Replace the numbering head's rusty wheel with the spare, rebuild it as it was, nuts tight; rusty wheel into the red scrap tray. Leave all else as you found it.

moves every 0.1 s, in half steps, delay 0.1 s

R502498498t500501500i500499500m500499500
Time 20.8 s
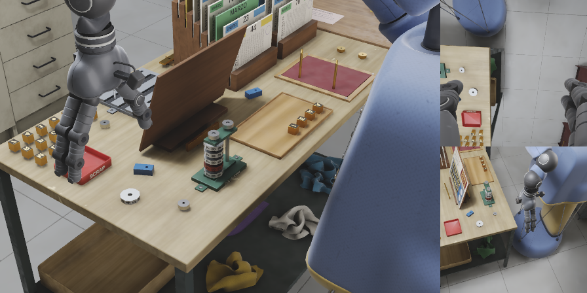C535 R453648465500600500440499420152t500408677i515590678m485590678e521550553

R504500503t500509500i500491500m500491500
R507502509500504500500t500512500i500488500m500488500e509492507
R511504518500506500500t500511499i500489499m500489499e521482511
R516504525500508500500t500508499i500490499m500490499e519486521
R519508533500510500500t500507500i500489500m500489500e510500538
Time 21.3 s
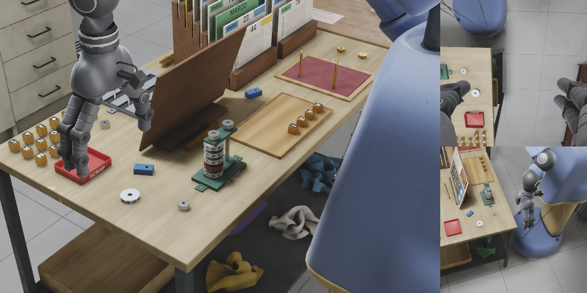C535 R455649468500600500438500422134t500421677i515577678m485577678e523547554

R522512542500512500500t500506500i500488500m500488500e505508549
R525514548500514500500t500506500i500488500m500488500e505510557
R529516551500516500500t500507500i500488500m500488500e507512560
R529516551500516500500t500508500i500488500m500488500e509512560
R529516551500516500500t500508500i500488500m500488500
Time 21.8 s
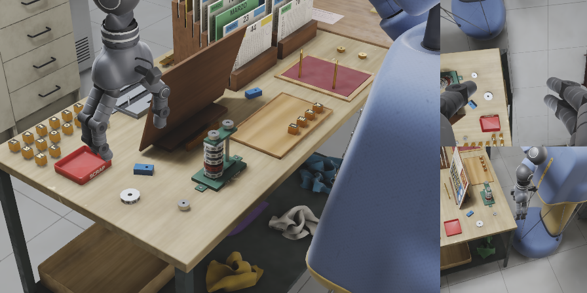C535 R462654482499600499427499432103t500432677i515558678m485558678e527549571

R531516551502516500500t500509500i500488500m500488500
R529516551502516498500t500509500i500488500m500488500
R529516551500516498500t500510500i500488500m500488500e527498547
R527516551500518500500t500510500i500488500m500488500e543482539
R529516551500518500500t500510500i500488500m500488500e536490540
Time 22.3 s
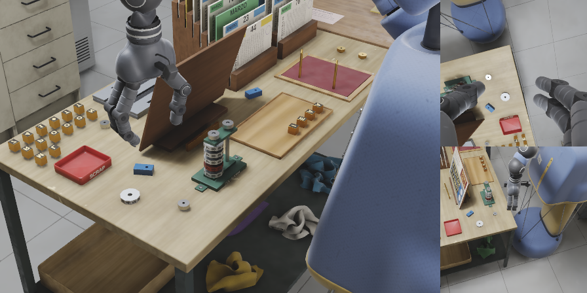C535 R469659495499600499418499443075t500445677i515542678m485542678e531551583

R529516551500516498500t500511500i500488500m500488500
R526516553500516498500t500512500i500494500m500494500
R526518553500516500500t500512500i500495500m500495500
R529518551502516500500t500512500i500496500m500496500
R529516549502516498500t500512500e526510544
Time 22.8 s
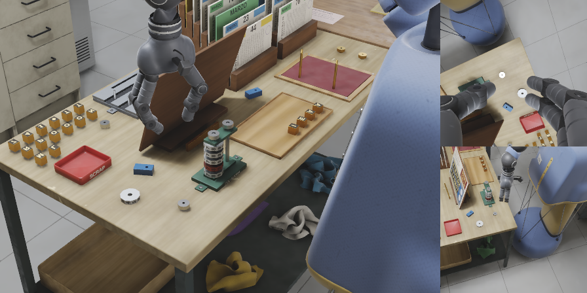C535 R477664510499600499410499457045t500462677i515529678m485529678e539552597

R527516549502516498500t500510497i500491498m500491498
R527516551500516500500t500503500i500499500m500499500
R527518551500516500500t500507498i500495499m500495499
R527518551502516500500t500500501i500503501m500503501
R527516549502516498500e532512543
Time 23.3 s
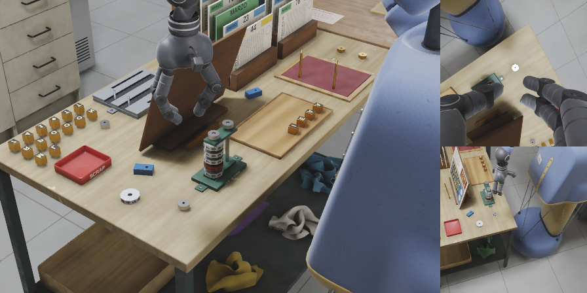C535 R485670527499600500404499473026t500474675i515523677m485523677e548557613

R529516549500516498500e534512544
R529516551500518500500e536516546
R527518551502518500500i500501500m500501500
R527518551502516498500
R527518551500516498500
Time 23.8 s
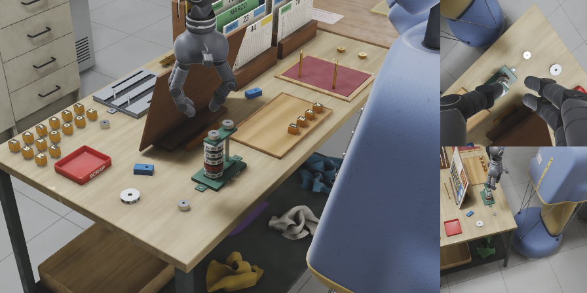C535 R492674540499600500401499488031t500473676i515526678m485526678e556560623

R527518551500516500500
R529518549502516500500e543518539
R527518549502516500500e541516535
R527518549502516500500e541520539
R525518546500516500500e541524539
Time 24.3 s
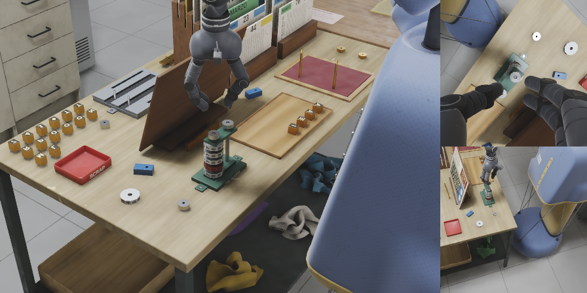C535 R499680555499600500400499503031t500473676i515526678m485526678e567566634

R524518542500514498500e537522534
R521516538502512498500
R516512529502510500500
R511510520500508500500
R508508513
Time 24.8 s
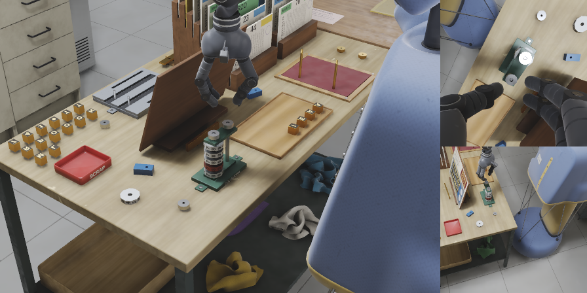C535 R505685566500600500401500515031t500473676i515526678m485526678e576571642

R505504507502502500500
hold
R501498496
hold
hold
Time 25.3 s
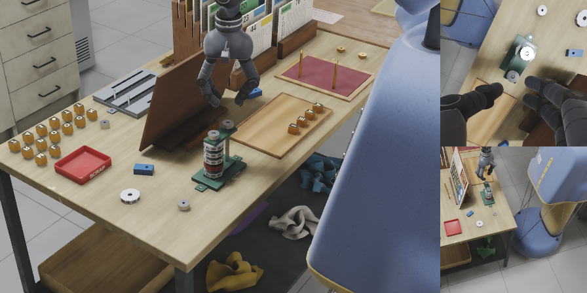C535 R506686567500600500401500517031t500473676i515526678m485526678e578572644

hold
hold
R501496494
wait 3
R503508496
R503520494500498500500
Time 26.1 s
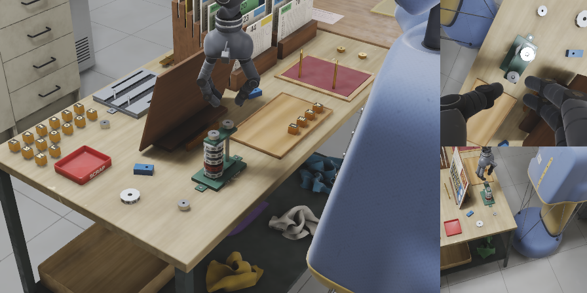C535 R506686567500600500401499517031t500473676i515526678m485526678e578572643

R505536495500496500500
R505546495e484526510
R505546495500498500500e482526509
R503538494e484526510
R503530496e491524509
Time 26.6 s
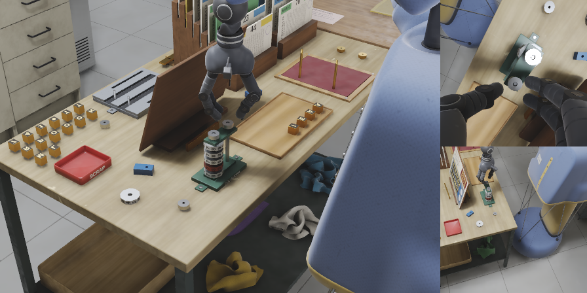C535 R507696566500600500401500515031t500473676i515526678m485526678e573577645

R500520498
R500508498
hold
hold
R500498498500498500500t500503500i500496500m500496500
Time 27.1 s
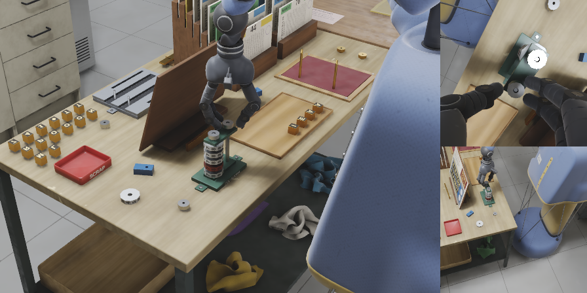C535 R507701566500600500401500514031t500473676i515526678m485526678e571580646

Rt500504500i500495500m500495500
R500500498500498500500i500495500m500495500
Rt500504500i500495500m500495500
Rt500504500i500495500m500495500
R501498496500498500500t500504500i500495500m500495500
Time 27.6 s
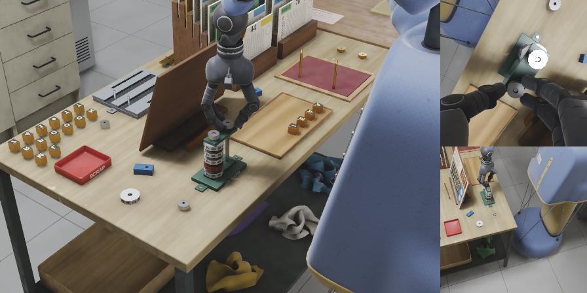C535 R507702566500600500401500513021t500477676i515521678m485521678e571581646

Rt500504501i500500499m500501500
R502498498500498500500t500505498i500495498m500494498
Rt500519492i500484494m500483494
R501498496502496500500t500530484i500474489m500473488
R501496496502488500500t500524488i500478491m500478491
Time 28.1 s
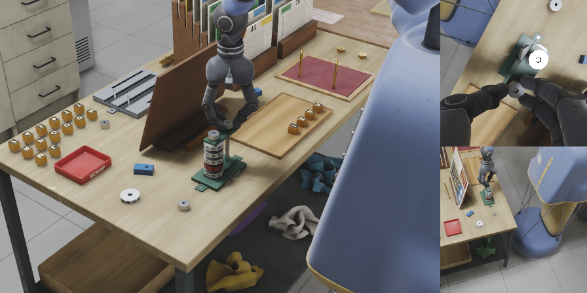C535 R507702566500600500401500511014t500482676i515518678m485518678e571581646

R500496498500476500500t500526486i500477490m500477490
R500496498500466500500t500529484i500474489m500475489
R500496498500460500500t500533481i500472487m500473487e504498501
R500496498500454500500
R500496498500448500500
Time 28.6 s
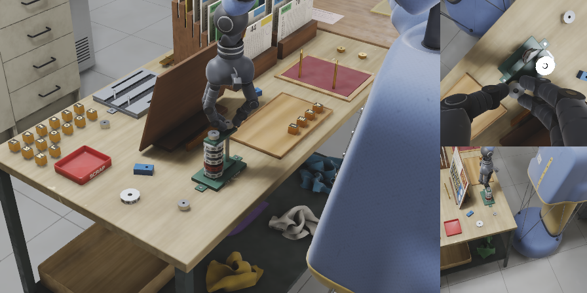C535 R507702567499600500402499479013t500482675i515518677m485517678e571580646

R500496498500440498500t500532482e504498501
R501496496500434498500
R501496496500426500500e504496499
R501496496500418500500
R501496496500412500500e502496498
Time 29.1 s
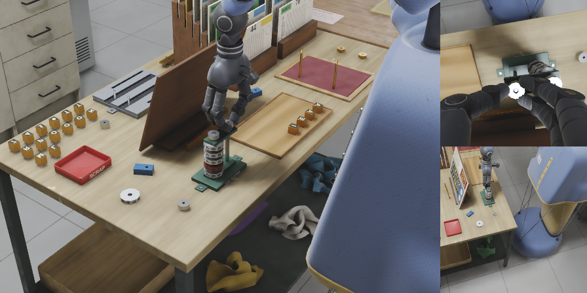C535 R507702567500600500430500429012t500482675i515517677m485517678e572579646

R499496496500408500500
R501496494500406500500e504496499
R501496494500406500500
R501496494500406498500e501494496
R501496494500408498500
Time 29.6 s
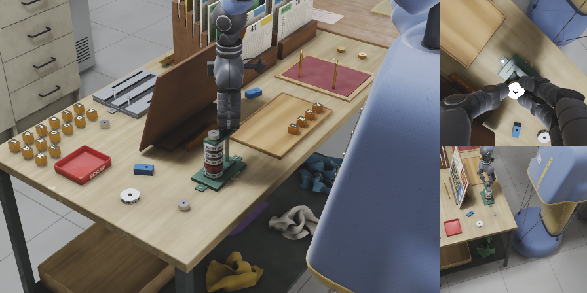C535 R506702567499600500510500401012t500482675i515517677m485517677e572578645

R501496494500408500500e502496498
R503496494500406500500
R503496494500406500500e502494498
R503496494500406500500
R503496494500406500500e503494496
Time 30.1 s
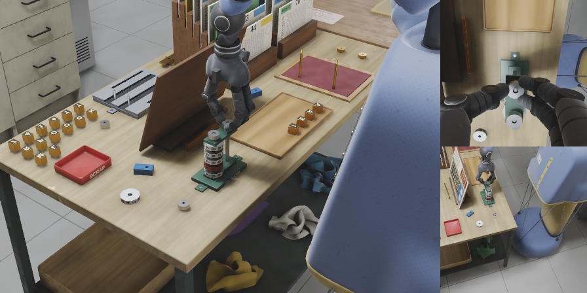C535 R505702567500600500584500445012t500482675i515517677m485517677e571575643

R505496495500408500500
R505496495500408500500
R505496495500408500500e505494497
R505496495500406498500
R505496495500406498500
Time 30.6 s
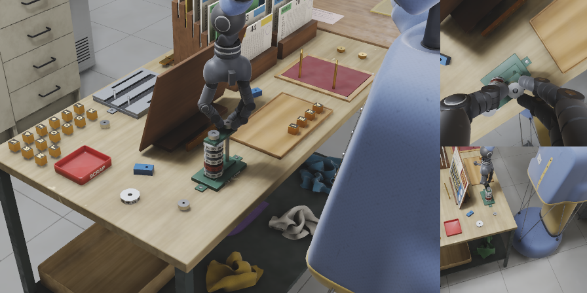C535 R505702566500600500592500539012t500482675i515516677m485516677e571573641

R505496497500408500500e506496501
R507496497500408500500
R507496497500406500500e506494499
R507496497500406500500
R507496497500408500500e508496499
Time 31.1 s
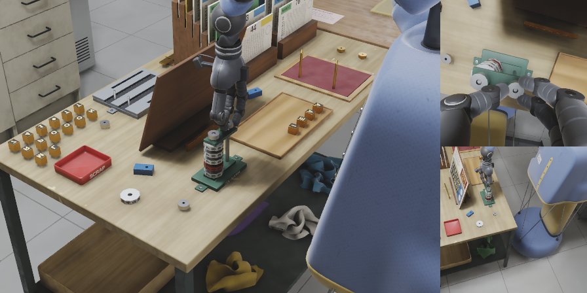C535 R506702566499600500536500593012t500482675i515517677m485516677e571571640

R504496499500408498500
R504496499500406498500e506494499
R504496499500406500500
R504496499500408500500e508496501
R504496499500408498500
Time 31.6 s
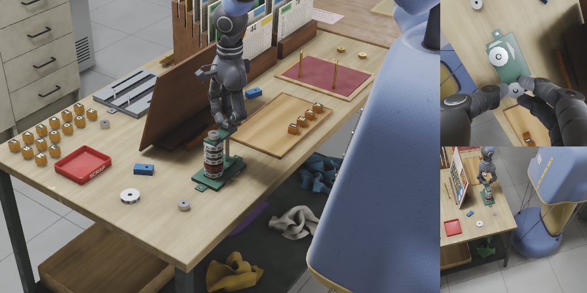C535 R506702566499600500450499587012t500482675i515517677m485516677e572569639

R504496499500432498500
R502496498500470500500
hold
hold
R502496498500502498500t500524488i500481492m500482492
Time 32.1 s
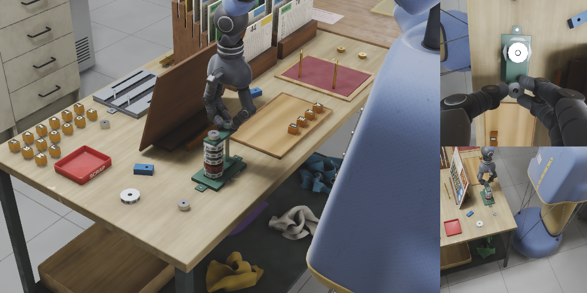C535 R507702566499600500420499560012t500482675i515517677m485516677e573569639

R502496498500504498500t500507497i500494498m500494498e502498500
R502496498500512500500t500499500i500501500m500501500e504498501
R502496498500522500500t500498500i500502500m500502500
R501498496500546500500t500497500i500503500m500503500
R501498496500570500500t500496500i500504500m500504500e499508504
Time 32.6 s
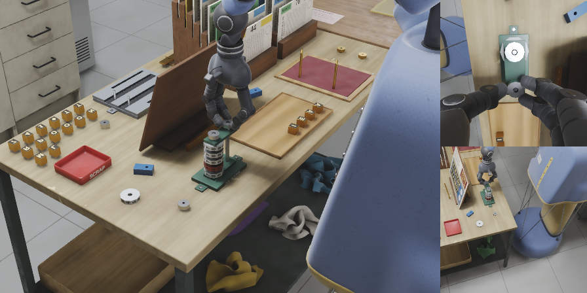C535 R507701566499600500433500575019t500479676i515520678m485520678e573569639

R500498498500584500500t500494501i500506500m500506500
R499498496502590500500t500496501i500506500
R499498496502592500500t500497501i500503500e497510504
R499498496500594500500
R498498498500594500500e503510509
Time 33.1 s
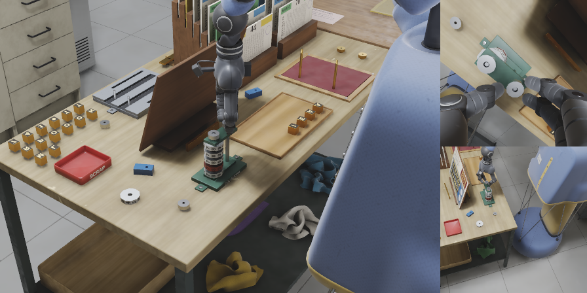C535 R506701566500600500503500600030t500474677i515526678m485525678e572570640

R498498498500594500500
R498498498500592500500e501508508
R500498500502592500500
R500496500502594500500
R500498498500594500500e503512507
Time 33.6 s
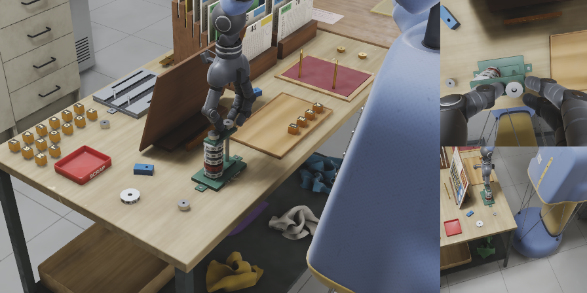C535 R506701566500600500580500560030t500473677i515526678m485526678e571572641

R498498498500594500500
R500498498500594500500
R500498498502592500500e503510509
R500498500502592500500
R500498498502594500500e503508509
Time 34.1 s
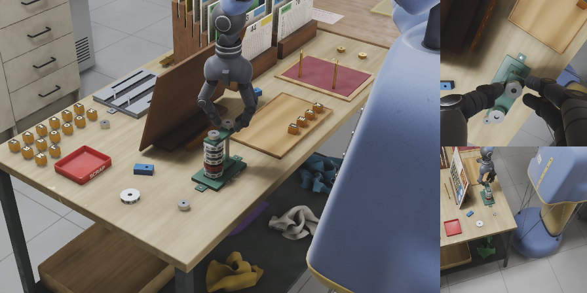C535 R506701567500600500594500466030t500473677i515526678m485526678e571575643

R502498498500594500500
R502498498500592500500e505508509
R502498498500592500500
R500498498502594500500e501508506
R500498498502594500500
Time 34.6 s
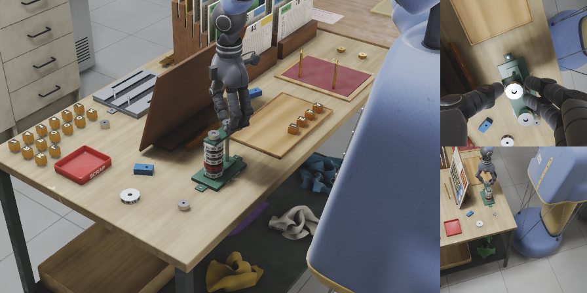C535 R506701567500600500532500405030t500473677i515526678m485526678e572577644

R503498496500592500500e505510507
R505498497500592500500
R502498498500594500500e503510509
R503498496500594500500
R501498496500594500500e503510507
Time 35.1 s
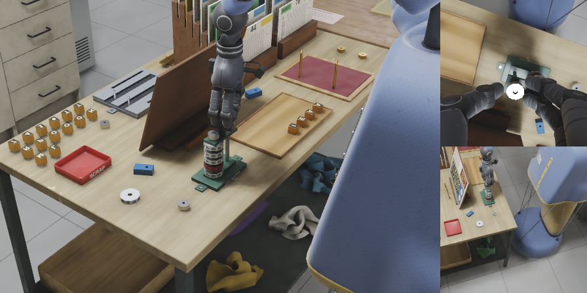C535 R507701567500600500454500411030t500473677i515526678m485526678e572578645

R501498496502594500500
R501496496502592500500
R501496494500592500500e503508507
R503498496500594500500
R503498496500584500500
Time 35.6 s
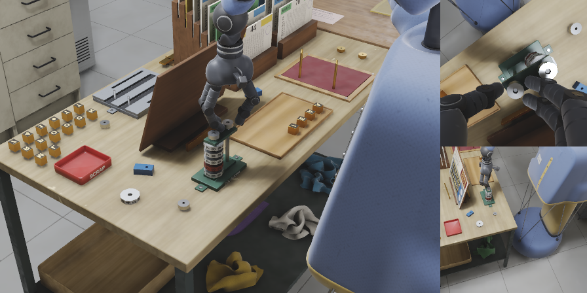C535 R507701567500600500401500489030t500473677i515526678m485526678e571580646

R501498496500550500500e503506505
hold
hold
hold
Rt500505500i500495500m500495500
hold
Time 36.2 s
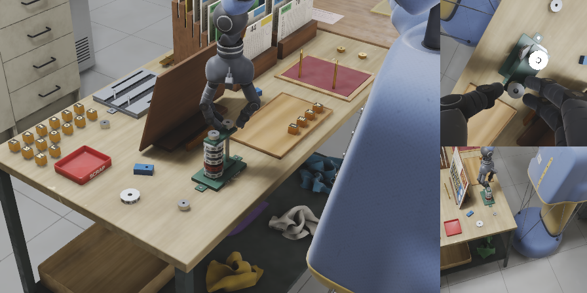C535 R507701566500600500401500511030t500473677i515526678m485526678e571580646

R500498498500498500500t500505500i500495500
R500498498500496500500t500505500i500495500m500495500
R500498498500496500500t500505500i500495500m500495500
R501498496502494500500t500505500i500495500m500499500
R501498496502480500500t500510496i500493497m500493497
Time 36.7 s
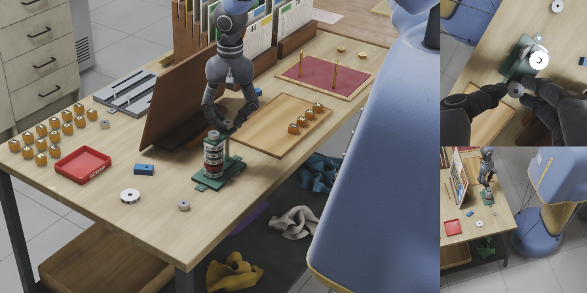C535 R507701567500600500400500508017t500480677i515520679m485520678e571580646

R500498498500464500500t500520491i500485494m500485494
R500498498500446500500t500527485i500479490m500478490e507502505
R500498498500430500500i500480491m500479491
R498496498500418500500t500527486i500479491m500478491e506496501
R498496498500410500500
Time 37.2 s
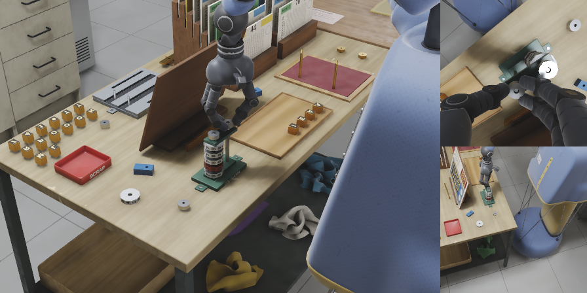C535 R507702567500600500408500461013t500483676i515517677m485518677e571579646

R498496498500408500500e506496501
R499496496500408500500
R499496496500408500500e504494499
R499496496500406498500
R499496494500406498500e502496500
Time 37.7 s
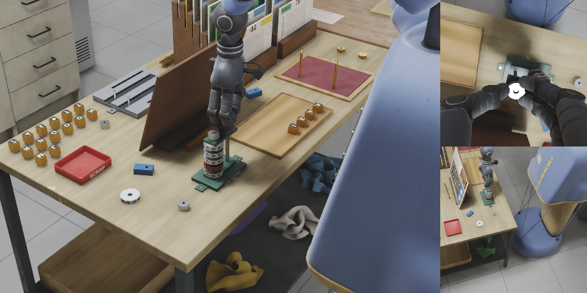C535 R506702567499600500463500407013t500483676i515517677m485518677e572578645

R499496494500404500500
R501496494500404500500e504494499
R501496492500404500500
R501496492500404500500e502494498
R503496492500404498500e502494498
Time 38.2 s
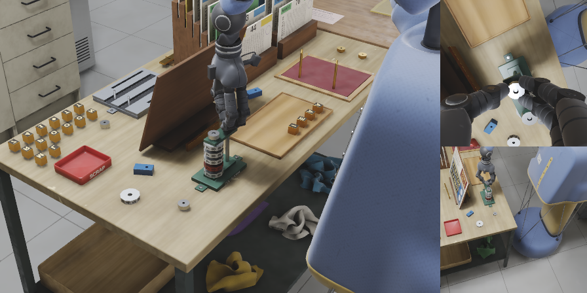C535 R506701567499600500551500414013t500482676i515517677m485518677e572576644

R503496492500404498500e502494498
R503496492500406500500i500482492e504496499
R503496494500406500500e504496499
R505496495500404498500
R505496495500404498500e502494498
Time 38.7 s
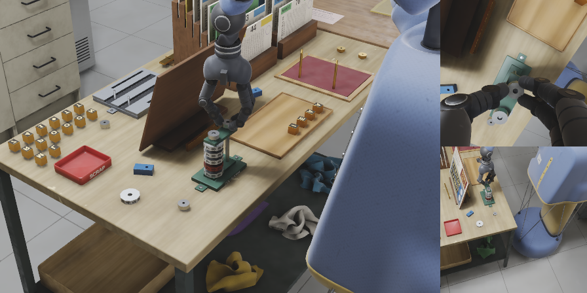C535 R505701567499600500600501496013t500482676i515516677m485517677e571574642

R505496495500404500500
R507496495500404500500e506496501
R507496495498404498500
R507496495500406498500e504494499
R507496497500406500500
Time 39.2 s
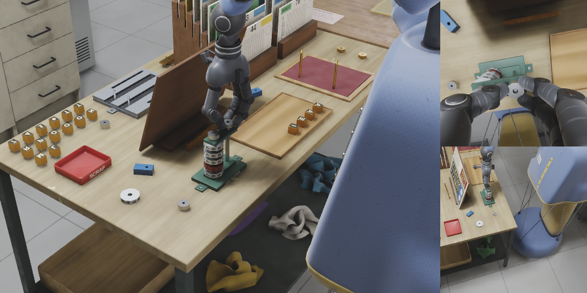C535 R505701566500600500571500571013t500482676i515516677m485517677e571572641

R507496497500404500500e506494499
R506496499500404498500
R506496499500404498500e507494497
R506496499500406500500
R506496499500406500500e508494499
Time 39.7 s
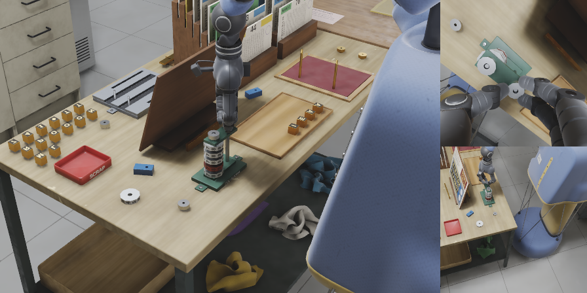C535 R506701566500600500487500599013t500482676i515517677m485517677e572570640

R504496501500404498500
R504496501500410498500
R504496501500446500500e506498501
R502496498500482500500
R502496498
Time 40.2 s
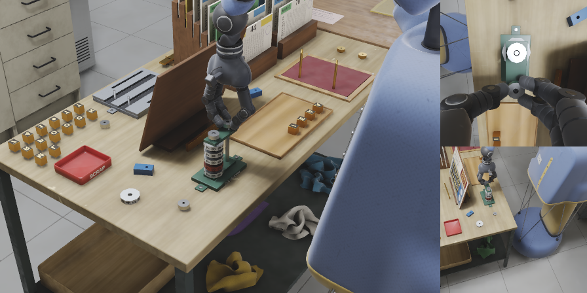C535 R507701566500600500420500561013t500482676i515517677m485517677e573568639

hold
Rt500521491i500485495m500484494
Rt500507497i500495498m500494498
R502496498500504500500t500499500i500501500m500501500
R502498498500512500500t500498500i500502500m500502500
R502498498500524500500t500497500i500503500m500503500
R500498498502546500500t500496500i500503500m500503500
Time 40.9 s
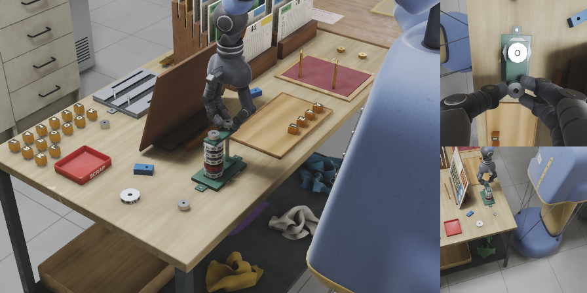C535 R507701566500600500422500563017t500480676i515519678m485520678e573568639

R500498498502570500500t500494500i500506500m500506500e500506502
R499498496500584500500i500506500m500504500
R499496496500590500500i500504500m500503500e501510506
R498498498500592500500i500501500
R499498496500594500500t500499500e499510506
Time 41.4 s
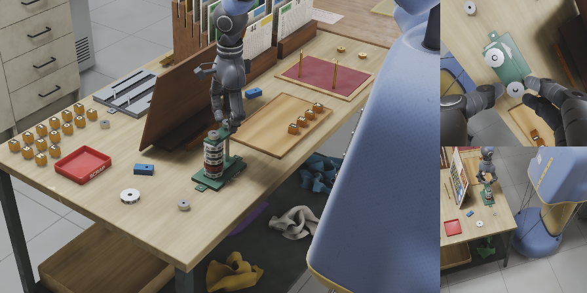C535 R506701566500600500477500597030t500474676i515526678m485525678e572570640

R499498496500594500500
R498498498502594500500e499508506
R500498500502594500500
R500498498500592500500e501510506
R500498498500592500500
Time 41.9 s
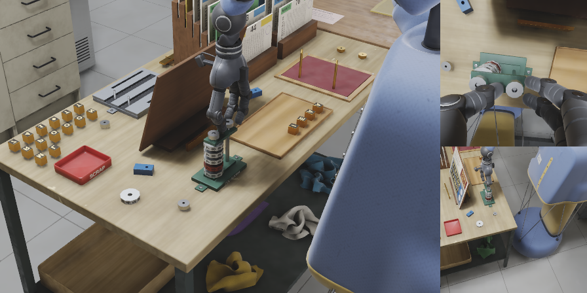C535 R506701566500600500568500573031t500473676i515526678m485526678e572572641

R498498500502594500500
R498498500502594500500e501510508
R500498498500592500500
R502498498500592500500e505510509
R502498498500594500500
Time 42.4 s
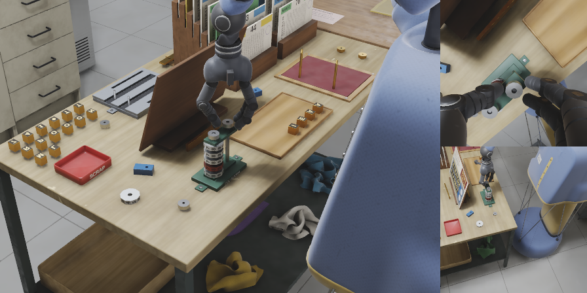C535 R506701566500600500600500501031t500473676i515526678m485526678e572574642

R500498498502594500500e503510509
R500498500502594500500
R500496498500592500500e503508505
R502498498500592500500
R502498498502592500500
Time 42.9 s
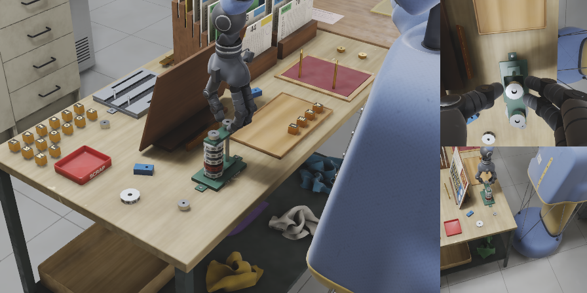C535 R506701567500600500564500423031t500473676i515526678m485526678e572576644

R503498496500594500500e503510507
R503498496500594500500
R502498498500594500500e503508505
R502498498500592500500
R503498496502592500500
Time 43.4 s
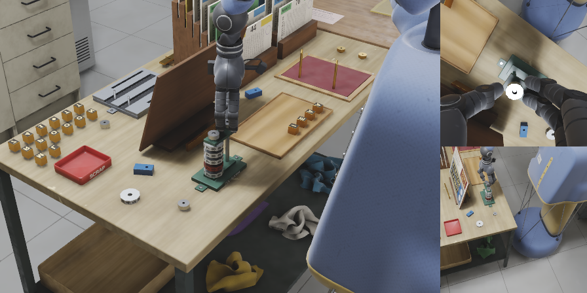C535 R506701567500600500479500402031t500473676i515526678m485526678e572577645

R503498496502594500500e499510506
R501496496500594500500
R501496496500594500500e503508507
R501498496500592500500
R501498494500592500500e501510506
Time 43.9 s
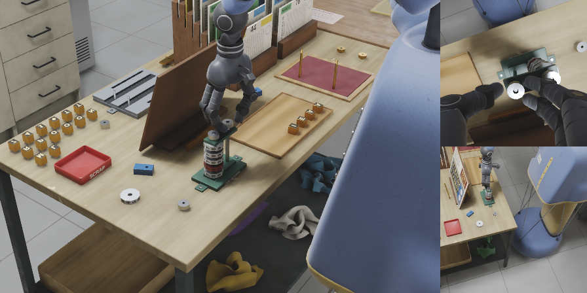C535 R507701567500600500411500455031t500473676i515526678m485526678e571579646

R501500496500584500500
R501498496502550500500
R501498496500516500500
R501498496500502500500
hold
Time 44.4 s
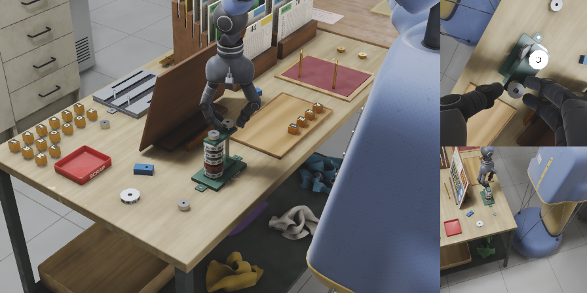C535 R507701566500600500401500511031t500473676i515526678m485526678e571581646

Rt500504500i500495500m500495500
hold
R500496498500498500500t500504500
Rt500504500i500495500m500495500
R501498496500498500500t500504500i500499500m500495500
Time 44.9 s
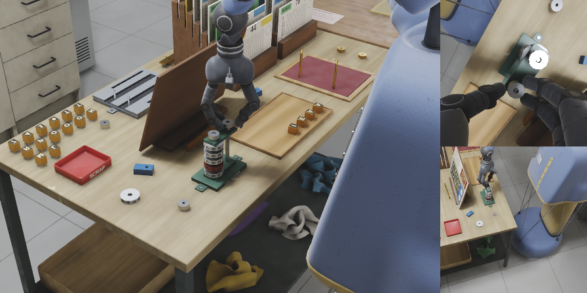C535 R507701567500600500401500510023t500477676i515522678m485521678e571581646

R501498496500496500500t500504500i500501500m500499500
R500498498500492500500t500499500i500499500m500499500
R500498498500478500500t500510496i500490497m500490497e506498501
R500498498500462500500t500521491i500482494m500482493
R500498498500444500500t500527487i500478491m500477490
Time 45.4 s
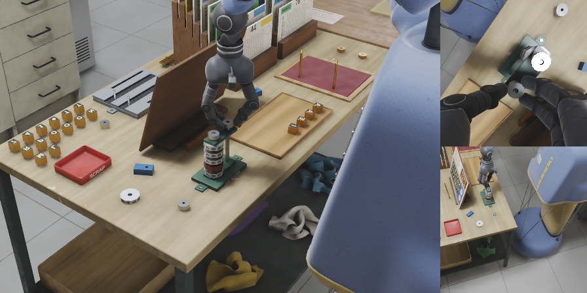C535 R507701567500600500400500497016t500480676i515519678m485518678e571580646

R500498498500428500500i500481492e506498501
R500496498500416500500t500526487i500480492m500478491
R500496498500410500500
R501496496500410500500e504496501
R501496496500410500500
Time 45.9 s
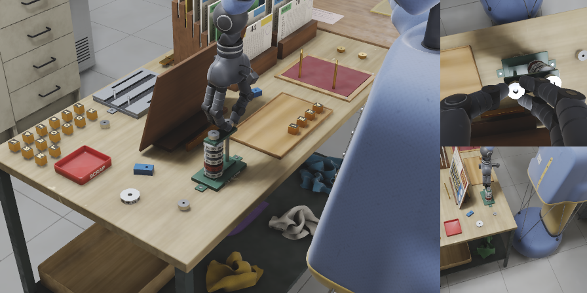C535 R507701567500600500428500430013t500482675i515517677m485517678e572580646

R501496496500408500500e503496496
R501496496500406500500
R501496494500404500500e503494496
R501496494500404500500
R501496494500404500500e501496496
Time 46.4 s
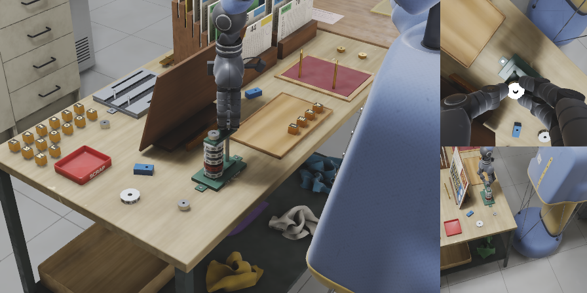C535 R506701567499600500509500400013t500482676i515517677m485517678e572577645

R501496494500404498500
R503496494500406498500e501496496
R503496494500406500500i500482493
R503496494500404500500e502494498
R503496494500404500500
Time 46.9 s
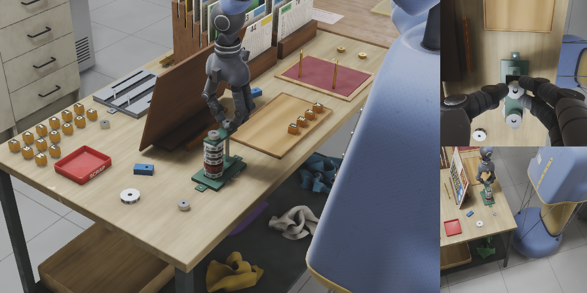C535 R505701567500600500584500446013t500481676i515516677m485517678e572576643

R503496494500404500500e502494498
R505496495500404500500
R505498495500404500500e504496499
R505496495500404500500
R505496495500406498500e504496499
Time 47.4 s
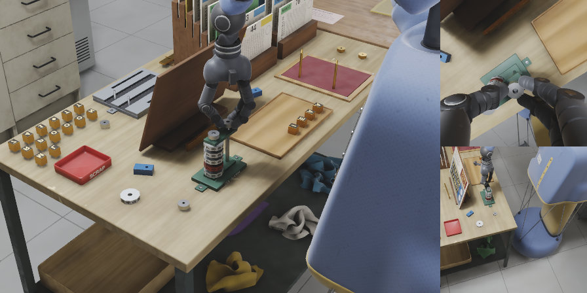C535 R505701566499600500590501543013t500481676i515516677m485516678e572573642

R505498497500406498500
R507496497500404500500e506494499
R507496497500404500500
R507498497500404500500e506494499
R505496497500404498500
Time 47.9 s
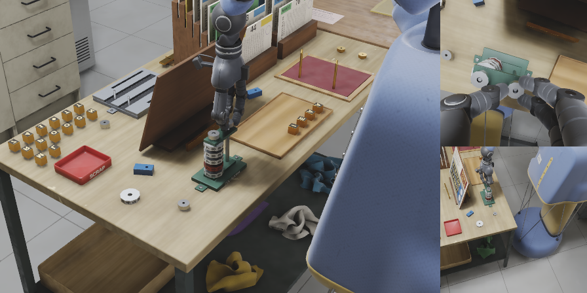C535 R506701566499600500530500595013t500481675i515517677m485516678e572571640

R504496499500406498500e506496501
R504498499498406500500
R504498499498404500500e508496501
R504496499500404498500
R504496499500414498500
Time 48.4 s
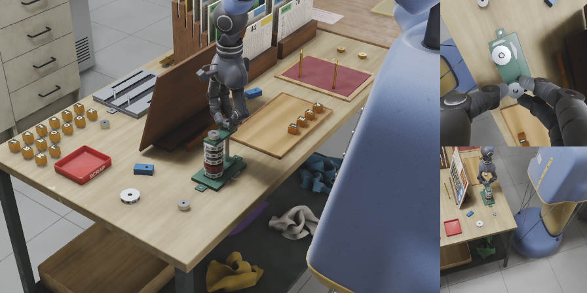C535 R506701566499600500443500582013t500482675i515517677m485517678e573569639

R502498498500450500500
R502498498500484500500
Rt500524489i500484493m500481491
Rt500525488i500483493m500479491
Rt500519492i500487495m500485494
Rt500506498i500496499m500495499
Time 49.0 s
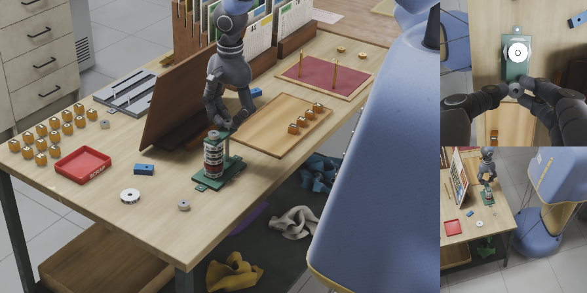C535 R507701566500600500420500560013t500482675i515517677m485517678e573568639

R502498498500504500500t500499500i500501500m500501500
R502498498500512500500t500498500i500502500m500502500
R500498498500524500500t500497500i500503500m500503500e502500498
R500498498500548500500t500496500i500504500m500504500
R501498496500572500500t500493500i500506500m500507500
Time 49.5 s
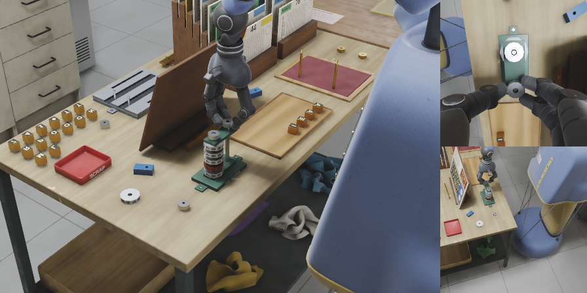C535 R507701566499600500430500571020t500478676i515521678m485520678e573568639

R501498496500586500500i500506500m500505500e499512506
R498498498502590500500t500497501i500504500
R497498495502592500500i500501500e497508506
R499498496500594500500i500499500
R499498496500594500500e501510508
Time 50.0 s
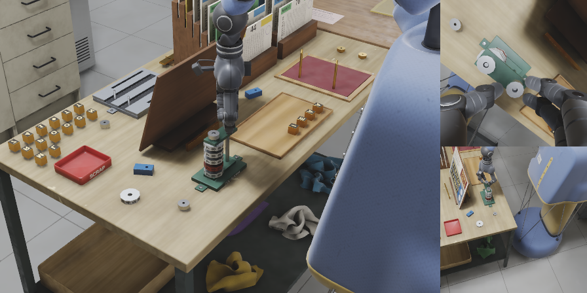C535 R506701566500600500505500600031t500472677i515527678m485526678e572570640

R498498498500592500500
R498498498500592500500e501510506
R500498500502594500500
R500498500502594500500
R500498498500594500500e503510509
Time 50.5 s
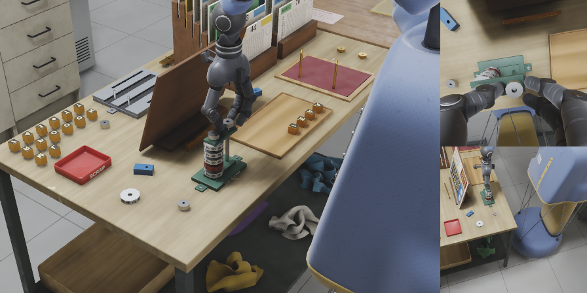C535 R506701566500600500586500551031t500473677i515526678m485526678e572573642

R500498498500594500500
R500498498502592500500
R500498498502592500500e503510509
R500498500500594500500
R500498500500594500500e505510509
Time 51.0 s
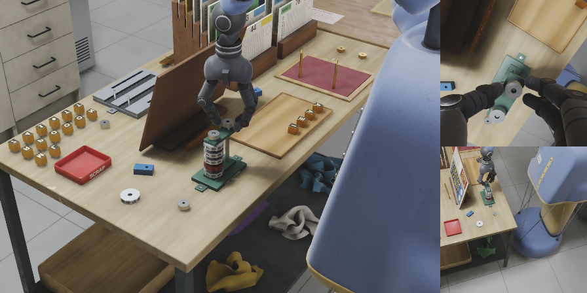C535 R506701567500600500593500464031t500473677i515526678m485526678e572575643

R502498498500592500500
R500496498502592500500e503508507
R500498498502594500500
R503498496500594500500e503508507
R502498498500592500500
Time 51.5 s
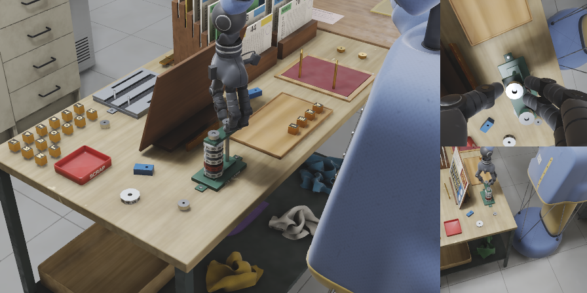C535 R506701567500600500539500408031t500473677i515526678m485526678e572576644

R502498498500592500500
R503498496500594500500e503510507
R503498496502594500500
R503498496502594500500e503508507
R503498496500592500500
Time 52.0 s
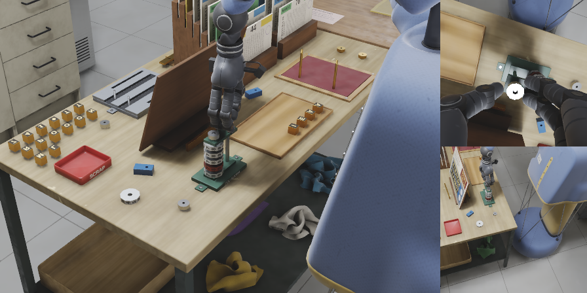C535 R507701567500600500453500412031t500473677i515526678m485526678e572578645

R501496496500592500500e505510509
R501498496500594500500
R501498496500594500500e501508504
R501498496500592500500
R501498494502582500500
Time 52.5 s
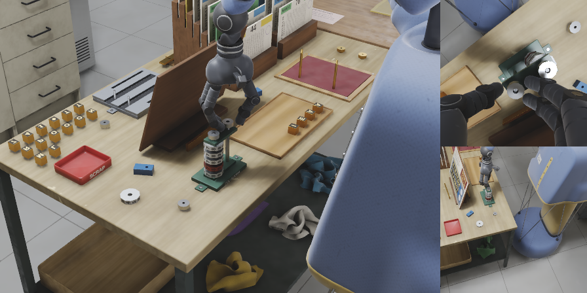C535 R507701567500600500402500482031t500473677i515526678m485526678e571579646

R503498496502546500500
R501498496500514500500
hold
hold
R500498498500498500500t500506500i500495500m500494500
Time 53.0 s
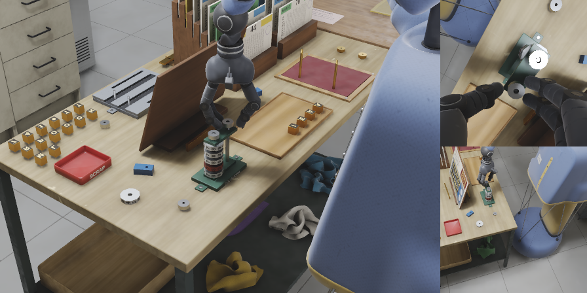C535 R507701566500600500401500511031t500473677i515526678m485526678e571581646

hold
R500498498500498500500t500506500i500495500m500494500
R501498496500496500500t500506500i500495500m500494500
R501498496500496500500t500506500i500499500m500499500
R500498498500494500500t500506498i500496499m500494498e506496501
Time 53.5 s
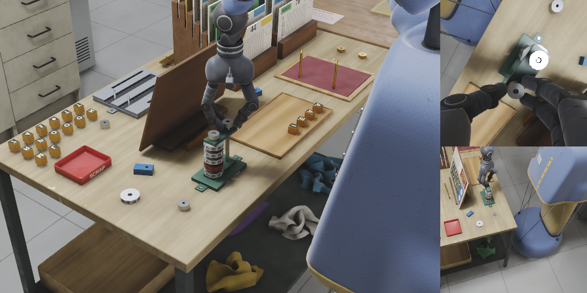C535 R507701566500600500400500509019t500480678i515521679m485521679e571581646

R500498498500480500500t500516492i500488495m500486494
R500498498500464500500t500525486i500479491m500478490
R500498498500446500500t500527486i500479491m500477490
R500496498500428500500m500477491e506496501
R498494498500416500500
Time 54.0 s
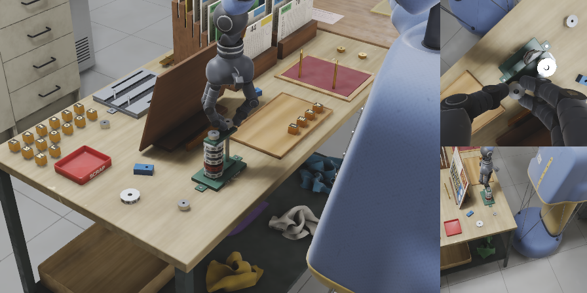C535 R507701567500600500403500475013t500483676i515518677m485518678e571580646

R498494498500412500500
R499496496500410500500t500526487e506496501
R499496496500408500500
R499494496500408500500e504494499
R501494494500406500500
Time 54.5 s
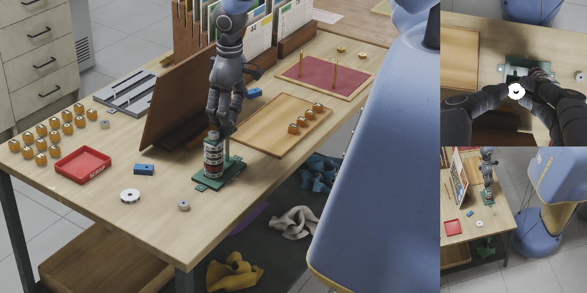C535 R506701567500600500463500407013t500482676i515517677m485518678e572578645

R501496494500404500500e503494496
R501496494500404500500
R501496494500404500500e502496498
R501496494500404498500
R501496492500404498500e501492496
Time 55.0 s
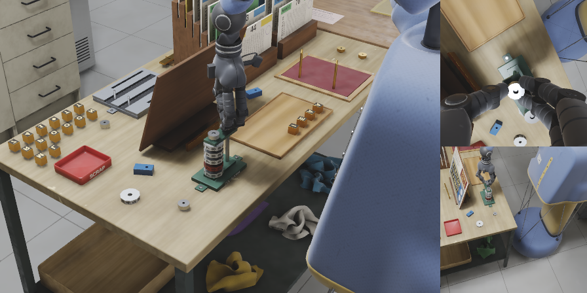C535 R506701567500600500543500410013t500482676i515517677m485517678e572576644

R503496492500404500500e505494497
R503496492500404500500e504494499
R503496494500404500500i500483493e504496499
R505496495500404500500
R505496495500406498500e504498503
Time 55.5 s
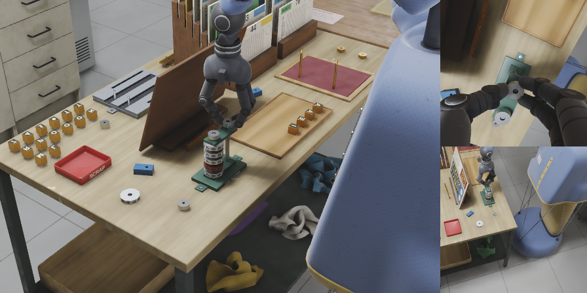C535 R505701567499600500598501479013t500481676i515517677m485517678e572574642

R505496495500406498500
R505496495500404500500e504494499
R505496495500404500500
R507496497500404498500e504494499
R507496497500404498500
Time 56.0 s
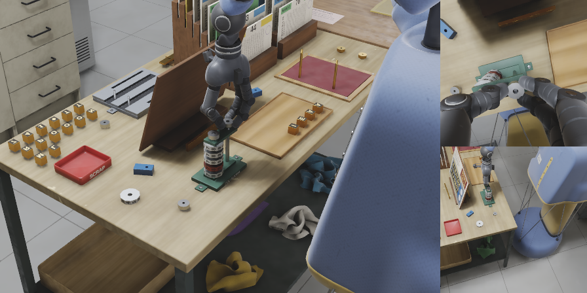C535 R505701566500600500571500571013t500481676i515517677m485516678e571572641

R507496497500404500500e508494499
R507496497500404500500
R506496499500406500500e507494497
R504496499500406498500
R504496499500404498500
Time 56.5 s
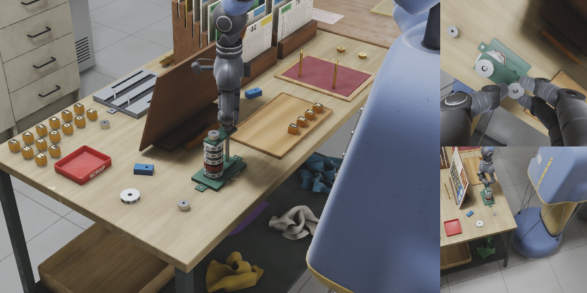C535 R506701566499600500497500600013t500482676i515517677m485516678e572570640

R504496499500404500500e508496501
R504496499500404500500
R504496499500412498500e506494499
R502496498500446498500
R502496498500480500500
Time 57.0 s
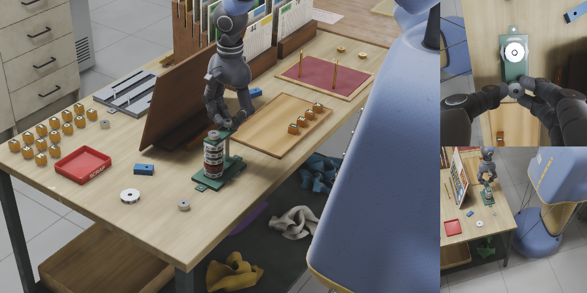C535 R507701566500600500423500563013t500482676i515518677m485517678e573568639

hold
hold
R500496498500502500500t500520491i500486495m500484493
R500496498500506500500t500507497i500495498m500494498
R500496498500512498500t500499500i500501500m500501500
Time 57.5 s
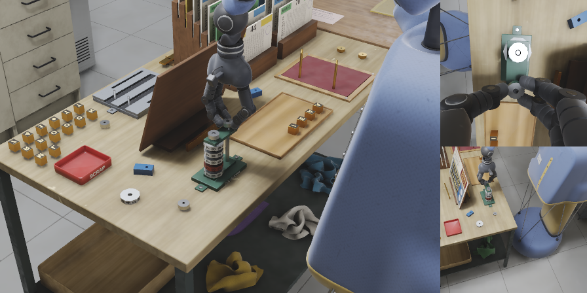C535 R507701566499600500421500561014t500482676i515518677m485517678e573568639

R500496498500522498500t500498500i500502500m500502500
R500496498500546500500t500497500i500503500m500503500
R501498496502568500500t500497500i500504500m500503500e501504506
R501498496502582500500t500494500i500506500m500507500
R499498496502590500500t500494500i500506500m500505500e501508508
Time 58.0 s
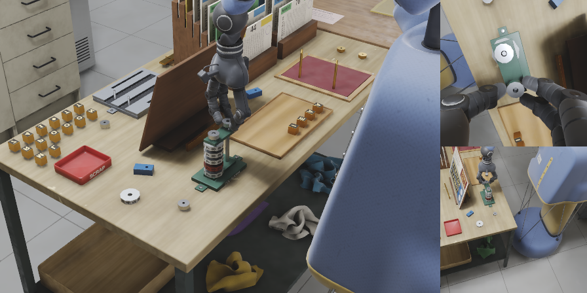C535 R507701566500600500460500592024t500476676i515523678m485522678e572569639

R499498496500594500500t500496500i500503500
R499498496500594500500t500499500e501510508
R498498498500594500500
R498498498502594500500e499508506
R498498498502594500500
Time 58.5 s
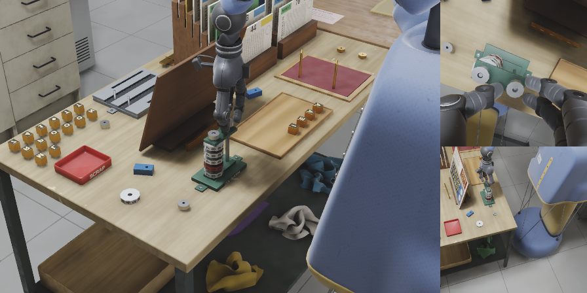C535 R506701566500600500539500592031t500473676i515527678m485526678e572571640

R498496498502594500500e503510509
R500498500500594500500
R500498500500594500500e505510509
R500498500502594500500
R500498498502594500500e501508506
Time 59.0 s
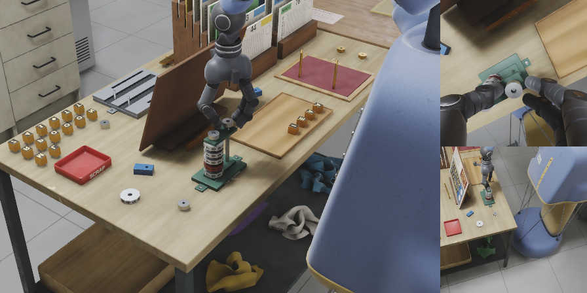C535 R506701567500600500596500527031t500473676i515527678m485526678e572573642

R500498498500594500500
R500498498500594500500e503512509
R502498500502594500500
R502498498502594500500e501510506
R500498498500594500500
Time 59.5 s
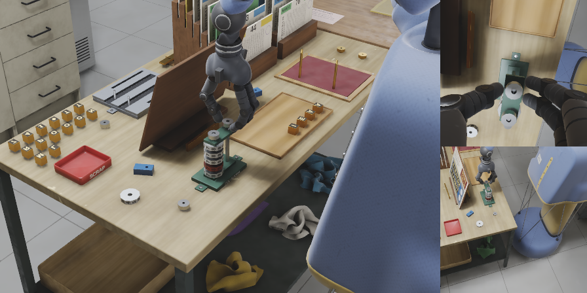C535 R506701567500600500581500441031t500473676i515527678m485526678e572575643

R500498498500594500500e503510507
R502498498502594500500
R503498496502594500500e503508507
R503498496500594500500
R502498498500594500500e505510509
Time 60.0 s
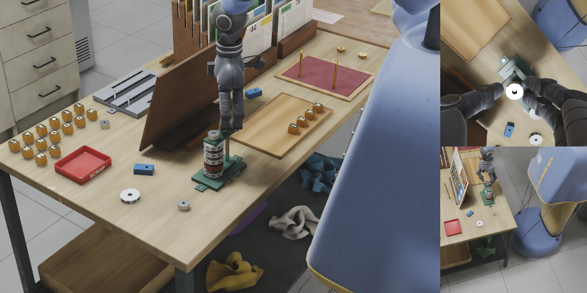C535 R506701567500600500504500400031t500473676i515527678m485526678e572577644

R502498498500588500500
R503498496500554500500
R501498496500518500500
hold
hold
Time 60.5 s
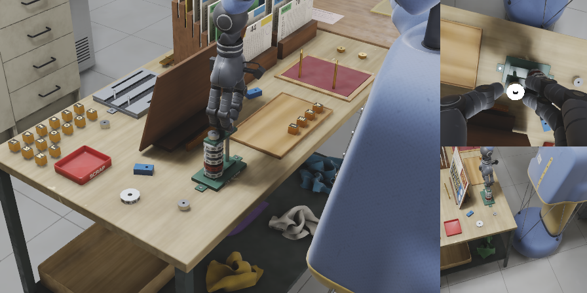C535 R507701567500600500454500411031t500473676i515527678m485526678e572578645

Rt500503501i500497501m500495500
R500498498500498500500t500504501i500496501m500494500
Rt500505500i500496500
R501498496500498500500t500506500i500494500m500494500
R501498496502496500500t500506500i500494500m500500499
R500498498502492500500t500503500i500495500
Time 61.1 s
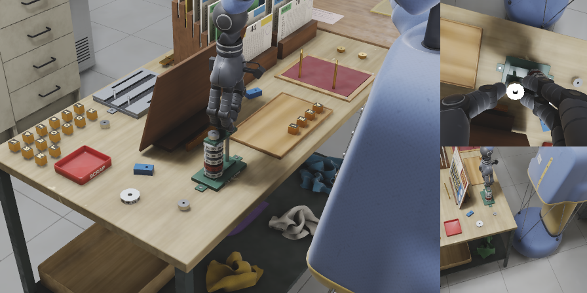C535 R506701567500600500455500411020t500478677i515521678m485521679e572578645

R500498498500480500500t500500499i500494499
R500498498500464500500t500505498i500497499m500496499e506498503
R500498498500444500500t500512496i500493497m500491498
R499496496500430500500t500515495i500491497m500489497
R499496496500418500500t500515494i500490496m500489496e504496499
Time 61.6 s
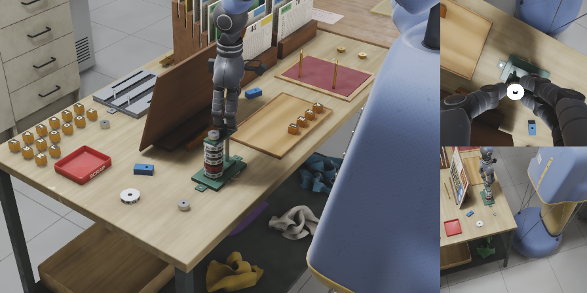C535 R506701567500600500489500401017t500480677i515518678m485521678e572578645

R499498496500410500500t500517493i500489496m500488496
R499496496500408500500t500519492i500488495m500486495e504496499
R499496494500408500500
R499498494500408500500e501494496
R499496494500408500500i500489496
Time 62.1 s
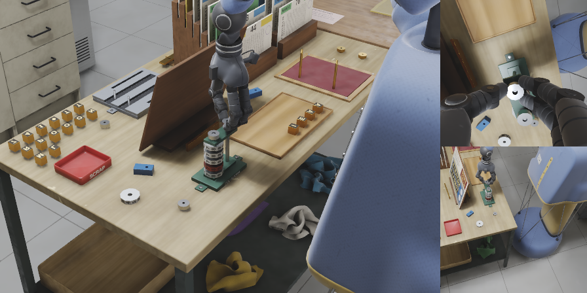C535 R506701567500600500560500420015t500480677i515516677m485520678e572576644

R501496492500408500500
R501496492500406500500e502496498
R501496492500404498500e501492496
R503496492500402498500e503494496
R503496492500402500500e504496499
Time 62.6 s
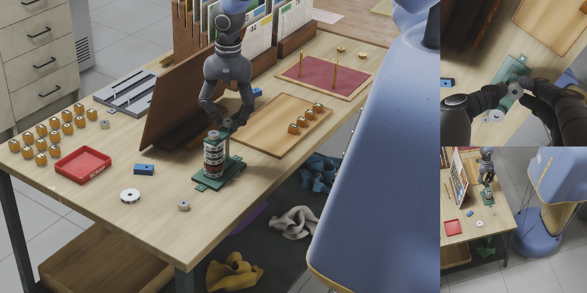C535 R505701567500600500600500507015t500480677i515516678m485519678e572573642

R505496493500404500500e504496501
R505496493500404500500e504496501
R505498495498404498500e506496499
R507496495500404498500
R507496497500404500500
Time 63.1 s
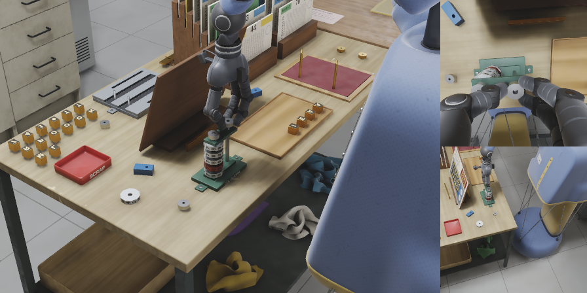C535 R505701566500600500562500578015t500481677i515517678m485519677e572571641

R507496497500406500500e506496501
R507496497500408498500
R507496497500408498500e506494499
R504496499498408498500
R504496499500408500500e508494499
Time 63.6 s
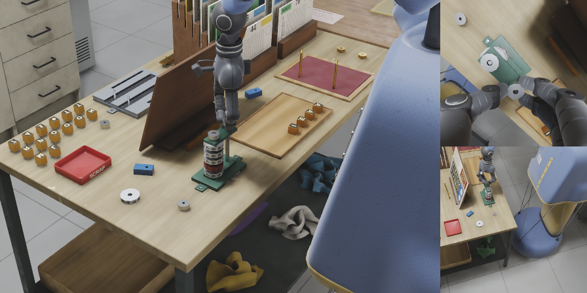C535 R506700566500600500478500597014t500481676i515517678m485519678e572569639

R504494499500408500500
R504494499500426500500
R502496500500464498500
hold
R502498498500500500500
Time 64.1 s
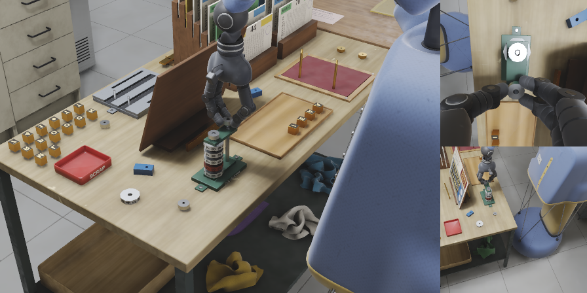C535 R507700566500600500421500561014t500482676i515517678m485519678e574568639

hold
hold
R502482498e509488495
R500466498e516478488
R495454491502508500500e516478490
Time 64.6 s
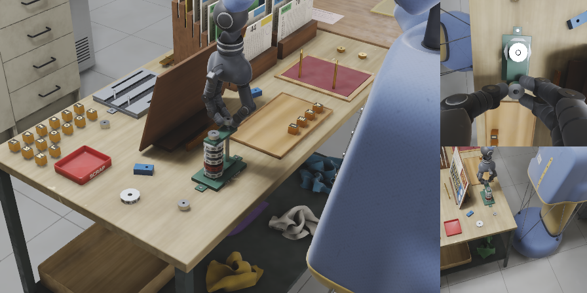C535 R507699566500600499420500560014t500482676i515517678m485519678e574567639

R486454486502518500500e506482487
R466468473500536500500e477488480
R448486458500554500500e445498474
R433506445500568498500e420510466
R428520441500578500500e410522464
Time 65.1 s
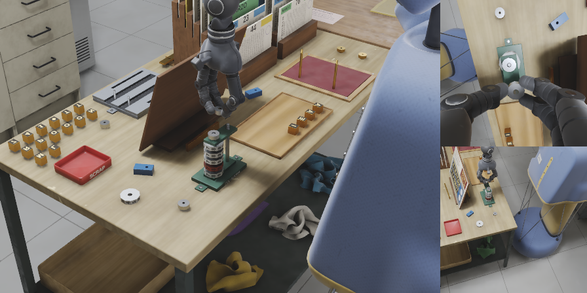C535 R498690559500600500444500583014t500482676i515517678m485519678e565562630

R426528440502580502500e408530466
R430534441500578502500e410536466
R434544443500574502500
R437554448502568502500
R446566453500558502500
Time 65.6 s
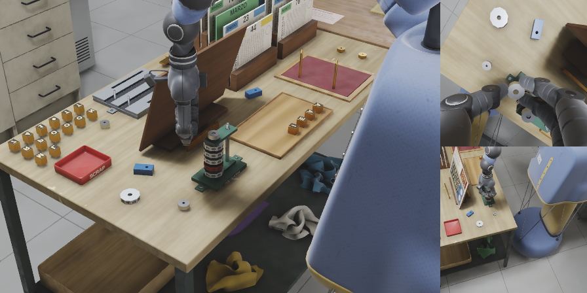C535 R480699545501600500508500600014t500482676i515517678m485519678e544570622

R453576461500550502500
R468584473502538502500
R479588481502524502500e449564490
R490578488499514504500e464556497
R497562493
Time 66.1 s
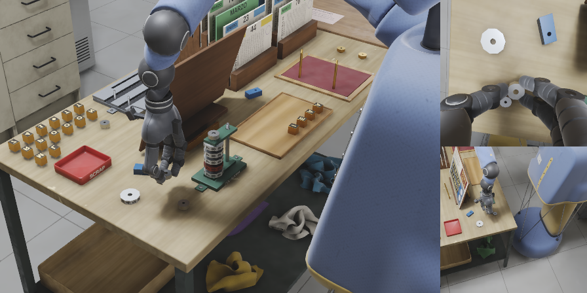C535 R468721536501600500548499588014t500482676i515517678m485519678e524587615

R502544498
R502526498
R500510498t500517493i500487495
R500502498
R500498498
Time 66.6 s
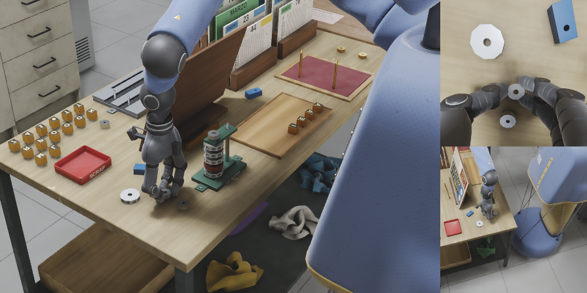C535 R468732536500600500550500586014t500482676i515517678m485519678e520595616

hold
Rt500513495i500490496m500490497
Rt500504499i500497499m500497499
Rt500499500i500501500m500501500
Rt500498500i500502500m500502500
Rt500497500i500503500m500503500
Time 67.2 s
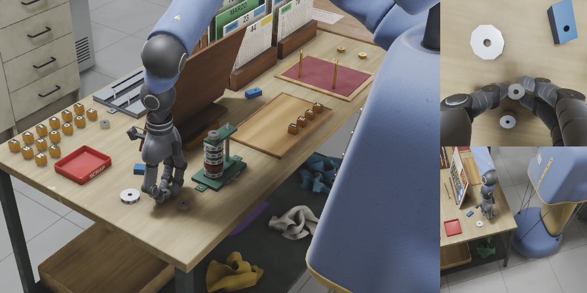C535 R468732536499600500550500587017t500480677i515519678m485521678e520595616

Rt500496500i500504500m500504500
Rt500492500i500507500m500507500
Rt500491500m500504500
Rt500492500m500502500
Rt500498500i500501500
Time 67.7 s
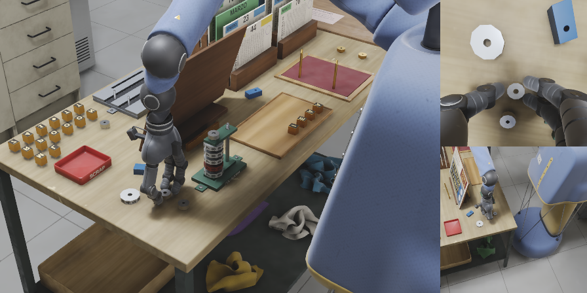C535 R468732536500600500550500587033t500471677i515526678m485527678e520595616

Rt500502500
Rt500501500i500499500m500499500
R500498498500502500500t500505499i500496499m500496499
Rt500507497i500494498m500493498
R500496498t500501500i500501500m500501500
R500482498500498500500t500498501m500503501
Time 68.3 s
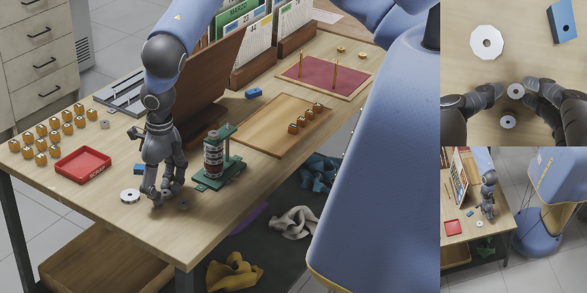C535 R468732536500600500551501586027t500474676i515523677m485524677e520595616

R502464498500502500500m500504501
R506446501502522500500
R512436504502546498500
R517440509500568498500e531478521
R523448512500586500500e532488527
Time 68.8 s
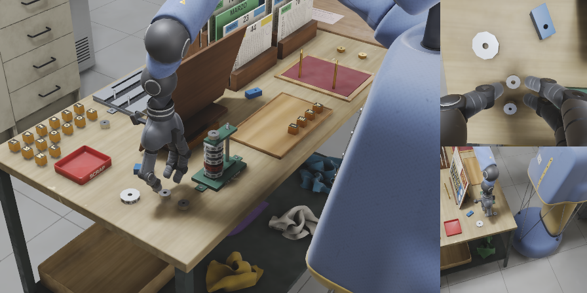C535 R469720537500600500570500572031t500473677i515526678m485527678e527588619

R525458512500592500500e530496529
R523462512500592500500
R523466512500594498500
R525468512502594498500e523502524
R523470512502594500500e523498520
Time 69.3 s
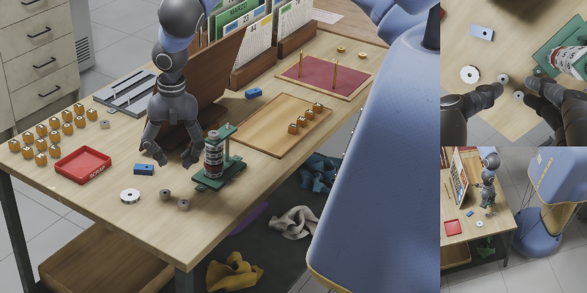C535 R476709541500600499600500492032t500473677i515526678m485527678e534587626

R523472512500594500500e525500522
R523472512500592498500
R524474514500592498500
R523474512500594500500e525504522
R525476512502594500500e525500520
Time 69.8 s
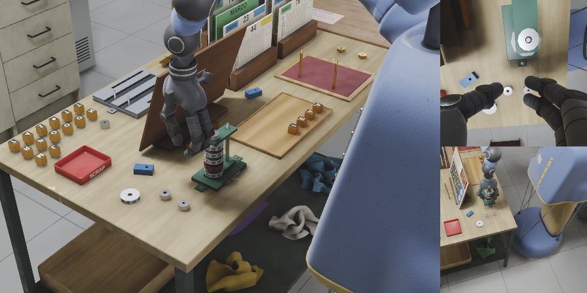C535 R482702545499600500563500422032t500473677i515526678m485527678e540587631

R525476512500594498500e526500518
R523476512500594498500
R523476512500592498500
R523480512500592500500
R523480512502594500500e526500518
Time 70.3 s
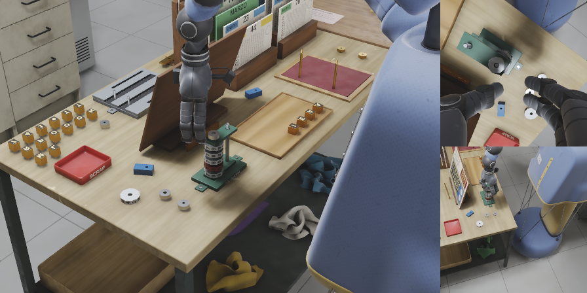C535 R489696549500600500470499404032t500473677i515526678m485527678e548588637

R525482512502594498500e524498516
R525484510500592500500e525506520
R523490512500592500500e530492515
R522498513500592500500e536472505
R521506509500584500500e527482506
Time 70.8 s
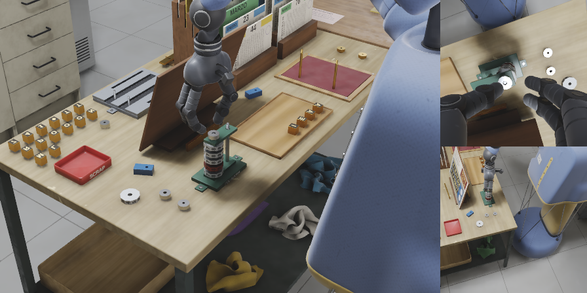C535 R495692553499600500411499455032t500473677i515526678m485527678e554586640

R516522504500558500500e514492504
R508538501500532498500e502494498
R504536501e498502500
R502526498500502500500e497512506
R500512498
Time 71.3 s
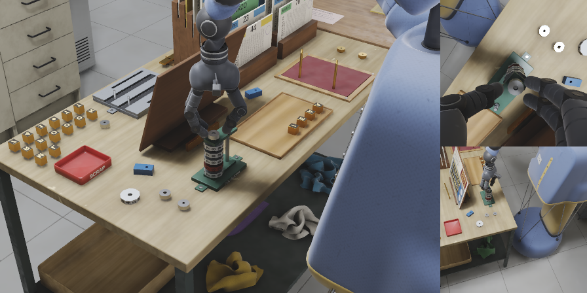C535 R498700555500600500400500501032t500473677i515526678m485527678e556583640

R500502498
hold
hold
Rt500505500i500495500m500495500
hold
R500498498500498500500t500505500m500495500
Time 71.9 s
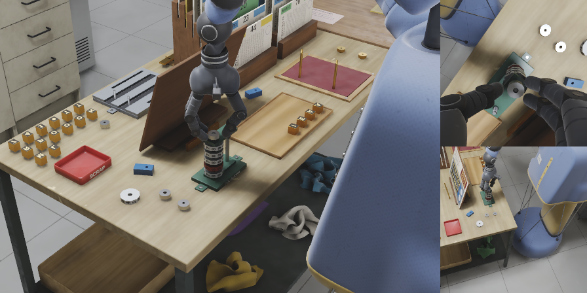C535 R498701555500600500400500501030t500473677i515526678m485526678e556583640

Rt500505500i500495500m500495500
Rt500505500i500495500m500495500
R501498496500498500500t500502500m500499500
Rt500507497i500495498m500495498
R503500496500498500500t500521491i500485494m500484494
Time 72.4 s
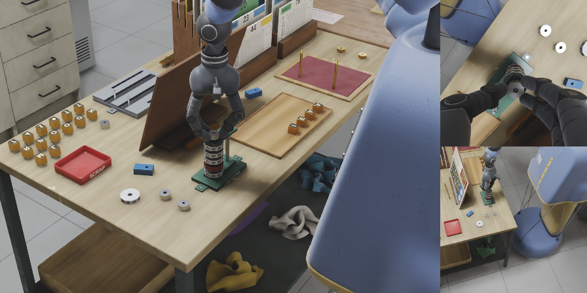C535 R498701555500600500400500499019t500479677i515520679m485521679e556583640

Rt500533482i500475488m500474488
R500498498502496500500t500535480i500472487m500471487
R500498498502486500500i500471487m500471487
R498496498500476500500
R498496498500468500500
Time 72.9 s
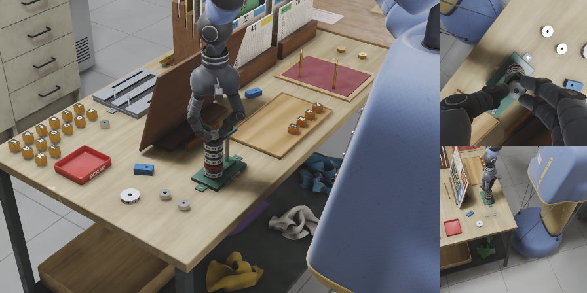C535 R498702555500600500400500492014t500483675i515519677m485519677e556583640

R500498498500460500500i500472487
R498498498500452500500e506496501
R499496496500446500500
R499496496500440500500
R499498496500434500500e506494503
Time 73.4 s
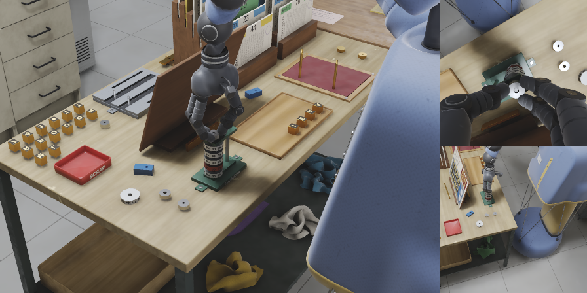C535 R498701555500600500413500451012t500483675i515517677m485518677e556582639

R499498496500426500500
R499498496500418500500
R499498496498412500500e508496501
R499498496498408500500
R499498494500406500500
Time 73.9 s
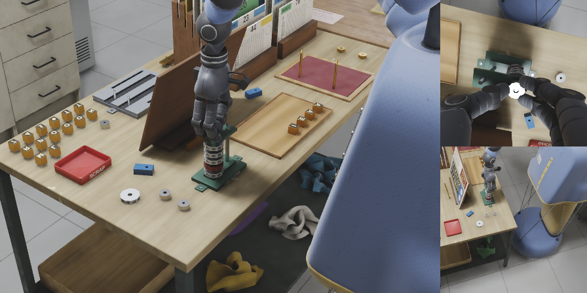C535 R498701556500600500462500408012t500483675i515517677m485518677e557580638

R501498494500406500500e504494499
R501498492498404500500
R501498492498404500500e506492499
R501498492500404500500e503490496
R503498492500402498500e502492498
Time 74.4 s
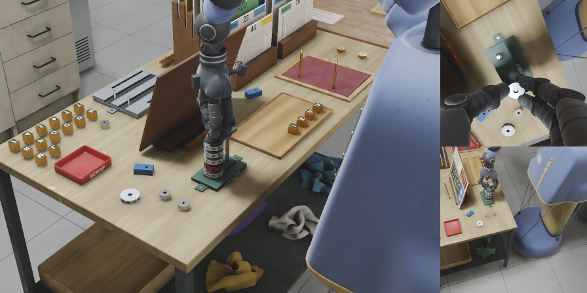C535 R497701556499600500556501417012t500483675i515517677m485518677e557576636

R503498492498404498500e504496499
R503498492498404498500e504496499
R505498493500404500500e504494499
R505498493500404500500e502494498
R505498493500404498500e502494498
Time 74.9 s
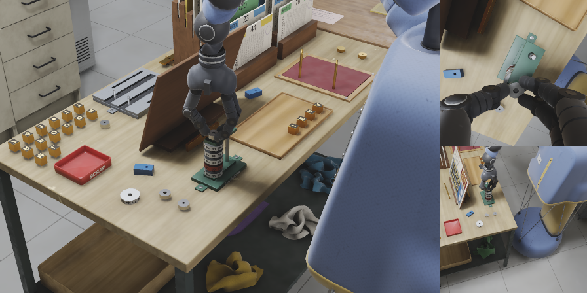C535 R496701555499600500600501494012t500483675i515517677m485517677e558574635

R507498495500404498500e504494499
R507498495500404498500
R507498495500404498500e503492496
R507498497500404498500
R507498497500404498500e503492496
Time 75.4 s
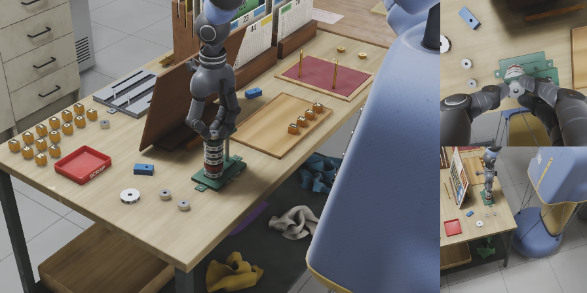C535 R497701554499600500572501569012t500483675i515517677m485517677e558571633

R507498497500404498500
R506498499500404498500e505490495
R506498499500404498500t500532482
R506498499502404500500
R506498501500404500500e505490495
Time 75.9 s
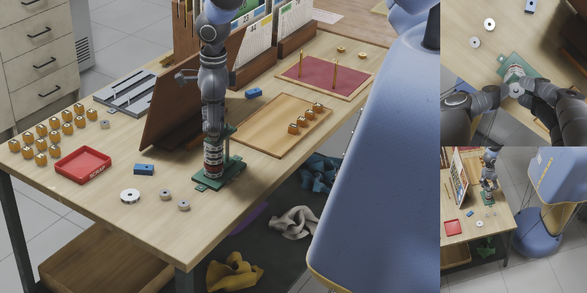C535 R497701554500600499489501599012t500483675i515517677m485517677e559569632

R504498501500404500500
R504498501502404500500
R502498500502430500500e503494496
R502498500500470498500
hold
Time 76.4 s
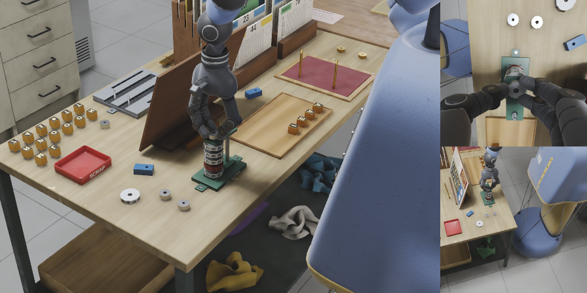C535 R498701554499600500419500558012t500483675i515517677m485517677e559566630

hold
Rt500523489i500480491m500481492
R500498498502504502500t500507497i500494498m500494498
R500498498502512502500t500499500i500501500m500501500
R500498498500522500500t500498500i500502500m500502500
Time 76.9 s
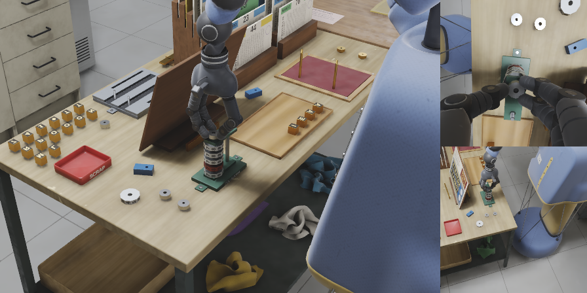C535 R498701554500600500418500557014t500482675i515518678m485518678e559566630

R500498498500546500500t500497500i500503500m500503500
R500498498500570500500t500496500i500504500m500504500e501508506
R501498496502584500500t500494501i500506500m500505500
R499498496502590500500t500494501i500505500
R499500496500592500500t500497501i500503500e498516510
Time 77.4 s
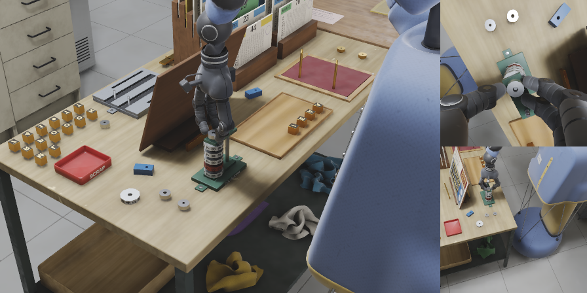C535 R498701554500600500471500596028t500474676i515525678m485524678e559568631

R498498498500594500500i500501500
R498498498502594500500t500499500
R498498498502592500500e497512508
R499498496500592500500
R498498498500594500500e500512510
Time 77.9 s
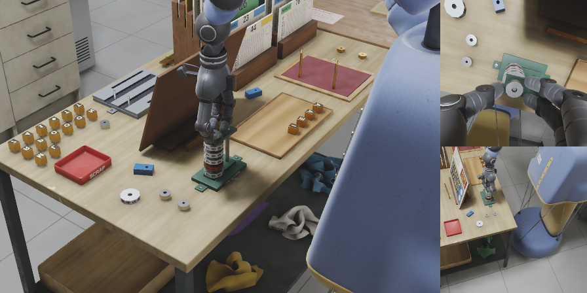C535 R497701554500600500557500582031t500473676i515526678m485525678e558571633

R500498500502594500500
R500498498502592500500
R500498498502592500500e502512512
R500498498500594500500
R500498498500594500500e502512510
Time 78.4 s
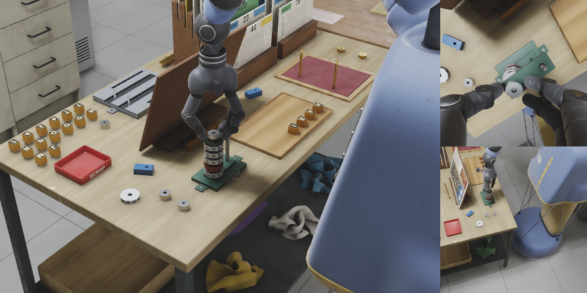C535 R497701555500600500600500507031t500472676i515526678m485525678e558574635

R500500500502592500500
R500498500502592500500
R502498498500594500500e504514511
R502498498500594500500
R502498498502594500500e501512508
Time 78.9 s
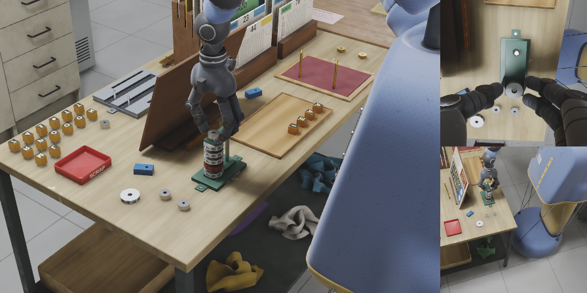C535 R497701555500600500574500433031t500472676i515526678m485525678e558576636

R502498498502594500500
R503498496500592500500e501512508
R502498498500592500500
R502498498500594500500e503512509
R503498496500594500500
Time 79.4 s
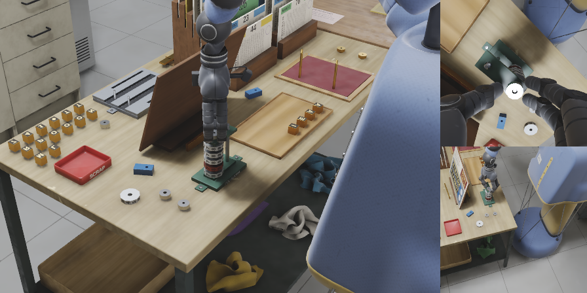C535 R498701555500600500495500400031t500472676i515526678m485525678e557579638

R501498496502592500500
R501498496502592500500e499510506
R501498496500594500500
R503498494500594500500e501510508
R503498496500594500500
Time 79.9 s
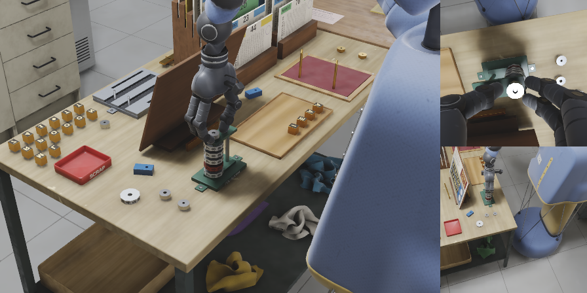C535 R498701555500600500414500449031t500472676i515526678m485525678e557582639

R501498496500594500500
R501498496500584500500e501510504
R501498496502548500500
R501498496502516500500
hold
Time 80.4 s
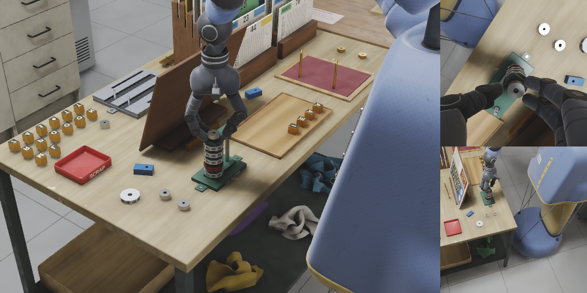C535 R498701555500600500400500505031t500472676i515526678m485525678e556583640

hold
R500498498500498500500t500504500i500495500m500496500
hold
R501498496500498500500t500504500m500496500
R501498496500496500500t500504500i500495500m500496500
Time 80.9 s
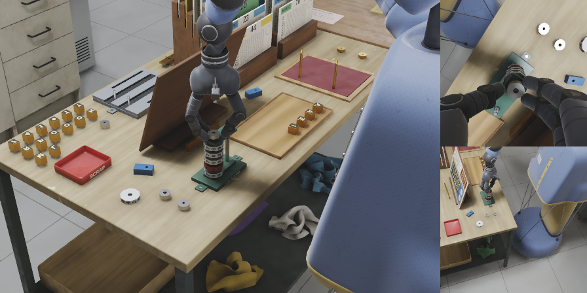C535 R498701555500600500400500504024t500476676i515522678m485522678e556583640

R500498498500496500500t500504500i500495500m500496500
R500498498500494500500t500504500i500495500m500501500
R500498498500480500500t500504500i500501500m500501500
R500498498500464500500t500504499i500496499m500496499
R500498498500446500500t500514494i500487495m500487496
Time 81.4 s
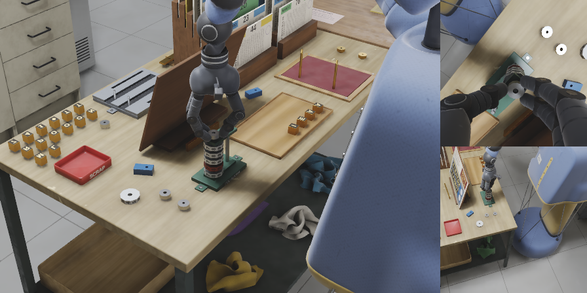C535 R498701555500600500400500492018t500480677i515520678m485521678e556583640

R500498498500428500500t500524488i500479491m500479492e506494499
R500496498500418500500
R500496498500412500500t500525487i500480491m500480491
R498496498500408500500e504492499
R498496498500406500500m500480492
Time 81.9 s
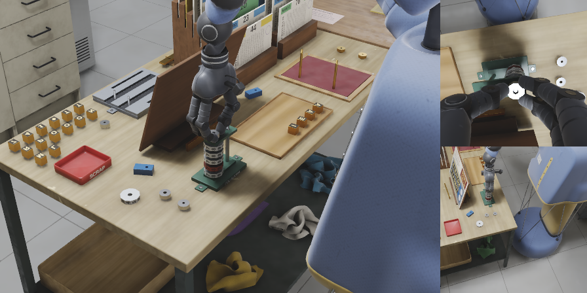C535 R498702555500600500438500421013t500482675i515516677m485518677e557581639

R499496496500404500500e505490497
R499496496500404500500
R499496496500404500500
R499496494500404500500e503492496
R501496494500406500500
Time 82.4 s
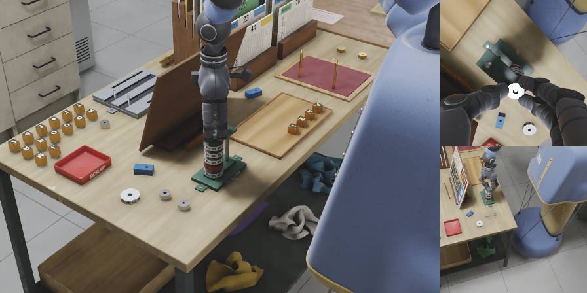C535 R497702556500600500524500403013t500481676i515516677m485518677e557578638

R501496494500406500500e503490494
R501496494500404500500
R501496494500404500500
R501496494500404500500e503492494
R503496492500404500500
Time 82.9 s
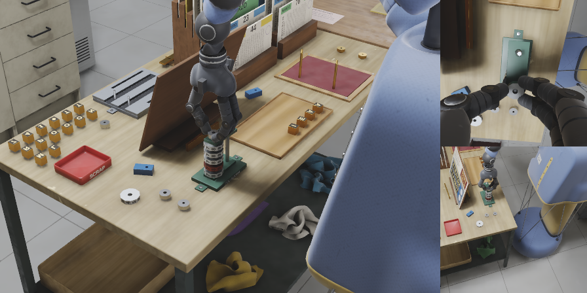C535 R497702555499600500587500452013t500481676i515516677m485517677e558577637

R503494492500404498500e503490494
R503496494500406498500e503490494
R503496492500406500500
R505496493500404500500e504492499
R505496495500404500500e505490497
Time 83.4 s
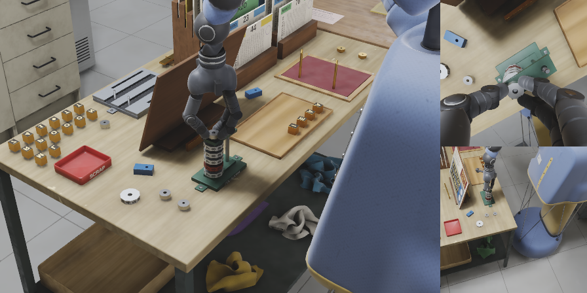C535 R497701555500600500592500539013t500481676i515516677m485517677e558573634

R505496495500404500500
R507496495500404498500e506492499
R507496495500404498500
R507496497500404500500e507490497
R507496497498406500500
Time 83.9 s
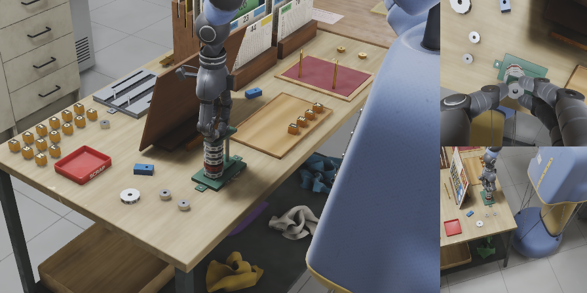C535 R497701554499600500516500599013t500481675i515516677m485517677e558569632

R507496497500406498500
R506496499500404498500e507490495
R504496499500404500500
R504494499500406500500e510492500
R504496501500414500500
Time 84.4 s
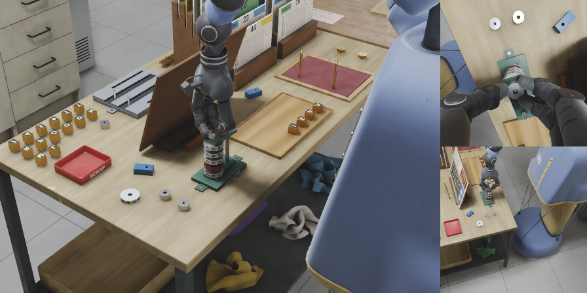C535 R498701554499600500432499573013t500481675i515516677m485517677e559566630

R504496499500450498500
R502496498500484498500
R502496498
hold
Rt500518492i500486495m500487495
R502496498500502500500t500505498i500496499m500496499
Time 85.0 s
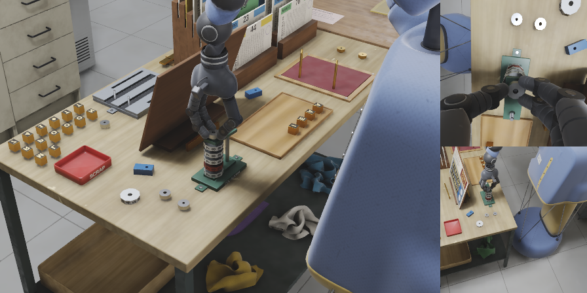C535 R498701554500600500417500555013t500482675i515516677m485517677e559566630

R502496498500506500500t500499500i500501500m500501500
R502496498500512500500t500498500i500502500m500502500
R502496498500524500500t500497500i500503500m500503500e503502505
R500498498500548500500t500496500i500504500m500504500
R500498498500572500500t500494501i500506500m500505500e499510508
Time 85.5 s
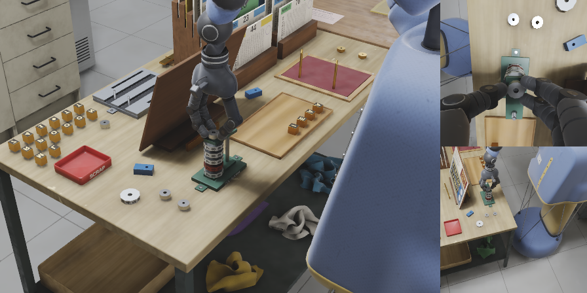C535 R498701554499600500425500567020t500478676i515521678m485521678e559566630

R498498498500586500500t500496501i500506500
R499498496500590500500t500497501
R499498496500592500500i500501500e499512508
R498498498502594500500
R499498496502594500500
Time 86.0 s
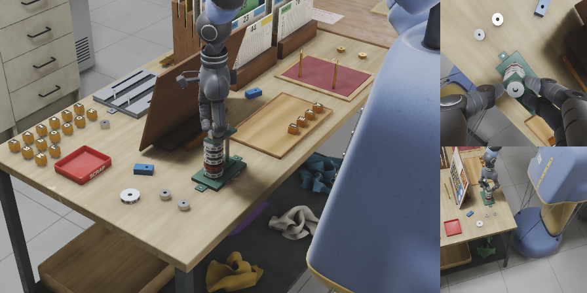C535 R498701554500600500490500600030t500474677i515527678m485526678e559569632

R498498498500594500500e500514510
R498498498500592500500
R500498498502592500500
R500498498502594500500e499512508
R500498498500594500500
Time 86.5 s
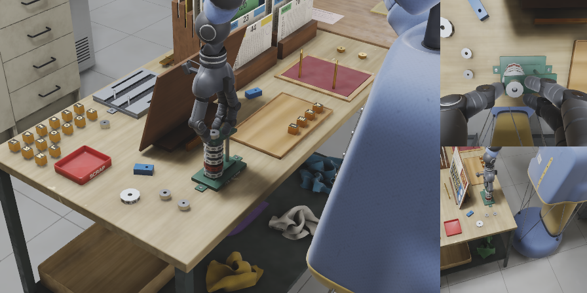C535 R497701554500600500578500563030t500473677i515526678m485526678e558572634

R500498498500592500500e502514510
R500500500502592500500
R500498498502594500500e499512508
R500498498500594500500
R500498500500592500500e502512510
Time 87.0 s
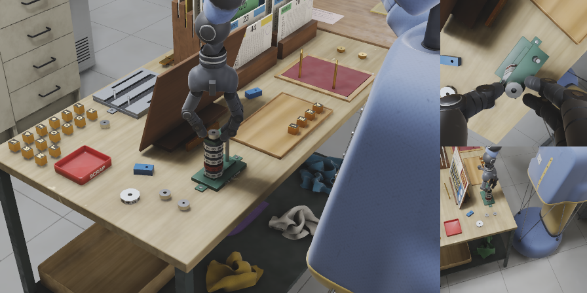C535 R497701555500600500598500479030t500473677i515526678m485526678e558575636

R502498500502592500500
R502498498502594500500
R503498496500594500500e502514510
R502498498500594500500
R502498498502592500500e501512508
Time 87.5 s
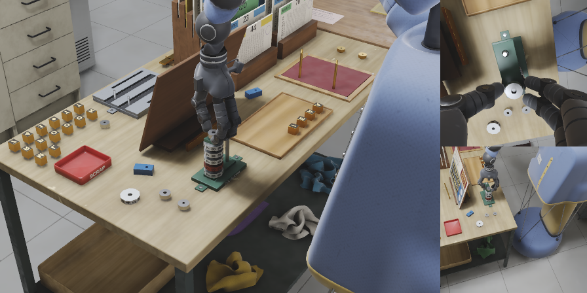C535 R497701555500600500552500415030t500473677i515526678m485526678e557577637

R502498498502592500500
R501498496500594500500e503510509
R501498496500594500500
R503498496500594500500
R503498496500592500500e503512509
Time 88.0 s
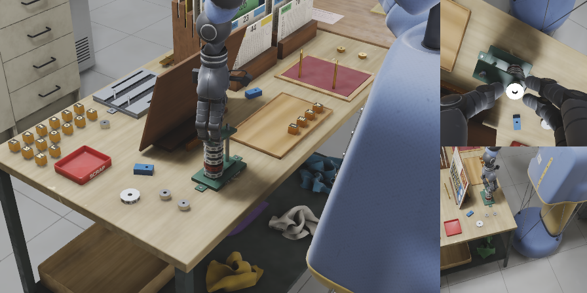C535 R498701555500600500458500409030t500473677i515526678m485526678e557581639

R503498496500592500500
R501498496502594500500
R501498496502594500500e499510506
R501498496500594500500
R501498494500580500500e501510506
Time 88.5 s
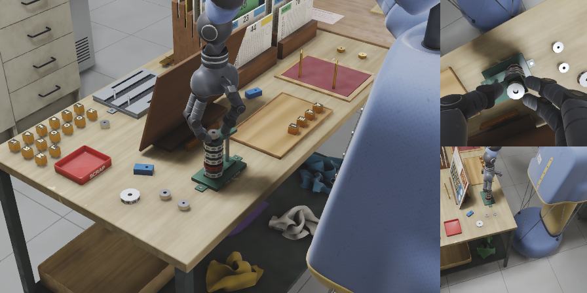C535 R498701555500600500405500467030t500473677i515526678m485526678e556582640

R501498496500546500500
hold
hold
Rt500502500i500499500m500499500
R500498498502498500500t500505500i500495500m500496500
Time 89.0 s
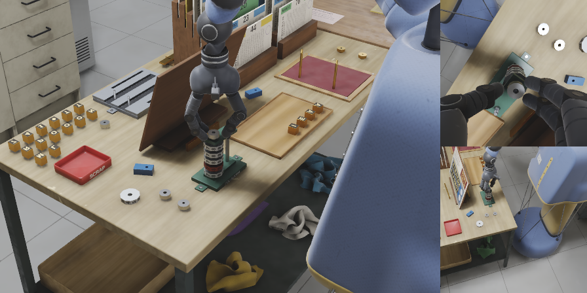C535 R498701555500600500400500505030t500474677i515526678m485526678e556583640

R500498498502496500500t500505500
Rt500505500i500495500m500496500
R501498496500496500500t500505500i500495500m500496500
R500498498500492500500t500505500i500500499m500496500
R500498498500480500500t500501500i500499500m500501500
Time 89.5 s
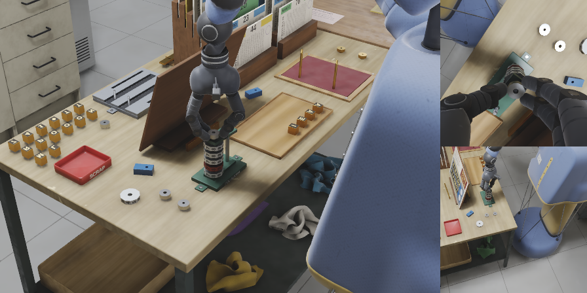C535 R498701555500600500400500501019t500480677i515521678m485521678e556583640

R500498498500466500500t500510496i500491497m500493498
R500498498500446500500t500520490i500484494m500485494e506498503
R500498498500428500500t500521490i500483494m500484494
R498496498500418500500e506494501
R498496498500412500500
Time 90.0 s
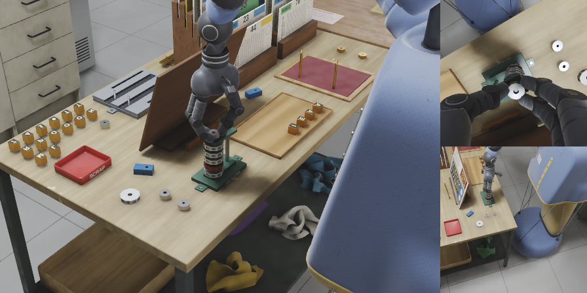C535 R498701555499600500415499448015t500482676i515520678m485519677e557582640

R498496498500408500500t500522490i500481493m500484494e503492496
R499496496500406498500t500525488i500478491m500482493
R499496496500404498500t500526487i500475489m500482492e501490494
R501496496502402498500i500473488m500483493
R501496496502402500500i500470487m500484493
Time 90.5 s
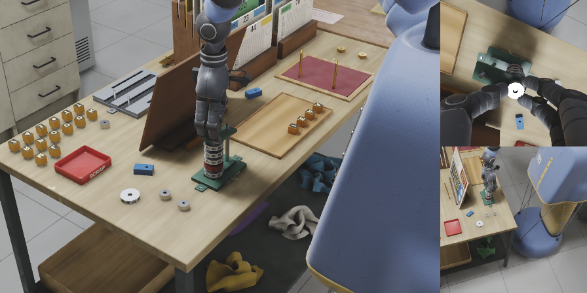C535 R498701556500600500487500401015t500482676i515520678m485517677e558579639

R499496494500404500500i500478491m500483493e501490494
R501496494500404500500t500527486i500483493
R501496494500404500500
R501496494500404500500e503490492
R501496492500404500500
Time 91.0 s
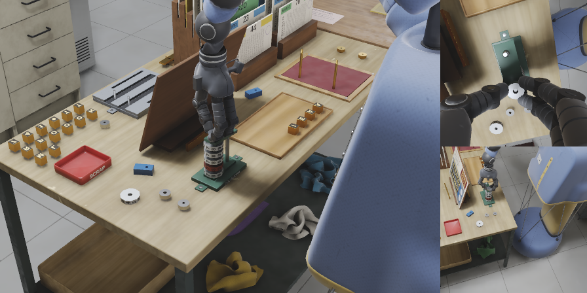C535 R497701556500600499564500423013t500482676i515516677m485517677e558578638

R503496492500404500500
R503496492500404500500e501492494
R505496493500404500500e503488492
R505496493500404500500e503490494
R505496493500404498500e503492496
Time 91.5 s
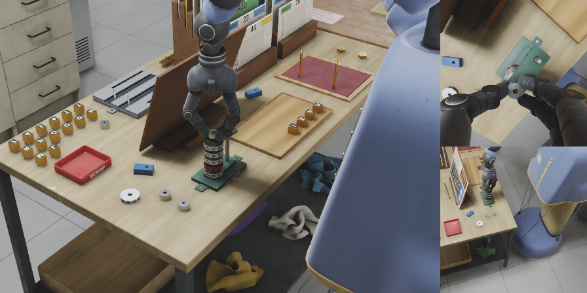C535 R497701555499600500599501514013t500482676i515517677m485517677e558573635

R505496495500406498500e503492496
R507496495500406500500
R507496495500404500500e506492499
R507496497500404500500
R507496497500404500500e507490497
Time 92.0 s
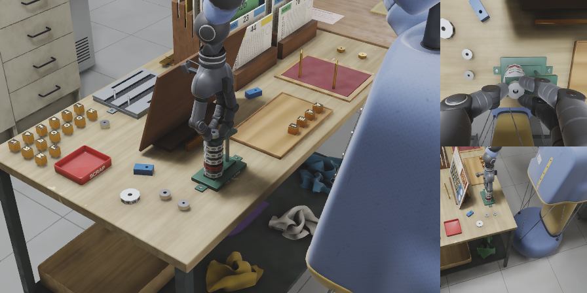C535 R497701554500600500558500582013t500482676i515517677m485517677e558571633

R507496497500404500500
R507496497500404498500
R506496499500406498500e507492497
R506496499500406500500
R506496501500404500500e509490497
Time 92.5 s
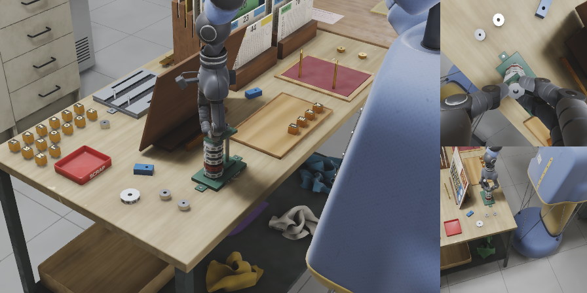C535 R498701554500600500471500596013t500482676i515517677m485518677e558568631

R504496501500404498500
R504496501500414498500e507492497
R502496500500450500500t500526487m500481492
R502496500500484500500
hold
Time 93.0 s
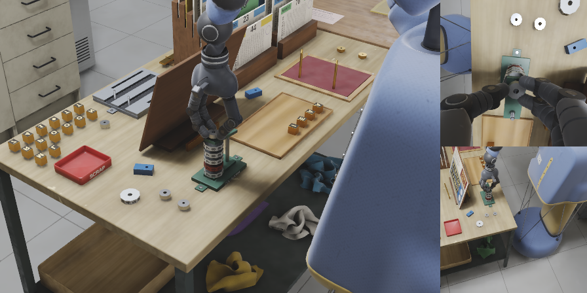C535 R498701554499600500417499555013t500482676i515517677m485518677e560566630

hold
R500498498500500500500
hold
hold
hold
R500498498500500500500
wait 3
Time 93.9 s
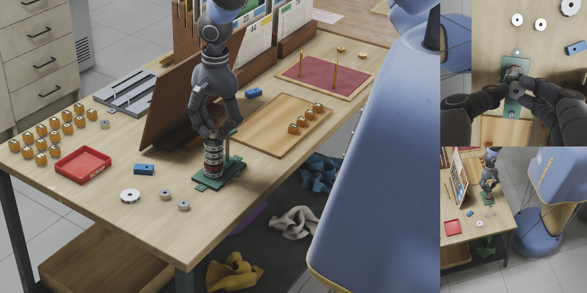C535 R498701554499600500416499555013t500482676i515517677m485518677e560566630

R500498498500502500500t500524488i500484493m500483493
R500496498500506498500t500511495i500493497m500492497
R500496498500512498500t500499500i500501500m500501500
R500496498500522500500t500498500i500502500m500501500
R500496498500546500500t500498500i500503500m500503500
R500498498500568500500t500497500i500503500m500503500e499510508
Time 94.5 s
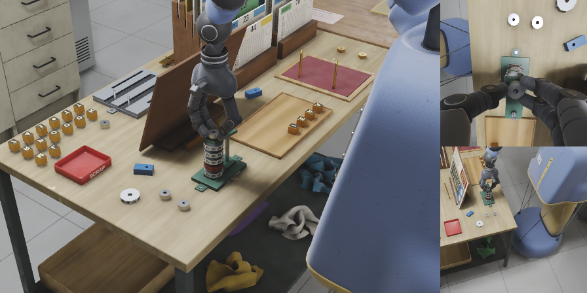C535 R498701554500600500425500566018t500479676i515519677m485520677e560567631

R501498496500582500500t500494500i500505500m500505500
R499498496502590500500t500494500i500506500
R499498496502594500500i500505501e497512506
R499498496500594500500i500502501
R498498498500592500500e500512510
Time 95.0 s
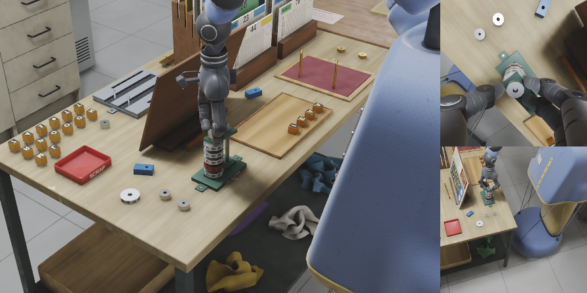C535 R498701554500600500489500599030t500473676i515526677m485525677e559569631

R498498500502594500500i500499500
R498498498502594500500m500501501
R501498496500592500500e500514510
R500498498500594500500
R500498498502594500500e501512508
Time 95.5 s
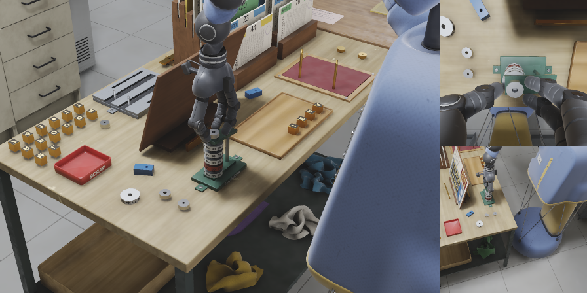C535 R497701554500600500570500571031t500472676i515526678m485526678e558572633

R500500500502592500500
R500498498500592500500e502512510
R500498498500594500500
R500498500502594500500
R500498500502592500500e501512508
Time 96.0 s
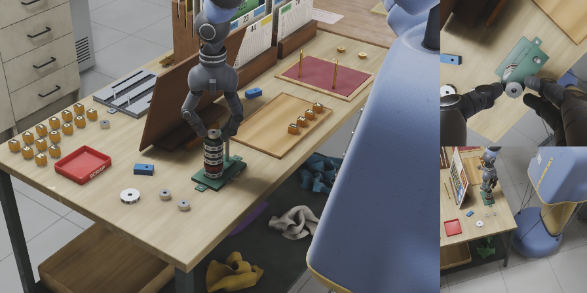C535 R497701555500600500599500489031t500472676i515526678m485526678e558575635

R500498498500594500500
R503498496500594500500e503512509
R502498498502592500500
R502498498502592500500
R502498498500594500500e502512510
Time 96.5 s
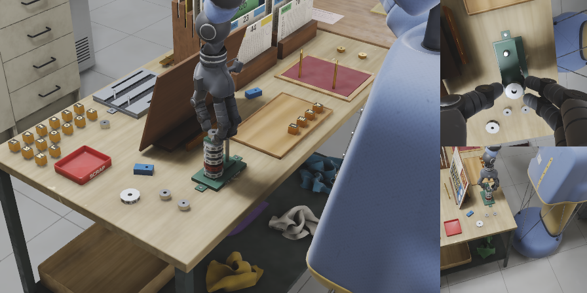C535 R497701555500600500554500416031t500472676i515526678m485526678e557577637

R502498498500594500500
R503498496500592500500
R503498496500592500500e503512509
R502498498502594500500
R503498496502594500500
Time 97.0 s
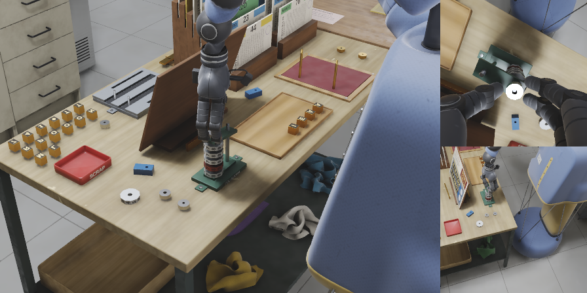C535 R498701555500600500468500405031t500472676i515526678m485526678e557580639

R501498494500592500500e501512508
R501498496500594500500
R501498496500594500500e501510506
R501498496500592500500
R501496496500584500500
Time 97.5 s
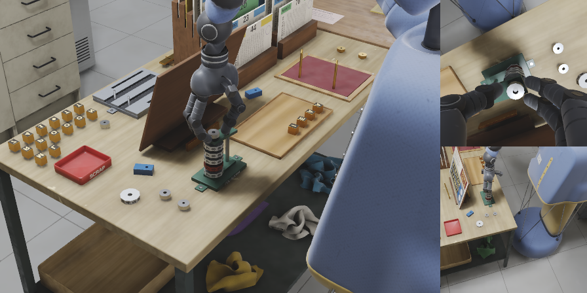C535 R498701555500600500406500466032t500472676i515526678m485527679e557582640

R501498496502550500500
R501500496502516500500
R501498496500502500500
hold
Rt500504500i500495500m500494499
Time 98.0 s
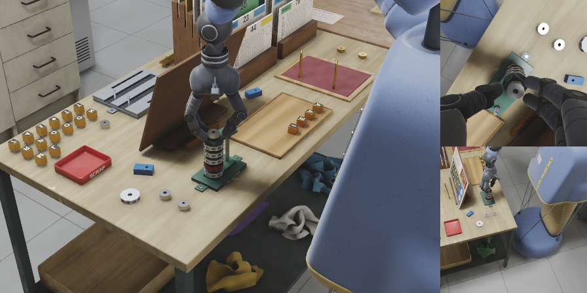C535 R498701555500600500400500505032t500472676i515526678m485527679e556584640

R501498496500498500500
Rt500504500i500495500m500494499
R500498498500498500500t500504500i500495500m500495500
R500498498500496500500t500504500i500495500m500496500
R500498498500496500500t500504500i500499500m500501500
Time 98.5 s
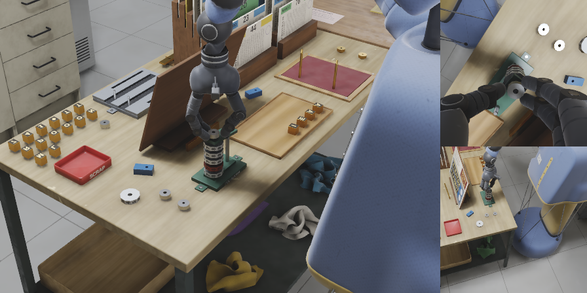C535 R498701555500600500400500504021t500477676i515521678m485521678e556584640

R502498498500492500500t500501501e506496501
R502498498500480500500t500510496i500491496m500491497
R500498498502464500500t500519491i500482493m500482493
R500498498502444500500t500526486i500476490m500476490
R500498498500426500500t500522489i500479492m500480492e506496501
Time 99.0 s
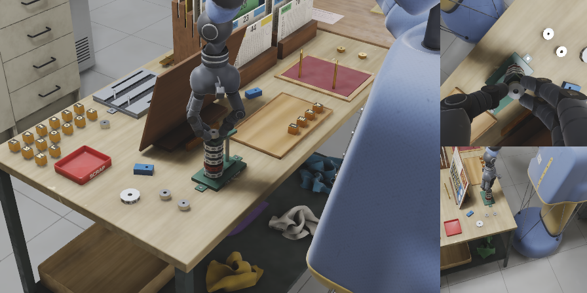C535 R498701555500600500401500487015t500481676i515519678m485519677e556583640

R500498498500416498500t500516493i500484494m500485495
R500496498500412498500t500519491i500482493m500484494e503494496
R498498498500408498500t500518492i500482493m500485494
R500498498500404500500t500521490i500479491m500483493e503492496
R501498496500404500500t500525488i500475489m500481492
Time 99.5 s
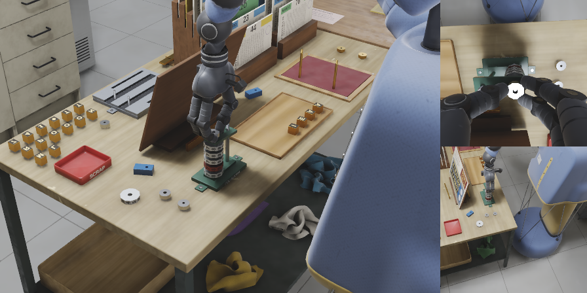C535 R498701555499600499447499415016t500481676i515521679m485517677e558581639

R501498496502404498500i500472488m500482493
R501498496502402498500i500469487m500483493e499490492
R501498496502402500500t500526487i500483493m500481492
R501496496500404500500e501492492
R501498496500404498500
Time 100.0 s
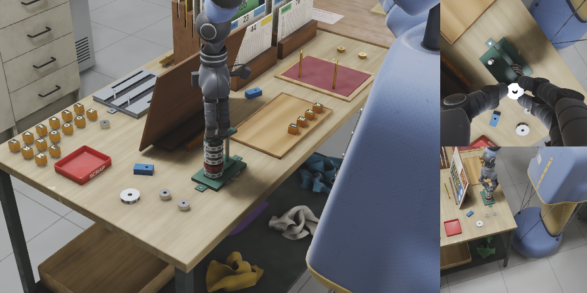C535 R497701555499600500526500403013t500481676i515515677m485517677e558579638

R501498494500404500500e499492492
R501496494500404500500
R501498494500404500500
R503498494500404500500e503492496
R503496494500406500500
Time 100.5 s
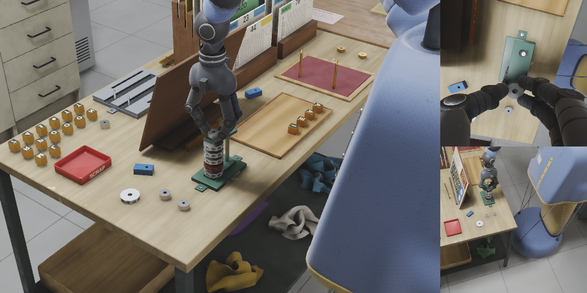C535 R497701555500600500595500470013t500481675i515516677m485517677e558575636

R503498492500406500500e503490494
R503498494500404500500e503490494
R505496495500404500500
R505498495500404500500
R505498495500404500500e505492497
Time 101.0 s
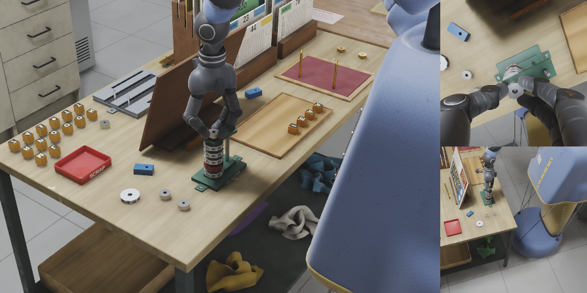C535 R497701555500600500587500549013t500481676i515516677m485516677e558572634

R505498495500404500500
R505498495500404500500e505492497
R505498497500406500500
R507498497500406500500e507492497
R507498497500404498500
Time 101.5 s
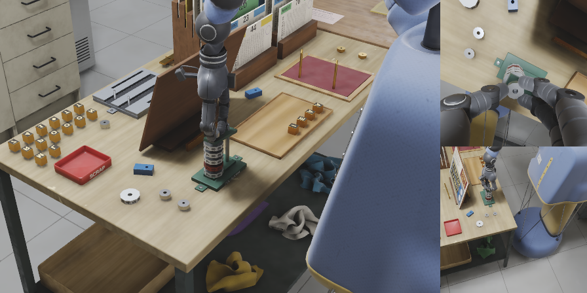C535 R497701554499600500514500599013t500481675i515516677m485517677e558570632

R504498499500404498500e505492497
R504496499498406500500
R504496499498406500500e510494502
R504498501500416500500
R502498498500452500500
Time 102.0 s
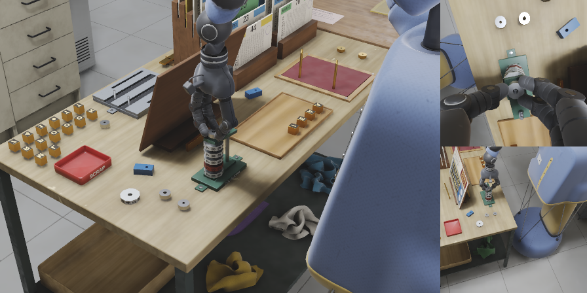C535 R498701554500600500425500566013t500482675i515516677m485517677e560566630

hold
R502498498
hold
Rt500517493i500488496m500487495
Rt500504498i500497499m500497499
R502498498500506498500t500499500i500501500m500501500
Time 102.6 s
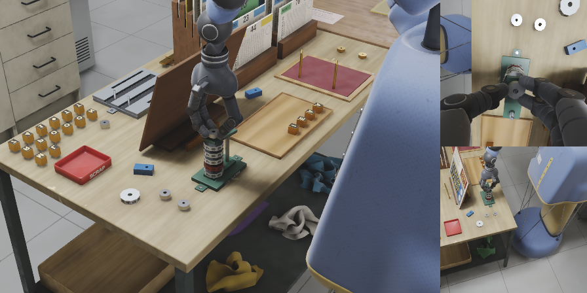C535 R498701554499600500417500555014t500481675i515517677m485518677e560566630

R502498498500514498500t500498500i500502500m500502500
R500498498500528500500t500497500i500503500m500503500
R500498498500552500500t500495500i500505500m500504500e501508506
R500498498502572500500t500494501i500506500m500505500
R499498496502586500500t500496501i500506500
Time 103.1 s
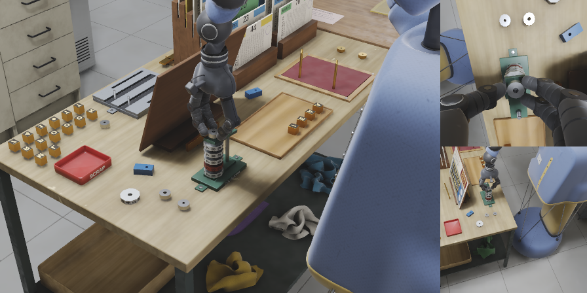C535 R498701554500600500437500577024t500477675i515523678m485522678e560567631

R499498496500594500500i500503500e498514510
R498498498500596500500t500499500i500501500
R498498498502596500500t500499500
R498498498502596500500e499512508
R499498496500596502500
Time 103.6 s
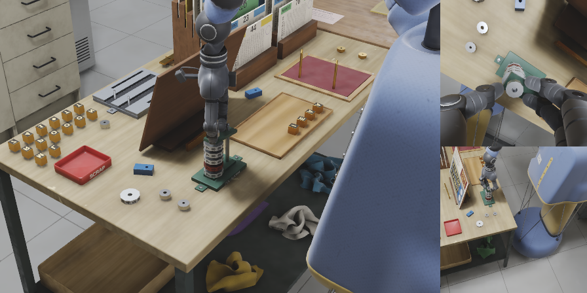C535 R498701554500600500521500598030t500473676i515526678m485526678e558570632

R499498496500596502500e500512510
R500500498500596500500
R500498500502596500500
R500498500502596500500e499514508
R498498498500594500500
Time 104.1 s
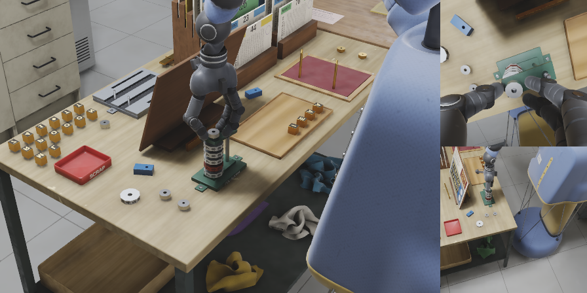C535 R497701555499600500591500542031t500473676i515526678m485526678e558573634

R500498498500594500500e501512508
R502498500500596500500
R502498498500596500500e501512506
R500498498500596500500
R500498498502596500500
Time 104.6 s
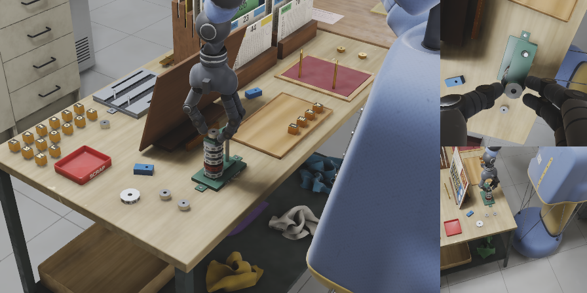C535 R497701555500600500584500446031t500473676i515526678m485526678e558576636

R502498498502596500500e500512510
R502498498500596500500
R502498498500594500500e502512510
R502498498500592500500
R503498496500592500500e501510506
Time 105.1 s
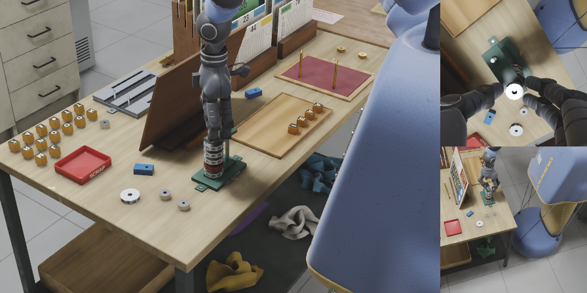C535 R498701555499600500510500400031t500473676i515526678m485526678e558579638

R503498496500592500500
R501498496500584500500
R500498498500552500500
hold
R501498496500502500500
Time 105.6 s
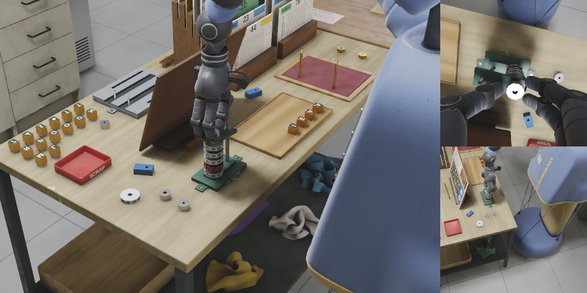C535 R498701555499600500453499412031t500473676i515526678m485526678e557581639

R501498496
Rt500503500i500496500m500497500
Rt500504500m500496500
Rt500504500i500496500
R500498498502498500500t500504500i500496500m500496500
Rt500504500i500500501m500496500
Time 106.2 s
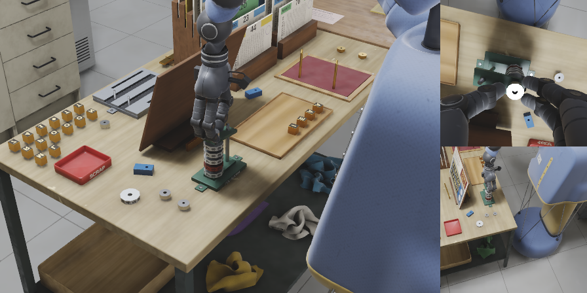C535 R498701555499600500453499412024t500476676i515523678m485522678e557581639

R501498496500496500500t500504500i500500499m500496500
R500498498500492500500t500502500i500497499m500499500
R500498498500480500500t500508497i500492498m500494498e504496499
R501498496500464498500t500514494i500488496m500490496
R501498496500446498500t500508496i500494498m500493497
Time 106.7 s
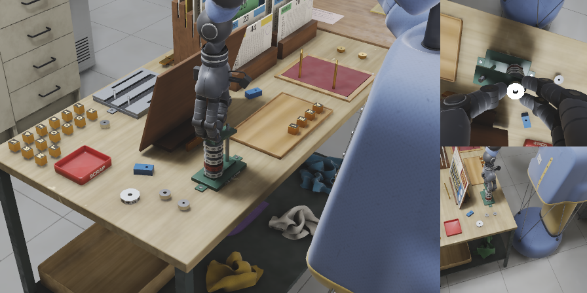C535 R498701555499600500461500408019t500479676i515520677m485520678e557580639

R499498496500428500500t500510497i500495499m500492498e504496501
R499496496500416500500t500511496i500495499m500491497
R501496496500410500500t500514495i500493498m500489497e504494499
R499498496500406500500t500516494i500492497m500488496
R501498496500406500500t500517493i500491497m500488496e504492499
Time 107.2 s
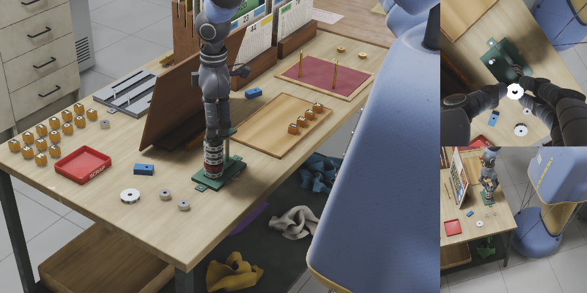C535 R497701555500600500528500404016t500480676i515517677m485519677e557578637

R501498494500406500500
R501498494500406500500e505492497
R501498494500406500500
R501498494500406500500
R503498494500406500500e504492499
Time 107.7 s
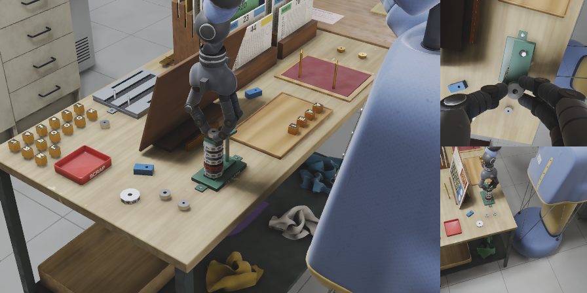C535 R497701555500600500593501463015t500480676i515516677m485518677e558575636

R503498492500406498500
R503498492500406498500e503492496
R505498495498406500500e510492500
R505498495498406500500
R505498495500406500500
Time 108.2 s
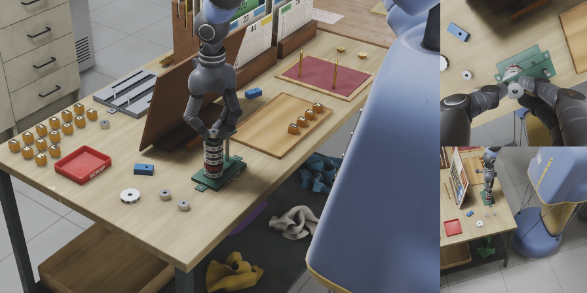C535 R497701555500600500587500549014t500480676i515517677m485517677e558572634

R505498495500406500500e505492497
R505498497500406500500
R505496497500406500500
R505496497500406500500e507492497
R505496497500408498500
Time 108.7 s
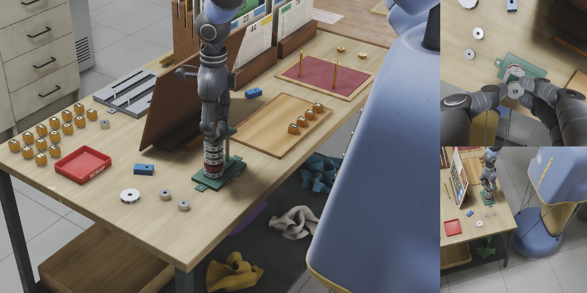C535 R497701554499600500515500599014t500481676i515517677m485518678e559570632

R504494499500408498500e507490497
R504494499500406500500
R504494499500406500500e508490499
R502496500500414500500
R502496498500446500500
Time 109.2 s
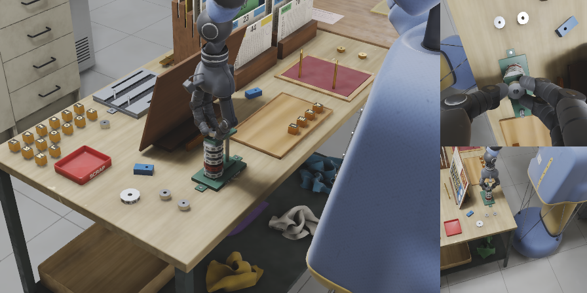C535 R498700554499600500427500568014t500482676i515518677m485519678e560566630

hold
R500496498500498498500
hold
hold
R500482498t500509497i500493498m500491497
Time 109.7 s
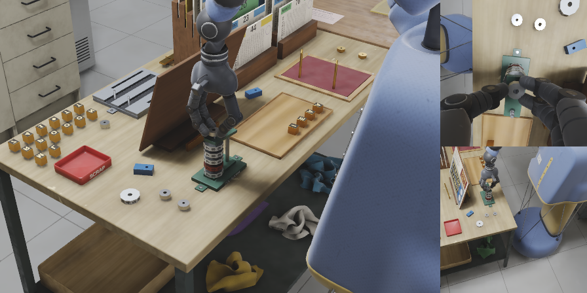C535 R498700554500600500417500556014t500482676i515518677m485519678e560566630

R501468496500502500500e521482497
R499462492500510500500
R494466483500524500500t500510496
R486482470502550500500t500511495i500493497
R482498457502572500500t500514494i500491496m500489495e462506482
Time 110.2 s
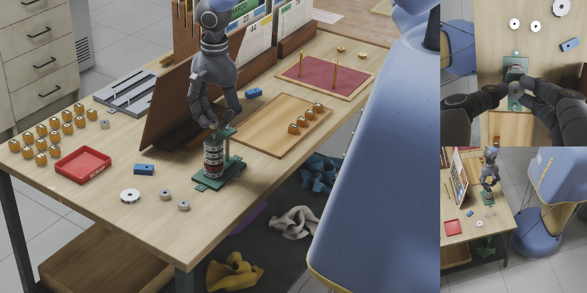C535 R498693553500600500422500563015t500481676i515518677m485519678e563562628

R479508450500582500500t500515494i500489496m500487495e454512481
R481516451500584500500t500515494e450518482
R481520451500584502500e448524482
R481522453500584502500i500490496e450528484
R478522456500588500500e448532484
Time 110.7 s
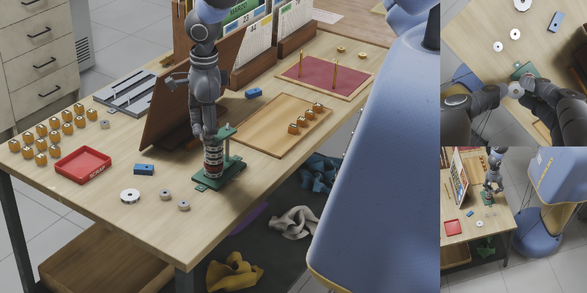C535 R492696540500600500494500600014t500482676i515517677m485519677e547566621

R475524462500590500500e450534484
R472526469500592502500e455536489
R471526479502594502500e460538496
R466524495500594502500e471540504
R459526516500594502500e481542515
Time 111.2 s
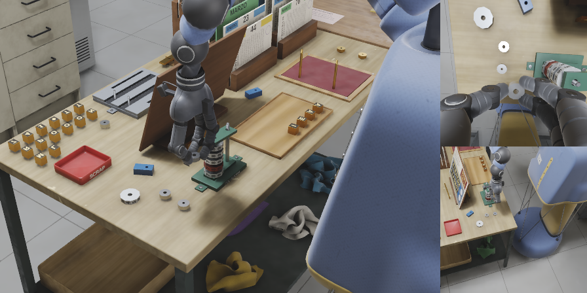C535 R485703532500600500567500574014t500482676i515517677m485519677e536573617

R456530536500594500500e488546525
R454538552500590500500
R455550554502580500500
R467566544502560500500
R478576527502540502500
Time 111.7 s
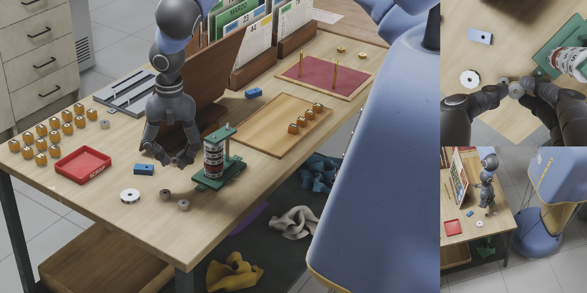C535 R473714543501600499600499498014t500482676i515517677m485519677e532586623

R490570511502520502500e480552509
R498556502502506502500e482538501
R500536498e489528504
R502520498t500514495i500491497m500488496e493518503
R502508498500500500500t500512495i500492497m500490496
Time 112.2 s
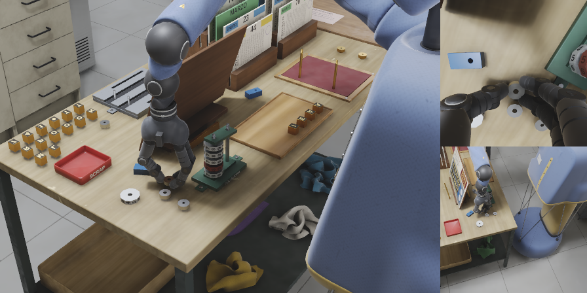C535 R469731547500600500598500479014t500482676i515517677m485519677e527599626

Rt500510496i500494498m500491497
Ri500493498
hold
Rt500506498i500496499m500495498
Rt500501500i500499500m500499500
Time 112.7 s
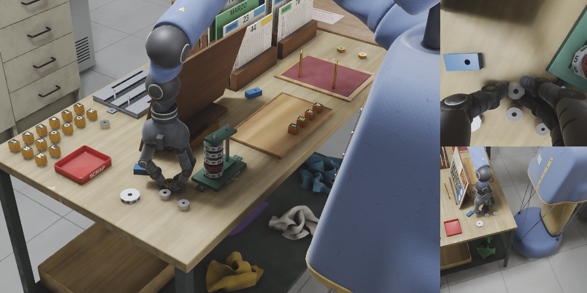C535 R470732547500600500598500479015t500481676i515518677m485519678e527600626

Rt500499500i500501500m500501500
Rt500498500i500502500m500502500
Rt500497500i500504500m500503500
Rt500494500i500506500m500506500
Rt500492500i500507500m500506500
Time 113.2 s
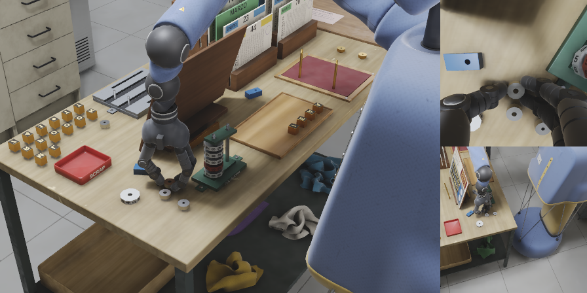C535 R470732547500600500598500479020t500479676i515520678m485521678e527600626

Rt500492500i500504500m500504500
Rt500494500
hold
hold
Rt500504499i500497499m500497499
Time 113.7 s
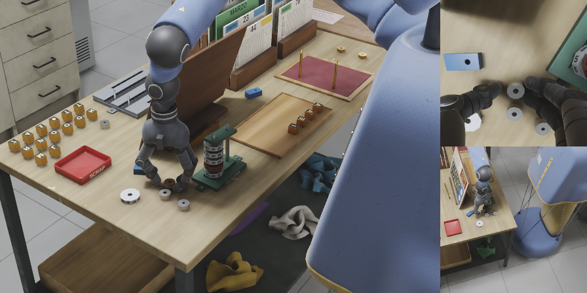C535 R470732547500600500598500479035t500469676i515526678m485526678e527600626

Rt500510497i500493498m500493498
Rt500515496i500490497m500489497
R500492498t500499501i500503501m500503501
R500480498t500494503m500506502
R500462498t500491503i500508502m500508502
R500442498t500496501i500503501m500503501
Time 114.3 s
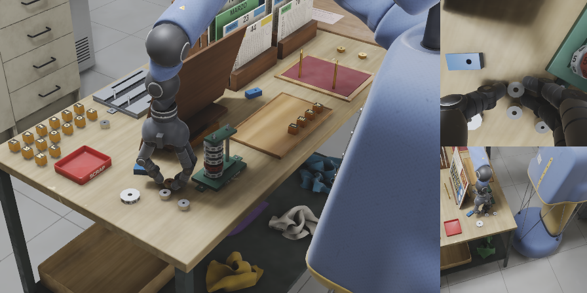C535 R470729547500600500598500479029t500474676i515525678m485525678e529597626

R500424498t500499500m500501500e525454498
R501410496e529444494
R501408496e529446494
R498416498e527452494
R498432500
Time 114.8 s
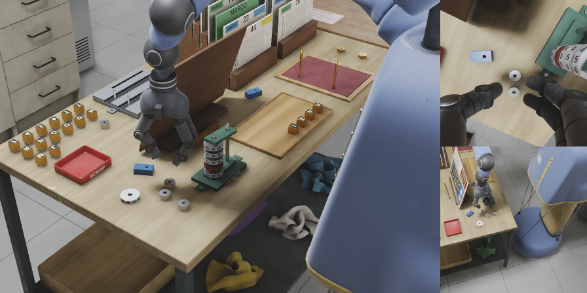C535 R470707547499600500598501479033t500471676i515527678m485527678e536583625

R500450498
R501468496
R500484498
hold
hold
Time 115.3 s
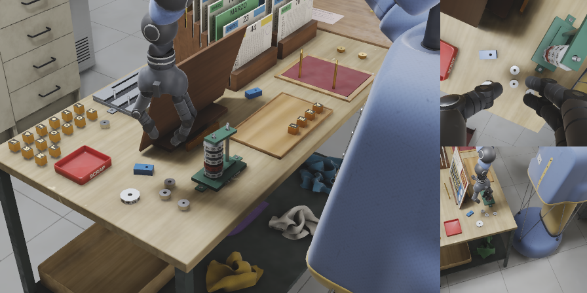C535 R470698547500600500598500479033t500472676i515527678m485527678e539578624

R501500496
Rt500494503i500506502m500506502
Rt500477506i500521504m500521504
Rt500454505i500544504m500544504
Rt500447498i500547500m500548500
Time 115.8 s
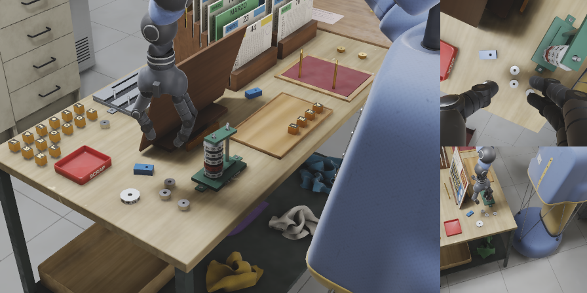C535 R470698547500600500598500479059t500458681i515539682m485539681e539578624

Rt500460494i500543495m500543495
Rt500479494i500526495m500526495
Rt500491497
hold
hold
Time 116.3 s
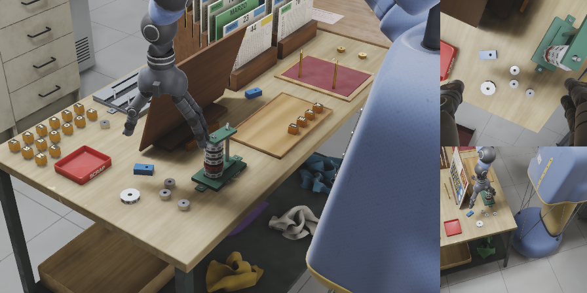C535 R470698547500600500598500479152t500409677i515591678m485591678e539578624

R503498496t500503500i500497500m500497500
R505498497500502500500t500511500i500489500m500489500
R507496495t500512500i500488500m500488500
R509496493500502500500t500511499i500490499m500489499
R511496494t500508499i500490499m500490499
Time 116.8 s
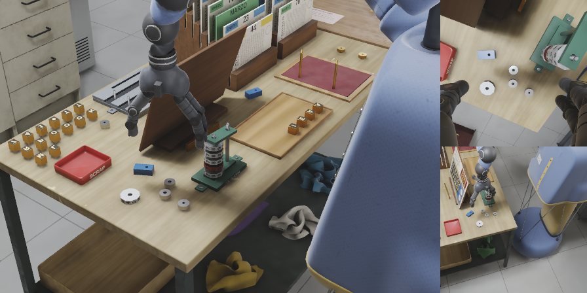C535 R471698547500600500598500478138t500419677i515579679m485579679e539578624

R511498494502504500500t500506500i500489500m500489500
R513498492t500506500i500488500m500488500
R516498490500504500500t500506500i500488500m500488500
R517496493500506500500t500507500i500489500m500488500
R519496493500506500500t500508500i500488500m500488500
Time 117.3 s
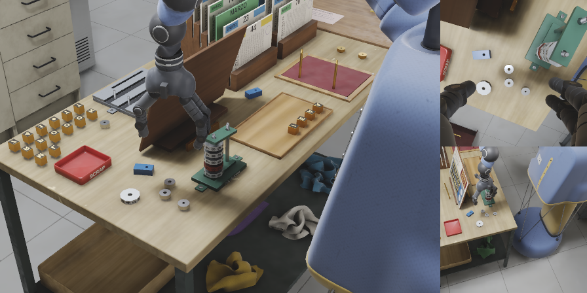C535 R474698545499600500597501474110t500430677i515563678m485562678e540578625

R521496493500506500500t500508500i500488500m500488500
R523498493500506498500t500509500i500488499m500488498
R525496496500508498500t500509500i500488493m500488492
R527496496500508500500t500509500i500488488m500488487e517498511
R529496498500508500500t500509500i500487484m500488485e518498513
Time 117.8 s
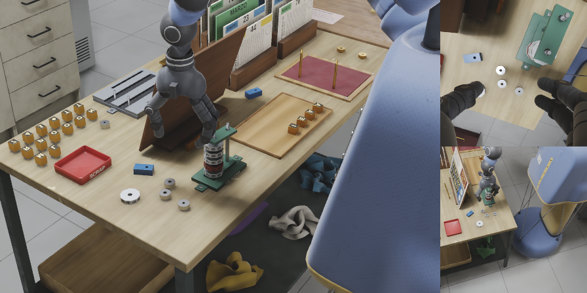C535 R481697545499600500595501467075t500444677i515541672m485541671e543578627

R528496500500510500500t500510498i500489488m500489489e516500515
R528496502500510500500t500512491i500496494m500496495
R526496504500510498500t500512486i500498498m500498498
R525496508500510498500t500512485i500497500m500497500
R525496512500508500500t500511490
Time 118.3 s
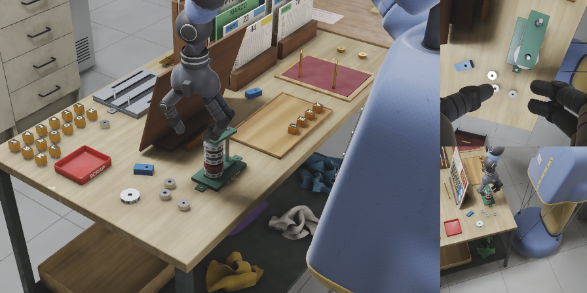C535 R488697546500600500591500459049t500460666i515532660m485532660e547577630

R524496514500508500500t500505499i500498499m500498499
R522496515500510500500t500500503i500495498m500496498
R518496517500510500500t500498500i500499500m500499500
R518496517500508498500t500501497m500501501
R518496517500508498500i500502501
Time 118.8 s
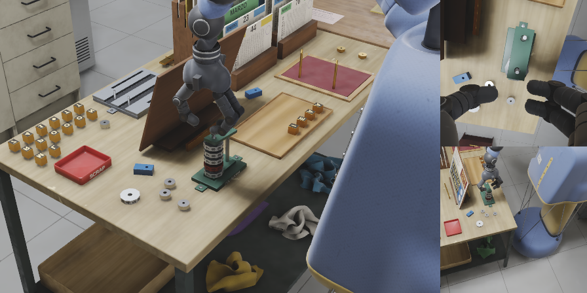C535 R494696551499600500587500451039t500466661i515527660m485528659e553578635

R518498517500508500500t500503498m500501500
R517498519500508500500e528500514
R516498517502508500500e524500514
R512498512502506500500t500501500e518504513
R512500512500506500500
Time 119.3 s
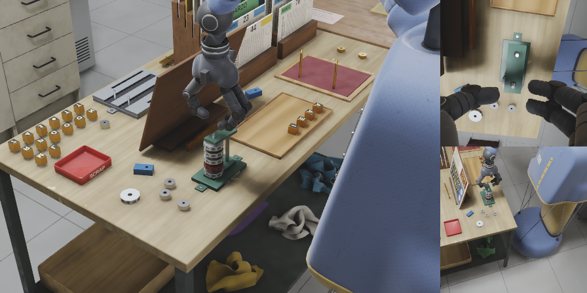C535 R499696556499600500584501445037t500469658i515529660m485529660e560578639

R510500512
R511502510500504498500
R509502507500504498500
R507502505500504500500
R506504503
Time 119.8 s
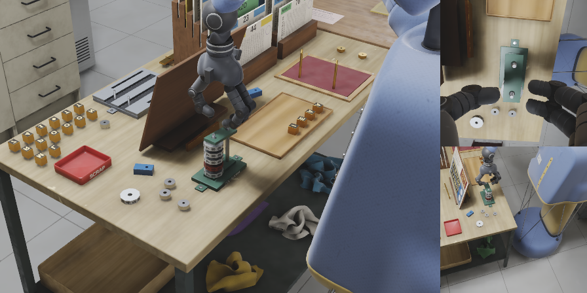C535 R501697560500600500581500442037t500470658i515529660m485529660e564580642

R504504503502502500500
R502504500
R502502498
hold
hold
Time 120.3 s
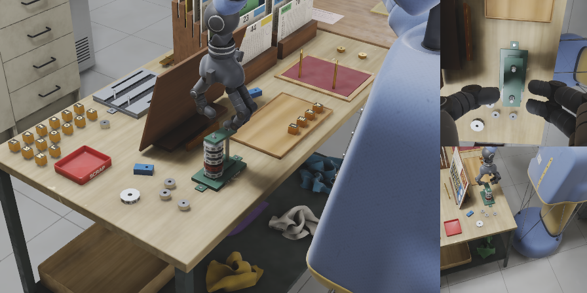C535 R502699560500600500580500441037t500470658i515529660m485529660e564581643

hold
R498508498495500503500
R498518498491500507500
R500526500486500510500
R500532502484500512500
R500532500489500508500e531546535
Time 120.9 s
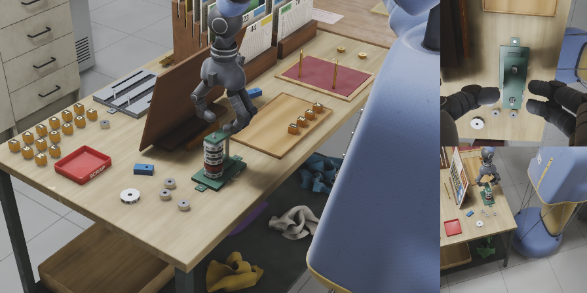C535 R502702561495600494580500441037t500470658i515529660m485529660e568587648

R500526498493500503500e515530520
R499514494498500502500
hold
hold
hold
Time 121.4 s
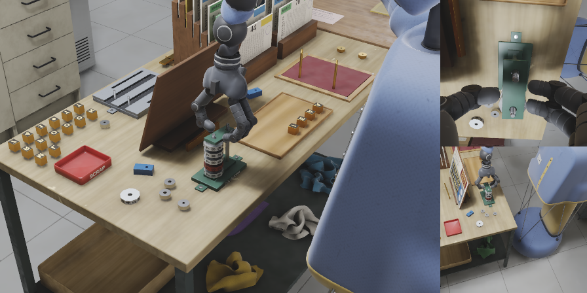C535 R501708561492599488580500441037t500470658i515529660m485529660e572593653

hold
Rt500504500i500496500m500496500
Rt500505500i500495500m500495500
Ri500495500
Rt500503500i500495500m500495500
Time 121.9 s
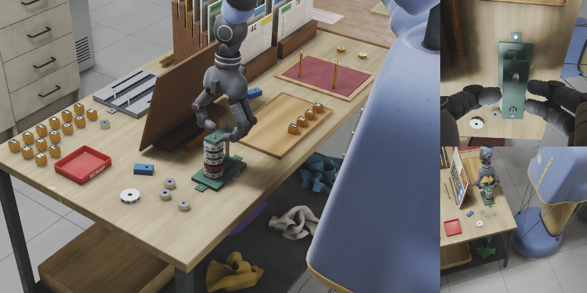C535 R501708561491599488580500441030t500473658i515525660m485525660e572593653

Rt500502500i500499500m500495500
R500498498t500498500m500500501
Rt500501499i500497499m500498499
hold
Rt500503499i500496499m500497499
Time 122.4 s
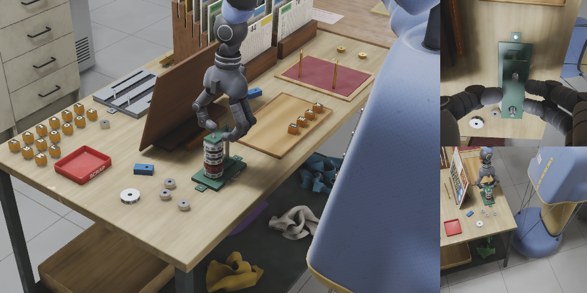C535 R501708561491599488580500441028t500474658i515524660m485524661e572593653

Rm500497499
hold
hold
hold
hold
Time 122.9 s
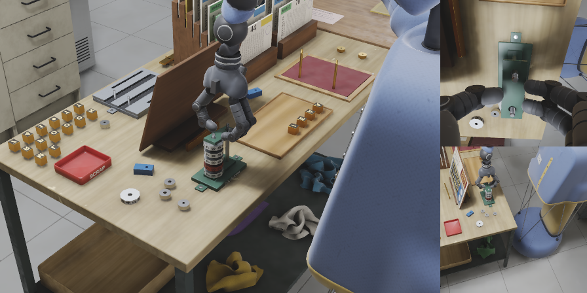C535 R502708561491599488580500441027t500474658i515523660m485523660e572593653

Ri500496499
Rt500503499m500496499
Rt500504498
Ri500495499
Ri500495498m500495498
Rt500505497i500494498
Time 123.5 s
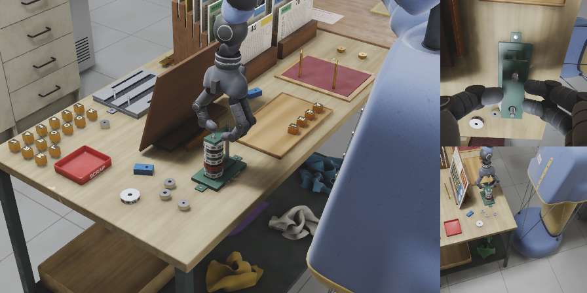C535 R502708561491599488580500441026t500474659i515523660m485523660e572593653

R498498498505500497500t500506497
R498496498511500494500m500494498
R499496496513500492500
R499496496514500490500t500507496i500492496m500493497
R501490496509500491500
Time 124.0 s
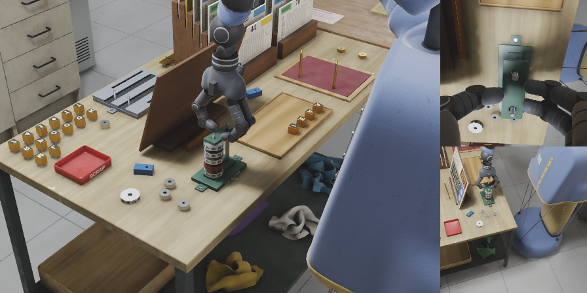C535 R501708561495600494580500441026t500475658i515523661m485523660e566590649

R501480496507500497500
R500464498
R501448496e519468493
R498442488500500498500e516464488
R494448475e503468482
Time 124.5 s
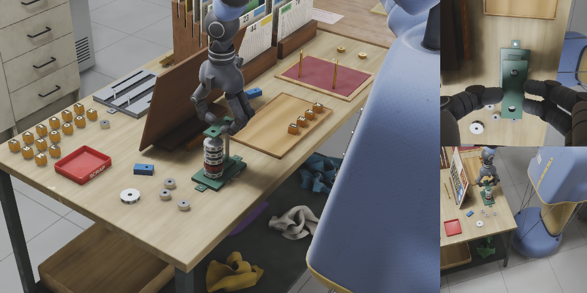C535 R502701561499600499580500441026t500474658i515523660m485523660e564583644

R483466449e472478471
R477484426e444486459
R471506411e421496448
R470518404e412506442
R472526403e412512440
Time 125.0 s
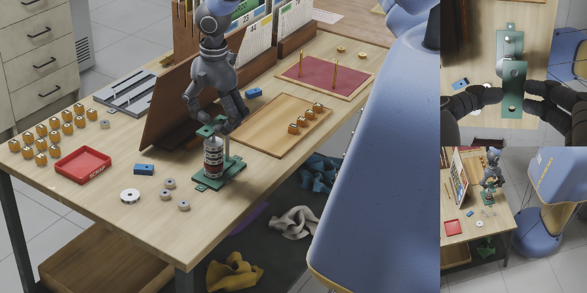C535 R497695545500600499580500441026t500474658i515523660m485523660e552576633

R472530405
R473540409500500502500
R475550413
R477562422e422542442
R480572432500500500500e427548446
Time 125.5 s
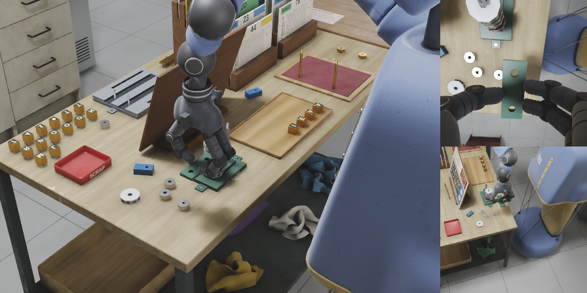C535 R488707518500600500580500440026t500474658i515523660m485523660e522584610

R485582449e436562458
R489590464e446568472
R495582479e460564486
R499566492e474550496
R502548498
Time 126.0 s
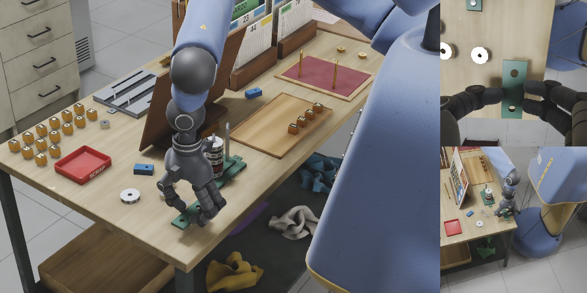C535 R484728508501600500580500440026t500474658i515523660m485523660e509597602

R502528498
R500512498
hold
hold
Rt500506497i500495498m500495498
R500498498500498500500t500502499i500498499m500498499
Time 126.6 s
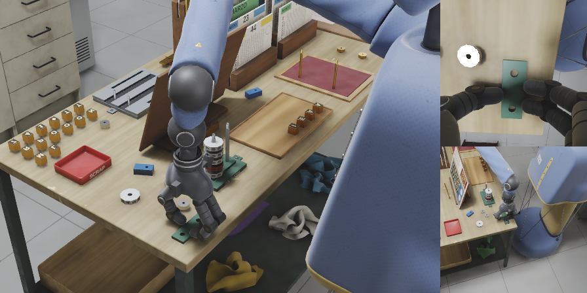C535 R484736508500600500580500440026t500474659i515523660m485523660e507602601

Rt500499500i500501500m500501500
R500496498t500498500i500502500m500502500
R500484498500502500500t500496500i500504500m500504500
R502470500t500491500i500510500m500510500
R506456515500504500500t500492500i500510500m500510500
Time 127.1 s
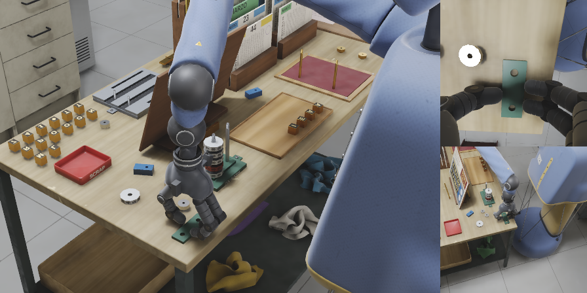C535 R484734508500600500580500441030t500472658i515525660m485525660e507601602

R509446532500506500500i500507500m500507500
R515438551500510500500
R519436564502512500500e566456561
R522438570502514500500e574456562
R519442572500516498500e577462564
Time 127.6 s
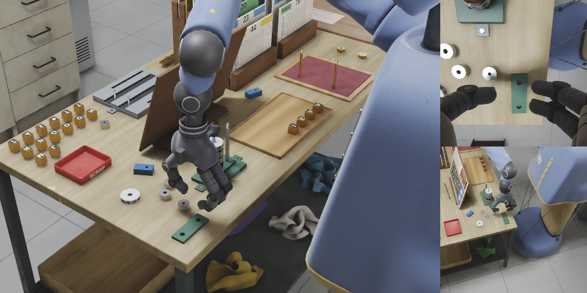C535 R488720519499600500576500435047t500464658i515534660m485534660e520591613

R519444576500516498500
R521446578502514498500
R523450578502514498500
R523454576500516498500
R520464568500514500500e578484546
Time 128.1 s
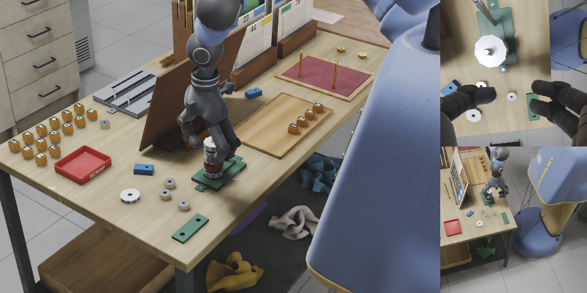C535 R494705540500600500566500425047t500464658i515534660m485534660e542583630

R516476557502512500500
R510496538502508498500
R505518519502504498500
R501534506
R500542500
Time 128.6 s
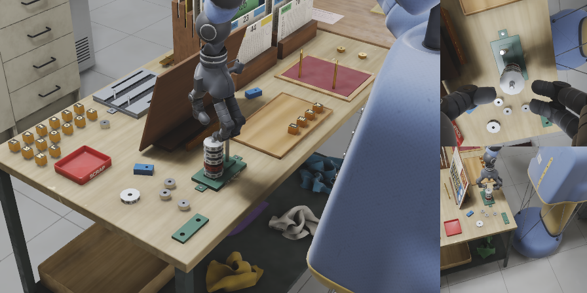C535 R497702554500600500558500419047t500464658i515534660m485534660e556582639

R503536496
R503522496
R500508498
hold
hold
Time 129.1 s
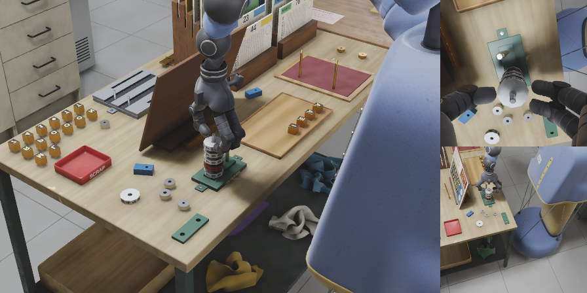C535 R498710555500600500558500419047t500464658i515534660m485534660e552587640

R501498496t500503500i500496500m500496500
Rt500504500i500495500m500495500
Ri500495500m500495500
R500498498t500506500i500495500m500495500
Rt500501500i500495500m500495500
Ri500495500m500495500
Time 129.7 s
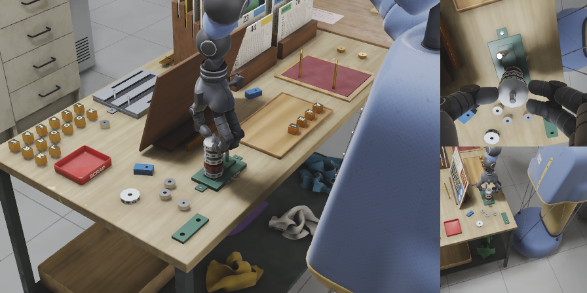C535 R498710555500600500558500419038t500468659i515529660m485529660e552587640

Ri500499500m500499500
Rt500504499i500498499m500498499
Rt500508497i500496498m500496498
Rt500510496i500494497m500494497
hold
Rt500511496i500492497m500492497
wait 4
R501482496
R501464496e520478501
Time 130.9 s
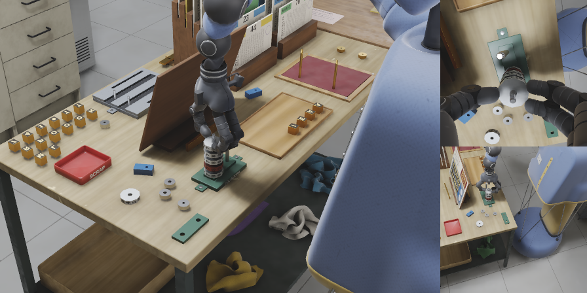C535 R498710555500600500558500419036t500469659i515527661m485527661e552587640

R500448498e527468498
R501438496e529466498
R500444490500498500500e521470495
R497460479500494500500e504478488
R494486457500486498500e475490478
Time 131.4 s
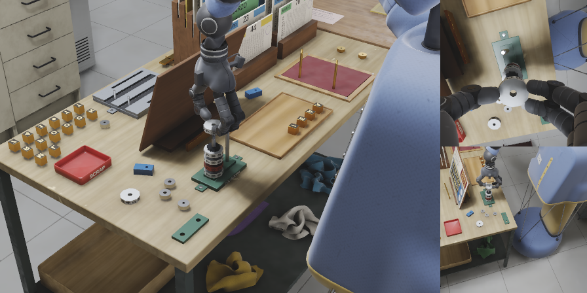C535 R498696554499600500559500419036t500469659i515526661m485527661e558579638

R493510438500480498500e450502468
R491534424500474500500e431514461
R492552420500472500500e419526457
R494572432500476500500e421544464
R496584449500482502500e429556475
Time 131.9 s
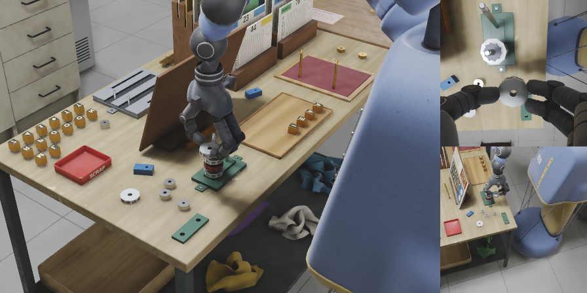C535 R495707534500600501576500435036t500469659i515526661m485527661e537582625

R497592465498488502500e440566485
R499592478
R502584488500498500500
R501568494
R500546498
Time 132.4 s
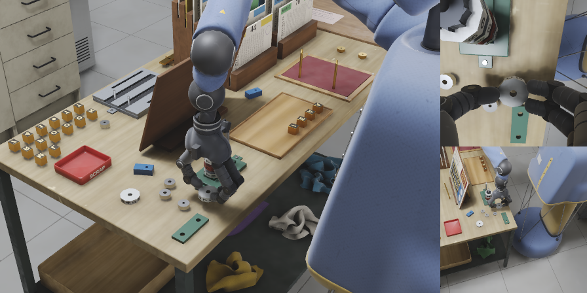C535 R494731529501600500580500440036t500469659i515526661m485527661e523599621

R500526498500500502500
R500510498
hold
hold
R500500498500498500500t500505498i500496498m500495498
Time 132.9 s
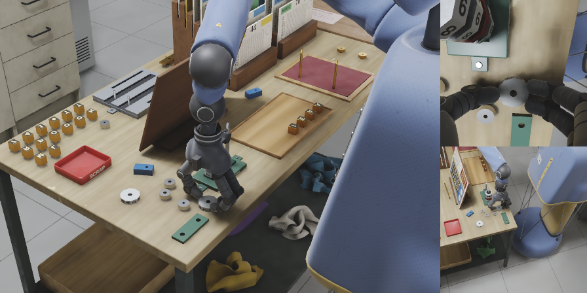C535 R494735529500600500580500440036t500469659i515527661m485527661e522602622

Rt500499500i500499500m500499500
Rt500498500i500502500m500502500
R500496498t500497500i500503500m500503500
R500482498500502500500t500496500i500505500m500505500e508484499
R500466498t500496500i500507500m500506500
R502444502500502500500
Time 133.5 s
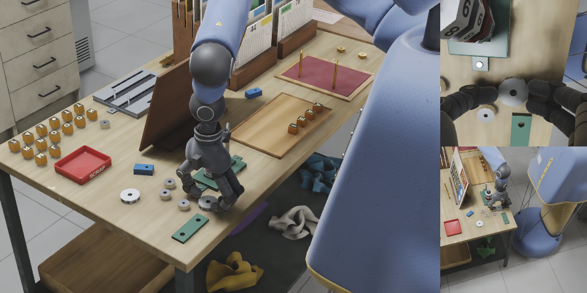C535 R494733529500600500580500440042t500466659i515530661m485531661e523599622

R502426510500504500500i500503499m500503499
R505414523500508500500t500500499
R504412537500514498500e567442528
R504418551500520498500t500501500e577448536
R505428561500524500500e583462543
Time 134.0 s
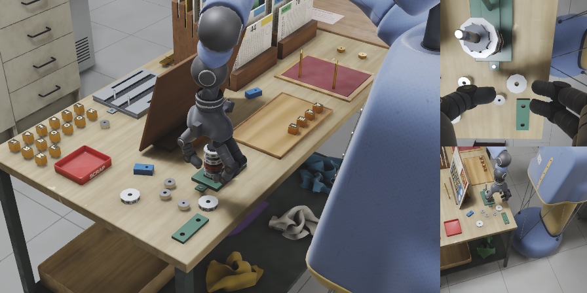C535 R495711536499600500575500434048t500464658i515534660m485534660e540584629

R506440568500524500500
R506452566502522498500
R504474551502520498500
R503496535502514498500
R502526516
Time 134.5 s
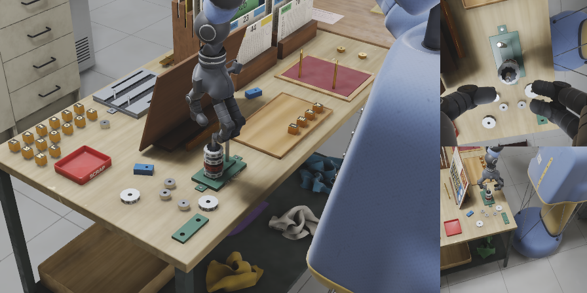C535 R497699552499600500561500421047t500465659i515534660m485534660e555580637

R501546504500502500500
R502556498e482536509
R502554498
R500538498
R501524496
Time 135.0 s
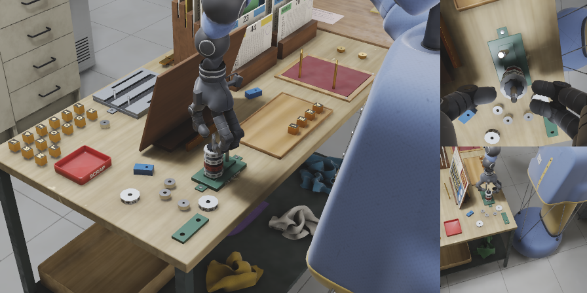C535 R497711555500600499558499419047t500465659i515534660m485534660e552588640

R501510496
hold
hold
Rt500503500i500496500m500496500
Rt500504500i500495500m500495500
Ri500495500m500495500
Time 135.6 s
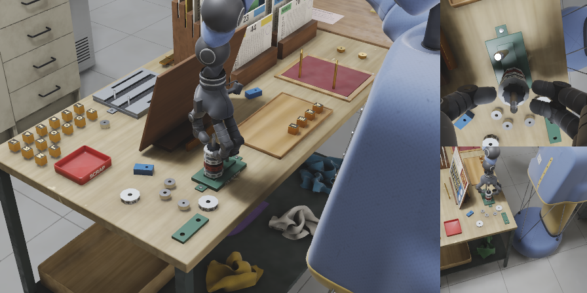C535 R497715555500600500558500419046t500465659i515533660m485534660e550590640

Rt500506500i500495500m500495500
Ri500495500m500495500
Rt500499500i500499500m500495500
Rt500499499m500499500
Rt500503498i500497499m500498499
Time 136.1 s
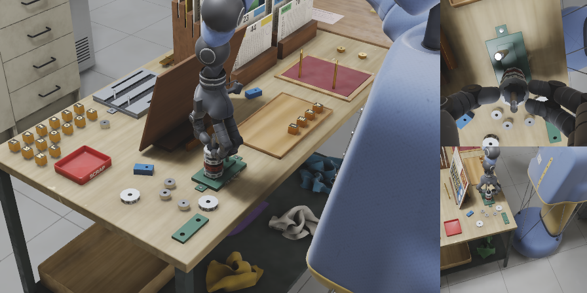C535 R497715555500600500558500419036t500469659i515528660m485527660e550590640

Rt500506497i500495498m500496498
Rt500505498i500496498m500497498
Rt500506498i500495498m500496498
hold
Rt500507497i500494498m500495498
Rt500508497m500494498
Ri500493498
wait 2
R500484498
R500468498
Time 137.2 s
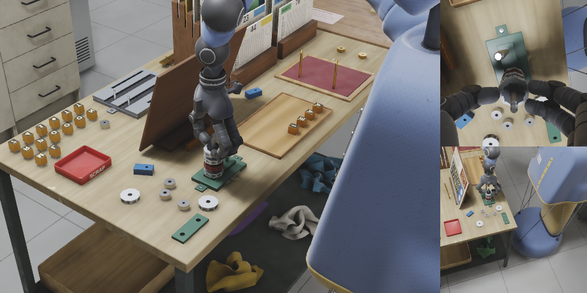C535 R497715555500600500558500419036t500469659i515528660m485527660e550590640

R500450498i500493497
R500436498t500509496i500492497m500493497e527460494
R501430496e529456492
R501432494e528464492
R500446490500498500500e518472491
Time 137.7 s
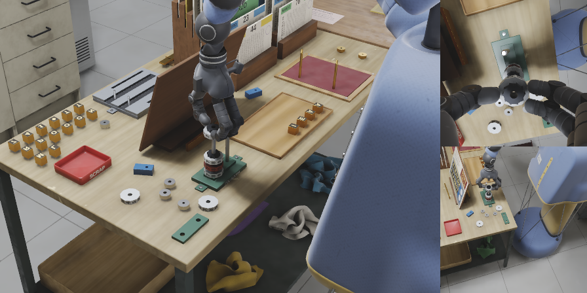C535 R497698555500600500558500419036t500469659i515528661m485527660e558579638

R497462479500494500500
R496488463500488500500
R495514451500484498500
R493538438500480498500
R492554430500476500500
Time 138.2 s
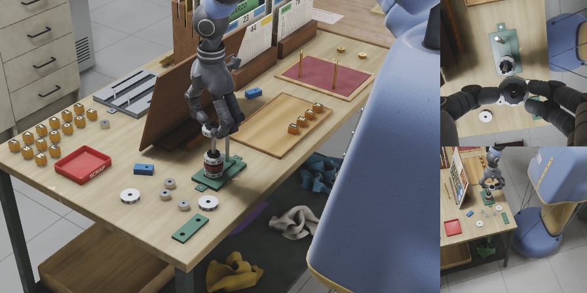C535 R496696546500600500566500425036t500469659i515528661m485527660e553577634

R494570430500476502500e423538462
R495580439500480502500e425546464
R497588451500484500500e429558473
R499588467500488500500e440564483
R501576482e458560494
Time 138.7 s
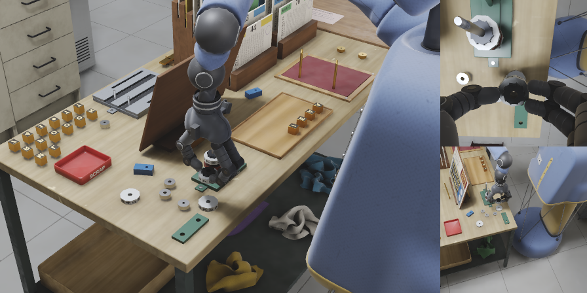C535 R494718530501600500579500439036t500469659i515528661m485527660e531587623

R502558490500498502500e473550502
R501540496e485536506
R500524498e493522505
R500512498e499512506
Re501506504
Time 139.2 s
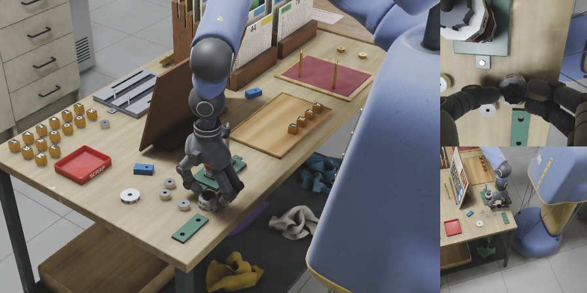C535 R494732529500600500580500441036t500469659i515528661m485527660e523599621

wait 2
R500498498t500507497i500493497m500494498
Rt500502499i500498499m500498499
Rt500499500i500501500m500501500
R500496498t500498500i500502500m500502500
R500482498t500496500i500504500m500504500
R500464498t500495500i500506500m500507500
R502440502500502500500
R503422509500504500500t500498500e544446515
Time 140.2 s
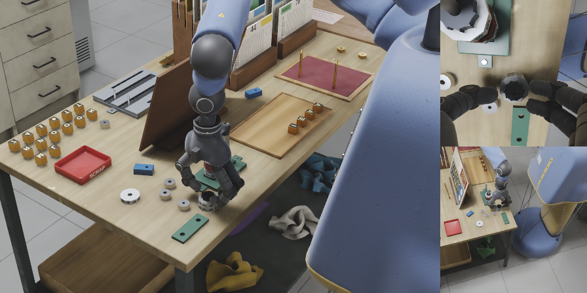C535 R494728529500600500580501440043t500466659i515531661m485531660e524596621

R504412525500510500500e561440523
R506412543500516498500e575446538
R506426566500522498500e585462551
R508442578500528500500e588476558
R509460576500528500500e579488552
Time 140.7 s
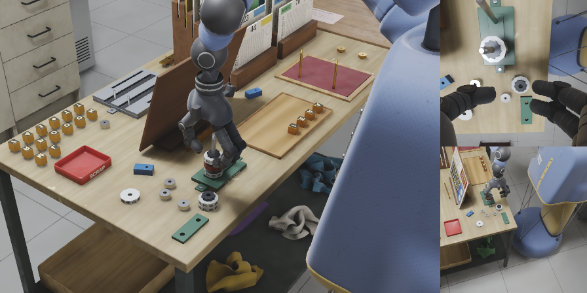C535 R496705542499600500571500429048t500464659i515534661m485534660e547581632

R507474564500524498500
R504494541502516498500
R503516521502508498500
R501542506t500501500
R500560500
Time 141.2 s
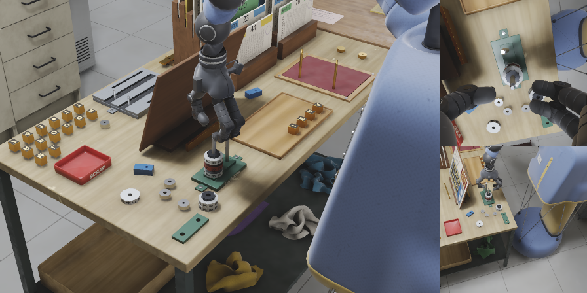C535 R497703555500600500558500419048t500464659i515534661m485534660e554584639

R500564498e476544509
R502558498e481538507
R503544496
R501526496
R501512496
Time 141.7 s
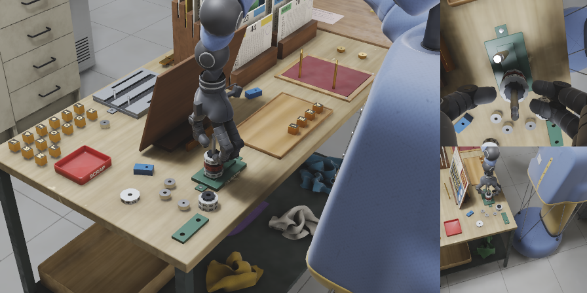C535 R497718555500600500558500419047t500465659i515534661m485534660e549592640

hold
hold
hold
Rt500504500i500495500m500495500
hold
hold
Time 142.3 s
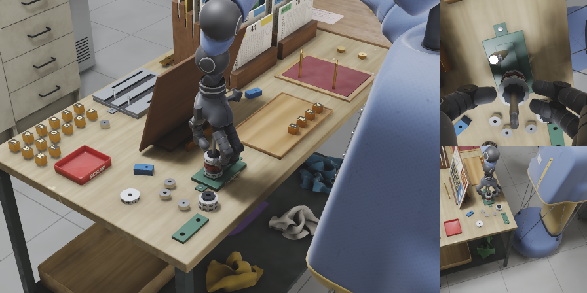C535 R497720555500600500558500419046t500465659i515534661m485534660e548593640

Rt500506500i500494500m500495500
Ri500494500m500495500
Rt500501500i500494500m500495500
Rt500500499i500498499m500498499
Rt500504497i500496497m500496498
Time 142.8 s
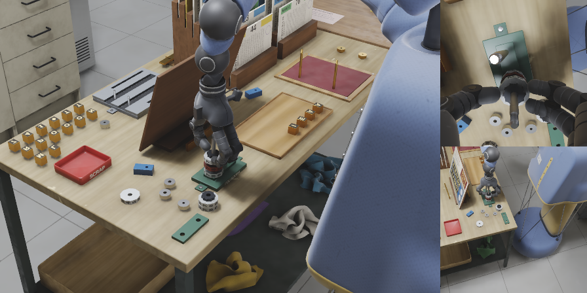C535 R497720555500600500558500419036t500469659i515527661m485527661e548593640

Rt500508496i500494496m500495497
Rt500509496i500493497m500494497
Rt500510496i500492497m500492497
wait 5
R500484498
R500466498
R500448498
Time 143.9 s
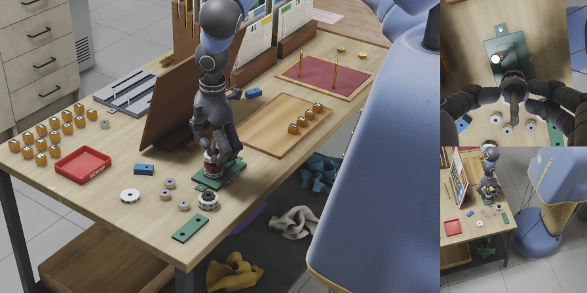C535 R497718555500600500558500419036t500470659i515528661m485527661e549593640

R501438496e529460498
R500430498e533456497
R500430498e533460497
R501436496e527466496
R499446492e519472495
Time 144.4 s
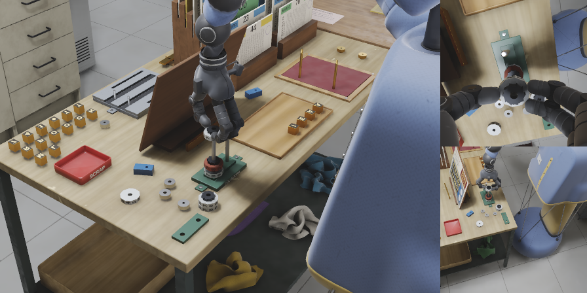C535 R497701555500600500558500419036t500470659i515528661m485527661e556582639

R497466477500494500500e500482488
R496488461500486500500e479490481
R493510442500480500500e454502471
R493528428500476500500e437512464
R494550422500474500500e421526458
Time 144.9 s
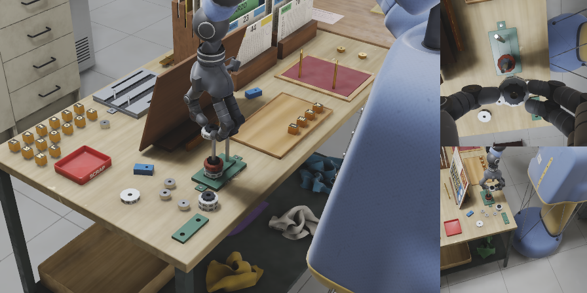C535 R496699543500600500569500428036t500470659i515528661m485527661e548577631

R493564424500474500500e417538457
R495578441500480500500e424552468
R498584459500488500500e436560480
R499574478498492502500e456558493
R500560490e473548502
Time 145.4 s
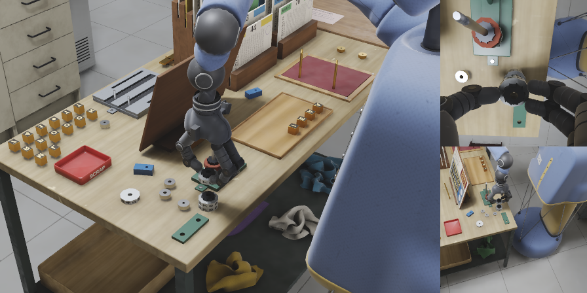C535 R494718530501600501580500440036t500470659i515528661m485527661e530587622

R503540496
R502526498
R500512498
hold
hold
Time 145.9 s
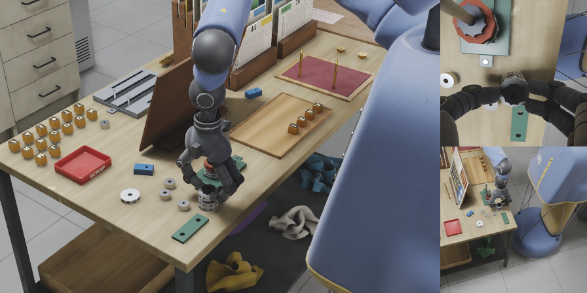C535 R494727529500600500580500441036t500470659i515528661m485527661e525595622

Rt500507497i500494498m500494498
Rt500502499i500498499m500498499
Rt500499500i500501500m500501500
R500496498t500498500i500502500m500502500
R500482498t500496500i500504500m500504500
R500464500t500496500i500505500m500506500
R502446510m500504500
R504434525502498500500i500502499m500502499
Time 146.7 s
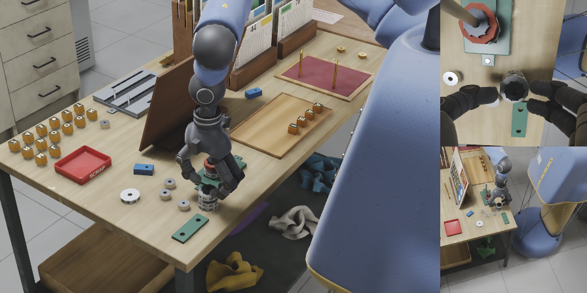C535 R494723529499600500580500441042t500466659i515531661m485531661e527593622

R507430546500496498500e568452535
R508434566500496498500
R509440576500494500500
R509448574500494500500
R507464560502496498500
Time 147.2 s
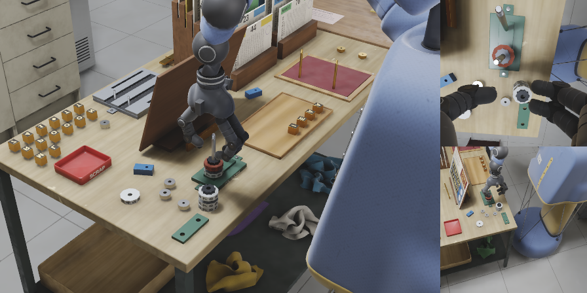C535 R496706544499600499583500444046t500465659i515533660m485533660e547581632

R506482541502498498500
R503510521e516508515
R501534508e495520507
R500556500e477536507
R501568496500498500500e470548510
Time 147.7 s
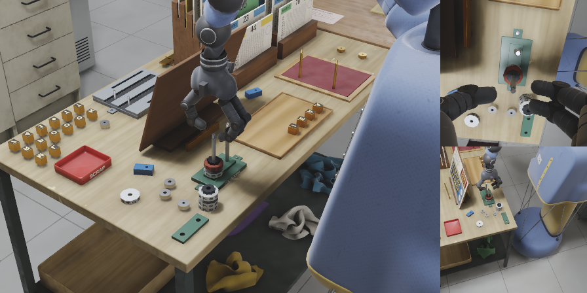C535 R497705555500600500584500445046t500465659i515533660m485533660e555582638

R501566496e472548508
R500558498
R500542498
R501524496
R503510496
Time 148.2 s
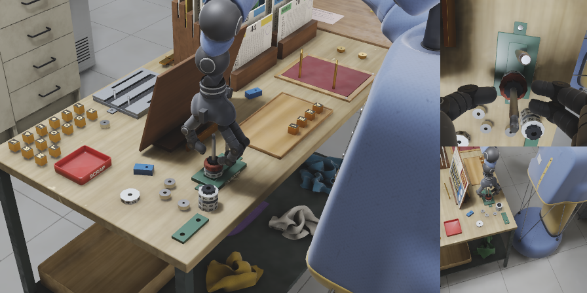C535 R497721555500600500584500446046t500465659i515533660m485533660e548593640

hold
hold
hold
Rt500507500i500492500m500492500
Rt500510500i500488500m500488500
Rt500512500i500488500m500488500
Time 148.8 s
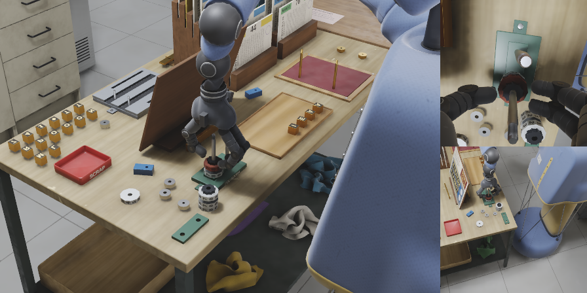C535 R497723555500600500584500446043t500466659i515532660m485532660e547594640

Rt500504500i500498500m500498500
Rt500501498i500499499m500499499
Rt500504497i500496498m500497498
Rt500509494i500491496m500491496
Rt500510495i500491496
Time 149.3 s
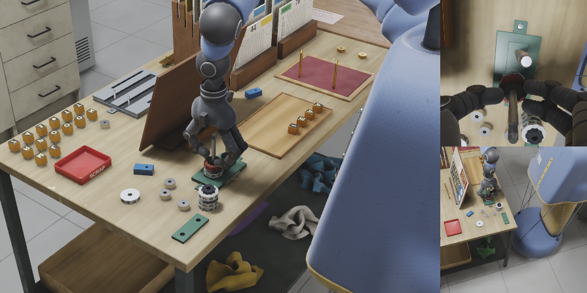C535 R497723555500600500584500446024t500476658i515522659m485522659e547594640

Rt500511495i500492497m500491497
hold
Rt500512495
hold
Rt500512494i500492496m500491496
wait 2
R500484498
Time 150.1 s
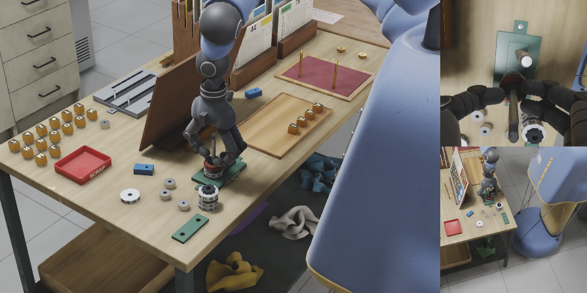C535 R497723555500600500584500446021t500476658i515520659m485520659e548594640

R500468498
R501452496
R501442496e525462496
R500436498
R500434498
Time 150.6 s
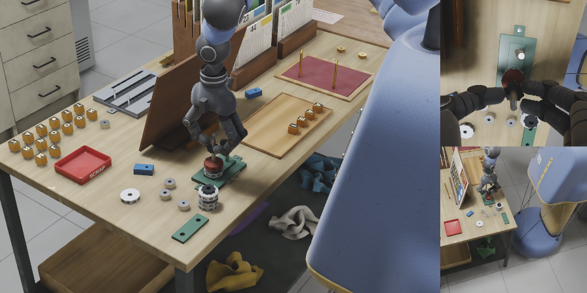C535 R497712555500600500584500446021t500477659i515519659m485520659e551587639

R501436496
R499442496
R498454490e514472490
R497472477502502500500
R496498459502504500500
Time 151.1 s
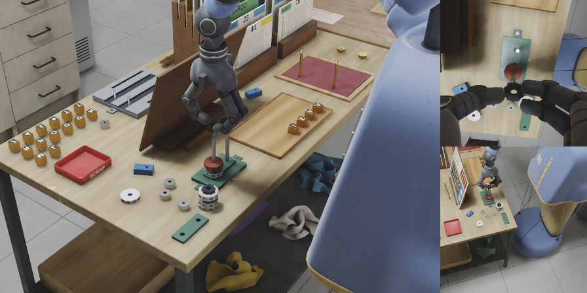C535 R497697553499600500584501446021t500477659i515519659m485520659e557576636

R494520445500504498500
R492540432500504500500
R493554426500506500500e425530464
R495562426e423538464
R494564434500504502500e426544465
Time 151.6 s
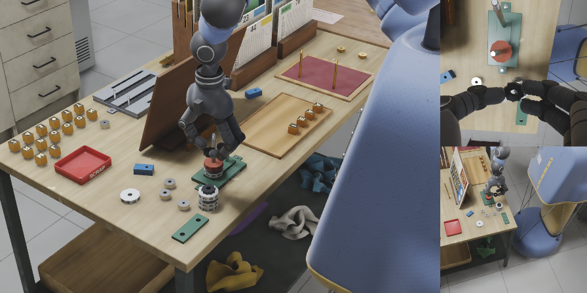C535 R495709535501600500581500442021t500477659i515519659m485520659e537582625

R497564455e444546479
R500556476e463544492
R502540490e479536503
R501524496e491524507
R500510498e499512506
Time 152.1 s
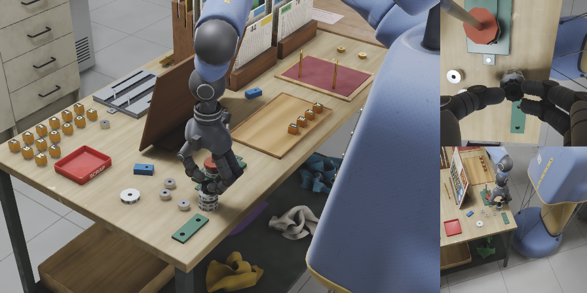C535 R494722529500600500581500441021t500477659i515519659m485520659e527591621

Re503506507
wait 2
Rt500509495i500494498m500493497
Rt500503498i500498499m500497499
Rt500499500i500501500m500501500
R500498498t500498500i500502500m500502500
R500484498500502500500t500496500i500504500m500504500
R500466502t500492500i500508500m500508500
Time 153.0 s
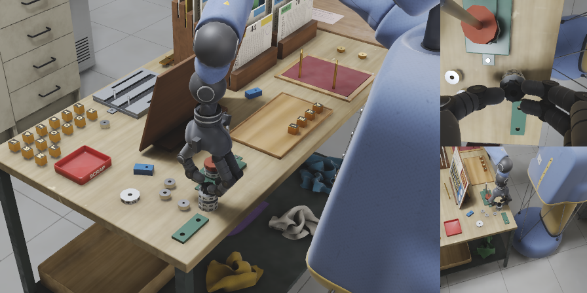C535 R494722529500600500581500441023t500476658i515520659m485521659e527591621

R504446517500506500500t500489501i500512500m500512500
R505432535500514500500i500511501e560458531
R506430555500520498500m500506501e575458542
R508434570500524498500t500499500e584468549
R507444574500526500500t500500499e585478551
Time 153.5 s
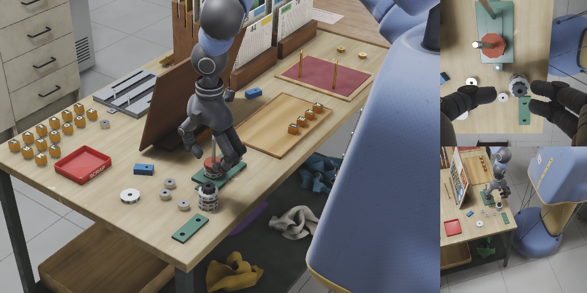C535 R495708537499600500574500433046t500465659i515533660m485533660e540582628

R506456570500526500500
R504478553502520498500
R505502535502514498500
R502530516
R501554504
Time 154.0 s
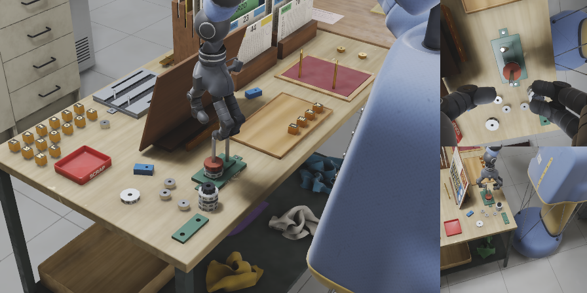C535 R497700554500600499559500419047t500465658i515534660m485534660e556580638

R500568498e472544508
R500572498e472546508
R502566498e474546508
R503558496e478544509
R501542496
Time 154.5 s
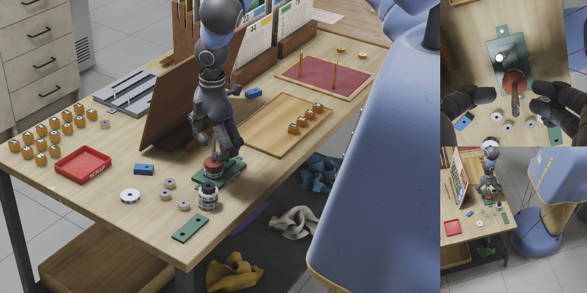C535 R497718555500600500558500419047t500465658i515534660m485534660e549591640

R501524496
R500510498
R502502498
R502498498500502500500
hold
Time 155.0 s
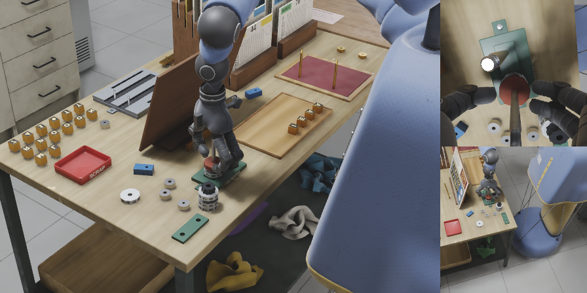C535 R497725555500600500559500419047t500465658i515534660m485534660e546596640

hold
Rt500503500i500496500m500495500
Rt500504500i500495500
Ri500495500m500495500
Rt500506500i500495500m500495500
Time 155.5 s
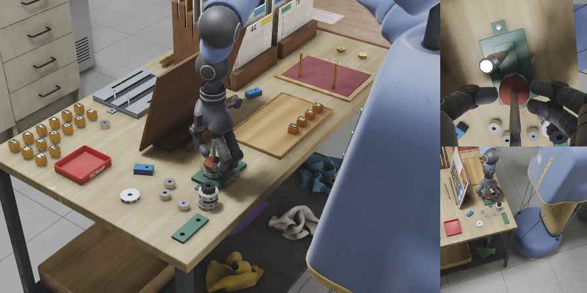C535 R497725555500600500558500418041t500467658i515530660m485530660e547596641

Ri500495500m500495500
Rt500504500i500495500m500495500
Rt500501499i500498499m500498499
Rt500504497i500496498m500495497
Rt500508496i500494497m500493496
Ri500493497
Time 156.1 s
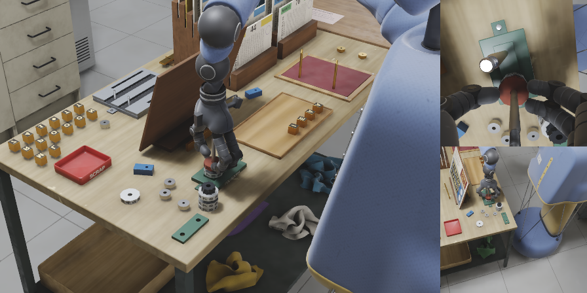C535 R497725555500600500558500418036t500469659i515528660m485527661e547596641

Rt500510496i500492497m500492497
hold
R498498498500498500500
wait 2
R500498498500502500500
hold
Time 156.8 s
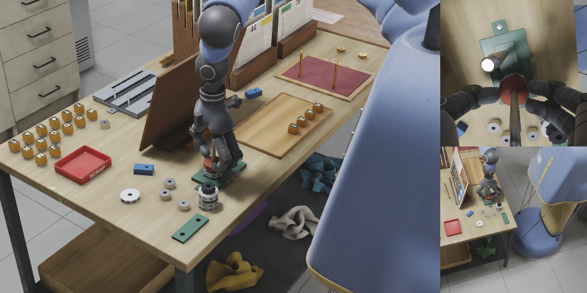C535 R497725555500600500559500419036t500470659i515528660m485528661e547596640

hold
R501482496
R500466498
R500448498
R501438496e527458496
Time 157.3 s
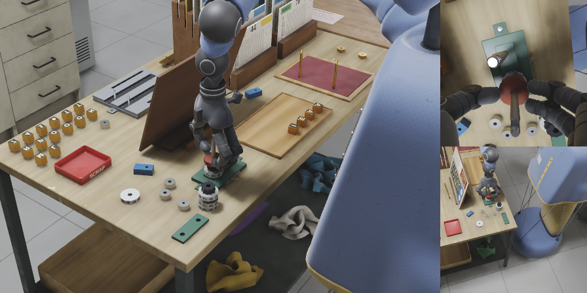C535 R497720555500600500558500418036t500470659i515528660m485528661e548594641

R499432496
R498430498
R500432498
R500436498
R495444493500498500500e520466491
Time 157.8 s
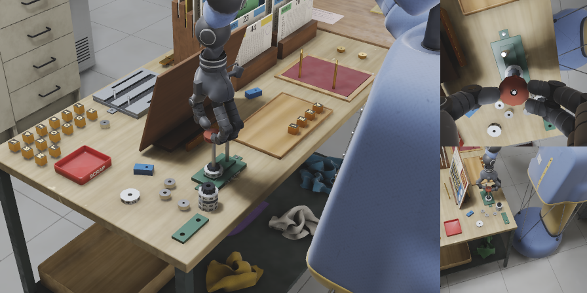C535 R497702555500600500558500419036t500470659i515528660m485528661e556583639

R488454488500492500500
R467468475502480500500
R447484460500468500500
R431500447500458498500e435498452
R422512444500452500500e426500442
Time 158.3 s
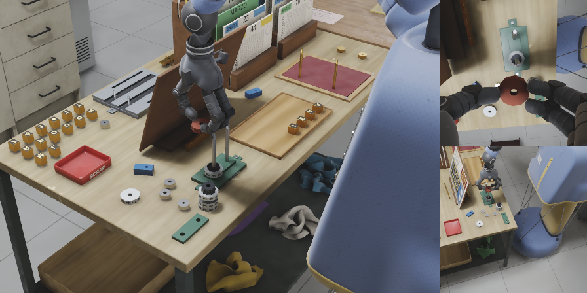C535 R486694547500600500575500434036t500470659i515528660m485528661e548575630

R414518451500448500500e428506444
R412522464500444502500e435510450
R408524482500438502500e444512455
R405524498500436502500e453512461
R407526516500436502500e460514468
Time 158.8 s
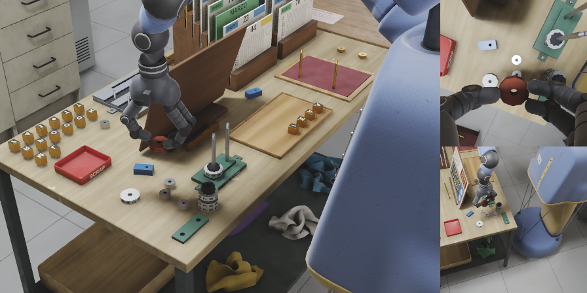C535 R464700540501600500598499478036t500470659i515528660m485528661e533576617

R409526527499436504500e466512473
R411524537499438504500e470510473
R413524543500440502500e472512473
R416526548500442502500e470514471
R416528550499442504500e470514471
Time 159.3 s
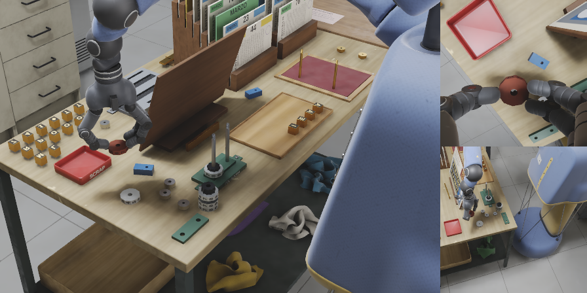C535 R439708549501600499593499537036t500470659i515528660m485528661e523579607

R420532549501442504500
R424538547502446502500
R433548538500454502500
R449558531500464502500
R471558520501480504500
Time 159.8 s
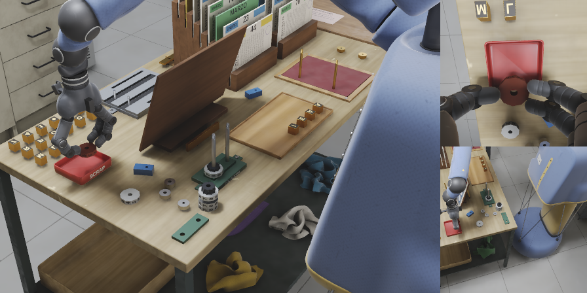C535 R417721562501600499562500578036t500470659i515528660m485528661e511587597

R491552507501492504500
R502538502
R502522500
R500510498
R500502498
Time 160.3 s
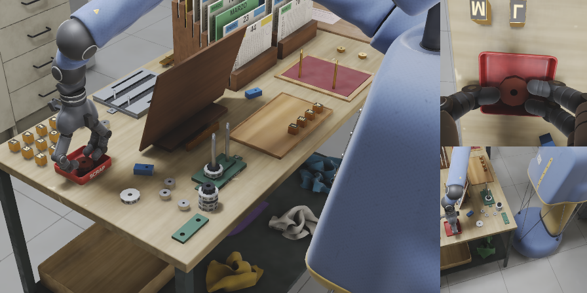C535 R416731563500600500559500581036t500470659i515528660m485528661e509593598

hold
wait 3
Rt500505498i500496498m500496498
R500496498t500499500i500499500m500499500
R500494498t500498500i500502500m500502500
R500490498t500497500i500503500m500503500
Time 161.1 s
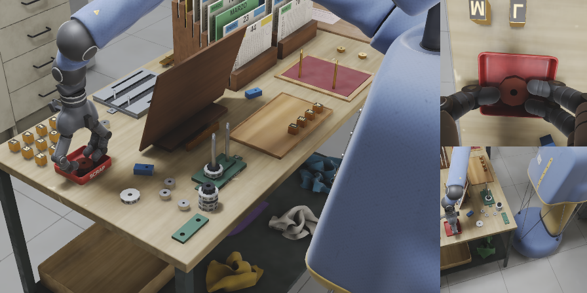C535 R416731563500600500559500581036t500469659i515528660m485527661e509593598

R502482498t500495500i500507500m500507500
R503472494500498500500i500505500
R512466488500488500500
R526466478500476500500
R542474462500460500500m500500499
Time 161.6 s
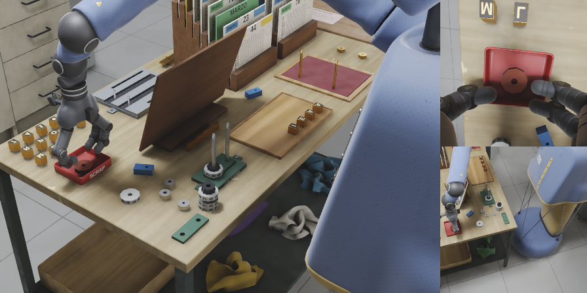C535 R418724561499600500551501586047t500464659i515534661m485534661e512587597

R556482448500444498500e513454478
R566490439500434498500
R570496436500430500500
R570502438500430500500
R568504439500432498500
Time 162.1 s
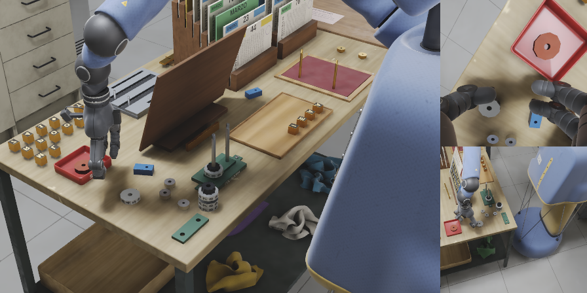C535 R436722545499600501492499600047t500464659i515534661m485534660e516573591

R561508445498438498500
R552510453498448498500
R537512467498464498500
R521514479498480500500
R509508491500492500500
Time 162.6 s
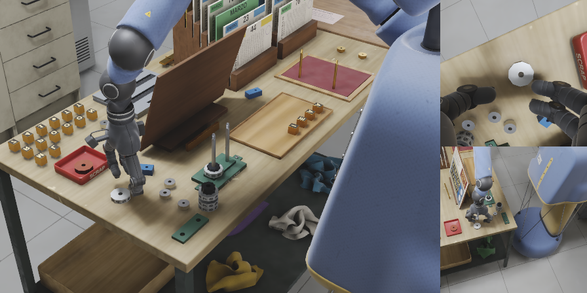C535 R448725535500600500453500588047t500464659i515534661m485534660e517569586

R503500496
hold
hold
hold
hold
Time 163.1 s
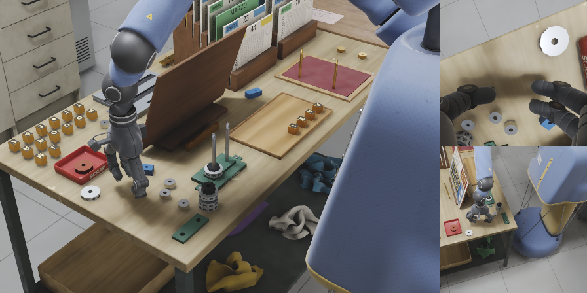C535 R448726534500600500451500587047t500464659i515534661m485534660e517569586

R488498498500516500500e494508501
R476496500500538500500e489518504
R461494504500562500500e484532512
R449492504500580500500
R443492503500588500500
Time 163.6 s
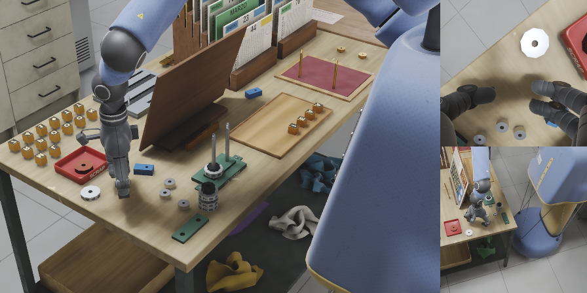C535 R440725535500600499493501600047t500464659i515534661m485534660e514575588

R443494505502592500500
R443496505502590500500
R447500504502584500500
R459504502502564502500
R476508500502542502500
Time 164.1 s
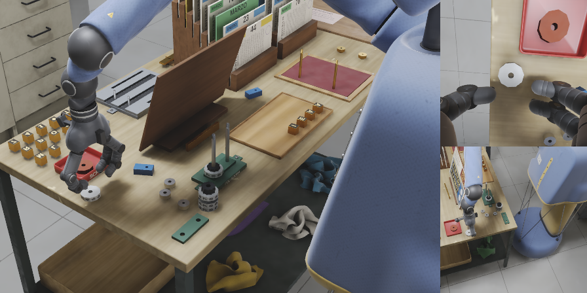C535 R426725537501600499562500578047t500464659i515534661m485534660e509586591

R490506498502520500500
R498500498
hold
hold
R498508500e496506497
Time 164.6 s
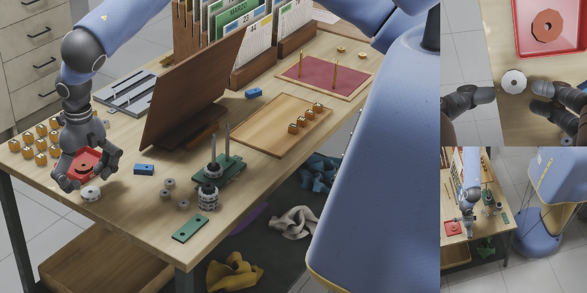C535 R424726538500600500572500569047t500464659i515534661m485534660e507589591

R496518499e492512497
R498526500e490522500
R498530498e490526502
R500526498e490522500
R500516498
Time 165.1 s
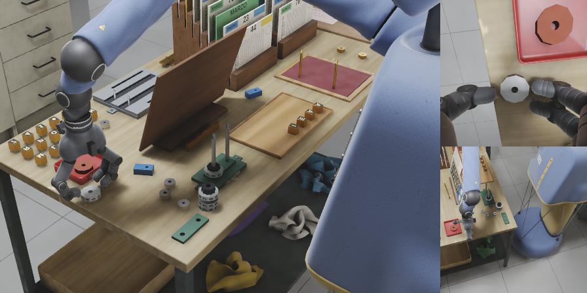C535 R423733538500600500572500569047t500464659i515534661m485534660e505593590

R500506498
hold
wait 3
Rt500504500i500496500m500495500
hold
Ri500494500m500495500
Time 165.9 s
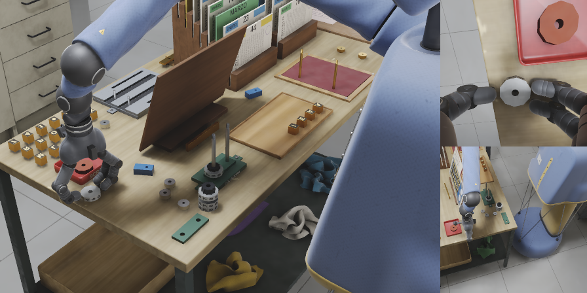C535 R423734538500600500572500569046t500465659i515533661m485533660e504594590

Rt500506500i500494500m500495500
Ri500494500m500500501
Ri500500499m500501500
R502500498t500502498i500497498m500497499
Rt500505497i500493497m500494498
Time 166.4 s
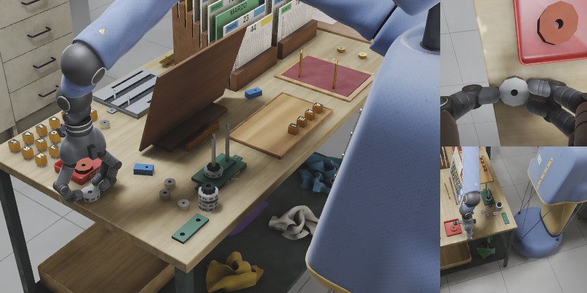C535 R423734538500600500572500569037t500470659i515529661m485529660e504594590

Rt500507496i500490496m500492497
R500498498i500491497
Rt500509496
R500498498500502500500
hold
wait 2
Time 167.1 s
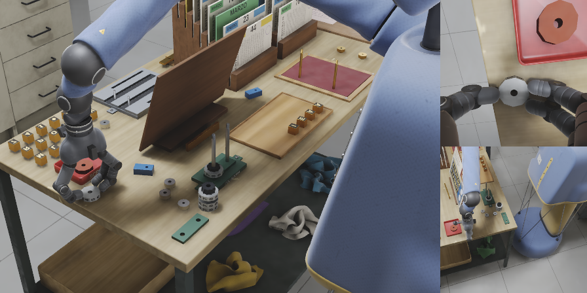C535 R423734538500600500573500569036t500469659i515528661m485528660e504594591

hold
R502482498
R509464495500506500500
R532446491500524502500
R555440486500544500500
R577444485500562500500
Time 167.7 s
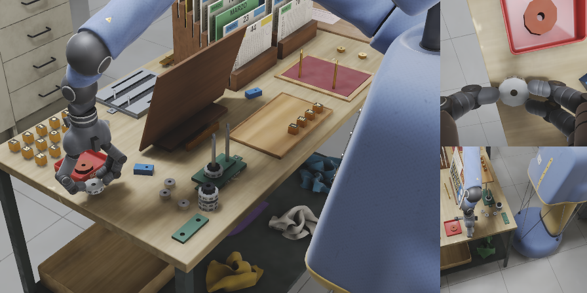C535 R428726537499600500581501559036t500469659i515528661m485528660e507591593

R590452483500574500500e537488550
R591456489500578498500e539490550
R589458497500578498500e541494553
R588460509500578498500e544498557
R586460519500578498500e548498560
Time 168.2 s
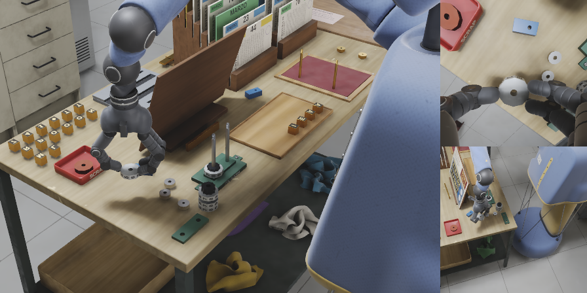C535 R452714535498600500600502492036t500469659i515528661m485528660e519586608

R583460525498578498500e553498561
R583460529499578496500e558496559
R582460533501578496500e560496558
R581462537500578498500e565494554
R581464539500578498500e569494555
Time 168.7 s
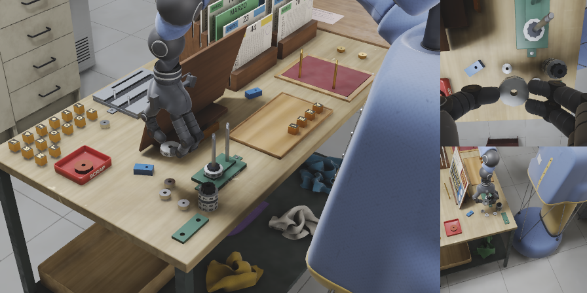C535 R475703543499600500568501427036t500469659i515528661m485528660e535584624

R579466538500576498500e571490549
R575474536501574496500e576464534
R568484533501566496500e569466525
R547498521500546498500e545492523
R526510512500528498500e519510519
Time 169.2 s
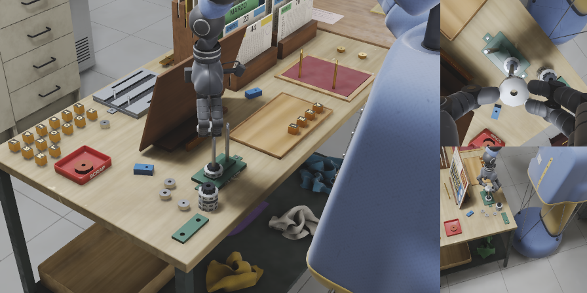C535 R496698554499600500505500400036t500469659i515528661m485528660e557578637

R512508504
R504502499
R501498496500500498500
hold
hold
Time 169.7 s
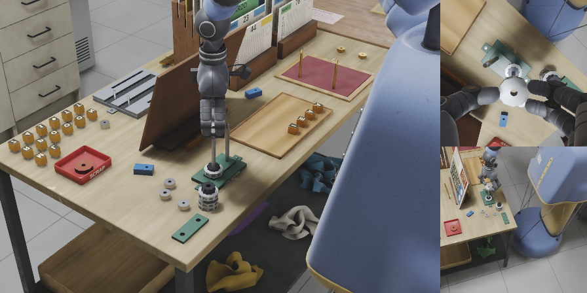C535 R497699555500600500499500400036t500469659i515528661m485528660e557579638

R500498500
R500500500500502500500
R500502498
R500504498
R501504496
R501504496
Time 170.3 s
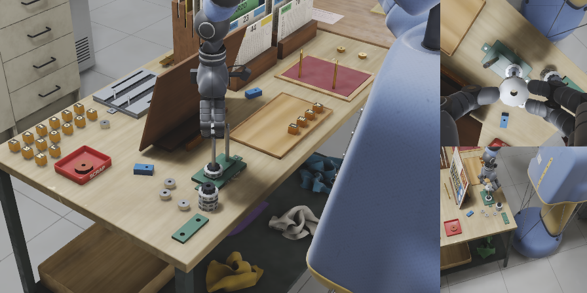C535 R497700555500600500498500400036t500469659i515528661m485528660e557579638

R501504496
R500504498
R500502498
hold
hold
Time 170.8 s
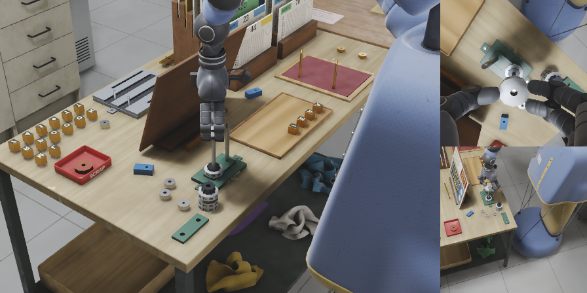C535 R497702555500600500498500400036t500469659i515528661m485528660e556581638

R501510496
R501524496
R500538498
R500546498500500502500e485530508
R500552498
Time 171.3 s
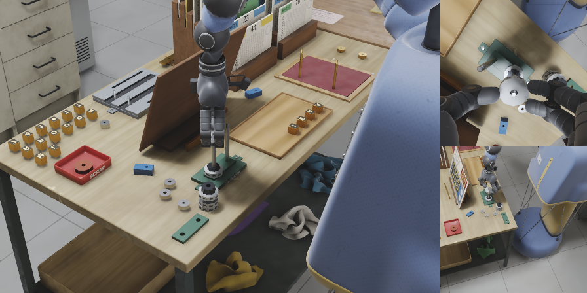C535 R497707555500600500498500400036t500469659i515528661m485528660e553584639

R501550496
R501548496
R500542498
R500530498
R501518496
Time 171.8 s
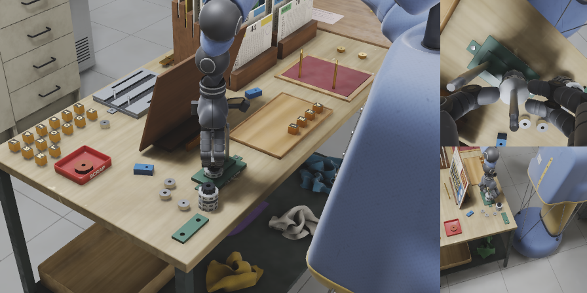C535 R497722555500600500498500400036t500469659i515528661m485528660e548594640

R501508496
hold
Rt500510495m500494499
R500498498
Rt500508496i500493497m500495499
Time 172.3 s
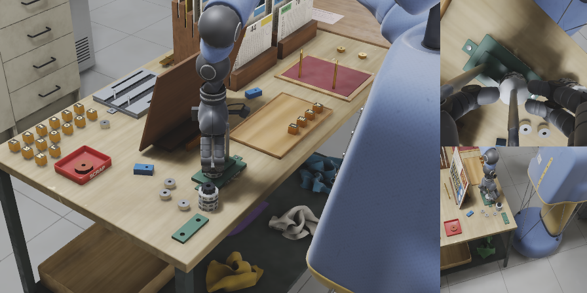C535 R497725555500600500498500400036t500469659i515528661m485527660e547596641

Rt500502499i500498499m500498499
Rt500499500i500501500m500501499
Rt500497500i500502500m500502500
R500496498t500496500i500504500m500504500
R500482498t500496500i500505500m500505500e509486497
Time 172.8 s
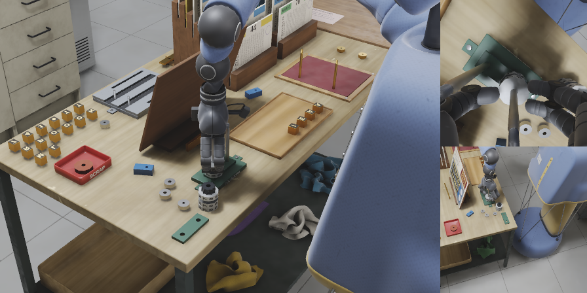C535 R497725555500600500498500400039t500468659i515529661m485528660e547596641

R500466498t500498500
R501452496i500502499
R500440498
R500436498
R500436498e529458494
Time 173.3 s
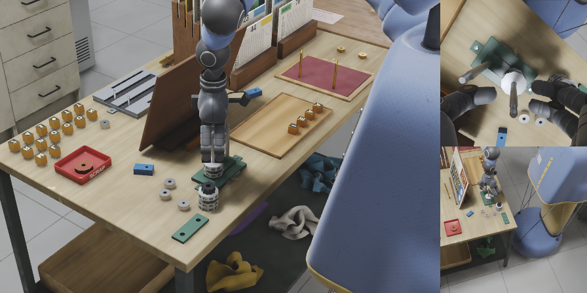C535 R497715555499600500498500400046t500465659i515533660m485533660e551589640

R501436496
R499438494500496498500
R498450484500484498500
R497468467500470500500
R496494449500452500500e468486469
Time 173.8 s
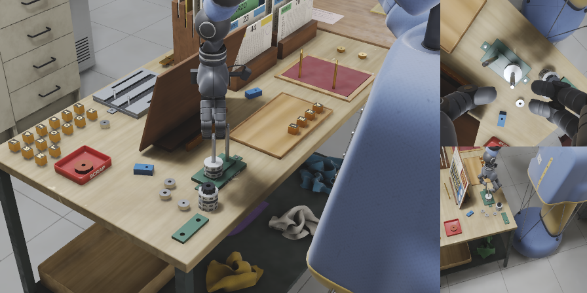C535 R497699554500600500504500400046t500465659i515533660m485533660e557578637

R494518434500436500500e446496457
R493540424500424500500e428512455
R494552422500422500500e422524454
R496556433500432500500e429530459
R498554447500448500500e442532471
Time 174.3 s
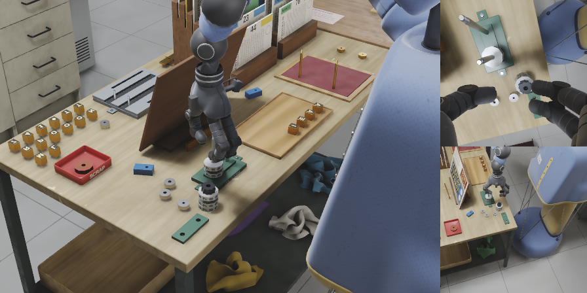C535 R495705536500600500561500420046t500465659i515533660m485533660e540578625

R499542467498468502500e462532484
R501532482498484502500e478526497
R501516492
hold
hold
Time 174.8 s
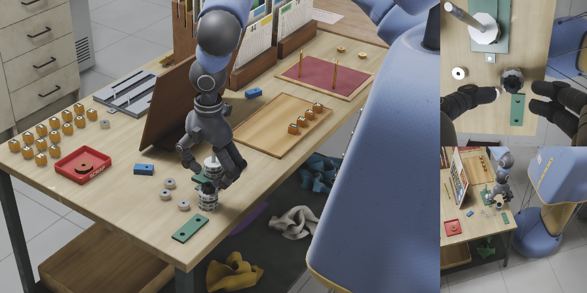C535 R495716528500600500580500441046t500465659i515533660m485533660e530584619

R498514498500506500500t500503499i500496500m500496500
R498528500500512500500i500495500m500495500
R498530500500510500500t500503500i500495500
R500524500t500502500i500499500m500499500
R502514498t500505499i500498499m500498499
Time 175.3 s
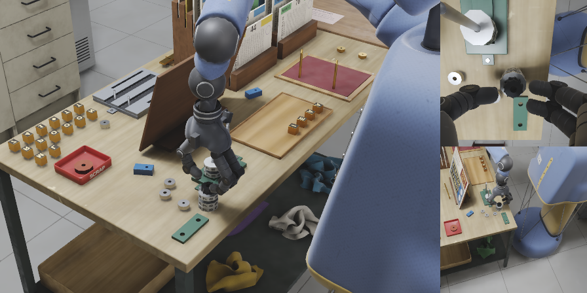C535 R494721529500600500577500436039t500468658i515529660m485529660e528588620

Rt500501500i500499500m500499500
R501498496t500503499i500496499m500496499
Rt500500501i500499501m500500501
Rt500502500i500498500m500499500
Rt500506501i500496501m500496501
Rt500505500i500495500
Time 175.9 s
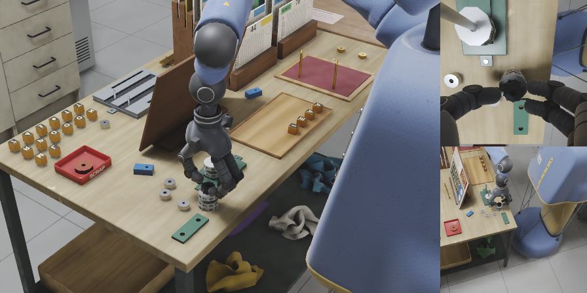C535 R494723529499600500577500436033t500471658i515527660m485527660e527590620

Rt500504500i500495500m500495500
Rt500503500i500495500m500495500
Ri500496500m500495500
Rt500503500m500497500
Rt500502498i500497498m500498498
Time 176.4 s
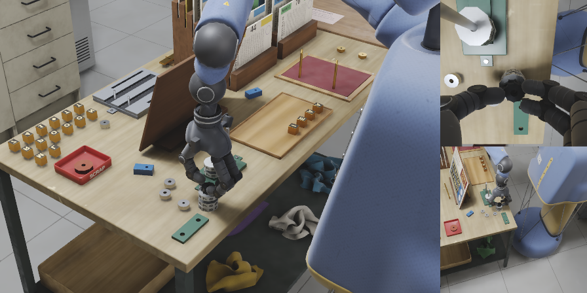C535 R494723529499600500577500436021t500477659i515520661m485520661e527590620

Rt500506496i500495497m500495497
Rt500509494i500491495m500492495
Ri500492496
Rt500512494i500490496m500490496
hold
R500496498
R500484498
R500470502
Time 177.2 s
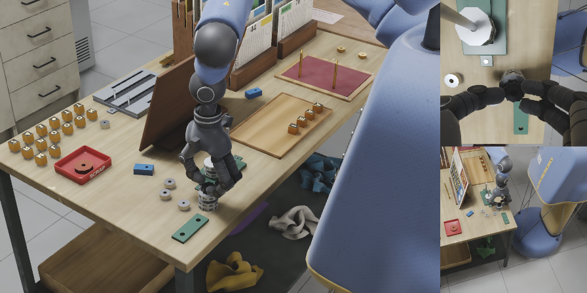C535 R494723529499600500577500436021t500477659i515520660m485520660e527590620

R502454514500498498500t500511494
R504442529500494498500t500510495i500491496m500491496e551458522
R505434547500490500500
R507434560502488500500i500492496m500492496
R508440568500486500500t500509495
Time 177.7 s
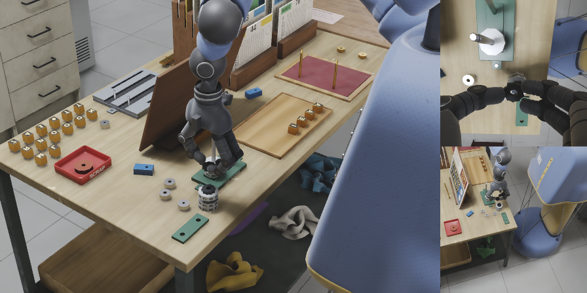C535 R495710536500600500579500439021t500477659i515520660m485520660e538580625

R506448566500486500500
R505464557502488498500
R505480545502490498500e545490523
R504498529
R502510514502498500500
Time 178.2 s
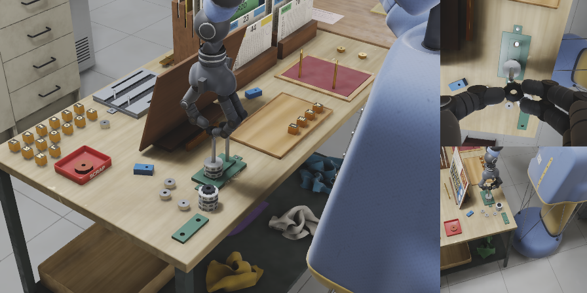C535 R497699553500600500586500449021t500476659i515520660m485520660e557575635

R501510504
hold
R501498496
hold
hold
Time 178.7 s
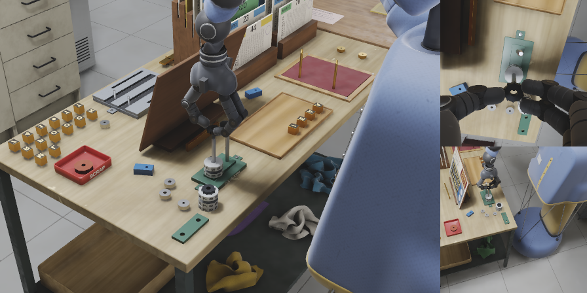C535 R497701555500600500587500450021t500476659i515520660m485520660e558576636

R500498498500498500500
R501500496
R501502496
R501506496
R500506498
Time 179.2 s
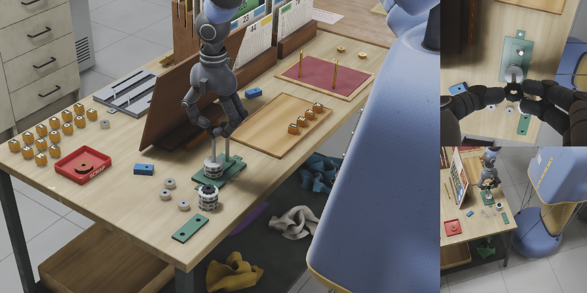C535 R497701555500600500587500451021t500476659i515520660m485520660e557576636

R500506498
R501506496
R501506496
hold
R500500498
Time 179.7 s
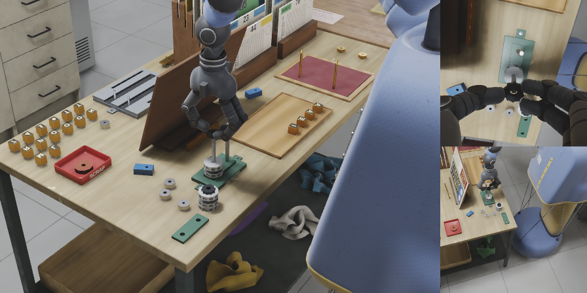C535 R497703555500600500587500451021t500476659i515520660m485520660e556578636

hold
hold
R501512496
R501530496
R500546498e481530507
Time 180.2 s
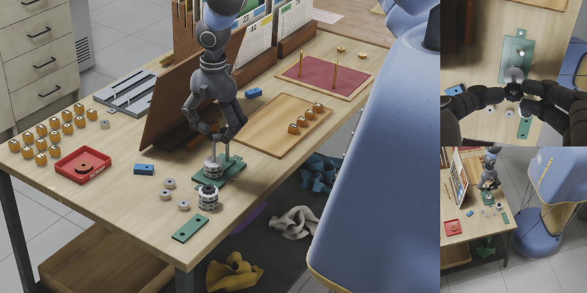C535 R497707555500600500587500451021t500477659i515519660m485520660e554580637

R500554498e477536507
R501556496e476540509
R501552496e478540509
R500538498m500493497e485532508
R500524498e493522507
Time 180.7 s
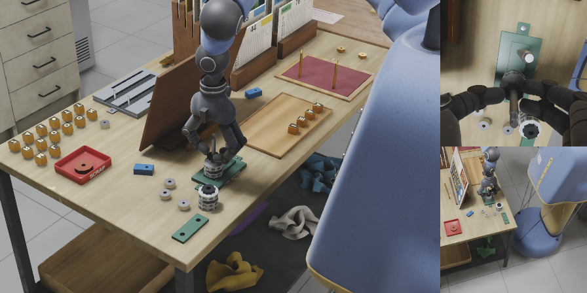C535 R497721555500600500587500451020t500477659i515519660m485519660e549588638

R500510498
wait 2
Rt500505498i500496498m500496498
Rt500500501i500499500m500499500
Rt500498500i500502500m500502500
R500498498t500497500i500503500m500503500
R500484498t500495500i500505500m500505500
R501464496t500491500i500510500m500510500
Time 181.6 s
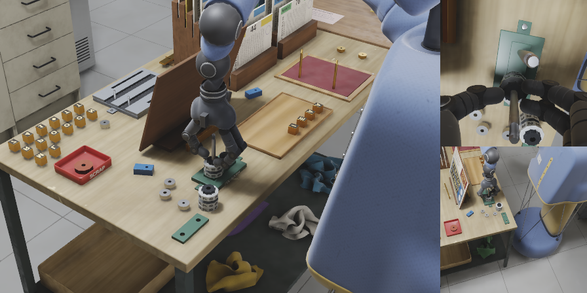C535 R497723555500600500587500451023t500475659i515521660m485521660e547590638

R501446496t500490500i500512500m500512500
R500438498
R500434498e533458497
R501436496t500499500e529458494
R499448494e521470495
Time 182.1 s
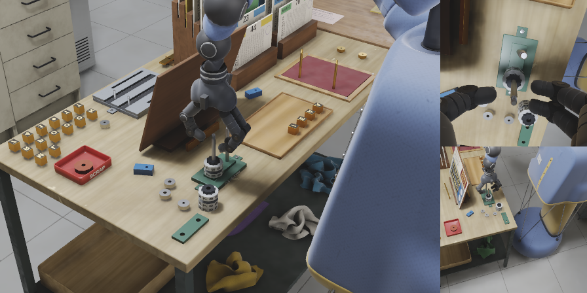C535 R497709555499600500587501451047t500464659i515533660m485533660e554581637

R498464488500502498500e509482493
R497488469500504498500e484496485
R496512449500506500500e459508478
R492532430500508500500e434518468
R492544420500510500500e419528457
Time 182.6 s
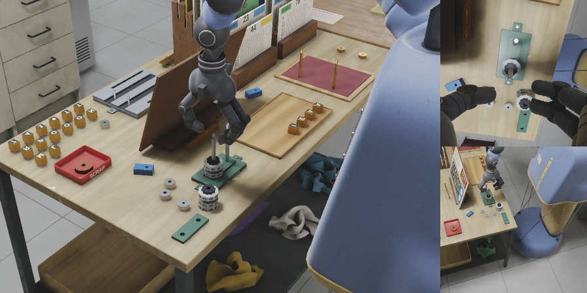C535 R496703549500600500586500448047t500464659i515534660m485534660e551577632

R492550420500510500500e420534455
R494550430500510500500e429536461
R497540453
R500530472498502502500
R502514486498502502500
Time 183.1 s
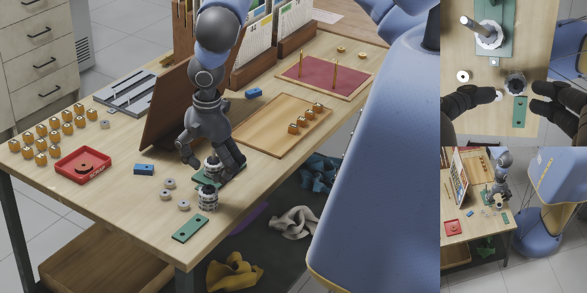C535 R494716530501600501581500441047t500464659i515534660m485534660e531584620

hold
R500498498
hold
R500500498
R500508498
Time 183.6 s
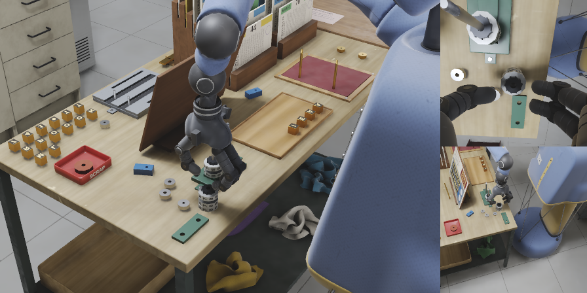C535 R494718529500600500580500440047t500464659i515534660m485534660e529586620

R498518498
R498528498
R498532498502498500500
R500528498
R500518498
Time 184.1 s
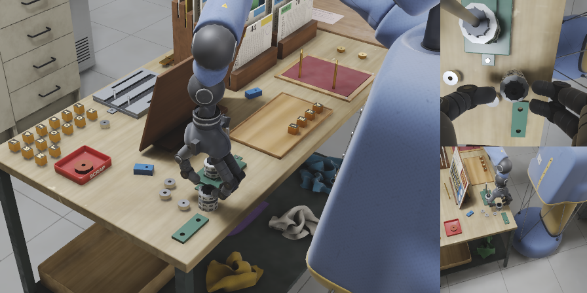C535 R494725529500600500581500441047t500464659i515534660m485534660e526591620

R500508498
hold
hold
Rt500504500i500495500m500496500
Rm500495500
Ri500495500m500495500
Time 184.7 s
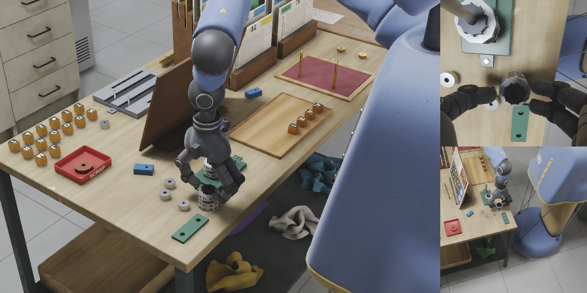C535 R494727529500600500581500441044t500466659i515532660m485532660e525593620

Rt500506500i500495500m500495500
Ri500495500m500495500
Ri500500499m500495500
Rt500500499i500498499m500499499
Rt500504497i500495498m500496498
Rt500507496i500493498m500494497
Rt500506497i500495498m500495498
Rt500507497i500494498m500494498
hold
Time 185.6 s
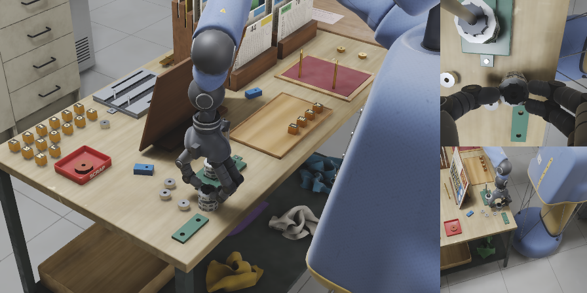C535 R494727529500600500581500441036t500469659i515528660m485527660e525593620

hold
Ri500493498
hold
Rt500508497
Rm500493497
hold
Rt500508496
R500496498
R500486498t500509496i500492497e510488503
R500472498e516478504
R502452498500502500500m500492497e525468508
R502436502e533460509
R501420508500504500500e546452515
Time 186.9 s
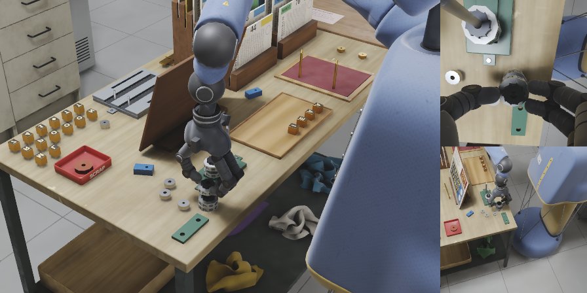C535 R494721529500600500580500441036t500469659i515528661m485527660e528588620

R501412518500506500500e558448519
R505420531500510500500e565456528
R507434546500516498500e568468535
R507456558500520498500e566484542
R506474566500522500500e564498546
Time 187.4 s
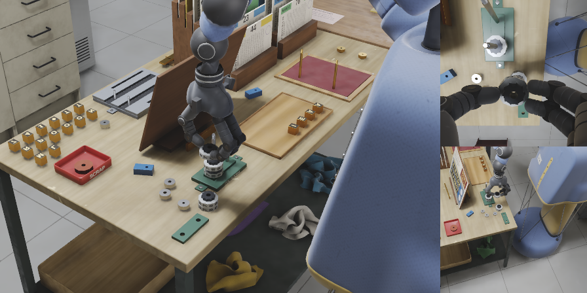C535 R495699539500600500574500433036t500469659i515528660m485527661e548574628

R506488566500522500500e556506545
R507496558502520498500
R506504539502514498500
R503510521502508500500
R501506506
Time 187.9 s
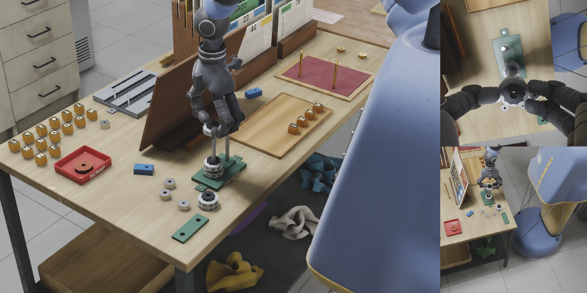C535 R497699554500600500561500421036t500469659i515528660m485527661e558576637

hold
hold
hold
R500498498
R500500498
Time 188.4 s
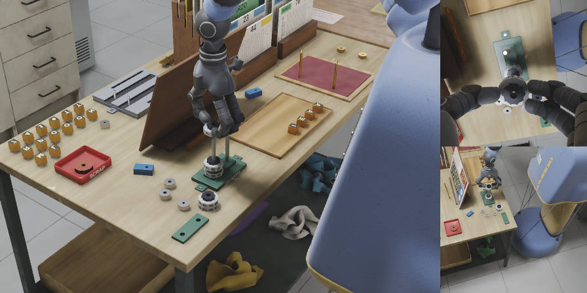C535 R497699555500600500561500421036t500469659i515528660m485527661e558577637

R500502498
R500504498
R500506498
R500506498
R501506496
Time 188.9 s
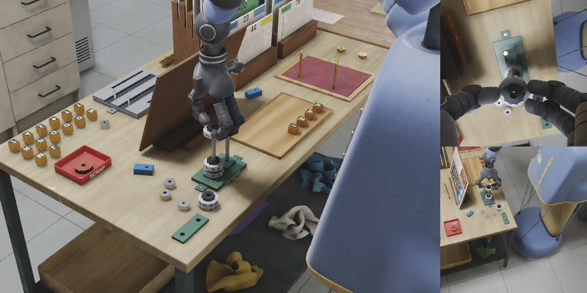C535 R497701555500600500561500421036t500469659i515528660m485527661e557578637

R501506496
R500506498
R500506498
R500506498
R501504496
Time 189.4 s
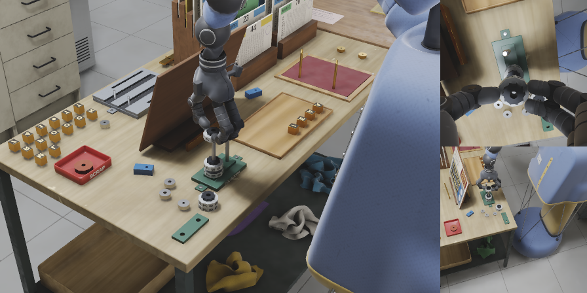C535 R497704555500600500561500421036t500469659i515528660m485527661e556579637

R501502496
hold
hold
hold
R500508498
R500522498
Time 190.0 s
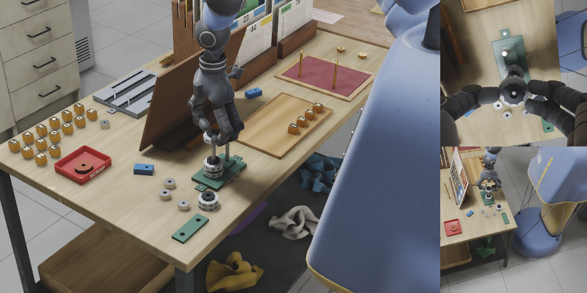C535 R497705555500600500561500421036t500469659i515528660m485527661e555580637

R500536498e487524506
R500542498e485528506
R501542496e485532508
R501538496e485532508
R500526498e491522507
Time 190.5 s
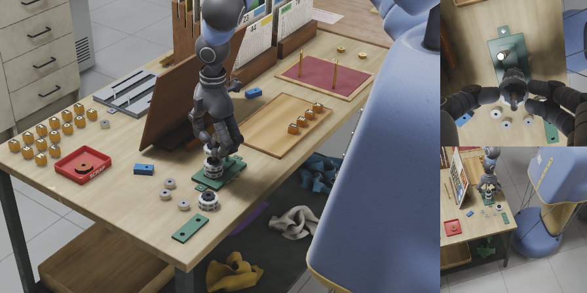C535 R497715555500600500561500421036t500469659i515528660m485527661e550587638

R500516498e495516507
R501506496e501510508
Re503506507
hold
R500498498
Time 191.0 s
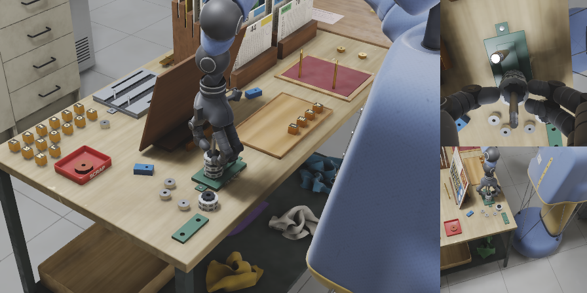C535 R497720555500600500561500421036t500469659i515528660m485527661e548590639

Rt500507497i500494498m500494497
Rt500502499i500498499m500498499
Rt500499500i500501500m500501500
Rt500498500i500502500m500502500
R500496498t500496500i500504500m500504500
R500482498t500494500i500506500m500507500
R500464498t500496500
R501448496e526468500
R501438496e531460499
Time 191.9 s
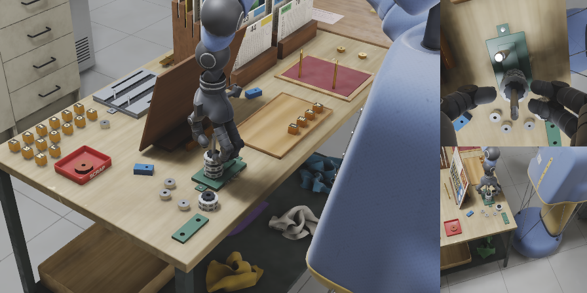C535 R497716555500600500561500420047t500464659i515533661m485533661e550588639

R501434496t500501499e531460497
R501438496e527466496
R498456486500496500500e511476492
R497476469500492500500e490486484
R494504446500484498500e459500474
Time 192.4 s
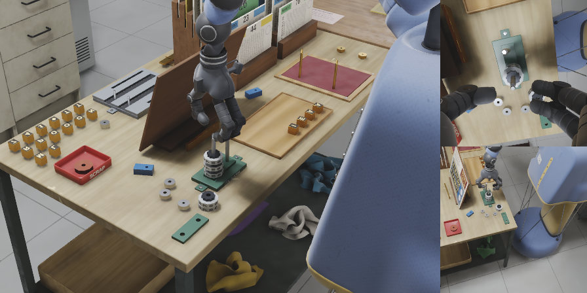C535 R497701554499600500562501421047t500465658i515534661m485535661e556577636

R492528430500478498500e435514464
R492548422500476500500e421526458
R492560420500476500500e416534455
R496568433500480500500e423542462
R497566451498486502500e441548475
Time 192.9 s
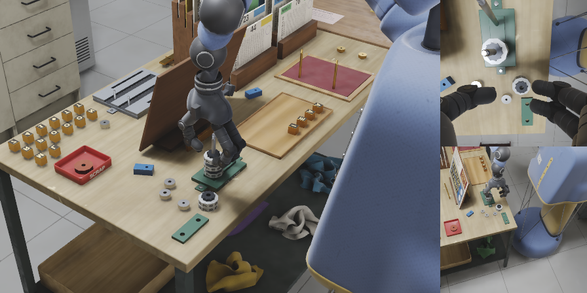C535 R495710536500600501576500435047t500465658i515534661m485535661e538581624

R498554471498492502500
R500538488
R501518496
hold
hold
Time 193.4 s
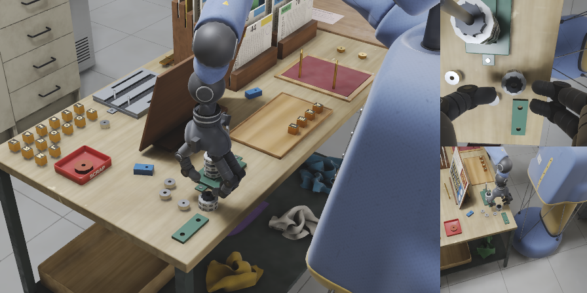C535 R494723529500600500580500440047t500465658i515534661m485535661e527589620

hold
R500508498
R500520498500498500500
R498530498
R498532498
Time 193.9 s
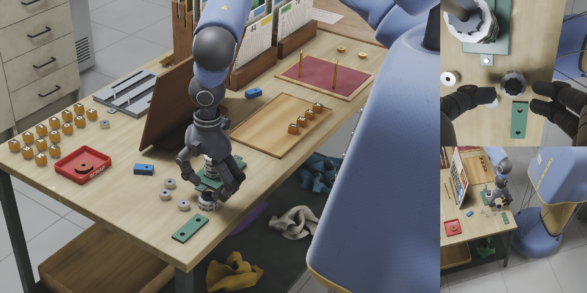C535 R494726529500600500581500441047t500465658i515534661m485535661e526591620

R500528498
R500518498
R500508498
hold
hold
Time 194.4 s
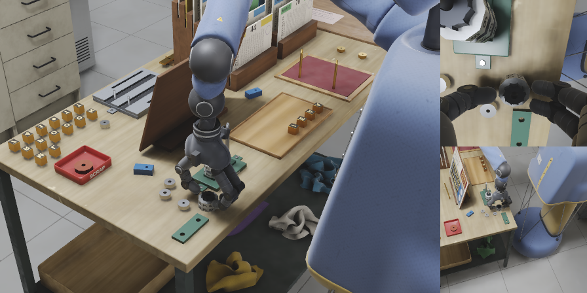C535 R494732529500600500581500441047t500465658i515534661m485535661e523597620

hold
Rt500504500i500496499m500495499
hold
Ri500495500
Rt500505500i500495500m500495500
Rt500505500i500495500m500495500
Ri500495500m500495500
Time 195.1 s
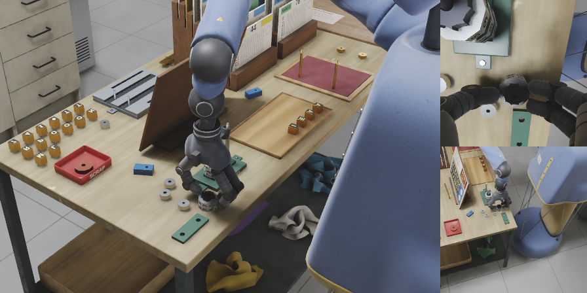C535 R494732529500600500581500441037t500470658i515529660m485529660e523597620

Rt500500499i500499499m500499499
Rt500503498i500496498m500497498
Rt500507497i500494497m500494497
Rt500508496i500493497
Rt500509496i500492497m500493497
hold
Rt500509497
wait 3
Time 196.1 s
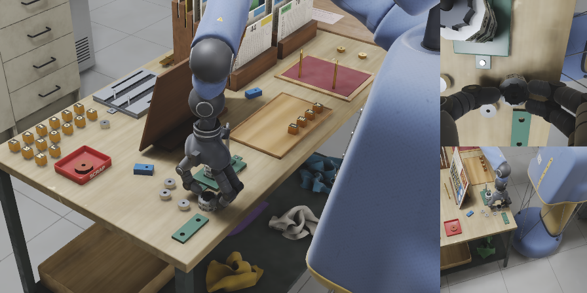C535 R494732529500600500581500441036t500470659i515528660m485528660e523597620

R500484498
R500468498e514474500
R502448500
R502430502500502500500
R502414510500506500500
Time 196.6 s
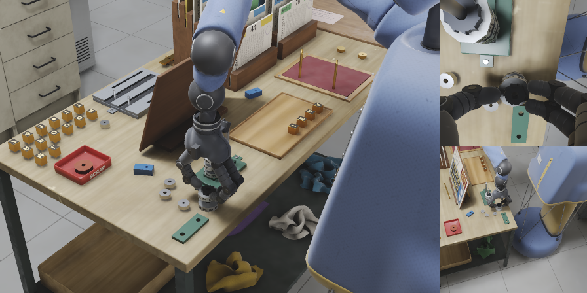C535 R494726529500600500581500441036t500470659i515528660m485528660e526591620

R503404521500508500500e562438518
R504408537500512498500e573442525
R506418552500516498500e579456536
R508438566500520500500
R507456572500524500500
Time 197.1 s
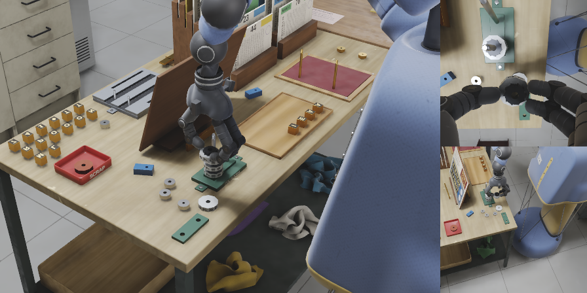C535 R495702538500600500574500433036t500470659i515528660m485528660e544576627

R506478566502522498500
R506494552502516498500
R503508531502510498500
R502516514502506500500
R502510502
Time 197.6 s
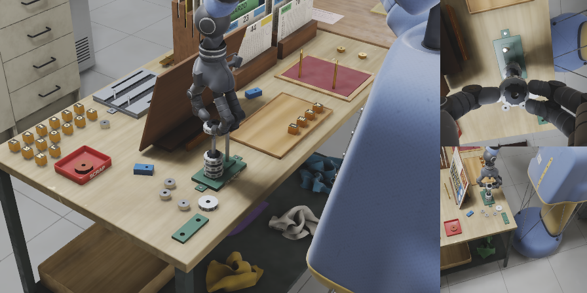C535 R497698554500600500562500422036t500470659i515528660m485528660e558576637

hold
R501496496
hold
hold
R498498498
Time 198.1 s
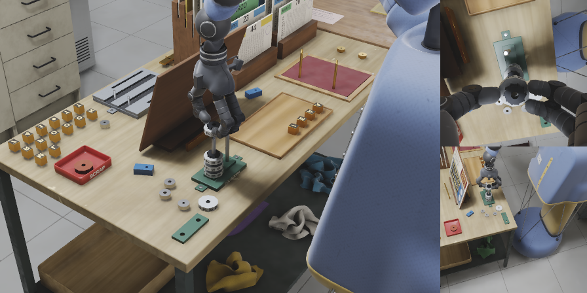C535 R497699555500600500561500421036t500470659i515528660m485528660e558577637

R498500500500498500500e504500503
R500502498e502502502
R501504496e499506504
R500506498e499510504
R500506498e499510504
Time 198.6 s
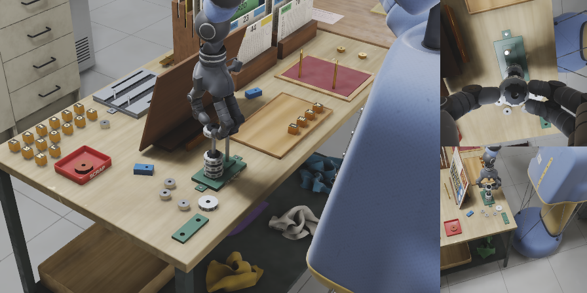C535 R497701555500600500562500421036t500470659i515528660m485528660e557577637

R500506498e499510506
R500506498e499508506
R500506498
R501506496t500509495m500493498
R501506496
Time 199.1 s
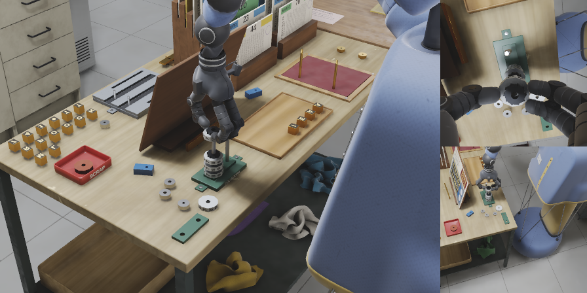C535 R497703555500600500562500421036t500470659i515528660m485528660e556579637

R500506498
hold
hold
R501498496
hold
hold
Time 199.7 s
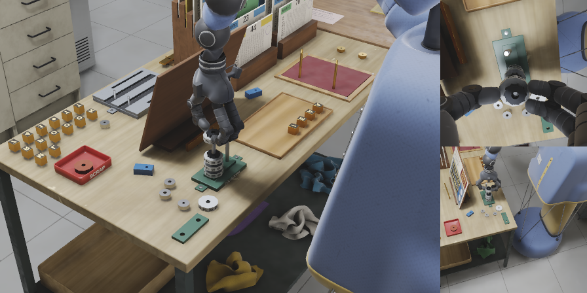C535 R497705555500600500562500421036t500470659i515528660m485528660e555580638

hold
R500508498
R500522498
R500534498
R500536498
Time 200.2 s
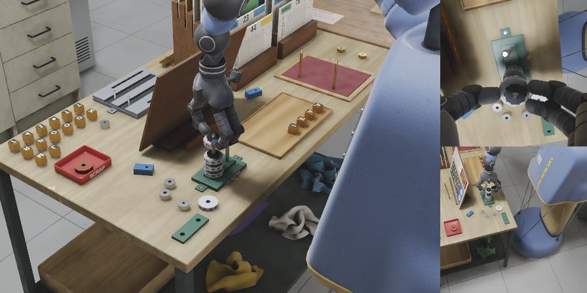C535 R497710555500600500562500421036t500470659i515529661m485528661e553584638

R500530498e489520504
R501518496
R501506496
hold
hold
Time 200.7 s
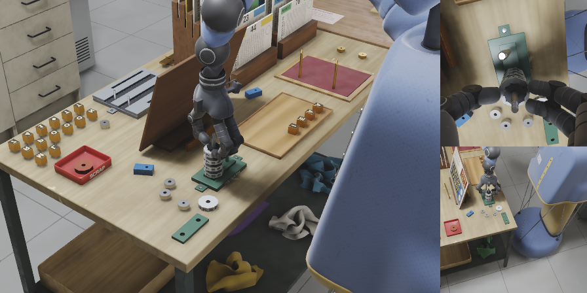C535 R497715555500600500562500421036t500470659i515529661m485528660e551587638

R500500498t500505498i500496499m500496499
Rt500501500i500499500m500499500
Rt500498500i500502500m500502500
R500496498t500497500i500503500m500503500
R500484498t500495500i500505500m500505500
R501466496t500495500i500505500m500505500
R501450496t500497500
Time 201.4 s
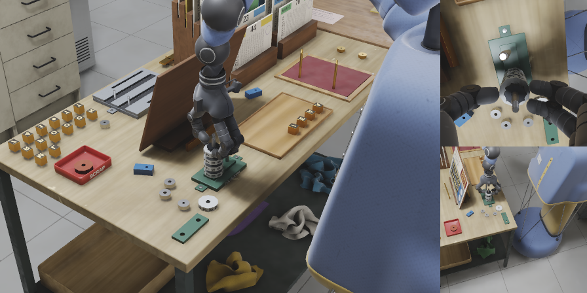C535 R497714555500600500562500421041t500468659i515531661m485531661e551586638

R501440496i500501499
R499444492e523466493
R498456486500496500500e512470488
R497480467500490498500
R494504446500484498500
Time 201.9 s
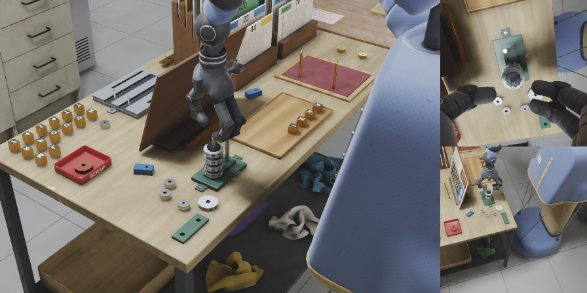C535 R497700554499600500563501422047t500464659i515534660m485534661e556577636

R493530428500480500500
R492546420500478500500
R493562424500478500500e420534455
R496572435500482500500e425542462
R499576455500488502500e437552476
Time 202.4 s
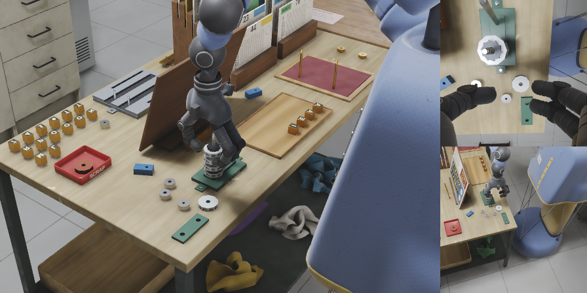C535 R495710536500600501576500435047t500464659i515534660m485534661e538581625

R498572471498492502500e451558487
R500558486e470548497
R501538494
R501516496
R501504496
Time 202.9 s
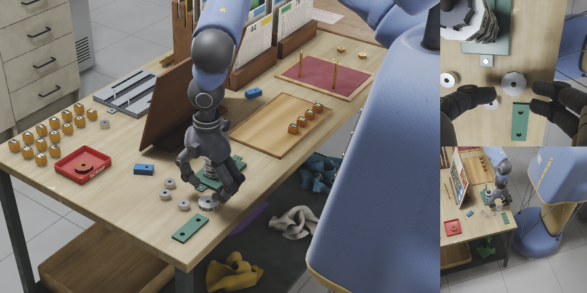C535 R494728529500600500580500440047t500464659i515534660m485534661e525593620

hold
hold
R500512500500498500500
R500526500
R500530500
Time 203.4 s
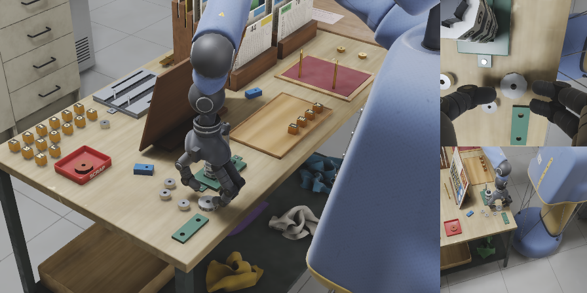C535 R494730529500600500581500441047t500464659i515534660m485534661e524594620

R500524498
R500514498
hold
hold
Rt500503500i500496500m500497499
Rt500504500i500495500m500496499
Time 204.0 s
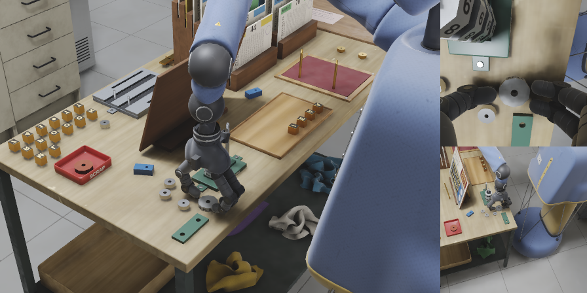C535 R494735529500600500581500441047t500464659i515534660m485534661e522599620

Rm500495499
Rt500506500i500495500m500495500
Ri500495500m500495500
Rt500504500i500495500m500495500
Rt500500499i500499499m500499499
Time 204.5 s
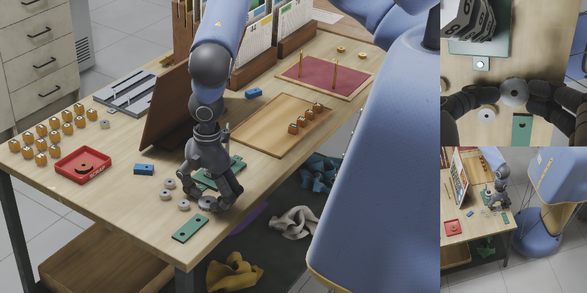C535 R494735529500600500581500441036t500470659i515528661m485528661e522599620

Rt500504497i500497498m500497498
Rt500507496i500494497m500494497
Rt500508496i500493497
Rt500509497m500493498
R501498496502498500500
Ri500492497
R500498498500500500500t500509496
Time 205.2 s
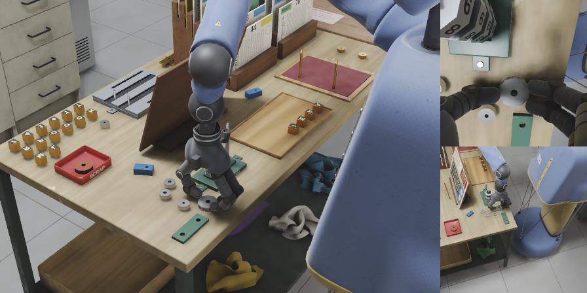C535 R494735529500600500581500441036t500470659i515528660m485528660e522599620

hold
hold
hold
R501482496
R500464498
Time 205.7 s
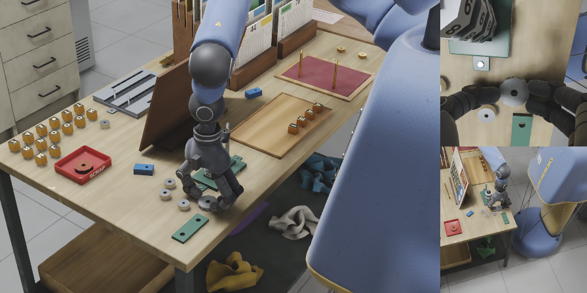C535 R494735529500600500581500441036t500470659i515528660m485528660e522599620

R500440500e528456504
R500420502500502500500e538442504
R501404504500504500500e549436509
R502400512500506500500e558438515
R502404525500508498500e566442520
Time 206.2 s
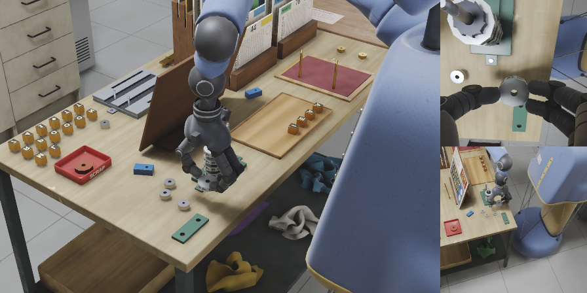C535 R494714531499600500580501440036t500470659i515528660m485528660e534582622

R505412535500512498500e571450527
R507434550500518500500
R509458562500522500500
R507482572500526498500
R507498572502526498500
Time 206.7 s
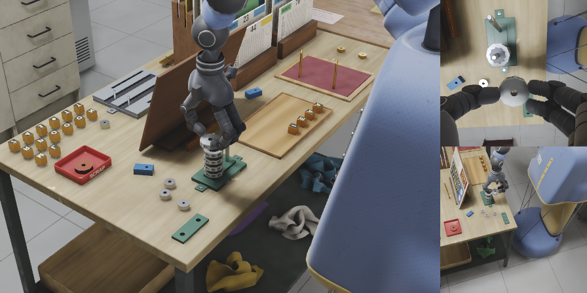C535 R496697542499600499571500430036t500470659i515528660m485528660e550574630

R506510552502518500500e536512532
R506514529502512500500
R502508510
hold
hold
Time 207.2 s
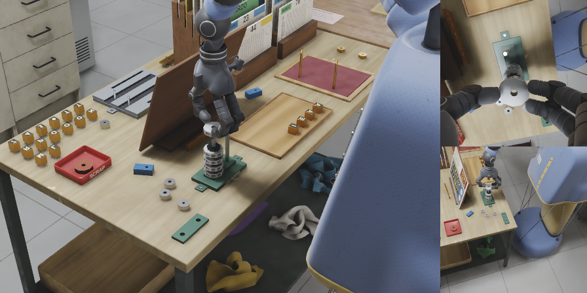C535 R497699555500600500559500419036t500470659i515528660m485528660e558577637

hold
hold
R502498498
hold
R500502498
R501504496
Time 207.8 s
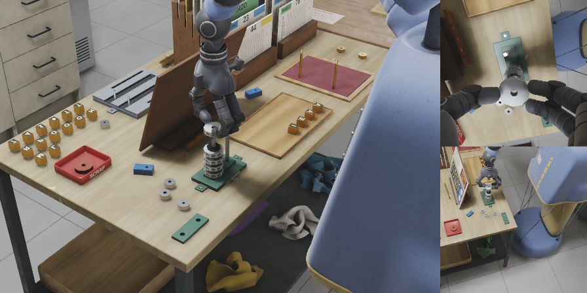C535 R497699555500600500559500419036t500470659i515528660m485528660e558577637

R501504496
R500504498
R500504498
R501504496
hold
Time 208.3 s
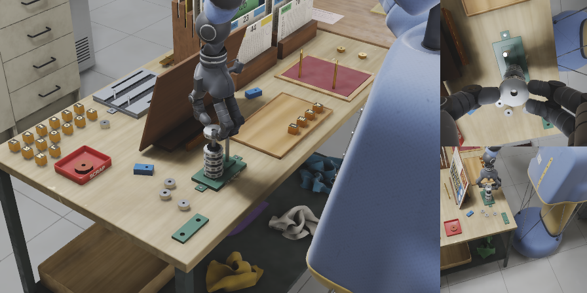C535 R497701555500600500559500419036t500470659i515528660m485528660e557578637

R500498498
hold
hold
R501506496
R501516496
R500524498m500492496
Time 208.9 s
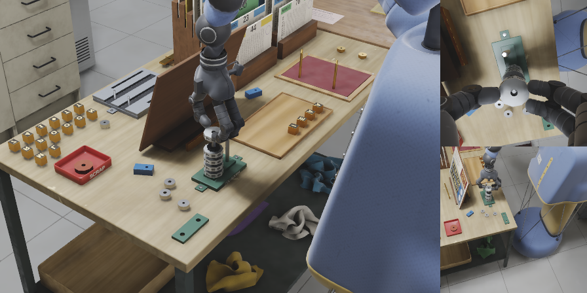C535 R497703555500600500559500419036t500470659i515528660m485528660e556579638

R500526498
R502520498
R500512498500498500500
R501504496
R501500496500500500500
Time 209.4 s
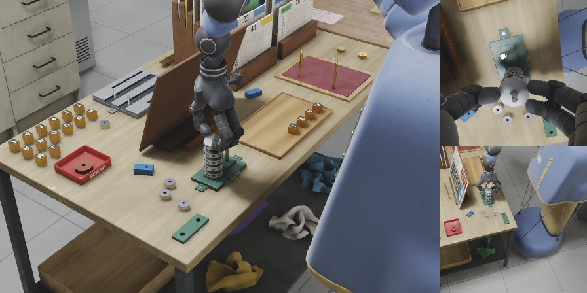C535 R497709555500600500560500420036t500470659i515528660m485528660e554584639

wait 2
Rt500507497i500495498m500494498
R500498498t500502499i500498499m500498499
Rt500499500i500501500m500501500
R500494498t500498500i500502500m500502500
R500480498t500496500i500504500m500504500e512486500
R501464496t500496500i500505500m500504500
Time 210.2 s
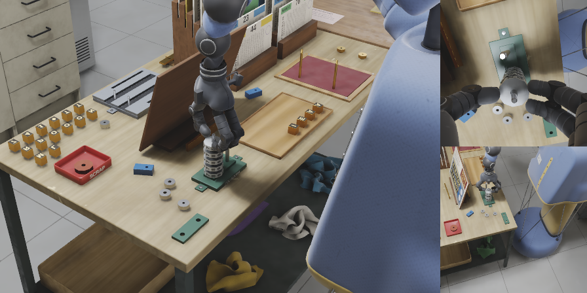C535 R497709555500600500560500420037t500469659i515528660m485529660e553584639

R501456492
R498460488500498500500i500502500
R491480468500494500500m500501500
R486502445500490500500
R481526424500488500500e428508453
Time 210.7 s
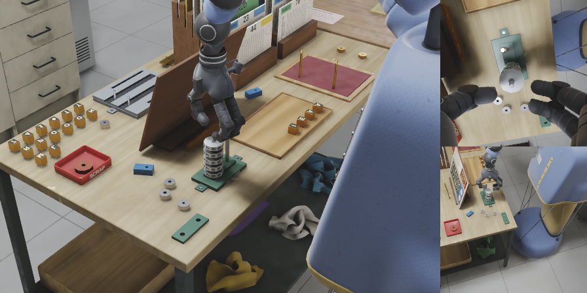C535 R497701552499600500561500421045t500465659i515533660m485533660e555578636

R477542412500486500500e414516442
R476550407500484500500
R477552410500484500500
R479554412500484502500
R479556412500484502500e419538435
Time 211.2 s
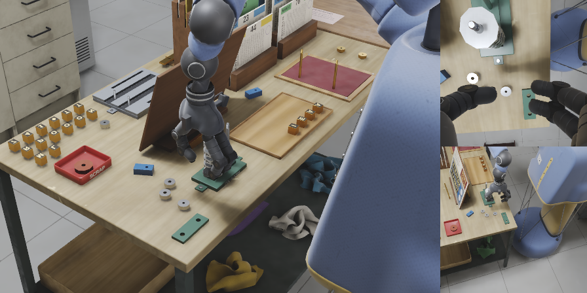C535 R490714527500600501573500431046t500465659i515533660m485533660e526585615

R480554418500486500500e427538436
R483550429498488500500e440538444
R488542448498490502500e458534467
R493530469
R498514486500498502500
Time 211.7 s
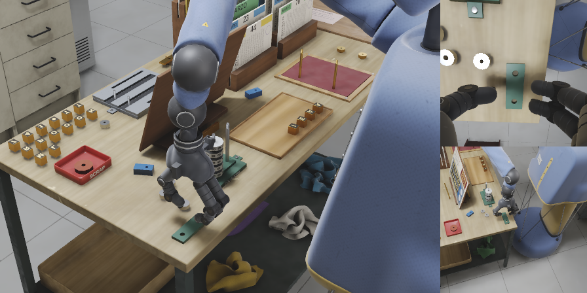C535 R485727509500600500580500440046t500465659i515533660m485533660e511592602

R501502496
hold
hold
R500514500t500503500i500496500m500496500
R498528500
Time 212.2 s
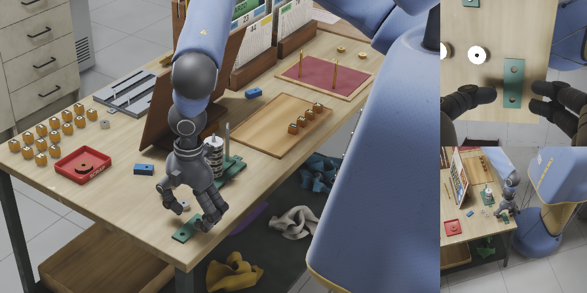C535 R485729508500600500580500440045t500465659i515533660m485533660e509595601

R498530500500498500500t500504500
R500524498t500503499i500499499
R502514498500500500500t500500499i500499500
Rt500501500
hold
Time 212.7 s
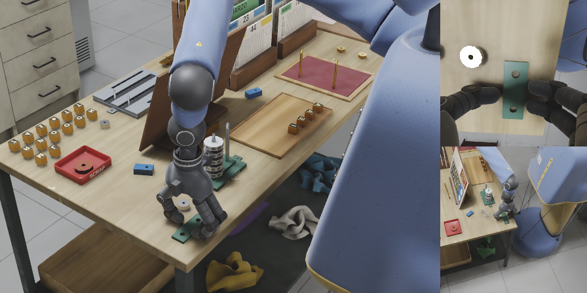C535 R484736508500600500581500441037t500469658i515529660m485529660e507600601

hold
Rt500504500i500496500m500496500
Rt500505500i500495500m500495500
Ri500495500m500495500
Rt500503500i500495500m500495500
Rt500502500i500499500m500495500
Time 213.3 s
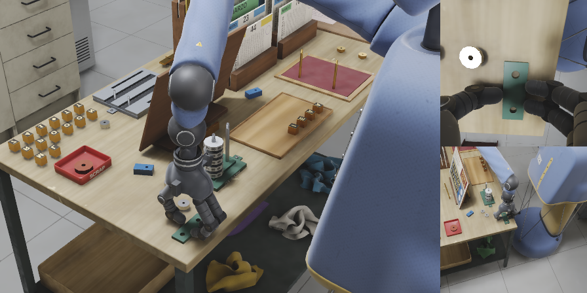C535 R484736508500600500581500441029t500474659i515525660m485525660e508600601

Rt500499500i500501500m500495500
Rt500501498i500498499m500498499
Rt500504497i500495498m500497498
Rt500508496i500493497m500495497
hold
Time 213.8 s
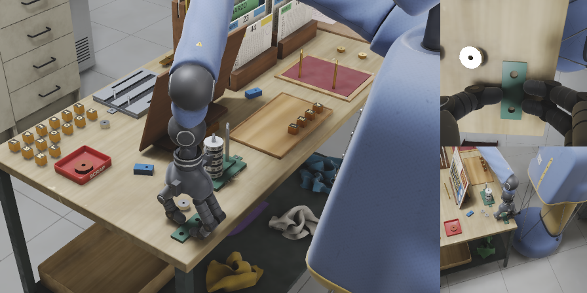C535 R484736508500600500581500441026t500474659i515523660m485523660e508600601

Rt500509497i500493498m500494498
hold
Rm500493497
Rt500508496
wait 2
R500484498
R502464500
R505440509
R507422521e544444527
R514416541e560438542
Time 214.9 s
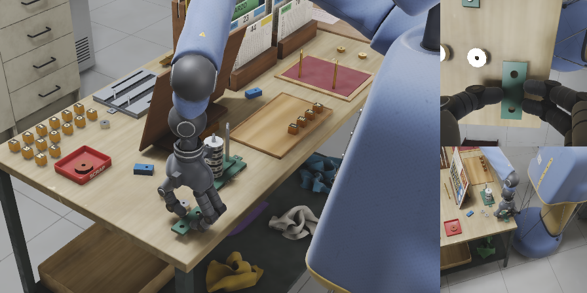C535 R485729509500600500581500441026t500474659i515523660m485523661e511595603

R520416554e571444553
R522424566e580452563
R523430572e583458563
R525436575e585466564
R526440579e590470562
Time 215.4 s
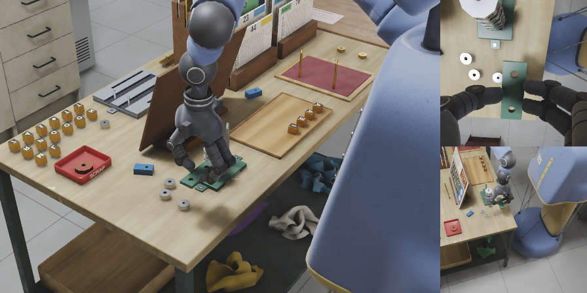C535 R491706528499600500581500441026t500474659i515523660m485523661e536577620

R528446583e594474561
R528450585e596480559
R528462583e591490556
R528476581e581500551
R522502566e558514543
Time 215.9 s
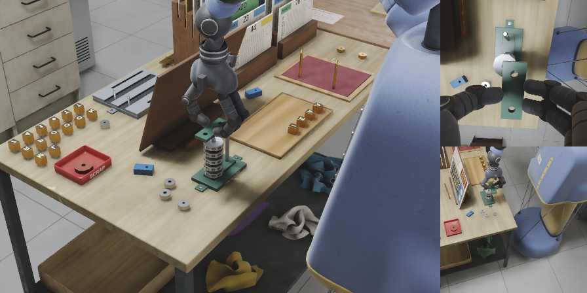C535 R498694549499600499581500441026t500474659i515523660m485523661e557573634

R515524547e531526533
R507534523e507526519
R503532507
R502518498
hold
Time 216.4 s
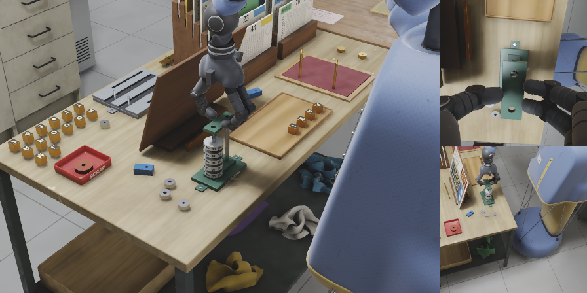C535 R502700561500600500581500441026t500474659i515523660m485523661e565578641

hold
hold
R500498498
R500500498
R502502498500502500500
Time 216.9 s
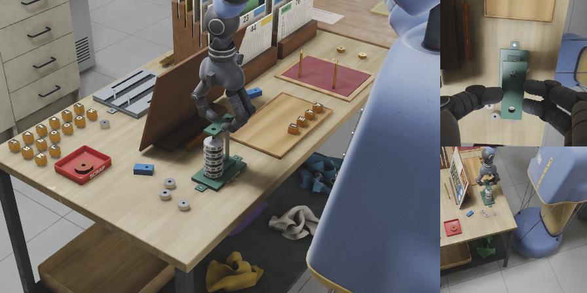C535 R502701561500600500581500441026t500474659i515523660m485523661e564578641

R502506498
R500508498
R501506496
R501502496
hold
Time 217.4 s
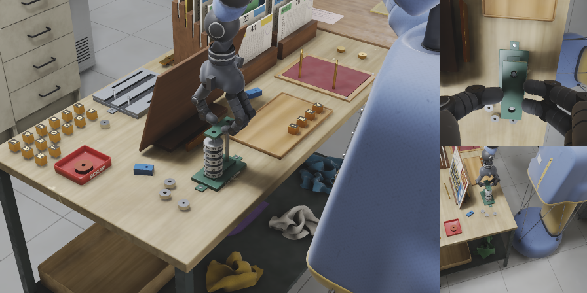C535 R502703561500600500580500440026t500474659i515523660m485523661e563580642

hold
R500506498
R500516498
R500518498
R500514498
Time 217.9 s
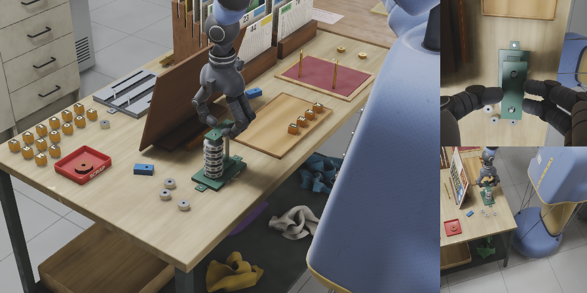C535 R502706561500600500580500440026t500474659i515523660m485523661e562582642

R501506496
R501500496i500492496
hold
hold
R500498498t500504498i500496498m500497498
R500498498500498500500t500501500i500500501m500500501
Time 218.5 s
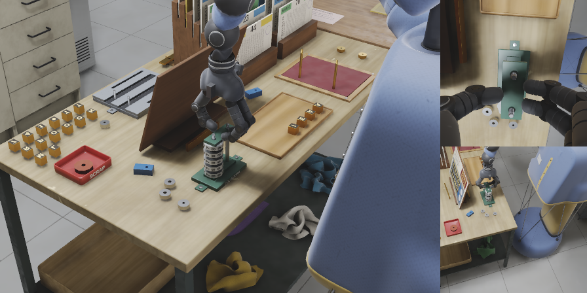C535 R502708561500600500580500440026t500474659i515523660m485522660e561583642

Rt500498500i500502500m500502500
R500496498t500497500i500503500m500503500
R500488498500502500500t500495500i500505500m500505500
R501478496t500497500m500505500e512484498
R501468496i500503500
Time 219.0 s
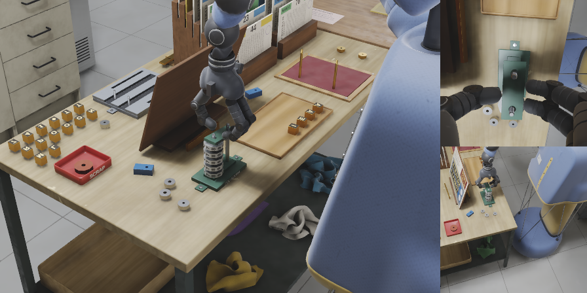C535 R502706561500600499580500440033t500471659i515526661m485526661e562583643

R501462496m500501499
R500466498
R500474498
R500486498
hold
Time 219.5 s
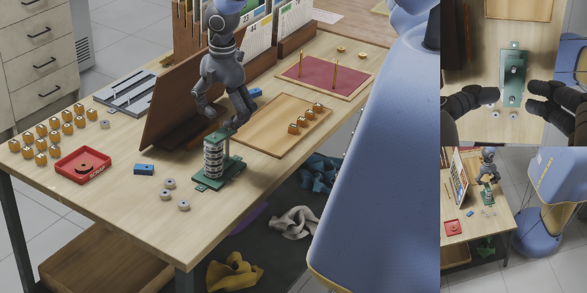C535 R502698561500600499580500440036t500470659i515528661m485528660e566577641

hold
Rt500498502i500502502m500503503
Rt500486513i500515512m500516513
Rt500466519i500538519m500538520
Rt500447515i500548516m500548516
Rt500459506i500542506m500541506
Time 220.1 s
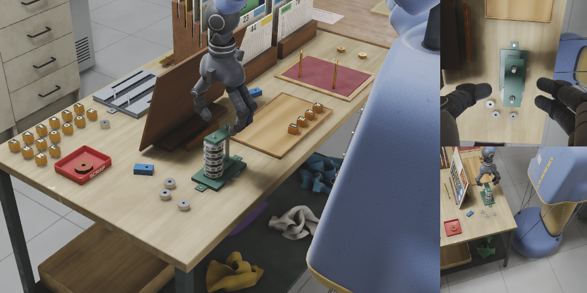C535 R502698561500600499580500440103t500437679i515562680m485563680e566577641

Rt500472499
Rt500488497i500514497m500514497
hold
Ri500505499m500505499
R501494496t500508500i500491500m500491500
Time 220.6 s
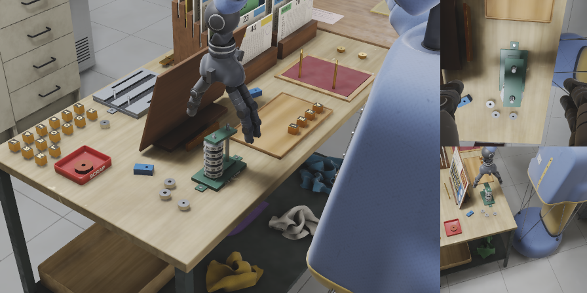C535 R502698561500600499580500440152t500409677i515590678m485590678e566577641

R499492492t500512500i500488500m500488500
R498492486502498500500t500512500i500489500m500489500
R499496480502496500500t500509499i500490499m500490499
R498500475500496500500t500507500i500489500m500489500
R497502469500496500500t500506500i500489500m500489500
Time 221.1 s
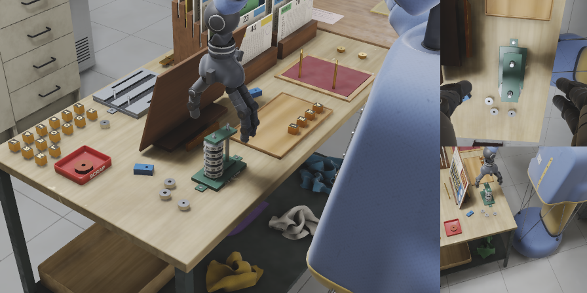C535 R502697558499600500581501442128t500424677i515574678m485574678e564576640

R497504463500494500500t500506500i500488500m500488500
R496508459500492500500t500507500i500488500m500489500
R495510455500492500500t500507500i500488500m500489500e465500478
R495512453500492500500t500508500i500488500m500488500
R497512453500492500500t500508500i500488500m500488500
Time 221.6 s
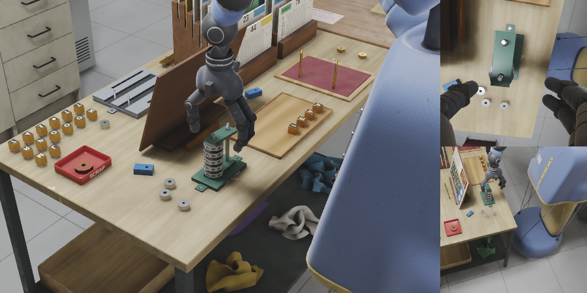C535 R500700548500600500585500447101t500434677i515556678m485557678e555575634

R497514453500492500500t500509500i500488500m500488500
R495514453498492500500t500509500i500488500m500488500
R493514450498492500500t500510500i500488500m500488500
R493514452500492500500t500509500i500488500m500488500e460506472
R493516454500492500500t500511500i500488500m500488500e460506470
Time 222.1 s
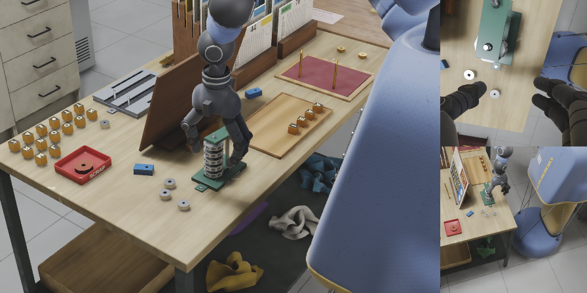C535 R499704535500600500589500454069t500447677i515539678m485539678e543577626

R488518458500490500500t500512500i500495500m500495500
R486520461500490500500t500512500i500495500m500494500
R484518469500492502500t500512500i500497500m500496500
R481516479500492502500t500505500i500499500m500499500
R477516488500490500500t500504499i500495499m500495499
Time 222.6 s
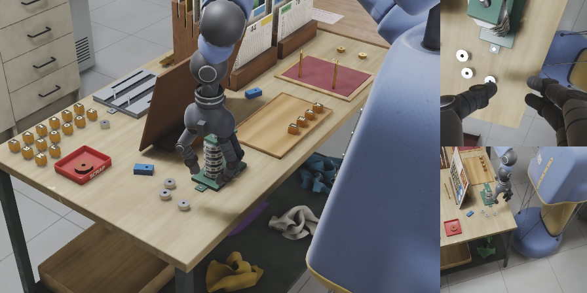C535 R495710525500600500592500462042t500464677i515529678m485529678e531579617

R477516494500492500500t500504500i500499500m500499500
R473514502500492500500t500504499i500498499m500498499
R472512512500492500500t500508498i500495499m500495499
R468512522500494502500t500501500i500499500m500499500e504510513
R468512527500494502500t500504499i500497499m500497499e508510515
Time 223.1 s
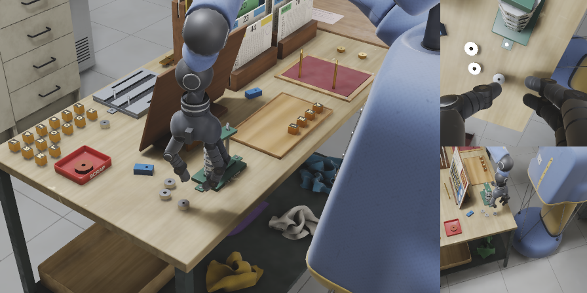C535 R487714527500600500595500469031t500471675i515525677m485525677e527583616

R469510532500494500500t500499501i500503501m500503501e509512518
R471508534500494500500e509512518
R469508532t500499501
R469510532502496502500
R471510532502496502500
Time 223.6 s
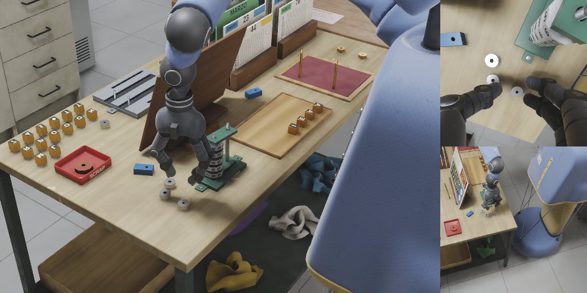C535 R478718537500600500597500475034t500471677i515527678m485527678e529586621

R473510530500496500500
R476510527500496500500
R478510523502496500500
R483510518
R486510514500498502500e501506504
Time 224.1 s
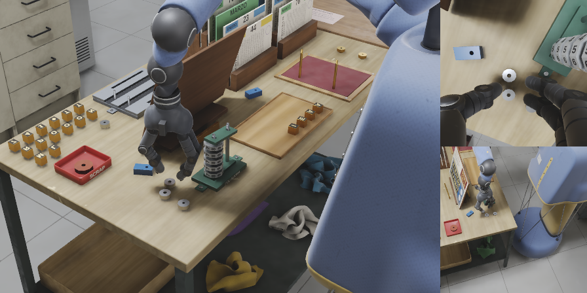C535 R472721545500600500598500478034t500471677i515527678m485527678e530589623

R491510509500498502500e501506504
R495508505
R498506500
hold
hold
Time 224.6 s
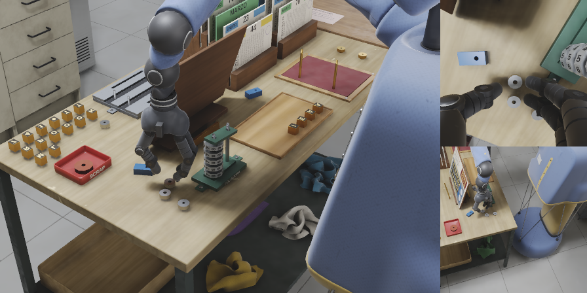C535 R470724547500600500598500479034t500471677i515527678m485527678e530590624

hold
R500506498
R500518500
R500528500
R500530500
R500526498
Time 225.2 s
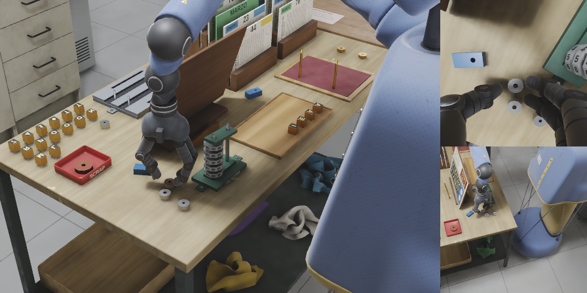C535 R470729547500600500598500479034t500471677i515527678m485527678e528594624

R501518496
R501508496
R502500498
hold
R500498498
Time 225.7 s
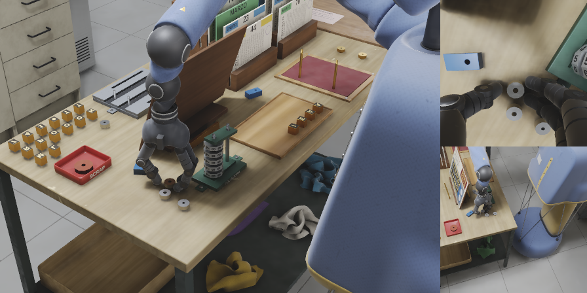C535 R470732547500600500598500479034t500471677i515527678m485527678e527596624

Rt500504500i500496500m500496500
Rt500505500i500495500m500495500
Rt500505500i500495500m500495500
Rt500505500i500495500m500495500
Rt500505500i500495500m500495500
Rt500505500i500495500m500495500
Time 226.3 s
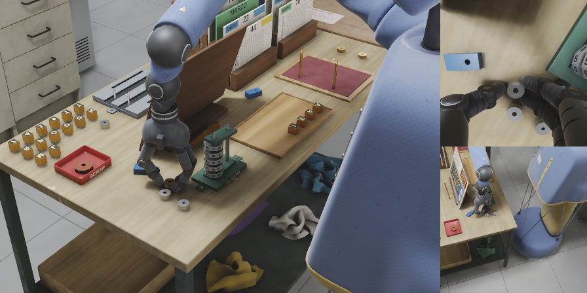C535 R470732547500600500598500479023t500476677i515522678m485522678e527596624

Rt500505500i500495500m500495500
Rt500501500i500499500m500499500
Rt500506497i500495498m500496498
Rt500511495i500491496m500492496
Rt500515493i500488495m500489495
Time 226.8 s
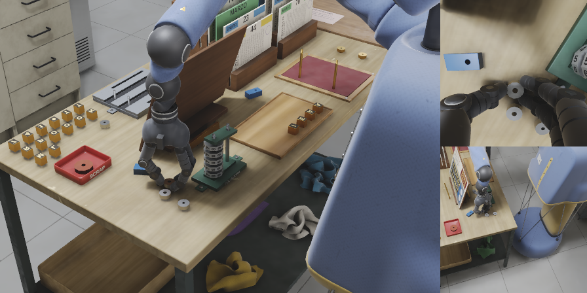C535 R470732547499600500598501479016t500480677i515518678m485518678e527596624

Rt500514494
hold
Rt500513495m500490497
hold
hold
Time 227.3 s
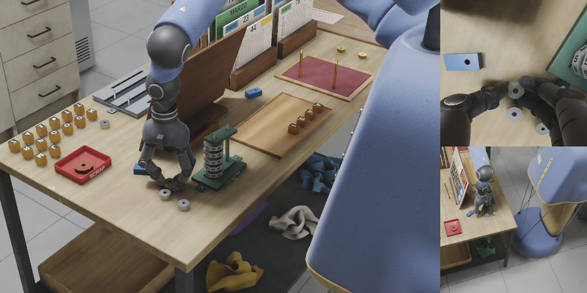C535 R470732547500600500598500479014t500481676i515518678m485518678e527596624

hold
hold
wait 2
R501482496500498500500
R503464490500494500500
R514454472500480500500e506462485
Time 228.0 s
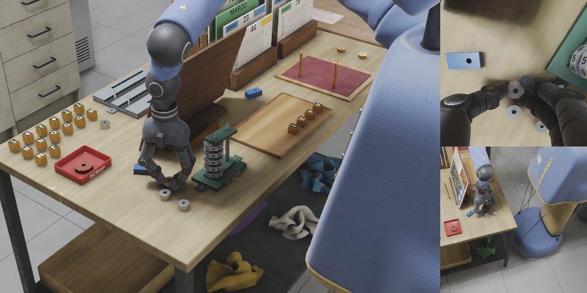C535 R470728547499600500598500481014t500481676i515518678m485517678e528594624

R528452452500464500500
R537452429502448498500
R545458416500436498500
R549462414500426498500
R552464425500416500500e494456457
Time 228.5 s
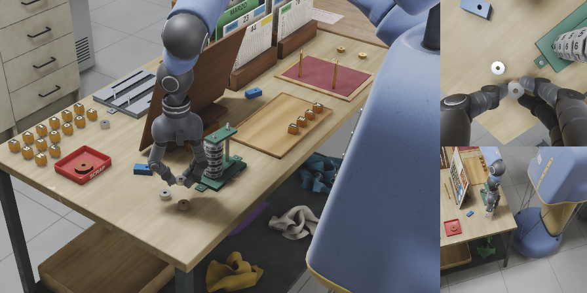C535 R480717528500600501595500532014t500481676i515518678m485517678e526581613

R548460451498406500500e512452472
R543458480498402498500e529454492
R535458509498404498500e543460513
R526462528498408498500e551466526
R520462543498412498500e559468535
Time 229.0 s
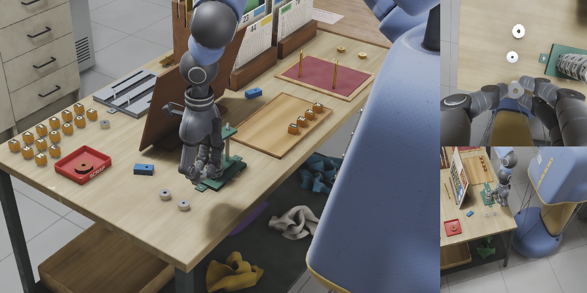C535 R491707524499600500541500591014t500481676i515518678m485517678e531570609

R518464553500416498500e563472538
R515466559500418500500e567476540
R515468563500418500500e567480537
R515470563500420498500e567480537
R513474563500420498500e564486534
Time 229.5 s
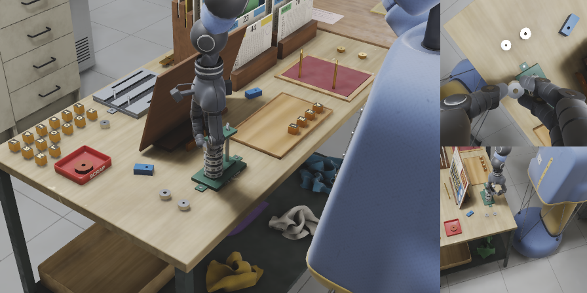C535 R495698540499600500463500593014t500481676i515518678m485517678e549562619

R511480562500420500500e560490533
R512492554502434500500
R509506534502456500500
R504512515502476498500
R499506504
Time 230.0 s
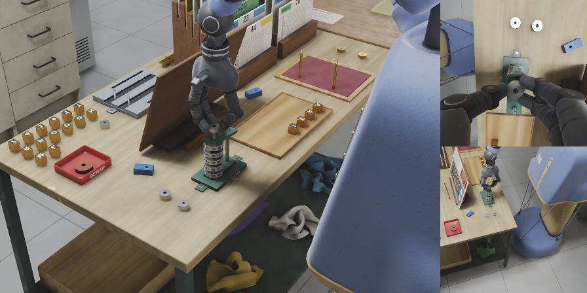C535 R498697554499600500418500557014t500481676i515518678m485517678e563560627

hold
hold
hold
hold
R499500496
R499502496
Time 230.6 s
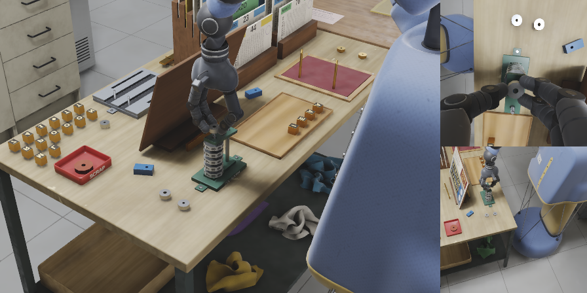C535 R498697554500600500417500556014t500481676i515518678m485517678e562560627

R498504498
R500504498
R500506498
R501506496
R501504496
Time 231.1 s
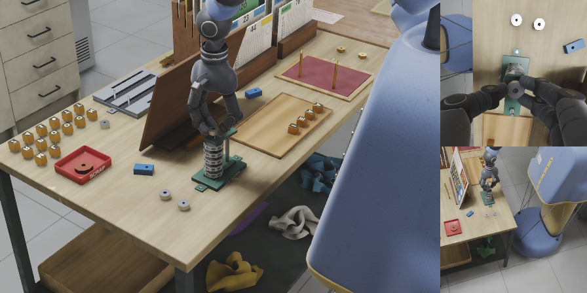C535 R498699554500600500417500556014t500481676i515518678m485517678e561561627

R500504498
R500506498
hold
hold
R501500496500502500500t500516494i500487495m500487495
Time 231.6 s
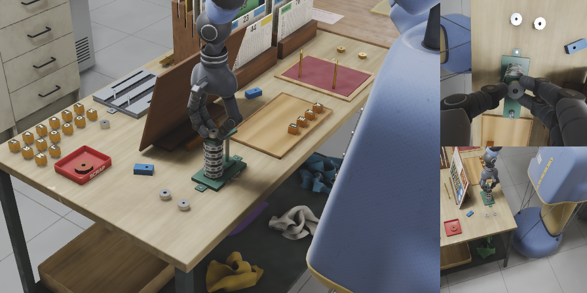C535 R498701554500600500417500556014t500481676i515517678m485517678e560562627

R501498496500508500500t500524489i500480492m500480492
R501498496500522500500t500526488i500479491m500479491
R501498496500536500500i500478491e503506507
R501498496500554500500m500479491
R499498496500572500500e499510508
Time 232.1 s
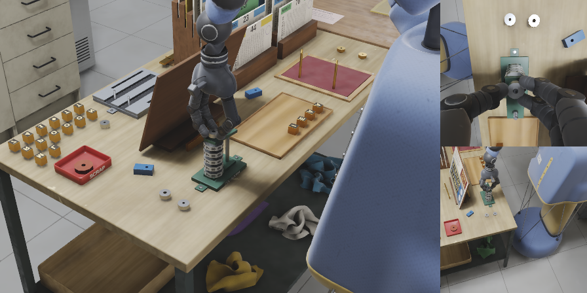C535 R498701554500600500431500572013t500482676i515517677m485517678e560563628

R499498496500584500500
R499498496500592500500e498514512
R498498498500594500500
R498498498500594500500e498516512
R498498498500596500500
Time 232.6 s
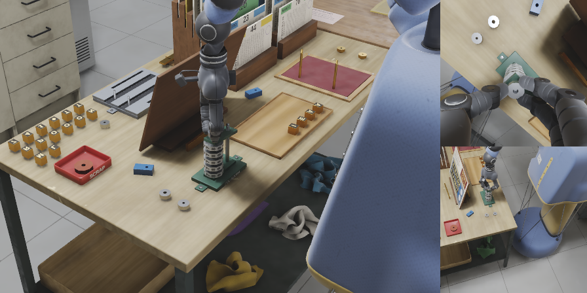C535 R497701554500600500498500600013t500482676i515517677m485517678e559565629

R500500498502596500500e498514510
R500498498502594500500
R500498498500594500500e502514512
R500498500500594500500
R502498500502594500500e500514512
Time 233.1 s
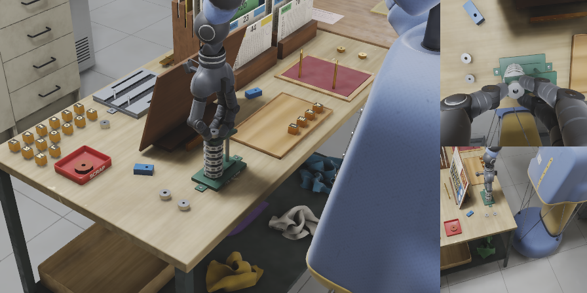C535 R497701554500600500583500556013t500481676i515517678m485516677e558569632

R502498498502596500500
R502498498500596500500e502514512
R502498498500594500500
R502498498502594500500e500514510
R502498498502594500500
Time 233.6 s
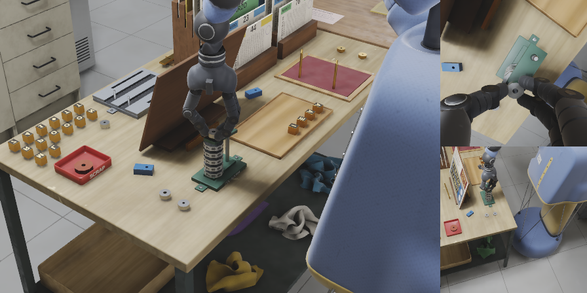C535 R497701555500600500595500469013t500481676i515516677m485516677e558572634

R504498499500594500500e504512511
R504500499500596500500
R505500497502596500500
R505498497500594500500e501512508
R505498497500594500500
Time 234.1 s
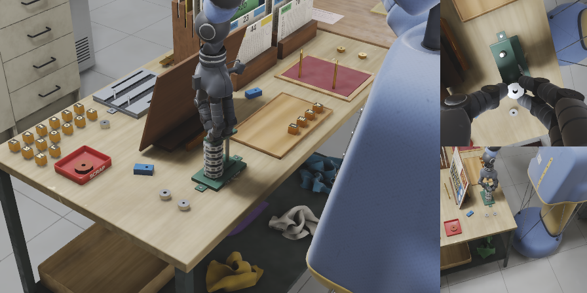C535 R497701555500600500542500409013t500481676i515516677m485516677e558575636

R505498497500594500500
R505498497500594500500e501514508
R505500495500596500500
R503498494500596500500e499514506
R503498494500594498500
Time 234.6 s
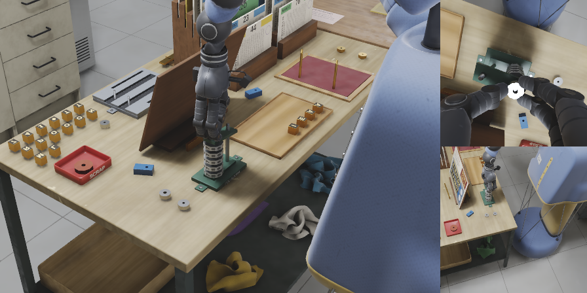C535 R498701555499600500454499411013t500481676i515516677m485516677e558578638

R503498494500594498500e497510504
R503498494502594500500
R503498494502594500500e497512506
R501498494500584500500
R501498494500548500500
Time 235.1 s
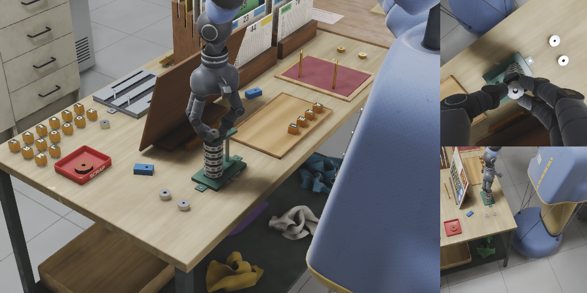C535 R498701555500600500401500489013t500481676i515516678m485516677e557581639

hold
hold
Rt500524489i500481492m500482492
R501498496500496500500t500511496i500491497m500492497
R501498496500488500500t500499500i500501500m500501500
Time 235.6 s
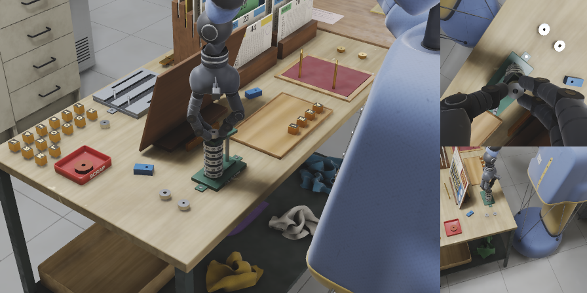C535 R498701555500600500400500502013t500481676i515517678m485516677e557581639

R501500496500476500500t500498500i500501500m500501500e504498501
R500500498500454500500t500497500i500502500m500502500
R500498498500432498500t500497500i500503500m500503500
R500498500500416498500t500494500i500507500m500507500e504494499
R500498500500408500500i500507500m500507500
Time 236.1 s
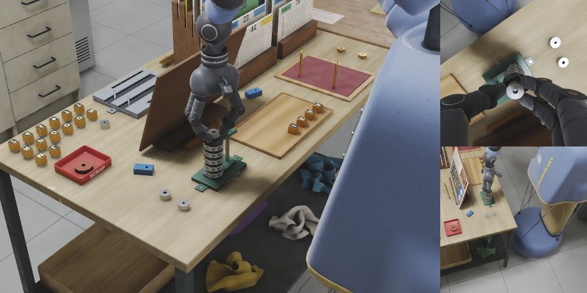C535 R498701555500600500408500461021t500477676i515521678m485521678e557580638

R500496498500406500500t500497500i500504500m500507500e508492501
R498496498500406500500m500503500
R496498499500408500500m500500501e504492499
R498498500500408500500m500499500
R498496498500406500500e504492499
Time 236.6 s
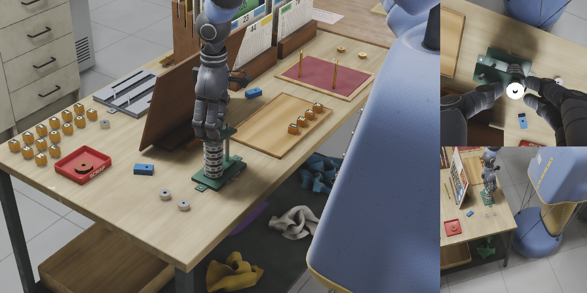C535 R497701556500600500481500402032t500473676i515527678m485527678e558577637

R498496498500406500500
R499496496500408500500e503492496
R499498496500408500500
R499498496500406500500e503492494
R499498496500406500500
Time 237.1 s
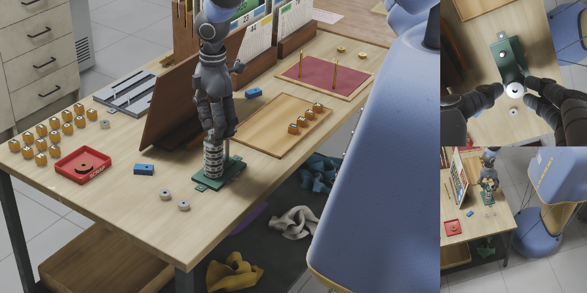C535 R497701555500600500558500418031t500473676i515526678m485526678e558574636

R499496496500406500500e503490494
R501496496500406500500
R501496494500408500500
R501498494500408500500e503492494
R501498496500406500500
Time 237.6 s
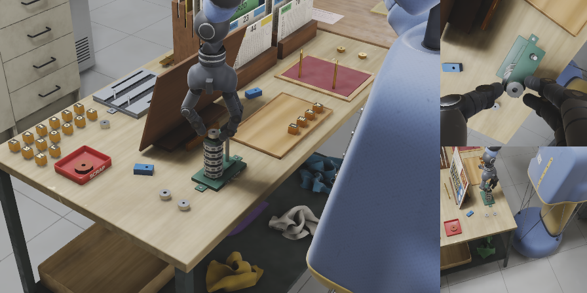C535 R497701555500600500600500503031t500473676i515526678m485526678e558571633

R501498494500406500500e503490494
R501498494500408500500
R501498496500408500500e505492497
R503498496500406500500
R503496496500406500500e505492497
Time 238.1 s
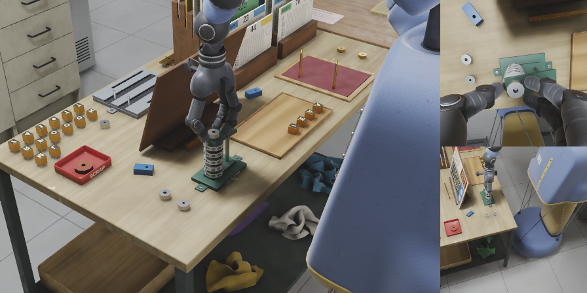C535 R497701554500600500567500574031t500473676i515526678m485526678e559568631

R503498496500408500500
R503498496500408500500e505492497
R505498497500406500500
R504498499500406500500e507492497
R502498498498406500500
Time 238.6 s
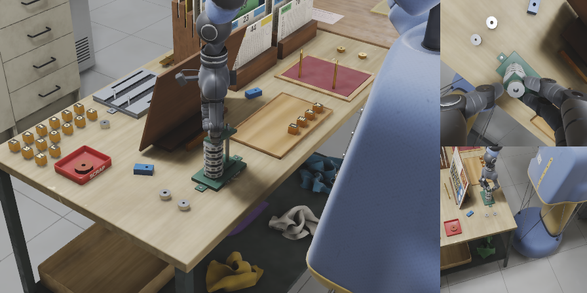C535 R498701554500600500484500599031t500473676i515526678m485526678e559565629

R500496498500406500500e507492497
R502498500500408500500
R502498498500416498500e505492497
R502498498500450498500
hold
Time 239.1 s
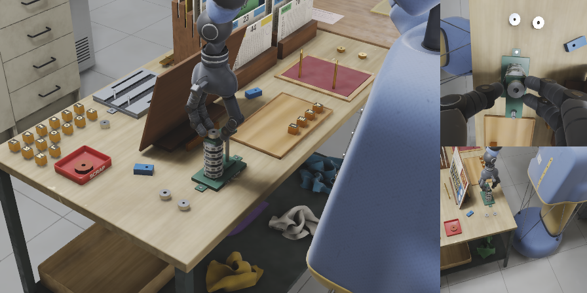C535 R498701554500600500416500554031t500473676i515526678m485526678e561562627

hold
Ri500499500
Rt500505500i500495500m500495500
hold
R499498496500502500500i500495500
R498498498500504500500t500505500i500495500m500495500
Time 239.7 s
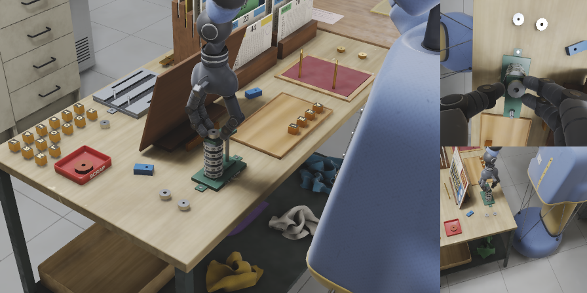C535 R498701554500600500416500554023t500477676i515522678m485522678e561562627

R500498498500504500500t500505500i500495500m500495500
R501498496500506500500i500495500m500495500
R501498496500520500500t500504499i500496499m500497499
R501500496502536500500t500514494i500488495m500489496
R501500496502554500500t500523489i500481492m500482492e497506506
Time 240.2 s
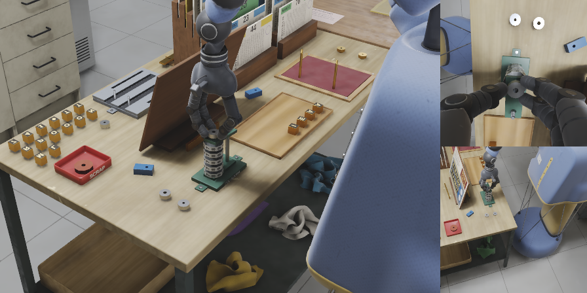C535 R498700554500600500423500564016t500480677i515519679m485519678e560563627

R499498496500572500500t500524488m500482492
R499498496500584500500t500524488i500480491m500481492e500512512
R498498498500592500500t500525487i500479490m500480491
R498496498502594500500i500479491m500480492e498512510
R498496498502594500500
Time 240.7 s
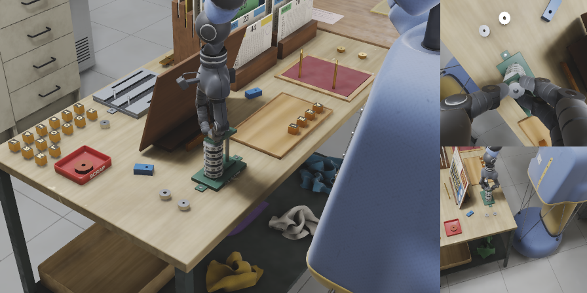C535 R497701554500600500487500599013t500482676i515517677m485517677e559565629

R498496498502596500500e498512510
R498496498500596500500
R498496498500596502500e502514512
R500496500502596502500
R500496500502596500500e499512508
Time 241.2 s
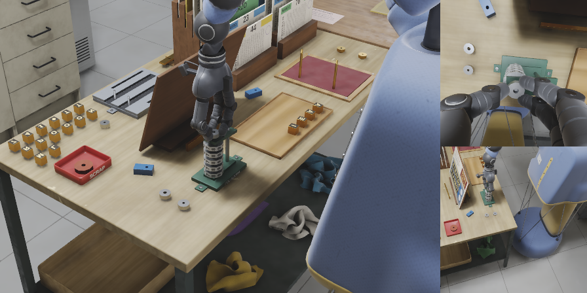C535 R497701554500600500564500577013t500482676i515517678m485517677e559568631

R500496500500594500500
R500496500500594500500e502514512
R500496500500596500500
R502496498502596500500e499512508
R502496498502594500500
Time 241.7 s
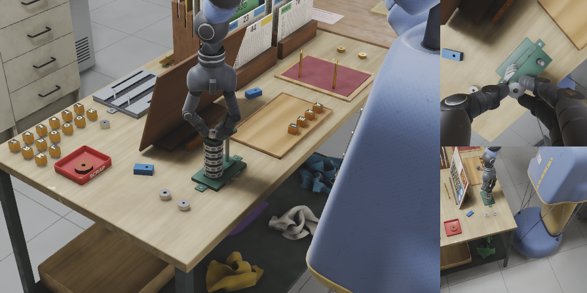C535 R496701555500600500599500487013t500482676i515517678m485517677e558572634

R502496498500594500500e501512508
R502496498500596500500
R502498498500596500500e501512508
R502496498500596500500
R505496497502596500500
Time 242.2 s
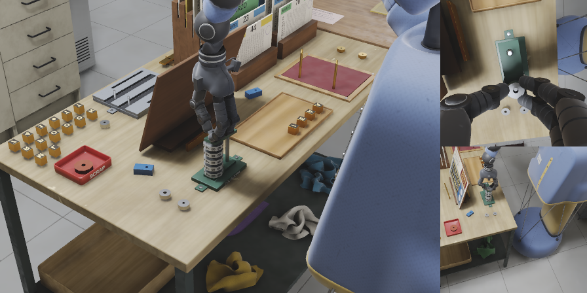C535 R497701556500600500558500419013t500482676i515517678m485517677e558574635

R503496496502594500500e501512508
R503496496500594500500
R503496496500594500500e503512509
R503496496500594500500
R503496494500592500500e499510506
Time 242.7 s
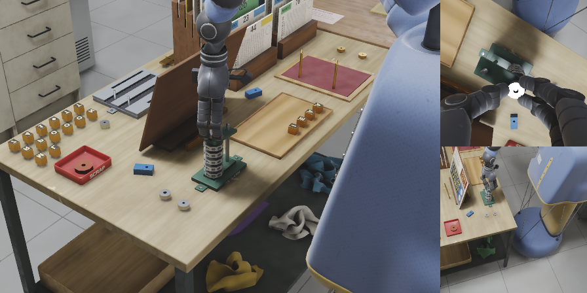C535 R498701556500600500472500404013t500482676i515517678m485517677e558577637

R503496494500592500500
R501496494500592500500e501510506
R501496494500592500500
R501496494500592500500
R501496494500586500500e497512504
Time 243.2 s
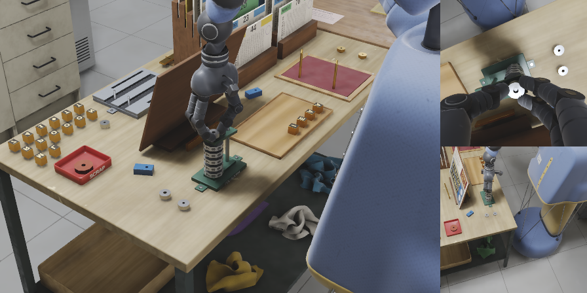C535 R498701555499600500408499460013t500482676i515517678m485517677e558579638

R501496496500556500500
hold
Rt500524489i500481492m500482492
R501496496500500498500t500518492i500485494m500486494
Rt500517493m500487495
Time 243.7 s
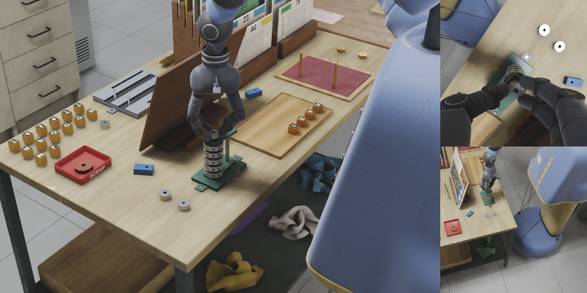C535 R498701555499600500400499502013t500482676i515517678m485517677e557581639

hold
Rt500515493i500488495m500488495
Rt500506498i500495499m500495499
R500498498502498500500t500499500i500501500m500501500
R500498498502490500500t500498500i500502500m500502500
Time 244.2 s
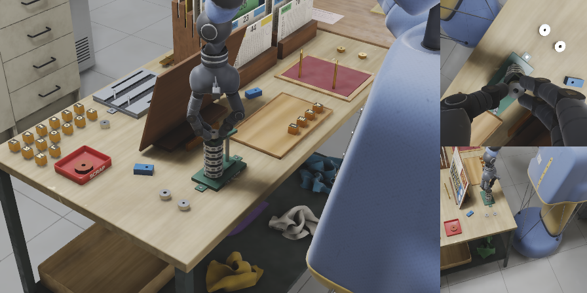C535 R498701555500600500400500502015t500481676i515518678m485518678e557581639

R500498498500480500500t500497500i500503500m500503500
R500498498498458500500t500497500i500504500m500504500e508498503
R500498500500434500500t500494500i500506500m500506500
R500498500500418500500m500506500
R500498498500410500500m500503500e506496501
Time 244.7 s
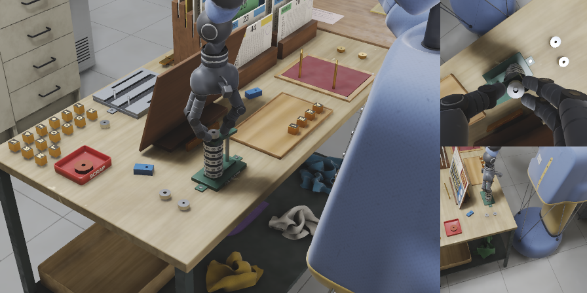C535 R498701555500600500407500462026t500475676i515524678m485524678e557579638

R498496500500408500500
R498496498500406500500e505492497
R498498498500406500500
R498498498500408500500e505492497
R498498500500408500500
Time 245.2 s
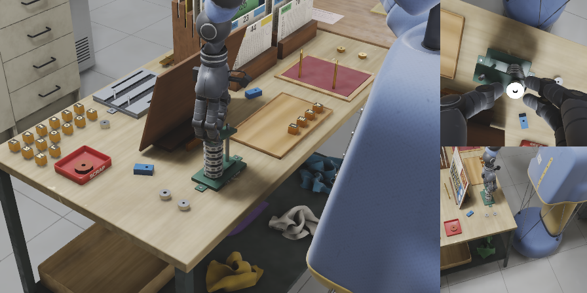C535 R498701555500600500471500404031t500473676i515526678m485526678e558577637

R498498498500406500500e502494498
R499498496500406500500
R497498495500406500500e503492496
R497498495500408500500
R499496496500408500500e503492496
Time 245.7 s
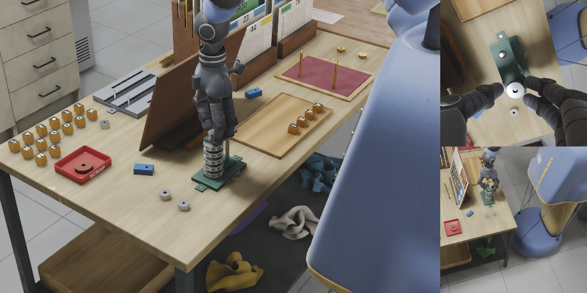C535 R497701555500600500563500423031t500473676i515526678m485526678e558574635

R501498496500406500500
R499498496500406500500e503492494
R499498494500408500500
R501496494500408500500e503490494
R501498496500406500500
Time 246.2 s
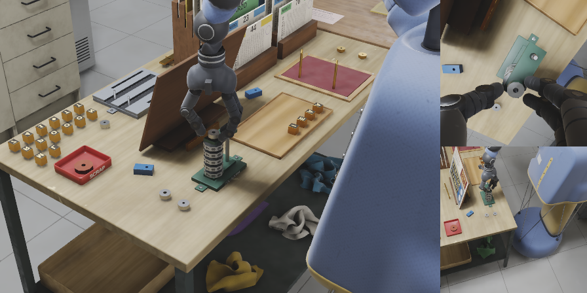C535 R497701555500600500600500492031t500473676i515526678m485526678e558572633

R501498496500406500500e503492496
R501498494500406500500
R503498494500406500500e505492497
R503498496500408500500
R503496496500408500500e507490497
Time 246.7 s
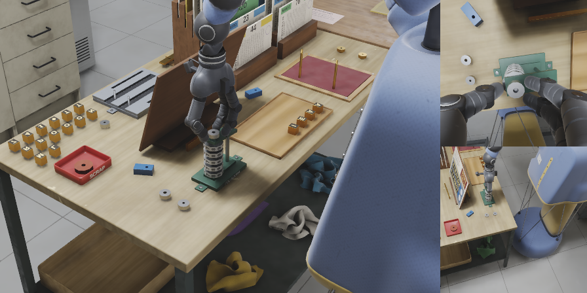C535 R497701554500600500562500579031t500473676i515526678m485526678e558568631

R503498496498406500500
R503498496500406500500e505492497
R502498498500408500500
R503498496500408500500e507490497
R504498499500406500500
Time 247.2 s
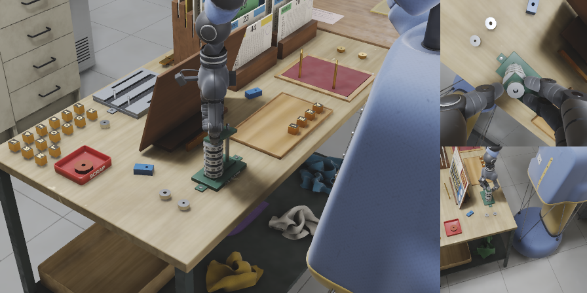C535 R497701554500600500486500599031t500473676i515526678m485526678e559565629

R502496498500406500500e507492497
R502498498500408498500
R502498498500414498500e505492497
R500498498500446500500
R500498498500482500500
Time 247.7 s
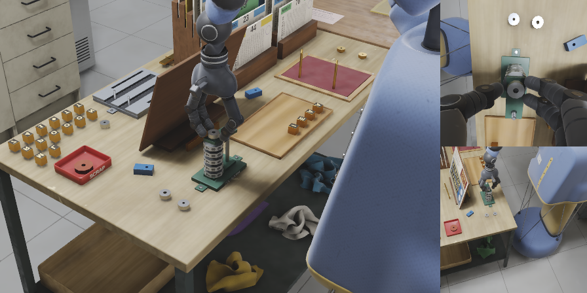C535 R498701554500600500417500556031t500473676i515526678m485526678e560562627

hold
R500498498500500500500
hold
Rt500503500i500496500m500496500
R501498496500502500500t500504500i500495500
Rt500504500i500495500m500496500
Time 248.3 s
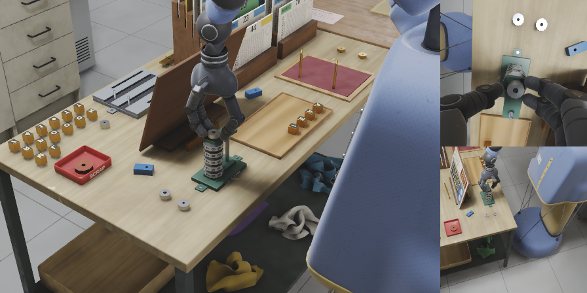C535 R498701554500600500415500553028t500474676i515524678m485524678e560562627

R500496498500502500500t500504500i500495500m500495500
Rt500504500i500495500
R503498496500504500500t500504500i500495500m500495500
R503498496500508500500t500500501i500499500m500499500
R501498496500520500500t500509496i500491496m500492497
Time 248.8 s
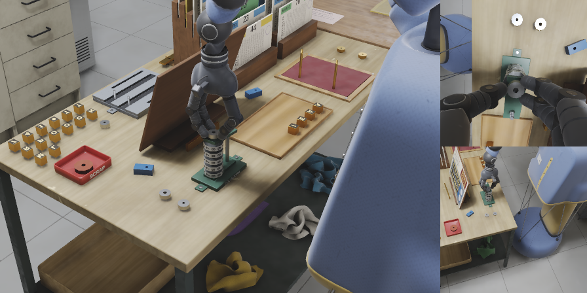C535 R498701554500600500417500556019t500479677i515520679m485520679e561562627

R501498496502536500500t500520491i500483493m500484493
R501498496502554500500t500526487i500477490m500478491e495506503
R499498496500570500500m500480492
R499498496500584500500t500524488i500478491m500480492e498512510
R498496498500592500500
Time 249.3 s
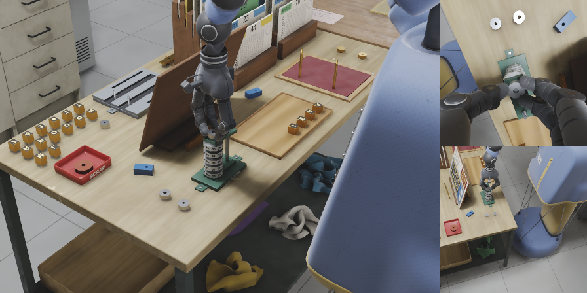C535 R498701554500600500453500588013t500482675i515518678m485518677e560564628

R498498498502596500500e498512510
R498498498502596500500
R498498498502596500500e497512510
R498498498500596500500
R498498498500594500500e500514512
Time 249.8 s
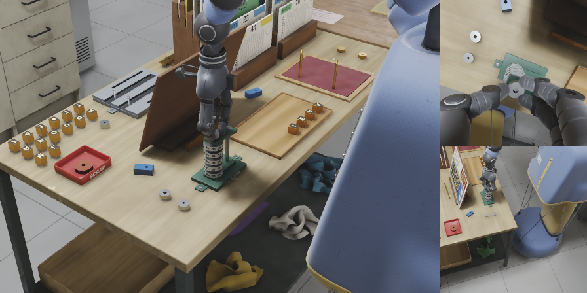C535 R497701554500600500541500591013t500482675i515517678m485517677e559567630

R500496500502594500500
R500496498502596500500
R500498500500596500500e502514512
R500498500500596500500
R502498498502594500500
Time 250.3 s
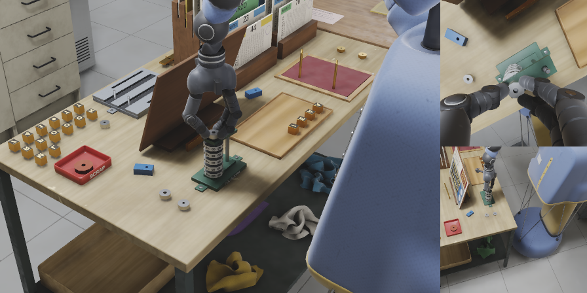C535 R496701555500600499597500524013t500482675i515517678m485517677e558570632

R502498498502594500500e501512508
R502498500502596500500
R502498498500596500500e502512510
R502498498500596500500
R502498498500594500500
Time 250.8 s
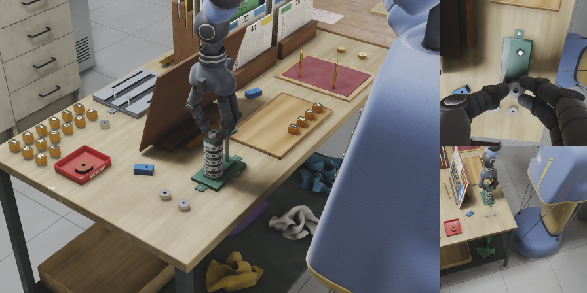C535 R497701555500600500578500438013t500482675i515517678m485517677e558573634

R502498498500594500500e502514510
R504498499500596500500
R505498497502596500500e501512508
R503498496500596500500
R503498496500594500500e501512508
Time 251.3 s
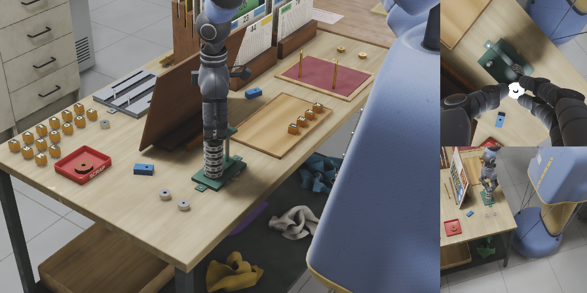C535 R497701556499600500499500400013t500482675i515517678m485517677e558576636

R503498496500592500500
R503498494500592500500e499512508
R503498494500592500500
R503498494500592500500e501512508
R503496494500592500500
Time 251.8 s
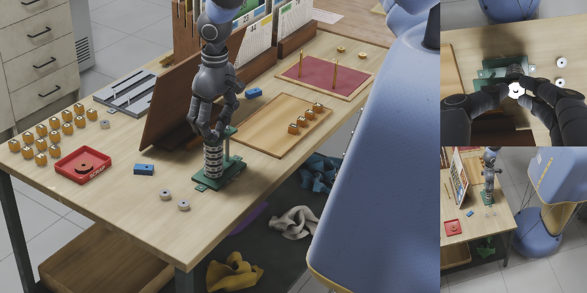C535 R498701555500600500422500438013t500482675i515517678m485517677e558578638

R501496494500590500500e499512506
R501498494500586500500
R501498496500556500500
R501498496500522500500
hold
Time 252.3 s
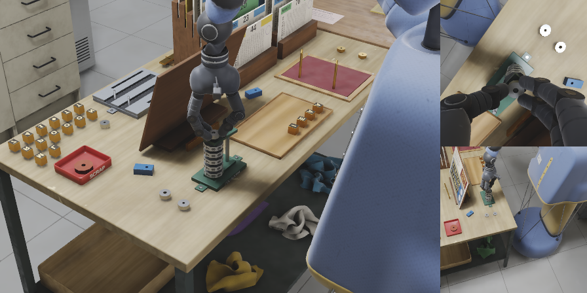C535 R498701555500600500400500502013t500482675i515517678m485517677e557581639

hold
R501498496500498500500t500520491i500482493m500484494
R500498498500496500500t500508497i500493498m500494498
R500498498500488500500t500499500i500501500m500501500
R500498498500478500500t500498500i500502500m500502500e504496499
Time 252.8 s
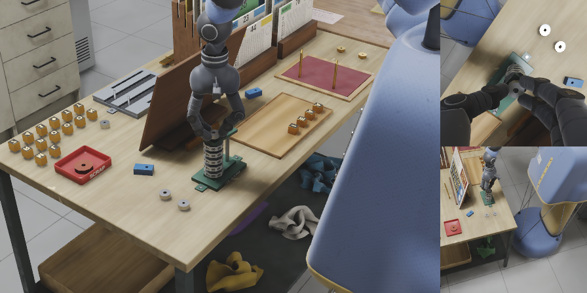C535 R498701555500600500400500500014t500481675i515518678m485518677e557581639

R500498498500456500500t500497500i500503500m500503500
R500498498500432500500t500497500i500503500m500504500
R500498500500416500500t500494500i500506499m500505500e506496501
R500498500500410500500t500493501i500505500m500505500
R498496498500408500500t500496501e504492499
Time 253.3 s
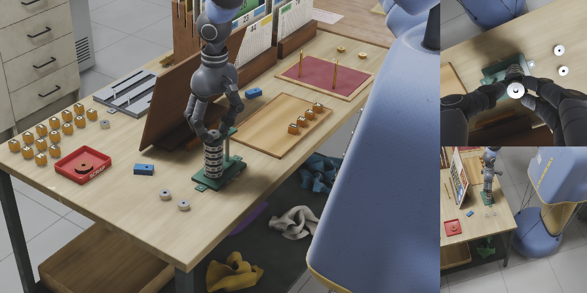C535 R498701555500600500416500445026t500475676i515523678m485524678e558579638

R498498498500406500500m500502500
R498498500500406500500e505492497
R498498500500408500500
R498496498500408500500
R499498496500406500500e503492496
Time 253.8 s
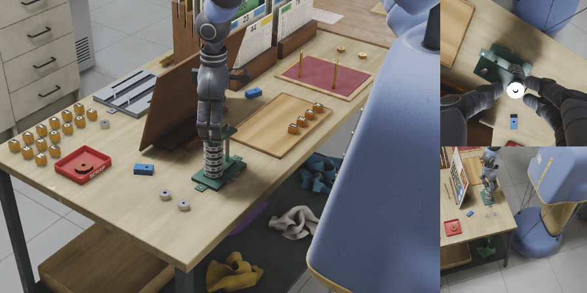C535 R497701556500600500499500400031t500472677i515526678m485526678e558577637

R499498496500406500500
R499498496500406500500e503492496
R498498498500406500500
R498498498500408500500e503492496
R499498496500408500500
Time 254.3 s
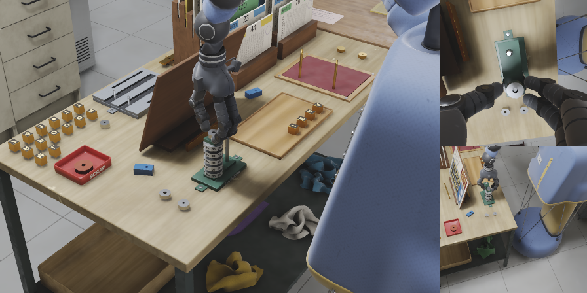C535 R497701555500600500572500430031t500472677i515526678m485526678e558574635

R499498494500406500500e501492494
R499498494500406500500
R501498494500406500500e503492494
R501498494500408500500
R501496494500408500500e503492496
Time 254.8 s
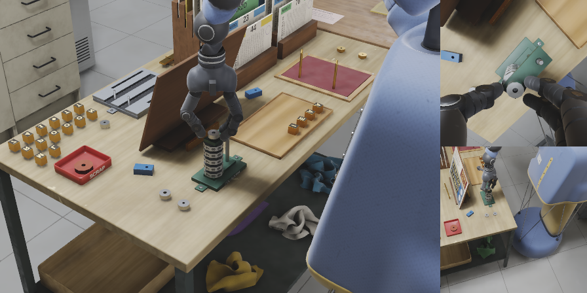C535 R497701555500600500599500512031t500472677i515526678m485526678e558571633

R501498496500406500500
R503498496500406500500e506490499
R503498496498408500500
R503498496500408500500e507490497
R503498496500406500500
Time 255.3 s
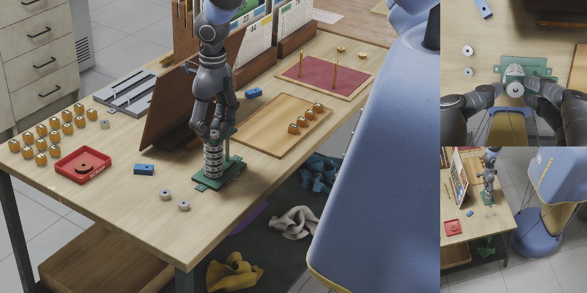C535 R497701554500600500553500585031t500472677i515526678m485526678e558568631

R503496496500406500500e507490497
R503498496500408500500
R502498498500408500500e505492497
R502498498500406500500
R502498498500406500500e507492497
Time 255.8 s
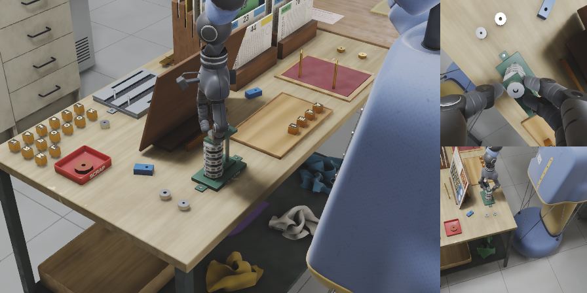C535 R498701554499600500458500591031t500472677i515526678m485526678e559564628

R502498498500406498500
R502496498500416498500
R502498498500450500500e506498501
hold
hold
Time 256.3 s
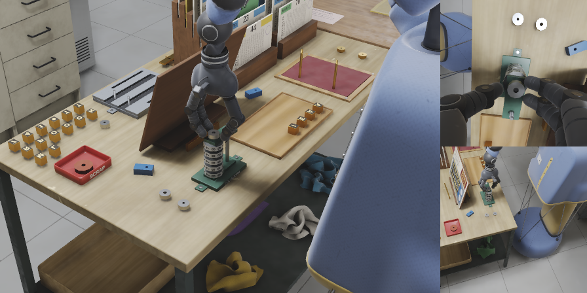C535 R498701554500600500415500553031t500472677i515526678m485526678e560562627

Rt500501500i500499500
Rt500505500i500495500m500496500
R498498498500502500500
Rt500505500i500495500m500496500
R501498496500502500500t500505500i500494500m500496500
R501498496500504500500t500505500i500499500m500496500
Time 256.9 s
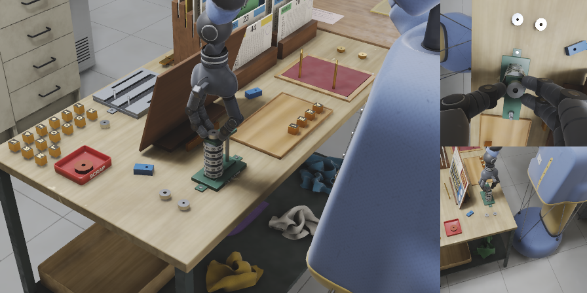C535 R498701554500600500416500554022t500478677i515522678m485522678e560562627

R501498496500508500500t500502500m500496500
R501498496500520500500t500505498i500494498m500497499
R498498498500536500500t500515494i500487495m500490496
R499498496500554500500t500520491i500483494m500485494e497506506
R499498496500572500500m500487495
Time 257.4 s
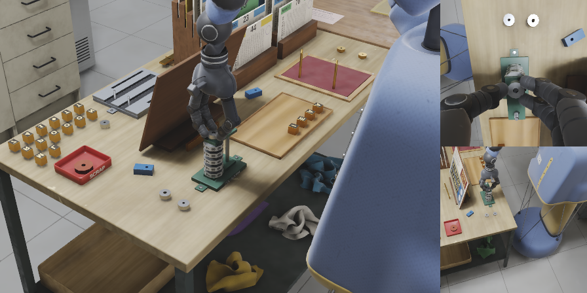C535 R498701554500600500429500571015t500481676i515518678m485519677e560563628

R499498496502584500500t500521490i500484494m500486495
R498496498502592500500t500523489i500481493m500483494e499512508
R498496498500594500500t500525487i500479491m500481492
R498496498500596500500e500512510
R498496498500596500500
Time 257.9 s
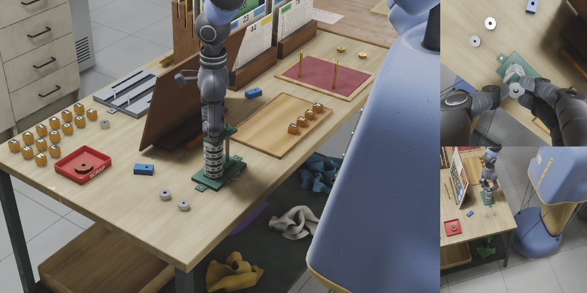C535 R497701554500600500515500599013t500482676i515517678m485518677e559566630

R498496498502594500500
R498496500502594500500e499512508
R498496500502596500500
R500496500500596500500e502512510
R500496500500596500500
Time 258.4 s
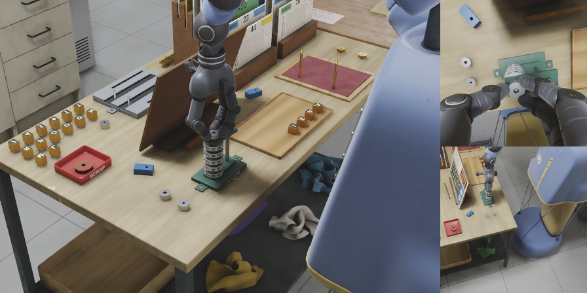C535 R496701554500600500582500557013t500482675i515518678m485518677e558569631

R500496500502596500500
R502496500502594500500e502514510
R502496498500594500500
R502496498500596500500e502512510
R502496498502596500500
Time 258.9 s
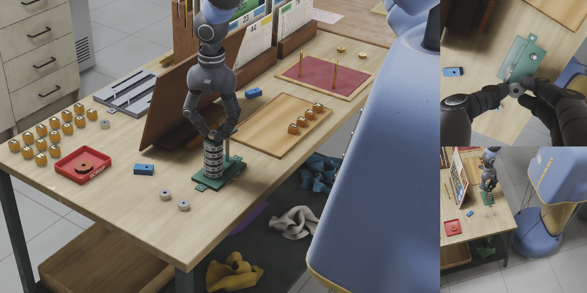C535 R496701555500600499592500461013t500482675i515518678m485518677e558573634

R502496498502596500500e501512508
R502496498500594500500
R505496497500594500500e502512510
R503496496500596500500
R503496496502596500500e501512508
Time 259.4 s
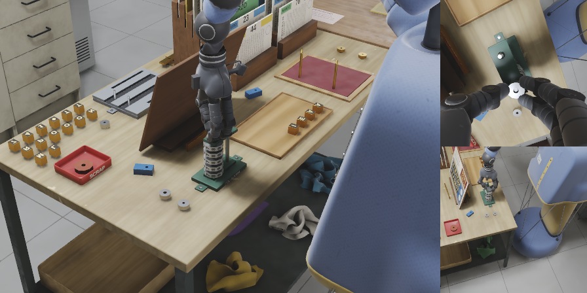C535 R497701556500600500535500406013t500482675i515517678m485518677e558575636

R503496496500596500500
R503496494500594500500e503512509
R503496494500594500500
R503496494502592500500e499510506
R501496494500592500500
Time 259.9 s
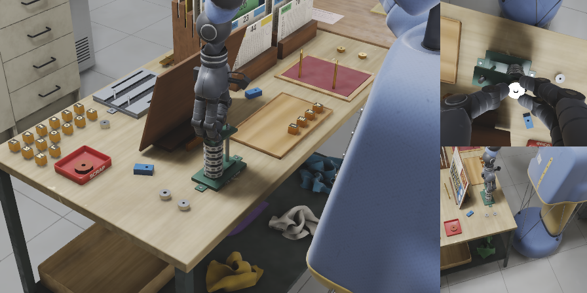C535 R498701556500600500448500415013t500482675i515517678m485518677e558578638

R501496494500592500500e501510508
R501496494500590500500
R501496494502590500500e499510506
R499496494500588500500
R499496494500558500500
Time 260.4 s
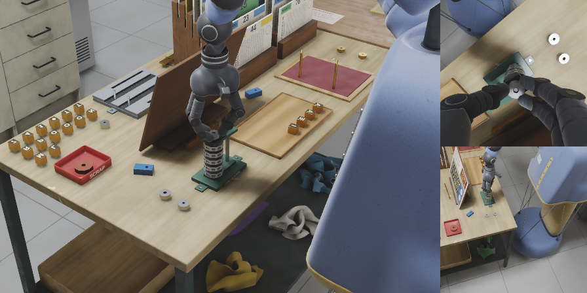C535 R498701555500600500401500485013t500482675i515517677m485518677e557580638

Re503500505
hold
hold
R500498498500500500500
hold
hold
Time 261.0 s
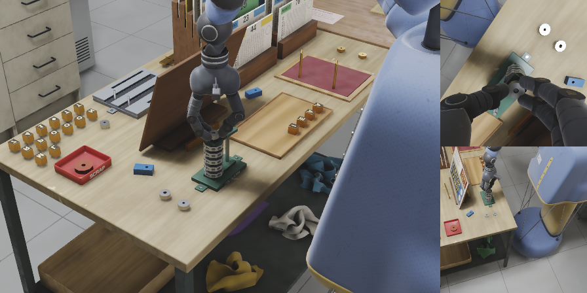C535 R498702555500600500400500502013t500482675i515517677m485518677e557581639

hold
R501496496500498500500t500523489i500482492m500484493
R499496496500496500500t500511496i500492497m500493497
R498496498500490500500t500499500i500501500m500501500
R500496498500478500500t500498500i500502500m500502500
R500498498500454500500t500498500i500503500m500503500
R500498498500432500500t500497500i500503500m500503500e504494499
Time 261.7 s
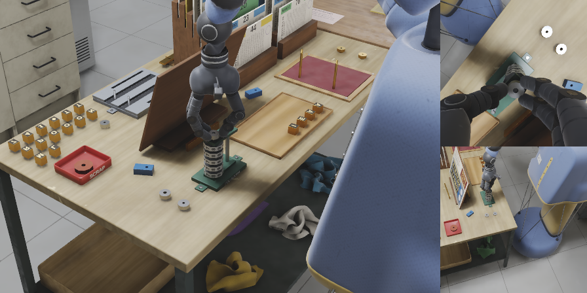C535 R498701555500600500401500489018t500479676i515520678m485520677e557581639

R500498500500418500500t500495500i500505500m500505501
R498496500500410500500t500494500m500506501
R498498498500408500500m500504501e505492497
R498498498500408500500t500498500i500502500m500501500
R498496498500406500500
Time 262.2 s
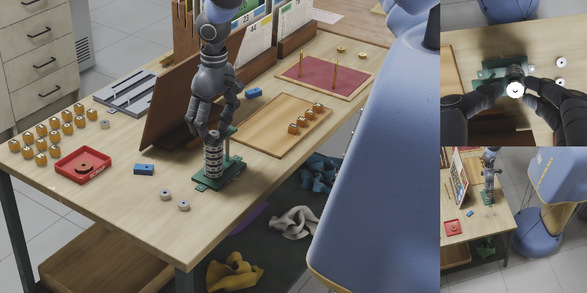C535 R498701555500600500433500425030t500473676i515525678m485526678e558579638

R498498500500406500500e504492499
R498498500500408500500
R498498498500408500500
R499498496500408500500e503492496
R499498496500408500500
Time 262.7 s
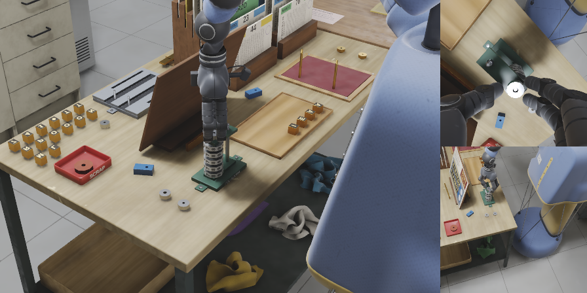C535 R497701556500600500516500401031t500473676i515526678m485526678e558577637

R499498496500408500500e503490496
R499498496500408500500
R499496496500406500500e503492496
R499498494500406500500
R499498494500408500500e503492496
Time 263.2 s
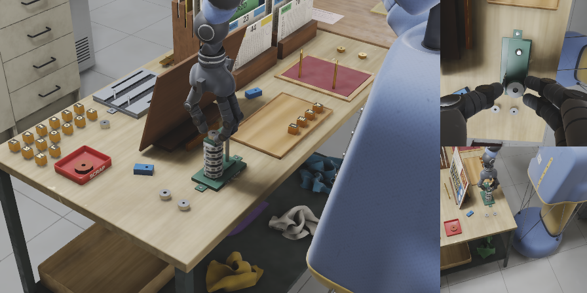C535 R497701555500600500587500450031t500473676i515526678m485526678e558573634

R501498494500408500500
R501498496500408500500e505490497
R501498496500408500500
R501496494500408500500e505490497
R503498494498408500500
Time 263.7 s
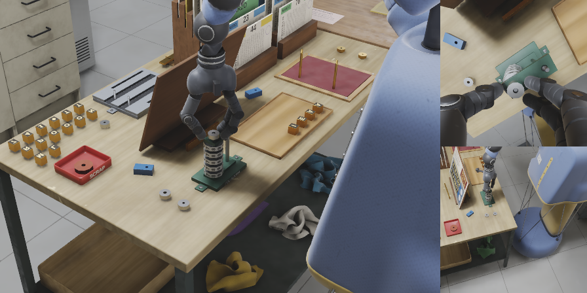C535 R497701555500600500593500536031t500473676i515526678m485526678e558570632

R503498496500422500500e506494499
R502498498500458500500
hold
hold
Rt500502500i500498500m500498500
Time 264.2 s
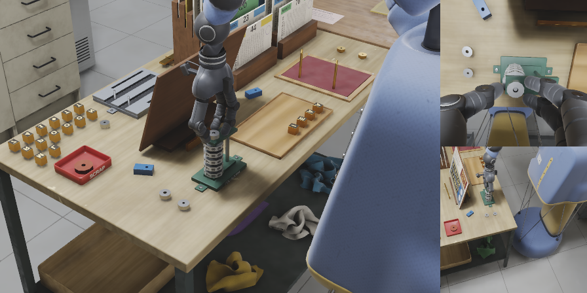C535 R497701554500600500562500579031t500473676i515526678m485526678e558568631

R498498498500502500500t500504500i500495500m500496500
Rt500504500m500496500
R501498496500502500500t500504500i500495500m500496500
R501498496500504500500t500504500i500495500m500496500
R500498498500508500500t500504500i500495500m500496500
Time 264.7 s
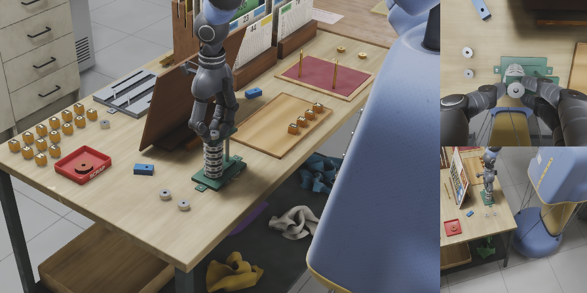C535 R497701554500600500563500578021t500477676i515521678m485521678e558568631

R500498498502520500500t500504500i500501500m500496500
R500498498502536500500t500499500i500499500m500499500
R498498498500554500500t500512495i500489496m500490496e501508508
R498500500500572500500t500526488i500477491m500480492
R500498498500584500500t500535481i500470486m500472487
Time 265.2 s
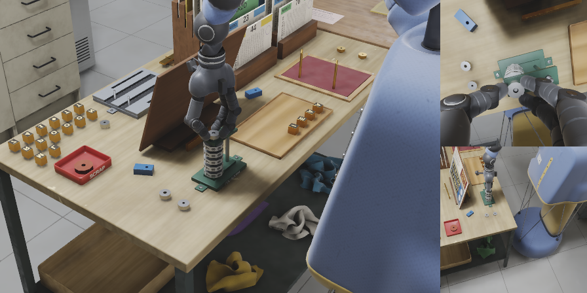C535 R497701554500600500586500552015t500481676i515518678m485519678e558569631

R500498498502590500500e500512510
R500498498502592500500t500534481m500473487
R502498498502592500500i500472487e502512510
R502498498500592500500
R502498498500592500500e502512510
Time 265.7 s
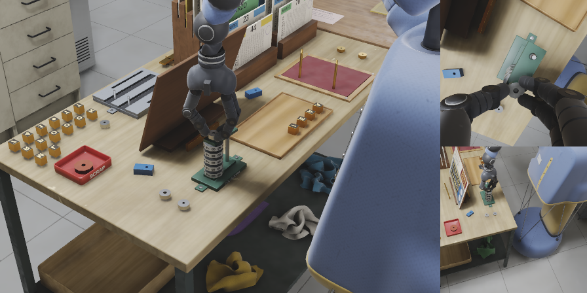C535 R497701555500600500592500460012t500482675i515517678m485517677e558573634

R502498498500592500500
R503498496502592500500
R503498496500594500500e502512510
R503498496500594500500
R503498496500592500500
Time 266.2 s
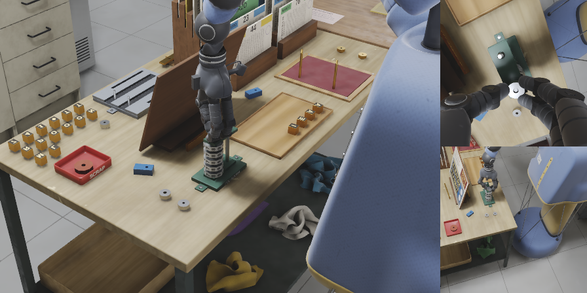C535 R497702556500600500535500406012t500482675i515517678m485517677e558575636

R503498496500588500500e503512509
R503498496500580500500
R501498494500570500500
R501498496500560500500
R501498496500550500500e501506504
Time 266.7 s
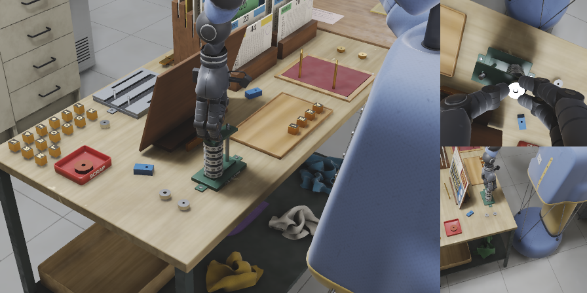C535 R498702556500600500457500410012t500482675i515516677m485517677e558579638

R501498496502542500500
R501498496502536500500
R501498496500532500500
R501498496500526500500
R499498496500518500500
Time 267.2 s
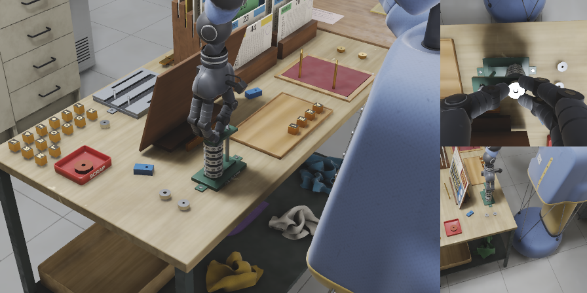C535 R498702555500600500432500427012t500482675i515516677m485518677e557579638

R499498496500512500500
R500498498500500500500
hold
hold
hold
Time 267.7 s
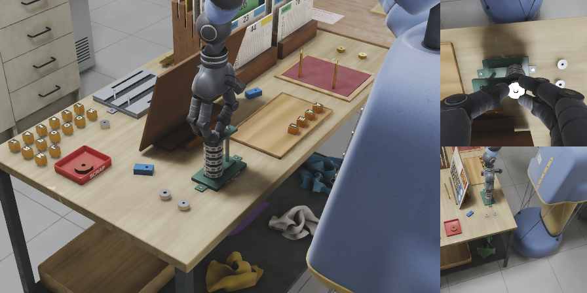C535 R498702555500600500429500429014t500482675i515517678m485518678e557579638

hold
Rt500530484i500476489m500474489
Rt500514494i500489496m500488496
Rt500499500i500500501m500501500
R501496496t500498500i500502500m500501500
R501482496t500498500i500503500m500503500
R498466498500498500500t500497499i500504499m500503499
R495458495500482500500t500493500i500509499m500506499
R490462488500462500500t500493501i500508500m500506500e506474485
R480480483500436500500e493478481
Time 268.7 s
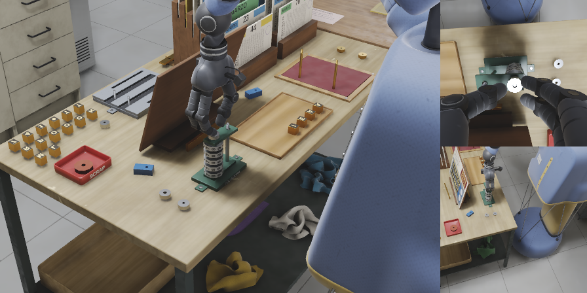C535 R497696555500600500433500426023t500477675i515522677m485523677e559576637

R473496480500416500500t500497501
R471508479500408500500
R473516480500406500500e469500479
R473520480500406500500e469498477
R473520478500406500500e467502477
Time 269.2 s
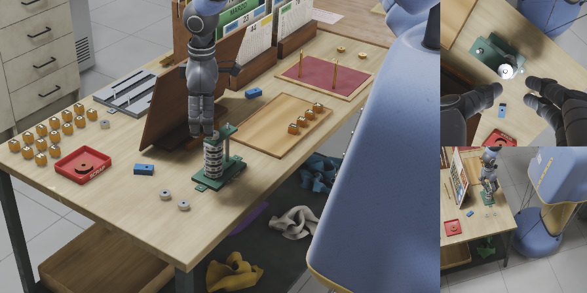C535 R490696550500600500512500401033t500471677i515527678m485527678e551572629

R473524478500408500500e467506479
R471524479500408502500e469506479
R473526480500406502500e469506479
R473528478500406500500e467506477
R471528477500406500500e467506477
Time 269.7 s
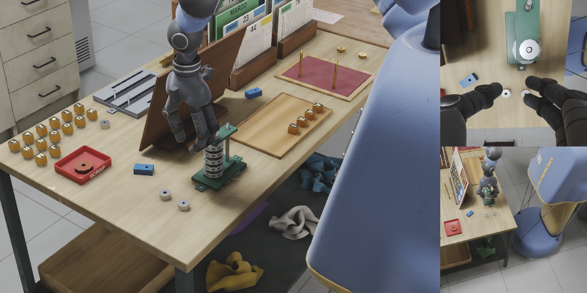C535 R482703545500600500585500448033t500471677i515527678m485527678e541573622

R473528480500406500500e467506475
R473528480500408500500e468504473
R473532478498408500500e468506473
R473534478498406500500e468506473
R473538480500406502500e466508471
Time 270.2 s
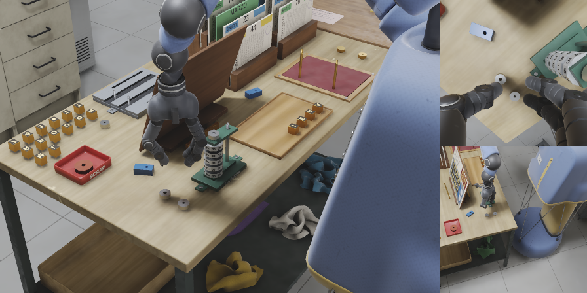C535 R475711540501600501597499525033t500471677i515527678m485527678e534573615

R473544480500406502500e464512468
R476542482500424500500e466516473
R486536488498450500500e476518486
R495522493500476502500
R499506496500492502500
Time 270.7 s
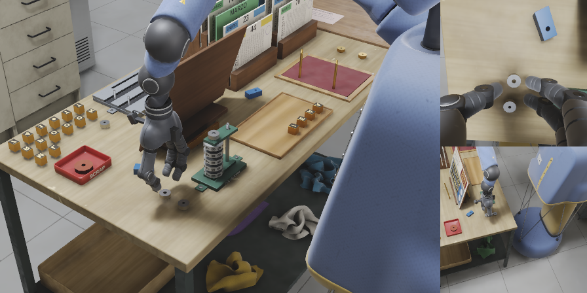C535 R468724536501600500552499585033t500471677i515527678m485527678e524576606

R500498498
hold
hold
R500504498
R500514498
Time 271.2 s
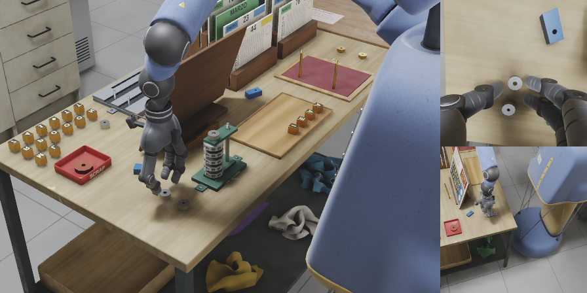C535 R468724536500600500551500586033t500471677i515527678m485527678e524576606

R500524498
R500530498
R501528496
R501520496
R503510496
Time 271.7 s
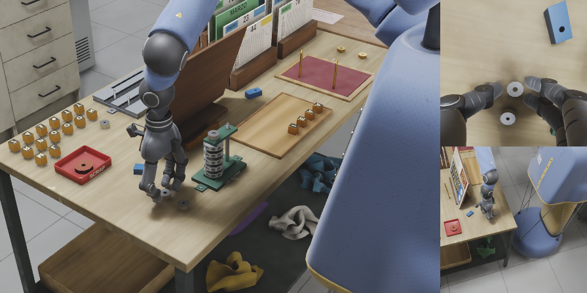C535 R468731536500600500551500586033t500471677i515527678m485527678e521581607

R502504498
hold
hold
hold
Rt500505500i500496500m500496500
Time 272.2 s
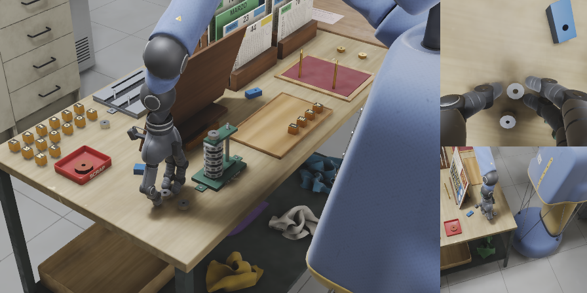C535 R468732536500600500551500586034t500471676i515527678m485527678e520582607

hold
Ri500496500
Rt500505500i500496500m500496500
Rt500505500i500496500
Rt500505500i500496500m500496500
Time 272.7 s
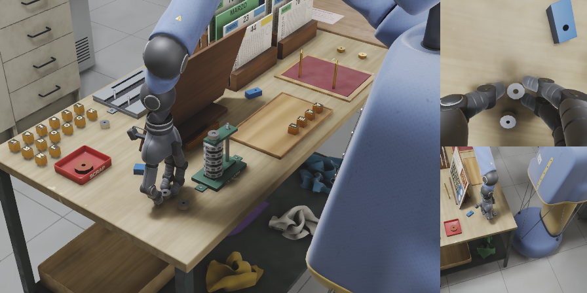C535 R468732536500600500551500586023t500476677i515522678m485522678e521582607

Rt500505500i500496500m500496500
Rt500505500i500496500
Rt500501499i500496500m500496500
Rt500504498i500498499m500499499
Rt500509496i500495498m500495498
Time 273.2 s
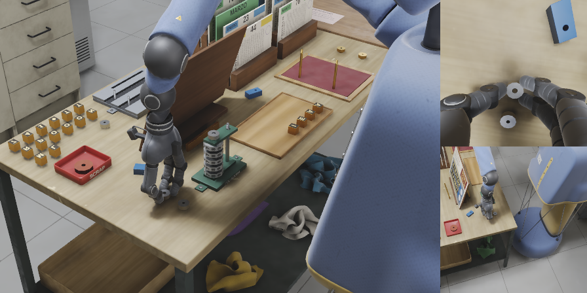C535 R468732536500600500551500586018t500478677i515518678m485518678e521582607

Rt500515495i500492497m500492497
Rt500515495i500490497m500491497
Ri500490496
Rm500490497
hold
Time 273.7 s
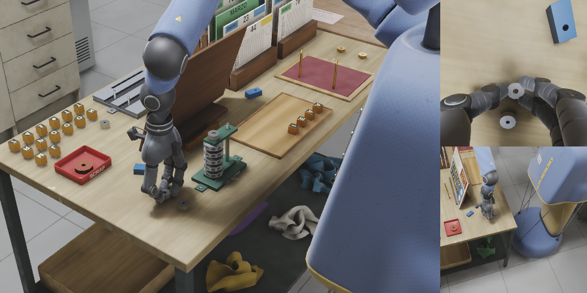C535 R468732536500600500551500586014t500481676i515518678m485518677e520582607

hold
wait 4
R500484498
R500466498
R502444498500498500500
R506424501500496500500e536450499
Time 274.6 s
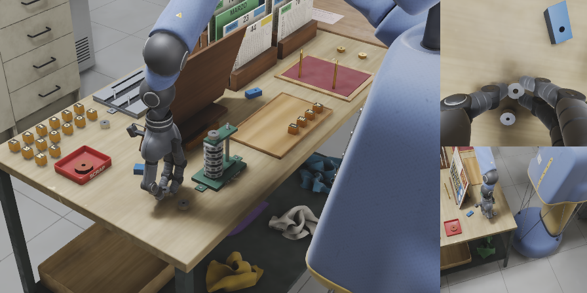C535 R468729536500600500551500586014t500481676i515518677m485518678e522580607

R511410506500490500500e547438499
R517406511500482500500e556436504
R528408518500470498500
R538416528500458498500
R551430538500446498500
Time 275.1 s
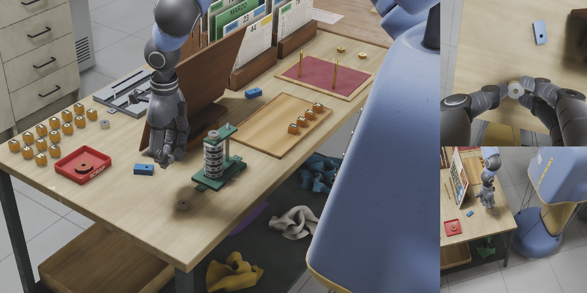C535 R473704540499600500534500594014t500481676i515518677m485518678e541560609

R562444546500434498500
R569462551500424498500e586462531
R574480556500420498500e586470533
R578492558500418498500e583482539
R576498556500420498500e579490540
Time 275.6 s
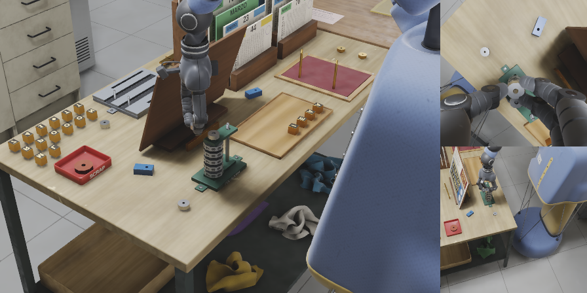C535 R492693554499600500467500594014t500481676i515518677m485518678e565550619

R567506549500428498500e565496536
R555512539500440498500e550504530
R537518526502460498500
R518520513502478498500
R508512503500490498500
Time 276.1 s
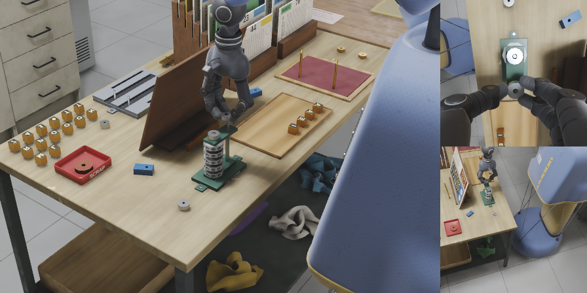C535 R506696565499600500424499565014t500481676i515518677m485518678e577550625

hold
hold
hold
hold
R496498497
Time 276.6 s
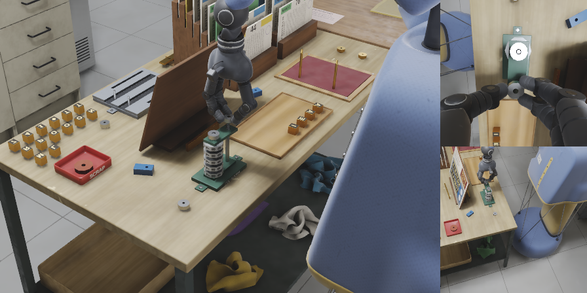C535 R507698566500600500421500561014t500481676i515518677m485518678e577551626

R496500497
R498504498
R500506498t500512496m500490496
R500508498
R500508498
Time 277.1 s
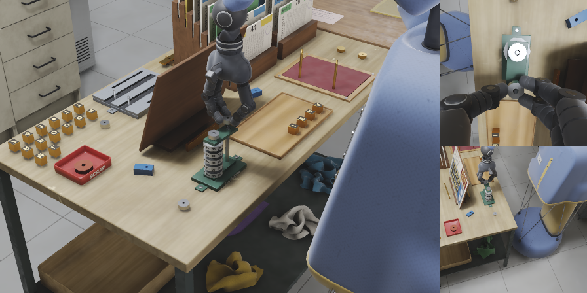C535 R507699566500600500421500561014t500481676i515518677m485518677e575552626

R501506496
R501504496
hold
hold
hold
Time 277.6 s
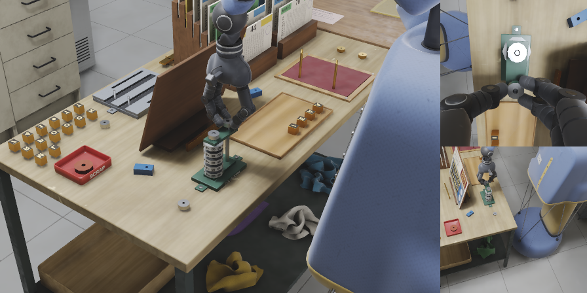C535 R506701566500600500421500561014t500481676i515517677m485518677e574553626

R501498496500504500500t500515493i500487495m500488495
R501498496500510500500t500524489i500481492m500481492
R501498496500520500500t500525487i500480491m500480491
R501498496502534500500t500526488i500479491m500479491e500502502
R501498496502556500500
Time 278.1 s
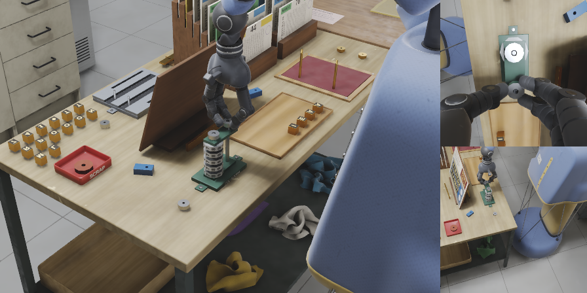C535 R506701566500600500429500570013t500482676i515517677m485517677e574554627

R499498496500572500500t500525488e501508508
R498498498500584500500
R498498498500592500500e498510512
R498498498500594500500
R500498498502594500500e498512510
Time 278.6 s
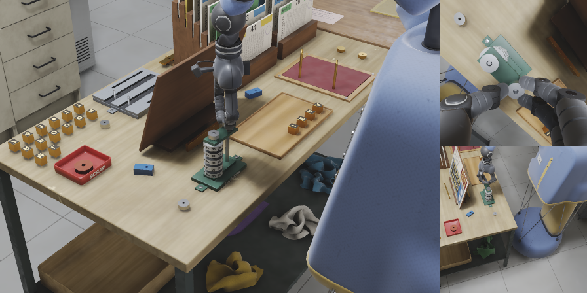C535 R506701566500600500496500600013t500482676i515517677m485517677e573555628

R500498498502596500500
R500498498502596502500e502510510
R500498498500594502500
R500498498500594500500e500510510
R502498500500596500500
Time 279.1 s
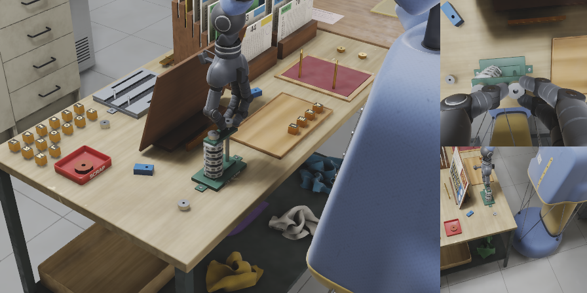C535 R505701566500600500576500565013t500482676i515517677m485517677e573557630

R502498498502596500500e500512510
R502498498502594500500
R502498498500594500500e502510510
R502498498500594500500
R504498499502596500500e500512510
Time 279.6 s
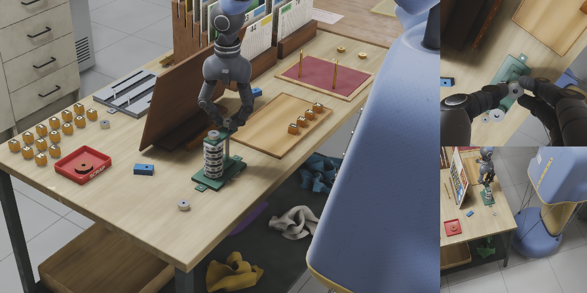C535 R505701567500600500596500471013t500481676i515517677m485517677e573560633

R504498499502596500500
R505498497500594500500e502512510
R505498497500594500500
R505498497500594500500e502510510
R505498497502594500500
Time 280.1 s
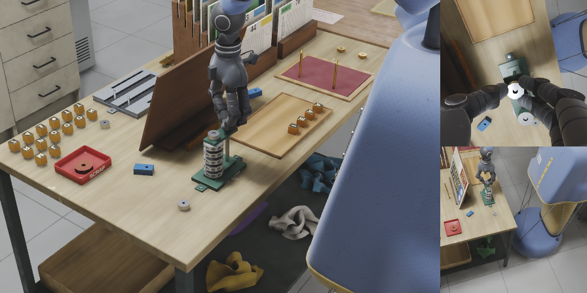C535 R506701567500600500544500410013t500481676i515516677m485516677e573562634

R505498497502596500500e501512508
R503498494500596500500
R503498494500594500500e502512510
R503498494500594500500
R503498494502594500500e501508508
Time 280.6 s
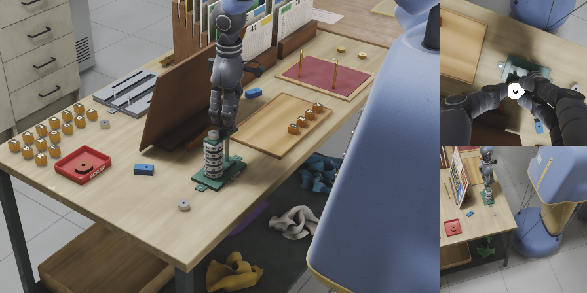C535 R506701567500600500456500410013t500481676i515516677m485517677e573564636

R503498494502594500500
R503498494500594500500e501510508
R503498494500596502500
R501498494502596502500e501510508
R501498494500582500500
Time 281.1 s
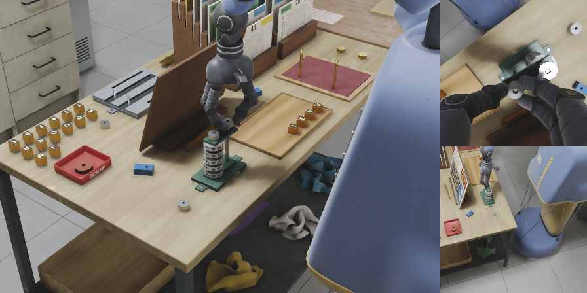C535 R507701567499600500402499479013t500481676i515517677m485517677e573566638

R501498494500546500500
R501498496500514500500
hold
hold
Rt500517493i500487495m500487495
R501498496500496500500t500504499i500497499m500497499
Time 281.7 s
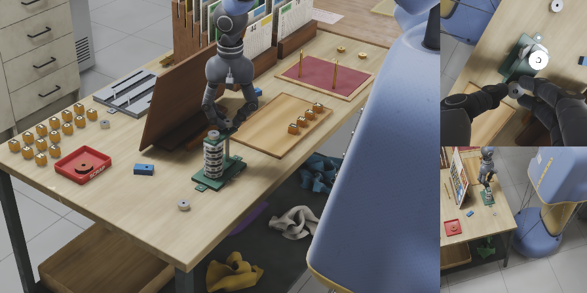C535 R507701566500600500400500509013t500481676i515517677m485517677e573567638

R501498496500490500500t500499500i500501500m500501500
R501498496500478500500t500498500i500502500m500502500e502498500
R500498498500454498500t500497500i500503500m500503500
R500498498500432498500t500495500i500505500m500505500e502498500
R500498500500418500500t500494500i500506500m500506500
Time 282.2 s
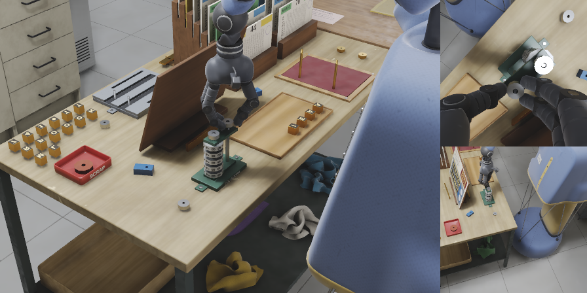C535 R507701567500600500403500475022t500477677i515521677m485521677e573566637

R500498500500410500500m500506501e506494499
R500498500500406500500t500498500m500503501
R498496500500406500500e505494497
R498496500500408500500i500500501
R498496498500408500500e503494496
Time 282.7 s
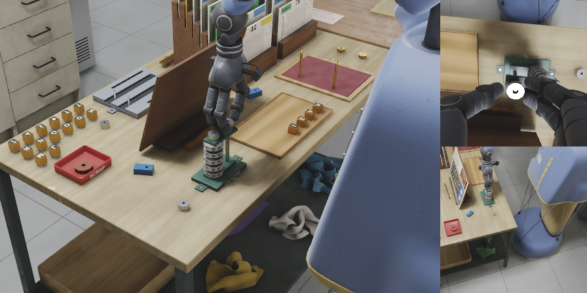C535 R506701567500600500450500414031t500473677i515526678m485526678e573565636

R498498498500406498500
R498496498500406498500e501496496
R498498498500406500500
R499496496500406500500e503494496
R499496496500408500500
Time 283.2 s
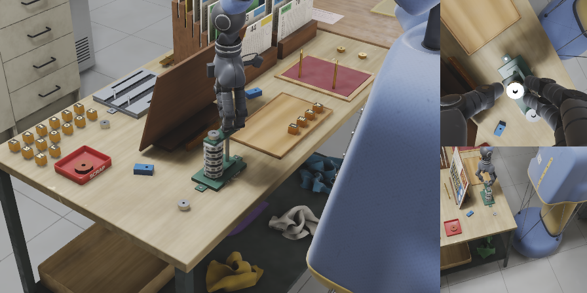C535 R506701567500600500536500407031t500473677i515526678m485526678e573563635

R499496496500408500500e501492494
R499498496500406500500
R499496494500406500500e501494494
R499498494500408500500
R501498496500408500500e503494496
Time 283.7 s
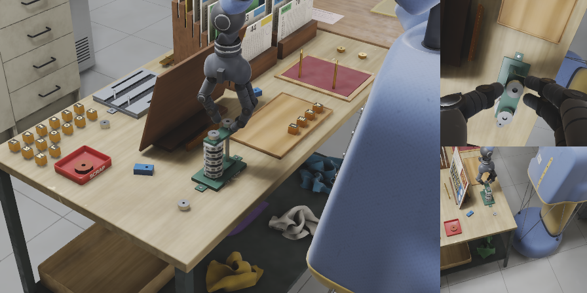C535 R505701566500600500598501478031t500473677i515526678m485526678e573560632

R501498496500406498500
R501498494500406498500e501492496
R501498494498408500500
R503496496500408500500e507494497
R503496496500406500500
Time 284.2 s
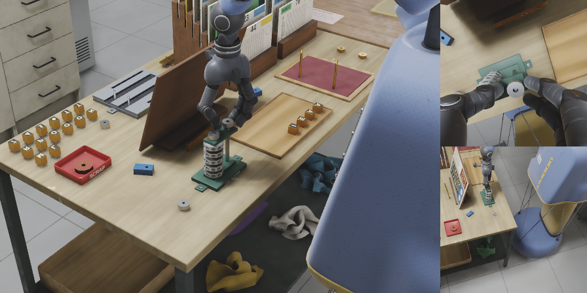C535 R505701566500600500583500555031t500473677i515525678m485526678e573558631

R503498494500406500500e503494496
R503500496500408500500
R503498496500408500500e503494496
R503498496500406498500
R503498496500406498500e505494497
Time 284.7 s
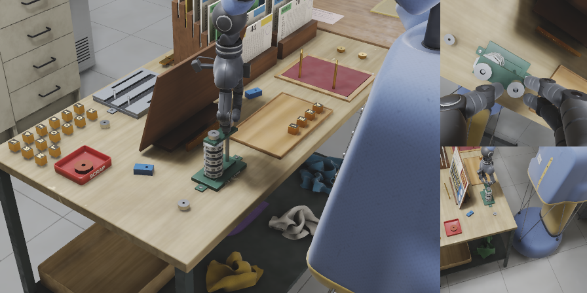C535 R506701566500600501509499600031t500473677i515525678m485526678e573555628

R502498498498406500500
R504496499498408500500e508494499
R504496499500408500500
R502498498500416500500
R500500498500450500500e502500498
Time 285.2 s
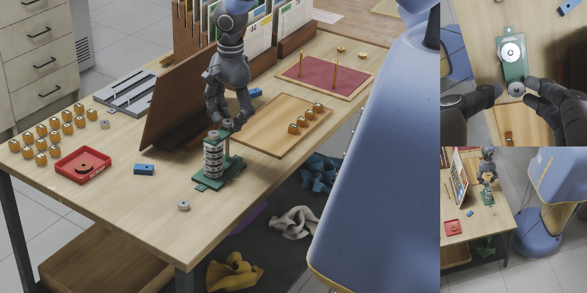C535 R507700566500600500429500570031t500473677i515525678m485526678e574553627

hold
hold
R500496498500500500500
hold
hold
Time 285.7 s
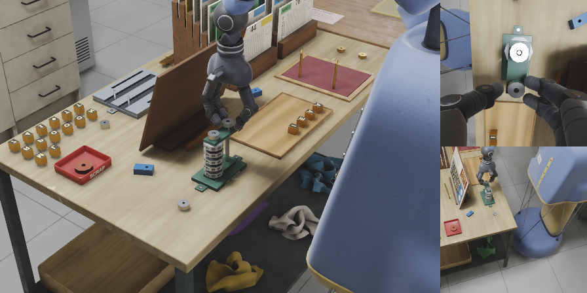C535 R507701566500600500419500559031t500473677i515525678m485526678e575552626

Rt500505500i500494500m500495500
R499498496500502500500
Rt500505500i500494500m500495500
R500498498502502500500t500505500i500494500m500494500
R502498498502504500500t500505500i500498500m500498500
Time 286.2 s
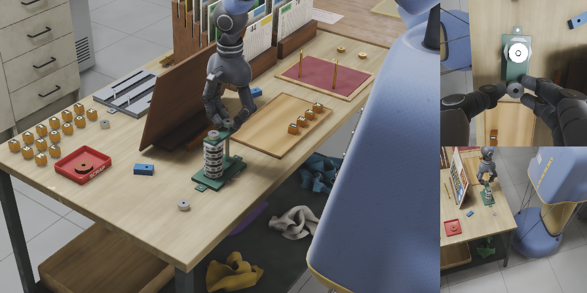C535 R507701566500600500420499560020t500479677i515520679m485521678e574552626

R501498496500508500500t500501500i500498499
R501498496500520500500t500510496i500490496m500492497
R500498498500536500500t500519491i500482492m500483493
R501498496500554500500t500523489i500479492m500481492
R499498496500572500500t500523489i500480492m500482493e499508506
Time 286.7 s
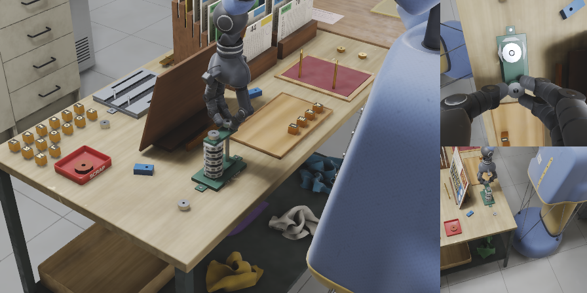C535 R506701566500600500435500576014t500482676i515518678m485518677e574553627

R499496496502584500500t500525488i500478491m500481492
R499496496502592500500t500526487i500478491m500480492e499508508
R498496498500594500500
R498496498500594500500e500512512
R498496498500596500500
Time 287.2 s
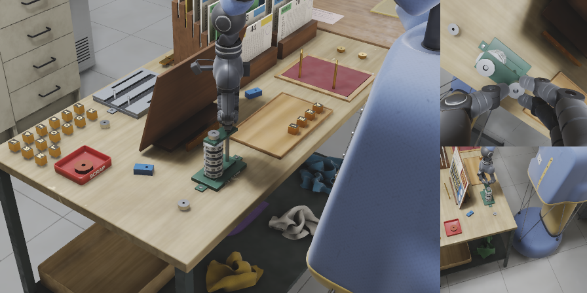C535 R506701566500600500521500598013t500482676i515517678m485517677e573556629

R498496498502596500500e498510510
R500496498502596500500
R500496498502596502500e502510510
R500496500500596502500e506508511
R500496500500594500500
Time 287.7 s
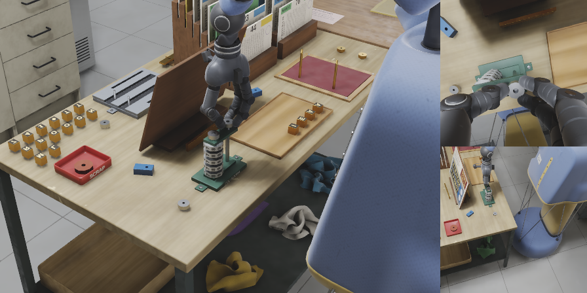C535 R505701566500600500590500543013t500482676i515517678m485517677e573558631

R500496500500594500500e502512512
R502496500502596500500
R502496498502596500500e504512513
R502496498500596500500e506512511
R502496498500596502500
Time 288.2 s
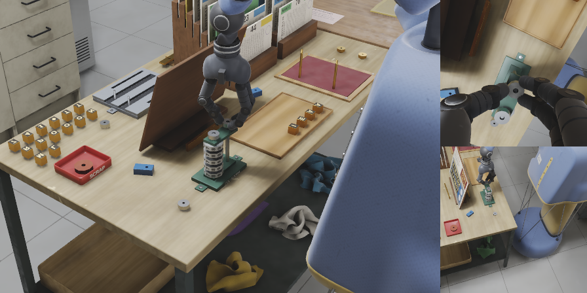C535 R505701567500600500593500463013t500482676i515517678m485517677e573560632

R502496498502594500500e502510510
R502496498502594500500
R502496498502596500500e502510510
R504496499500596500500
R505496497500596500500e504510511
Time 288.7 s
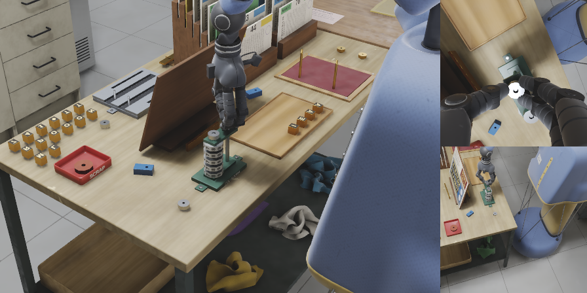C535 R506701567500600500519500402013t500482676i515517678m485517677e573563635

R505496497502594500500
R503496496502594500500e503508509
R503496494500594502500
R503496494500592502500e505508507
R503496494502590500500
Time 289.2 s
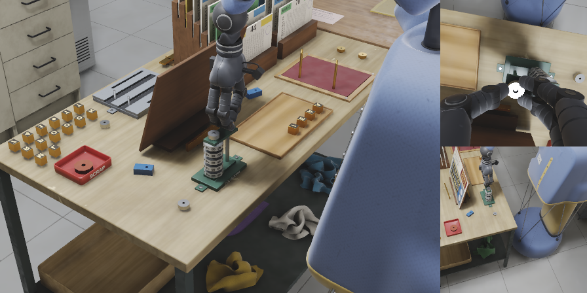C535 R506701567499600500435499424013t500482676i515517678m485517677e574565637

R503496494502592500500
R501496494500592500500e502512510
R501496494500592500500
R501496494500588500500e499508506
R501496496500556500500
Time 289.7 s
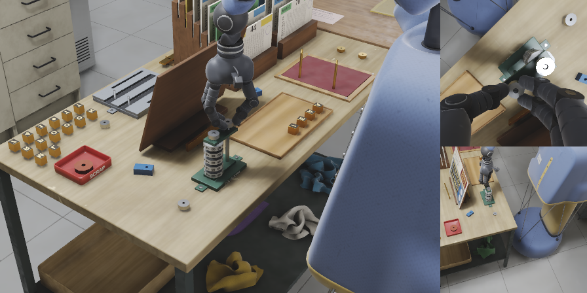C535 R507701567500600500400500492013t500482676i515517678m485517677e573567638

R501496496500520500500
Rt500524488i500479491m500482493
Rt500519491i500483493m500486495
Rt500518492i500484493m500487495
Ri500484494
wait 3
Rt500510496i500491497m500493498
R501496496500496500500t500501500i500499500m500499500
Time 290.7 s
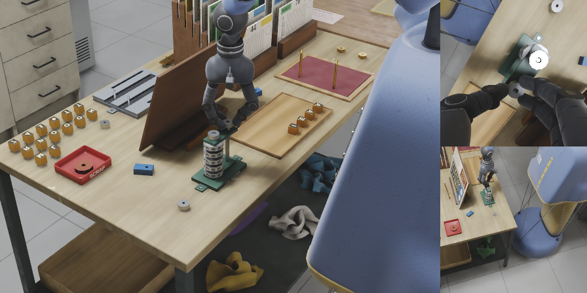C535 R507701566500600500400500509013t500482676i515517678m485518677e573567638

R501496496500488500500t500499500i500501500m500501500
R501496496500478500500t500498500i500502500m500502500
R500496498500456500500t500497499i500503499m500504499e504500499
R500498498500432498500t500494499i500507499m500506499
R500498498500418498500t500493500i500507500m500506500e502496498
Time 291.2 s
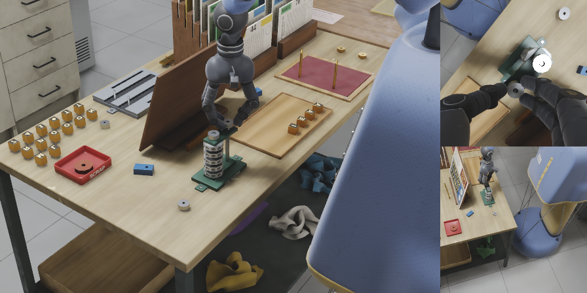C535 R507701567500600500402500482021t500478676i515521678m485522678e573566638

R500498500500410500500t500496500i500505500
R500498502500406500500t500499501i500501500m500502501e506494499
R500498502500406500500t500500501
R498496498500408500500e503494496
R496498497500408500500m500499500
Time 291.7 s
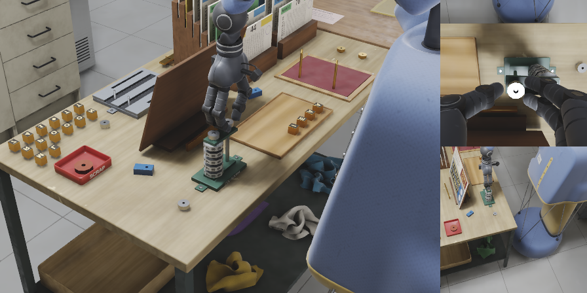C535 R507701567500600500443500418031t500473676i515526678m485527678e574565637

R496498497500406500500e501494496
R498498498500406500500
R498496498500406500500e501494494
R498498498500408500500
R499498496500408500500e501496496
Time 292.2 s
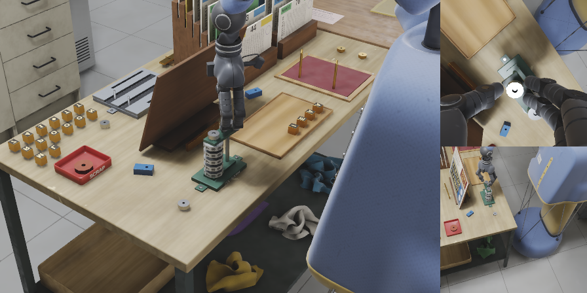C535 R506701567500600500528500404031t500473677i515526678m485526678e574562635

R499498494500406500500
R499496494500406500500e499494494
R499496496500408500500
R499498496500408500500e501494494
R501500496500406500500
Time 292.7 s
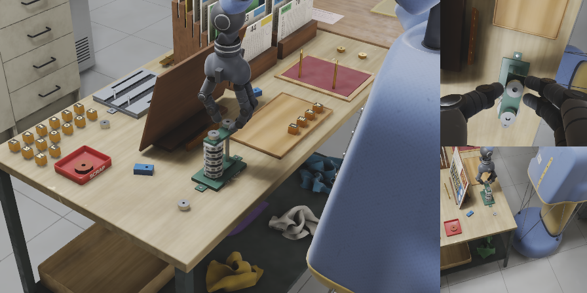C535 R505701567500600500595500469031t500473677i515526678m485526678e573560632

R501498494500406500500e501494494
R501496494500406500500
R501496494500406500500e501494496
R503498496500408500500
R503498496500408498500e503494496
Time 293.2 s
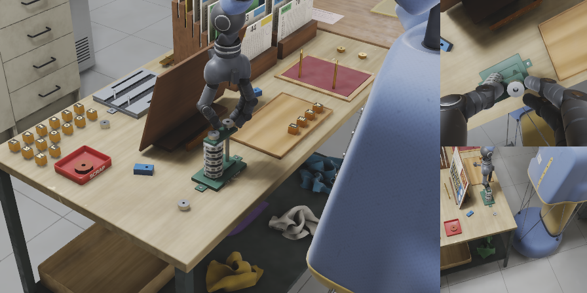C535 R505701566500600500583500556031t500473677i515526678m485526678e573557630

R503498496500406498500
R503498494500406500500e503494496
R503498496500406500500
R502498498500408500500e505494497
R502498498498408500500
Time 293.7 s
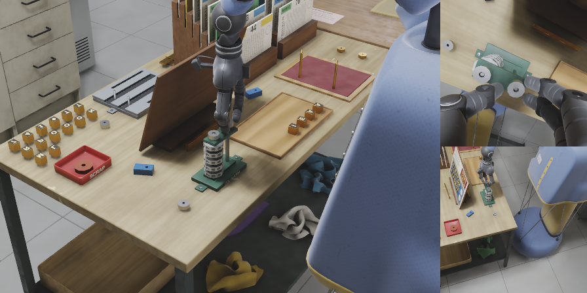C535 R506701566500600501517499598031t500473677i515526678m485526678e573555628

R503496496500406498500e504494499
R502498498500406500500e503492494
R502498498500408500500
R504498499500416500500
R502498498500450498500e502500500
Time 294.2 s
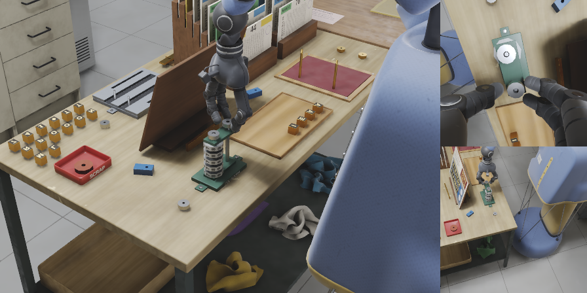C535 R506701566500600500434499575031t500473677i515526678m485526678e574553627

hold
R498496498500498500500
hold
hold
hold
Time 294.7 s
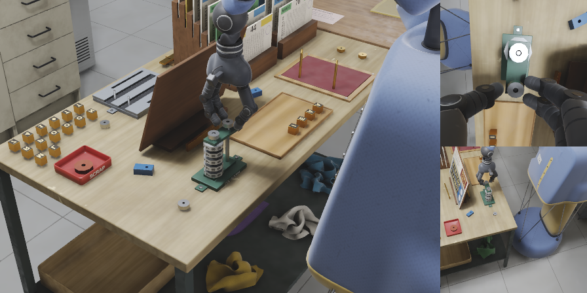C535 R507701566500600500419500559031t500473677i515526678m485526678e574553626

R501498496
R501500496
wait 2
Rt500501500m500499500
Rt500505500i500495500m500495500
R500498498500502500500t500505500
Rt500505500i500495500m500495500
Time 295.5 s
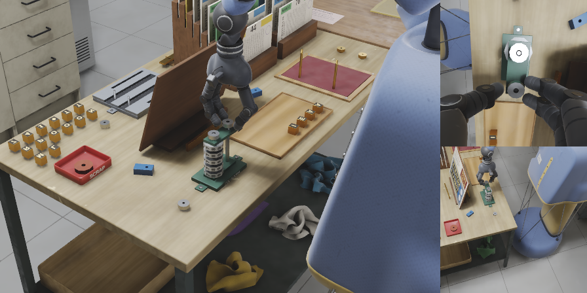C535 R507701566500600500419500559026t500475677i515524678m485524678e574553627

R500498498500502500500t500505500i500495500m500495500
R502498498500504500500t500505500i500495500m500494500
R503498496502508500500t500501500i500499500m500499500
R501498496502520500500t500511496i500492497m500492497
R499498496500536500500t500521490i500484493m500484493e499504504
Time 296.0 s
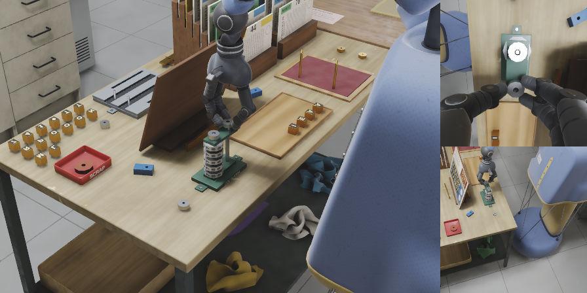C535 R507701566500600501423499564018t500480677i515520679m485520679e574553627

R498498498500554500500t500527486i500478490m500478490
R498498498500572500500i500479491
R498496498500584500500t500526486i500478491m500479491e501510508
R498496498502592500500t500526487
R498496498502594500500i500479492m500480492e499508508
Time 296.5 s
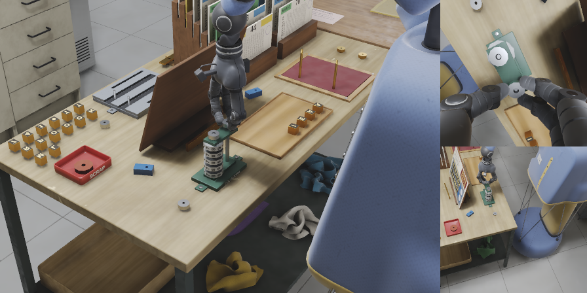C535 R506701566500600500476500597013t500482676i515518677m485517677e573555628

R498496498502594502500
R498496500502596502500e502510510
R498496500500596500500
R500496500500596500500e501512508
R500496500502596500500
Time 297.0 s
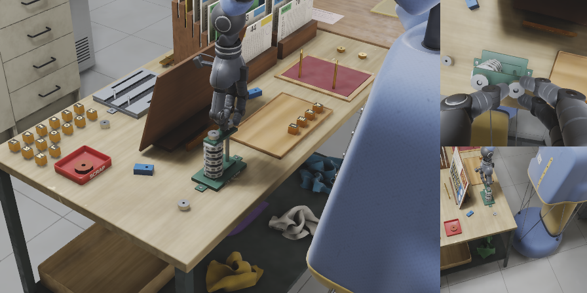C535 R505701566500600500562500578013t500482676i515518677m485517677e573557630

R500496500502596500500e500510510
R500496500500594500500
R502496500500594500500e504510511
R502496500502596500500
R502496500502596500500e504510511
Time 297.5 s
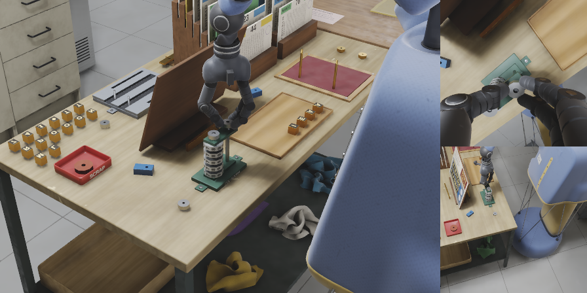C535 R505701566500600500600500508013t500482676i515518677m485517677e573559632

R504496501502596502500
R504496501502596500500e504512513
R504496501500594500500e502510510
R504496499500594500500
R504496499502596500500e504510511
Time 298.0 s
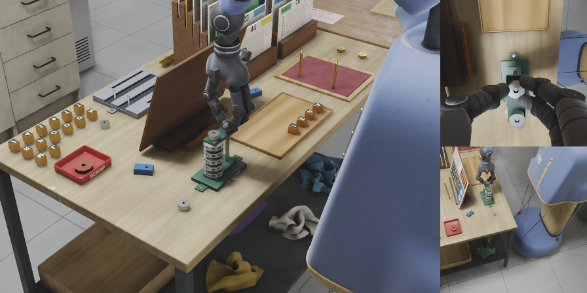C535 R505701567500600500567500426013t500482676i515518678m485517677e573562634

R504496499502596500500
R505496497502596500500e505508509
R505496497500596500500
R505496497500594500500e504510511
R505496495502592500500
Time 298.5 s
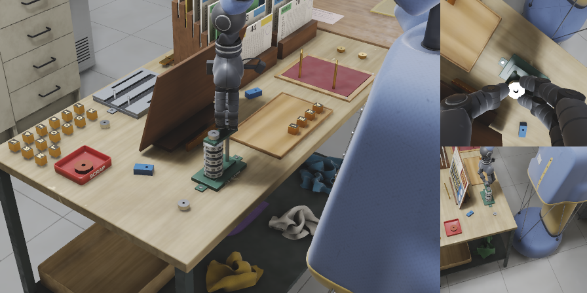C535 R506701567500600500482500402013t500482676i515518678m485517677e574564636

R505496495502592500500e501506506
R503496494500592500500
R503496494500590500500e503508509
R503498494502590500500
R501498494502592500500e499508506
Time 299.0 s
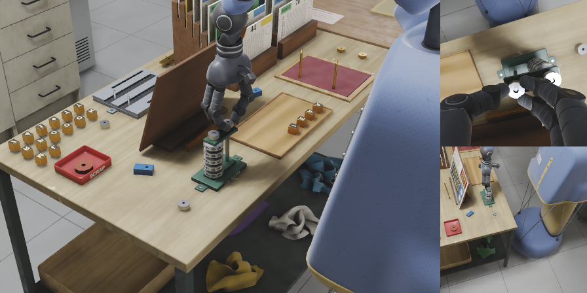C535 R507701567500600500413500451013t500482676i515518678m485517678e574566638

R501496494500588500500
R501496496500556500500
R501498496500520500500i500478490
hold
hold
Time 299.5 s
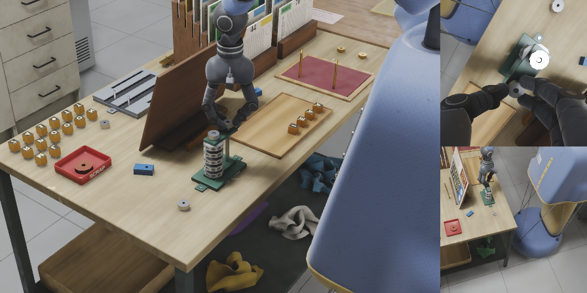C535 R507701567500600500400500509013t500482676i515518678m485517678e573568638

Rt500515494i500488496m500489496
R501496496500496500500t500501500i500499500m500499500
R500496498500490500500t500499500i500501500m500501500
R500498498500478500500t500498500i500502500m500502500e502496498
R500498498500454500500t500497499i500503499m500503499
R500498498500432500500t500494500i500505500m500506500
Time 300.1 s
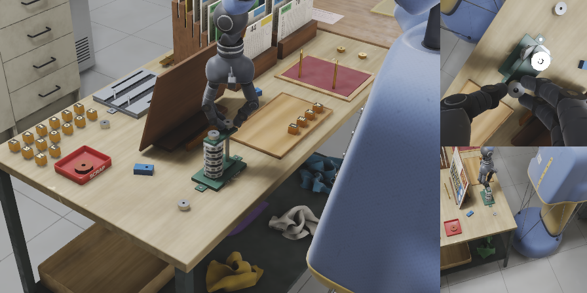C535 R507701567500600500400500495019t500479676i515521678m485520678e573567638

R500498500500418500500t500493500i500506500m500507500e503498496
R500498500500410500500t500495500i500504500m500506500
R500496498500406500500t500498500m500502500e503496496
R498498500500406500500
R498498500500408500500e501496496
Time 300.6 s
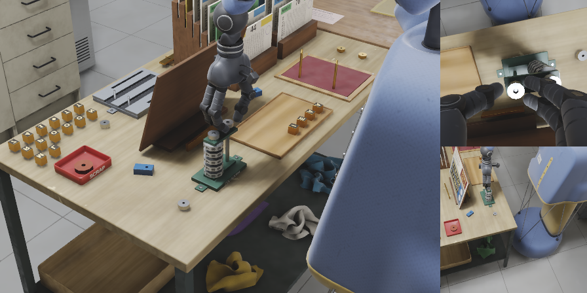C535 R507701567500600500429500430032t500473676i515526678m485527678e574565637

R498498498500408500500
R496496497502406500500e499494494
R498498498502406500500
R498498498500406498500e501494496
R498498498500408498500
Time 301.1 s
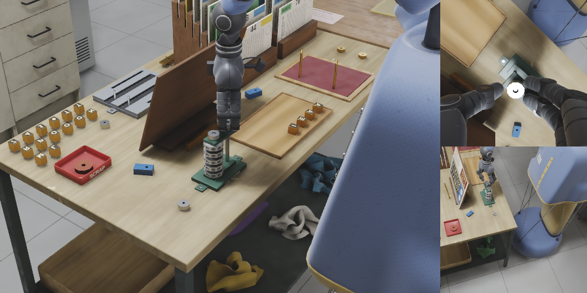C535 R506701567499600501510501401031t500473676i515526678m485526678e573563635

R499498496500408500500e501494496
R499498494500406500500
R499496494500406500500e503494496
R499496496500406500500
R499498496500408500500e503494496
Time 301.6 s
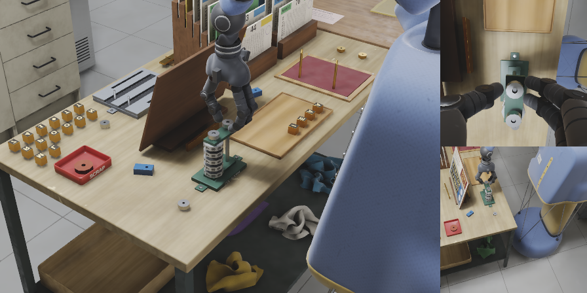C535 R505701567500600500584500446031t500473676i515526678m485526678e573561633

R499498496500408500500
R501498494500406498500e501492496
R501498494500406498500
R501498494500408500500e503494496
R503498496498408500500
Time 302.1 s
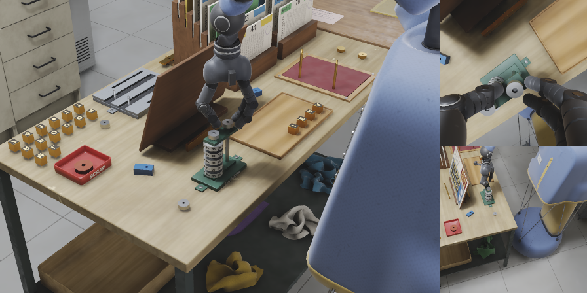C535 R505701566500600501595500532031t500473676i515526678m485526678e572559631

R503496496498406500500e507494497
R503498496500406500500
R503498494500406500500e501494494
R503498496500408500500
R502498498500408500500e505496497
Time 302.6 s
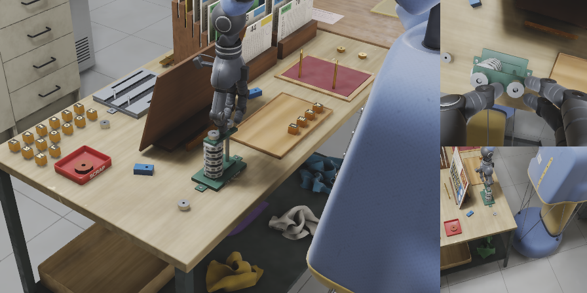C535 R506701566500600500526500596031t500473676i515526678m485526678e573556629

R504498499500406498500
R503496496500406498500e503494496
R503496496500406500500
R502498498500406500500e506494499
R502498500500416500500
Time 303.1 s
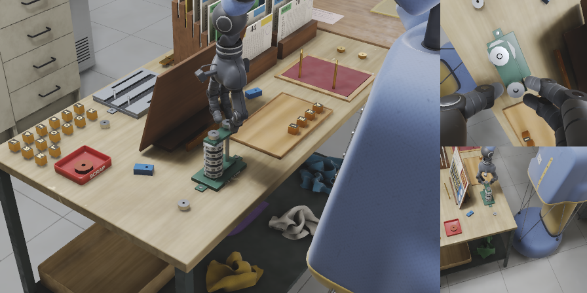C535 R507701566500600501441499581031t500473676i515526678m485526678e574553627

R502498500500452500500
R500498498500484500500
hold
hold
R501498496500502500500t500504500i500496500m500496500
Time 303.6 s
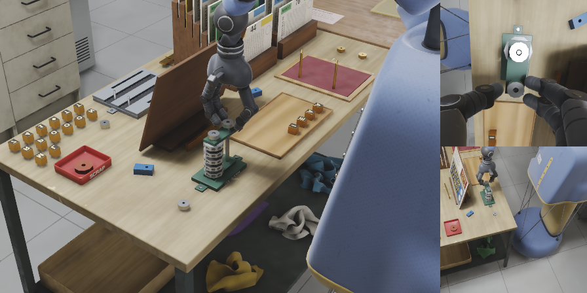C535 R507701566499600500419499559031t500473676i515526678m485526678e574553627

hold
R500498498500504500500t500504500i500496500m500496500
Rt500504500i500496500m500496500
R501498496500504500500t500504500i500496500m500496500
R501498496500506500500t500504500i500496500m500496500
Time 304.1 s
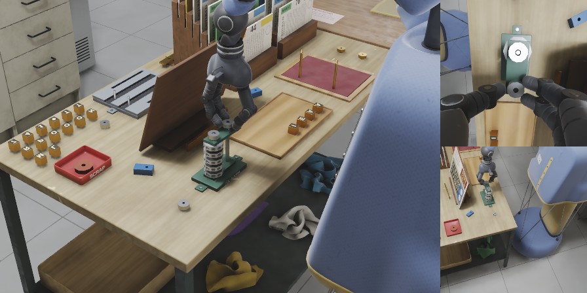C535 R507701566500600500420499560022t500477676i515522678m485522678e574554627

R501498496500520500500t500504500i500501500m500501500e498500500
R501498496500536500500t500504499i500496499m500496499
R499498496500554500500t500514494i500488496m500488496
R498498498502572500500t500523488i500479492m500479492e499510508
R498498498502584500500t500525487i500479491m500478491
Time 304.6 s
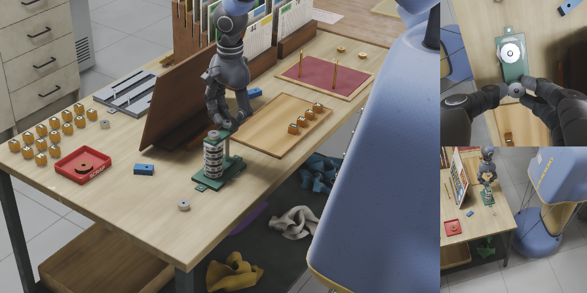C535 R506701566500600500446500584015t500482676i515519678m485519678e573554627

R499496496500592500500t500526487i500479491m500479491e501508508
R498496498500594500500
R498496498502594500500e500510510
R498496498502596500500e500510510
R500496500500596500500
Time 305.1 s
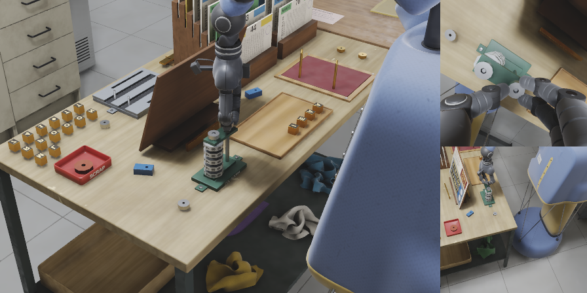C535 R506701566500600500521500598013t500482675i515518677m485518677e573556629

R500496500500596502500e504510511
R500496500502596500500
R500496500502594500500
R500496500500594500500e504512513
R502496500500596500500
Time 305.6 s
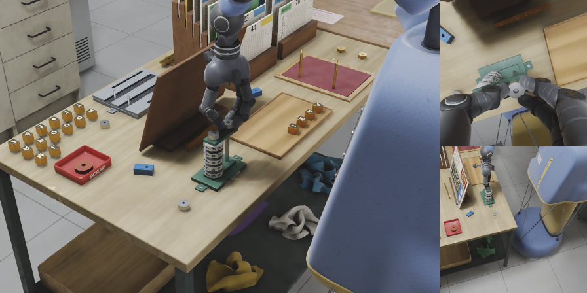C535 R505701566500600500594500535013t500482675i515517677m485517677e573559631

R502496500502596500500e502510510
R502496500502594500500
R504496499502596500500e504510511
R504496499502596500500
R504496499502596500500e504508511
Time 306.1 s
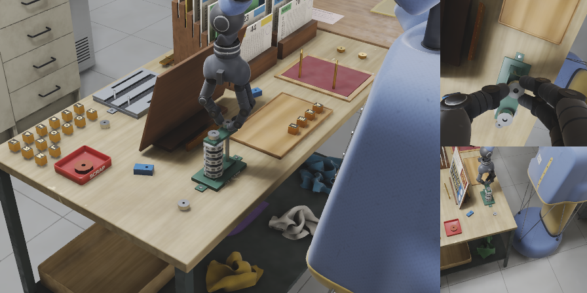C535 R505702567500600500589500455013t500482675i515517677m485517677e573561633

R504496499500594500500
R505496497500594500500e504510511
R505496497502596500500
R505496497502596500500e503508509
R505496497500594500500
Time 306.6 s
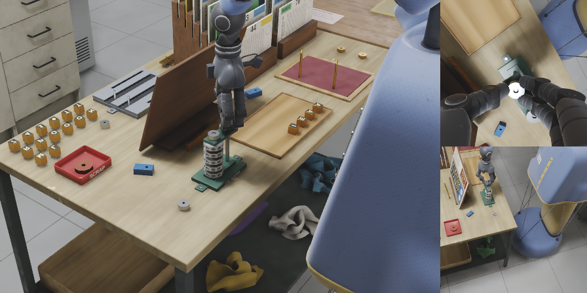C535 R506702567500600500519500402013t500482675i515517677m485517677e573563635

R505496497500594500500e504510511
R503496494502594500500
R503496494502592500500e501508506
R503496494500590500500
R503496494500590500500e503510509
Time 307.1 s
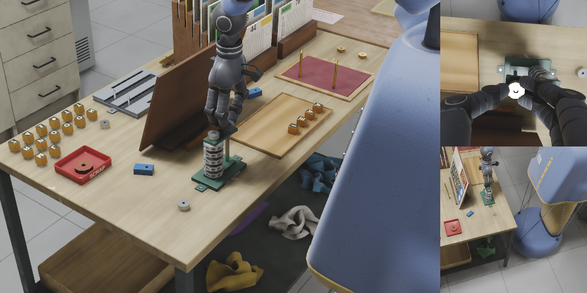C535 R506702567500600501435500424013t500482675i515517677m485517677e573565637

R503496494502592500500
R501496494502592500500e501508508
R501496494500588502500
R501496496500556502500e503506505
R501496496500520500500
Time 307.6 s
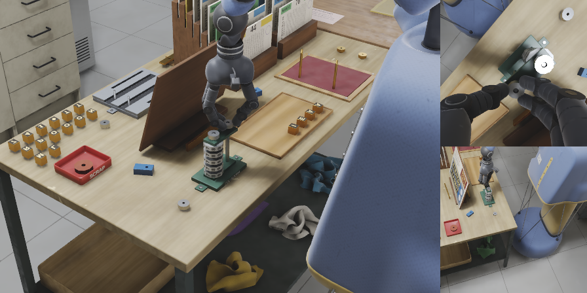C535 R507702566499600500400499505013t500482675i515518677m485517677e573567638

hold
hold
Rt500521491i500483494m500483494
R500496498500496500500t500508497i500493498m500494498
R500496498500488500500t500499500i500501500m500501500
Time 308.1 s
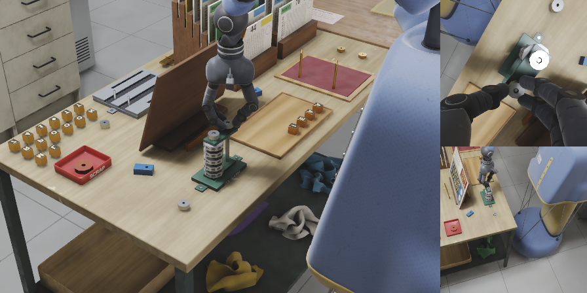C535 R507702566500600500400500509013t500482676i515518678m485518678e573567638

R500496498500478500500t500498500i500502500m500502500
R500498498500456498500t500497500i500503500m500503500
R500498498500432498500t500497499i500503499m500504499e502496498
R500498498500418500500t500494500i500505500m500506500
R500498500500410500500t500494500m500505500e504496499
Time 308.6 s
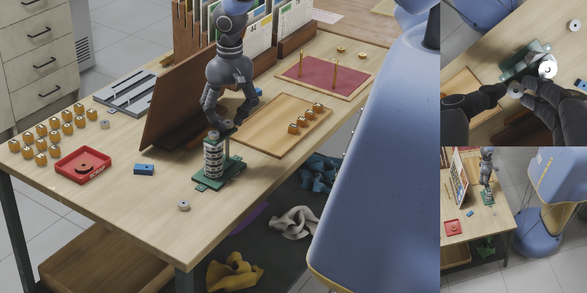C535 R507701567500600500406500467022t500478676i515522678m485522677e573567638

R500498500500408500500t500496501
R498498500500408500500m500501500e502496498
R498498500500408500500
R498496498500408500500e503494496
R498496498500408500500
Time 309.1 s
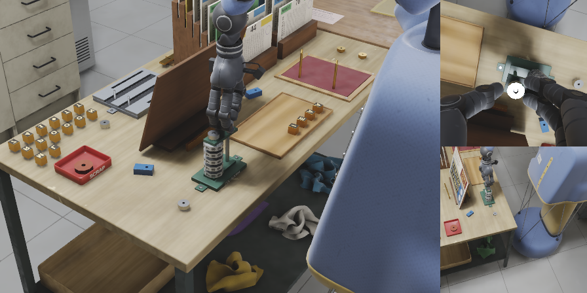C535 R506702567500600500465500406031t500473676i515525678m485526678e573565637

R496496497500408500500e501494494
R498498498500408498500
R499498496500410500500e499496494
R499498496500410500500
R499498496500406500500e501496496
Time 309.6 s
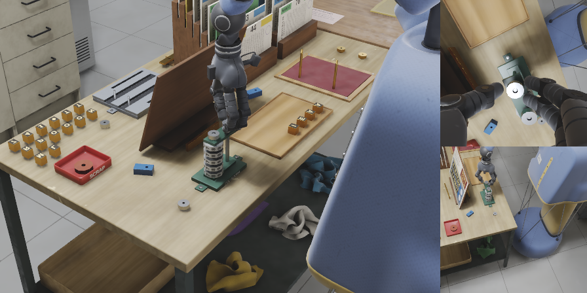C535 R506701567500600500550500413031t500473676i515525678m485526678e573562635

R499498496500404500500
R499498496500404500500e501494496
R499498496500404500500
R499498494500406500500e501494494
R501498494500404500500
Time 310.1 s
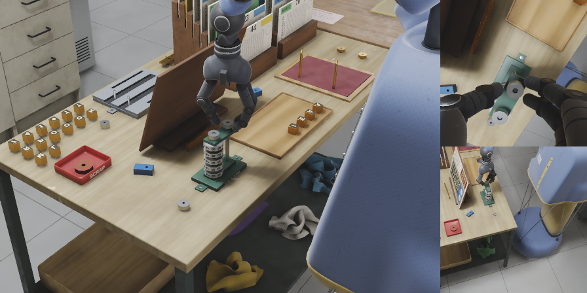C535 R505702567500600500599500486031t500473676i515525678m485526678e573560633

R501496494500404500500e503494496
R501496494500404500500
R503498496500406500500e503494496
R503498496500434498500
R501498496500472500500
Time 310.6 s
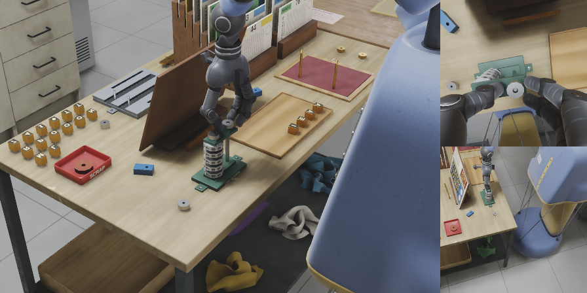C535 R506701566500600500573500568031t500473676i515525678m485526678e573558630

hold
hold
Rt500501500i500499500m500499500
R500496498500502500500t500505500i500495500m500496500
hold
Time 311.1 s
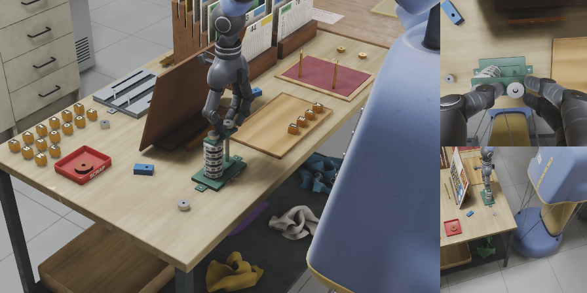C535 R505702566500600500569500572030t500473676i515525678m485526678e572558630

R500498498500504500500t500505500i500495500m500496500
Rt500505500i500495500m500496500
R501498496500506500500t500505500i500495500m500496500
R501496496500520500500t500499500i500495500m500496500
R500498498500536500500t500499500i500500499m500496501e502504502
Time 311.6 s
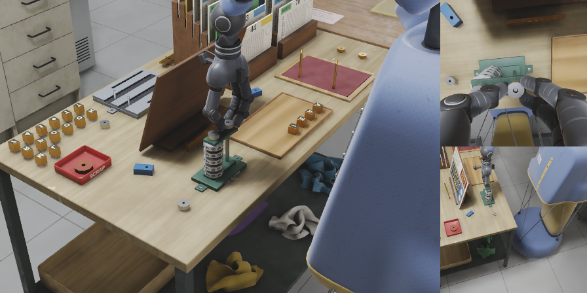C535 R505701566500600500573500568018t500480677i515519679m485520678e573558630

R500498498502556500500t500502499i500498499m500501500
R500496498502572500500t500517494i500489496m500491496
R500498500500582500500t500530486i500478491m500480491e502512512
R500498500500590500500t500537479i500470486m500473487
R502496500502594500500e502512510
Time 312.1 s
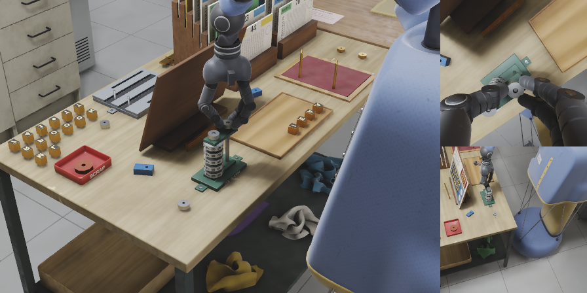C535 R505701566500600500599500512013t500481676i515517678m485517677e573559631

R502496500502594500500e504510511
R502496498500594500500m500474488
R502496498500594500500e504510513
R504496499502594500500
R504496499502592500500e505508509
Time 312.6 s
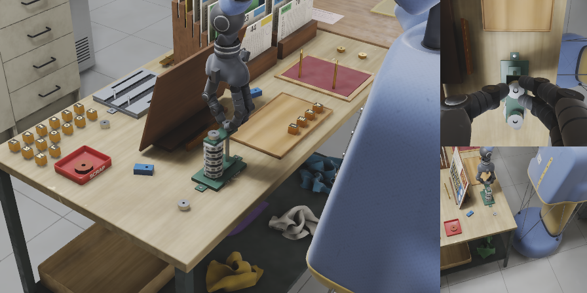C535 R505702567500600500564500423012t500482676i515516678m485517677e573562634

R504496499500592500500
R505496497502594502500e504510511
R505496497502594500500
R505496497500590500500e503508509
R503496496500580500500
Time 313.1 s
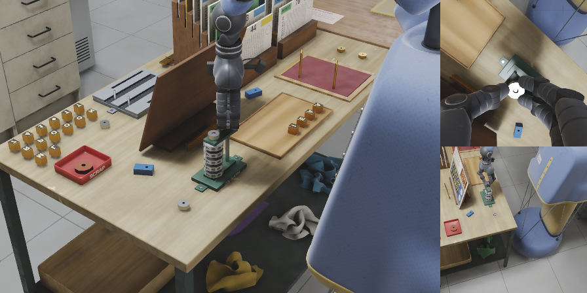C535 R506702567500600500490500400012t500482676i515516678m485517677e573564636

R503496496502570500500
R503496496502560500500e503508507
R503496496500550500500t500530484i500476489m500477490
R503496496500542500500t500528486i500478491m500479491
R503496496500536500500t500532483i500475489m500476489e502502502
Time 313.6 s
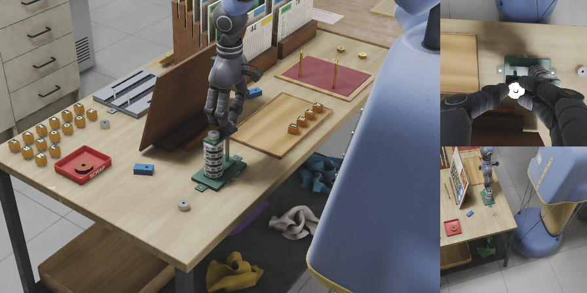C535 R507702567500600500437500423013t500482676i515516678m485518677e573566637

R501496496502532500500t500535481i500473487m500473487
R501496496502526500500
R501496496500516500500
R500496498500510500500m500472487
R500498498500500500500
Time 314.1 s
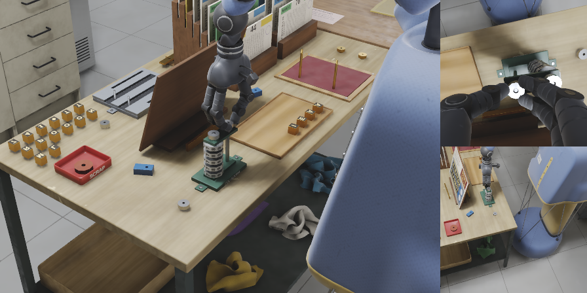C535 R507702567500600500421500438013t500482676i515516678m485518677e573566637

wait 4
Rt500533482i500474488m500473487
Rt500517493i500487495m500487495
R501498496500500500500t500499500i500500501m500500501
R500498498500492500500t500498500i500501500m500501500
R500498498500480498500t500498500i500503500m500503500
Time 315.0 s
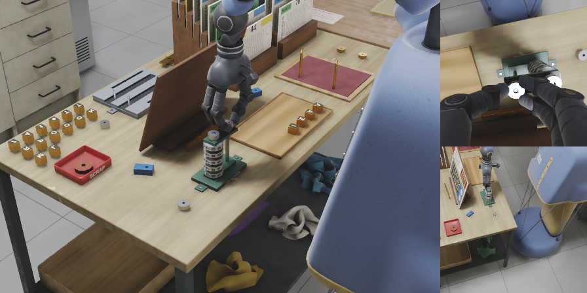C535 R507701567500600500423500436016t500480676i515517678m485519678e573566638

R500498498500456498500t500497499i500504499m500503499e500498498
R498498498500432500500t500494500i500507500m500506500
R498498500500418500500i500508500m500506500e502496498
R498498500500412500500i500505500
R496496497500408500500i500502500m500501500e503494496
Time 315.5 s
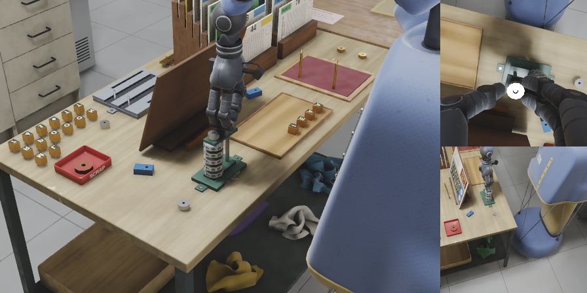C535 R506702567500600500470500405029t500474676i515525678m485526678e573565636

R496496497500406500500m500499500
R498496498500426500500e502496498
R500498498500464500500
R500498498500490500500
hold
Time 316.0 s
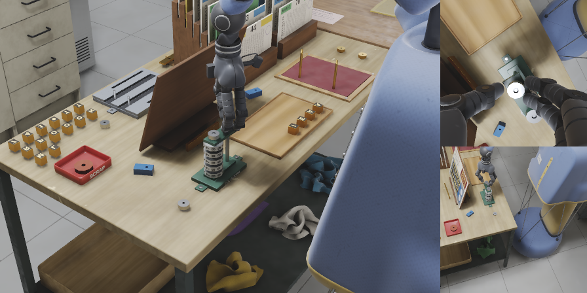C535 R506701567500600500530500405030t500474676i515526678m485526678e573563635

hold
Rt500504500i500495500m500496500
R501498496500502500500
Ri500495500m500496500
R501498496500502500500t500504500i500495500m500496500
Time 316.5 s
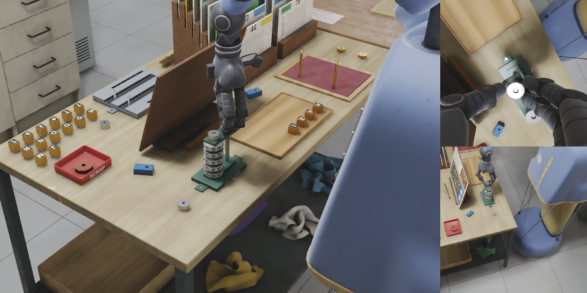C535 R506701567500600500530500405024t500477676i515522678m485523678e573563635

Ri500495500m500496500
R500498498502502500500t500504500i500495500m500495500
Rt500500501i500499500m500499500
R500498498500502500500t500513495i500489496m500490496
Rt500526487i500479491m500479491
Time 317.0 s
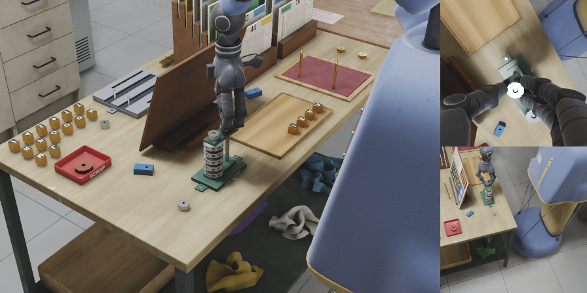C535 R506701567500600500528500404019t500479677i515519679m485521678e573563635

R500498498500504500500t500535480i500472486m500472487
R500498498500514500500
R501496496500522500500i500471487m500473488
R503496496502522500500
R501498496502522500500i500472487e502500502
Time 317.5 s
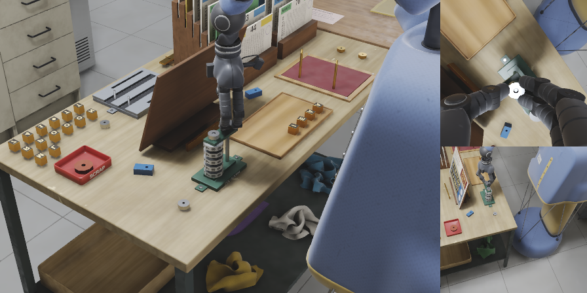C535 R506702568500600500516500401012t500483674i515517677m485518677e573564636

R501498496500522500500t500531483
R501498496500522500500
R501500496500522500500t500529485m500472487
R500506500500522500500
R500506500498522500500
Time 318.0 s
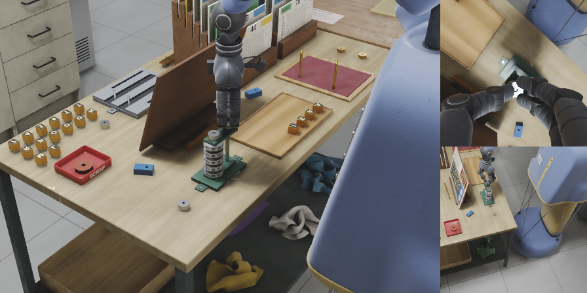C535 R506700567500600501496501400002t500490671i515513677m485516677e573564635

R500498498500496500500
hold
hold
hold
hold
R500498498
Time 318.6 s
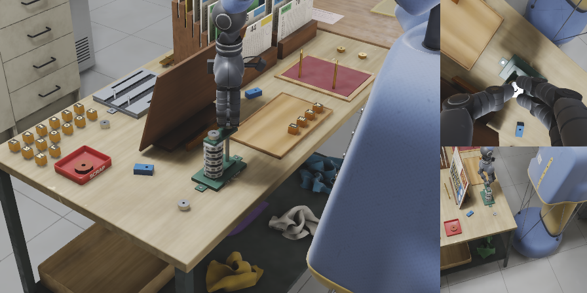C535 R506700567500600501495501400002t500490672i515513677m485516677e574564636

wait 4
R500498498500500500500
hold
hold
R500500498500498500500i500477488m500476488
Rt500517491i500484492m500482492
Rt500495500i500504498m500502498
R500498498t500474504i500523501m500520501
R500488500t500468505i500527502m500525502
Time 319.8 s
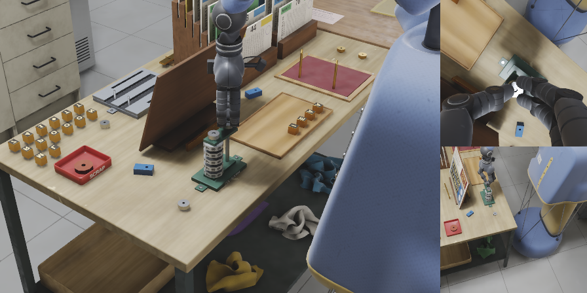C535 R506700567500600501496501400011t500484672i515517675m485519676e574564636

R500474498t500467504i500525502m500524502
R505460491t500486501i500512501m500512501
R512448486t500497500m500504500
R521436481e542464488
R530428476t500502500e553460486
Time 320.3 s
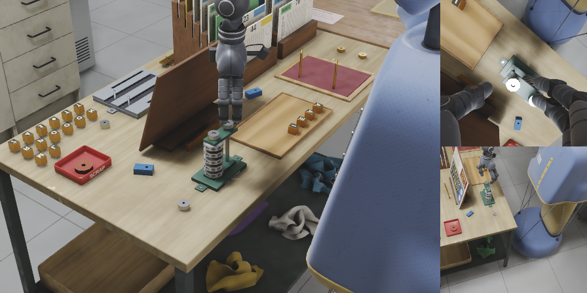C535 R508691566500600501496501400062t500456677i515541678m485541678e578560635

R535422471e557462486
R535422471e556466488
R532432473e550472489
R528446474498500498500e542480492
R521466479e529488496
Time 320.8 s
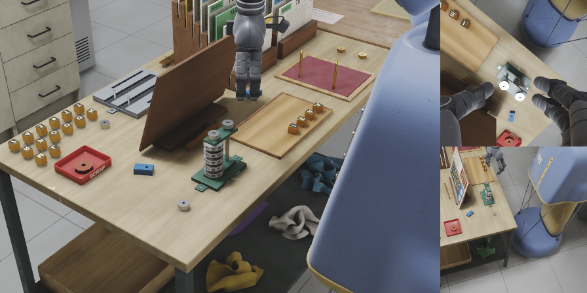C535 R517671559499600501496501400061t500457677i515541678m485541678e593549630

R514484486
R507494491
hold
hold
hold
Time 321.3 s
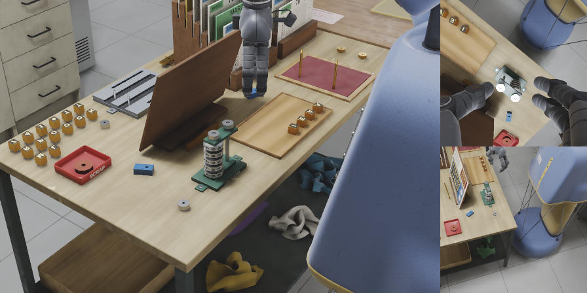C535 R520668557500600500496500400061t500457677i515541678m485541678e597547629

hold
hold
hold
hold
hold
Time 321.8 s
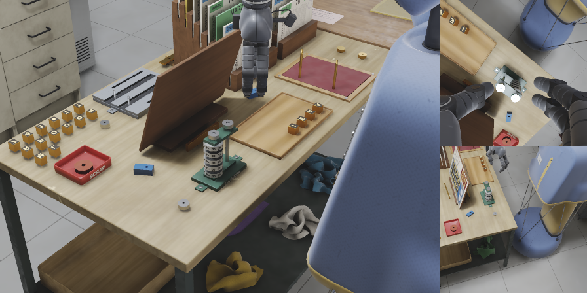C535 R520668557500600500496500400061t500457677i515541678m485541678e597547629

done
